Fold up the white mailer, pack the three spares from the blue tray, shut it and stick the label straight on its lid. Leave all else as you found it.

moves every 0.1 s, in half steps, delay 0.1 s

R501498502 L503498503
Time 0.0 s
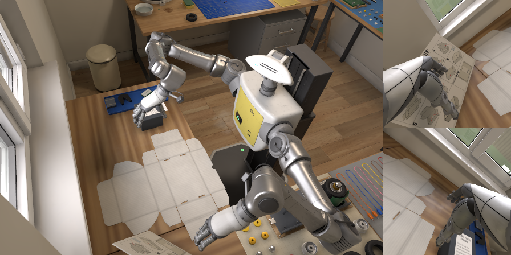C550 R468737455500600500407500464104t509490633i525612635m507613635r489613631e471704547 L530719329499600500593500536104t509510633i525388635m507387635r489387631e625720331

R501496502 L501496504
R501492502e499496498 L501492502e497494499
R501486504e500488500 L503484501e498486501
R503478503e500480500 L503476503e498480501
R503472503e499476498 L503470503e497472499
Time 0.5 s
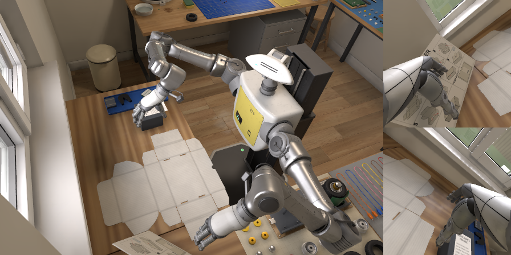C550 R468736455500600500407500464104t509490633i525612635m507613635r489613631e471702547 L530718329499600501593500536104t509510633i525388635m507387635r489387631e625719331

R501466502e497470499 L501464502e497466499
R501460502e497464499 L501460502e497460499
R501454502e499458498 L501454504e498456501
R501448504e501456497 L503448503e498450501
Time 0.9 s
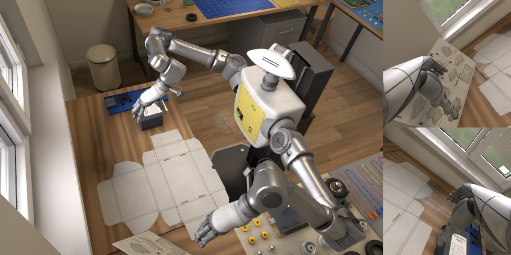C550 R468728455500600500407500464104t509490633i525612635m507613635r489613631e471695547 L530710329500600501593500536104t509510633i525388635m507387635r489387631e625712331

R501448504e501456497 L503446503e498450501
R501454502e499458498 L503452503e498456501
R501460502e499462498 L501458504e497462499
R503460501e499464498 L501460502e497462499
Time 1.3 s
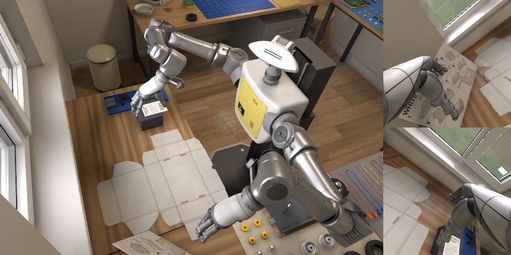C550 R468718455500600500407500464104t509490633i525612635m507613635r489613631e471686547 L530700329499600501593500536104t509510633i525388635m507387635r489387631e625701332

R503460503e499464498 L501460502e497462499
R501458504e499462498 L503458503e498460501
R501460504e499464498 L503460503e497462499
R501460504e497464499 L503460503e497462499
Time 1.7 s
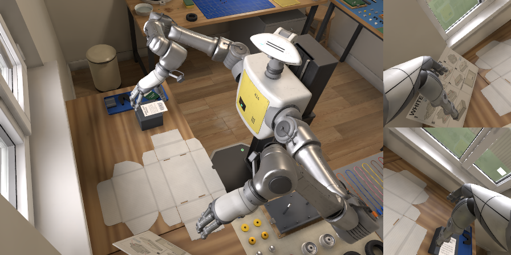C550 R468710455500600500407500464104t509490633i525612635m507613635r489613631e471677547 L530692329500600501593500536104t509510633i525388635m507387635r489387631e625693332

R501458502e497460499 L501458504e497460499
R501454502e499456498 L501454504e497456499
R501452504e499456498 L503452503e498454501
R501454504e499458498 L503454503e498456501
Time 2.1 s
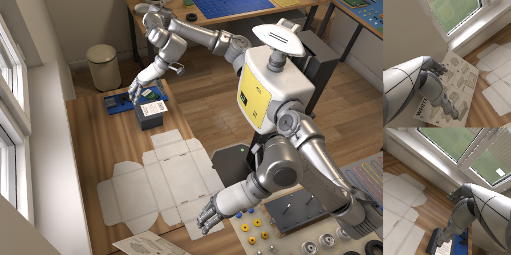C550 R468701455500600500407500464104t509490633i525612635m507613635r489613631e471669547 L530683329499600501593500536104t509510633i525388635m507387635r489387631e625685332

R503458503e499460498 L503456503e498458501
R503460501e499462498 L501458502e497460499
R501458502e499462498 L501456502e497460499
R501458502e499462498 L503456503e497460499
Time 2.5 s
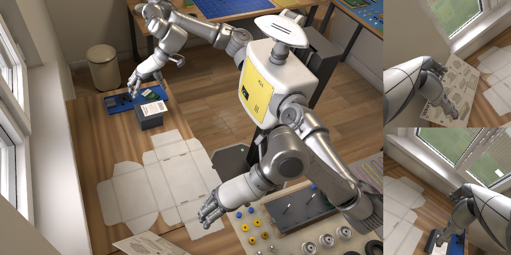C550 R468692455500600500407500464104t509490633i525612635m507613635r489613631e471660547 L530674329499600501593500536104t509510633i525388635m507387635r489387631e625676332

R501460504e497464499 L503460503e499462498
R501458504e497462499 L503458503e499458498
R501452504e499456498 L501452504e497454499
R503450503e499454498 L503450503e498452501
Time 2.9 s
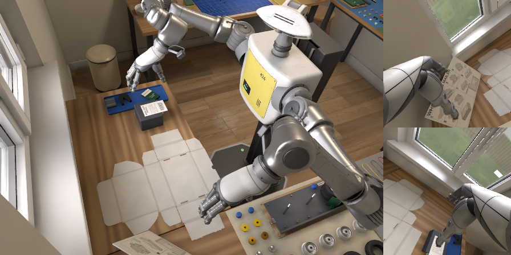C550 R468684455500600500407500464104t509490633i525612635m507613635r489613631e471651547 L530665329499600501593500536104t509510633i525388635m507387635r489387631e625667332

R503454503e499458498 L503454503e498456501
R501458504e499462498 L503456503e497460499
R501460502e499462498 L501458504e497460499
R501460502e499462498 L501460504e497460499
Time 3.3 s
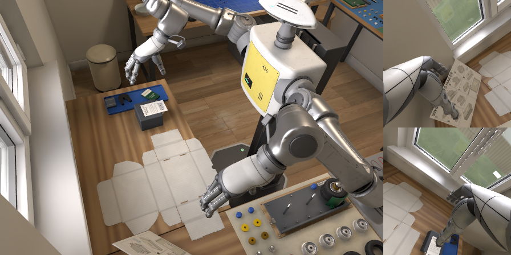C550 R468674455500600500407500464104t509490633i525612635m507613635r489613631e471642547 L530656329499600501593500536104t509510633i525388635m507387635r489387631e625658332

R501456504e499462498 L503456503e498458501
R501458504e499462498 L503456503e497460499
R503456503e499460498 L503456503e497460499
R503460503e499462498 L501460504e497462499
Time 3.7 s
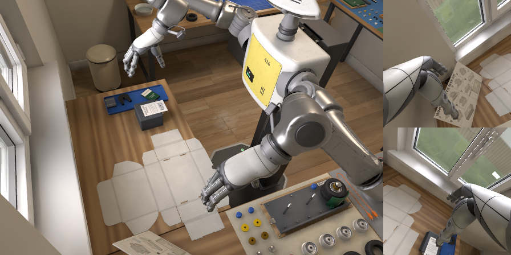C550 R468666455500600500407500464104t509490633i525612635m507613635r489613631e471633547 L530647329499600501593500536104t509510633i525388635m507387635r489387631e625649332

R501462504e497466499 L503462503e497464499
R501456504e499460498 L503456503e497458499
R501454504e499458498 L503454503e498456501
R501460504e499462498 L503458503e498460501
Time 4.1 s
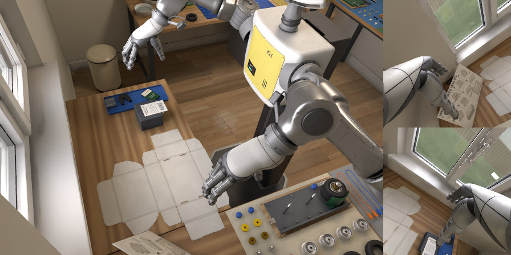C550 R468657455500600500407500464104t509490633i525612635m507613635r489613631e471625547 L530639329500600501593500536104t509510633i525388635m507387635r489387631e625641332

R501462504e499466498 L503460503e497462499
R503460501e499464496 L501460504e497462499
R503458501e499462496 L501460504e497460499
R501460504e499462498 L503460503e497460499
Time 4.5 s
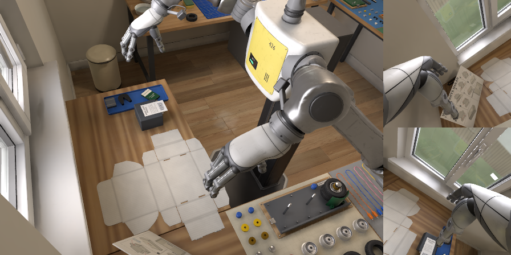C550 R468649455500600500407500464104t509490633i525612635m507613635r489613631e471616547 L530630329499600501593500536104t509510633i525388635m507387635r489387631e625632332

R501460504e498462501 L503458503e497460499
R501462504e497462499 L504460505e497462499
R503468503e497466499 L504468505e497468499
R501476504e497476499 L503476503e497476499
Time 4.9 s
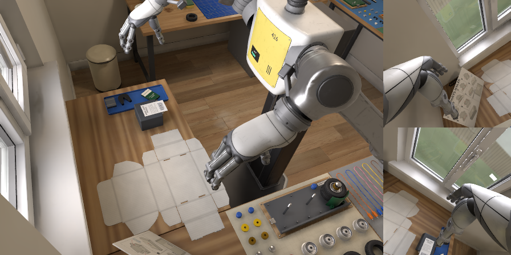C550 R468641455500600500407500464104t509490633i525612635m507613635r489613631e471608547 L530622329499600501593500536104t509510633i525388635m507387635r489387631e625624332

R501482504e499486496 L501482502
R501488504e499492498 L501488504
hold
hold
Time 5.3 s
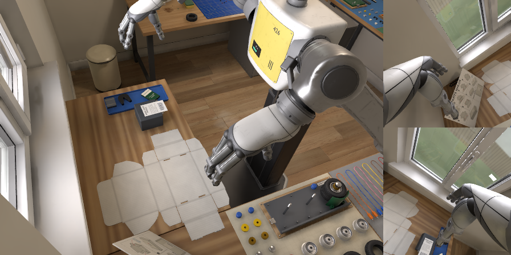C550 R468637455500600500407500464104t509490633i525612635m507613635r489613631e471604547 L530619329499600501593500536104t509510633i525388635m507387635r489387631e625620331

R503496503
L503496503
hold
B501502500
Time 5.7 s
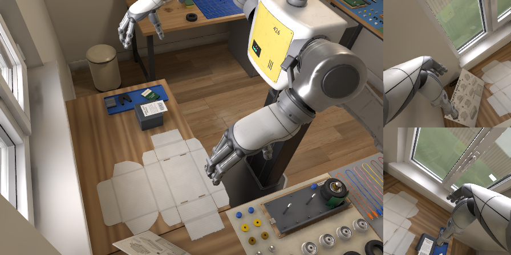C550 R468637455500600500407500464104t509490633i525612635m507613635r489613631e471603547 L530619329499600501593500536104t509510633i525388635m507387635r489387631e625620331

B506512501
B514525502
B521538504
B525545505
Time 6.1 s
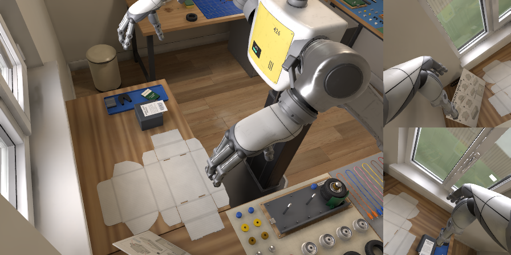C550 R468636452500600499407500464104t509490633i525612635m507613635r489613631e470603541 L530617326499600500593501536104t509510633i525388635m507387635r489387631e625620326

B525546505
B522540503
B515528502
B507513501
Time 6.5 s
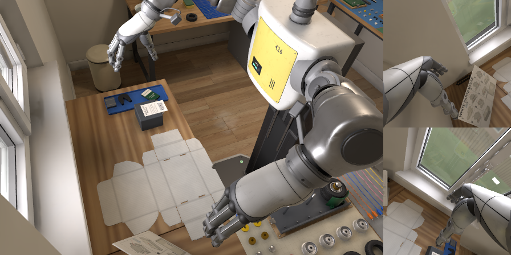C550 R465637424500600501407501463104t509490633i525612635m507613635r489613631e467603519 L528620299500600502593500538104t509510633i525388635m507387635r489387631e624620306

hold
hold
hold
hold
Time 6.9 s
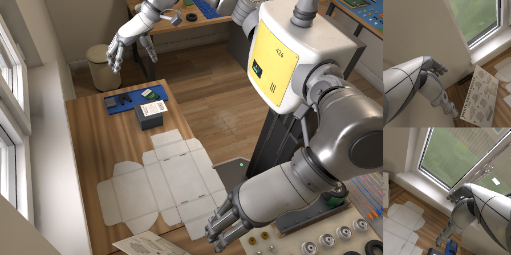C550 R465637424500600500407500462104t509490633i525612635m507613635r489613631e467603517 L529618299499600500593500538104t509510633i525388635m507387635r489387631e624619302

hold
hold
hold
hold
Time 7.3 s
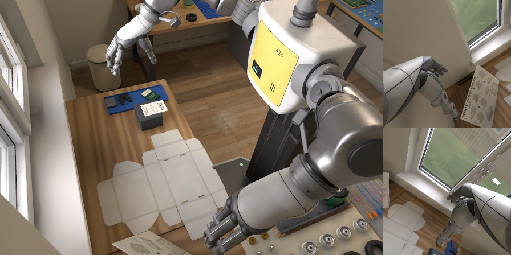C550 R465637422500600501407500462104t509490633i525612635m507613635r489613631e466603515 L529619296500600501593500538104t509510633i525388635m507387635r489387631e624620302

hold
hold
Rm500499500
Ri498500500m499487501r500493501
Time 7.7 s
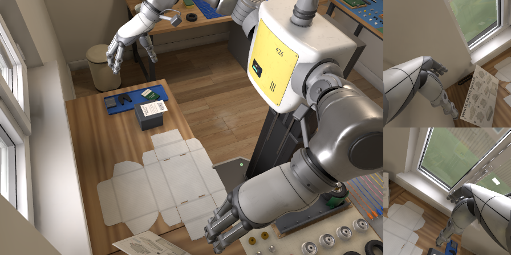C550 R465637423500600500407500462104t509490633i525612635m507613635r489613631e466603515 L529618298499600500593500538104t509510633i525388635m507387635r489387631e624620302

Ri495500500m498454486r499465497
Ri493500499m499444464r500436470
Ri494500499m501456452r500443450
Rm501482466r503473449
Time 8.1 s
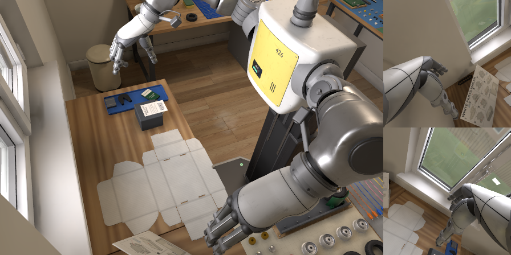C550 R465637422500600500407500462082t509490633i520612635m505565619r486570624e466603515 L529619297499600501593500538104t509510633i525388635m507387635r489387631e624620302

Rr501495471
Rm501498493
Rm501500495r500501497
hold
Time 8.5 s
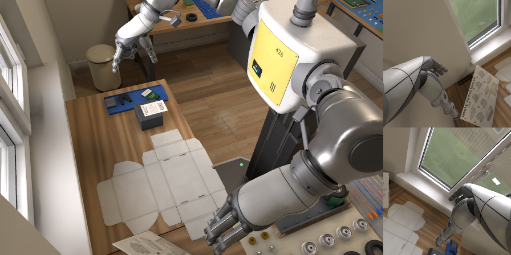C550 R465637423500600500407500462073t509490633i516612634m506547584r489543573e466603515 L529618298499600501593500538104t509510633i525388635m507387635r489387631e624620302

Rr500500499
R503500503
R508504499496498495500
R517508493490498488500
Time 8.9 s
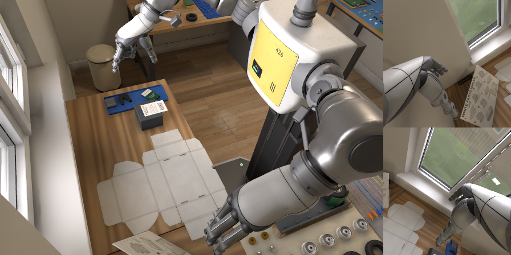C550 R465637423500600500407500462074t509490633i516612634m507547580r489543571e466603515 L529618298499600501593500538104t509510633i525388635m507387635r489387631e624620302

R527514485485496480500e495522506
R537518478480496471500e494528508
R546516473473496462500e493538511
R555512468467498454500e492546515
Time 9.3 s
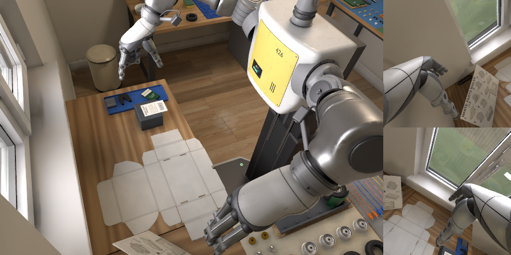C550 R470640419514599491409509460074t509490633i516612634m507547580r489543571e465607516 L529619298499600501593500538104t509510633i525388635m507387635r489387631e624620302

R563502466462500447500e493554517
R568488464457502436500e495560523
R566470464452506427500e496570522
R554448466449512418500e498578528
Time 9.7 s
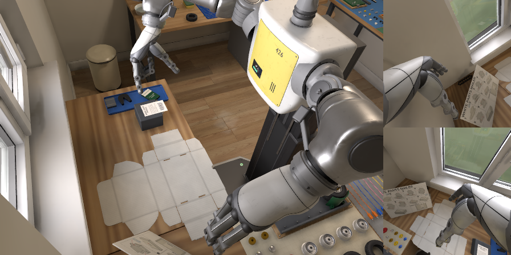C550 R485640410548581468417531454074t509490633i516612634m507547580r489543571e464617520 L529619298499600501593500538104t509510633i525388635m507387635r489387631e624620302

R537426471446518408500e501584531
R509406482444524396500e508588537
R472390496444530388500e513592542
R432390511447534378500e518598536
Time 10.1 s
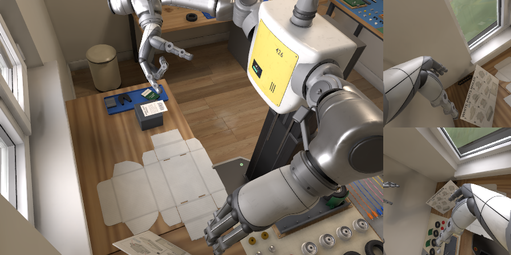C550 R494623402577522440441560446074t509490633i516612634m507547580r489543571e465632526 L529618298499600501593500538104t509510633i525388635m507387635r489387631e624620302

R419412515458528368500e518594524
R429446508476514363500e514584504
R440480496488500363500e511578488
R435508487494494361500e512580479
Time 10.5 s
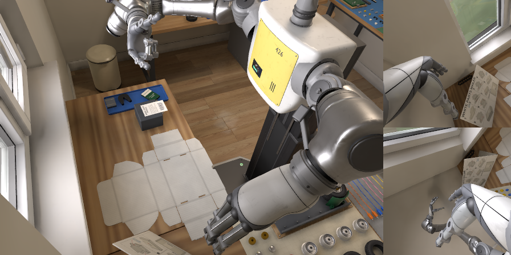C550 R478602403546444431495576435074t509490633i516612634m507547580r489543571e468649532 L529618298499600501593500538104t509510633i525388635m507387635r489387631e624620302

R423538480502492359500e516580476
R416570474507490355500e518578478
R421602468511490356500e521574479
R436634464516488357500e525576480
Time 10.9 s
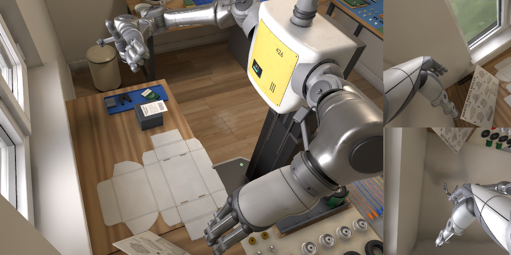C550 R460608398481431430564545438074t509490633i516612634m507547580r489543571e470663528 L529618297499600501593500538104t509510633i525388635m507387635r489387631e624620302

R458660461520486357500e527574479
R485680459524484358500e530572482
R511690463528484363500
R522708478534490370500
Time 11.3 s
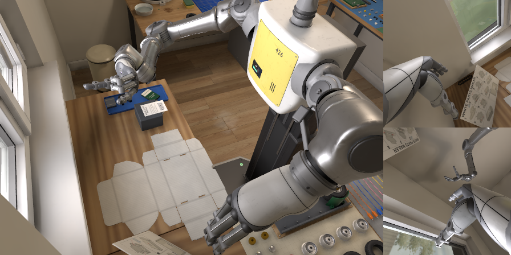C550 R448642389443486419581473448074t509490633i516612634m507547580r489543571e476678525 L529619298499600501593500538104t509510633i525388635m507387635r489387631e624620302

R521724506542498382500e544564507
R517730541551504396500e551560522
R511704576554508424500e551550534
R503664602555506453500e545536542
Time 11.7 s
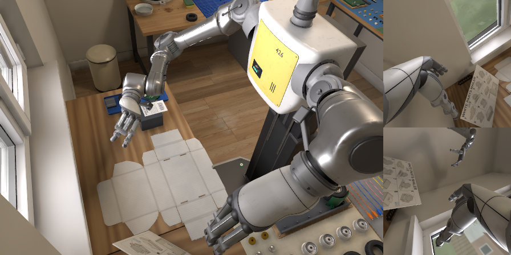C550 R452685387460547422545435438074t509490633i516612634m507547580r489543571e485692527 L529619297499600501593500538104t509510633i525388635m507387635r489387631e624620302

R502630613552500471500e540526542
R512606610545494475500e537520537
R521590607539492477500e534518533
R527574598534490481500e529514531
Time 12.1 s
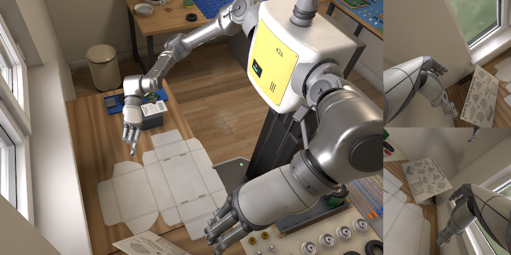C550 R455723412482585450523454414074t509490633i516612634m507547580r489543571e495698536 L529618298499600501593500538104t509510633i525388635m507387635r489387631e624620302

R531558591530488482500e525510526
R532546582524488482500e521506521
R530534568519488486500e518504517
R524526557515490489500e512504513
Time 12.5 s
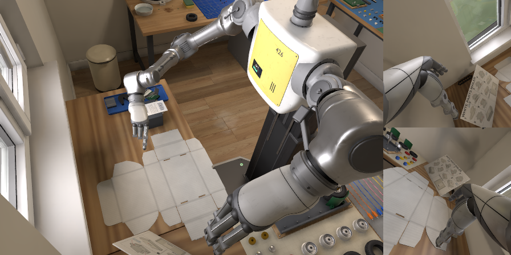C550 R461736430496594467524468408074t509490633i516612634m507547580r489543571e502701543 L529618298499600501593500538104t509510633i525388635m507387635r489387631e624620302

R518518543512492490500e509504508
R513510529506494494500e503502503
R507504517503496497500
R502500508
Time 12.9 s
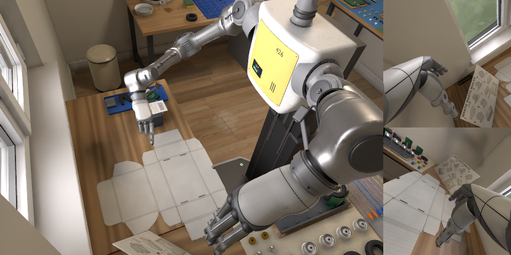C550 R467742441507597476528475407074t509490633i516612634m507547580r489543571e505702546 L529618298499600501593500538104t509510633i525388635m507387635r489387631e624620302

hold
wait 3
R501498504
R501496504
hold
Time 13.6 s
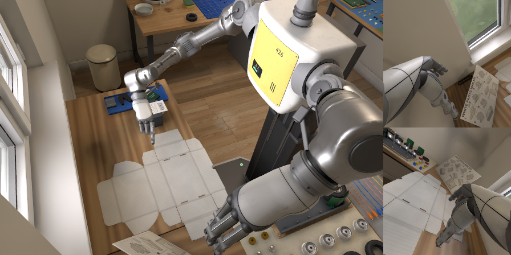C550 R467742442507597477529476407074t509490633i516612634m507547580r489543571e505702546 L529618298499600501593500538104t509510633i525388635m507387635r489387631e624620302

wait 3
Lm500501500
Li498500500m499513501r500507501
Li495500500m498546486r499535497
Li493500500m499556464r499564471
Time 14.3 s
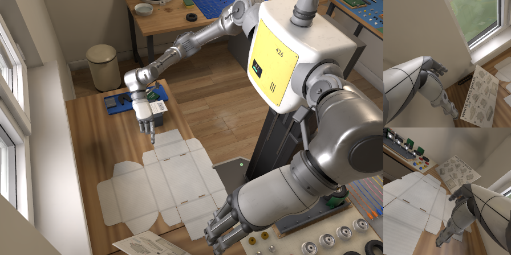C550 R467742442507597477529476407074t509490633i516612634m507547580r489543571e505702546 L529618298499600501593500538104t509510633i524387635m506392636r489389632e624620302

Li494500500m501544452r500557450
Lm501518466r500527448
Lr500505471
Lm501501493r501499490
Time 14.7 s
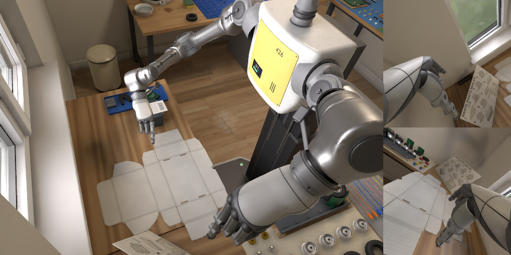C550 R467742442507597477529476407074t509490633i516612634m507547580r489543571e505702546 L529618298499600501593500538074t509510633i517388634m506452588r488457583e624620302

Lm501500495r501500497
hold
hold
Rt500502501i500498501 L502502506500502500500t501498501i500502501
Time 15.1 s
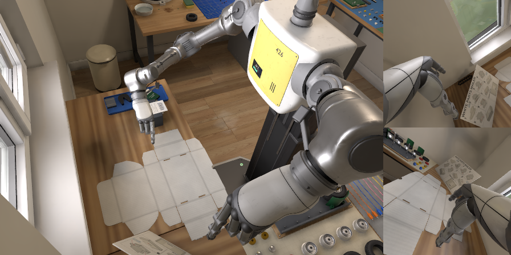C550 R467742442507597477529476407074t509490633i516612634m507547580r489543571e505702546 L529618298499600501593500538074t509510633i517388634m507453581r489457572e624620302

R501502502t501506501i500491502 L496524522501512502500t501494500i500508501
R501506502t502509500i500487501 L492550540501524504500t502491501i500512501
R500508500t502510500i500487500 L485576559502538506500t502490500i500512500
R500510500t501507500i500490497 L481592571502546508500i500510498
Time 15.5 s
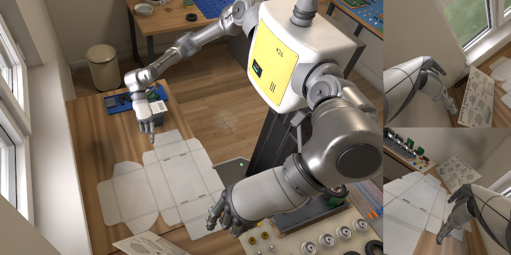C550 R467742442507597477529476407064t509495634i516603636m507547580r489543571e505702546 L527624302498600501595501530064t510505633i517397636m507453580r489457571e623626301

R498510501i500491494 L480602576505550509500i500510495
R499512503t501502499i500491492 L480602577505550509500t501498499i500509492
R501510502t501506499i500491491 L479602578504550507500t501494499i500509490
R501510502t502509496i500490494 L479602578504550507500t502491496i500509494e476598516
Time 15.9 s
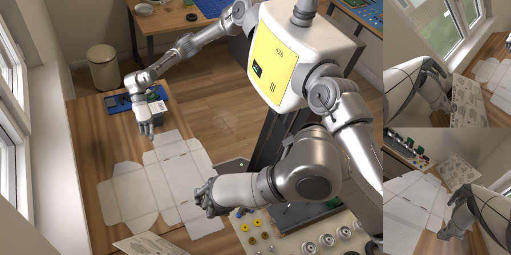C550 R466745442507597477529476407047t511503634i517586628m507547580r489543571e505703546 L522647318492600505599508491047t511497634i517413628m507453580r489457571e621647301

R499510503t502510493i500490498 L478602576505550509500t502490492i500509497
R498512501t502509491i501490500 L478602576505548509500t503491490i501510499
R500512500t502509492i501490500 L479602574503548510500t502491493i501510500
R501510502t502509496i501494500 L479604572502548508500t502491496i501505500
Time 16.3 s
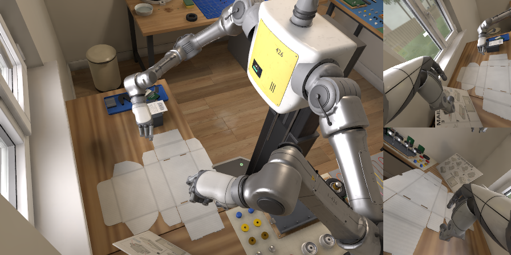C550 R466748442507597477529476407029t513515627i517575624m507547580r489543571e506704545 L517666332490599510591513461030t514484626i517424624m507453580r489457571e617667305

R499510503t502508498i501495500 L478606570502546508500t502492499i501505500
R498512501t501507500 L477606566504544507500t501493500i500504500e467574536
R498512501t501506500 L478608562504540507500t501494500e468572539
R500510500 L478610555502538508500e468564539
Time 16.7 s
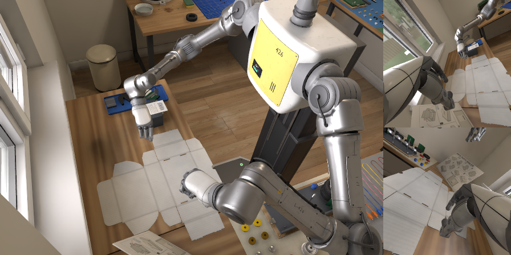C550 R465751442507597477529476407015t516527622i519567624m507547580r489543571e506704544 L511692348489598516570520431015t516473622i518432624m507453580r489457571e612682312

R500510500t501505500 L478612549502534508500t501495500i500501500
R500510500t501505500 L478616543502530506500t501495500
R498510501t500502499i500498499 L477620533499524504500t500498500
R498510501t500505498i500494497m500500498r500500498 L477622520499518504500t500497499i501504498m500500499r500500499
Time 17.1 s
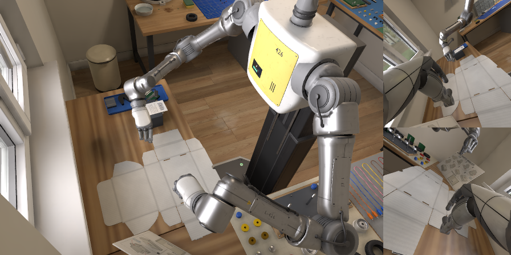C550 R465753442507597477529476407008t517533622i519567624m507547580r489543571e506705543 L506717358489597521550524417008t517467622i518433624m507453580r489457571e606695320

R500510500t500502500i499500500m499500500r500500501 L477622507501510502500t500498500i500501500m499500500r500499500
R501510502r500500501 L479620498i500499500
R501510502m500500501 L482608495
R500508500i500501500 L486590494
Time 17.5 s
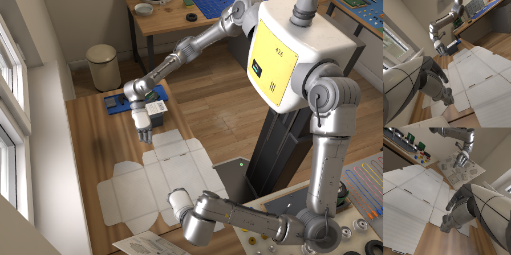C550 R464756442507597477529476407006t517535622i518566624m506547580r489543571e506706542 L501743359490597523544525414006t517465622i519434623m506453580r489456571e601703327

R500504500 L490564495r500501500e483522526
R500502500 L494542495
L497524499
L500510500
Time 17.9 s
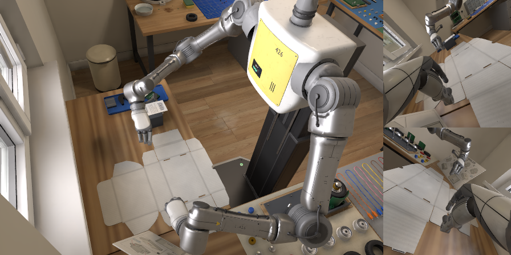C550 R464757441507597477529476407006t517535622i519566623m507547580r489543572e507706542 L499755358489597522545525414006t517465622i519433623m506453580r489457572e598708333

R503498501
hold
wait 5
L503496501
hold
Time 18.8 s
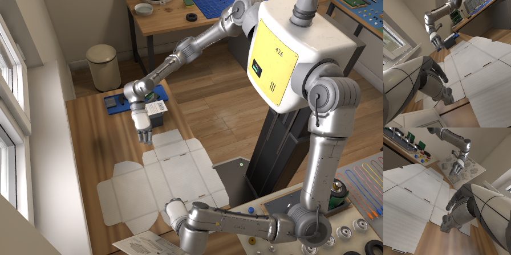C550 R464757441507597477529476407006t517535622i519566623m507547580r489543572e507706542 L499757358489597522545524414006t517465622i519433623m506453580r489457571e598708333

hold
hold
R500522500 L500522500
R497546499 L497546499
R499556496 L497556497
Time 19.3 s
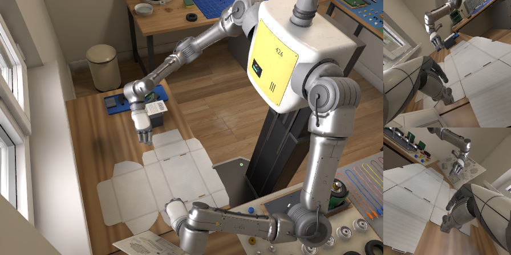C550 R464759441507597477529476407006t517535622i519566623m507547580r489543572e507706541 L499758358489597522545524414006t517465622i519433623m506453580r489457571e598708333

R497552499 L497552497
R500544500 L500542500
R501532502 L501532502
R503520501 L501520502499500503500
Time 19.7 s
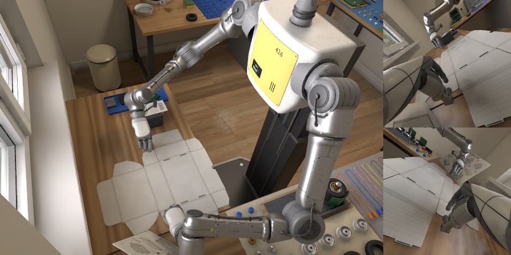C550 R463770441508597477529475407006t517535622i519566623m507547580r489543572e508709537 L498769357489597522545524414006t517465622i519433623m506453580r489457571e596710336

R502510499 L501512502
R501504502 L502504499
hold
hold
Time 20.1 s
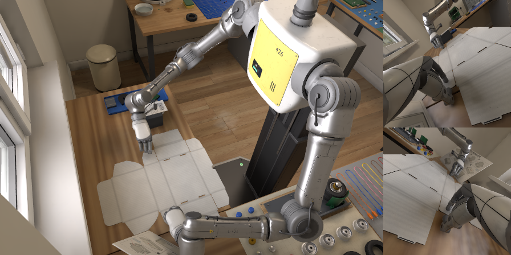C550 R463773441507597477529476407005t517536622i519566623m507547580r489543572e508710536 L498773357488597522545524414006t517465622i519433623m506453580r489457571e595711338

R502502499
Rt500498501 L501498502t500501500
R505502494 L499498509
R507500489 L497500516
R508500487 L497500516
R509500489t500499501 L498500513
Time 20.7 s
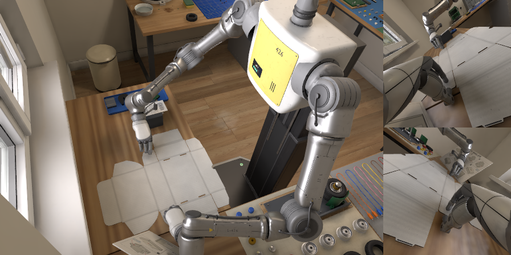C550 R464773440507597477529476407006t517535622i519566623m507547580r489543572e508710535 L497773358489597521545524414006t517466622i519433623m506453580r489457571e595712338

R508502499 L502500512
R507502508t500501501 L503500516
R508502518 L505500523t501497500
R510502526t500501501 L508500531t501496500
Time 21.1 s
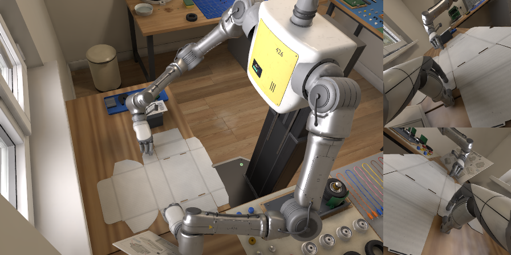C550 R465772439507597477529476407007t517533622i519566623m507547580r489543572e509710535 L497773361488597521545524414009t516469622i519433623m506453580r489457571e595712339

R509502529 L508502533t501495500
R508502527 L506502532t501494500
R508502518 L504502526t501493499
R506504513t500501500 L504502518t501493499
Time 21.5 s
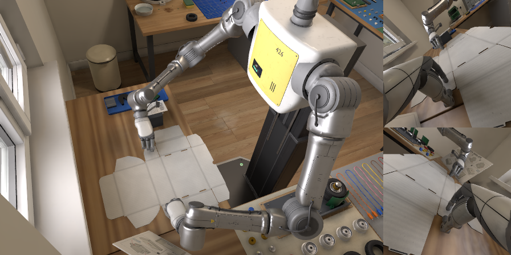C550 R466772445507597477529476407007t517534623i519566623m507547580r489543572e510710540 L498772366489597521545524414010t516469623i519433623m506453580r489457571e597714340

Rt500502500 Lt501492499
hold
L501502508t502492498
Lt502492498
Lt502491498
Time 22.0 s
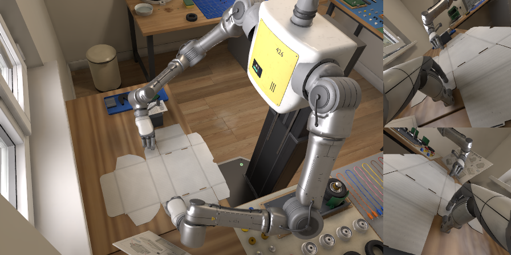C550 R466772446507597477529476407007t517534622i519566623m507547580r489543572e511709541 L498772367489597521545524414009t517468623i519433623m506453580r489457571e597714341

R504502499 L498502515502502499500
L496500520t502490498
R505496496t501503500 L497496518
R505490496t501505500 L498490515t502489497
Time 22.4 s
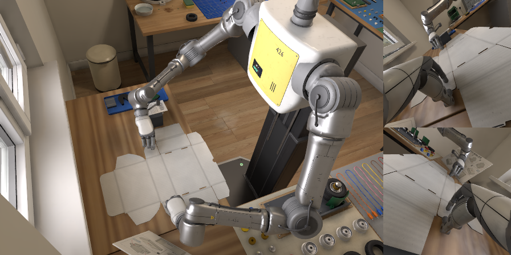C550 R466772447507597477529476407010t516531623i519566623m507547580r489543572e511709541 L498772369489597521544524414009t516469623i519433623m506453580r489457571e597714341

R506482494 L498480513t502488496
R507472489t502510498 L498470513t503487496
R510464484t503512496 L497466516
R511462482t503515496 L496464520t503487496
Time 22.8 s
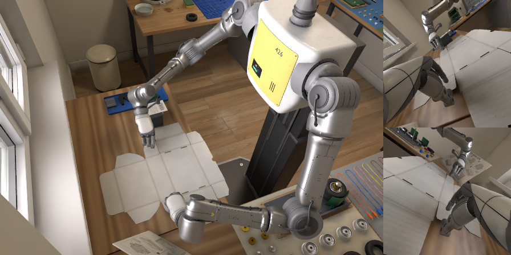C550 R466768446507597477528476407014t515526625i519566623m507547580r489543572e511709542 L498768370489597521544524414009t517468623i519433623m506453580r489457571e597714341

R513462475495500497500t503517495 L492464528505500503500t503486495
R515466468491500497500t504518495 L489466533508500504500
R519472460488500495500t504519494 L487474540512500505500
R523480453486498494500t504519495 L487482544514500506500
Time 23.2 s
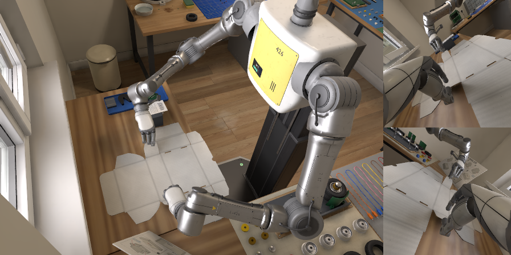C550 R467760442507596474528473408010t516531622i519566623m507547580r489543572e510707543 L496760374487596523544527414001t518460619i519433623m506453580r489457571e597713340

R522492451484498495500 L485492545515500508500t500498502
R522498455484500497500t501503502 L486496542515500508500t499503504
R521500460486502496500t499497504 L488500542513500507500t499507505
R520502462491500497500t499493505 L488504542510500505500t498509505
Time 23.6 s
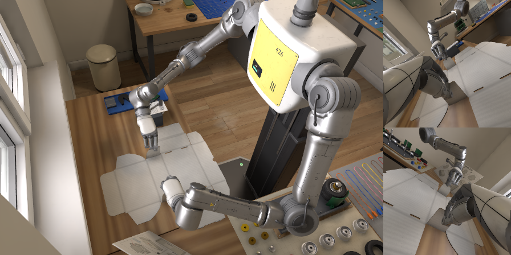C550 R472758432511593465528463411000t520549617i519566623m507547580r489543572e511710539 L492757383483593533542538418000t519453618i519433623m506453580r489457571e595716344

R518508463491500497500t498490505 L487508540508500504500t498510504
R515510462489500497500t498490503 L485510538508500504500t499508502
R516516464489500497500t499492502 L486518536510500505500t499506501
R517522467491500499500t499494501 L488522535510500505500t499504501
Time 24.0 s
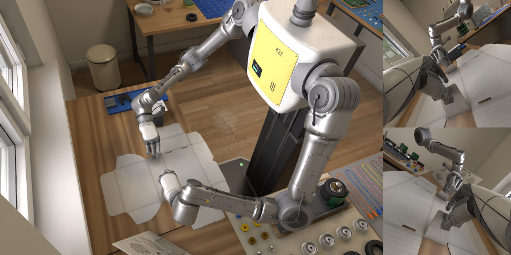C550 R475760424513590458527456414003t518538622i519566623m507547580r489543572e513714534 L489759392480590539541543420006t517465623i519433623m506453580r489457571e593718348

R514528472491500499500t499496501 L491526532508500506500
R513530475491500499500 L492530528508500504500
R510532480 L495532523505500503500
R508530485 L496530514
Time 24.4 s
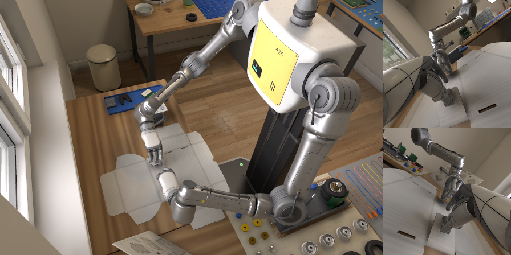C550 R477765419514587453526451417008t517533623i519566623m507547580r489543572e515717528 L487765398478587544539549422008t517468623i519433623m506453580r489457571e590721354

R504518492 L499520509t500499499
hold
R504504499
R504504499499500498500t500500501 Lt500499500
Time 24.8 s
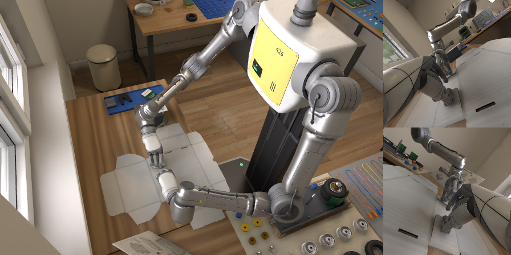C550 R478768417514587453526451417007t517534622i519566623m507547580r489543572e516718525 L486768399477587544539550423007t517467622i519433623m506453580r489457571e589721356

Rt500500501
Rt500500501
R504500499t500499500 L502498499t500499500
R500480506504500501500t500499500 L505480494495500497500
R497460516511500503500t500501500 L509458482490500495500t500498500
R491446530519500507500t500501500 L514444470481500491500
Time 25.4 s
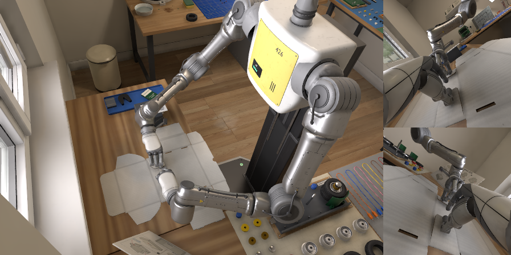C550 R478767417515588454526452416007t517534622i519566623m507547580r489543572e515717526 L486767399478588543540548422007t517466622i519433623m506453580r489457571e589721355

R488444542526500509500 L519444460476500489500e504480461
R488446548526500509500 L522448457477500488500t500501500
R494454554521500506500 L531454459482500489500
R520468571514500504500e512482557 L562470464485500492500
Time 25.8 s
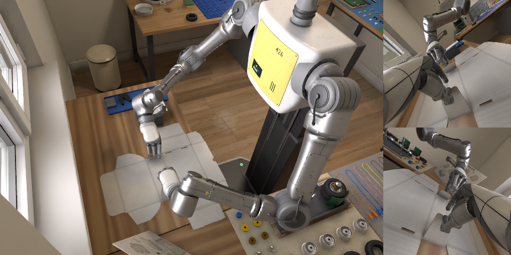C550 R475757425509595469528468410006t517534622i519566623m507547580r489543572e510712534 L490756391485594529543533416006t517465622i519433623m506453580r489457571e592717347

R550486587509500503500 L597486469490500495500
R572500595 L617500478
R580510594502500499500 L621510485
R581518590 L620520489e613490500
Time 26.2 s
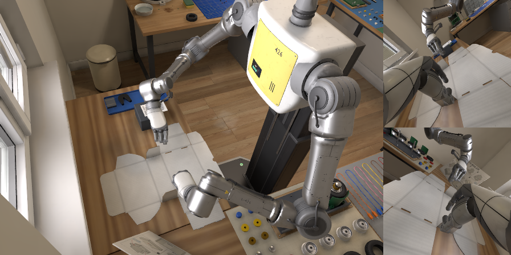C550 R483753443506597476529476407006t517535622i519566623m507547580r489543572e517708550 L507753384488597521544524414006t517466622i519433623m506453580r489457571e607714341

R580524586 L617526492
R582534579 L613532498
R580542569e579484553 L606540504
R572548549 L586548513
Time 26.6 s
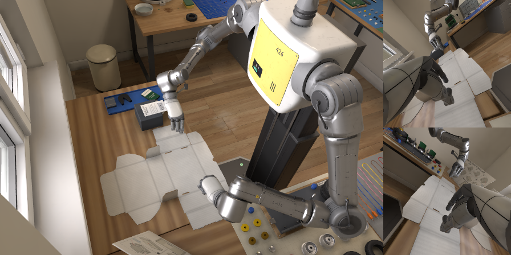C550 R500758461507597476528475407006t517535622i519566623m507547580r489543572e533704567 L532758382488597521544524414006t517466622i519433623m506453580r489457571e632711342

R555546529 L561546514
R530530514 L531530511
hold
hold
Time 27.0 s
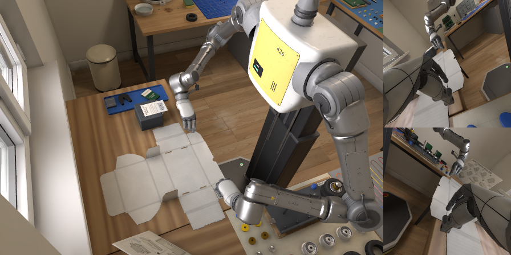C550 R511766468507597476528475407006t517535622i519566623m507547580r489543572e545703572 L545766385488597522544525414006t517466622i519433623m506453580r489457571e644709346

hold
R502514506 L502514508
R499528511501498502500 L504528513500498500500
R499530509 L504530511e500514521
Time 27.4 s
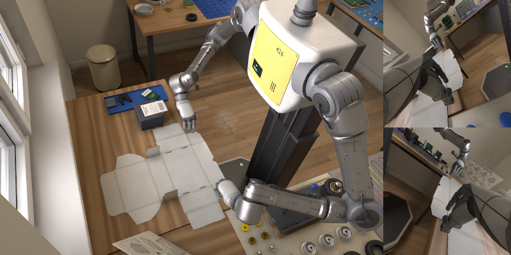C550 R511768469507597477528476407006t517535622i519566623m507547580r489543572e545703572 L545768385489597522544524414006t517466622i519433623m506453580r489457571e644709346

R501522502 L502522506e499512517
R505512494 L499512509
R507502487 L496504514
R509502482 L493500519
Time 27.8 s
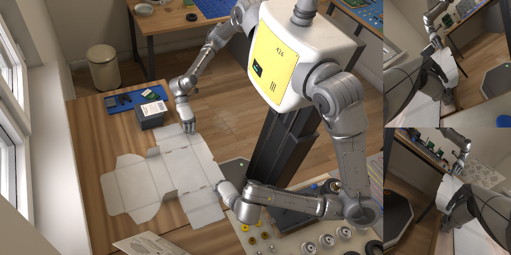C550 R511773469507597477529476407006t517535622i519566623m507547580r489543572e545704571 L545773387489597522545524414006t517466622i519433623m506453580r489457571e643712350

R509500482 L493498519
R507496487 L495494512
R506490492499500498500 L496488508t501495500
R504480492t501506499 L498480507t501493499
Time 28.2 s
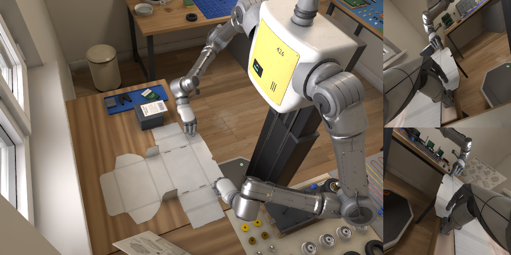C550 R512772467507597477529477407011t516530623i519566623m507547580r489543572e545706570 L544772390489597521545524414012t516471623i519433623m506453580r489457571e642713351

R506472492t502508498 L499472509t502491498
R508466487t502510498 L498466513t502490498
R512462484t502511497 L495462518t502488497
R512462477496500499500t503513497 L493462525505500503500t502487497
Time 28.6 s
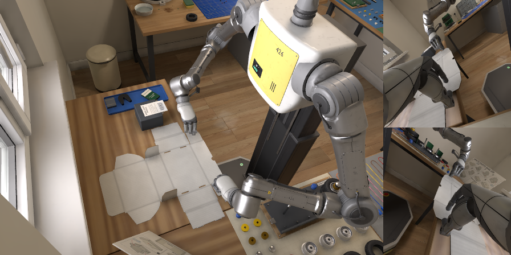C550 R512768466507597478529477407013t516528624i519566623m507547580r489543572e544705570 L544768390489597521545524414013t516472624i519433623m506453580r489457571e643712350

R514466470491500497500t503515496 L489466533508500504500t503486497
R518470463486500496500t503516496 L487472540512500505500t503485496
R520480456484500495500t503517496e510520480 L485480547514500506500t503484497e493516523
R523492453484500495500t503515498e515526474 L484492549517500507500t503485498e493520530
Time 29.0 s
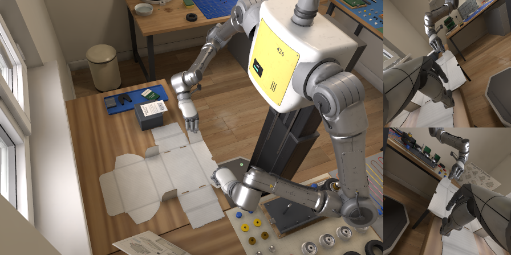C550 R514759461508596473529472408010t517531621i519566623m507547580r489543572e544705570 L541759395487596524545527415010t517469621i519433623m506453580r489457571e642712350

R519500454486500494500e513526475 L483500547515500508500e493520530
R518500459486500496500t499497503 L487502544513500507500t499502503e491518526
R519502460489500497500t499493504 L488502542510500505500t499507504e491516526
R520508462491500497500t498490505 L487504540510500505500t499508504e489514526
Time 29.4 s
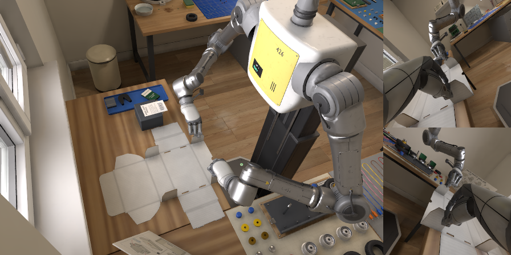C550 R518758452512593464528462412000t520548617i519566623m507547580r489543572e546710565 L538758405483593533543538418000t519454619i519433623m506453580r489457571e640716355

R518512463491500497500t498491505 L487510538510500505500t499508503
R516516464489500499500t499492503 L486518536508500506500t499507502
R514522466489500499500t499494502 L487522533508500506500t499505501
R514526470491500497500t499496501 L491526530508500506500t499504501
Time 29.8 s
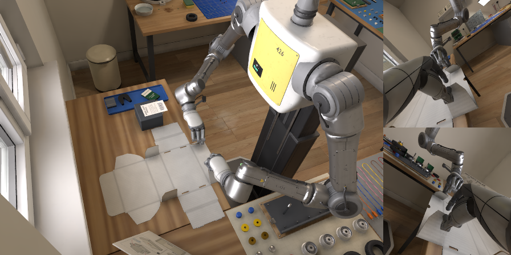C550 R521760444514590458527456415004t517536623i519566623m507547580r489543572e548714560 L534760413480590540541544421004t517463623i519433623m506453580r489457571e637719360

R511530476491500497500 L492530528508500504500
R510532480t500499500 L495532523505500503500t500501500
R508532487 L497532516
R506520494t500500499 L498520507t500500499
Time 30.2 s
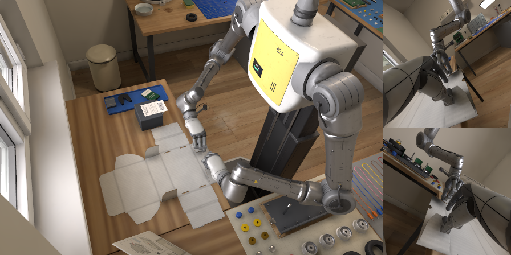C550 R524766438515587452527450418008t517533624i519566623m507547580r489543572e548717555 L532766419477587544540550423008t517467623i519433623m506453580r489457571e635722364

Rt500501499
R504504499
L501502502
R502500499 L502498499
R500480506504500501500 L504480492495500497500t500500501
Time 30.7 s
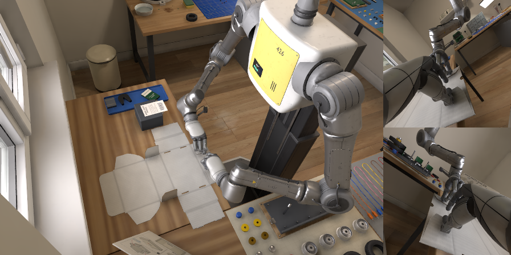C550 R524768437515587453527450417007t517534622i519566623m507547580r489543572e549717554 L532768420477587544540549423007t517466622i519433623m506453580r489457571e634722365

R495458516511502503500 L509458482490500495500e510496491
R491446530521502506500 L514446470482500491500
R488446542526500509500e492486521 L520446462475500487500t500500499
R483448547526500509500t500501500e484480522 L521448454473500488500
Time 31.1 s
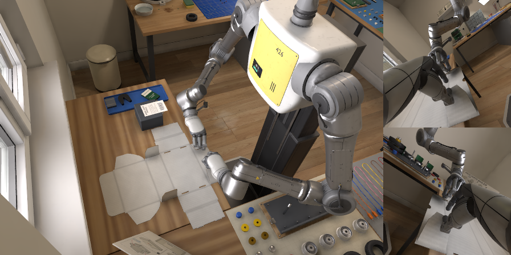C550 R523762441513591460527458413007t517534622i519566623m507547580r489543572e548716557 L533762416481591538542542420007t517466623i519433623m506453580r489457571e636721363

R479450546523500507500e476478522 L520452452476500489500t500501499i500498500
R479448526518498505500e468484510 L520470464479504488500
R477450501511498503500e460496492 L522486483481506485500t499502500i499498500
R459458477509498503500 L522496491482508483500t499503500i499498500
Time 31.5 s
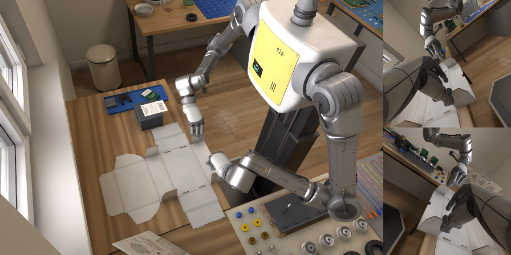C550 R518751450508597476529474408006t517535622i519566623m507547580r489543572e544712561 L538753406489597521544524413008t517467622i519432623m506453580r489457571e636718356

R442470464512496505500 L521498493482510483500i499498500
R431476455514494504500 L520496491480510483500t499503500i499497500
R431482455514494504500 L520496491483508485500
R442484464510496505500 L515498495489504491500
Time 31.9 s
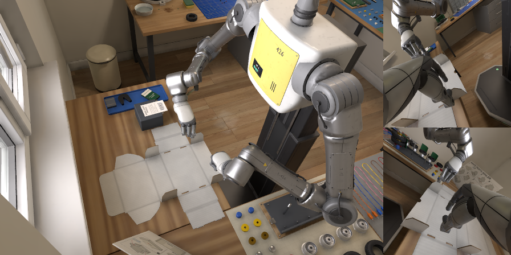C550 R507745443506599484532483407006t517535622i519566623m507547580r489543572e528713552 L543752404502600508540506409013t516470622i518429623m506453580r489457571e630718352

R457488471508496504500e451496457
R479492486
R492496496
R500498500
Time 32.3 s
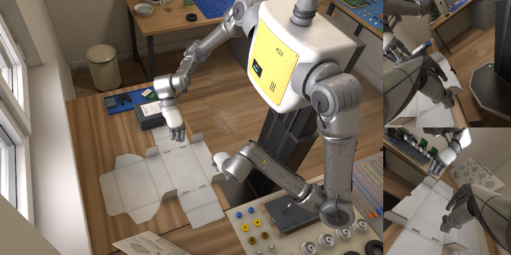C550 R497742437504599490535490407006t517535622i519566623m507547580r489543572e516712543 L544752403507600503539500408015t516471622i518428624m506453580r489457571e629717351

hold
hold
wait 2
R504500501
hold
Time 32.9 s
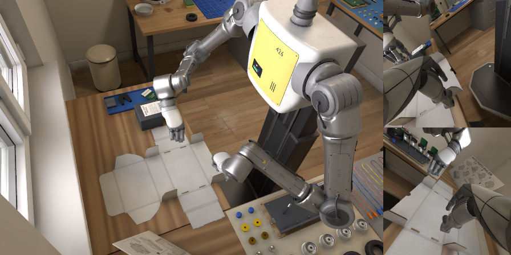C550 R497742437504599490535489407006t517535622i519566623m507547580r489543572e516712543 L544752403507600503539500408015t516471622i518428624m506453580r489457571e629717351

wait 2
Rt500499501i500502502m500500501
Rt498492507i499512509m499501512r500499505
Rt495476512i500527513m498511534r499501525
Rt493463509i504537508m498540548r498529553
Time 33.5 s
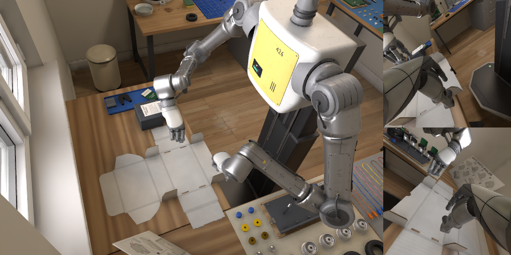C550 R497742437504599490535489407011t516532625i518571628m507547584r489543573e516712543 L544752403507600503539500408015t516471622i518428624m506453580r489457571e629717351

Rt494467503i504530501m500561538r498559551
Ri506513499m502550517r501558529
Rt499491498i504506499m502523502r502535505
Rm501508500r501517498
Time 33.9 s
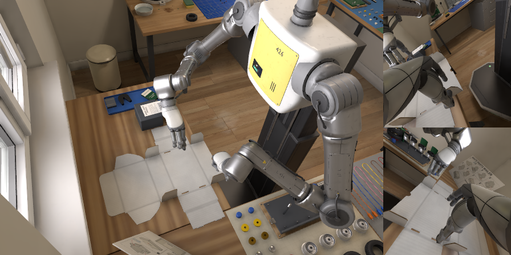C550 R497742437504599490535489407098t509493634i523610635m506604636r487595633e516712543 L544752403507600503539500408015t516471622i518428624m506453580r489457571e629717351

Rr500510498
R486498490503500501500t500500501i500501500m500502500 L499504504499500503500
R460500473r500502500 L497516509498500507500
R431502455504498501500t500502501i500499500m500499500r500499500 L497526511497500509500
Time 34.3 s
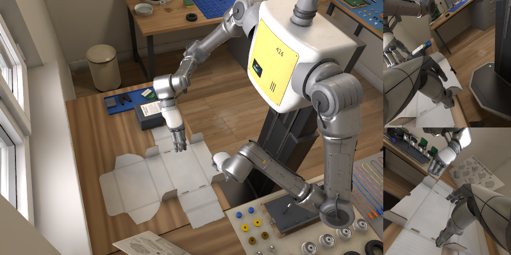C550 R496742436504600491535490407104t509490633i525611635m507612635r489612631e515712542 L544753403506600503539500408015t516471622i518428624m506453580r489457571e629718351

R407502439507496502500i500499500 L498530507495498512500t500496500i501504499m500500499r500499499
R394500429508496504500t500499500i500499500r500498500e422476405 L501530504493498513500t500499500i500501500m501500500r500499500e527506525
R391500427506498505500t500504501i500497501m500497500 L503530503494500514500e529504524
R394510431506498505500t500502500i500498500m500499500r500498500 L504522505495500512500t500497499i500504499m500500499r500500499
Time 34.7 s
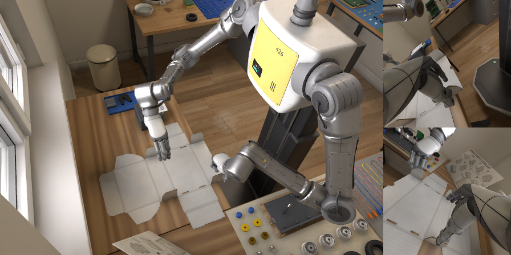C550 R478743424503600495537495407103t509491633i525610635m507611635r489611631e501707526 L543759405499600499540500408012t516469622i518429623m507453580r489456571e633719355

R399528433506498505500t500503501i500498501 L502510506t500499500i500501500m499500500r500501500
R421560447506498505500t500508502i500495501m500498500 L500502506t500496501i500504501m500500501
R455596470t500499500i500500499m500499500 Lt500497501i500504501m500500501r500500501
R482606491i500502499 Lt501496500i501505500
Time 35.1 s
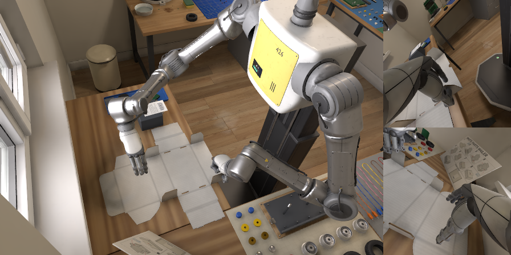C550 R459748411502600499539499408099t509494634i525608636m507610635r489610631e490701506 L543762405493600497539500408010t517468622i518431623m506453579r489457571e635719358

R499590503 Lt501495500i501506500
R504562505 Lt501495500i501505500
R503538503 Lt501495500i500505500
R503520501 Lt501495500i500506500
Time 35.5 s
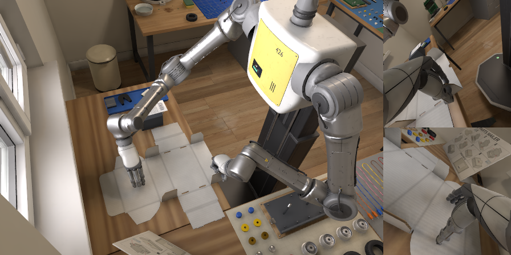C550 R455769409501600500539500408099t509493634i525609635m507609635r489609631e493703499 L543762406493600497540500408000t518462623i519438624m507453580r489456572e635719358

R501512504501500502500 Lt501495500i501506500
Lt501495500i501504499
R501510504 Lt500495498i501505497m500500499r500500499
Rm499501501 Lt501490495i502510493m500500497r500500497
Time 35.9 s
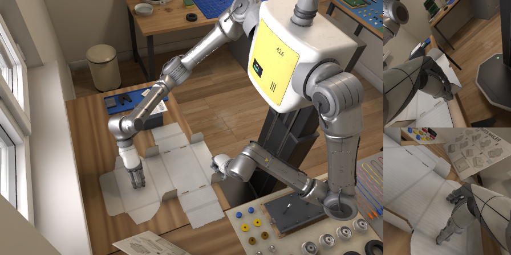C550 R455770409500600498540498408099t509493634i525609635m507608635r489609631e494704499 L543762406493600497539500408000t518458623i520442625m507453580r489456572e635719358

Rt500501499m498502501 Lt501487493i502514491m500500496r500500497
Lt501487494i502513492r500500497
L494494500501500497500t501486494i500513492m500500497r500500497
Rm498502502 L484484495504502492500t502486494i498513492m500500497r500500497
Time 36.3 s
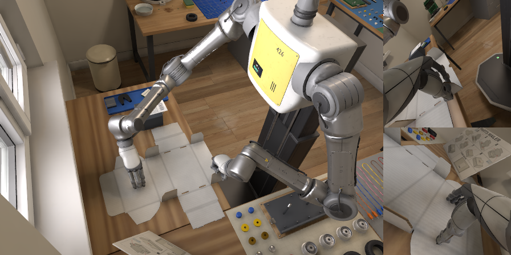C550 R455770409500600498540498408099t509493633i525609635m507608634r489609631e494704499 L543762406493600497540500408000t518457622i524443624m507453576r489456568e635719358

L472476490505502488500t502486494m500500497r500500497
Rm498502502 L461468483506500486500t502486494m500500497r500499497
Rt500500501m499502501 L449462478507500483500
Rm500502501 L440456475509500481500t502486494i502512493m500500497r500499497e404498469
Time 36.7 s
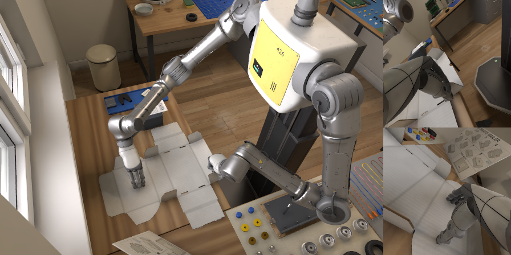C550 R455770409500600498540498408099t509494633i525609635m505609635r489609631e494704499 L539758404501600500539500408000t518457622i519443623m507453572r489456564e626720354

Rm501502501 L433454473508500479500e395494472
L425456469508500479500t502486494m500499497r500499498e392488471
Rm501502501 L421462468510500478500
Rt500499500m502502501 L420468466510500478500
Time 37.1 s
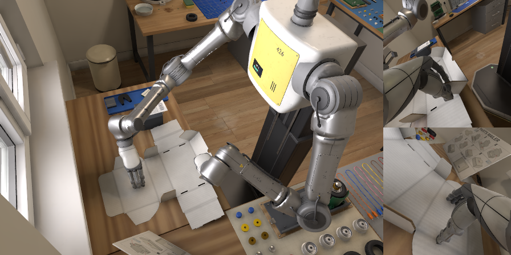C550 R455770409500600498539498408099t509494634i525609635m505609635r489609631e494704499 L528750399514599505539499408000t518457622i522443623m507453570r489455561e606718347

L422474466510500478500
L425482467509500481500
Rt500500499 L428492470507500481500
Ri500499500 L435498472507498483500
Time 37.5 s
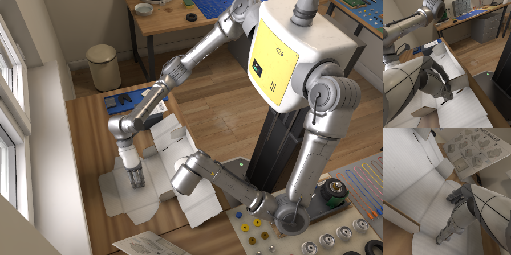C550 R454770408500600498539498408099t509493634i525609635m506609635r489609631e494704499 L511744392531594513539500408000t519456622i522443623m507452568r489454561e585713343

Rt500505501i500497501m501499500 L440502475506498486500
Rt500509502i500495501m501497500 L447508477506500486500e435482512
Rt500506501i500497500 L452514480506500486500
Rt500504501i500499500m501498501 L456520480506500486500
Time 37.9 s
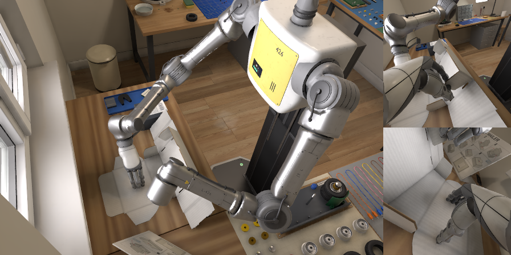C550 R454770409500600498539498408097t509495634i525606636m506609635r489609631e494704499 L499744387542589518539500408000t519456622i522443623m507452568r489454561e571708344

Rt500502501i500502500 L461522483505500488500
Rt500501500m501499501 L466524486503500491500
Ri500502500 L474522489t504486494i500512494r500499499
Ri500501500 L483518493499500498500
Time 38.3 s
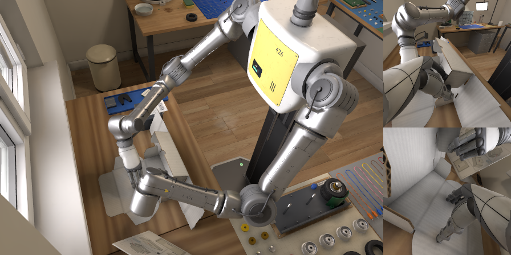C550 R455770408500600499539499408095t510496635i525606636m506609635r489609631e494704499 L492747384550584522539500408000t519457622i522443623m507452568r489454561e559704346

R506494505 L492512496t504486494
R506468505 Lt504486494i502511495m500499500
R503432503t500499500 L501504502t504486494
R503400501t500497500i500501500 Lt504486494
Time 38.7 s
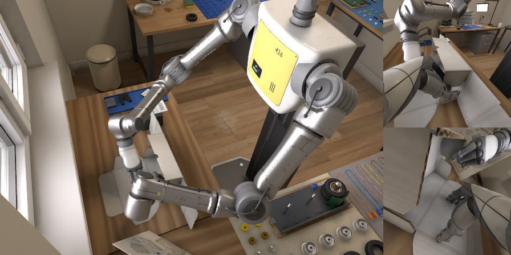C550 R455768409500600500539500408095t510496634i525607636m506608635r489609631e493704500 L489750382552582523539500408000t518457622i520443623m507452568r489453560e556703347

R501388502m500501500 Lt504486494
R503384501 Lt504486494i502512494
R505386503 Lt504486494
R509386503 Lt504486494
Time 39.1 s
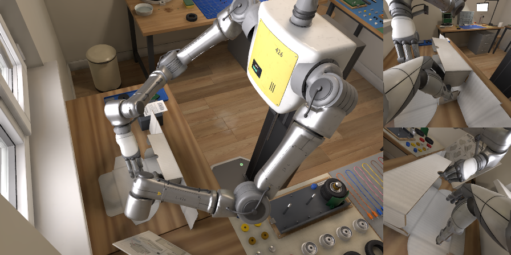C550 R455746409499600500539500408099t509493634i525608636m507609636r489609631e488699505 L489750383552583522539500408000t518457622i520443623m507451568r489453560e556703347

R529404512 Lt504486494
R563434526 Lt505486494
R592468538 Lt505486494
R606490542 Lt505486494
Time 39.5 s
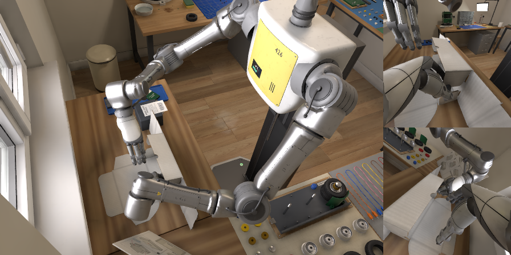C550 R461726411499600500539500408099t509493634i525608636m507609636r489609631e485695510 L489750382552583522539500408000t519456622i521443624m507451568r489453560e556703348

R591510534e539536538 Lt505486494
R558528524e534530523 Lt505486494
R528536510 Lt505486494
R509534503 Lt505486494
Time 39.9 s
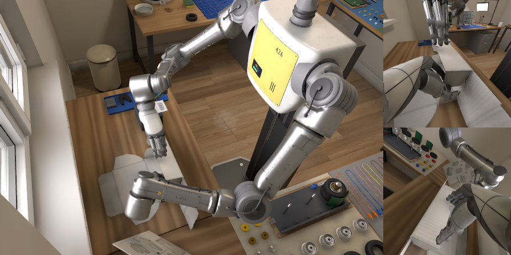C550 R478726418499600500539500408099t509493634i525608636m507609636r489609631e493702519 L489750383552583522539500408000t519457622i521443624m507451568r489453560e556703348

R504526501 Lt505486494
R503522503i500500499 Lt505486493
R503518503 Lt505486493
Rm501499501 Lt505486493
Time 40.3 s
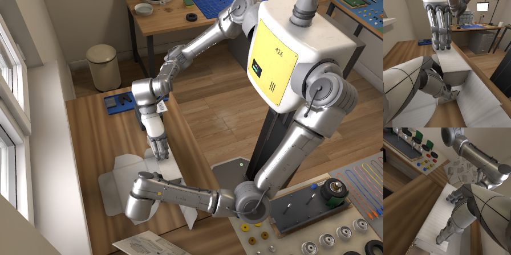C550 R479732419500600498539498408099t509493634i525608636m506610634r489609631e495704521 L489751383552583522539500408000t518456622i521443624m507451568r489453560e556703348

R503514501i500501500 Lt505486493
Rt500500499 Lt505486493
Rm502499502 Lt506486493
R503514503 Lt503493497i500506497
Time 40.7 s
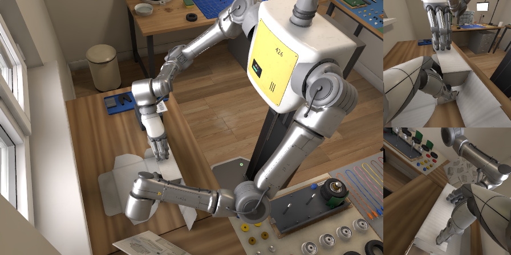C550 R479732419500600498539498408100t509492633i525609635m506609634r489609631e495704521 L489751383552583522539500408000t518456622i521443624m507451568r489453560e556703348

R503516503t500502500 Lt500499500i500501500
Rm501499503 Lt500501500i500499500
R503518503
Rt500502501 Lt500500499i500499499
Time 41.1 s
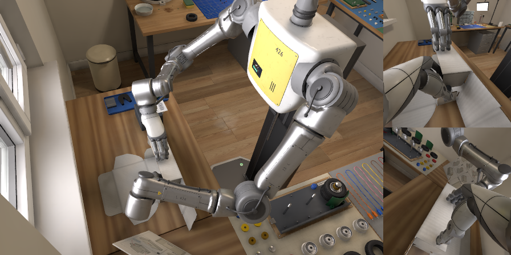C550 R479732419500600497539497408100t509493633i525609636m506609635r489609631e496704521 L489751383552583522539500408000t518458623i521441625m507451568r489453560e556703348

Lt500500499
Rm502499502 L490494495t499504499i500495500m500500501r500500501
L469486487t499509499i499492500m500501505r500502505
L459474475495494504500t500503500i499498500m500501506r500502506
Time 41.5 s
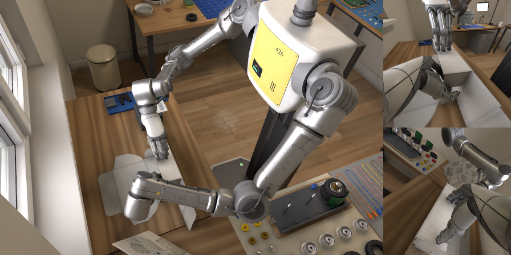C550 R479732418500600496539497408099t509493633i525609636m506609635r489609631e496704521 L488750382552583522539500408000t518460622i521439624m507451568r489453560e555703348

Rt500502501 L463460463488486510500t500503500i499497499m500500506r500502507
L486448454483476514500t500502500i499497499m500501506r500501505
Rm503499502 L510444453478468517500t499506500i498493500m500501505r500501504
Rt500501500m503499501 L528444456477464520500t500503500i499497500m500501504r500500503
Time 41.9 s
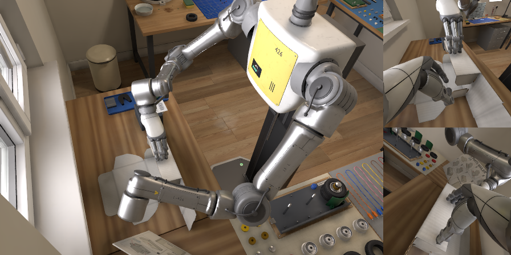C550 R479732418500600496539497408099t509494634i525609636m506609636r489609631e496704521 L481742374543588520551495414007t517466622i519433623m507453577r489456569e554699344

L533444458475464520500t499504500i499496500r500500502
L530450461476466518500
L523458467480472517500t499503500i499497500
L519468475485478513500
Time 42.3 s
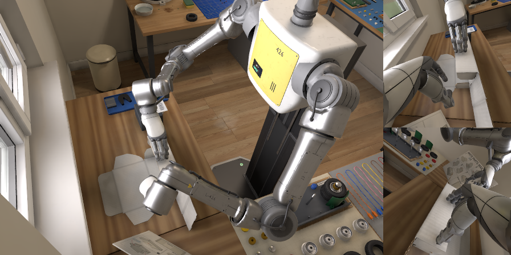C550 R479732418500600497539497408099t509493634i525609636m506609635r489609631e496704521 L486731365526596512572490431014t516471622i518428624m507453580r489456571e571702334

Rm503500502 L514476483490484507500i500499500
L509484489495490504500
hold
L502498499
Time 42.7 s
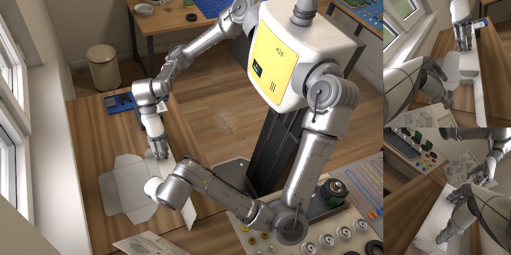C550 R479732418500600497539497408099t509494634i525609636m506609635r489609631e496704521 L488726361519598508579490440016t516472622i518426624m507453580r489456571e578702332

Rt500501500
hold
R506518505
hold
L500502500
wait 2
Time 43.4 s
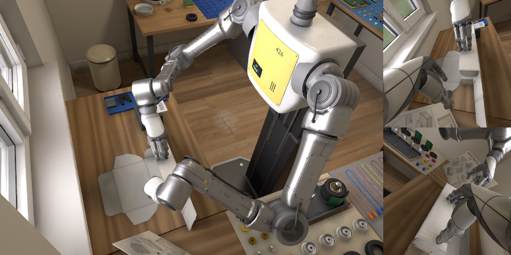C550 R479732418500600497539497408099t509493634i525609636m506609635r489609631e496704521 L488726361519598508579490439016t516472622i518426624m507453580r489456571e579702332

hold
Lt500501501i500498502m500500501
Lt498507506i500490508m499499512r500501505
Lt496520512i502476512m498488535r499499526
Lt494531510i505469508m499456549r498471553
Lt495527504i507478503m500444539r498441551
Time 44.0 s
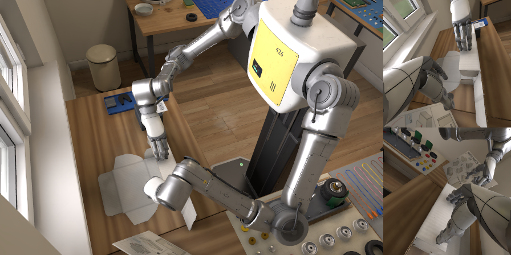C550 R479732418500600497539497408099t509493634i525609636m506609635r489609631e496704521 L488727361519598508579490439033t514481630i518413633m506452598r489458582e579702332

Lm502456516r500442528
Lt499507498i503495499m501477501r501462505
Li501497499m501488499r501482499
Lm500493500
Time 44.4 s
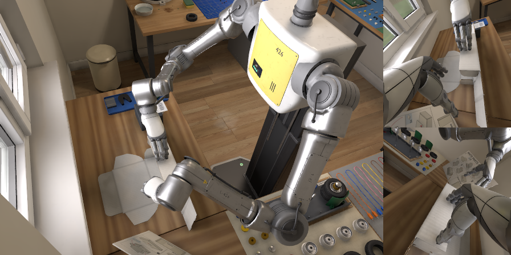C550 R479732418500600497539497408099t509493634i525609636m506609635r489609631e496704521 L488727361519598508579490439098t509507634i524390636m506396636r488399633e579702332

Rm503500501
R503518501 L508498499498494501500t500499500i500501500m500501500r500501499
R498520501 L520498502496486499500
R494520500 L533498504495476497500t500497501i500503501m500503500r500502500
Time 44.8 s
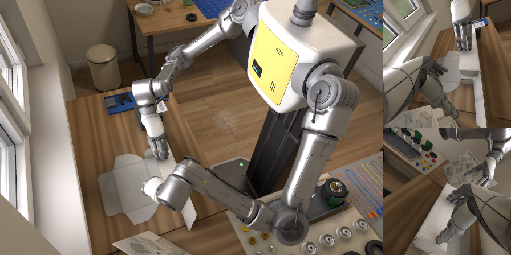C550 R479732418500600497539497408099t509493634i525609636m507609635r489609631e496704521 L489727361519598508580490441104t509509633i525388635m506388635r488388632e579703332

R494520500 L544498505494468495500t500494501i500504501m500501500r500502500
R494520500 L550498505492464496500t500489502i500506501m500502500r500504500e547526515
R494520500m503500502 L550498507492464496500t500498500i500502500m500503500
R494520500 L550498507492464496500t500499499i500503499m500505500r500505500
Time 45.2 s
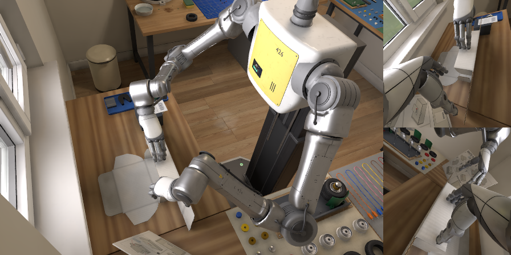C550 R477732418500600497538497408099t509493634i525609636m507609635r489609631e495704520 L497726362519598508590485459094t510502635i525394636m506390635r488391631e588707333

L550496507492464496500t500502499i500501499m500501500
L550498507492464496500t500496500i500502500m500502500r500505500
L550498507491462497500t500499500i500501500m500502500r500502500
L550498507491462497500t501497500i500505500m500505500r500504500
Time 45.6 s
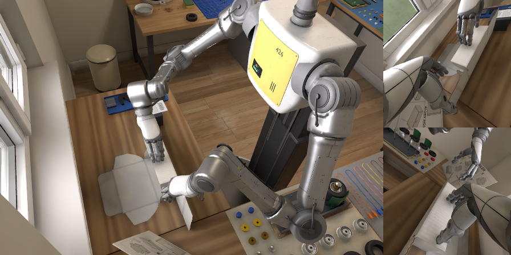C550 R475733417500600497538498408099t509493634i525609636m507609635r489609631e494703519 L507726363519598508597482486090t510501634i525396635m506394635r488397631e598711337

L550500507492464496500t501497500m500505500
L550504507492464496500t501496500i500505500m500505500r500505500
Rt500501501 L550508505491464497500t501496500i500504500m500505500r500504500
L545522505490466503500t501496500i500505500m500505500r500504500
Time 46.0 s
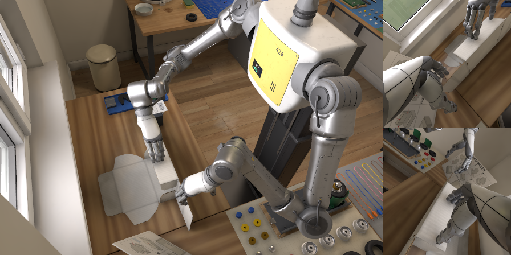C550 R475733417500600497539498408099t509494634i525609636m507609635r489609631e494703519 L518726365519598508597480514080t511497634i525402635m506400635r488401631e606715342

L540546506489470512500t501496500m500505500r500503500
L526564504489478518500t500496500i500503500m500501500
L513574502488490523500t500499500i500501500m500501500
L503560501491498519500m500501500
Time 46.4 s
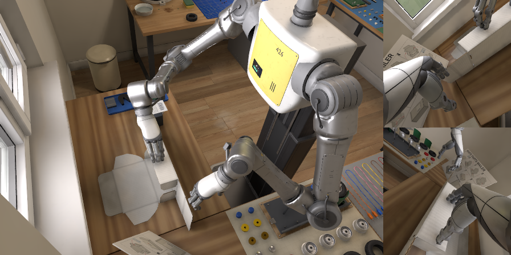C550 R475733417500600497538497408099t509494634i525609636m507609635r489609631e494703519 L526734365510599505592489537070t512492634i525407635m506405635r488406631e620719351

L501532502i500499500
Rt500500499 L498508501499502503500
hold
Rm502500501
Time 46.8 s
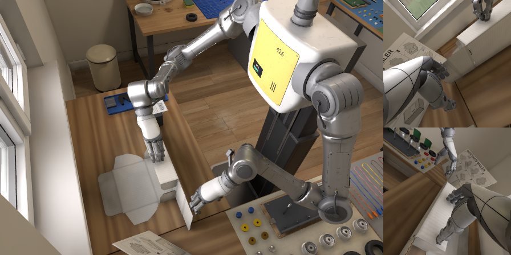C550 R475733417500600497538497408099t509494634i525609636m507609635r489609631e494703519 L526742365502600501593498537070t512492634i525406635m506406635r488406631e629720355

L493502498501500502500
L479508492499500503500
L464508486499500503500
Rm503499501 L459504484499500503500
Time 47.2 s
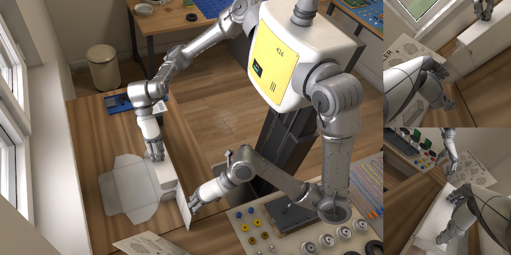C550 R475733417500600497539498408100t509493633i525609636m506609635r489609631e494703519 L524743364501600500593499537070t512492634i525406635m506406635r488406631e628720355

L457500482
L453498483
L446498490
Rt500502501m503499502 L440500496
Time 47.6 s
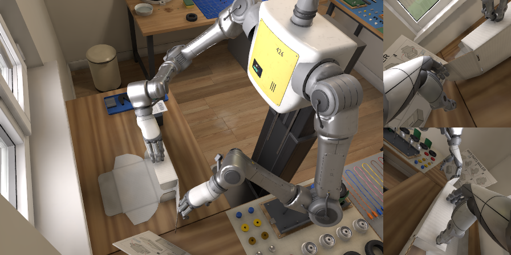C550 R475733417499600497539498408100t509493633i525609636m506609635r489609631e494703519 L514744360500600500593500537069t512492634i525406635m506407635r488406631e619721353

L435498501
L434498510
L435498520
L439498532
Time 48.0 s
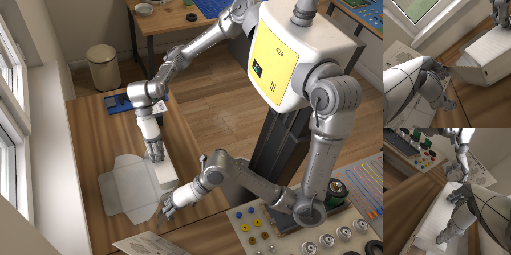C550 R475733417499600497539498408099t509493634i525609636m506609635r489609631e494703519 L501744360500600500593500537069t512492634i525407635m506406635r488406631e605722353

L445498538
L452498540
L456498539t500499500m500501500
L455498535i501500500
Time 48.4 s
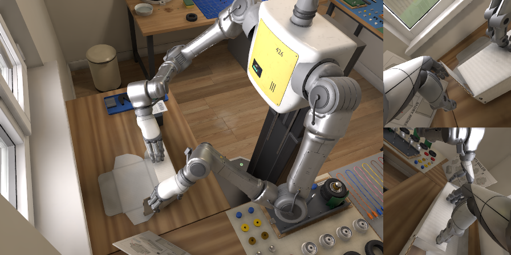C550 R475733417500600497539498408099t509493634i525609636m506609635r489609631e494703519 L489744367500600500593500537070t512492634i524407635m506406635r488406631e592723358

L459498530501508497500t500501500i501498500m500498500r500498500e449490504
L464498526505520490500i501497500m500498500
L473500521508528485500t500502500i500496500m500497500r500498500
L481498519510532484500
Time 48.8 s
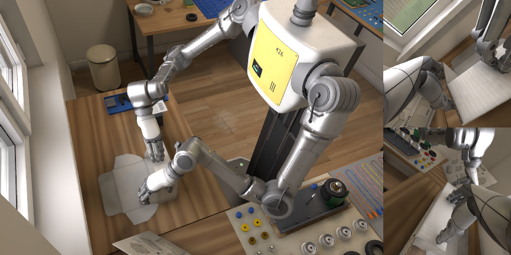C550 R475733417499600497539498408099t509494634i525609636m506609635r489609631e494703519 L480744374504600501595496531071t512492634i525405635m506405635r488404631e582721359

L485498517510534486500t500501500i500498500r500499500
L487498519510532486500
Rm504499501 L491502518513532488500t500498500i501500500
L493504517513532488500
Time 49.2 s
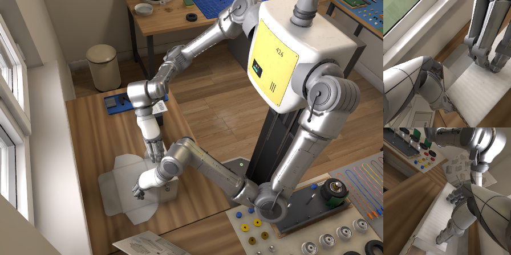C550 R475733417500600497539497408099t509493634i525609636m506609635r489609631e494703519 L477744377515599506598484508078t511497634i524403635m506404635r488403631e574716354

L496506514513532488500t501489501i501505500m500503500r500501500
L498508513515532487500t501480500i500509500m500505500
Rm503500502 L502512512517532486500t502470498i500515500m500508499r500502500
L504514513515532489500t501475498i500512500r500506500
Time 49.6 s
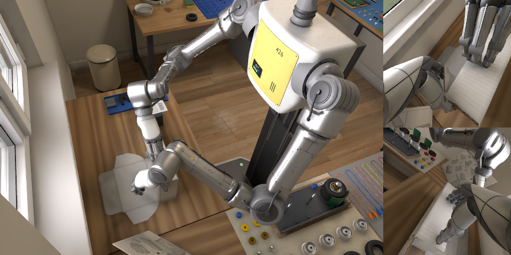C550 R475733417500600497538498408099t509493634i525609636m507608635r489609631e494703519 L476745380526596510596476483070t512492634i524406635m506406635r488404631e569712350

Rm502502502 L507516515517530488500t501481497i500511499m500508499r500508500
Rm502503501 L511522515519528486500t500489498i500504499m500504500r500510500
Rm501505501 L515524514519526486500t500493500i501502500r500506500
Rt500499500m500506500 L516526512515522489500t499501500i501497500m500498501r500501500
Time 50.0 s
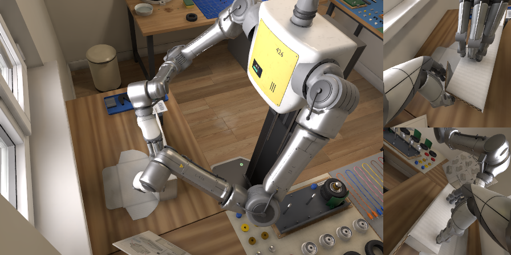C550 R476733417500600497539497408096t509494634i525609636m509605636r489609631e494703519 L478748382537592515586471459046t514479633i524418635m506415634r488412631e565708348

Rt500499500m500506500 L519528509514518491500t499504501i501496501r500498500
Rm499507501 L521528506512514492500t499505501i501497501m500498501r500497500
Rm499507501 L520524504511512494500t500502500i501502500m500501500r500501500
Rm498507501 L517520501509512495500m500502500
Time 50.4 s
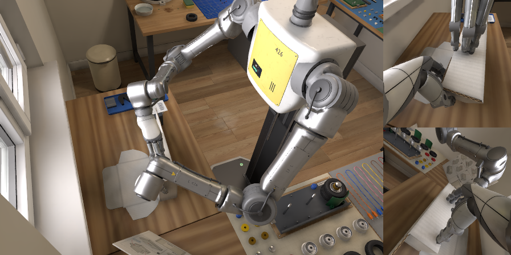C550 R476733417500600498539498408097t509494634i525609636m509606635r489609631e494703519 L481753384546587518578471444054t513483634i524412636m506413635r488413631e562707348

Rt500499499m498507500 L516522499508510498500i501500500m500503500r500503500
Rm497508500 L515522500506510498500t500492500i500504500m500501500r500504500
Rm497508500 L515522502506510498500t501492500
Rt500499500m496509501 L515522502506510498500t500494500i500507500
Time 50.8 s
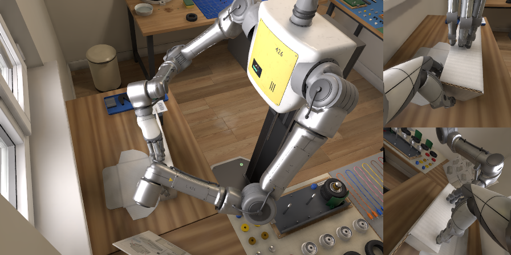C550 R476733418500600497539498408098t509494634i525609636m509607635r489609631e494703519 L482756384548585520574474438054t513484634i525411635m506416635r488415631e562707348

L515522502504512499500t500497500i500505500
Rm497506501 L515518500504512501500t499498500
L512514498504512501500
Rm498503500 L511512496504512501500t499499500
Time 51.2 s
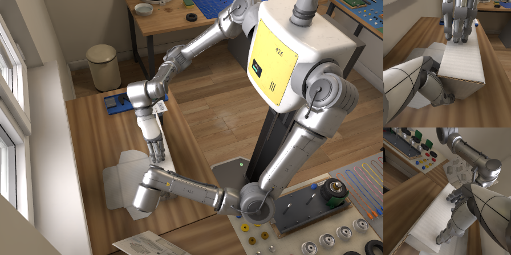C550 R476733417500600497540497408101t509493633i525609636m506612635r489609631e494703519 L484759384550584521568477430046t514477634i525414635m506416635r488418631e561707349

Rm499502501 L509510495507514502500t499500500
Rm499501501 L508512493508514504500t500496499i500507500m500504500r500504500
Rm499500501 L508512493508514504500t500496499
L508510493507516502500t500496499r500504500
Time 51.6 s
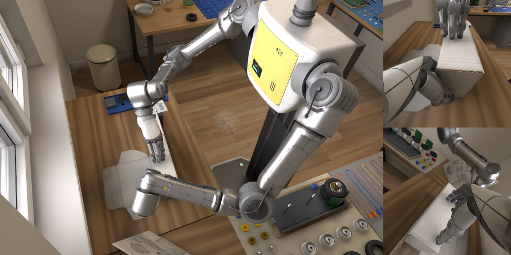C550 R476733417500600498540498408101t509493633i525609636m506612635r489609631e494703519 L485761383550584521562482423044t514476634i525414635m506417635r489419631e560706349

Rm499499501 L506506494504510501500t500497500i500506500m500503500r500503500
Rt500501501 Lt500497500i500507499
Rm499498501 Lt500496500i499508499m500503500r500502500
R502498499500500500500m500497501 L502498499500500500500t500495499i499509499m500503500r500502500
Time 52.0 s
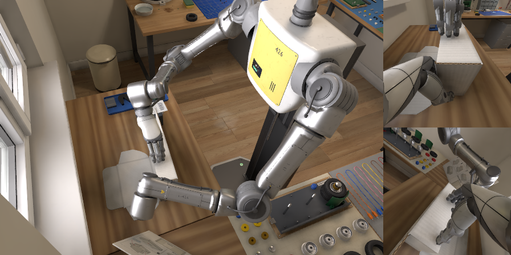C550 R476733417500600498540498408101t509493634i525609636m506612635r489609631e494703519 L485762383550584521557486419036t515471633i525417636m506421635r489424631e558705349

Lt500494499i499510499m500503500r500502500
Lt500492498i500509499m500504499r500503500
Rt500501500 Lt500490498
Rm501499500 Lt500489497i500509498m500503499r500502500
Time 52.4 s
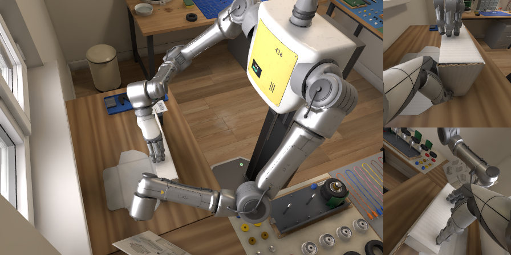C550 R476733417501600497540497408100t509493634i525609636m506609636r489609631e494703519 L485762382550584521557486419029t515469633i525422635m506425635r489426631e558705349

Lt500488497i499509498m500503500r500502500
R501502502 L503500501501502502500t500487497i499509499m500503500r500502500
R501510504504500501500t500501500m500499500 L503504495507514502500t500487496i499509498m500503499r500502500
R501514504507500502500m500499499 L503508491514526504500t500486496i499510498m500503499r500502500
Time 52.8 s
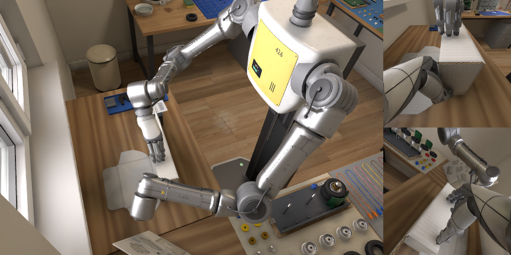C550 R476733417500600497540497408100t509493634i525609636m507609636r489609631e494703519 L486762382550584521556487418021t516465633i525426635m506429634r489429631e559705349

R501514504 L501508491517530507500t500487496i499511498m500504499r500502500
Rm501497501 L499506492517528507500t499489497i499510498m500504500r500502500
L501504496511518503500t499489496i499510497m500505499r500502500
Lt499489496i499511497m500506498r500503500
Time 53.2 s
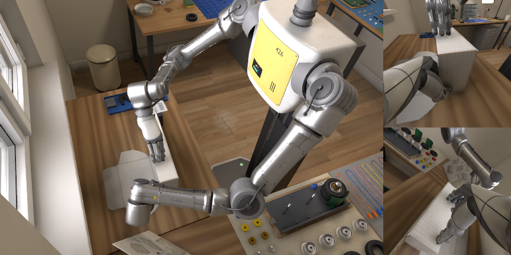C550 R476733417500600498539499408100t509494634i525609635m506611634r489609631e494703519 L486763381550584520540499408010t518457631i524430635m506432634r489432631e552702351

Rm501496502 Lt499488495m500506498
Lt499487495i499510497
Rm501495502 Lt499486495i499510497m500506498r500501500
Lt499485494i499511497m500507498
L499500498498500501500t499484494i499512497m499508498r500502500
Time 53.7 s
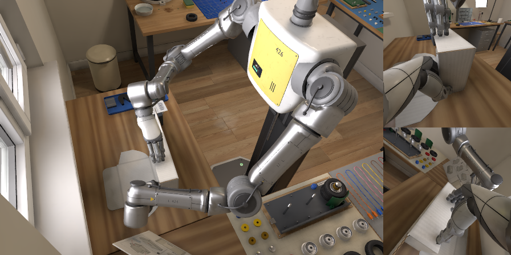C550 R476733417500600498539498408100t509493634i525609635m506611634r489609631e494703519 L486764381551584521537500407006t518456631i525433634m507434634r489435631e550701351

Rm501494503 Lt499482493i498513496
Ri500499500 L499502496t499481492i498514495m499509497r500502500
Lt499479491i498514495m500510496r500504499
R503514503506500500500m501494502 Lt499479491i498514495m500511496r500505498
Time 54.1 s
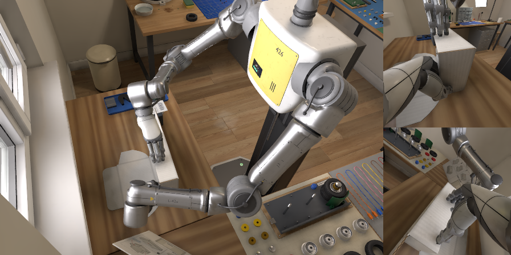C550 R476733417500600498539498408099t509494634i525608636m506610635r489609631e494703519 L486764381551584520537500407004t518455631i525435634m506434634r489436631e550701351

Ri500501500m501493502 Lt499478490i498514495r500505498
Lt499476489i498515494m499512495
Lt499475488i498516494m499513495
R501510504 Lt499474487i498517493
R502492506m501493501 L499506498t499473486m500514494
R503470510506502500500 L499508498t499472486i497518493
R508462525500516500500 L499508498t499471485
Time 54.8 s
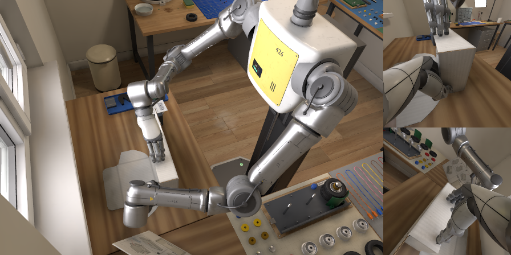C550 R476733418500600498539498408098t509494634i525609636m507607636r489609631e494703519 L486764381551584520536500407003t518455632i526436635m506435635r488437631e550701351

R513468546494532500500m500499500 Lt499470485m499514494r500504499
R515484560489542499500m499504499 Lt499470484i497518492
R516494564487542500500m499505499 Lt499470484
R516502564487542498500e588540567 Lt498470484r501505498
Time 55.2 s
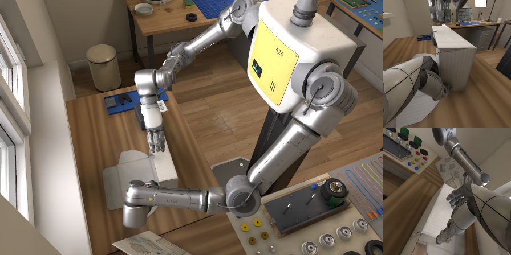C550 R477727424500600496524496403096t509494634i525609636m507603636r489609631e499705529 L485764380551584520537501407003t518455632i525436635m507435634r488438631e549701352

R517506562487544498500 Lt498470484
R516518558487542500500m500501500 Lt498470484m499514493
R514530552490538501500 Lt498470485r500504499
R510542532494522500500 Lt497470485
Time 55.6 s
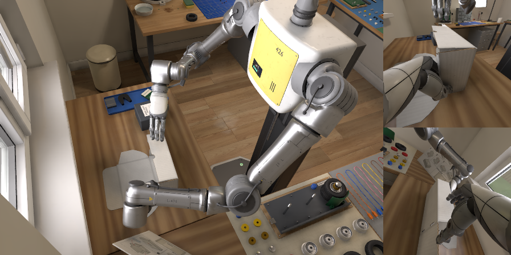C550 R481728438498599485490485402098t509494634i525609636m506608636r489609631e519713543 L485764380550584520536501407003t518455632i524437634m507436634r489438631e549700352

R504544511 Lt497470485i498517493
R500538500 Lt497470484r500505498
R499524498502498499500 Lt497470484
R494520502504486499500 Lt497470484
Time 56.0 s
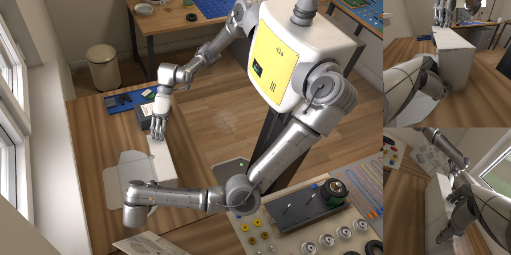C550 R482735442496598481480481404099t509494634i525609636m506609635r489609631e530716547 L485764381550584520536500407003t518455632i524437634m506436634r489438631e549700352

R486516502504470499500t500501500i500498500m500498501r500498500 Lt496470484
R480514502504462499500t500503500m500497501 Lt496470484
R479512500506460498500t500510502i500494502m500494502r500496500 Lt496471484
R481510500505460496500t500523502i499486503m500489502e429462495 Lt496471484
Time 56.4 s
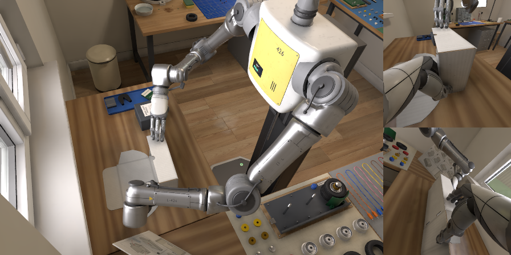C550 R480736443497598480493479402099t509495634i525610635m506611634r489608631e522711550 L485764381550584520536500407003t518455632i524437634m506436634r488438631e549700352

R482510497503460497500t501536500i499477503m501484502r500495500e433466488 Lt495471485
R482510495504460499500t501540496i499474502m501483501 Lt495471485
R482512495504460499500t500531494i499475501m501483500r500497500 Lt495471485
R484514495506462498500t502530488i499465495m501472497r500495500 Lt495471485
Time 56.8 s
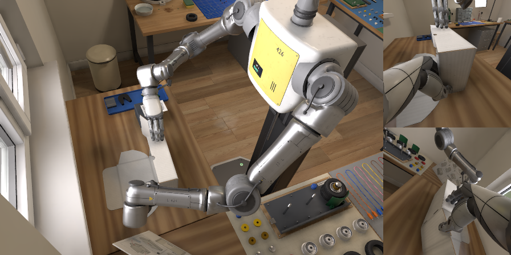C550 R476736442504597478524477406064t514524636i524602637m505605635r489603631e509704549 L485764381550584520536501407003t518455632i524437634m506436634r488438631e549700352

R486514494506464500500t500518492i500471497m501479499r500494500 Lt494471485
R487514493504466501500t498505497i500480498m500485499 Lt494471485m499514493
R489516493504468501500t497489502i501489499m500495501r500493500 Lt494471485
R491518492505472503500t495474503i501500499m500504501r500495500 Lt494471485
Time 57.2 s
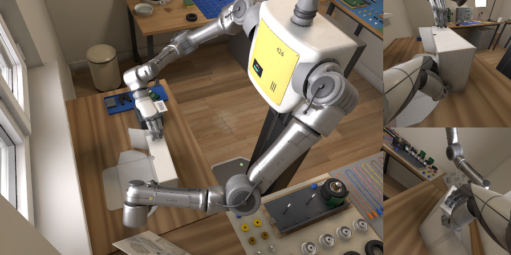C550 R473735440512597477546474415035t517538631i524591636m506587634r489597631e500699544 L485764381550584520536501407003t518456632i524437634m506436634r488439631e549700352

R493516492504474501500t497481503i501494500m500498502r500491500 Lt493471485
R498516492504480501500t498485501i501497501m500502503r500497500 Lt493471485
R501516491502486499500t499496500i501495501r500498500 Lt493471485
R504516492502490499500t500499500m499503503 Lt493471485
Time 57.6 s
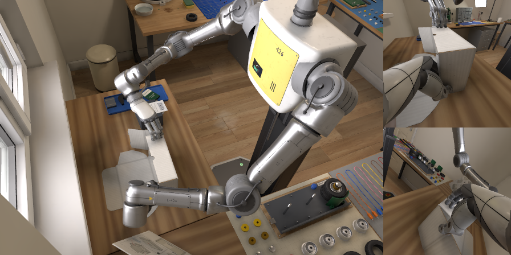C550 R472736439516596478558472424056t513516634i524590635m507586633r489588631e494697538 L485764381550584520536500407003t518456632i524437634m506436634r488439630e549700352

R506514494t500499500i501498500m499507503r500502500 Lt493471485
R508498499507506502500t500497500i501501500m499511504r500504500 Lt493471485
R509478508508518506500t500499500i501500500m499509504r500502500 Lt493471485
R516456531504526511500t500498500i500502500m499508502r500502500 Lt493471485i498516494
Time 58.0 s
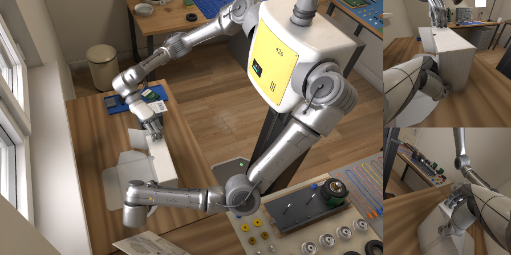C550 R471736438519596477562471427059t512512634i525588636m507586634r489589631e494697537 L485764381551584520536500407003t518456632i524437634m506436634r488439630e549700352

R522444558497530516500i499499500m500498499r500498500 Lt493471485m500514493
R527462586489524518500t500504500i499498500m500498498 Lt493471485i498517493
R529488604484518522500t501514499i499492499m501495498r500495500 Lt493471485
R527506613482514522500t500501500i500499500m500498499r500499500e615488613 Lt493471485
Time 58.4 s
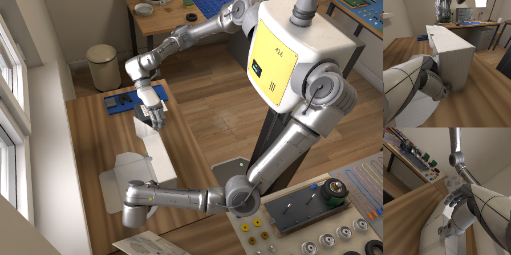C550 R475727449504596474548475416064t512511634i525588636m506593636r489590631e503694555 L485764381550584520537501407003t518455632i524436635m506436634r488440630e549701352

R530510614482512522500t500499500i500498500m500496500r500497500 Lt493471485
R529512612484510524500t500500501i500497500m500495500r500495500 Lt493471485
R526512609484510524500t501504500i500495500m500494500 Lt493471485
R524512595485510519500t501504500i500495500m500495500r500495500 Lt493471485i499517493
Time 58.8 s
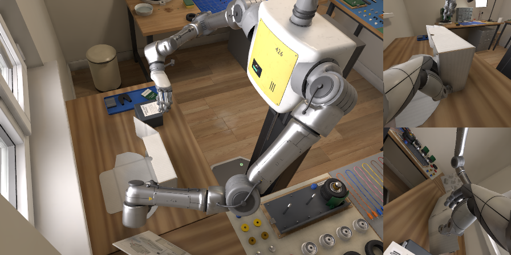C550 R479728472485591462544472415054t513515634i524584635m506588636r489586631e528690578 L485764381550584520537500407003t518456632i524437635m506436634r488440630e549700352

R519508574488508516500t501505500m500495500r500496500 Lt493471485
R511504541m500495500 Lt493471485
R504502513t501509498i500495499m500497499 Lt493471485i497516494
Rt501517496i500490498m500495499 Lt493471485
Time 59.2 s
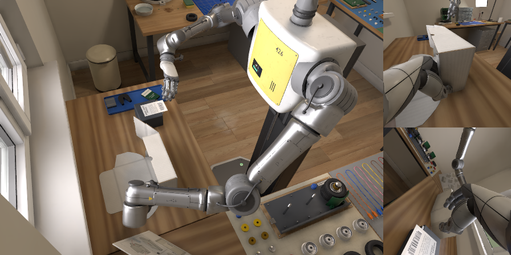C550 R482729488473585455543469415043t514521634i524579635m506581635r489580631e547685587 L485764381550584520537500407003t518456632i526437635m506437634r488440630e549700352

Rt500501500i501500500m500499500 Lt493471485
Rt499493502i500505501 L508506498498500501500t493471485
Ri500506501 L510500499496500508500t493471485i498516493
L515492502493502517500t493471485
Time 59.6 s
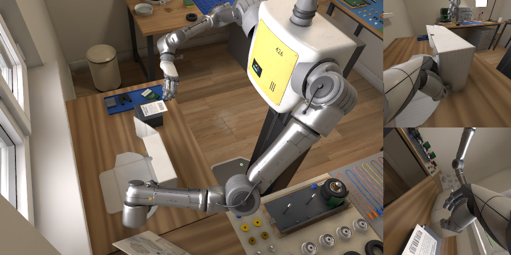C550 R482730488473585456543469415035t515527634i525576635m506578635r489580631e547685588 L485764381550584520537500407003t518456632i525437635m506437634r488440630e549701352

Rt500499500 L522484504488504529500t493471485
L525478507486504536500t493470485i497515494
L530478507485504540500t493470485
L530480503486504542500t493470485
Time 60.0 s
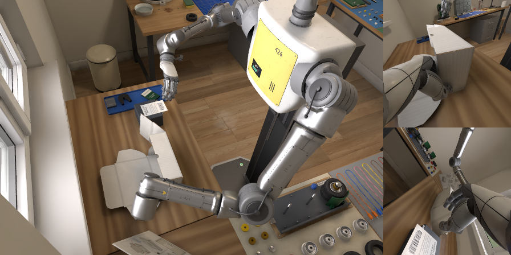C550 R482730488473585456543469415039t514523634i525578635m506579635r489580631e547685588 L487761381534593512535500406003t518456632i526437634m506436634r488440630e562706346

L534484495487504540500t493470485i497516494m500515493
L537486490487504540500t493470485
L541490485488506542500t493470484i498517493
L544494480488506542500t493470484m498514493
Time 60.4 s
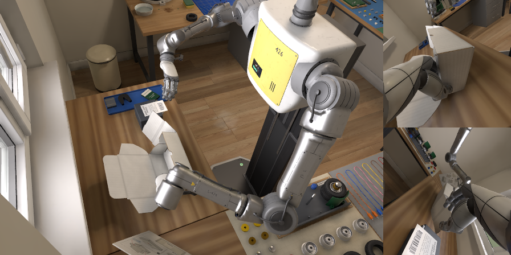C550 R482730488473585456543469415039t514523634i525578635m506579635r489580631e547685588 L493758380505600501533499405003t518456632i524437635m507437634r488440630e580711342

L545496475488504542500t493470484
L547498475487504540500t493470484i497516493
L548500472488504542500t493470484m500514492
L546502473488504542500t493470484
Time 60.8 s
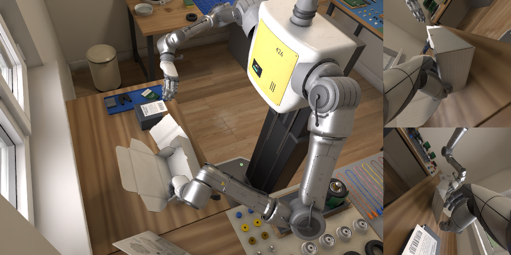C550 R482730488473585456543469415039t514523634i525578635m506579635r489580631e547685588 L499756376479597493530500405003t518456632i526437635m506437634r488440630e602713339

L546506473488504542500t493470484e605500515
L544508474488504542500t493470484e605496519
L543510476488504542500t493470484e599490521
L542512480488506542500t493470484e591484517
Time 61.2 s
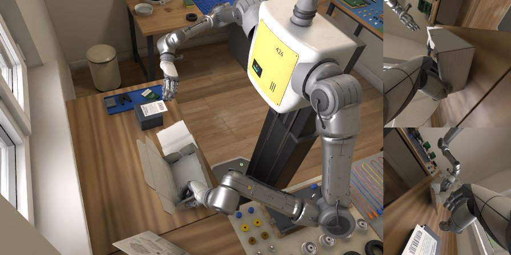C550 R482730488473585456543469415039t514523634i525578635m506579635r489580631e547685587 L508757369447584485527500404003t518456632i525437635m507437634r488440630e625713342

L537516484490506543500t493470484
L532516490490504543500t493470484
L528516495492502536500t493470484
L521512500494502527500t493470484
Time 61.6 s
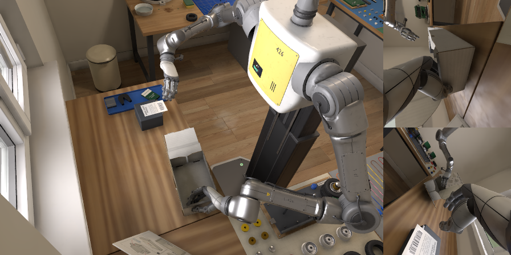C550 R482730488473585456543469415039t514523634i525578635m506579635r489580631e547685587 L515759366424562481524500403003t518456632i525437635m507437634r488440630e642709344

L511506501497502516500t493470484
L504502499t491477489i498513495m499512494r501501500
Lt491478489i498512495
Lt492474487i498514494m499513493
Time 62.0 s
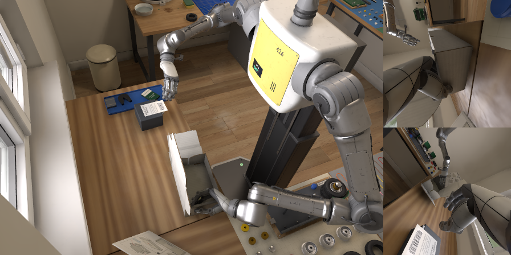C550 R482730488473586456543469415039t514523634i525578635m506579635r489580631e547685587 L517760366416551480523500403003t518456632i525437635m507437634r489440630e646705343

Lt492473487i498515494r500502499
R502498499 L502504499t490479491i499511496m499512494
L502508499t491482493i499509497m499511495r500501500
L503512501500506500500t491485494i500508498m500510495r500500501
L504516499500510500500t492486494i500506498m500509495
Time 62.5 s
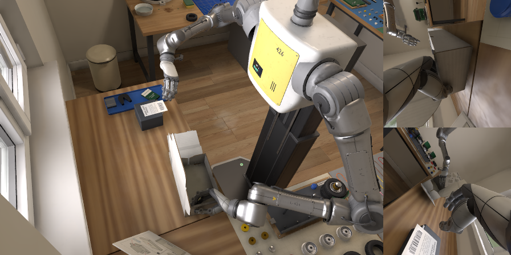C550 R482730488473585456543469415039t514523634i525578635m506579635r489580631e547685587 L517760366416551480523500403003t518457632i525437635m506437634r489440630e646705342

L503518497499508498500t492487495i500505498m500508496r500501500
L501520496t493487495i499504498m499506497r500503499
L501520497t493487495m500505498
L501520497t493488495i499503499
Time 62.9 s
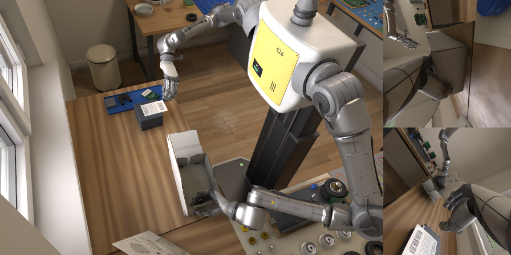C550 R482730488473585456543469415039t514523634i525578635m506579635r489580631e547685587 L517762366415551484518499402004t517458633i525437634m506439633r489439631e643702336

L502522499t493488495e490500495
L502526499t501486496i499507498m500501501e490500495
L502528499t501486496e489500493
L502530499t501486496e489498491
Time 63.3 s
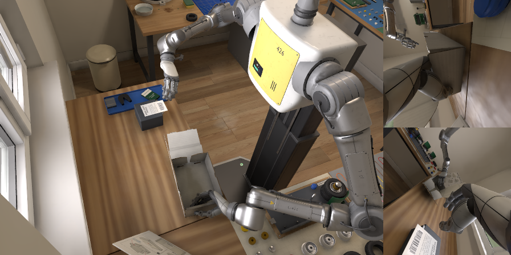C550 R482730488473585456543469415039t514523634i525578635m506579635r489580631e547685587 L517763366417553484518499402005t517459633i525437634m507438633r489440631e642702336

Lt501487495e488496489
Lt501487495e489494487
L499522504t501487495i499507498e489494485
Lt501486495e489494487
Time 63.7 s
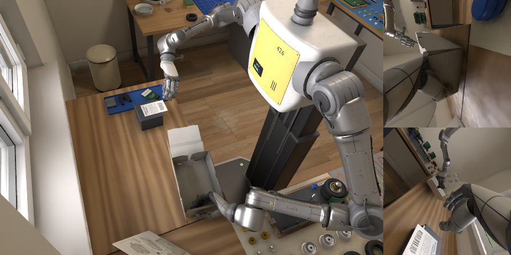C550 R483730488473585456543469415039t514523634i525578635m506579635r489580631e547685587 L518765365419556484519499402006t517460633i525437635m507439634r489442630e642703336

Lt501485495
Lt501485495
L498510507499502509500t501485495
L498516507t501485495e488496489
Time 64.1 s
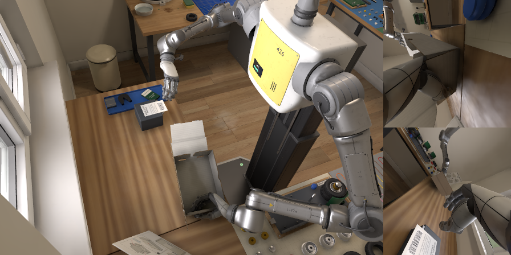C550 R482730488473585456543469415039t514523634i525578635m506579635r489580631e547685587 L518766365418555484518499402007t517461634i524436635m507440634r489442630e641702336

L497524505t501485495e486498490
L498530507t501485495e482498489
L498534507t501485495e481498487
L498534507t501485495e485500492
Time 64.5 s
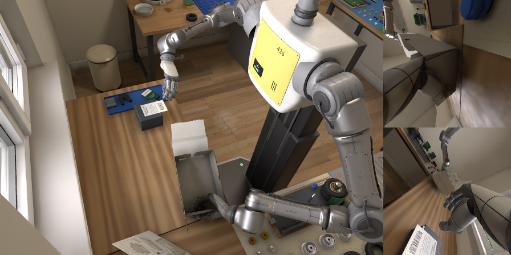C550 R483729488473585456543469415039t514523634i525578635m506579635r489580631e547685587 L518767365418555485518499402007t517461634i524435635m507440634r489442630e640701334

Lt501486495e489504497
Lt501486495
Lt501486495
Lt501486495
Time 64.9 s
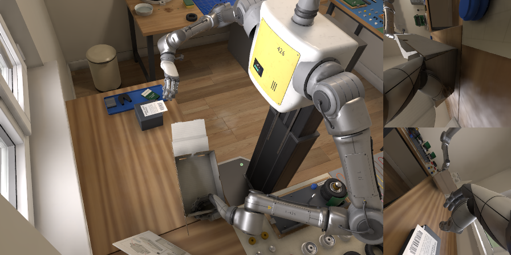C550 R483730488473585456543469415039t514523634i525578635m506579635r489580631e547685587 L518768364419557486517500401007t517459633i523434636m507439634r489442630e639701333

Lt501486495
Lt501486495
L497522509t501486495
L497514509t501486495
L497506509t501486495
L497500509t501486495
L497494509t501486495
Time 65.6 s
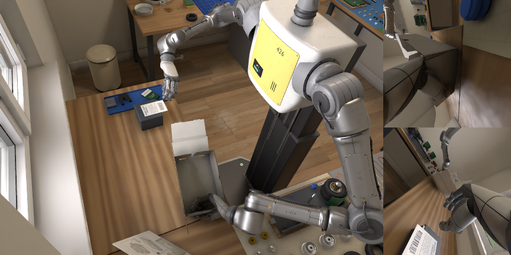C550 R482730488473585456543469415039t514523634i525578635m506579635r489580631e547685587 L518768365419556486517499401007t517459633i524434636m507439634r489442630e640701334

L498488507t501487495
L497490505t501487495
Lt501487496
Lt501487496i499508497m499503499
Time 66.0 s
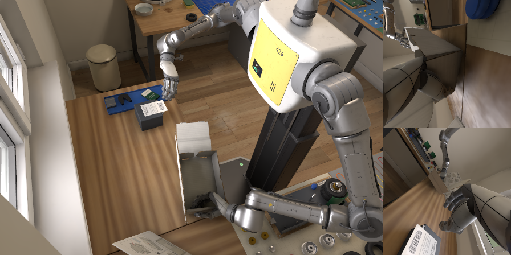C550 R482730488473585456543469415039t514523634i525578635m506579635r489580631e547685587 L518766365417554485518499402006t517459633i525435635m507438634r489442630e641702335

Lt501488496
Lt501488495
Lt501488495
L499500503500502506500t501488495
L501500502500510506500t501488496e470466451
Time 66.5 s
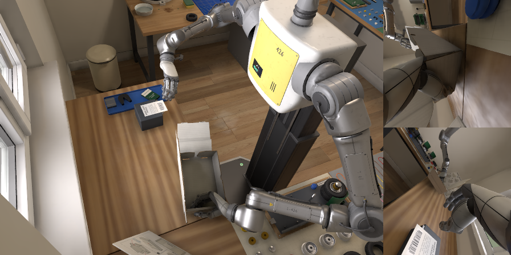C550 R482730488473585456543469415039t514523634i525578635m506579635r489580631e547685587 L518765365417553484518499402006t517458633i525435635m506438634r489442630e642702336

L499502498499518504500t501488496
L501506496t501488496
L501506497501506504500t501487495i499509497
L501508504t501487495m500501499
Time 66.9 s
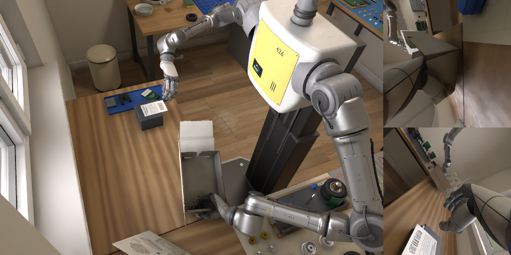C550 R482730488473586456543469415039t514523634i525578635m506579635r489580631e547685587 L517766365415553491510499401006t517459633i524434635m506439634r489442630e635694325

L502510506499502504500t501487495
Lt501487495
Lt501487495
Lt501487496
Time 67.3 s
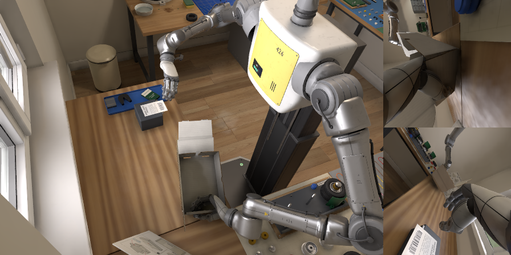C550 R482730488473585456543469415039t514523634i525578635m506579635r489580631e547685587 L517767364416554492509500400006t517459633i524433635m506439634r489442630e632692322

Lt501487496
L503504510t501487496
L503510510t501487495
L504518511t501487495
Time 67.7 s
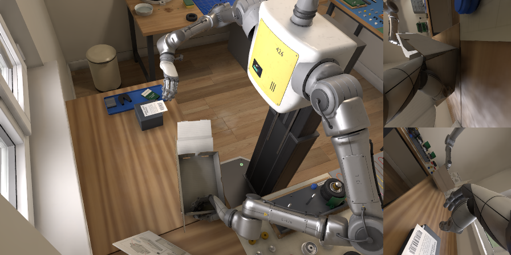C550 R482730488473585456543469415039t514523634i525578635m506579635r489580631e547685587 L517767364417555493509500400006t517459633i524433635m506439634r489442630e632692322

L504524511t501487495
L504528513t501487496
L504528513t501487496
Lt501487496
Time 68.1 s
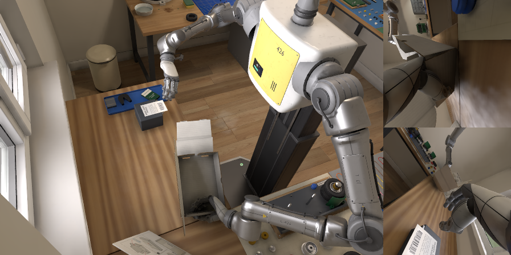C550 R483730488473585456543469415039t514523634i525578635m506579635r489580631e547685587 L517768364417555494507499400007t517459633i523432636m506439634r489442630e630691321

Lt501487495
Lt501487495
Lt501487495
Lt501487496
L503526516t501487496
L502522518t501487496
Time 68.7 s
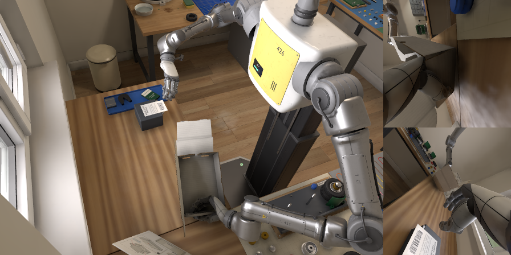C550 R483730488473585455543469415039t514523634i525578635m506579635r489580631e547685587 L517768364417555494506499400007t517459633i523432635m506439634r489442630e630691321

L500516521t501487495
L500514521t501487495
Lt501487495
Lt501487495
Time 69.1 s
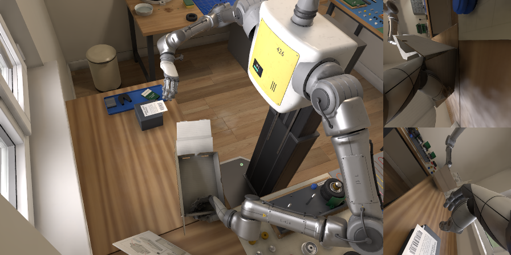C550 R482730488473585456543469415039t514523634i525578635m506579635r489580631e547685587 L517768364418556494508500400007t517459633i523433635m506439633r489442630e630692321

Lt501487495
Lt501486496
Lt501486496
Lt501486495
L503518516493494511500t501486495
L502514518488492510500t501486495e531540545
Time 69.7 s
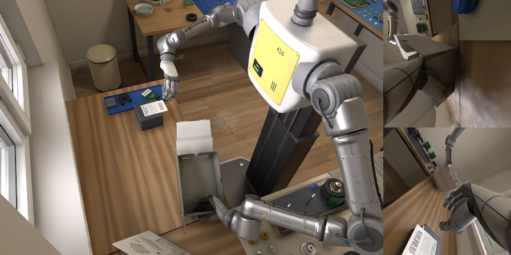C550 R482730488473585456543469415039t514523634i525578635m506579635r489580631e547685587 L517768364417556493508500400007t517459633i524433635m506439633r489442630e630692321

L500510521486490509500t501487496
L502510514481488506500t501487495
L504510505477484505500t501487495
L503508501475484506500t501487496
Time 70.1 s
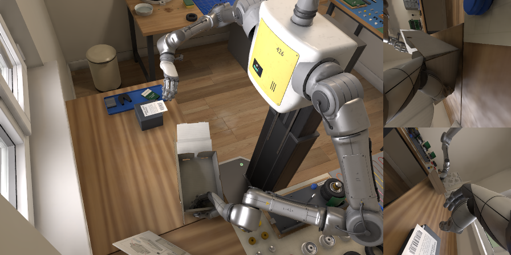C550 R482730488473585456543469415039t514523634i525578635m506579635r489580631e547685587 L517767366420558484512490401006t517458633i524434635m506438634r489442630e638702334

L502508499477484505500t501488496
L502510499477484505500t501488496
L502510499478484503500t501488495
L502508499477486501500t501488495
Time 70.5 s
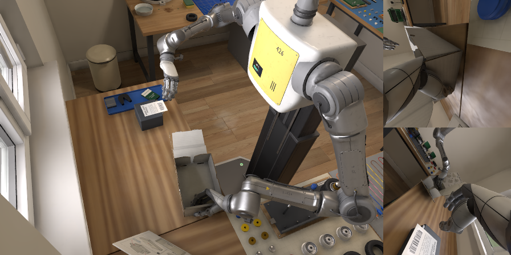C550 R482730488473585456543469415039t514523634i525578635m506579635r489580631e547685587 L517767366424556467521474406006t517458633i525434635m506438634r489442630e643714354

L501508502479490500500t501488495
L501508502481490500500t501488496
L501508502484492501500t501488496
L500508500488496502500t501488496
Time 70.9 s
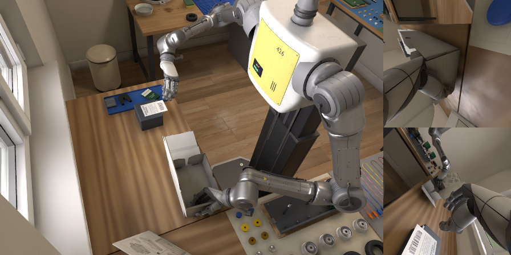C550 R482729488473585456543469415039t514523634i525578635m506579635r489580631e547685587 L518767365429554456526462411006t517458633i524433636m506438634r489442630e643719366

L500508500490496503500t501488496e501512535
Lt501488496e501512537
Lt501488496
Lt501488496
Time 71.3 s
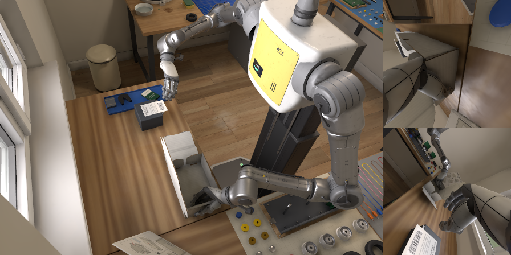C550 R482730488473585456543469415039t514523634i525578635m506579635r489580631e547685587 L518767366429554454526459413006t517458633i524432636m506438634r489442630e643720368

R501502497 L499508498t501488496
R503518482 L499510498t501488496
R506536465 L499514498t501488496
R511554448 Lt501488496
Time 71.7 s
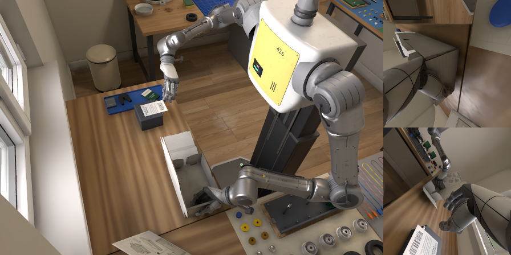C550 R483732486473585456543469415039t514523634i525578635m506579635r489580631e546686586 L518767366429554454526459413006t517458633i524433636m506438634r489442630e643720368

R512568438500498500500 Lt501488496
R512574433 Lt501488496
R511576436500498500500e500562446 Lt501488496
R510580446501498502500e504556446 L499514498493496504500t501488496
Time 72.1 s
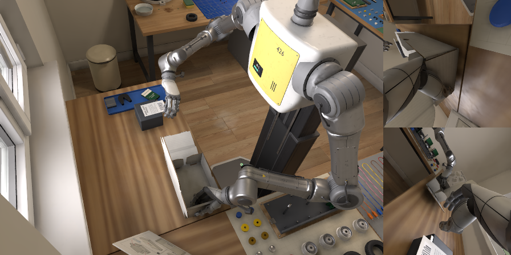C550 R485747473474585455544469416039t514523634i525579635m506579635r489580631e545697578 L518767366430554454526459412006t517458633i524433635m506438634r489442630e642720368

R508582460501498502500e506546452 Lt501488496
R505576477 Lt501488496
R502562493 Lt501487496
R500536500500500500500 Lt501487496
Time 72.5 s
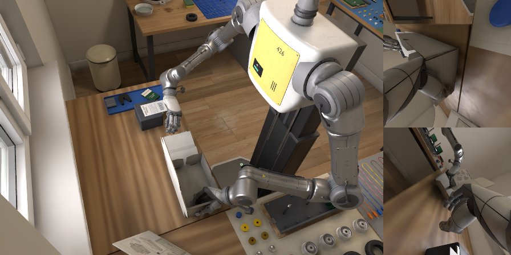C550 R486763466474585455545469416039t514523634i525579635m506579635r489580631e546707568 L518767366430554454526459412006t517458633i524433635m506438634r489442630e642720368

Lt501487496
Lt501488496
Lt501488496
Lt501488496
Lt501488496
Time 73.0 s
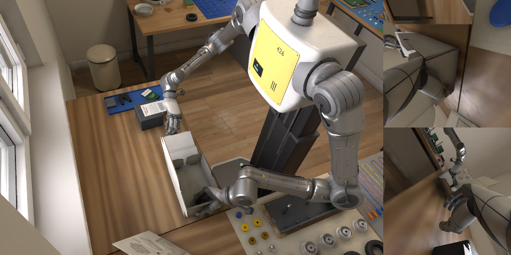C550 R486766466474585455545469416039t514523634i525579635m506579635r489580631e546708567 L518767366430554454526459412006t517458633i524433635m506438634r489442630e642720368

Lt501488496
Lt501487496
Lt501488496
Lt501488496
Lt501488496
R497500499 Lt501487496
R502500487 Lt501487496
R512498465 Lt501488496
R517488455t500497500i500503500m500503500r500502500 Lt501488496
R514472458 Lt501488496
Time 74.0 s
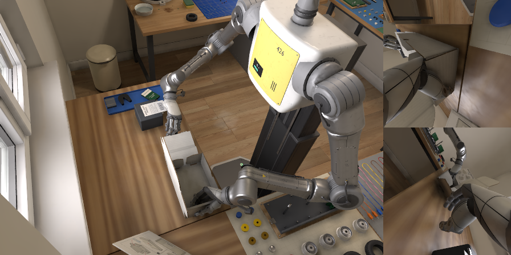C550 R487766463474585455545469416039t514523634i525579635m506578635r489580631e546710565 L518767366430554454525459412006t517458633i524433635m506438634r489442630e642720368

R513466462m501505500r500502500 Lt501487496
R513464460t500497500i500503500m501507500r500503500 Lt501487495
R511462461i500502500m501505500 Lt501487495
R512458458t499496500i500504500m501506500r500504500 Lt501487496
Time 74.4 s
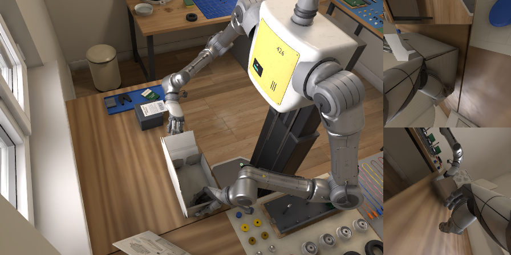C550 R490759456474585454545468417046t513520634i525582635m506583635r489582631e545711563 L518767366430554454525459412006t517458633i524433635m506439634r489442630e642720368

R513462456t500498500i500502500r500502500e504522472 Lt501488496
R517466453501502504500t499496500i500504500m500506500r500504500 Lt501488496
R518472450502502506500i500502500m500503500r500502500 Lt501487496
R519476448504502507500t499496499i500504500m499505500r500504500 Lt501487496
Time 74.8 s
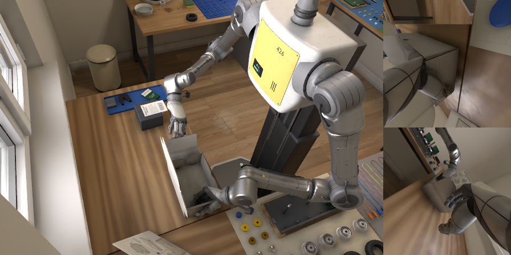C550 R493751447473585455545470416055t513516634i525586635m507588635r489586631e546715557 L518767366430554454526459412006t517458633i524433635m506439634r489442630e642720368

R520478445507504508500m499503500 Lt501487496
R522480445511506509500t499496500i500505500m499506500r500505500 Lt501487496
R524482444513508508500i500503500m500504500r500503500 Lt501487495
R524486444515510508500t499496500i500503500m500505500r500504500e524536417 Lt501487495
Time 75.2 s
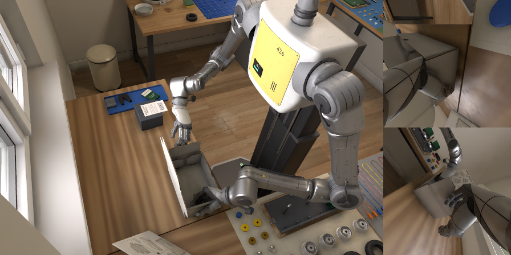C550 R497747436467586460544477413063t512512634i525590635m506592635r489591631e548722546 L518767366430554454526459412006t517458633i524433635m506439634r489442630e642720368

R524494442518510505500i500502500e524534409 Lt501488496
R522506443522512504500i500502500m500504501 Lt501488496
R521518447522510504500t500501500i500503500m500501501r500499500 Lt501487496
R520528456520510502500m500497500e507514437 Lt501487496
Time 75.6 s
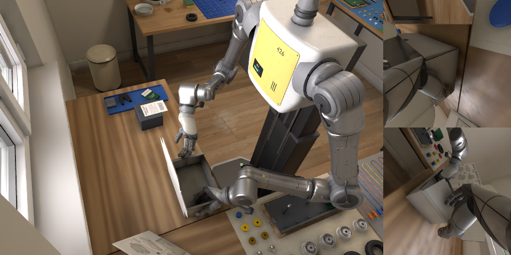C550 R501745426461588472539488409068t512508634i525589635m506596635r489594631e553728529 L518767366430554454526459413006t517458633i524433635m506439634r489442630e642720368

R513532469515506500500t501504500i501502500r500496500e499506463 Lt501487496
R507534481m500495499e496502482 Lt501487496
R503532489503500497500t501505500i500498500m500495500r500495500 Lt501488496
R503530495i500498500m500495500 Lt501487495
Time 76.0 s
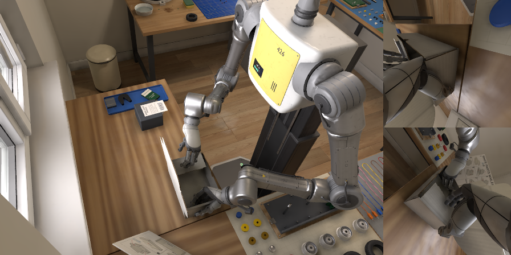C550 R504751418459590486534500406064t512511634i525589635m506593635r489591631e553730519 L518767366430554454526459413006t517458633i524433635m506439634r489442630e642720368

R499528498t501504500i500496500m500495500r500496500 Lt501487495
R498528501501500497500m500495500r500497500 Lt501488496
R499528503t500510500i500495500m500498500r500495500 Lt501488496
R497528505501500497500t502524496i500487499m500494499 Lt501488496
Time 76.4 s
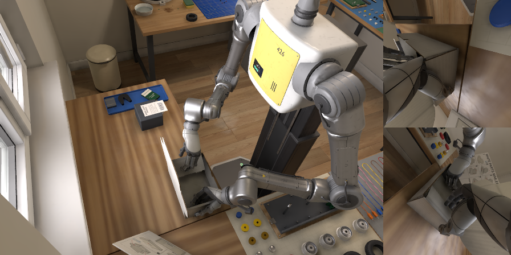C550 R505757417461591486534500406054t513516634i524585635m506587635r489586631e554730519 L518767366430554454526459413006t517458633i524433635m506439634r489442630e642721368

R498528507501500497500t501520497r500496500 Lt501487496
R496528508501500497500t500510498m500494499r500497500 Lt501487496
R497526505501500497500t500510498i500491499m500495500r500494500 Lt501487496
R497520505501500497500t500511498i500493499m500495500r500493500 Lt501487496
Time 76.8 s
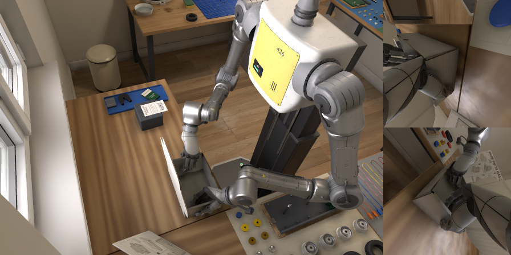C550 R504763419463592487533500406032t515530633i524576635m506580634r489581631e554730521 L518767366430554454526459413006t517458633i524433635m506439634r489442630e642721368

R498514507501500497500t500513497i500493499m500495500r500493500 Lt501487496
R497510505t500513497i500493499m500495500r500495500 Lt501487495
R497506505t500514496i499492498m500495499r500496500 Lt501487495
Rt500514496i499490498m500496499r500497500 Lt501488496
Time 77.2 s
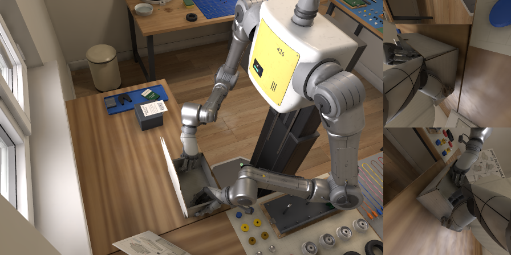C550 R504765420464592488533500406021t516535632i524571634m506574634r489573631e554730522 L518767366430554454526459413006t517458633i524433635m506439634r489442630e642721368

R499506504t500515495i499488497m500496499r500497500 Lt501488496
R497506505t499516495i499487497 Lt501488496
R497504505t499517494i499486496m500496499r500498500 Lt501487496
R497504505t499518494i499485496 Lt501488496
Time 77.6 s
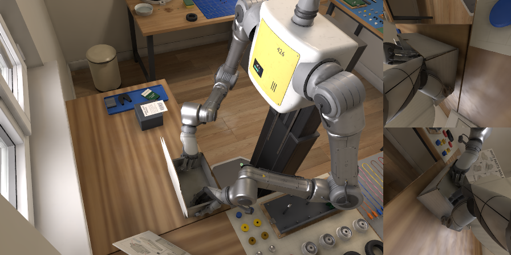C550 R504765420464592487533500406018t516537632i524572635m506571634r489569631e553730523 L518767366430554454526459413006t517458633i524433635m506439634r489442630e642721368

R498504507t499518493i499484495m500495498 Lt501488496
R498502507t499519493i499483495m500494498 Lt501487496
R496502508502500499500t499519492i498482495r500495499 Lt501487496
Rt499520492i498481494 Lt501488496
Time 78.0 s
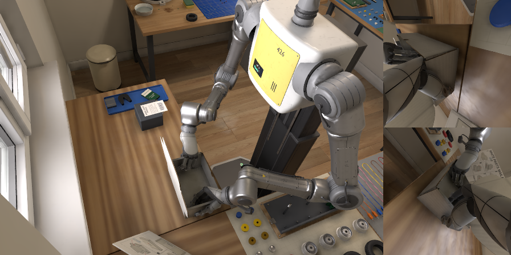C550 R504765421464592487533500406017t517538632i525572635m506571634r489569631e553730523 L518767366430554454526459413006t517458633i524433635m506439634r489442630e642721368

R498502507t499521492i498480494m500493498 Lt501488496
Rt499521491r500495498 Lt501488496
R498500507t499522490i498479493m500492497 Lt501488496
R496500508t499523490 Lt501488496
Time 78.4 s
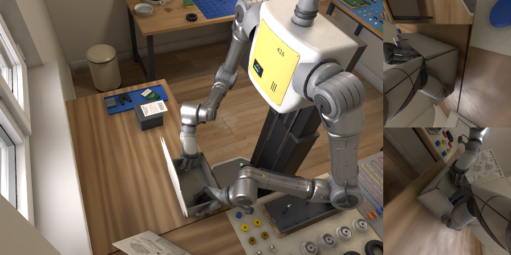C550 R504765421465593487534500406017t517538632i525572635m507571634r489568631e553730523 L518767366430554454526459412006t517458633i524433635m506439634r489442630e642721368

Rt499524490i498478493 Lt501488496
Rt499527489i498476492m499489497 Lt501488496
R498498507t499527488i498477492m499490497r500495499 Lt501488496
Rt499528487i497478492m499490497r500496499 Lt501488496
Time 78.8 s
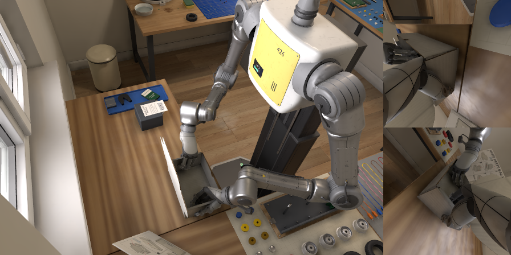C550 R503765421465593488533500406008t517542632i525566634m506566633r489566630e553729523 L518767366430554454526459412006t517458633i524433635m506439634r489442630e642721368

Rt499527487i497482493m500492497r500496499 Lt501488496
Rt498527486i497481492r500495499 Lt501488496
Rt499514494i498490497m500496499r500498499 Lt501488496
Rt500500499i499500500m499500500r500501500 Lt501488496
Ri500501500m500501500 Lt501488496
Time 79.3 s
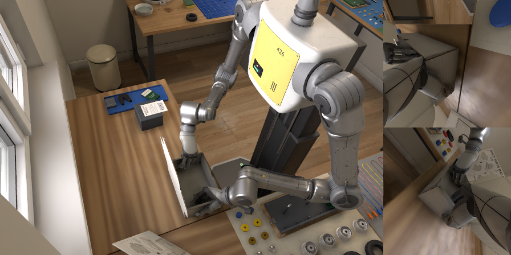C550 R503765422464593488533500406004t518543632i526563634m506564633r489564631e553729524 L518767366430554454526459412006t517458633i524433635m506439634r489442630e642721368

Lt501488496
R498500501496498508500t500501500i500499499 Lt501488496
R493500498491496519500 Lt501488496
R491498497488496529500t500502500e534500514 Lt501488495
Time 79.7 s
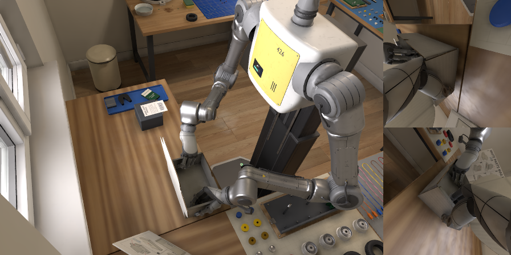C550 R503765422463592487534500406008t517542631i526565634m506566634r489565631e553729524 L518767366430554454526459412006t517458633i524433635m506439634r489442630e642721368

R491500497487496531500m499499499 Lt501488496
R491500497487496531500i500498499 Lt501487496
R489502497487496533500t501503499 Lt501487496
R488502495487496533500i499497500 Lt501487496
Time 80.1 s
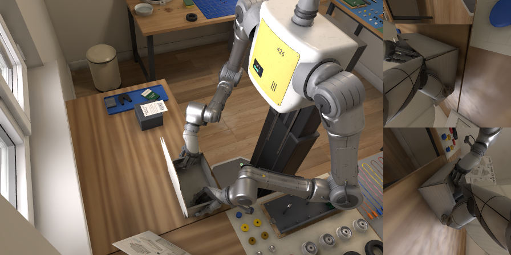C550 R500764421445581478537499407008t517541632i525565634m506565633r489565631e560729528 L518767366430554454526459413006t517458633i524433635m506439634r489442630e642721368

R489502497487496533500 Lt501487496
R488502495487496531500t501503499 Lt501487495
R488502495487496531500i500497499 Lt501487495
R489500497489496526500t501504498 Lt501487495
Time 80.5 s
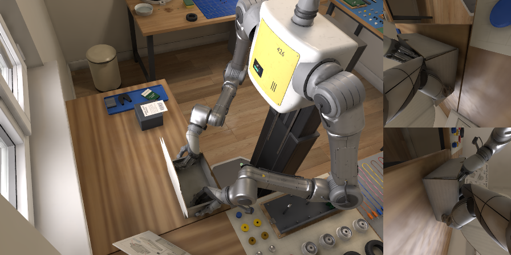C550 R497764420429563469540500408007t517542632i525565635m505565633r489565631e566728531 L518767366430554454526459413006t517458633i524433635m506439634r489442630e642721368

Lt501487496
Ri499497498m501500500 Lt501487496
Lt501487496
Rt499497502i499499500m501503502r500498501 Lt501487495
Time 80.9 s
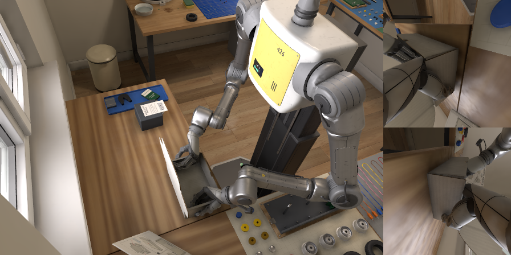C550 R496763419423553466541500409007t517542631i525565634m506565633r489565631e568728531 L518768365430554453526459413006t517459633i524433635m506439634r489442630e642721369

Rt499503500i499497500m500501501 Lt501487495
Rt500509497i499493498m500499500 Lt501487495
Rt500509497i499493498 Lt501487496
R498506501t500509497i499493498m500498500r500496499 Lt501487496
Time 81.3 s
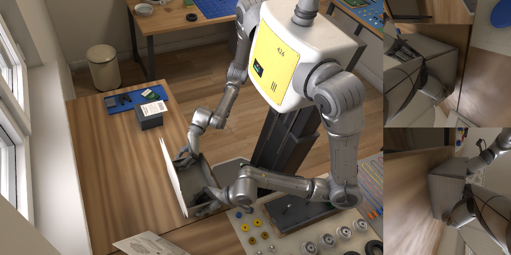C550 R496763419423553465541500409006t517542632i525564634m506566634r489564632e568728531 L518768366430554453526459413006t517459633i524433635m506439634r489442630e642721369

R498510501t500508497 Lt501487496
R498514501t500509497 Lt501487495
R498518501t500509497i499493498m500499500 Lt501487495
R498522501t500510497 Lt501487496
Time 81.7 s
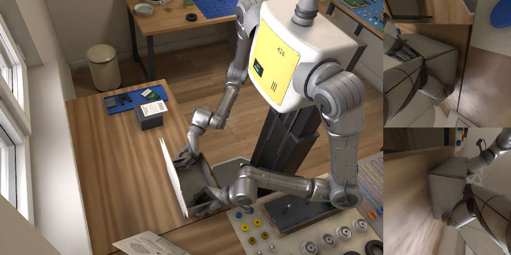C550 R496764419423553465541500409006t517542632i524563634m506565634r489563631e568728531 L518768366430554453526459413006t517459633i524433635m506439634r489442630e642721369

R496526501t500510497 Lt501487496
R497526503t500511496m500499499 Lt501487496
Rt501512496i500493498 Lt501487495
Rt501512496m500499500 Lt501487495
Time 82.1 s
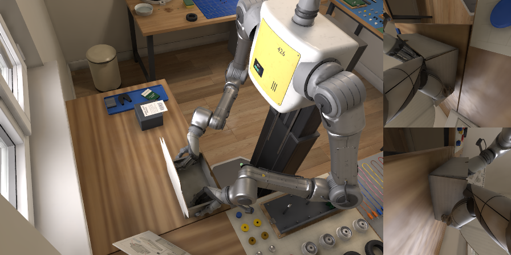C550 R496765419424555466541499409006t517541632i524562634m506564633r489562631e567728531 L518768366430554453526459413006t517459633i524433635m506439634r489442630e642721369

Rt501512496 Lt501487495
Rt501512496i499493498m500499500 Lt501487496
R494522502t501512496 L497512499t501487496
R492520501t501512496 L493512498t501487496 B498500500
R486520502t501512496m500499500 L489512497t501487496 B496501500
R482520502t501513496 L484512497t501487495 B494501500
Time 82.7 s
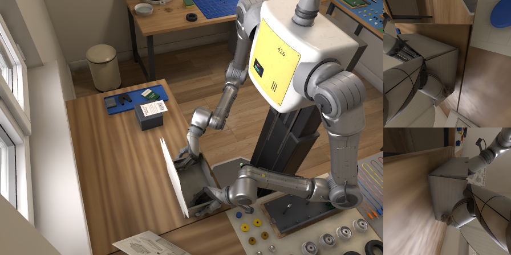C550 R496765419425556466541499409006t517541633i525562635m506563634r489562631e567728531 L518768366430554453526459413006t517459633i524433635m506439634r489442630e642721369

R479520500t501513496 L480512496t501487495 B492502500
R474520498t501513496m500498500 L477512495t501487495 B490502500
R470522499t501513496 L473512494t501487496 B488502500
R468522498t501513495 L471512494t501487496 B487502500
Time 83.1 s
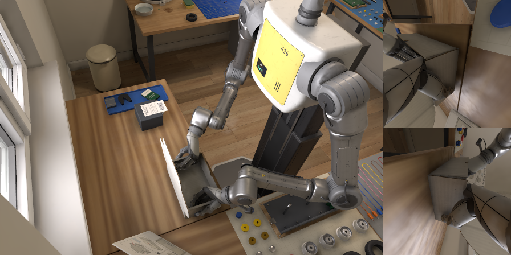C550 R496765419425556466541499409005t517541633i525562635m506563634r489562631e567729531 L518767365430554453526458413006t517459633i524433635m506439634r489442630e642722368

R466520498t501513495m500499499 L468512493t501487496e477512520 B486503500
R463520497t501513495 L467512494t501487496 B485504500
R461522497t501512495 L465512494t501487495 B484503500
R461520497t501513496 L464512492t501487495 B484503500
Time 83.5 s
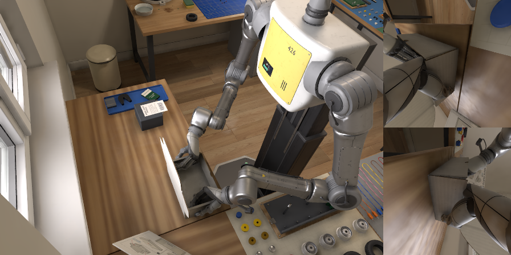C550 R496765419425556466541499409005t517541633i525562635m507563634r489562631e567728531 L518767365430554453526458413006t517459633i524433635m506439634r489442630e642723369

R461520497t501513496e486502488 L464512492t501487495 B484503500
R461522497t501513496 L465512494t501487496 B484503500
R463522497t501513496 L467512494t501487496 B484503500
R466520498t501513495 L468512493t501487496 B486503500
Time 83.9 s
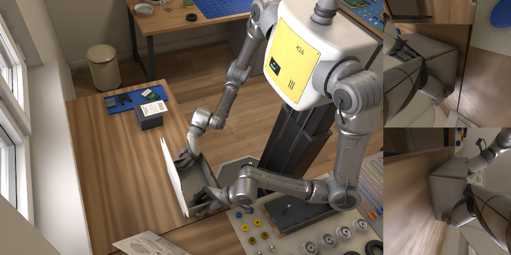C550 R496765419425556466541499409005t517541633i525562635m507563634r489562631e568728531 L518767366430554453526458413006t517459633i524433635m506439634r489442630e642725369

R468522498t501513495 L471512494t501487496 B487503500
R470522499t501513495 L474512496t501487496 B488502500
R475520500t501513496 L475512495t501487495 B489502500
R479520498t501513496 L480512496t501487495 B491502500
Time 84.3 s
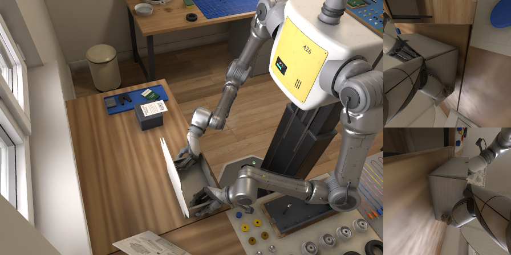C550 R496765419425556466541499409005t517541633i525562635m507563634r489562631e568728531 L518767366430554453526459413006t517458633i524433635m506439634r489442630e642725368

R482522502t501513496 L484512497t501487495e495510523 B493502500
R488522502t501513495 L489512497t501487496 B496501500
R492522502t501513495 Lt501487496 B498500500
R494522502t501513495 Lt501487496
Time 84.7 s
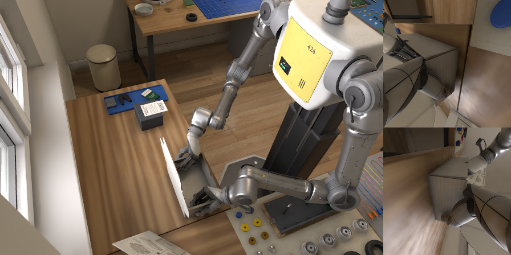C550 R496765419424556466541499409005t517541633i525562635m507563634r489562631e568728531 L518768366430554453526459413006t517458633i524433635m506439634r489442630e642726369

Rt501513495 Lt501487495
Rt501513496 Lt501487495
Rt501513496 Lt501487495
Rt501513496 Lt501487496
Rt501513495 Lt501487496
Rt501513495 Lt501487496
Rt501513495 Lt501487496
Rt501513495 Lt501487495
Rt501513496 Lt501487495
R497502499500500500500t501510497i499494498 L497500499500500500500t501490497i500508498
R497500499t500503499i500498499m500499500r500499500 Lt500497499i500503499m500501500
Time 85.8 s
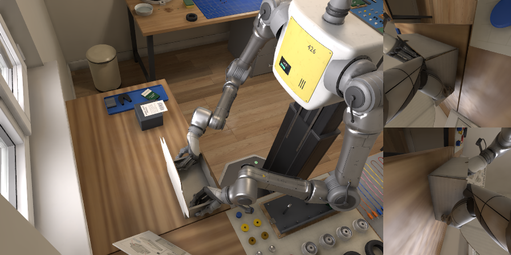C550 R496765419425556466541499409005t517541633i525562635m507563634r489562631e568727531 L518768366430554453526459413006t517459633i524433635m506439634r489442630e642726369

R497498499t500499500i500501500m500501500r500501500 L497498499t500501500i500499500m500499500
R503496503 L503496503r500499500
R503490503i500501500m500501500r500501500 L503490503i500499500m500498500r500498500
R503468501t500499500i500501500m500501500r500501500 L506470505500504500500t500501500i500499500
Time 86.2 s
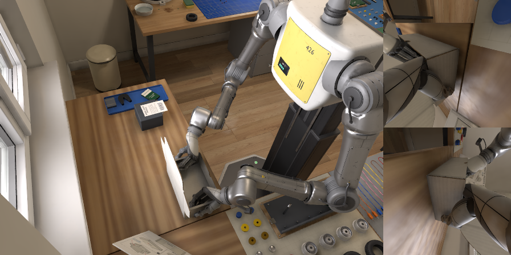C550 R496764418425557466541499409008t517540633i525564635m507564634r489563632e567728531 L517767365431555454526459412010t517461633i524431636m506438634r489442630e642726368

R504444501m500501500 L509448503505508496500m500498500r500498500
R516422505t499496499i500504500m500505500r500504500 L514424504508512491500t499506500i500496499m500495500r500494500e493476445
R531412513499502498500t500497500i500501500m500502500r500503500 L518410498511514488500t499505500i500499499m500498500r500495500e488466428
R550422526498508494500t499494500i500504500m500505500r500507500 L525406480516520484500t499506500i500496500m500495501r500492501e485446398
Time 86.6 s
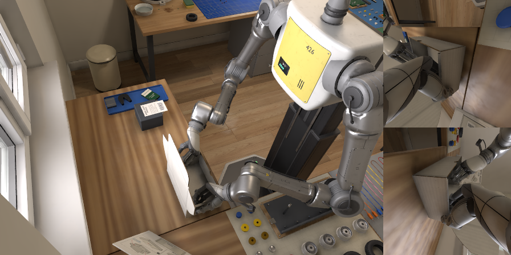C550 R497754419425556466541499409012t517538633i525566635m507566634r489565632e567727533 L519757366430558459520461410015t516463633i524429635m506435634r489438630e642723362

R560442536496518489500t499496501m500503501r500505500 L527412460521526481500i500498500r500493501e482426378
R544466539495532478500t499493500i500507500m500507501r500506500 L529418445522530478500t499506500i501495500m500493501r500491501e480412376
R518484538495542472500t499496501i500503501m500503501r500502500 L527426439524530478500t499504501i501498501m501496501r500496500e475408388
R501496537494546468500t499494500i500505500m500505500r500504500e558512459 L517428440524530478500t499506501i500495501m501494501r500495500e464412406
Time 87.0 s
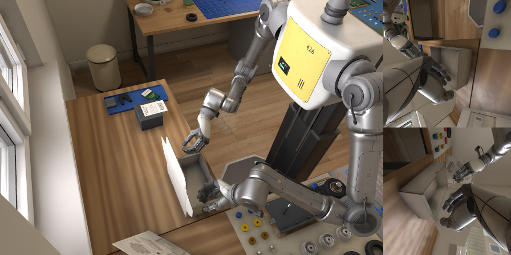C550 R507741426426562474529494404024t515531634i525571635m507572635r489572632e580729533 L525740360433571479500472404026t515469633i524425635m506429635r489428631e640709339

R495502537494548466500t499493500i500507500m500507500r500507500e521504479 L502428447524530476500t499503500i500498500m500497500r500498500e445422425
R489502539492548467500t498491500i500510500m500510500r500510500e494500494 L479424460524530476500t499505500i500495500m500495500r500495500
R486502542492548467500t498490500i500510500m500511500r500510500e484500497 L459424471524530478500t499507500i500493500m500493500r500493500
R481500552492548467500t498489500i500510500m500511500r500510500e479500500 L450432480521526481500t498509500i500491500m500491500r500490500
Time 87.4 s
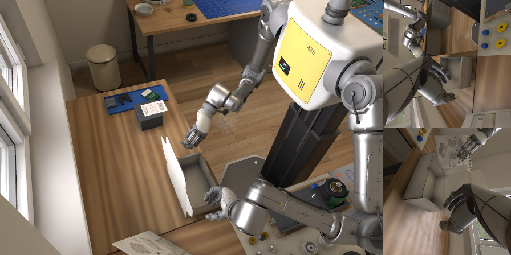C550 R507741434438578494493487401041t514523634i525579635m507581635r489580632e586730528 L526726350443582506477490403037t514475634i525421636m506423635r489423631e630693323

R476498562494548468500t498489500i500511500m500510500r500510500e479500500 L452442486518522484500m500493500
R466498578495544470500r500508500 L462456493513516488500i500498500
R457496591493542471500m500502500 L474468496508510491500i500501500
R454496599494536475500 L489482499
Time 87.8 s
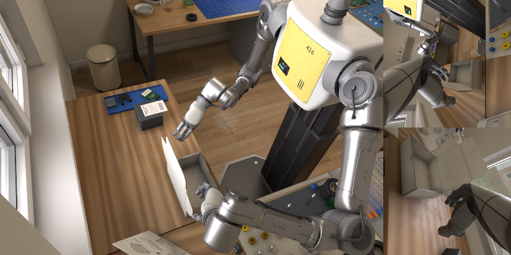C550 R502742447458590507458488410067t512510634i525593635m507593635r489593632e583730529 L516714347455586526461507408054t513484634i525412636m507414635r489413631e610684320

R452496599495530478500
R450496600498526482500
R447496598499524484500 L501500502
R447496598498522486500
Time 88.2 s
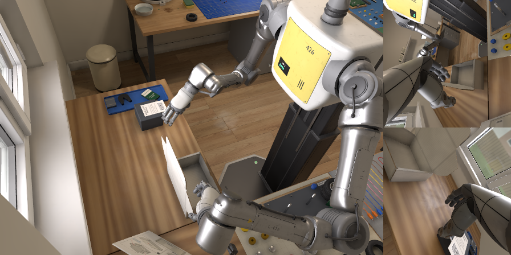C550 R493742465475596511438493422069t512509634i525594635m507594635r489594632e579729533 L515712347458586528459509409054t513484634i525413636m507414635r489413631e607683320

R447496598498520488500
R449494598498518488500
R449494598498518488500
R447494598499518490500e465482530
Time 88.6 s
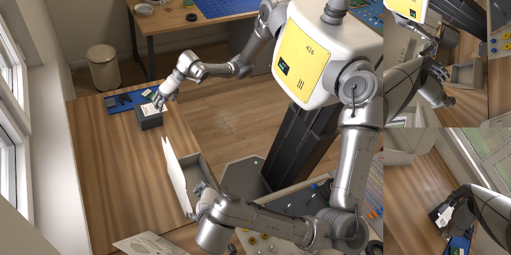C550 R482741485487598512427499432069t512509634i525594635m507594635r489595632e572725541 L515712347457586527459509409054t513484634i525413636m507414635r489413631e607683320

R447494598499516490500
R448496596499516490500
R449496598499518490500
R447494598497518490500
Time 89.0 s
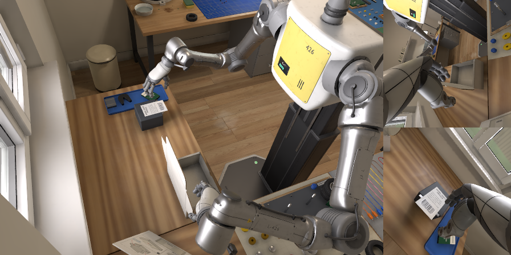C550 R470740508498599511418505443069t512509634i525594635m507594635r489595632e565721549 L515712347457586527459509409054t513484634i525413636m507414635r489413631e607683320

R449494598496516489500
R449494598498516488500
R450494595499516490500e452470519
R454494586499516492500
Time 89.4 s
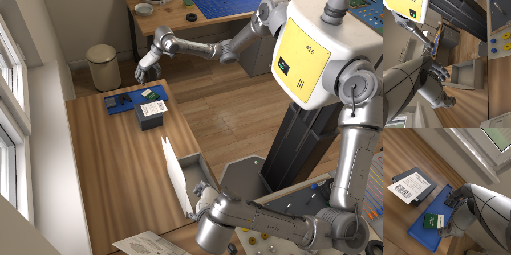C550 R459740528509599509413512453069t512509634i525594635m507594635r489595632e556715556 L515712347457586527459509409054t513484634i525413636m507414635r489413631e607683320

R462496573500514494500
R473496553501510496500
R484498535499506498500
R491496519
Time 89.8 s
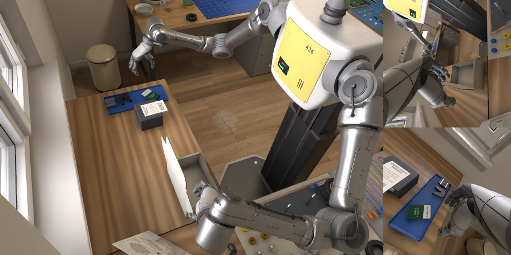C550 R451739543515599507409516461069t512509634i525594635m507594635r489595632e548709559 L515712347457586527459509409054t513484634i525413636m507414635r489413631e607683320

R499498509500502500500
hold
R502498499502500499500
hold
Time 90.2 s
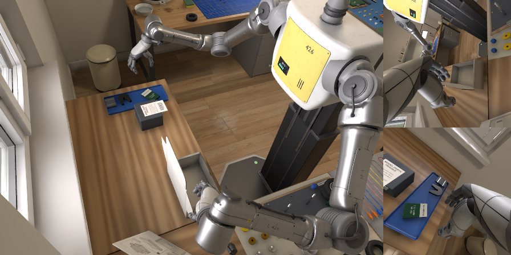C550 R449739546516599506409517463069t512509634i525594635m507594635r489595632e547708559 L515712347457586527459509409054t513484634i525413636m507414635r489413631e607683320

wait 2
L503498501
R504496501
L504498501
hold
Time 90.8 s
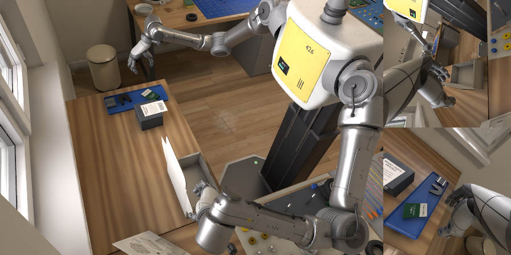C550 R449739546516598507409518463069t512509634i525594635m507594635r489595632e547708559 L515712347457586527459509409054t513484634i525413636m507414635r489413631e607683320

hold
hold
R510502484497486503500
R518508469494472508500t500499500m500501500
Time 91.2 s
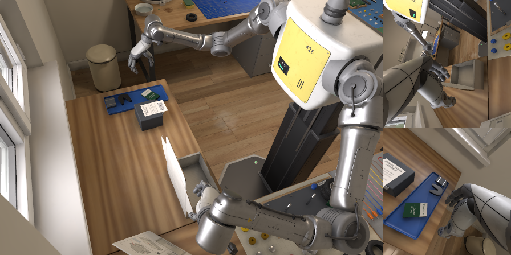C550 R449739546516598507409518463069t512509634i525594635m507594635r489595632e547708560 L515712347457586527459509409054t513484634i525413636m507414635r489413631e607683320

R524512457491458511500 L503498501
R527514447489450512500i500501500
R528522443490446514500
R527534445490448514500e515510495
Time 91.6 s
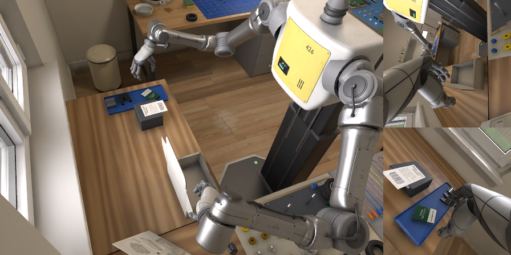C550 R454742536506600504425507434070t512508634i525594635m507594635r489595632e551709561 L515712347457586527459509409054t513484634i525413636m507414635r489413631e607683320

R520552462492464509500e511514488
R510562480495480504500e507514483
R506556494
R504538499498498501500
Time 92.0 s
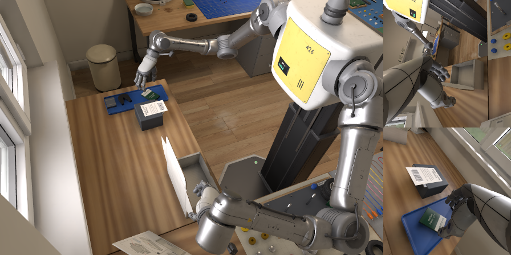C550 R456753529500600500442501419070t512508634i525594635m507594635r489595632e554712560 L515712347458586527459509409054t513484634i525413636m507414635r489413631e607683320

R503520501
R503508501
hold
hold
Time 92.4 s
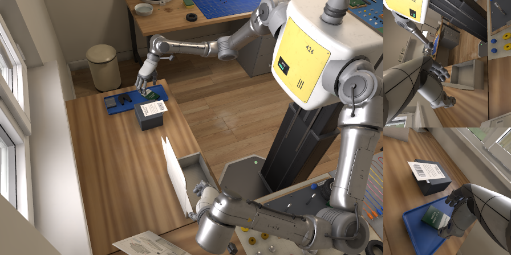C550 R457758529500600500442500419070t512508634i525594635m507594635r489595632e555713558 L515712347457586527459509409054t513484634i525413636m507414635r489413631e607683320

hold
R502518499
R502536499
R502546499
R500542500
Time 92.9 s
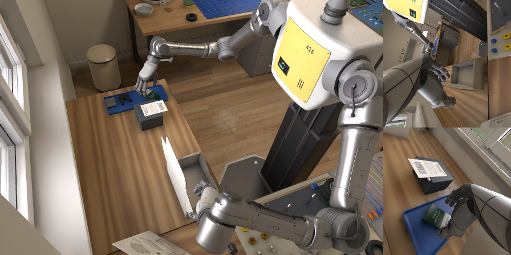C550 R457761529500600500442500419070t512508634i525594635m507594635r489595632e555713557 L515712347457586527459509409054t513484634i525413636m507414635r489413631e607683320

R502534499
R502522499
hold
hold
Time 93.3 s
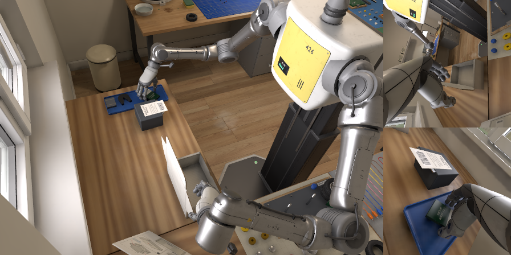C550 R457769529500600500442500419070t512508634i525594635m507594635r489595632e555715555 L515712347457586527459509409054t513484634i525413636m507414635r489413631e607683320

Rt500501500i500498500m500498500r500499500
Rt501504500i500495500m500495500r500496500
Ri500495500
Rt501504500i500495500m500495500r500496500
Rt501504500i500495500m500495500r500495500
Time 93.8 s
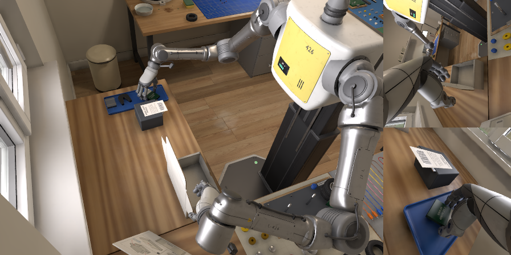C550 R456769529500600500442500419065t512510634i525591635m507591635r489592632e555715555 L515712347457586527459509409054t513484634i525413636m507414635r489413631e607683320

Rt501504500i500495500m500495500r500495500
Rt501504500i500495500m500495500r500495500
Rt501504500i500495500m500495500r500495500
Rt500499500i500495500m500495500r500494500
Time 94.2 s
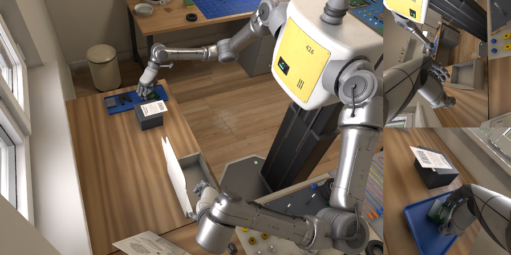C550 R457769529500600500442500419054t513515634i525585635m507585635r489585632e555715555 L515712347457586527459509409054t513484634i525413636m507414635r489413631e607683320

Rt500503500i500499500m500501500
Rt501509499i500498500m500501500r500499499
Rt501515499i500497500m500500499r500499499
Rt501513498i499496499m500498499
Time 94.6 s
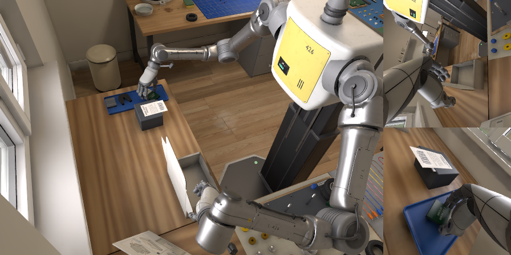C550 R457769529500600500442500419052t513514634i525582635m507584635r489582632e555715555 L515712347457586527459509409054t513484634i525413636m507414635r489413631e607683320

Rt501513499i499493499m500495500r500498500
Rt501512499m500495500
Rt501512499
Rt501512498
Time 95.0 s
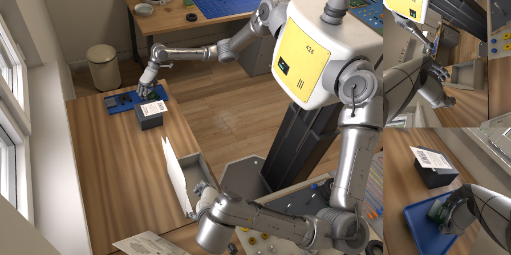C550 R456769529500600500442500419050t513516634i525583635m507583635r489583632e555715555 L515712347457586527459509409054t513484634i525413636m507414635r489413631e607683320

R502496499t501513498
R502478499t501513498
R501452502t500512499
R501422502t500512499
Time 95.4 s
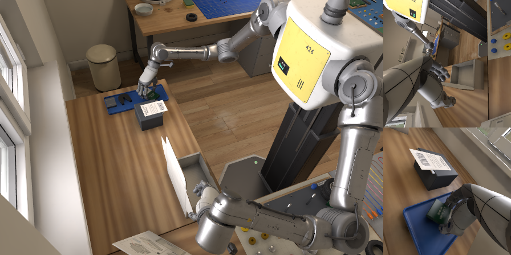C550 R456766529500600500442500419050t513516634i525583635m507583635r489583632e555714556 L515712347458586527459509409054t513484634i525413636m507414635r489413631e607683320

R505404494t500512499e492488515
R518410471500504500500t500513498
R531428444500508500500t500513498
R544452419499510498500t500513498
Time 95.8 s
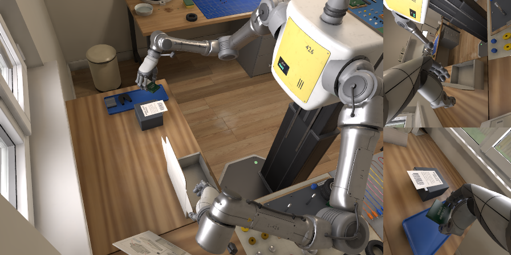C550 R458749525499600500440500420050t513516634i525582635m507583635r489583632e556713559 L515712347458586527459509409054t513484634i525413636m507414635r489413631e607683320

R549472409499512498500t500512498
R552486404499512498500t500512498e528536449
R552492404498512501500t500513499e529538440
R552496404498512501500t500513499e528536437
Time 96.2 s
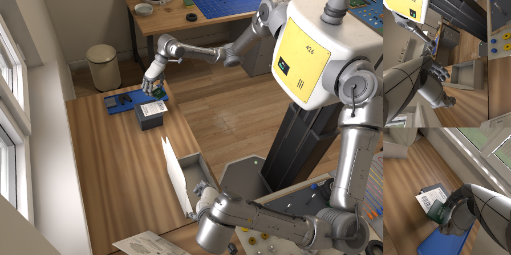C550 R469743506500600500433500425050t513516634i525582635m507583635r489583632e561718552 L515712347458586527459509409054t513484634i525413636m507414635r489413631e607683320

R552496404500512500500t500513499e528532435
R552498404500512500500t500513498
R552498404500512500500t500513498
R552498404499512498500t500513498
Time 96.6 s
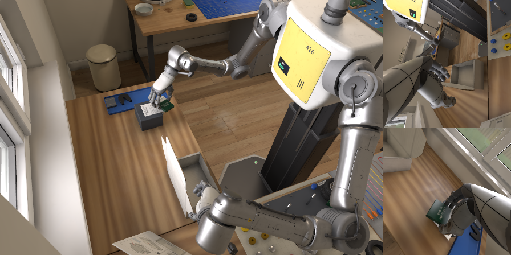C550 R479743486500600500427500432050t513516634i525582635m507583635r489583632e568725539 L515712347457586527459509409054t513484634i525413636m507414635r489413631e607683320

R552498404499512498500t500512498
R552498404498510501500t500512498e513510456
R552498404498510501500t500512499e499502484
R548498405500512500500t500513499e486500488
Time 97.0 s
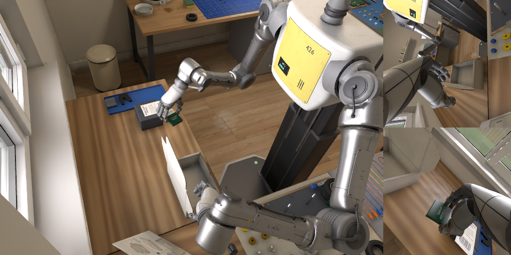C550 R490743466500600500421500438050t513516634i525582635m507583635r489583632e574729526 L515712347457586527459509409054t513484634i525413636m507414635r489413631e607683320

R545500404499512498500t500513499e472498484
R545500404499510498500t500513498e469498476
R545500404498510501500t500513498e461498470
R543498403498510501500t499513498e446494469
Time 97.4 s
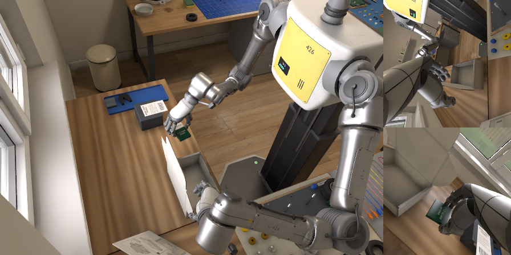C550 R500743445500600500416500446050t513516634i525582635m507583635r489583632e570729522 L515712347457586527459509409054t513484634i525413636m507414635r489413631e607683320

R540498401497510499500t499512498e432486465
R536498401499508498500t499512498e425480455
R533498399499508498500t499512499i500494499e422476445
R533498399497508499500t499513499e427474435
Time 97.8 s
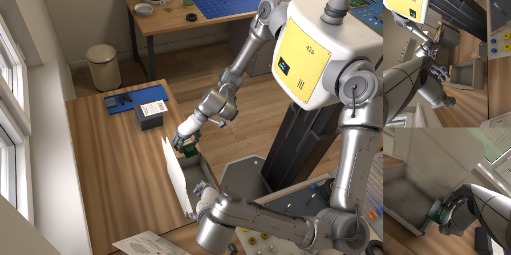C550 R508743423500600501412500452050t513516634i525582635m507583635r489583632e557727514 L515712347457586527459509409054t513484634i525413636m507414635r489413631e607683320

R531498400498508501500t499513499e456480420
R531502400498508501500t499513498e488486403
R533504397497508499500t499513498e508488399
R532514402499508498500t499513498e516486405
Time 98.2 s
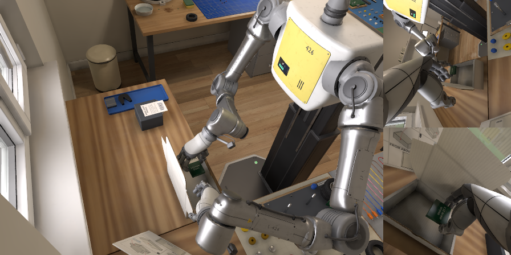C550 R515743402500600500410500457050t513516634i525582635m507583635r489583632e548723498 L515712347458586527459509409054t513484634i525413636m507414635r489413631e607683320

R528530409500508500500t499512498e502480420
R518560438t499512498e490482455
R507584468498502501500t499513498e496494487
R499586492t499513499e505504503
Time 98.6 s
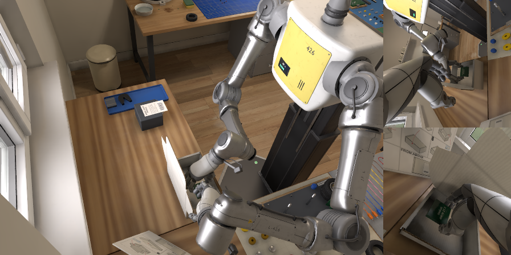C550 R519750386500600501408500462050t513516634i525582635m507583635r489583632e549719482 L515712347457586527459509409054t513484634i525413636m507414635r489413631e607683320

R500572500t499513499e508506506
R499552504t499513499
R501536504t499513498
R501524504t499513498
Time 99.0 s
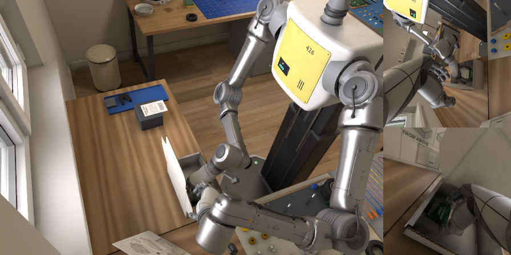C550 R519766384500600501408500462050t513516634i525582635m507583635r489583632e551720482 L515712347457586527459509409054t513484634i525413636m507414635r489413631e607683320

R501516504t499509499i500495500m500497499
Rt500503500i500498500m500499500r500499500
Rt500499500i500501500m500501500r500501500
hold
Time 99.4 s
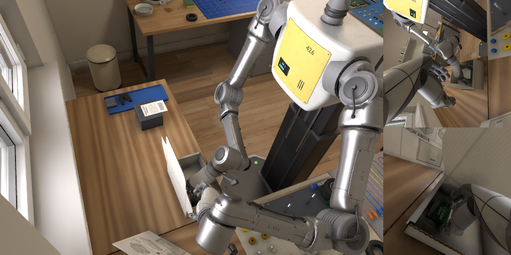C550 R519769384500600500408500462051t513515634i525583636m507583635r489583632e551721483 L515712347457586527459509409054t513484634i525413636m507414635r489413631e607683320

Ri500501500m500501500r500501500
Rt500499500i500501500m500501500r500502500
Rt500497500i500503500m500504500r500503500
Rt499496500i500506500m500507500r500506500
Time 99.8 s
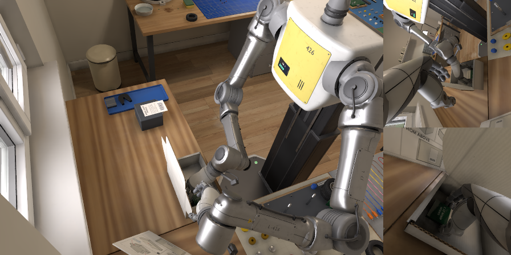C550 R519769384500600500408500462055t512513634i525584635m507584635r489585632e551721483 L515712347457586527459509409054t513484634i525413636m507414635r489413631e607683320

Rt500498500i500507500m500507500
Rt500501500i500503500
Rm499503500
Ri500499500
Rm500501500
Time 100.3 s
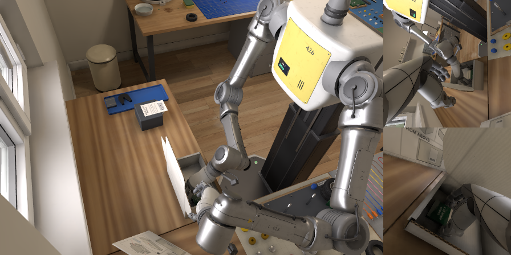C550 R519769384500600500408500462063t512512634i525590636m506592635r489590632e551721483 L515712347457586527459509409054t513484634i525413636m507414635r489413631e607683320

Rm500499500
Rm500498500
hold
Rm500498500
hold
R499500504
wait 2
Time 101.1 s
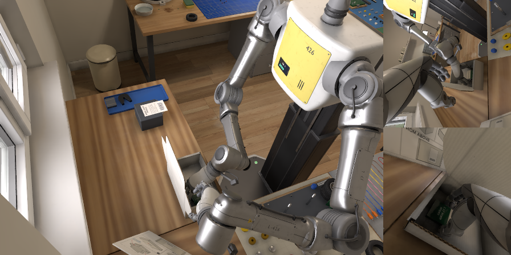C550 R519770384500600500408500462061t512512634i525589635m506590635r489590632e551721483 L515712347457586527459509409054t513484634i525413636m507414635r489413631e607683320

R501498502
hold
R501484502i499500500
R501460502
R500432506
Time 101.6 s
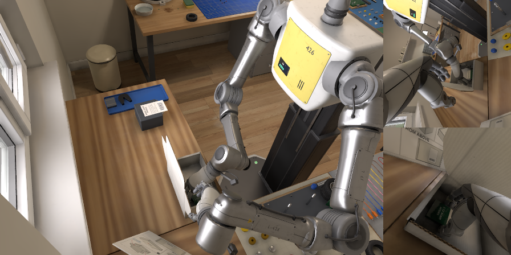C550 R519769384500600500408500462061t512512634i525589635m506589635r489590632e551721483 L515712347457586527459509409054t513484634i525413636m507414635r489413631e607683320

R500410513e480490498
R494408533t500499500e475494514
R486424561i501500500e477500539
R480446588i501501500m500501500r500501500e482508562
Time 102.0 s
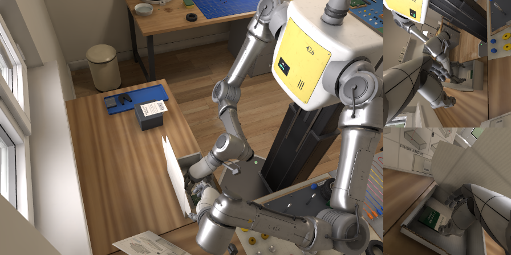C550 R518752387500600500408500462061t512512634i524590635m506589635r489590632e548720484 L515712347457586527459509409054t513484634i525413636m507414635r489413631e607683320

R477462601e484508576
R474472605t500499500i500501500e487508584
R474478605m500501500e488504588
R475484606500498500500e490500593
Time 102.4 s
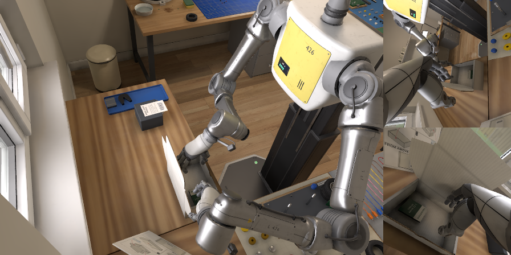C550 R513743406500600499408500462062t512512634i525590635m506590635r489591632e545722500 L515712347457586527459509409054t513484634i525413636m507414635r489413631e607683320

R475490606500494500500
R471496608502490499500
R470502606502488499500
R463506602500490500500e492472607
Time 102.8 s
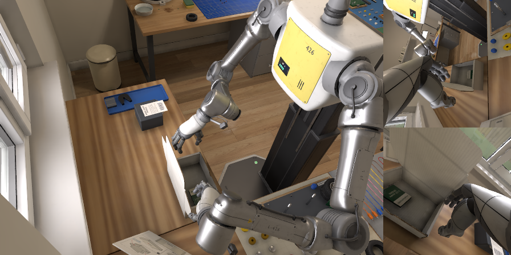C550 R508741428500600499409500458063t512511634i525590635m506591635r489591632e544721521 L515712347457586528459509409054t513484634i525413636m507414635r489413631e607683320

R450506595500492500500
R440504590500494500500
R435502586500496500500
R432502584500496500500
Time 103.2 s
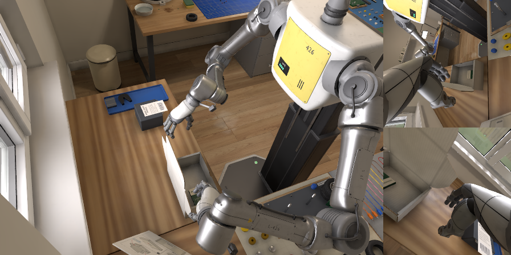C550 R497742448500600500412500452063t512511634i525591635m506591635r489591632e542715543 L515712347457586527459509409054t513484634i525413636m507414635r489413631e607683320

R430500583501496502500e482450571
R429500579e483448564
R426500578500498500500
R426500578500498500500
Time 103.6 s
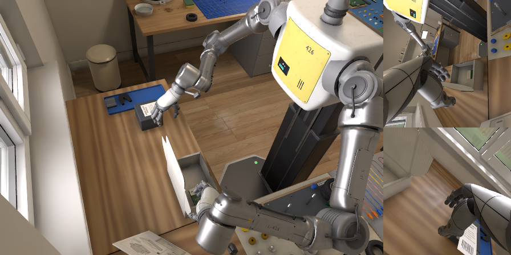C550 R484743463500600500414500449063t512511634i525591635m506591635r489591632e540705558 L515712347457586527459509409054t513484634i525413636m507414635r489413631e607683320

R426500578500498500500
R426500578501498502500
R424498577501498502500
R425498576
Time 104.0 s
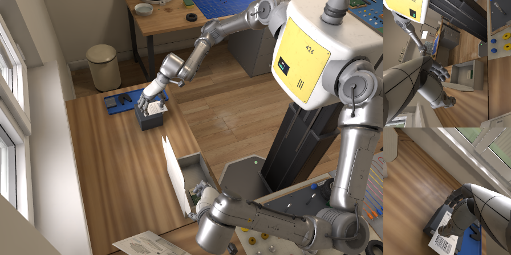C550 R466743481501600500415500448063t512511634i525591635m506591635r489591632e537694568 L515712347457586527459509409054t513484634i525413636m507414635r489413631e607683320

R425498576498498501500
R425500574
R425500576501498502500
R425502576
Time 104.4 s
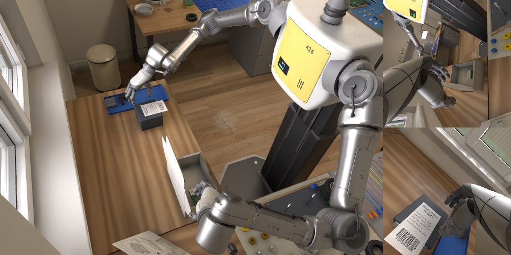C550 R452744494501600499416500446063t512511634i525591635m506591635r489591632e533685573 L515712347457586527459509409054t513484634i525413636m507414635r489413631e607683320

R425504574501498502500
R427508573
R427514573501498502500
R440526563
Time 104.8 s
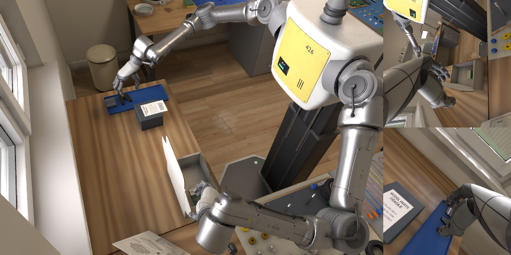C550 R433745512500600499416500445063t512511634i525591635m506591635r489591632e527678573 L515712347457586527459509409054t513484634i525413636m507414635r489413631e607683320

R462542539
R485550517
R497542505
R503526501
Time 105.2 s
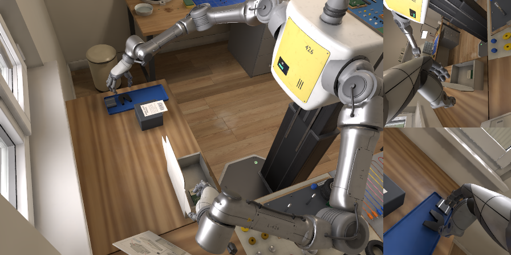C550 R423754521500600499417500444063t512511634i525591635m506591635r489591632e522678568 L515712347458586527459509409054t513484634i525413636m507414635r489413631e607683320

R504514499
hold
hold
hold
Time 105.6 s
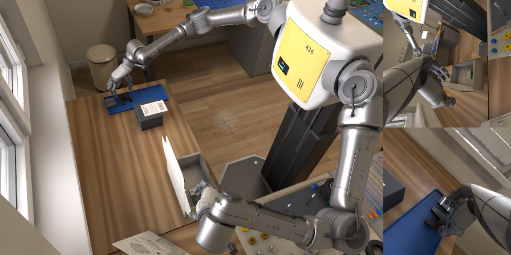C550 R423758521500600500417500445063t512511634i525591635m506591635r489591632e522681567 L515712347457586527459509409054t513484634i525413636m507414635r489413631e607683320

R504498499
hold
R505498496
hold
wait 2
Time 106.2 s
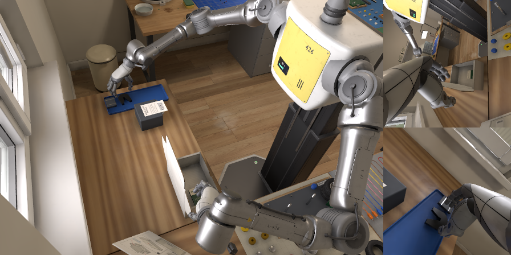C550 R424758521500600500417500445063t512511634i525591635m506591635r489591632e523681567 L515712347457586527459509409054t513484634i525413636m507414635r489413631e607683320

R504516499
R506536498
R505546496
R504542499
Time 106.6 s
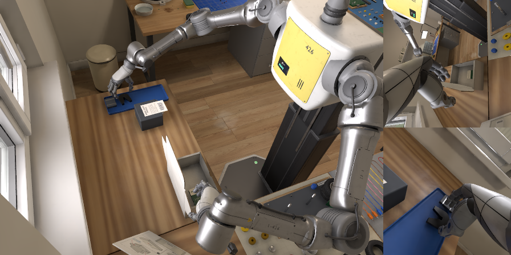C550 R424760521500600500417500445063t512511634i525591635m506591635r489591632e523683565 L515712347457586527459509409054t513484634i525413636m507414635r489413631e607683320

R503532497
R504520499
R504508499r500501500
hold
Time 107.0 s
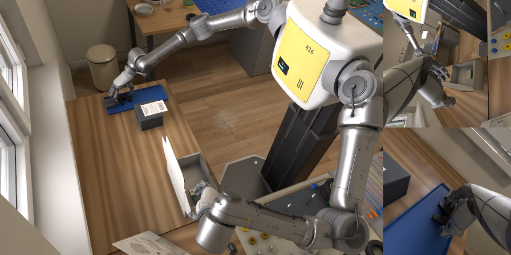C550 R424769520500600500417500445063t512511634i525591635m506590635r489591632e522686562 L515712347457586527459509409054t513484634i525413636m507414635r489413631e607683320

hold
Rt500501500i500498500m500499501r500498500
R502500499t501504500i500495500m500496501r500495500
Rm500495500
Rt501504500i500495500m500495500r500495500
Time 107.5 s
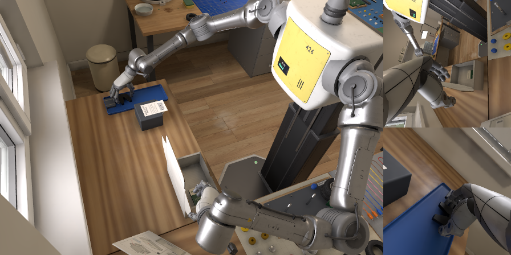C550 R424769520499600500417499445058t512513634i525587635m506588636r489588632e523687562 L515712347457586527459509409054t513484634i525413636m507414635r489413631e607683320

Rt501504500i500495500m500495500r500495500
Rt500499500i500495500m501500500r500495500
Rt500503500i500499500m500499500r500495500
Rt501508499i499498499m500498499
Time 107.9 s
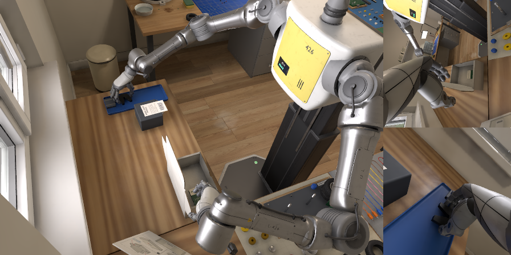C550 R424769520499600500417499445055t512513634i525584636m506585635r489583632e522687562 L515712347457586527459509409054t513484634i525413636m507414635r489413631e607683320

Rt501513498i499496499m500497499
Rt501513499i499495500r500498499
Rt501513499i500493500m500496500r500497499
Rt501512499
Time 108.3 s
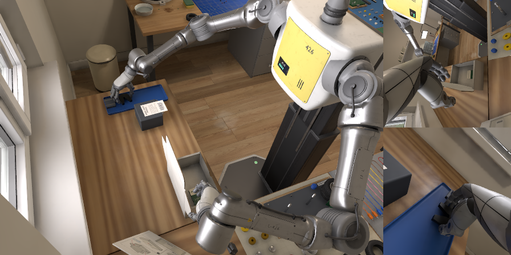C550 R424769520500600500417500445053t513515634i525584635m507585635r489581631e522687562 L515712347457586527459509409054t513484634i525413636m507414635r489413631e607683320

Rt501512499r500498500
Rt501512499
Rt501512499
R503496501t501512499
R503478501t501512499
R502452499t501512499
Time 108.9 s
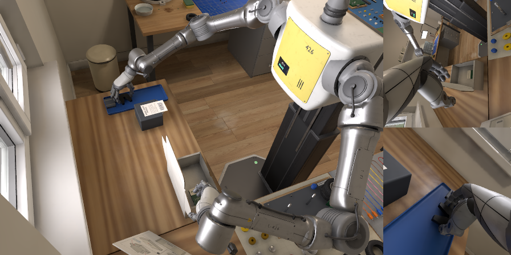C550 R424769520500600500417499445053t513515634i525583636m507584635r489581632e523686562 L515712347457586527459509409054t513484634i525413636m507414635r489413631e607683320

R502420499t501512499
R507402496t501512499e495450537
R526408477t501513499e506458538
R547428456499502498500t501513499
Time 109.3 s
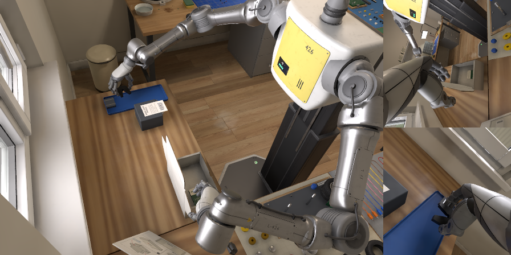C550 R425752520499600500417499445053t513514634i525583636m507584636r489581632e523680568 L515712347458586527459509409054t513484634i525413636m507414635r489413631e607683320

R566454437t501512499
R573472427499504498500t500512499
R578484423500504500500t500512499
R578490423500504500500t500512499
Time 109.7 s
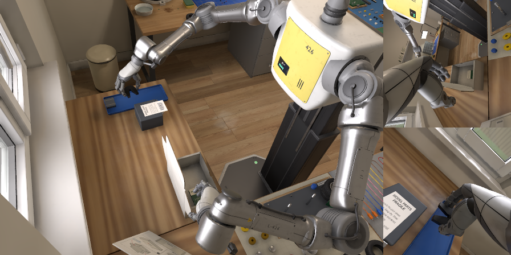C550 R439744506500600500415500447053t513514634i525583636m507584636r489581632e528679574 L515712347458586527459509409054t513484634i525413636m507414635r489413631e607683320

R578496423499504498500t501513499
R578496423499504498500t501513499
R578498423499504498500t500513499
R579498425500504500500t500512499
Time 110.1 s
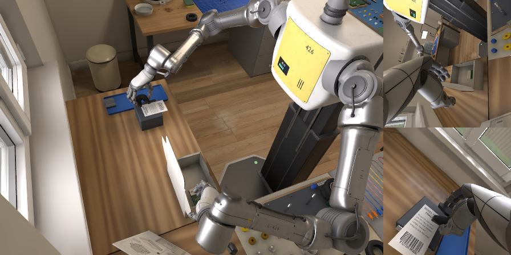C550 R455743490500600500414500450053t513515634i525583636m507584636r489581632e533687572 L515712347458586527459509409054t513484634i525413636m507414635r489413631e607683320

R579498425500504500500t500512499
R576498423500504500500t500513499
R576500423t500513499
R576500423499504498500t500513499
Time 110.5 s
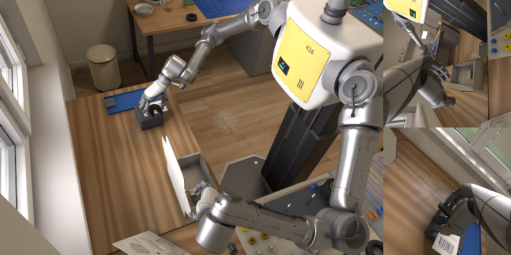C550 R471743475500600500412500453053t513515634i525583636m507584636r489581632e537698565 L515712347458586527459509409054t513484634i525413636m507414635r489413631e607683320

R576498423499504498500t500512499
R576498423500504500500t500512499e507544437
R574498422500504500500t500513499e506542433
R571498419500504500500t500513498e506544425
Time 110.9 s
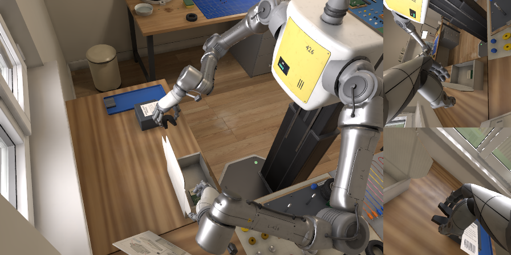C550 R487743458500600500410500455053t513514634i525583636m507584636r489581632e540708553 L515712347457586527459509409054t513484634i525413636m507414635r489413631e607683320

R568498418500504500500t500513498e507542416
R565498414499504498500t500512499e508538412
R558498410499504498500t500512499i499494499e505532404
R548498405500504500500t500512499e501526397
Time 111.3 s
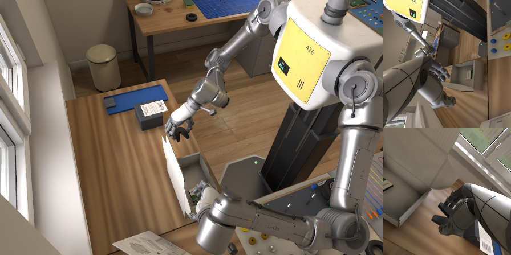C550 R501742440500600500409500459053t513514634i525583636m507584636r489581632e542717537 L515712347457586527459509409054t513484634i525413636m507414635r489413631e607683320

R536500401500506500500t500513499e498518394
R524502398500506500500t500513499e495510392
R519516402500506500500t500513499e500504401
R517534413t500512499
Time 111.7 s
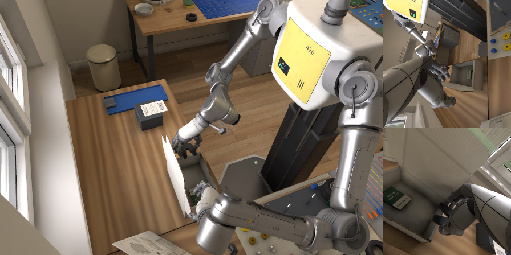C550 R508743419500600501407500462053t513515634i525583636m507584636r489581632e543721514 L515712347457586527459509409054t513484634i525413636m507414635r489413631e607683320

R511562442498502501500t500512498
R504586474t500512498
R501588496t500512499e515508508
R499572504t500512499e509506510
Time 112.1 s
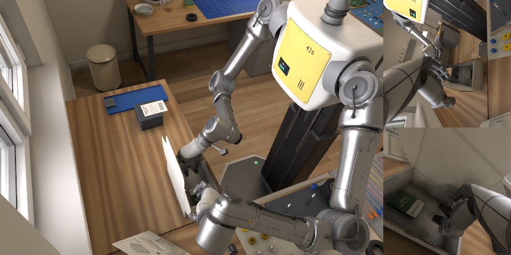C550 R510757408500600501407500464053t513515634i525583636m507584636r489581632e546722503 L515712347457586527459509409054t513484634i525413636m507414635r489413631e607683320

R498554507t500512499i500494499e507504508
R499538504t500513499m499496499e506502505
R501522502t500513499e503500501
R501514502t500509499i500496499m500497499
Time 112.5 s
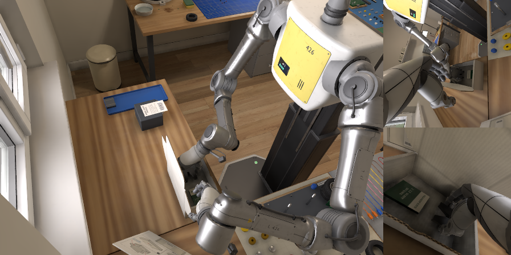C550 R509768408500600500407500464053t513514634i525583635m506584635r489581632e548723505 L515712347457586527459509409054t513484634i525413636m507414635r489413631e607683320

Rt500503500i500499500m500499500r500499500
Rt500499500i500501500m501500500r500501500
R501498504m500501500
Ri500501500m500502500r500502500
Rt500499500i500501500
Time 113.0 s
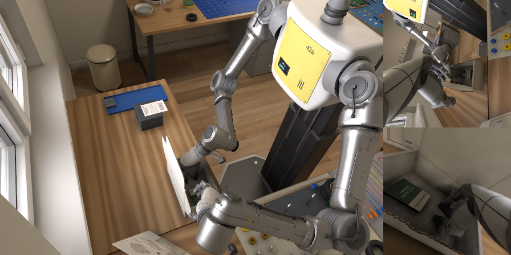C550 R509769408500600500407500464056t512513634i525584635m507585635r489582632e548723505 L515712347457586527459509409054t513484634i525413636m507414635r489413631e607683320

Rt500497500i500503500m500504500r500503500
Rt499496500i500506500m500506500r500506500
Rt500498500i500505500m500504500r500508500
Rt500501500
hold
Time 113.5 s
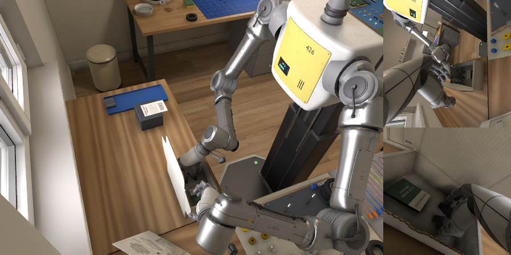C550 R509769408500600500407500464064t512510634i525589635m506590635r489587632e548723505 L515712347457586527459509409054t513484634i525413636m507414635r489413631e607683320

hold
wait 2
R499500504
hold
R499498504
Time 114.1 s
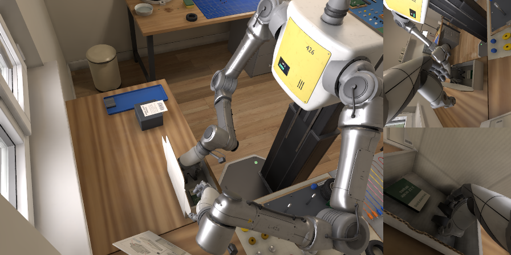C550 R509769408500600500407500464064t512511634i525591635m506591635r489591632e548723505 L515712347457586527459509409054t513484634i525413636m507414635r489413631e607683320

hold
hold
R501472502
R501442502t500501500i500499500r500499500
R502412506e481492491
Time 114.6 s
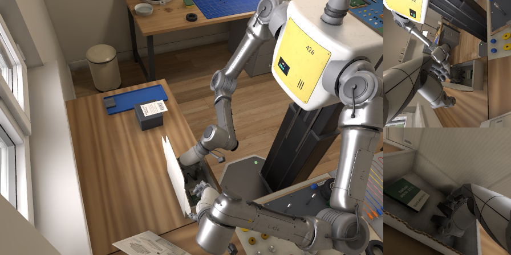C550 R509768408500600500407500464064t512511634i525591635m506591635r489591632e548723505 L515712347457586527459509409054t513484634i525413636m507414635r489413631e607683320

R502398512t500501500i500498500m500498500e475490493
R503400537t500502500m500499500r500498500e478492511
R505416563t500507500i499496500m500498500r500497500e488494535
R497446591t500502500i500498500m500497500e493496565
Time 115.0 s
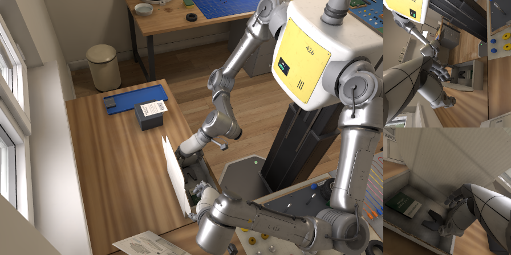C550 R509748411500600499407500464061t512512634i525589635m506590635r489590632e544722506 L515712347457586528459509409054t513484634i525413636m507414635r489413631e607683320

R488474607t500502500i500498500m500498500e498494587
R476494610t500499500i501500500e500490601
R467504607i499500500m500499500e501484602
R452506599502498499500i499500500
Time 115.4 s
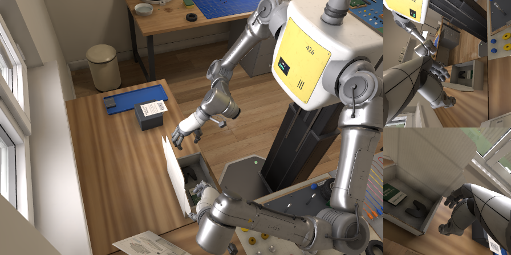C550 R508741429500600499407499464055t513515634i525587635m506588635r489588632e544721523 L515712347457586528459509409054t513484634i525413636m507414635r489413631e607683320

R437504591
R426502584
R420502580i501500500e481460571
R418502578e476456564
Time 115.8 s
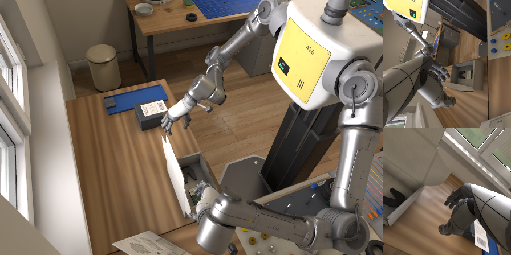C550 R494742450500600500407500463056t513515634i524587635m506587635r489588632e543715542 L515712347457586527459509409054t513484634i525413636m507414635r489413631e607683320

R417500575
R416500573
R413500571498500501500
R413500569
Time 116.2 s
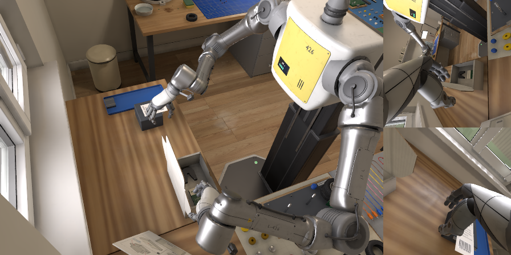C550 R476743466500600500407501463056t513515634i525587635m506587635r489588632e538706554 L515712347457586527459509409054t513484634i525413636m507414635r489413631e607683320

R412498568
R412498568501500502500
R413498569e471460520
R413498569e469460516
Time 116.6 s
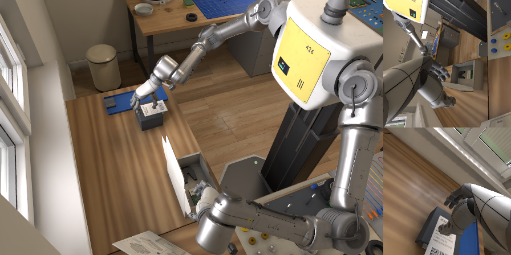C550 R457743480501600500407501462056t513515634i525587635m506587635r489588632e533698561 L515712347457586527459509409054t513484634i525413636m507414635r489413631e607683320

R412500568e469464508
R412500568
R412502568
R414504567
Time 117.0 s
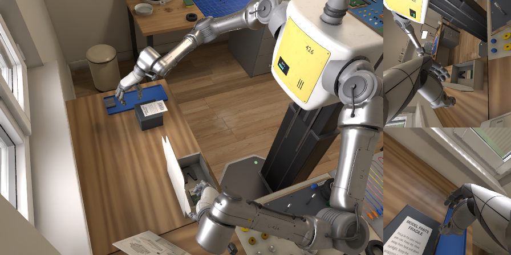C550 R438744494501600500407501462056t513515634i525587635m506587635r489588632e527690563 L515712347457586527459509409054t513484634i525413636m507414635r489413631e607683320

R414506567
R414510567
R421518561
R442534543
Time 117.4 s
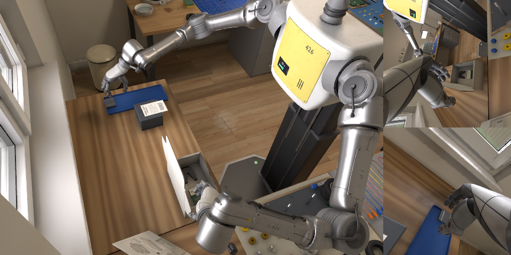C550 R419746508501600500407501462056t513515634i525587635m506587635r489588632e519684560 L515712347457586527459509409054t513484634i525413636m507414635r489413631e607683320

R467548527
R488548510
R501538502
R505522496
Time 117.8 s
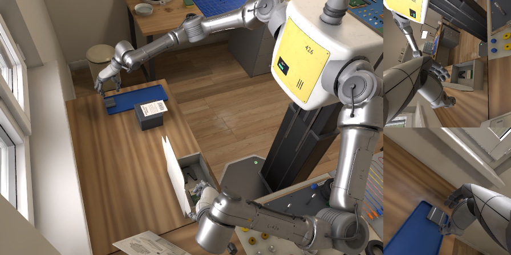C550 R409754515501600499407500462056t513515634i525587635m506587635r489588632e514684553 L515712347458586527459509409054t513484634i525413636m507414635r489413631e607683320

R504510499
hold
hold
R504498499
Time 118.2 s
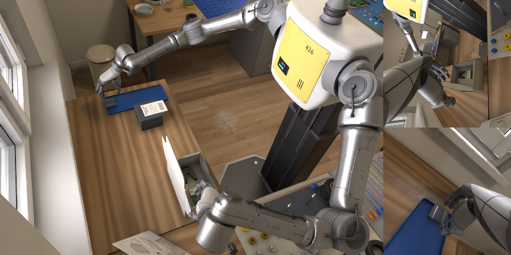C550 R410758515500600500407500462056t513515634i525587635m506587635r489588632e514686551 L515712347457586527459509409054t513484634i525413636m507414635r489413631e607683320

R504498499
hold
hold
R504496499
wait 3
R502520499
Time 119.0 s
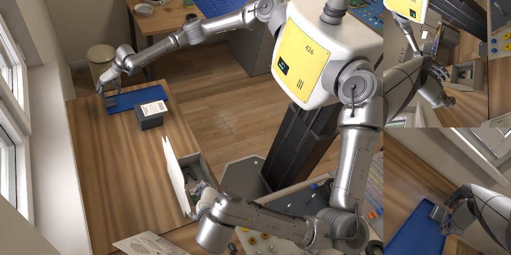C550 R410758514500600500407500462056t513515634i525587635m506587635r489588632e515686551 L515712347457586527459509409054t513484634i525413636m507414635r489413631e607683320

R502542499
R504544499
R503532501
R506518500
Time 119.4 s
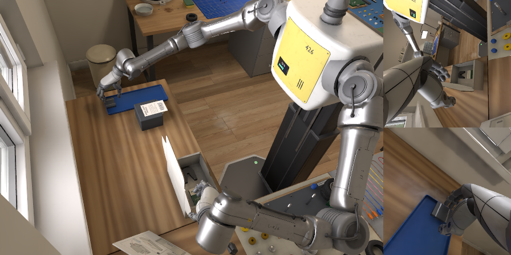C550 R410764514500600500407500462056t513515634i525587635m506587635r489588632e514688548 L515712347458586527459509409054t513484634i525413636m507414635r489413631e607683320

R509508503
R519506507m500501500
R524506509
R526506511i499499500
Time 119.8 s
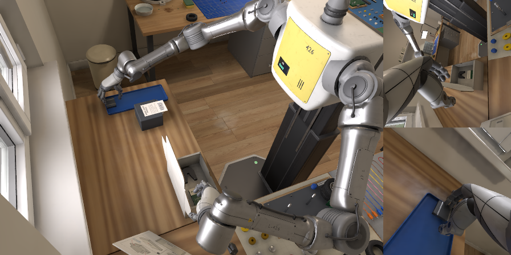C550 R411766515499600500407499462057t513515634i525588635m506588635r489588632e515689548 L515712347457586527459509409054t513484634i525413636m507414635r489413631e607683320

R524504511
R519498507m500499501
R508492504
R488490495
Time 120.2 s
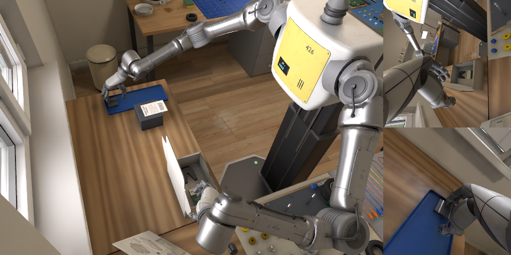C550 R415766516499600500407499462056t513515634i524587635m506587635r489588632e519690552 L515712347457586527459509409054t513484634i525413636m507414635r489413631e607683320

R476492489
R481494491
R494496495
hold
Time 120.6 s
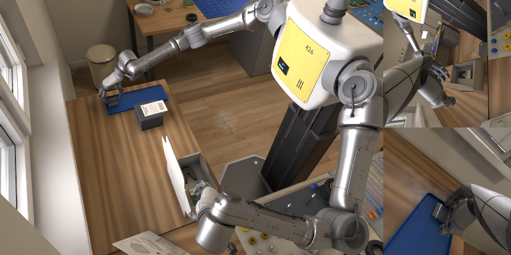C550 R412765515500600500407500462056t513515634i524587635m506587636r489588632e515689549 L515712347458586527459509409054t513484634i525413636m507414635r489413631e607683320

hold
hold
hold
R497504499
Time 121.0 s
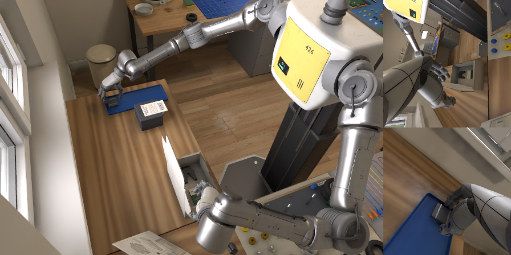C550 R411765515500600500407500462056t513515634i524587635m506587636r489588632e515689549 L515712347457586527459509409054t513484634i525413636m507414635r489413631e607683320

R494508500
R496508499
R500504500
R511502503i501500500m500501500
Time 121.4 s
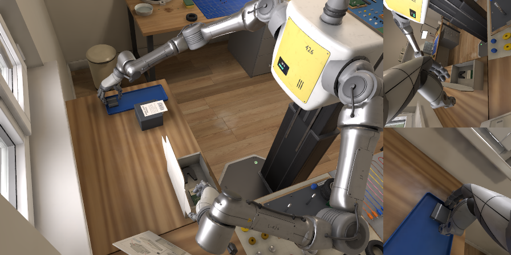C550 R410767515500600500407500462055t513515634i524586635m506586636r489588632e514689546 L515712347458586527459509409054t513484634i525413636m507414635r489413631e607683320

R516502505i501501500
R509500503
R500500500
R499506498
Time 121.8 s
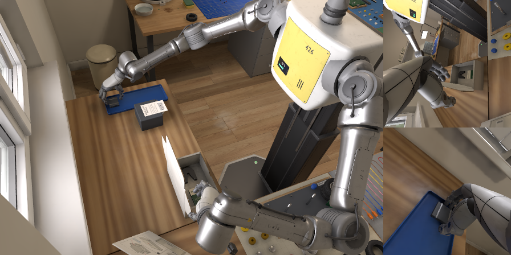C550 R412767515500600500407500462056t513515634i525587635m506587636r489588632e516690548 L515712347457586527459509409054t513484634i525413636m507414635r489413631e607683320

R502510499
Rm500501500
hold
R502502499m500502500
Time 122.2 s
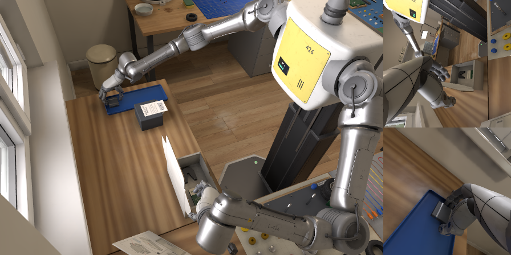C550 R411769515500600500407500462055t513515634i525587635m506585635r489588632e515690546 L515712347457586527459509409054t513484634i525413636m507414635r489413631e607683320

Rt501503500i500496500m500497500r500496500
Rt501505500i500495500m500496500r500495500
Rt501505500i500495500m500496500r500495500
Rt501505500i500495500m500496500r500495500
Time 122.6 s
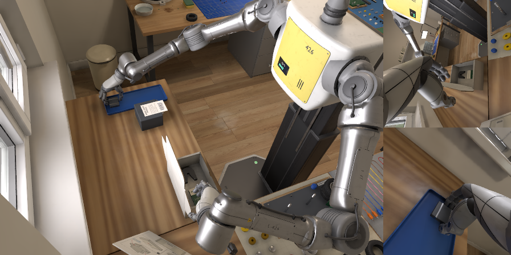C550 R411769515500600500407500462049t513517634i525583635m506582635r489584632e515690546 L515712347457586527459509409054t513484634i525413636m507414635r489413631e607683320

Rt501505500i500495500m500496500r500494500
Rt500500499i499500500m500499500r500494500
Rt500505499i499499500
Rt501510499i499497500r500498499
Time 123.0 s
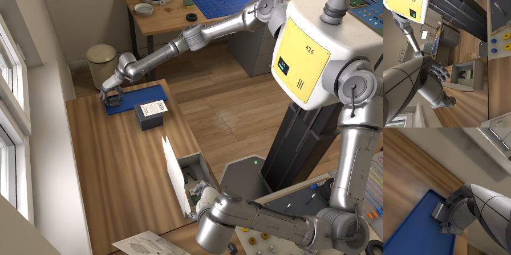C550 R411769515500600500407500462046t513517634i525580635m506580635r489578632e515690546 L515712347457586527459509409054t513484634i525413636m507414635r489413631e607683320

Rt501514498i500495499m500498499r500498499
Rt501512498i500494499
Rt501512498i500493499m500496499r500498500
Rt501512499
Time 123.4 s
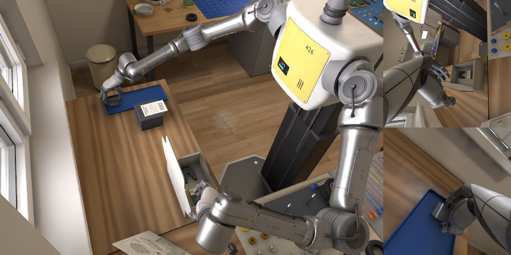C550 R411769515500600500407500462044t514520634i525580635m506580635r489578632e515690546 L515712347457586527459509409054t513484634i525413636m507414635r489413631e607683320

Rt500512499
Rt500512498r500497499
Rt500512498m500497500
R503486501t500513498
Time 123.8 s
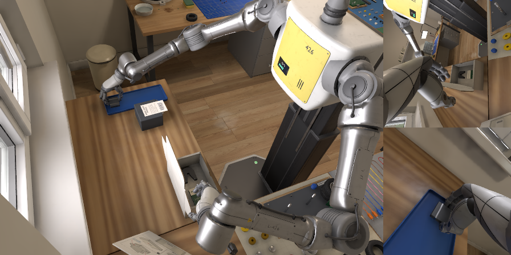C550 R411769515500600500407500462044t513519634i525580635m506579635r489578632e515690546 L515712347457586527459509409054t513484634i525413636m507414635r489413631e607683320

R502466499t500513498r500498500
R502436499t500513498e497474530
R504408501t500512498
R520402490t500512498
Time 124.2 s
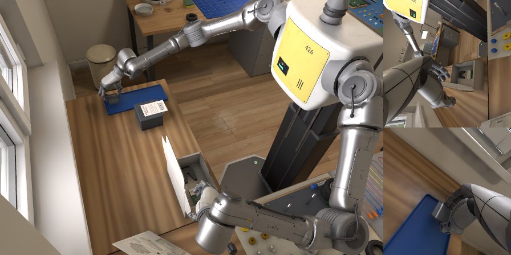C550 R411763515500600500407500462044t513519634i525580635m506579635r489578632e515688550 L515712347458586527459509409054t513484634i525413636m507414635r489413631e607683320

R544418467t500512498
R566442450t500512498
R579464437t500512498
R588480432t500512498r500497499
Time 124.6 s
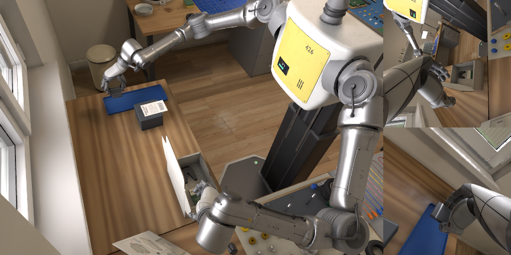C550 R419746509499600500407500463044t513520634i525580635m506579635r489578632e520684561 L515712347458586527459509409054t513484634i525413636m507414635r489413631e607683320

R589488430t500512498
R589492430t500512498
R589496430t500512498r500498500
R589498430t500512498
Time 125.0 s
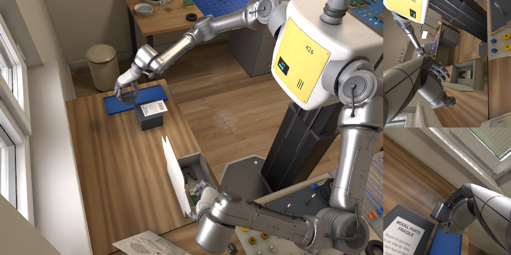C550 R439743494499600500407499463044t513519634i525580635m506579635r489578631e527689564 L515712347458586527459509409054t513484634i525413636m507414635r489413631e607683320

R591500429t500512498
R589498430t500512498e517534480
R587498431t500512498r500497499e515534474
R587500431499500498500t500512498e515536468
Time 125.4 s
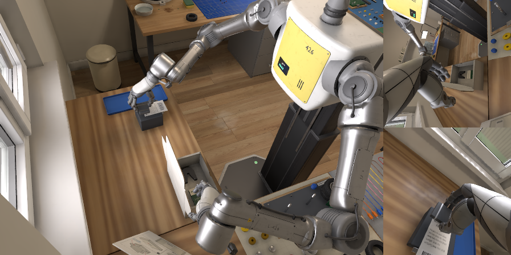C550 R457742479499600500407499463044t513519634i525580635m506579635r489578632e533697562 L515712347458586527459509409054t513484634i525413636m507414635r489413631e607683320

R588500432t500512498e516538464
R587498431t500512498r500498500e516540457
R587498429t500512498e513540450
R584498427t500512498e514540443
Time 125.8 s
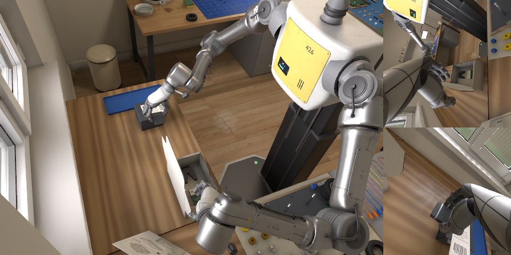C550 R476742465500600500407500463044t513519634i525580635m506579635r489578632e537705555 L515712347458586527459509409054t513484634i525413636m507414635r489413631e607683320

R582498426500500500500t500512498r500497499e512540438
R578500423t500512498e510538432
R575500420t500512498e509536424
R570498417t500512498r500498500e508532418
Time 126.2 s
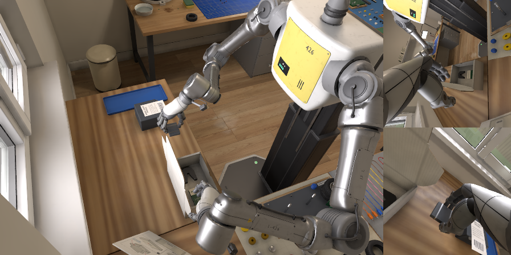C550 R492743449499600500407499463044t513519634i525580635m506579635r489578631e540714543 L515712347457586527459509409054t513484634i525413636m507414635r489413631e607683320

R565498414499502498500t500512498m500496499e508528412
R559498408t500512498e506522406
R552498404t500512498r500497499e502516401
R542500401t499512498e502510399
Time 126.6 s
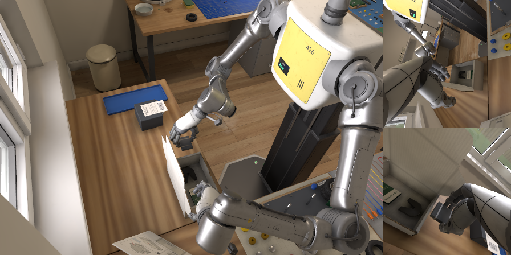C550 R506742430500600500407500464044t513519634i525580635m507579635r489578632e543720524 L515712347457586527459509409054t513484634i525413636m507414635r489413631e607683320

R533500399t499512498e499504398
R530498396t499513498m500497499r500498500e501496397
R530498396t499513498e504492398
R528502397t499513498e507488401
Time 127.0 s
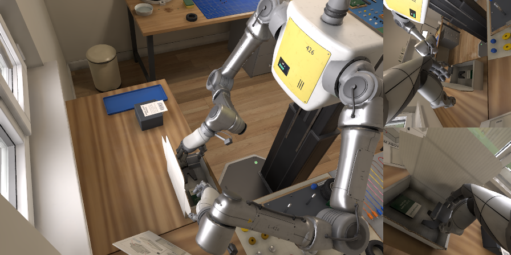C550 R513743408500600500407500464044t513519634i525580635m507579635r489578632e543721503 L515712347457586527459509409054t513484634i525413636m507414635r489413631e607683320

R529512399t499512498e510486405
R525532412t499512498e512486425
R517560436t499512498
R508576464t499513498
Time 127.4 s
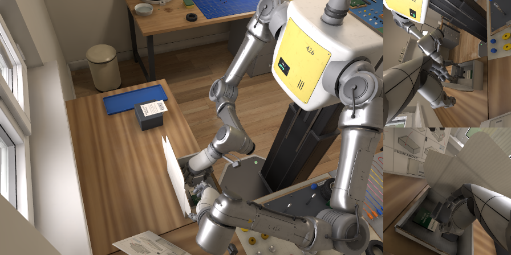C550 R518748387500600501407500464044t513519634i525580635m507579635r489578632e546718484 L515712347457586527459509409054t513484634i525413636m507414635r489413631e607683320

R503576489t499513498
R499562503498500501500t499512498
R497546505t499512498
R499530504t499512498
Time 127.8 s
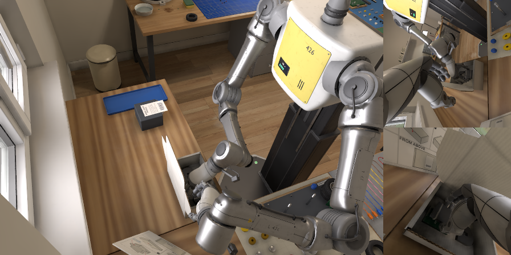C550 R519762384500600500407500464044t513519634i525580635m507579635r489578632e549719481 L515712347457586527459509409054t513484634i525413636m507414635r489413631e607683320

R501520504t499512498e496498501
R501510504t500506499i500497499m500498499r500499500
Rt500501500i500499500m500499500r500499500
Rt500499500i500501500m500501500r500501500
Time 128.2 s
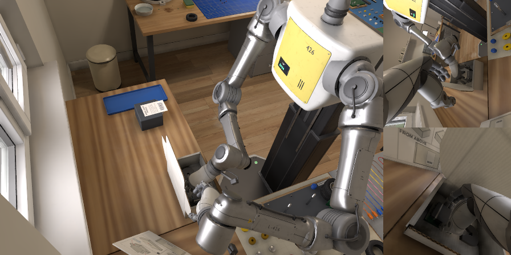C550 R519766384500600500407500464045t513519634i525580635m507579635r489578632e549719482 L515712347457586527459509409054t513484634i525413636m507414635r489413631e607683320

R501498502i500501500
Ri500501500m500502500r500502500
Rt500499500i500502500r500502500
Rt499496500i500505500m500505500r500505500
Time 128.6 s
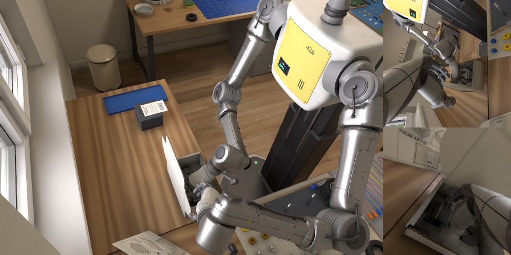C550 R519766384500600500407500464048t513517634i525581635m507581635r489580632e549719482 L515712347457586527459509409054t513484634i525413636m507414635r489413631e607683320

Rr500507500
Rt500499500
hold
Rm500501500r500500499
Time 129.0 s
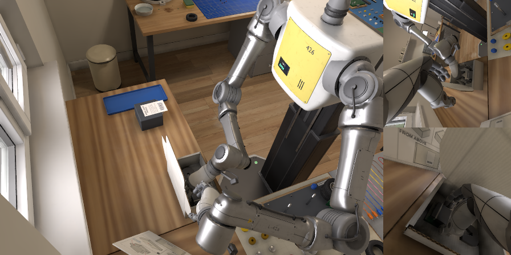C550 R519766384500600500407500464055t513515634i525586635m507586635r488587631e549719482 L515712347457586527459509409054t513484634i525413636m507414635r489413631e607683320

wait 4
R499500504
hold
hold
R501498504
hold
R501492504
R501470502
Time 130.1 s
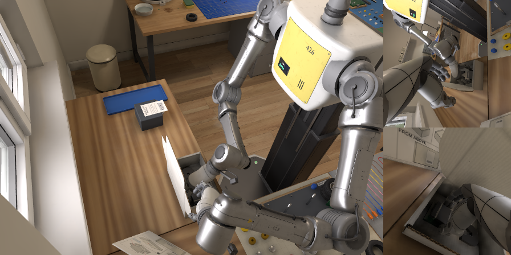C550 R518766384500600500407500464055t513515634i525586635m507586635r488586631e549719482 L515712347457586527459509409054t513484634i525413636m507414635r489413631e607683320

R499444504500498500500
R498420515499490503500
R496410535500478506500e459494536
R490418560499460511500e441492577
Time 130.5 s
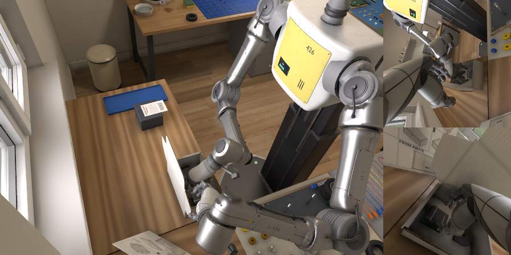C550 R518759385500600500407500463055t513515634i525586635m507586635r488586631e548719484 L515712347457586527459509409054t513484634i525413636m507414635r489413631e607683320

R486434582498444515500e429486615
R483448593497436518500e426474637
R483456591498434520500e425458641
R482458581498434520500e428440636
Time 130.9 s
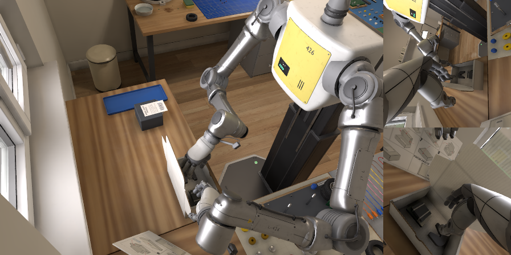C550 R515743397491600497424491436055t513515634i525586635m507586635r488586631e534716505 L515712347457586528459509409054t513484634i525413636m507414635r489413631e607683320

R481460573497432518500e429422627
R481462565497432518500e428406617
R477464560497432518500
R476464556497432518500
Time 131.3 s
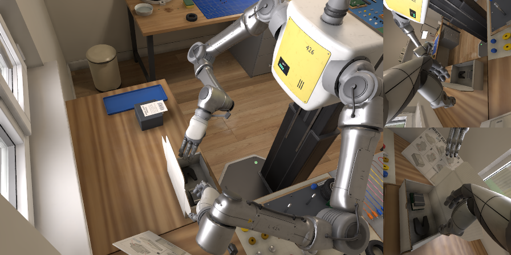C550 R511734413480597488464481409055t513515634i525586635m507586635r488586631e519702532 L515712347457586527459509409054t513484634i525413636m507414635r489413631e607683320

R474464552499432517500
R473464548497434518500
R471466543497434518500
R471472534498442513500
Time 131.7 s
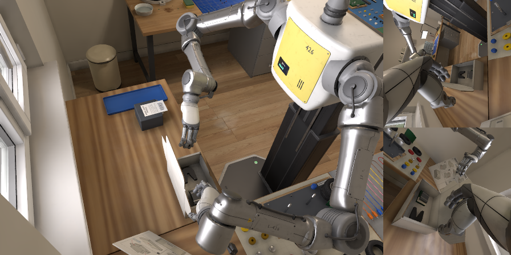C550 R505726424475593474520478405055t513515634i525586635m507586635r488587631e506675548 L515712347457586527459509409054t513484634i525413636m507414635r489413631e607683320

R471476528499450511500
R471480522499456511500
R469482514499460511500 L499502504
R461486510499464511500 L498506507
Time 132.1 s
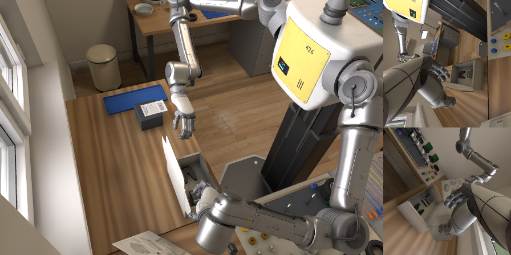C550 R499721429478590462557481420055t513515634i525586635m507586635r488587631e495642546 L515712347457586527459509409054t513484634i525413636m507414635r489413631e607683320

R457486509499466511500e476344369 L496510508
R454486506499464511500e488394382 L495512510
R448490500502458512500e493438391 L492514515
R446494496502458512500e494476414 L490516516
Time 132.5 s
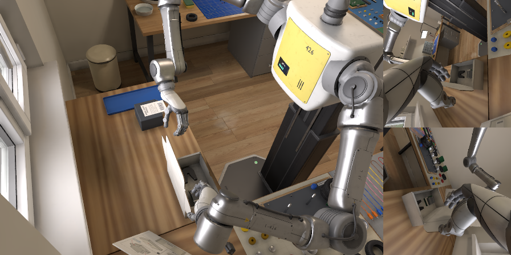C550 R491718430481587455577485438055t513515634i525586635m507586635r488587631e490612525 L514715348458586528459509409054t513484634i525413636m507414635r489413631e606684321

R457498497501468510500e495500443 L492514513
R473500500502480506500e495508466 L497508509
R490498501501490502500e496508482 L500502506
Re498508492
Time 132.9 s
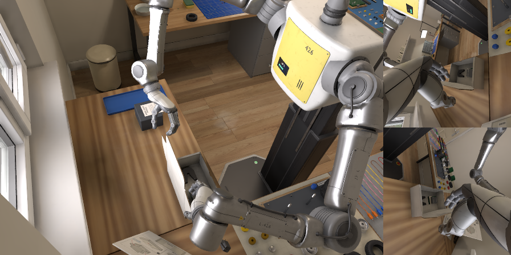C550 R482718429486586452590491458055t513515634i525586635m507586635r488587631e489609513 L512718351458586527459509409054t513484634i525413636m507414635r489413631e605686322

R503498501
hold
hold
hold
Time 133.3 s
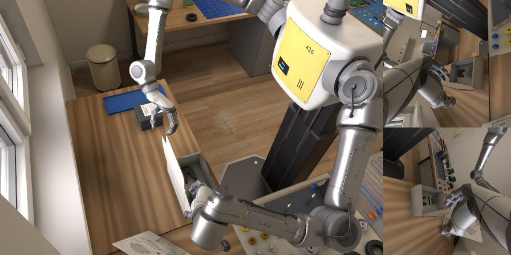C550 R482718429487586451591491460055t513515634i525586635m507586635r488587631e489609512 L512718351457586527459509409054t513484634i525413636m507414635r489413631e605686322

hold
R503500501 L501496504
hold
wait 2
R504506499499500503500t500502500i500499500r500499500 L502508506499500503500i500501500m500501500r500501500
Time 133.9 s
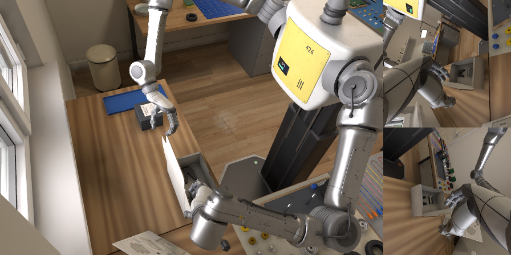C550 R482718429487586451591491459055t513515634i525586635m507586635r488587631e489610512 L511718351457586527459509409054t513484634i525413636m507414635r489413631e604686322

R507516496499500504500t500506500i499497500m500499500r500498500e495528504 L501516510t500498500i500502500m500502500r500502500
R510526491500500506500t500501500i500499500r500499500e494538506 L502524514497502505500t500496500m500501500
R509530489498500507500t500502500i500499500r500497500e494542508 L500528515496502508500t501491499i500505499m500502499r500503500
R511532488498500507500t500508499i500495500m500497500e494546508 L501534516496500508500t500498500i500503500m500502500
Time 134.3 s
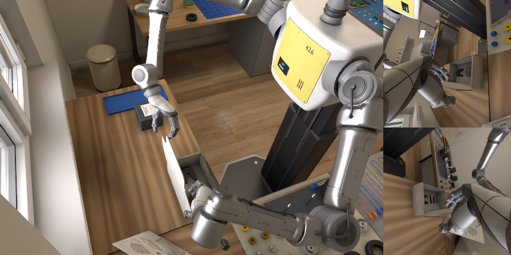C550 R483722427484586451591494460051t513518634i525584635m507586635r488585631e488614514 L511722353455585527458506409050t513481634i525415636m507415635r489415631e605688323

R512532490498500507500t500502500i500497500e495542504 L501532516496500508500t500496500i500504500m500503500r500502500
R510526493498500507500t500502500m500499500e496530495 L500524515t500502500i500501500m500501500
R509518495497500505500t500497500m500498500 L501518510497502503500m500501500
R505508496 L502510506i500499500
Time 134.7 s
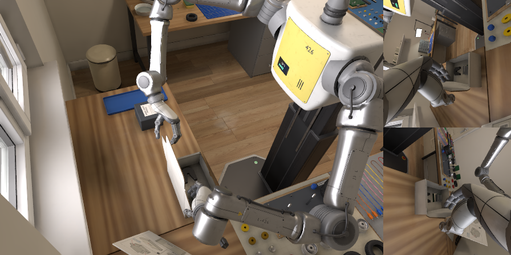C550 R484729425480584450592498460044t514522634i525581635m507583635r489583631e487621515 L511728355452584525458503409044t514479634i525420635m507418635r489417632e607691325

Rm500499500
R503498501501500502500
Rt500501500i500498500m500499500r500499500 Lt500499500i500502500m500501500r500502500
Rt501504500i500495500m500495500r500495500 Lt501496500i500505500m500505500r500505500
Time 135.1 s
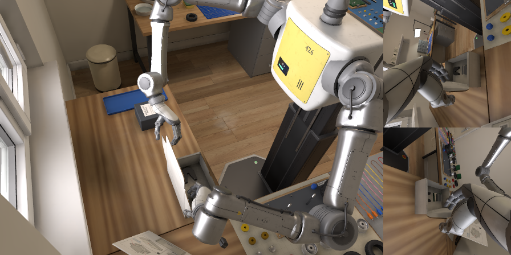C550 R485729424479584450591499460045t514520634i525581635m507582635r489583631e487623515 L511729356452584524457502410045t514480634i525419635m507418635r489417632e607692326

Ri500495500 Li500505500r500505500
Rt501504500i500495500m500495500r500495500 Lt501496500i500505500m500505500r500505500
Rt501503500i500495500m500495500r500496500 Lt500497500i500505500m500505500r500505500
Rt500503500i500495500m500495500r500496500 Lt500497500i500505500m500505500r500505500
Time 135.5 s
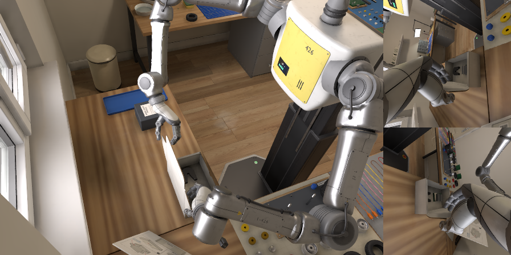C550 R485729424479584450591499460035t514524634i525575635m507576635r489577631e487623515 L511729356452584524457502410034t514475634i525425635m506424635r489424632e607692326

Rt500503500i500495500m500495500r500496500 Lt500497500i500505500m500505500r500506500
Rt501503500i500495500m500495500r500496500 Lt500497500i500505500m500505500r500506500
Rt501503500i500495500m500495500r500496500 Lt500497500i500505500m500505500r500506500
Rt501504500i500495500m500495500r500495500 Lt500501500i500505500m500505500r500500499
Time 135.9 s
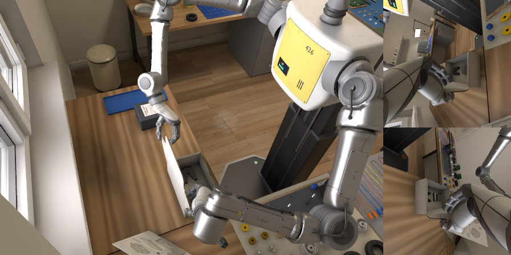C550 R485729424479584450591499460025t515528634i525568636m507569635r489572631e487623515 L511729356452584524457502410025t515473634i525432636m506431635r489430632e607692326

Ri500495500m500495500r500495500 Li500505500m500505500r500499499
Rt500499500i500494500m500495500r500501500 Li500505500m500505500
Ri500494500m500495500r500501500 Li500506500m500505500
Ri500494500m500495500 Li500506500m500505500
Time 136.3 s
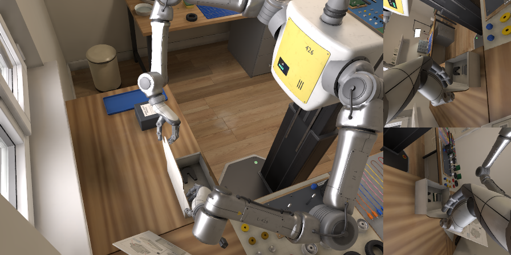C550 R485729424479584450592499460017t515529634i525561636m507563635r489571632e487623515 L511729356452584524457502410020t515474634i525438636m506437635r489430631e607692326

Ri500494500m500495500 Li500506500m500505500
Rt500501500i500497500m500499500r500499500 Lm500505500
Rt501508499i499497498m500499499 Lt501494499i499503498m500501499
Rt501513497i498496497m500498498r500498499 Lt501486497i499505497m500502498r500501500
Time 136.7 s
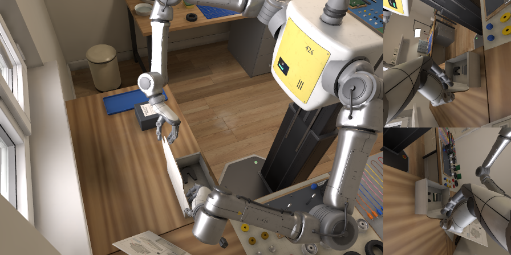C550 R485729424479584450592499460014t515527634i525555636m507560636r489571632e487623515 L511729356452584524457502410014t515474634i525445636m507442636r489430631e607692326

Rt501515496i499495497m499495497r500497499 Lt502481495i498507496m500504497
Rt500512497i499496498m499494497 Lt500489498i499504499
Rt500511497i499496498m499492496 Lt499492498i499502499m499507496r500501500
Rt500512496i499496498m500491495r500498500 Lt499491498i499504499m499509496r500502500
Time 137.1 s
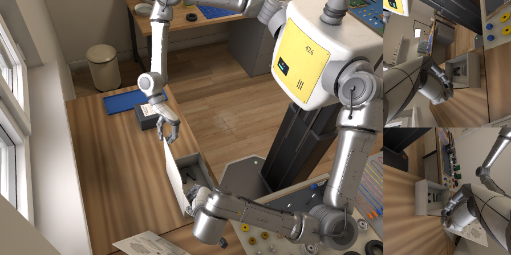C550 R485729424479584450592499460004t516535633i524550633m506561635r489568631e487623515 L511729356452584525457502410004t516465632i523450633m507441635r489431631e607692326

Rt500512496 Lt500488497i499504498
Rt500513496i499495498m500490496 Lt500486496i499506498m499510496r500502500
Rt499513496r500498499 Lt500485496m499511496
Rt499514496i499495498 L501498502501498502500t500486496i499506498r500502500
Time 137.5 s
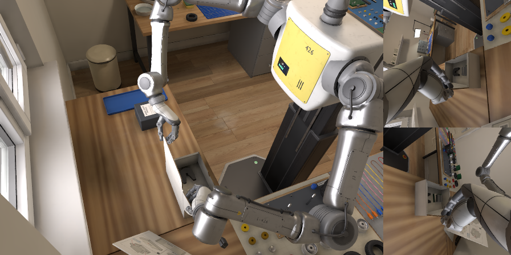C550 R485729424479584450592499460002t516535633i523550632m507559635r489567631e487623515 L511729356452584525457502410002t516465633i523451633m506442636r489433631e607692326

Rt499514496i499495498 Lt500485496i499506498m499511495
Rt499515496i499494498m499491496 Lt499484495i499507497m499511494r500502500
R500498500503508495500t499515495 L501498502500492494500t499484495
R499498496505518488500t499515496i499493498 L497498505502480487500t499484495r500502499
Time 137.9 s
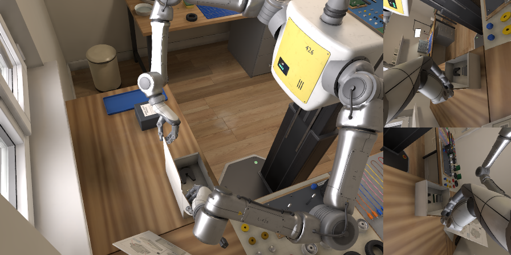C550 R485729424479584450591498460002t516535633i523549633m507558635r489566630e487623515 L511729356451584524458502409002t516466633i523452633m506443636r489435631e607692326

R507498496505530488500t499516495m498490496 L504498511503466489500t499484495m500511495
R522500495503540495500t499516495 L512500519500458494500t499483495i499505498
R531500492504550501500t499517495i499495498m499492497 L519500526497450499500t499483495
R532502490504556501500t499517495 L518502530497444499500t498483495
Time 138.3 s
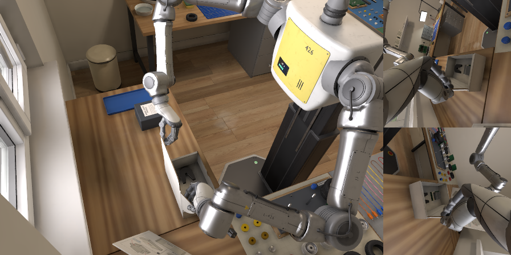C550 R487729423474587458580495440001t516534634i523547633m506557635r489566630e488625519 L512729358453587513482505402001t516466634i523453633m506444636r489437630e612694326

R527502487503558501500t499517495 L512502532497442499500t498483495i499506497m500509495
R522502485503558501500t498517495 L508502533497442499500t498483494
R524504482499558504500t498518495 L507504536499444503500t498483495i499505498e540556553
R528506481497556509500t498518494 L510506537497444509500t498483495
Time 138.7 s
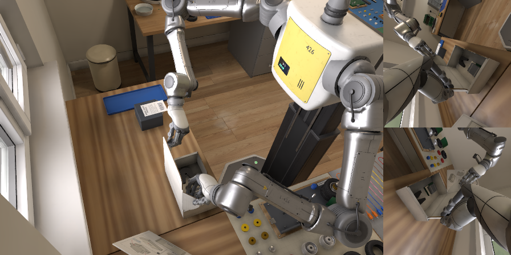C550 R492729421462588473554497416001t516534634i523547633m507556635r489566630e492648534 L514729362453588494518503402001t516466634i523453633m506445635r489437630e623701330

R533510485492552515500t498518494 L515510539495448516500t497484495m500507497
R538516486488548521500t498517494m499494497 L520514542495452523500t497484495
R541522489484548528500t497517494e572644475 L523522541496454533500t497483494
R543530491478548536500t497517494i499495497e589648470 L527530540494456542500t497483494m499505497
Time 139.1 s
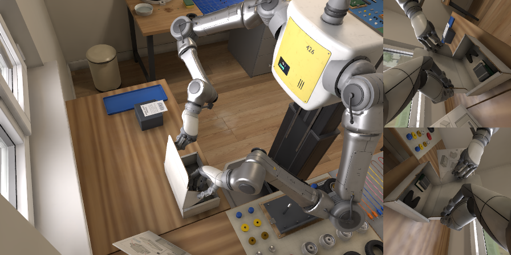C550 R499731418444582487516495401000t516535634i523548633m506555635r489566630e501676534 L517731370450582472555505417000t516466634i523453633m507447635r489437630e633716348

R543534497475536541500t497517494e596632480 L532534534492466547500t497484495m499504498
R542538506477520545500t497516495i499494497m500495498e590600499 L534538527488482548500t497484495i498506497
R535538512481504546500t496516495i499493497e569564512 L533540517484496543500t496484495
R530538514486496542500t496517495i499492497m500493497e549538516 L530542509481504540500t497482494i498508496m500506497
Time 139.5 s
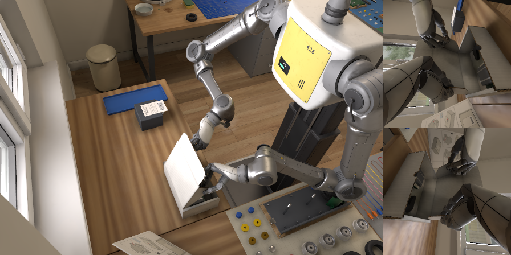C550 R506737418421561489498480402000t516536633i523549634m506556635r489566630e519702531 L523736375434561456567520428000t516465633i523452633m506447635r489437630e653727379

R523536514493490538500t496517495 L526540504479510534500t496482495
R517532514501484535500t496517494m500492497 L523536501477514528500t496482495i499509496m499506498
R512522511503486524500t495515496i498495498m500493498r500501501 L516526499483512518500t496483495
R506510505501494510500t495513496i498496498m500495498 L508514499t496483494
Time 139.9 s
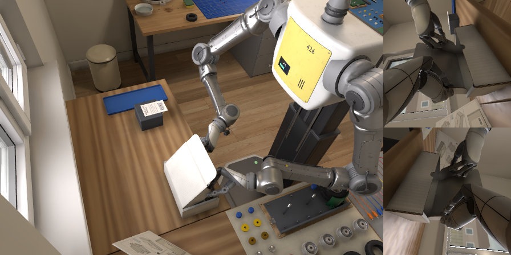C550 R510743421409537480512478403000t516535634i525547633m506555636r489566630e526707534 L527743376420538454556523420000t516465634i525453633m506447635r489437630e666724383

Rt495513496 Lt496482494i497505498m500506497
R501498502500500500500t495514496r500499500 Lt496482494
Rt495514496 Lt496482494
Rt495514495 L503498501t496482494i497506497
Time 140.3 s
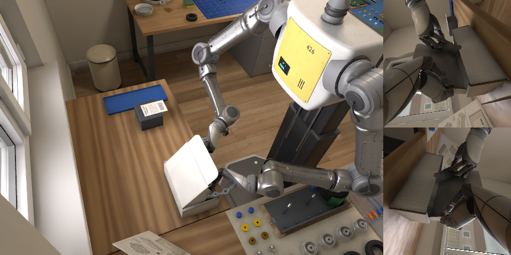C550 R510744421409535479514478403000t516535634i524547633m507554636r489566631e526706535 L527743375418535454555522419000t516465634i525453633m507447635r489437630e667723381

Rt495514495r500499500 Lt495482494
Rt495514495 Lt495482494
Rt495514496 Lt495482494
Rt495514496r500499500 Lt495482494m499505497
Rt495514496 L503498501t495482494
Rt495514496 Lt495482494
Rt495514496m500497499r500499500 Lt495482494
Rt495514496 Lt495482494m500506497
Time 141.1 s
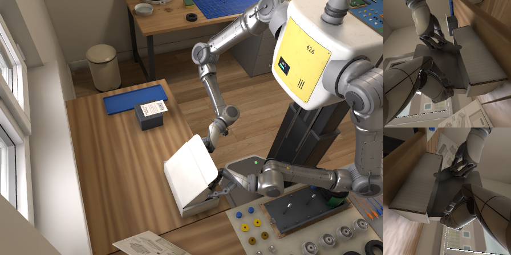C550 R510744421409536479514478403000t516534634i524547633m507554636r489564631e526706535 L528743375418536454555522419000t516465634i524454633m506447635r489437630e668723381

Rt495514496 Lt497489497i498503499m500504499
Rt495514495r500499500 Lt499498500i500501500m500501500
Rt495514495 Lt500501500i501500500m500499500r500499500
Rt495514496 Li501499500
Rt495514496r500499500 Lt500500499m500499499r500498500
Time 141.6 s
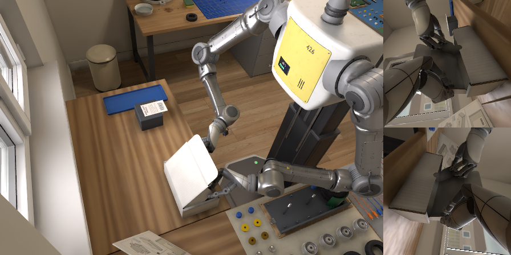C550 R510744421409536479514478403000t516534634i524547633m507554636r489563631e526706535 L528743375418536454555522419001t516468635i525453633m507447636r489437630e668723381

Rt495514496 Li500498501m499498500r500498500
Rt495514496 Lt500503499i500496501m499496500r500496500
Rt495514496r500499500 Lt499506500i501489502m500489500r500492501
Rt495514496 Lt499509500i500483501m500486499r500489501
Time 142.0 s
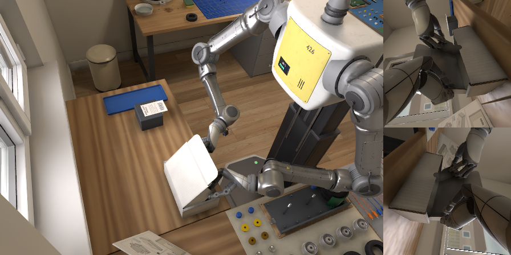C550 R510744421409536479514478403000t516534634i524547633m507554636r489562631e526706535 L528743375418536454555522419007t515470634i525450634m506443635r489433630e668723381

Rt495514496 Lt498509500i502479501m501485500r500487501
Rt495514496r500499500 Lt498509500i500481500m500487500r500488500
Rt495514496 Li499487500m500491500r500492500
Rt495514495 Lt500502500m500495500r500497500
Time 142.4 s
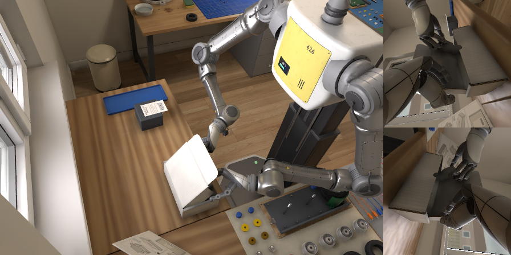C550 R510744421409536479514478403000t516534634i524547633m507554636r489561631e526706535 L528743375418536454555522419040t513481634i526426636m506424635r489417631e668723381

Rt495514495r500499500 Lt500499500r500501500
Rt495514496 L509496503t500501500i500497500m500497500r500498500
Rt495514496 L529490512t499505500i500494500m500494500r500494500
Rt495515495m499496498r500499500 L552484511501500497500t499504500i500496500m500496500r500496500
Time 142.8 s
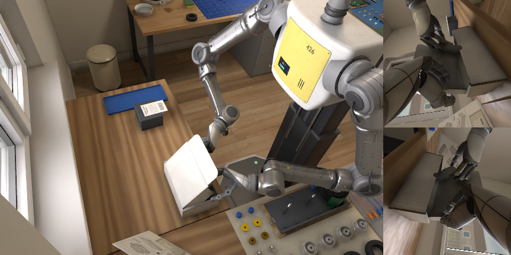C550 R510744421409536479514478403000t516534634i524547633m507554636r489560631e526706535 L528743376418536454555522419045t513482634i525421636m506421635r489416631e668722381

Rt495518494i499495498 L567478492505496490500t499505500i500495500m500495500r500495500
Rt495514496i499497499 L560478464509490481500r500498500
Rt495515496r500498499 L530488436514484470500t499506500i500494500m500494500r500495500
Rt495517495i498495498 L496496422518482463500t499508500i500492500m500493500r500493500
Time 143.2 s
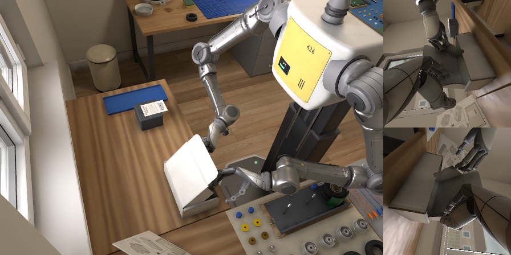C550 R510744421409535479514478403000t516535634i524547633m506554636r489560631e526706535 L541739372425546453560520423058t512488634i525414636m506414635r489409631e679718381

Rt495519494i498493497m500495497 L471494427521480460500t498510500i500490500m500491500r500490500
Rt495519493i498492496m500494497 L457490442520480458500t498510500i500490500m500490500r500489500e402524449
Rt495519493 L451484457520480458500t498510500i500490500m500489500r500489500
Rt495519493i497494497 L445482465520478458500t498510500i500490500m500489500r500491500
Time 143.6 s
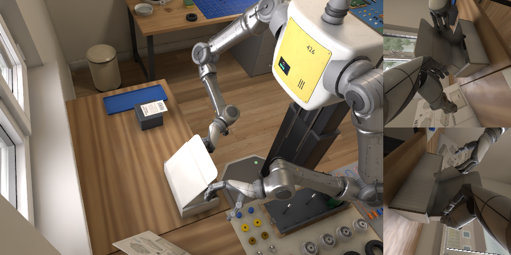C550 R510744421409536479514478403000t516535634i526547633m507554636r489560631e526706535 L535739357448572453575511435083t510501634i525401636m506402635r489396631e666720370

Rt495519494i496495498 L442484470520478458500i500493500m500491500r500494500
Rt494519493i496494497 L442484476520478458500t500502500m500496500
Rt494518494i497491496 L445486484520480458500r500501500
Rt494518493 L445488492520480458500t500498501
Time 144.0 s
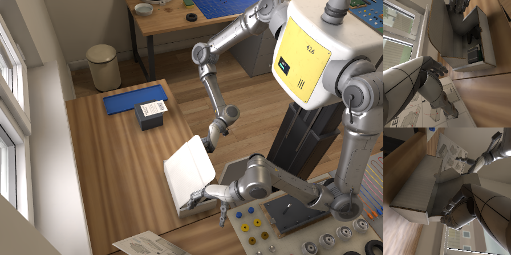C550 R510744421409536479514478403000t516536634i524548634m507554636r489560631e526706535 L524737352480589460585496448100t509508633i525392636m506392635r489389631e638722359

Rt494518494 L446490500520480458500t500498500r500502500
Rt494519494i497493497 L445490507520480458500t500498500
Rt494519493m499495497 L446490515521480460500r500501500
Rt494519493i496494497 L448492521519478460500e376468518
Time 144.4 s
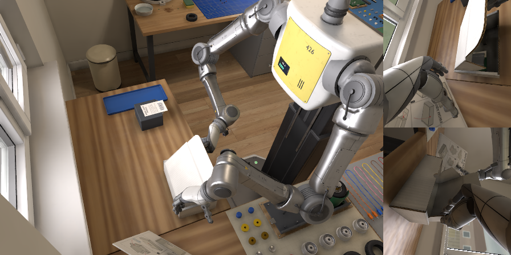C550 R510744421409536479514478403000t516535634i526547633m507554636r489560631e526706535 L514736352513596475588477458098t509506634i525392636m506392635r489391631e610717354

Rt494519493 L447496525519480460500
Rt494519494i497493497 L446498530521480460500
Rt493519494i498491496 L450500533521480460500e396444516
Rt493519493i497492496 L453504542521480460500e407436504
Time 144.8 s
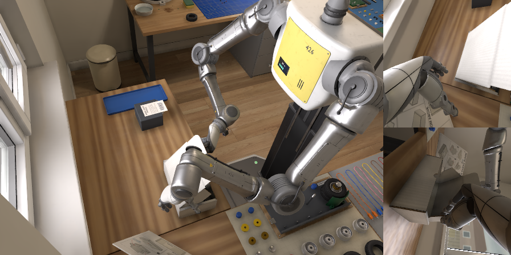C550 R510744421409536479514478403000t516535634i524547633m506554636r489560631e526707535 L505736357541591491584459465097t509506634i525392636m506392635r489391631e585709358

Rt493519493i496494497 L456510554519480460500e415434504
Rt493519493m500495498 L460518567518480463500e419444528
Rt493519494i497492497 L469526581517482467500e428456546
Rt493519494 L480532584516484472500e447462538
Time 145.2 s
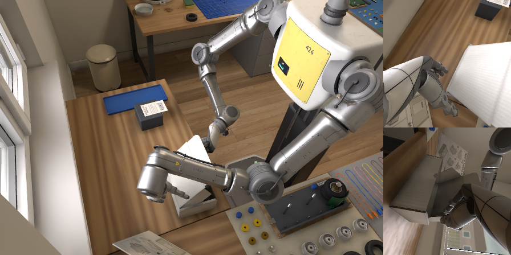C550 R510744421409536479514478403000t516535634i524547633m507554636r489560631e526707535 L495738372568572514572438469097t509506634i525392636m506392635r489391631e566696361

Rt493519494i497491496 L496536568510488480500e467472517
Rt493519493i499488494 L508536544507492489500e487486500
Rt493519494i500487494 L515532522503496497500e505500490
Rt496511496i501491496m500497498r500499500 L518524509
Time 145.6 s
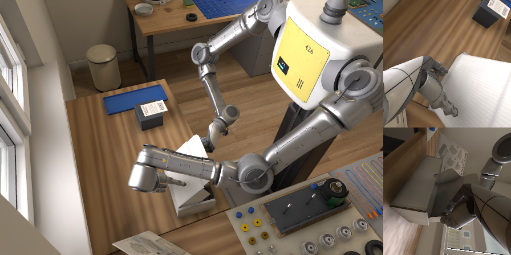C550 R510744421409536479514478403000t516535634i521548633m507554636r489560631e526706535 L494745385576560524564430469097t509506634i525392636m506392635r489391631e559690366

Rt499502500i498499500m500499500r500501500 L516516503
Rt500501500i497502500m500501500r500501500 L511510501
Rt500500499
Rt500501499i499504501m500502500r500501500
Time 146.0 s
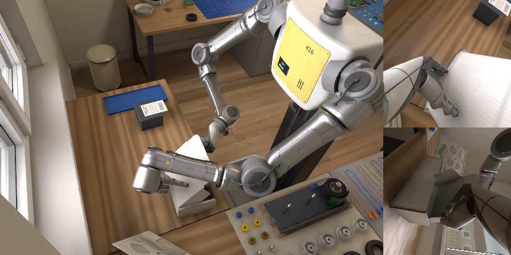C550 R510744421409536479514478403002t516533635i520548633m507554636r489560631e526707535 L496749386576560524565431469098t509506634i525392636m506392635r489391631e561693364

Rt500500499i499506502m500502500r500502500
Rt500499500i500510502m500506500r500505500 Lt500499500
Rt499495500i501521501m500512500r500508500
Rt499492500i502521501m500512500r500510500
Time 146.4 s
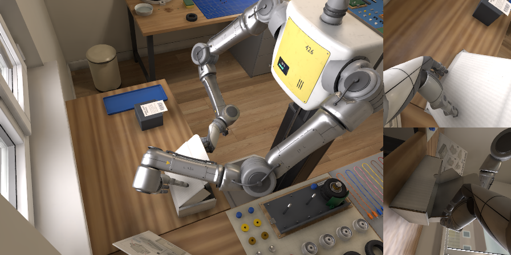C550 R510744421409536479514478403009t515531634i520552635m507559636r489564631e526707535 L496749386576560524565431469098t509506633i525392636m506392635r489391631e561693364

Rt499491500i503518500m500513500r500511501
Ri502511500m500509499r500508501
Ri503506500r500504500 Lt500498501
Rt500501500i502502500
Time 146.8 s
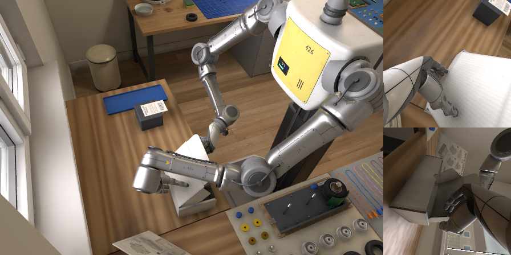C550 R510744421409536479514478403036t514522634i523574635m507575635r489576632e526707535 L496749386576560524565430469098t509506633i525392636m506392635r489391631e561693364

hold
R511494503t500502500
R533486513t500502500
R556472518495502497500t500503500m499499500r500499500 Lt500498500
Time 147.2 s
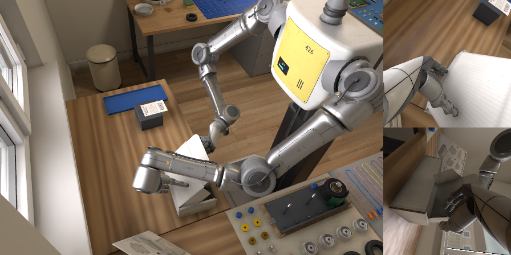C550 R510744421409536479514478403036t514523634i524575635m507576635r489577631e526707536 L496749386576560524565430469098t509506634i525392636m506392635r489391631e561693364

R572456515482506491500t500504500i500498500e535522512
R574446508470512484500t500501500i501500500m500500501e545530503
R558444498462516480500t500501500i500499500m501500500r500499500e548534493
R543446489457518478500t500507498i500496499m500498499r500498500e548534485
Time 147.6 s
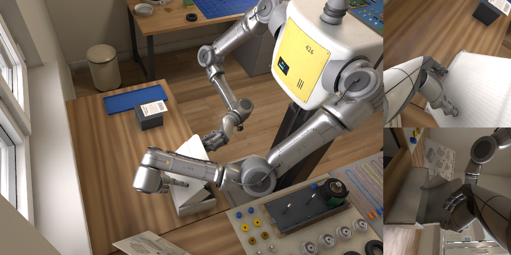C550 R525734425411541478506463407032t515526634i525575635m506575636r489576631e534711538 L496749386576560524565430469097t509506634i525392636m506392635r489391631e561693364

R533448485455518477500t500502500i500499500m500498500e547534477
R530448482454520475500t500503500i500498500m500499500r500498500e548534472
R523450480457520471500t499497501i500501501r500500501e548534466
R516452478459520471500t500498500r500498500e546532460
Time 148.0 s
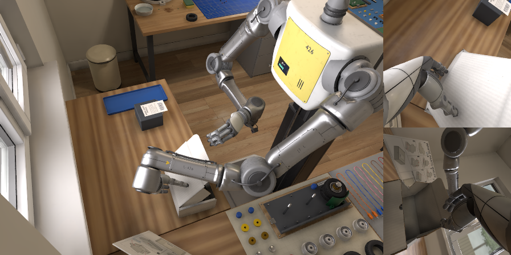C550 R532724421417550476484437424027t515530634i525572635m507574635r489573631e544718534 L496749386576560524565430469097t509506634i525392636m506392635r489391631e561693364

R507454477461520470500t500505499i500497499m500498500e544530455
R498454473464520467500t500500501i500498499m500500501e542526447
R488456470467522462500t500499500r500499500e541524439
R482458468471522461500t500503499i500497500m500499499r500499500e539520431
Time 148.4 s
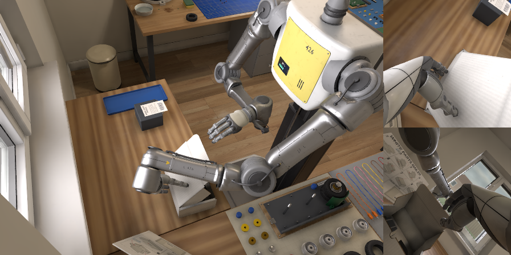C550 R533715416427562472458427447025t515530634i525571635m507573636r489572631e554725525 L496749386576560524565430469097t509506634i525392636m506392635r489391631e561693364

R478460469476520457500t500501500i500501501m500498500e537516423
R475464472484518455500t500499501m500499500r500499500
R476474478493516452500t500504499i500499499m500498499
R481484485502510453500t500501500i500499500m500498500
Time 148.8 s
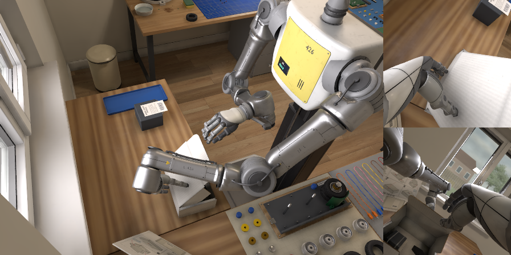C550 R528708410446579471429439466025t515530634i525571636m507572635r489571631e563728510 L496749386576560524565430469097t509506634i525392636m506392635r489391631e561693364

R487492492510504457500t500506499i500496500m500498500e511494427
R492498496513500467500t501510497i499494498m500497499e496490440
R496500499511500476500t500498501i500501500m499500500e485490459
R498498501506500486500m500501501
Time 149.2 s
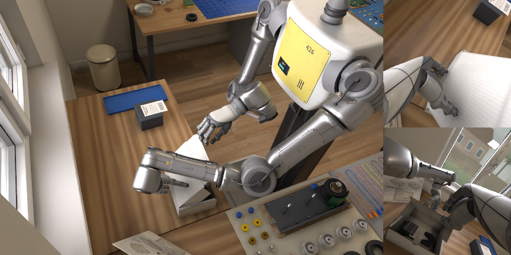C550 R526708408471593478413464465012t517539632i524565634m507568634r489570631e567728495 L496749386576560524565430469097t509506634i525392636m506392635r489391631e561693364

Rm500501501
R501498502502500499500
Rt500499500
hold
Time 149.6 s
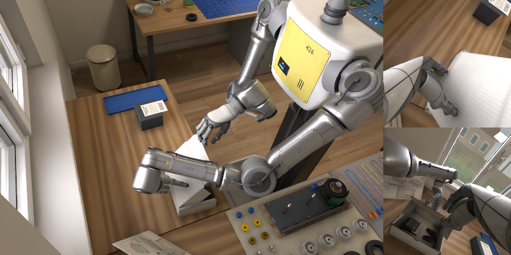C550 R526708408475595480412469464022t515532635i525570635m506570635r489570631e565727491 L496749386576560524565430469097t509506634i525392636m506392635r489391631e561693364

hold
R498506501498502501500t500502500i500498500m500498500r500498500 L500500506501502502500
R494512500499504503500t501507498i500497499m500498499r500496500 L499500509501506502500
R491516499499504503500t500502500i500499500m500499500r500499500e492500509 L495498510501506502500
R491516499499504503500t500503500i500497500m500496500r500497500 L495498510500506500500
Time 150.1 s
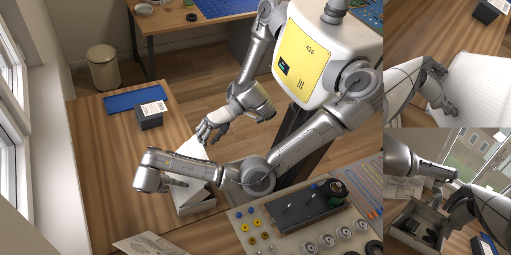C550 R525709407474595480412468466018t516534634i525568635m506568635r489568631e565727492 L496749386576561523565431468097t509506634i525392636m506392635r489391631e560692365

R491516499499504503500r500497500
R493514498499504503500t500503500i500496500m500496500r500496500 L502498506
R496512499501504502500t500504499m500499500r500495500 L503498501499500503500
R497508499t500505498i500498499m500499499 L503498501t500499500
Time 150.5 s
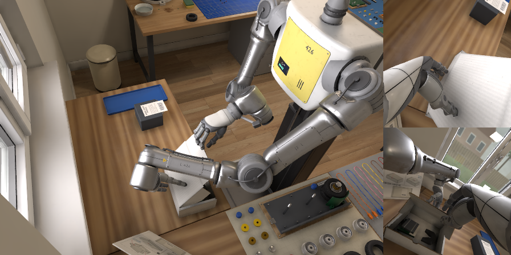C550 R523712407472594480411467468012t516537634i525565635m506565635r489565631e565727494 L495749387577560521563431466097t509505634i525392636m506392635r489391631e559691366

R500504500500502500500t500507498i499497499m500497499r500497500
Rt500506498i499497499
Rt500505498i500497499
Rt500503499r500499499 Lt500501500
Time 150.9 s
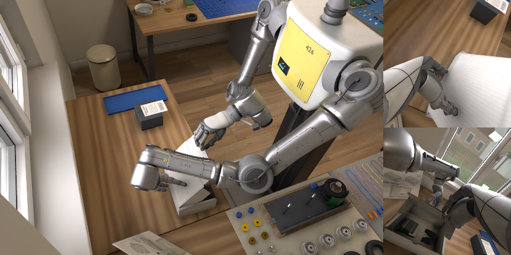C550 R522714406471594481411467470003t518543632i524562634m506563634r489561631e565727494 L495749387576561520564431466096t510505634i525392636m506392635r489391631e559691366

Rt499502500r500498499
R503502503t499502500
R510516505498500501500t499503500m500498500r500499500 L503496501499502498500
R517530507499500503500t500503499i499498500m500498499 Le485484500
R517536507498500507500t500505498 L503496503499502498500e490484495
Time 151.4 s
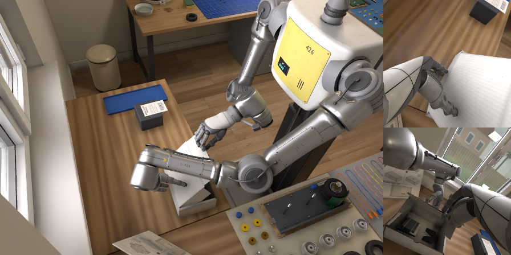C550 R524716407471594481411466470000t518544633i524561634m507561635r489560631e566728495 L495749387577561520563431466097t509506634i525392636m506392635r489391631e559691366

R513538507495500512500t500506498i500498500 L505498503e494488489
R508540504493500519500t500508497m500498500 L507500502i500501500
R508544504493500523500t501510496i500498499 L507502502
R510544505489500531500t501512496i499497499e495502556 Li501503500
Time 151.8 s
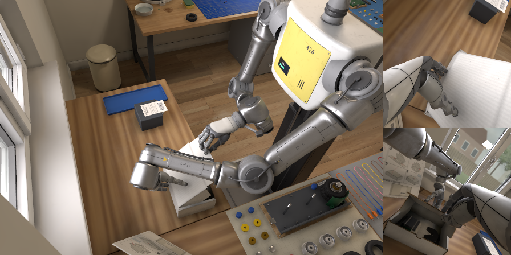C550 R526723408461589478415456471002t517543633i524560634m507561634r489560631e569729503 L495749387577561519563430466098t509506634i524390635m506392635r489391631e558689364

R510546505487500540500t501513496i499496499m500497499e486498557 L505500503
R508550506485500547500t501514495e482496550 L505500503500500500500i501503501
R506552505483500552500t501514494i500495498m500497499r500499500e476494537 L503500501501498502500
R503556501481498554500t501515494i499494498m499496499e466492519 L504502501502496506500i501505502
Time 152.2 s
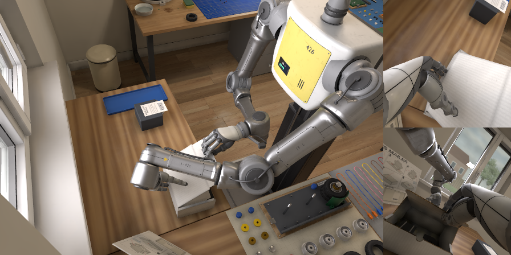C550 R528731408436571470432430477000t518544633i524560634m507561634r489560631e567729514 L495749388577561520564431466099t509506634i525390635m506392635r489391631e559690364

R496556499480498557500t501515494i499493497r500498499e461490497 L506502500502496506500
R484554497481500554500t501516494i499492497r500497499e461490475 L509502501502498506500i501506502
R477550493485500547500t501512495i499494498r500498499 L509502503501500504500
R480534483491498526500t500504499i500498500m500499500r500499500 L509504503501500504500i501508502
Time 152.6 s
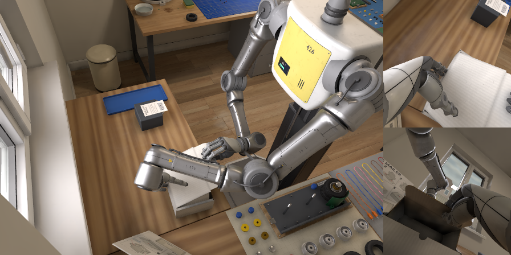C550 R526740408415536462466407489000t518546632i524560634m506561634r489560631e561728514 L495749387572565523569435468099t509506634i524389635m506392635r489391631e562692362

R489516478499498503500t500499500i499500500m501500500r500500501 L509504503501498504500i501509502
R495508485507500481500i500500499r500501500 L512504505501498504500
R500506494511500469500i500499500r500499500 L514502504500498506500i501507501
R505512503512500465500i500499500r500500499 L513502502501498510500
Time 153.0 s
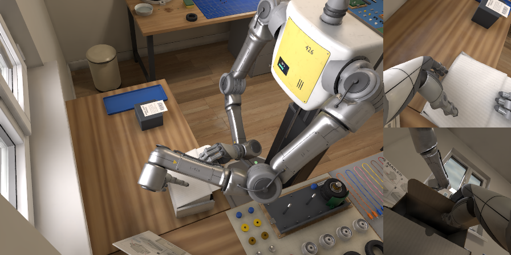C550 R524743405414534462467406489001t518544632i524561634m507561635r489561632e560728509 L496750388570568524572437469097t509506634i525393636m506392635r489391631e566695360

R508514504511500467500t500498500i500501500m499502500r500502500 L513502502502496512500
R508514504508500472500t499494500i500505499m499506499r500506500 L511502501502496512500i501503500
R505510503507500477500t498489501i500508500m499508500r500509500 L507502502502496512500i500502500
R505506503i500509500m500508500r500506500 L505502503i500501500
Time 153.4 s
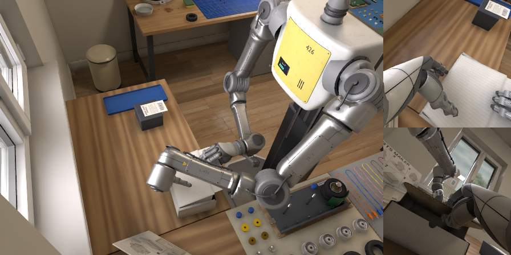C550 R526747405425556465447417482006t517542632i524564634m506565635r489564631e565729513 L497750388563573526577444471096t509506634i525396636m506392635r489391631e572699358

R503500501501500496500i500507501r500504500 Li500500501
Rt500498501i501503501r500501500 Li500499500
Rt500499501i501498501m500499501 Li500499500
R504498501t499496501i500499500m500500501r500502500
R517498501500502500500 L504500501502500506500i500499500
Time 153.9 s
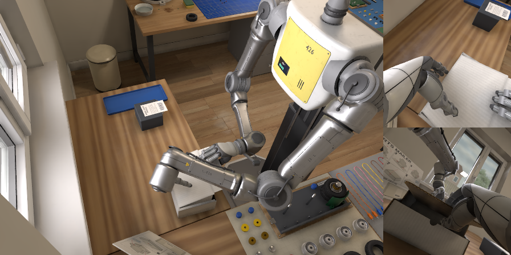C550 R526748405429561467441421480024t516532634i525573636m506572635r489571631e566729513 L498751388560575527579446471096t509506634i525395636m506392635r489391631e574701357

R532496502500504500500 L508502498502500512500i499498500
R542492508 L510504497501498516500
R543490511501500497500 L511504501502498518500t500499500r500501500
R540494513502500493500 L509504503504498520500i500501500m500501500
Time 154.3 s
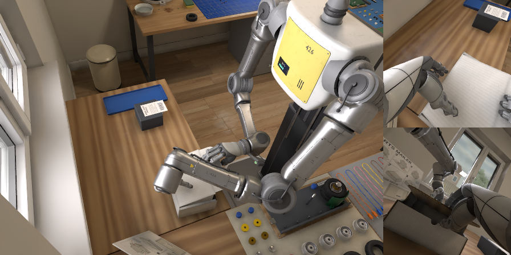C550 R531747406428562468441421481029t515529635i525573635m506574636r489573631e570730513 L498752387555579528583452471097t509506634i525392636m506392635r489391631e578703356

R533504513503500491500m501498499 L507506502504496520500
R524518509503500491500i500499500e512502505 L506508500505496522500t500497501
R517534507502500493500 L509508501505496523500t500499500m500501500r500501500
R510544505502500493500 L507508502505498522500t500497500
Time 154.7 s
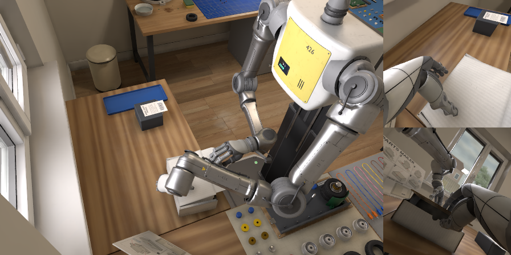C550 R539748408432566469437425480029t515529635i525573635m507574636r489573631e575731515 L499754388542585531590466472095t510504634i525393636m506393635r489392631e587708355

R508546504m499498499 L505510503504500520500t500492501i500503500m500502500
R505536503501500497500 L503508501502500514500t500500499i500500499m500501500
R503524501 L503504501503498510500t500500501m500499500
R498522501m500498500 Lt500499500i500498500m500499500
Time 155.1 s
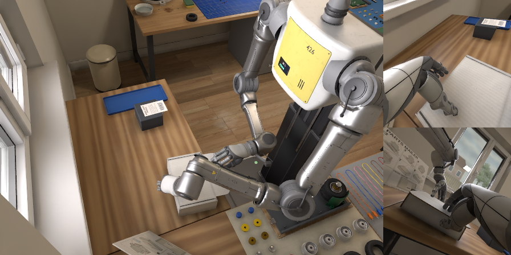C550 R540757408434568470435427479028t515529635i525572635m507574635r489573631e576731515 L499755388530589533594479473093t510505633i525395636m506394635r489393631e594712355

R494526500m500496500
R489530499499500498500m500494500 L503506501500500500500
R486530496500500500500m500493500
R482526495500500500500m500491500 L501506502499500498500t500498501
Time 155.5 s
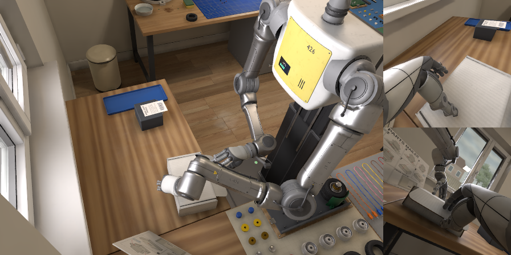C550 R540760409433568470435427479030t515529635i525572635m507577635r489573632e576731514 L499755388528590534594481473096t509506633i525393636m506393635r489393631e595712355

R480522496500500500500m500491500
R475520495500500500500m500491501 L501504502501500497500t500497501
R473518494500500500500m499491501 L501504502501500497500
R479506494 L501502502
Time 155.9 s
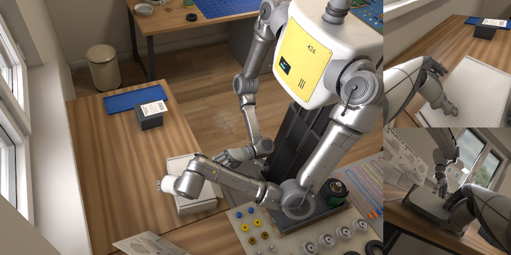C550 R538762408431565469438424480029t515528635i525572635m507574634r489573631e575731512 L499755388530590533594479473096t509505634i525393636m506393635r489393631e594712355

Rm500498501
Ri501503501m500500501 Lt501496501i501501500
Ri501504501m500501502
R496504501499498498500t500501500i501503501r500499500 L501502502
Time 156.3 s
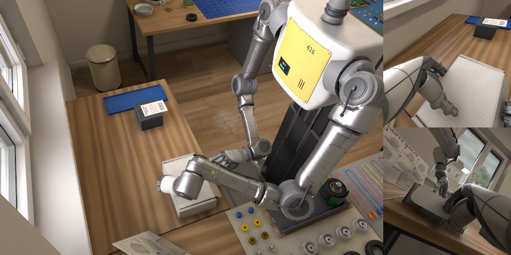C550 R536763407430565469438424480024t515528635i524570635m506568634r489573631e574731511 L499755388531589533594478473096t509505634i524392635m506393635r489393631e593712355

R504498507501492496500m500502502 L499502498500494500500t501496500i501502500
R514490512500488494500t501503500i500500501m501501501r500498500 L498502494500488500500
R526482517501490496500i500497500r500498500
R536476520t500503499e505498528 L500500500500496500500i499500500
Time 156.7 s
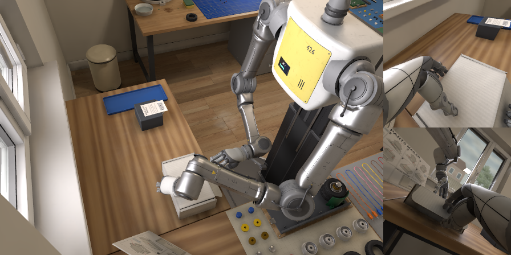C550 R537762408433566466438425477025t515530635i525573636m506569636r489572631e573730515 L499755387530589535595477477095t510505633i526394635m506393635r489393631e594712355

R541468525499498498500i500497499m500499499r500498500 L499498503501500496500i499499500
R540462527501500496500t500501500 L499494503499500490500t500497501
R530450522 L495490504498502482500t500500501i500499500m500499500r500499500
R517438515501500497500 L492488502496504474500m500499500r499500500
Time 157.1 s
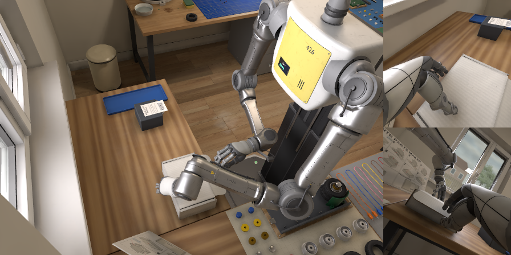C550 R545756413435568465436427475020t516533634i525569635m507569635r489570631e576730521 L499755386533588535594474479092t510502634i525393635m506393635r489393631e592711355

R502426512501500496500e502498512 L487486500495506466500t500502500r500499500
R492420509501500496500e495498506 L485484498494508462500t500503500i500499500
R487420504e492500496 L485484498494510462500
R487428500e494502489 L485486498497512465500
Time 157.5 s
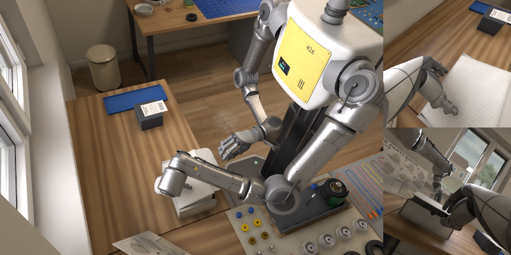C550 R547744415437570466434429474020t516533634i525569635m507569635r489569631e577730524 L497752386550580532586455476095t510504634i525393635m506393635r489392631e578703356

R491442499e496502487 L487488498497510471500
R493458498e494500489 L489490499498508480500
R496474499 L496492499498506488500
R497486499
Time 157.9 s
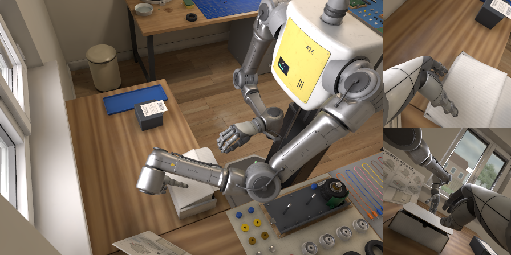C550 R544729415438571466434429474020t516533634i525569635m507569635r489569631e577730523 L495750386572565526570435471097t509506634i525392635m506393635r489392631e563693361

L502498499499502498500
hold
hold
hold
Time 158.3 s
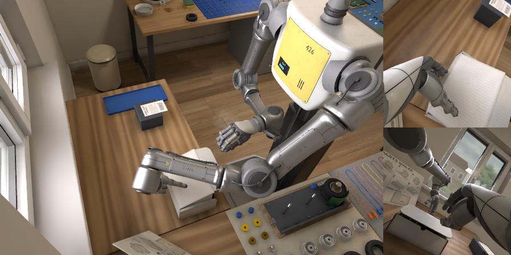C550 R543728414438570466434429475020t516533634i525569635m507569635r489569631e576730522 L494749385574563524567433469097t509506634i525392635m506393635r489392631e561691362

R503510503498500507500t501504500i500497500m500497500r500496500 L503498503
R503520503496500514500t501505500i500496500m500495500r500495500 L505498503
R503532503492500521500t501505500i500496500r500495500
R505538503491500524500t501505500i500495500m500495500r500495500 L504498501
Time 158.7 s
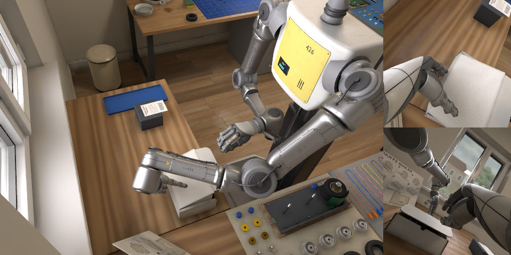C550 R544730415434567465438426476014t516536634i525566635m507566635r489566631e576730523 L495749386574563524567433469097t509506634i525392635m506393635r489392631e561691362

R505542503489500526500t501504500i500496500m500495500r500495500 L505498503
R503542501489500526500t501504500i500495500m500495500r500495500 L507498502
R498542501491500524500t501504500i500495500m500495500r500495500 L504498501
R491540497492500521500t501504500i500495500m500495500r500496500
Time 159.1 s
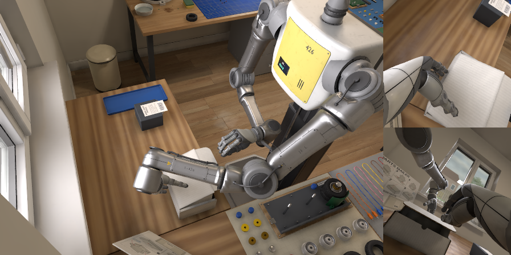C550 R544737415423550461453414482003t517541634i525561635m507560635r489560632e572730523 L495749386574563524567433469097t509506634i525392635m506393635r489392631e562692362

R485530492496500514500t500503499i499498499m500499500
R480518490t502516494i498491497m499496498
R482510491500500500500t504530486i496484493m499491496
R488506495t504532483i496481491m499490495
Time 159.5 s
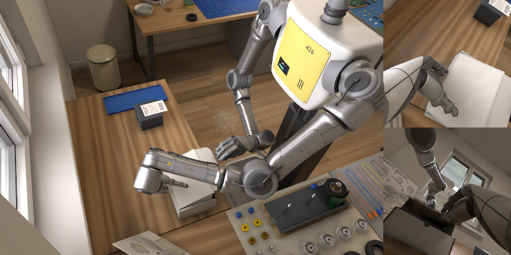C550 R541743413418540459463408485000t518545634i525557635m507556635r489556632e569729520 L495749386574563524567433469097t509506634i525392635m506393635r489392631e562692362

R493502498t504521489i498485493m500494497r500496500
Rt503512494i500490496m500498499
R498500501t501506497i499493497m500499499
Rt500501500i499496499m500501501
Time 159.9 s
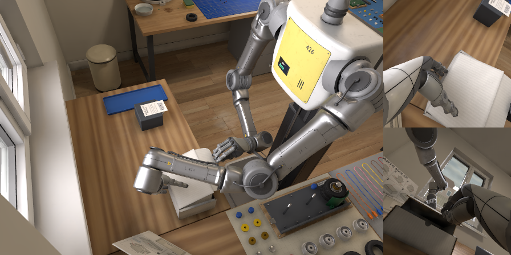C550 R538744412418540459462409485000t518549632i525557636m507553634r489553632e568729519 L495749386574563524567433469098t509506634i525391635m506393635r489392631e562692362

Li500501500
Rt500504499 Li500501501
Rt500504499i499495498
R498504501t500504499m500500499 Li501502501
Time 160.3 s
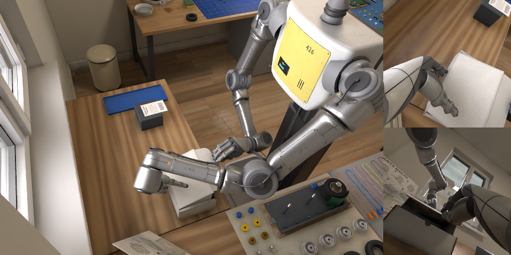C550 R538745412418540459462409485000t518547633i525557636m507554635r489552632e568729519 L495749386574563524567433469098t509506634i525391635m506393635r489392631e562692362

R494506500t500504499r500503500 L501498502
R489502497
R484494497t500506498m500499500r500503500 L501498502500500500500i500502500
R482486495499500503500t500507498i498494498 Li500503500
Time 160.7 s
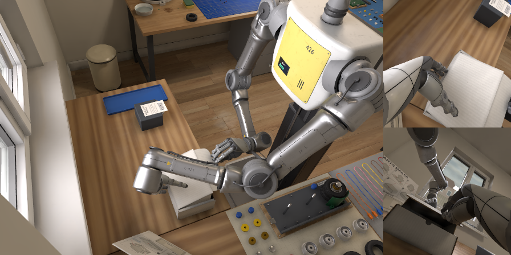C550 R537745412418541459462409485000t518548633i525557636m507554634r489554631e567729519 L495749386574563525568433470098t509506634i525390635m506393635r489392631e561692362

R481482493t500508497i498493497m500498499e475494493 L503500501i501504500
R479480492499500504500t501509497i498492497e474494491 Li501506501
R477480493497500505500t501509496r500496500 L505500503
R474484491497500505500t501510496i498491497 Li502508502
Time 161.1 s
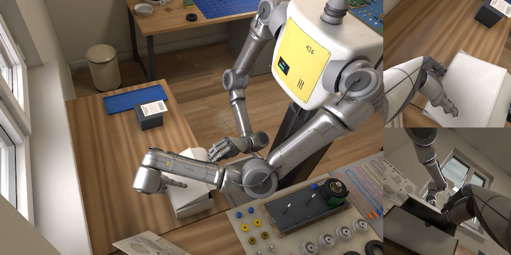C550 R533742410418538458464408486000t518548633i525557636m507554634r489555631e564728518 L494749385573563525568433470099t509506634i524389634m506393635r489392631e561691362

R472490490497500505500t501511496m499497499
R469496489498500507500t501513495i498490496r500497499 Li502509503
R467502489497500509500t501514495m500496499 Li502510503
R467510489495500510500t501511496i498492497m500498499
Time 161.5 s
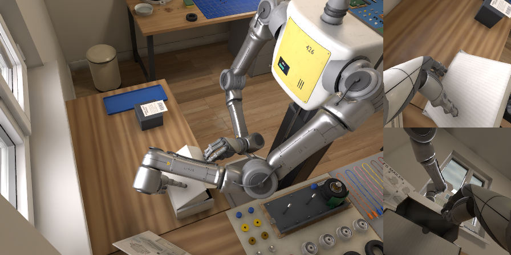C550 R528740408416534458468406487000t518548633i525556636m506554634r489551631e560728516 L494749385573564525568433470098t509506634i525390635m506393635r489392631e561691362

R470516491495500512500t500505498i499496498m500499500 Li501509502
R479512494t500504498
R491504497499500503500t500505498
Rt500507498i499495498
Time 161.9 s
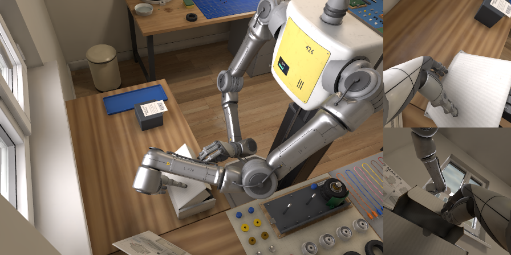C550 R522742407414528457474404489000t518546634i525557635m506553634r489550631e557727512 L494749385573563525568433470097t509506634i525393636m506393635r489392631e561692362

Rt501509497i499494498
R499500498t501509497 L505498503500500500500
R499506490501500497500t500505498i499497499m500502500r500503500 L507500502501496508500
R497512484503498491500t499500500i499499500m500503501r500506500 L507502502500492515500
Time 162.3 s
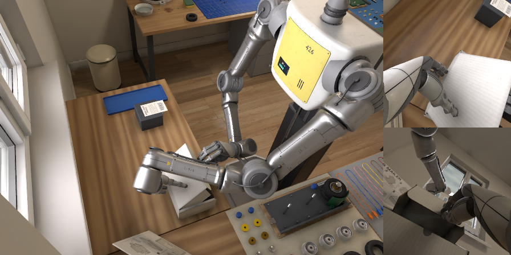C550 R522743406414528457474404490000t518547634i525557635m506553634r489550631e557727512 L494749386573564525569433471096t509506634i525394636m506393635r489392631e562692362

R498508486507498481500t499493501i500504500m500508501r500508500 L509500501502494514500i501504500
R498502494510498472500t499495501i500501500m501505502r500507501 L509500503501496510500t500499499i501502500
R500504500513500467500t499494501i500505500m501508502r500507501 L508502504501496508500i500501500
R505508503513500467500t499493500i500510500m501511502r500508500 L508504504501496510500i499500500
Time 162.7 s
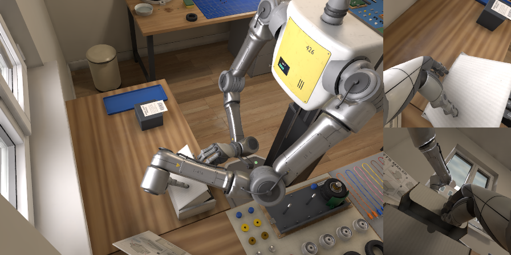C550 R522745404420543458460410484000t517542634i525558635m506558634r489559631e559727513 L495750385565570528576440474096t509507634i526396636m506393635r489392631e568696359

R505510503510500472500t499491500i500514500m500516501r500510500 L509504503502496512500i499497499
R505508503508500479500t499492500i500514500m500515501r500508500 L509504503502496512500t500498501i500496500
R503504501505500488500i500511500m500513501 Li500497500
Rm500509501 Lt500498501i500499500
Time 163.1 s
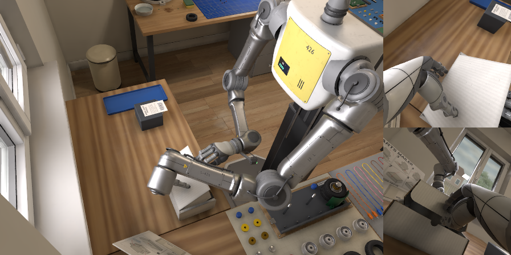C550 R524748405430561462443421477022t516532635i525571634m507571634r489570631e563728516 L496751386559575530580446476098t509507633i525392636m506393635r489392631e573700357

L505502503t500498501
Ri500502501m500505502 Li501500500
R500498500500498500500m500503502 L507502502501498502500t500498501i501501500
R501506502501496497500i501500502 L508504499500494506500t500498500
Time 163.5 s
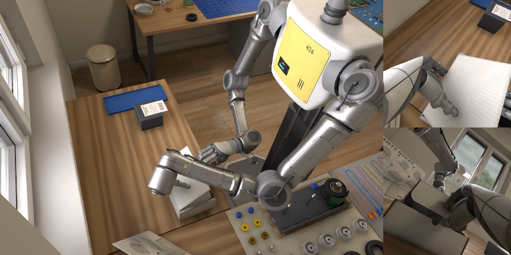C550 R524748405431562463443421477026t515531635i524574634m506574634r489570631e564729516 L496750386559575530580446476098t509506634i524391635m506393635r489392631e573700357

R501516502503494495500m500502502e484496509 L509506495502490512500
R503522503503494495500i501500501m500502502 L510506497503490516500t500497501i500503501m500501500r500503500
R505524503i500500501m500501502 L511508501502492518500t500494501i500505501m500502500r500506500
R505524503i500499500 L512510505502496520500t500494501
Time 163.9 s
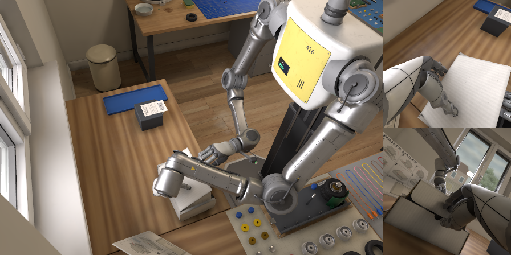C550 R525752405434564461441424474025t515531635i525572636m506572636r489570631e562728518 L496751385551579534586453480097t509505634i524391635m506393635r489394631e578703355

R505518503m501501501 L512510505502496520500t500494501i500505501m500502500
R508510504 L509510503502496518500t500493501i500506501m500502500r500502500
R513500507i500501500 L509512503502498518500t500493501
R524488511i500499500 L509512503504498518500t500493501
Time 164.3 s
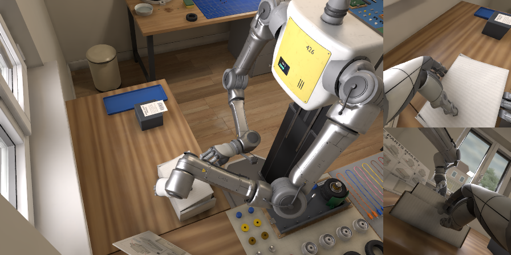C550 R526755406434564461441424474023t515531635i525571636m507569636r489570631e563728518 L497753385541584535591463482095t509505634i524393635m506395635r489398631e586707354

R534480514 L508510504504498518500t500493501m500501500r500501500
R536476516m500498499 L507508502502498518500t500494501i500505501
R534478514 L505508503502500518500t500496500
R520486510 L503508503503500516500t500497500i500503500
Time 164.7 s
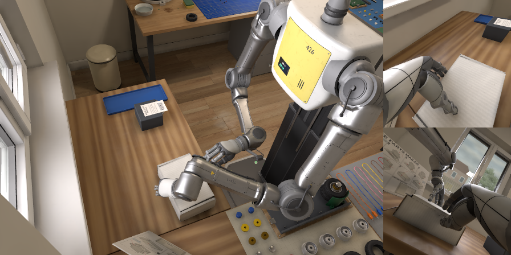C550 R533751409434564461441424473023t515531635i525570636m507571636r489570631e567729521 L497754385528589537596476484091t510503634i524394636m506397635r489399631e593711355

R508494504 L503510501502500514500t500498500i501502500
Lt500498500i501501500m500499500
Lm500501500r500501500
Li500501500r500502500
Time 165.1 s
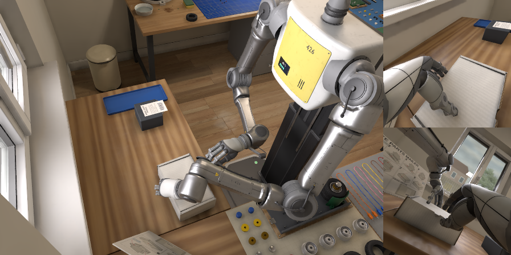C550 R534750410434564461441424474023t515531635i525570636m507570636r489570631e568729522 L497755385522590537597483483092t510505634i525396635m506396635r489399631e597713355

hold
R499498504 L504500501
R489496526 L502480499r500501500
R478492551501502502500e479488546 L499456498
R468486577e471480568 L499448496499506504500r500499500
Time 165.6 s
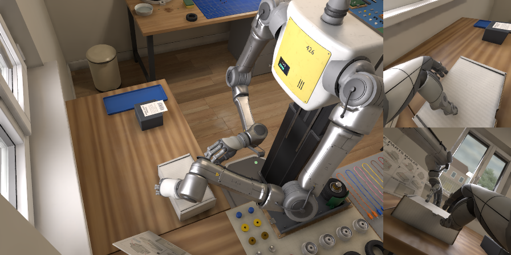C550 R533750413434565461441424473023t515531635i525570636m507570636r489570631e568729524 L497753385522590537597483483089t510502634i525396635m506397635r489402631e597713355

R458484593501502502500e470472585 L498458494498510507500t500499500i500502500m500501500r500496500
R454484600501502502500e472466591 L499472492498512507500t500498500
R454484600501504504500i500501500r500501500e474462590 L499480492495512506500t500489501i500506501m500504500r500501500
R457486602e476456589 L501486489495512506500t500498500i500503500m500503500
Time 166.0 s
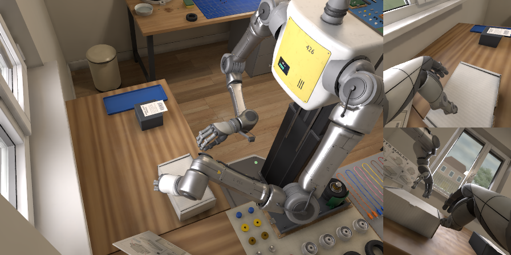C550 R525747429433564462441423474023t515531635i525570636m507570636r489570631e562723541 L496746383521591535597486478087t510501634i524398635m506398635r489398631e596711351

R459488603501504502500e477450587 L501490489497514505500t500498500i500504500m500504500r500504500
R461492602501504502500e480444584 L501492491497514505500t500499499m500503500r500503500
R463494602501504504500e484442581 L501492491497512505500i500503500m500504500r500504500
R465496603e487438578 L501490489496512508500t501497500i500503500m500504500
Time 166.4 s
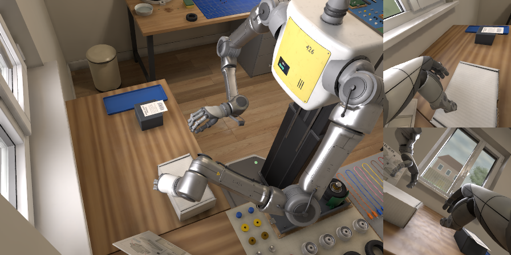C550 R515745451432564464442423474023t515531635i525571636m507570636r489571631e557712560 L496744381521593530594489469077t511496634i524403636m506403635r489402631e595708348

R468500604501504504500e489434573 L501492489496512508500t500493500i500504500r500505500
R469502606e490432568 L501492491495512506500t501479499i500511500m500506500
R469504606501504502500e492432561 L503494491497512505500t500499500i500501500m500502500r500502500
R469506606501504502500e494432554 L503494491497514505500t500502500i500501500m500504500r500503500
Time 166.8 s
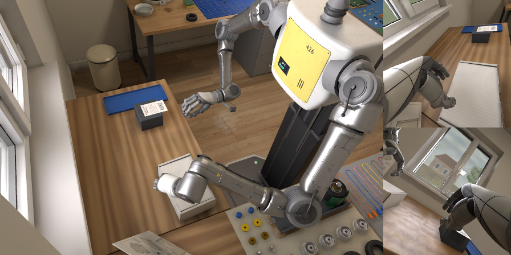C550 R507745476430562466443422475023t515531635i525571636m507570636r489571631e554698576 L496742378519595525591493460055t513482634i524412636m506409635r489408631e595706346

R468508604e494432548 L501494489495514506500t500496500i500504500r500505500
R465510601503502503500e492438540 L501494489495512506500t501483498i500511499m500504499
R458514593503504503500e490450528 L503494489497512505500t500499500i500501500m500502500r500501500
R448518561 L503494489498512507500t499504500i500499500m500504500r500503500
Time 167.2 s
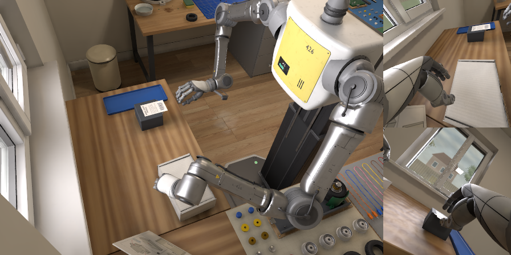C550 R499747498428562468444421475023t515531635i525571636m507570636r489571631e553684587 L496741376517596521587495452044t514476633i524418635m506413635r489413631e594705344

R443520526 L503494489496512508500t500498500i500504500m500501500r500506500
R454518500 L502494487495512506500t501483498i500511499m500503500
R470512491 L502494487497514505500t500499500i500501500r500501500
R484506490 L503494489497514505500t499503501i501500500m500504500r500502500
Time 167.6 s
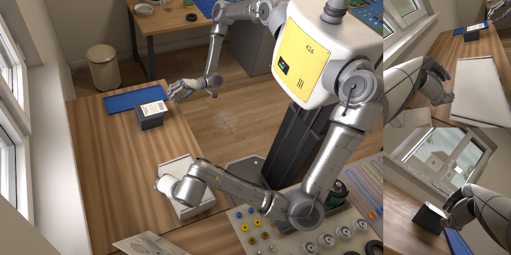C550 R488751503428561468444421476023t515531635i525571636m507570636r489571631e550681587 L496740374514598517583497444035t515471633i524423635m506416635r489418631e594703342

R496502493 L503494491495512506500t499505501i500501500m500504500r500505500
L503492491495512506500t500499500i500504500m500504500
R502498499 L503492489497512505500t501497500i500504500m500504500r500505500
R502498499 L501494489497512505500i500503500m500504500
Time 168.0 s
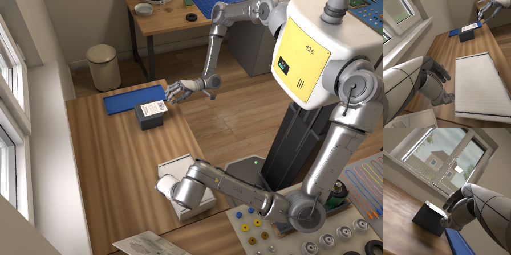C550 R487752502428561469444421476023t515531635i525571636m507570636r489571631e549682586 L496739371512598513577499436037t514475634i525423635m506421635r489422631e594701340

L501496491497510505500t500498500m500504500r500503500
L503496495499506504500t500498500m501500500
L503496497499504503500t501488498i499506499m500502500
L503498497t500499500i500501500
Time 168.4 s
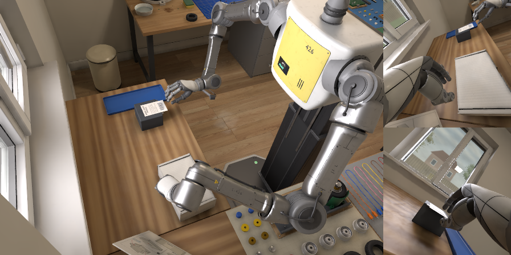C550 R486752502428562469443421476023t515531635i525571636m507570636r489571631e549682586 L495739370510599511573500432032t515473634i525426635m506424635r489426631e593700339

Lt500494499i500504500m500503500
Lt499505501i501497501m500501500
hold
hold
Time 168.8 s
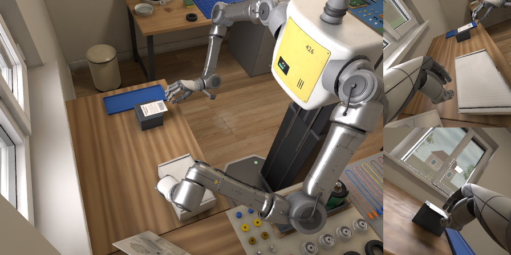C550 R486752502428562469443421476023t515531635i525571636m507570636r489571631e549682586 L496739370510599510573500431024t516467633i525429635m506426635r489426631e593699339

hold
Lt500501500
R503496497 L504498499
hold
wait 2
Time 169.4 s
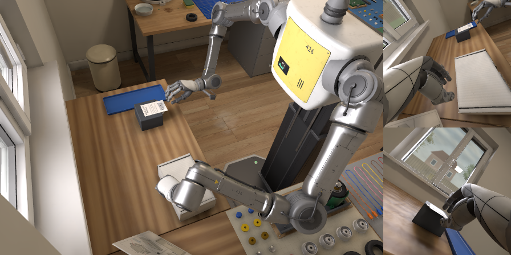C550 R487751502428562469443421476023t515531635i525571636m507570636r489571631e549682586 L496739369510599510573500431030t515472634i525426636m506426635r489426631e593699339

R485502492
R470506484
R460506481
R463504482
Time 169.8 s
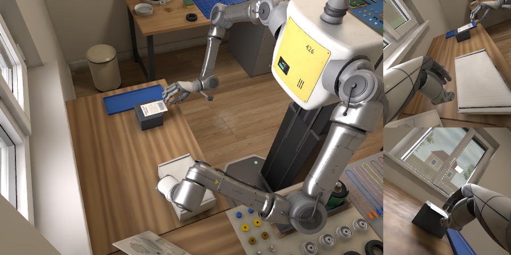C550 R483752500428561469444421476023t515531635i525571636m507570636r489571631e547684584 L496739369510599510573500431030t515472634i525426636m506426635r489426631e593699339

R471502488
R482500491
R492500496
hold
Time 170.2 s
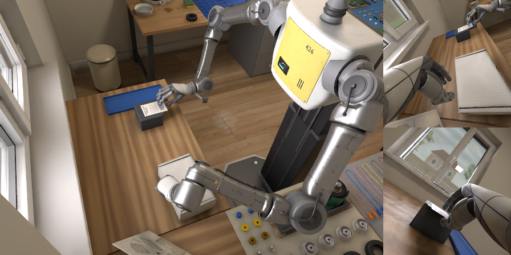C550 R476754497428562469443421476023t515531635i525571636m507570636r489571631e545686581 L496739369510599510573500431030t515472634i525426636m506426635r489426631e593699339

hold
Rt501503500i500497500m500498500r500498500
Rt501506500i500494500m500494500r500495500
Rt501506500i500494500r500495500
Rt501506500i500494500m500494500r500495500
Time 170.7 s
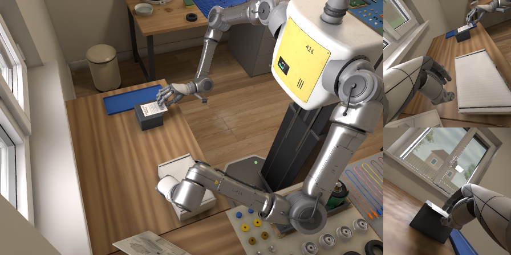C550 R476754497428562469443421476018t516534635i525568636m507568636r489569631e544686581 L496739369510599510573500431030t515472634i525426636m506426635r489426631e593699339

Rt501505500i500494500m500494500r500495500
Rt501505500i500494500m500494500r500495500
Rt501505500i500493500m500494500r500495500
Rt501506499i500497499m500499499r500495500
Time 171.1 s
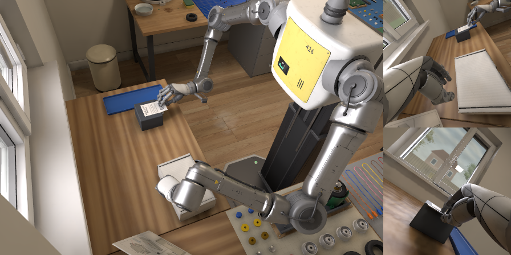C550 R476754497428562469443421476003t517540635i525560636m507560636r489562631e544686581 L496739369510599510573500431030t515472634i525426636m506426635r489426631e593699339

Rt501507498i499495498m499497498r500493500
Rt501513495i498492496m499495497r500493500
Rt501516493i497488495m499493497r500497499
Rt501516493r500495498
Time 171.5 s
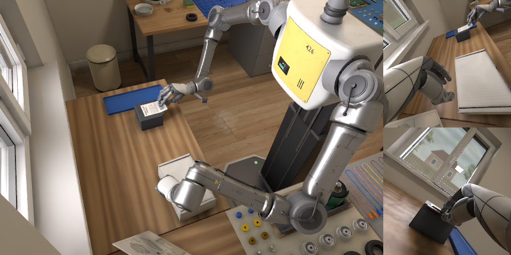C550 R476753497427561469444421476000t517543634i525559636m506559636r489557633e544686581 L496739369510599510573500431030t515472634i525426636m506426635r489426631e593699339

Rt501516494
Rt501515495r500496498
Rt501515495
R504502501t500515495
R509498501t500514495
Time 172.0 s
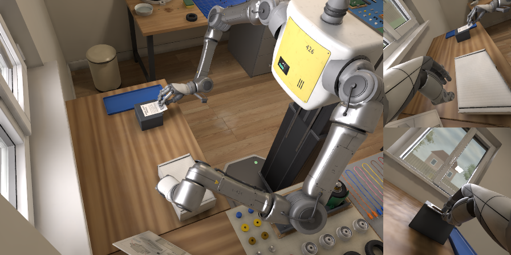C550 R476753497427561469444421476000t518544634i524558636m506559635r489556632e544686581 L496739369510599510573500431030t515472634i525426636m506426635r489426631e593699339

R516492503t500514494m500494497
R526484509t500514494
R535474512t500514495e505478517
R533460513t499513495
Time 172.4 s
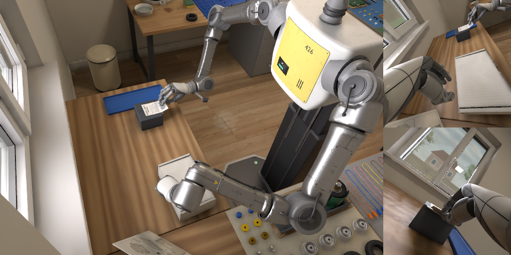C550 R478752498428561469444421475000t518545633i524557635m506558635r489555631e545684583 L495739369510599510573500431030t515472634i525426636m506426635r489426631e593699339

R531446513t499511496
R533436513t498511496
R531434505t498512496
R514440472499500504500t498512495
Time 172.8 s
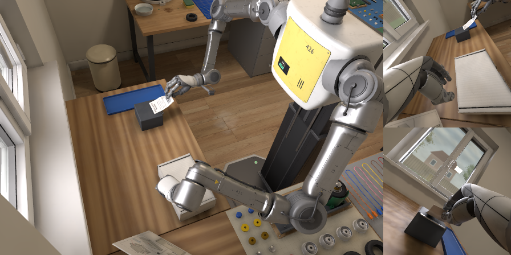C550 R484743501428562469443421476000t518546633i524557635m506558635r489552630e548676589 L496739369510599510573500431030t515472634i525426636m506426635r489426631e593699339

R494450435496500508500t498512495m500495498
R474468410496498508500t497509496i499492497r500501501e467550456
R462486399496498508500t497507498i499494498m500496499e460562441
R457494396497498509500t497508497m500497499e461568430
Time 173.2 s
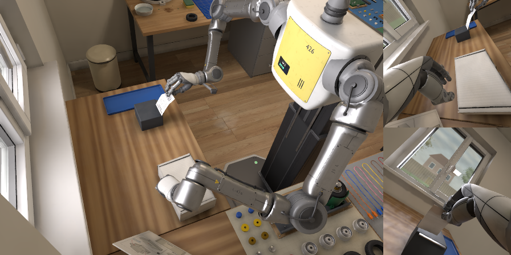C550 R484731490426559468446419477000t518545633i524557635m506557635r489553630e545679586 L496739369510599510573500431030t515472634i525426636m506426635r489426631e593699339

R459496398497498509500t497510497i499494498r500499500e464568425
R467498397496498508500t497512495i499493497m500496498e465564421
R475498395496498508500t497513495i499492497e467560414
R488500390497498509500t497513495r500499499e474558410
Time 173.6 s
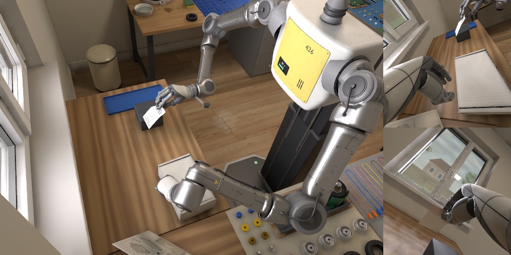C550 R475731468423553466451415478000t518545634i525557635m507557635r489553631e538693571 L496739369510599510573500431030t515472634i525426636m506426635r489426631e593700339

R506502391495498510500t497513495m500495498e482558409
R525502394494498508500t497513495e493556412
R543502398496498508500t496510496i498494497r500501500e502552413
R558504406496498508500t496508497i499495498m499496498r500501501
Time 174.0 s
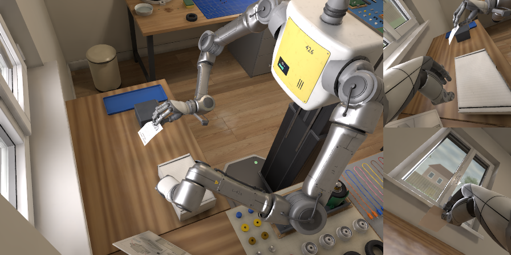C550 R475731445420547463457412481000t518545634i525556635m507558636r489552630e534705552 L496739369510599510573500431030t515472634i525426636m506426635r489426631e593700339

R569506413496496508500t496508497r500501501
R575506418498498507500t495508497
R578506421498498507500t495508497e526538423
R578506421496498508500t495508497r500499500e526534423
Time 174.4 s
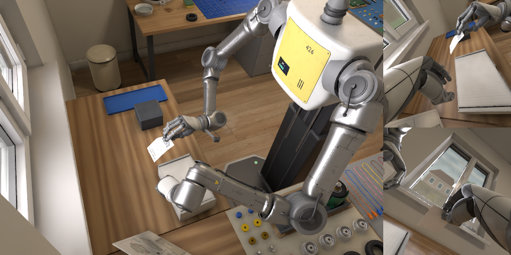C550 R489732426418541461463409482000t518545634i525557635m506557635r489553631e539715535 L496739369510599510573500431030t515472634i525426636m506426635r489426631e593699339

R576506422496498508500t495508497e528530422
R568506430497498505500t495508497
R559504441499498504500t495508497
R544502459499498503500t495508497r500499500
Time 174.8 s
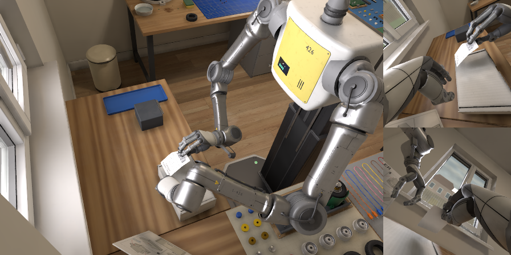C550 R505733410416536459467407484000t518545634i525556635m506557635r489552631e546722519 L496739369510599510573500431030t515472634i525426636m506426635r489426631e593699339

R529500472t495508497
R516500484498498501500t495508497
R510500493t495508497
Rt495509497r500499500
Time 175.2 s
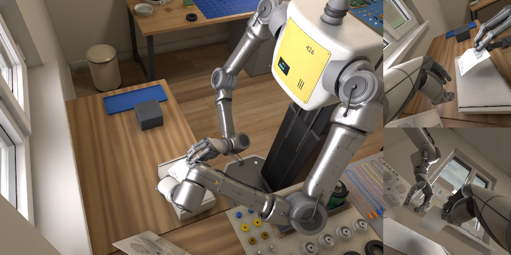C550 R511734403416535459469406485000t518545634i525556635m506557635r489551631e549724512 L496739369510599510573500431030t515472634i525426636m506426635r489426631e593699339

Rt495509497
Rt495509497
Rt495508497
Rt495508497
Rt495508497
Rt495509497
R501498504t495509497
Rt495508497
Rt495508497
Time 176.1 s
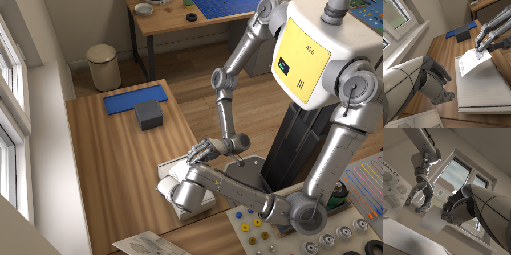C550 R512734402416534458469406485000t518545634i525556635m506557635r489550631e550724512 L496739369510599510573500431030t515472634i525426636m506426635r489426631e593699339

Rt495509497
Rt495509497
R501500504497502499500t495509497
R499500504494506495500t495509497
R501508502494508494500t495509497
R503520501494508489500t495509497
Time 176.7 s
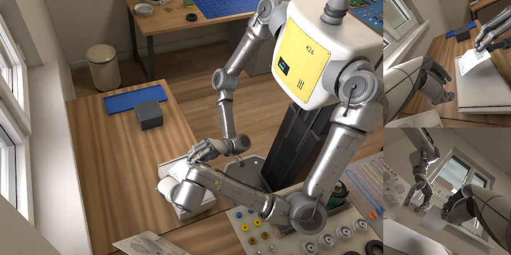C550 R512734403416535459467406488000t518545634i525557635m506557635r489550631e551725511 L496739369510599510573500431030t515472634i525426636m506426635r489426631e593699339

R501532504496506489500t495508497
R504542505502504487500t495509497
R504542505506502486500t495509497
R506536505506500486500t495509497
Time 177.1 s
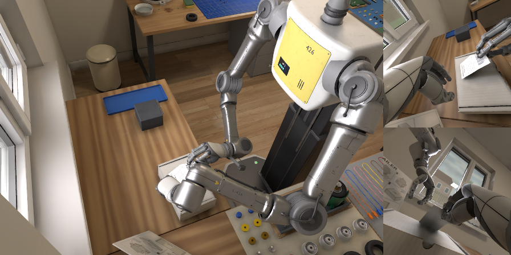C550 R512742403418542462458410490000t518545634i525557635m506557635r489550631e555726509 L496739369510599510573500431030t515472634i525426636m506426635r489426631e593699339

R506526505505498488500t495509497
R506520505504500492500t495509496i499495498
R503512503503500495500t495509496
Rt495508497
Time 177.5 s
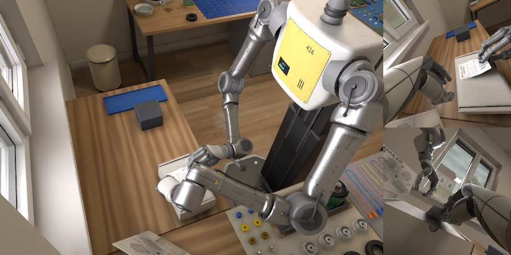C550 R513748403421549464452413487000t518545634i525557635m506557635r489550631e558727510 L496739369510599510573500431030t515472634i525426636m506426635r489426631e593699339

Rt495509497
Rt495509497
Rt495509497
Rt495509497 L503500516
Rt495509497 L506504538
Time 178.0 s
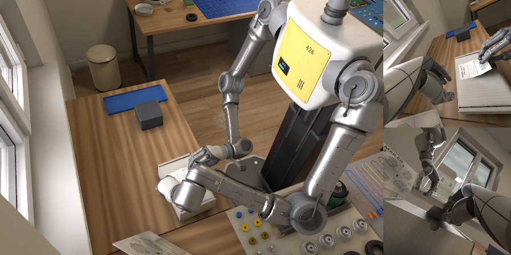C550 R513749403421550464451414486000t518545634i525556635m506557635r489550631e558727510 L496739369510599510573500431030t515472634i525426636m506426635r489426631e593699339

Rt495509497 L508508565500502500500
Rt495509497 L509510587
Rt495509497 L509518594
Rt495509497 L510532591
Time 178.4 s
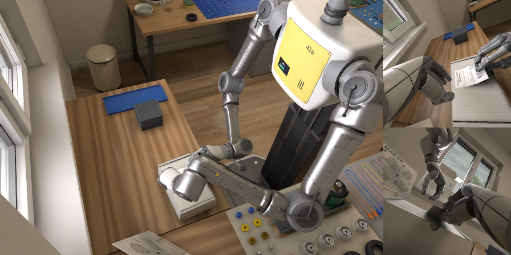C550 R513749403421550464451414486000t518545634i525557635m506557635r489550631e558727510 L497741381510599510572500431030t515472634i525426636m506426635r489426631e593703343

Rt495509497 L507542569
Rt495509497 L503544537
Rt495509496 L504538511
Rt495509496 L503528501
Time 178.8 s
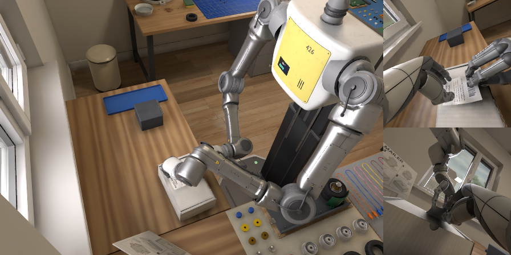C550 R513749403421550464451414486000t518545634i525557635m506557636r489550631e558727510 L498747395510599510572500431030t515472634i525426636m506426635r489426631e593709350

R503498501t495508497 L503516501
Rt495509497
Rt495510496m500495497 Lm500499501
Rt495512495i498494498
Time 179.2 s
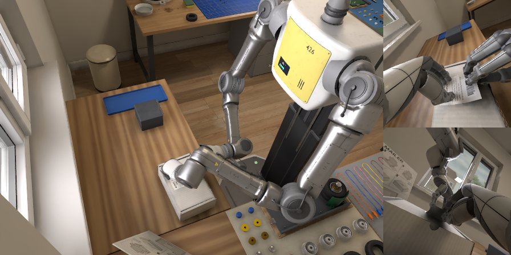C550 R513749403421550464451414486000t518545634i525556635m506557635r489550631e558727510 L498752395510599510572500431029t515472634i525426636m506427634r489426631e593709351

Rt495514494i498493497 Lm500499502
Rt497507498i499497499m500497499 Lm500498502
Rt500500501i501500500m499500500
Rt500499500i501501500m500501500r500501500 L504508499
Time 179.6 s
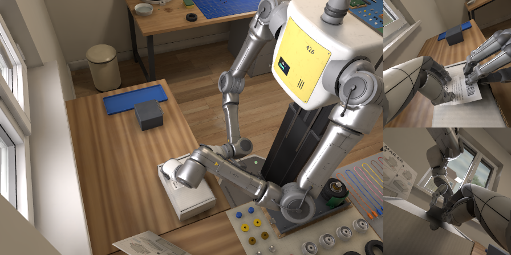C550 R513749403421550464451414486000t518545634i525557635m507557635r489550631e558727510 L498752395509599510572500431030t515473634i525426636m507428635r489426631e593709351

Rt500499500i500501500 Lm500497502
Rt500499500i500501500m500501500r500502500
Rt500499500i500502500m500502500r500502500 Lm500496502
Rt499495499i500505500m500505500r500506500
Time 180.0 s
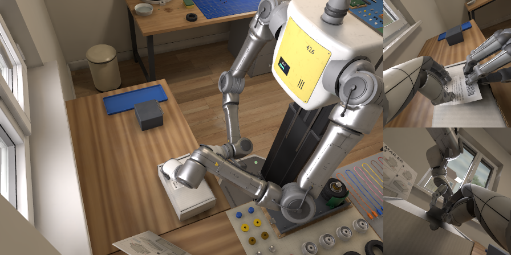C550 R513749403421550464451414486000t517543634i526558635m506558635r489551631e558727510 L498752395509599510572501431029t515473634i525426636m507428635r489426631e594709351

Rt498490499i500509500m500509500r500508500 Lm500496503
Rt498489499m500507500r500513500
Rt499492499i499505500 Lm500495503
Rt499495500r500507501
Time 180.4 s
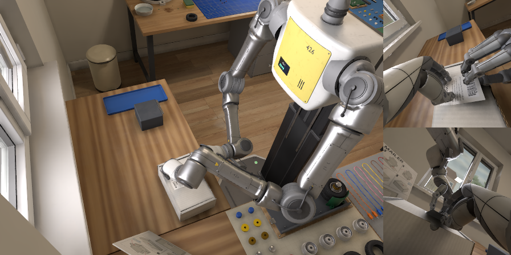C550 R513749403421550464451414486017t516533634i526566635m506567635r489561631e558727510 L498752395509599510572501431029t515472634i525426636m507428635r489426631e594710351

hold
R505498503t500499500 Lm499494503
R508496504t500501500
R510494505t500502500 Lm499493503
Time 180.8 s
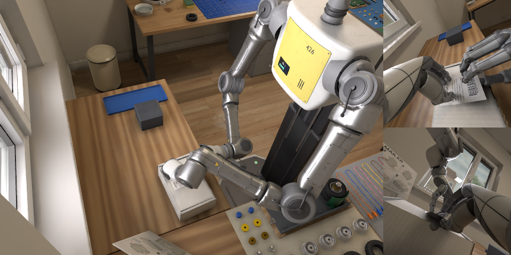C550 R513749403421550464451414486023t515528634i525568635m506568635r489568632e558727510 L498752395509599511572501431029t515472634i525426636m507428635r489426631e594710351

R512496505t500503500
R513496507 Lm500492503
R514496506t500503500
R514496506e499500503
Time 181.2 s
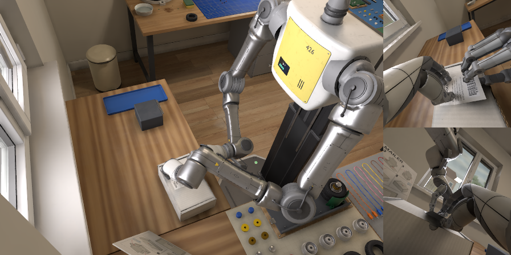C550 R514748404421550464451414486021t515531634i525568635m506568635r489568632e558727511 L498752395509599511572501431029t515472634i525426636m506428635r489426631e594710351

R513498507 Lm500491504
R510498505t500502500 Lm499491504
hold
R508496504 Lm499490504
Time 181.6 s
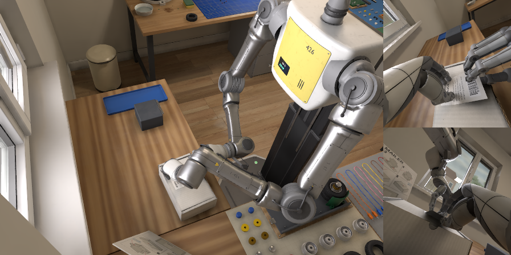C550 R515748405421550464451414486019t516533635i525568635m506568635r489568632e558727511 L498752395509599511572501431029t515472634i525426636m507428635r489426631e594710351

hold
Lm499490504
R505498503t500501499 Lm499489504
R505498503t500500499
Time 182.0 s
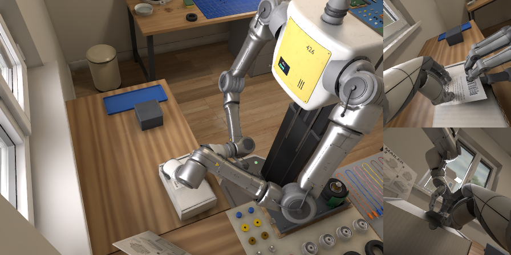C550 R516748405421550464451414486018t516533635i525568635m506568635r489568632e558727511 L498752395509599511572501431029t515472634i525426636m506428635r489426631e594710351

R503500503 Lm500489504
hold
hold
Lm500489504
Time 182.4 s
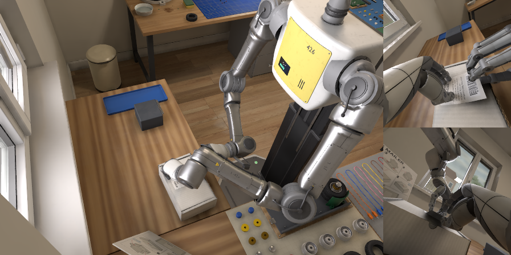C550 R517748405421550464451414486018t516534634i525568635m506568635r489568632e559727512 L498752395509599511572501431029t515472634i525426636m506427635r489426631e594710351

hold
hold
Lm500488504
hold
R498500501
hold
Lm500488505
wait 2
R520498510 Lm500487504
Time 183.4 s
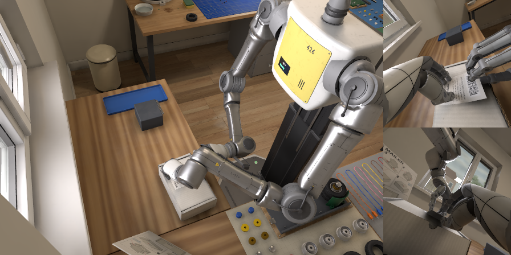C550 R516748405421550464451414486018t516533634i525568635m506568635r489568632e559727511 L498752395509599511572501431030t515472634i525426636m507427635r489426631e594710351

R539496523t500498500i500502500m500503500r500503500
R537486545
R524472564t500498500i500502500
R505462574t499496500i500504500m500504500r500504500 L508510506
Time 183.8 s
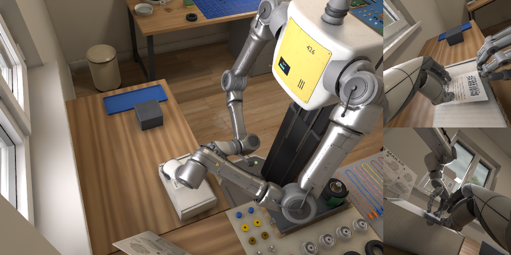C550 R522747410422550464451414486021t516532634i525569635m506570635r489570632e562728516 L498752395509599511572501431030t515472634i525426636m507426635r489426631e594710351

R493458578t500497500i500502500m500502500r500502500e486484576 L518510511
R484456576t499495500i500505500m500504500r500505500e480478576 L528510516m500488504
R482454577t500498500i500502500m500502500r500502500e482476575 L535512518
R482454577t499496500i500505500m500504500r500505500e484472574 L540512519m501492503
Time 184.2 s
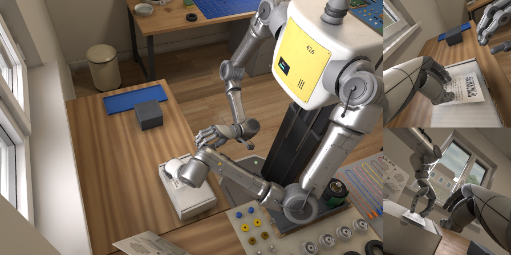C550 R522740423422551464451414486028t515529634i525572635m506573635r489573632e560725533 L499751396508599510572501431031t515472634i525426636m506423636r489426631e596711351

R483454572t500498500i500502500m500502500r500502500e484470570 L541514518m501495503
R483460564t499495500i500504500m500505500r500504500e486470563 L541514518m502498502
R486466555t500498500i500501500m500502500r500501500e489472552 L539514517m502500502
R490476541t499496500i500504500m500504500r500504500e491478538 L541516516m502502501
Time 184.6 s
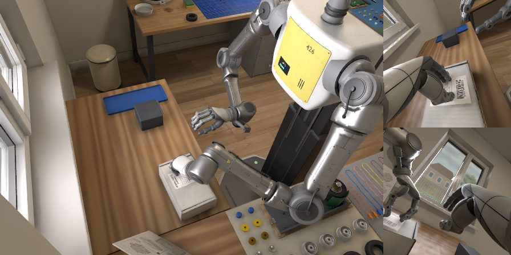C550 R517729440422551464451414486037t514524634i525577635m507577635r489578632e556719548 L507751400507599510573502431034t515472634i525426636m506418637r489426631e602713351

R494482527t499495500i500505500m500505500r500505500 L541516516m501503501
R498490513i500505500 L538514513m501503501
L530514509m501503501
Lm500503501
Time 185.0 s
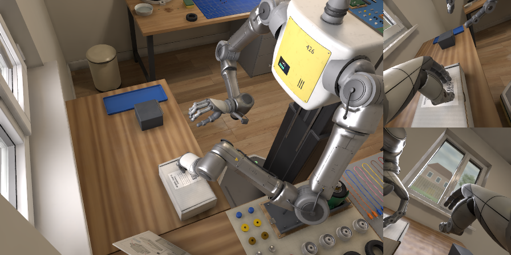C550 R516726447422550464451414486048t513519634i525583635m507583635r489583632e555715554 L513752403507599511572502431032t515472634i525426636m507422636r489426631e608715352

L511512503m500503501
hold
Lm500502501
Lm500502501
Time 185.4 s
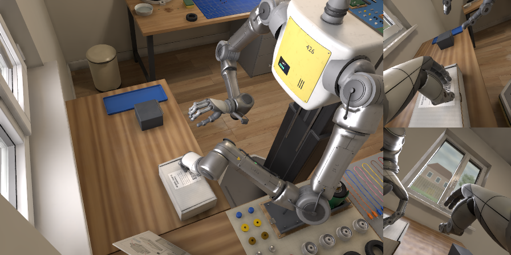C550 R515726447421550464451414486049t513518634i525584635m507584635r489584632e555715554 L515752404508599511572502431031t515472634i525426636m507425636r489426631e609716352

hold
R503498497 Lm500502500
hold
hold
R502500499
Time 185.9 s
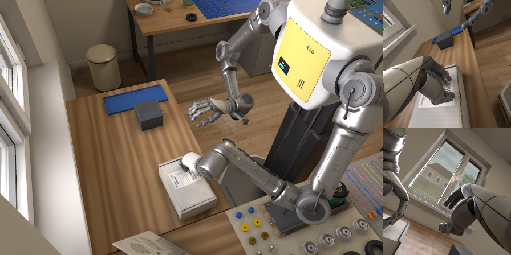C550 R516726446421550464451414486049t513518634i525584635m507584635r489584632e555715554 L515752404508599511572502431030t515472634i525426636m507426635r489426631e609716352

Lm500502501
hold
L507504496
L507492496
L508476491
L508456485
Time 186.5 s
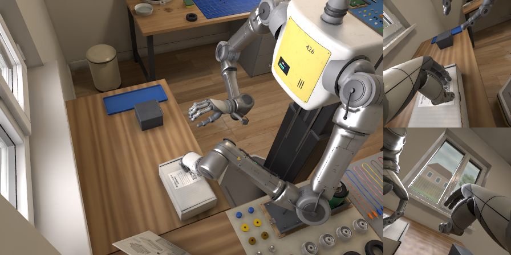C550 R516726446421550464451414486049t513518634i525584635m507584635r489584632e555715554 L515751404509599510572500431029t515472634i525426636m507427636r489426631e608715352

L514442470t500502500i500498500m500497500r500497500
L524436450500498500500m500496499
L533438433t500502500e527474454
L539446423t499504500i500496500m500495500r500496500
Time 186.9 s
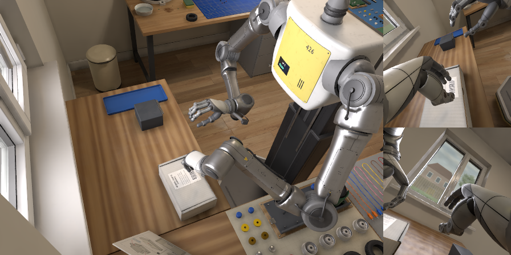C550 R516726446421550464451414486049t513518634i525584635m507584635r489584632e555715554 L518741398509599510573500431033t515474634i525425636m507425636r489424631e610712346

L542454420t500503500i500498500m500498500r500498500
L543458417t499505500i500495500m500495500r500496500
L543458417t500502500i500498500m500498500r500499500
L543458417t499504500i500496500m500496500r500496500
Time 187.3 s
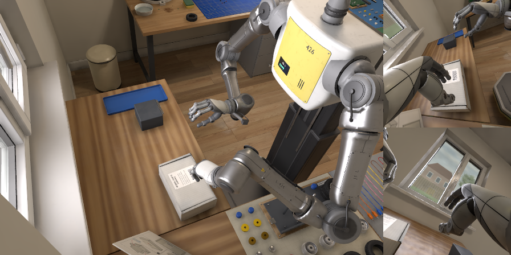C550 R516726446421550464451414486049t513518634i525584635m507584635r489584632e555715554 L527730379509599510573501432042t514478634i525420636m507420635r489420631e619705335

L537462425t500502500i500499500m500499500r500498500e539464463
L530472442t499505500i500496500m500496500r500495500
L518482465t499507500i500493500m500493500r500493500
L508490487
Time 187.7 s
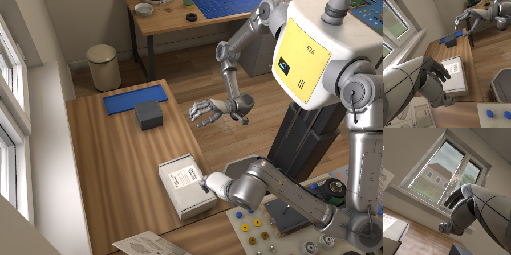C550 R516726446421550464451414486049t513518634i525584635m507584635r489584632e555715554 L534723366509599510573501431048t513481634i525417636m507417635r489416631e628697326

hold
Lt500501500
hold
hold
hold
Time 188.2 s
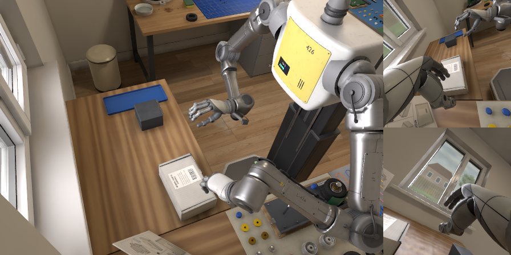C550 R516726446421550464451414486049t513518634i525584635m507584635r489584632e555716554 L535722364509599510573500431060t512487634i525411636m507411635r489411631e629696325

L501500502
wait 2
L501498504
hold
L497500505t500498500i500501500m500502500r500502500
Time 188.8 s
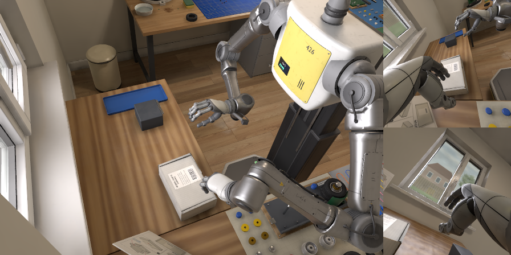C550 R516726446421550464451414486049t513518634i525584635m507584635r489584632e555716554 L535723364509599510573500431060t512487634i525411636m507411635r489411631e629696326

L485510517t500496500i499502500m500501500
L467520536t501488499i499506499m500503499r500506500
L448530554t500498500i500503500m500503500r500502500
L437538566t500498500i500504500m500505500r500504500
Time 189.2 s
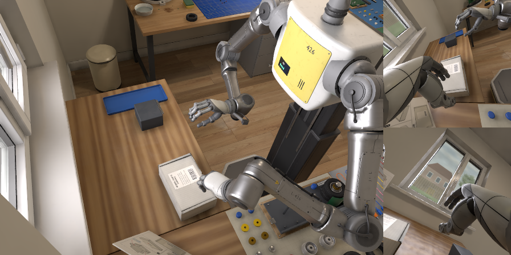C550 R516726446421550464451414486049t513518634i525584635m507584635r489584632e555716554 L532725367509599510573500431052t513482634i525414635m507413635r489414631e625698327

L432540572t500497500i500505500m500504500r500505500
L432542572t501496500i500505500m500505500
L432544572t501496500i500505500m500505500r500505500e430532558
L434546569t501497500i500505500m500504500r500505500e433528561
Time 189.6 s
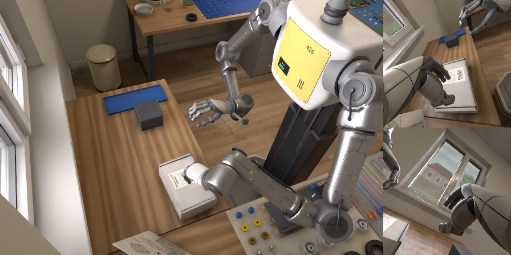C550 R516726446421550464451414486049t513518634i525584635m507584635r489584632e555716554 L517734381510599510573500431042t514478634i525420635m507418635r489419631e611704336

L435552567t501497500i500505500m500505500r500505500
L441556559t501497500m500505500
L460554538t500495499i500503499m500501500
L480546515t501484497i499509498m500503499
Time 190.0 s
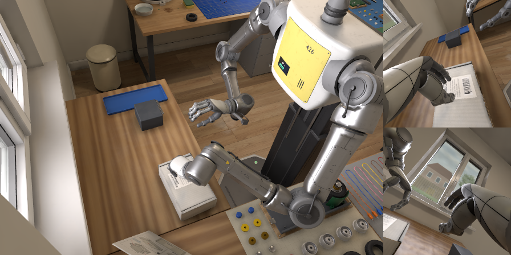C550 R516726446421550464451414486049t513518634i525584635m507584635r489584632e556715554 L503745395510599510573500431033t514474634i525426635m507425635r489425631e597709348

L492534502t500500501i500499500m500501500
L497524499t500497500i500502500m500503500
L494512495t499507501i501495501m500500501
L488508489
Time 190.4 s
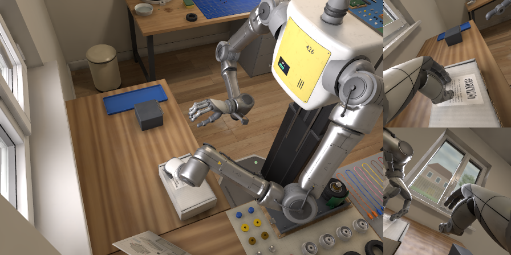C550 R516726446421550464451414486049t513518634i525584635m507584635r489584632e556715554 L500752397510599510573500431023t516468634i524429635m507427634r489426631e595710351

L479508486m499497502r499498501
L474508483m499495502
L476506484m499494503
L483508486m500493503
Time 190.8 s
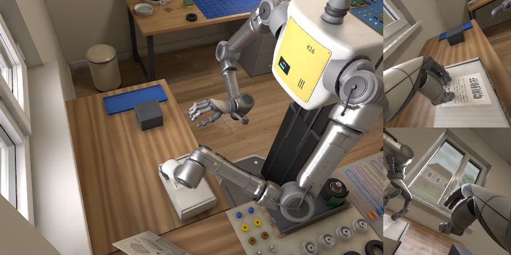C550 R516726446421550464451414486049t513518634i525584635m507584635r489584632e555715554 L496752395509599511573501431028t515472634i525426635m506430633r489427631e592709352

L491506492m500493503
L498508494m500492504
Lt500501501m500492504
Lm500491504r500501500
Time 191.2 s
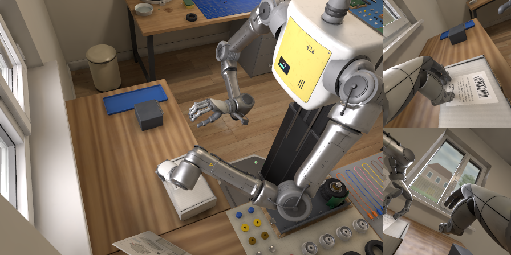C550 R516726446421550464451414486049t513518634i525584635m507584635r489584632e555715554 L493752394509599510573500431028t515472634i525426635m506429634r488425632e590708352

L501508497
L501498497m500490504
L505486496
L517466493m500491503
L531448486t500501500i500499500m500499499r500499500
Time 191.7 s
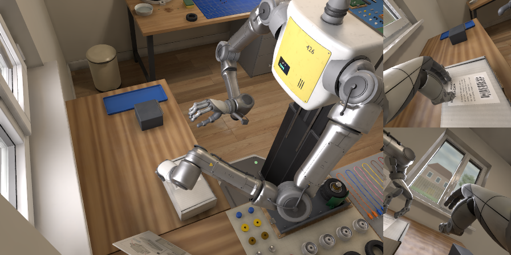C550 R516726446422550464451414486049t513518634i525584635m507584635r489584632e555715554 L493751393509599510573500431032t515472635i525426635m506422638r488426632e590707351

L552438471t500502499i500498500m500503497r500497500
L570438455i500499500m500505497r500498500
L579444446t499504500i500496500m500500499r500496500e564488450
L584452440t500503500i500498500m500499500r500498500e570486451
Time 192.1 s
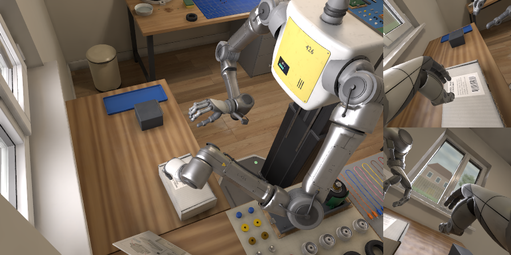C550 R516726446421550464451414486049t513518634i525584635m507584635r489584632e556715554 L503739388509599510573501432034t515474634i525425635m506423635r488424632e598706343

L583458438t499505500i500495500m500496500r500495500e572482450
L583458438t500502500i500498500m500499500r500498500e575476451
L585458437t499504500i500496500m500496500r500496499e575470453
L583460438t500501500i500499500m500498500r500499499e577466457
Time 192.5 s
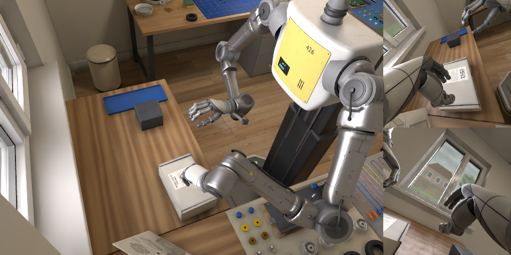C550 R516726446422550464451414486049t513518634i525584635m507584635r489584632e555716554 L520730375508599510573501432042t514478634i525420635m506420635r488419632e614702333

L568468451t499504500i500496500m500495500r500496500e561470466
L548476466t499507500i500493500m500493500r500493500e543476476
L526486481e519486488
hold
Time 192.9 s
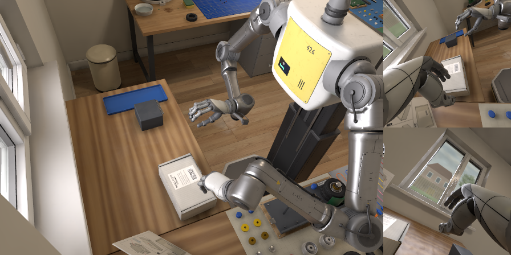C550 R516726446421550464451414486049t513518634i525584635m507584635r489584632e555716554 L533724365508599510573501431049t513482634i525417635m506416635r488416631e628697326

hold
hold
L503498501
hold
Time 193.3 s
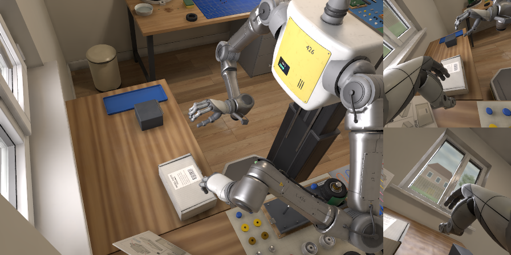C550 R516726446421550464451414486049t513518634i525584635m507584635r489584632e555715554 L535723364509599510573500431059t512487634i525412635m506411635r488411631e629696325

hold
hold
hold
hold
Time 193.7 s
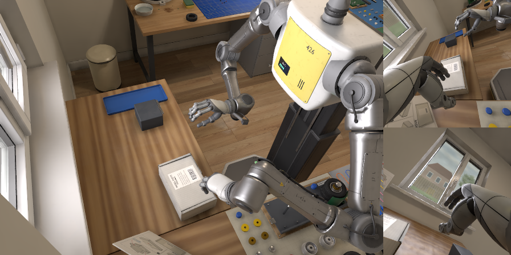C550 R516726446421550464451414486049t513518634i525584635m507584635r489584632e555715554 L535723364509599510573500431059t512487634i525412635m506411635r488411631e629696325

hold
hold
hold
hold
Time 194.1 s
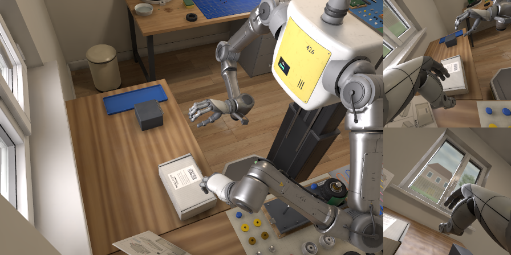C550 R516726446421550464451414486049t513518634i525584635m507584635r489584632e555715554 L535723364509599510573500431059t512487634i525412635m506411635r488411631e629696325

done
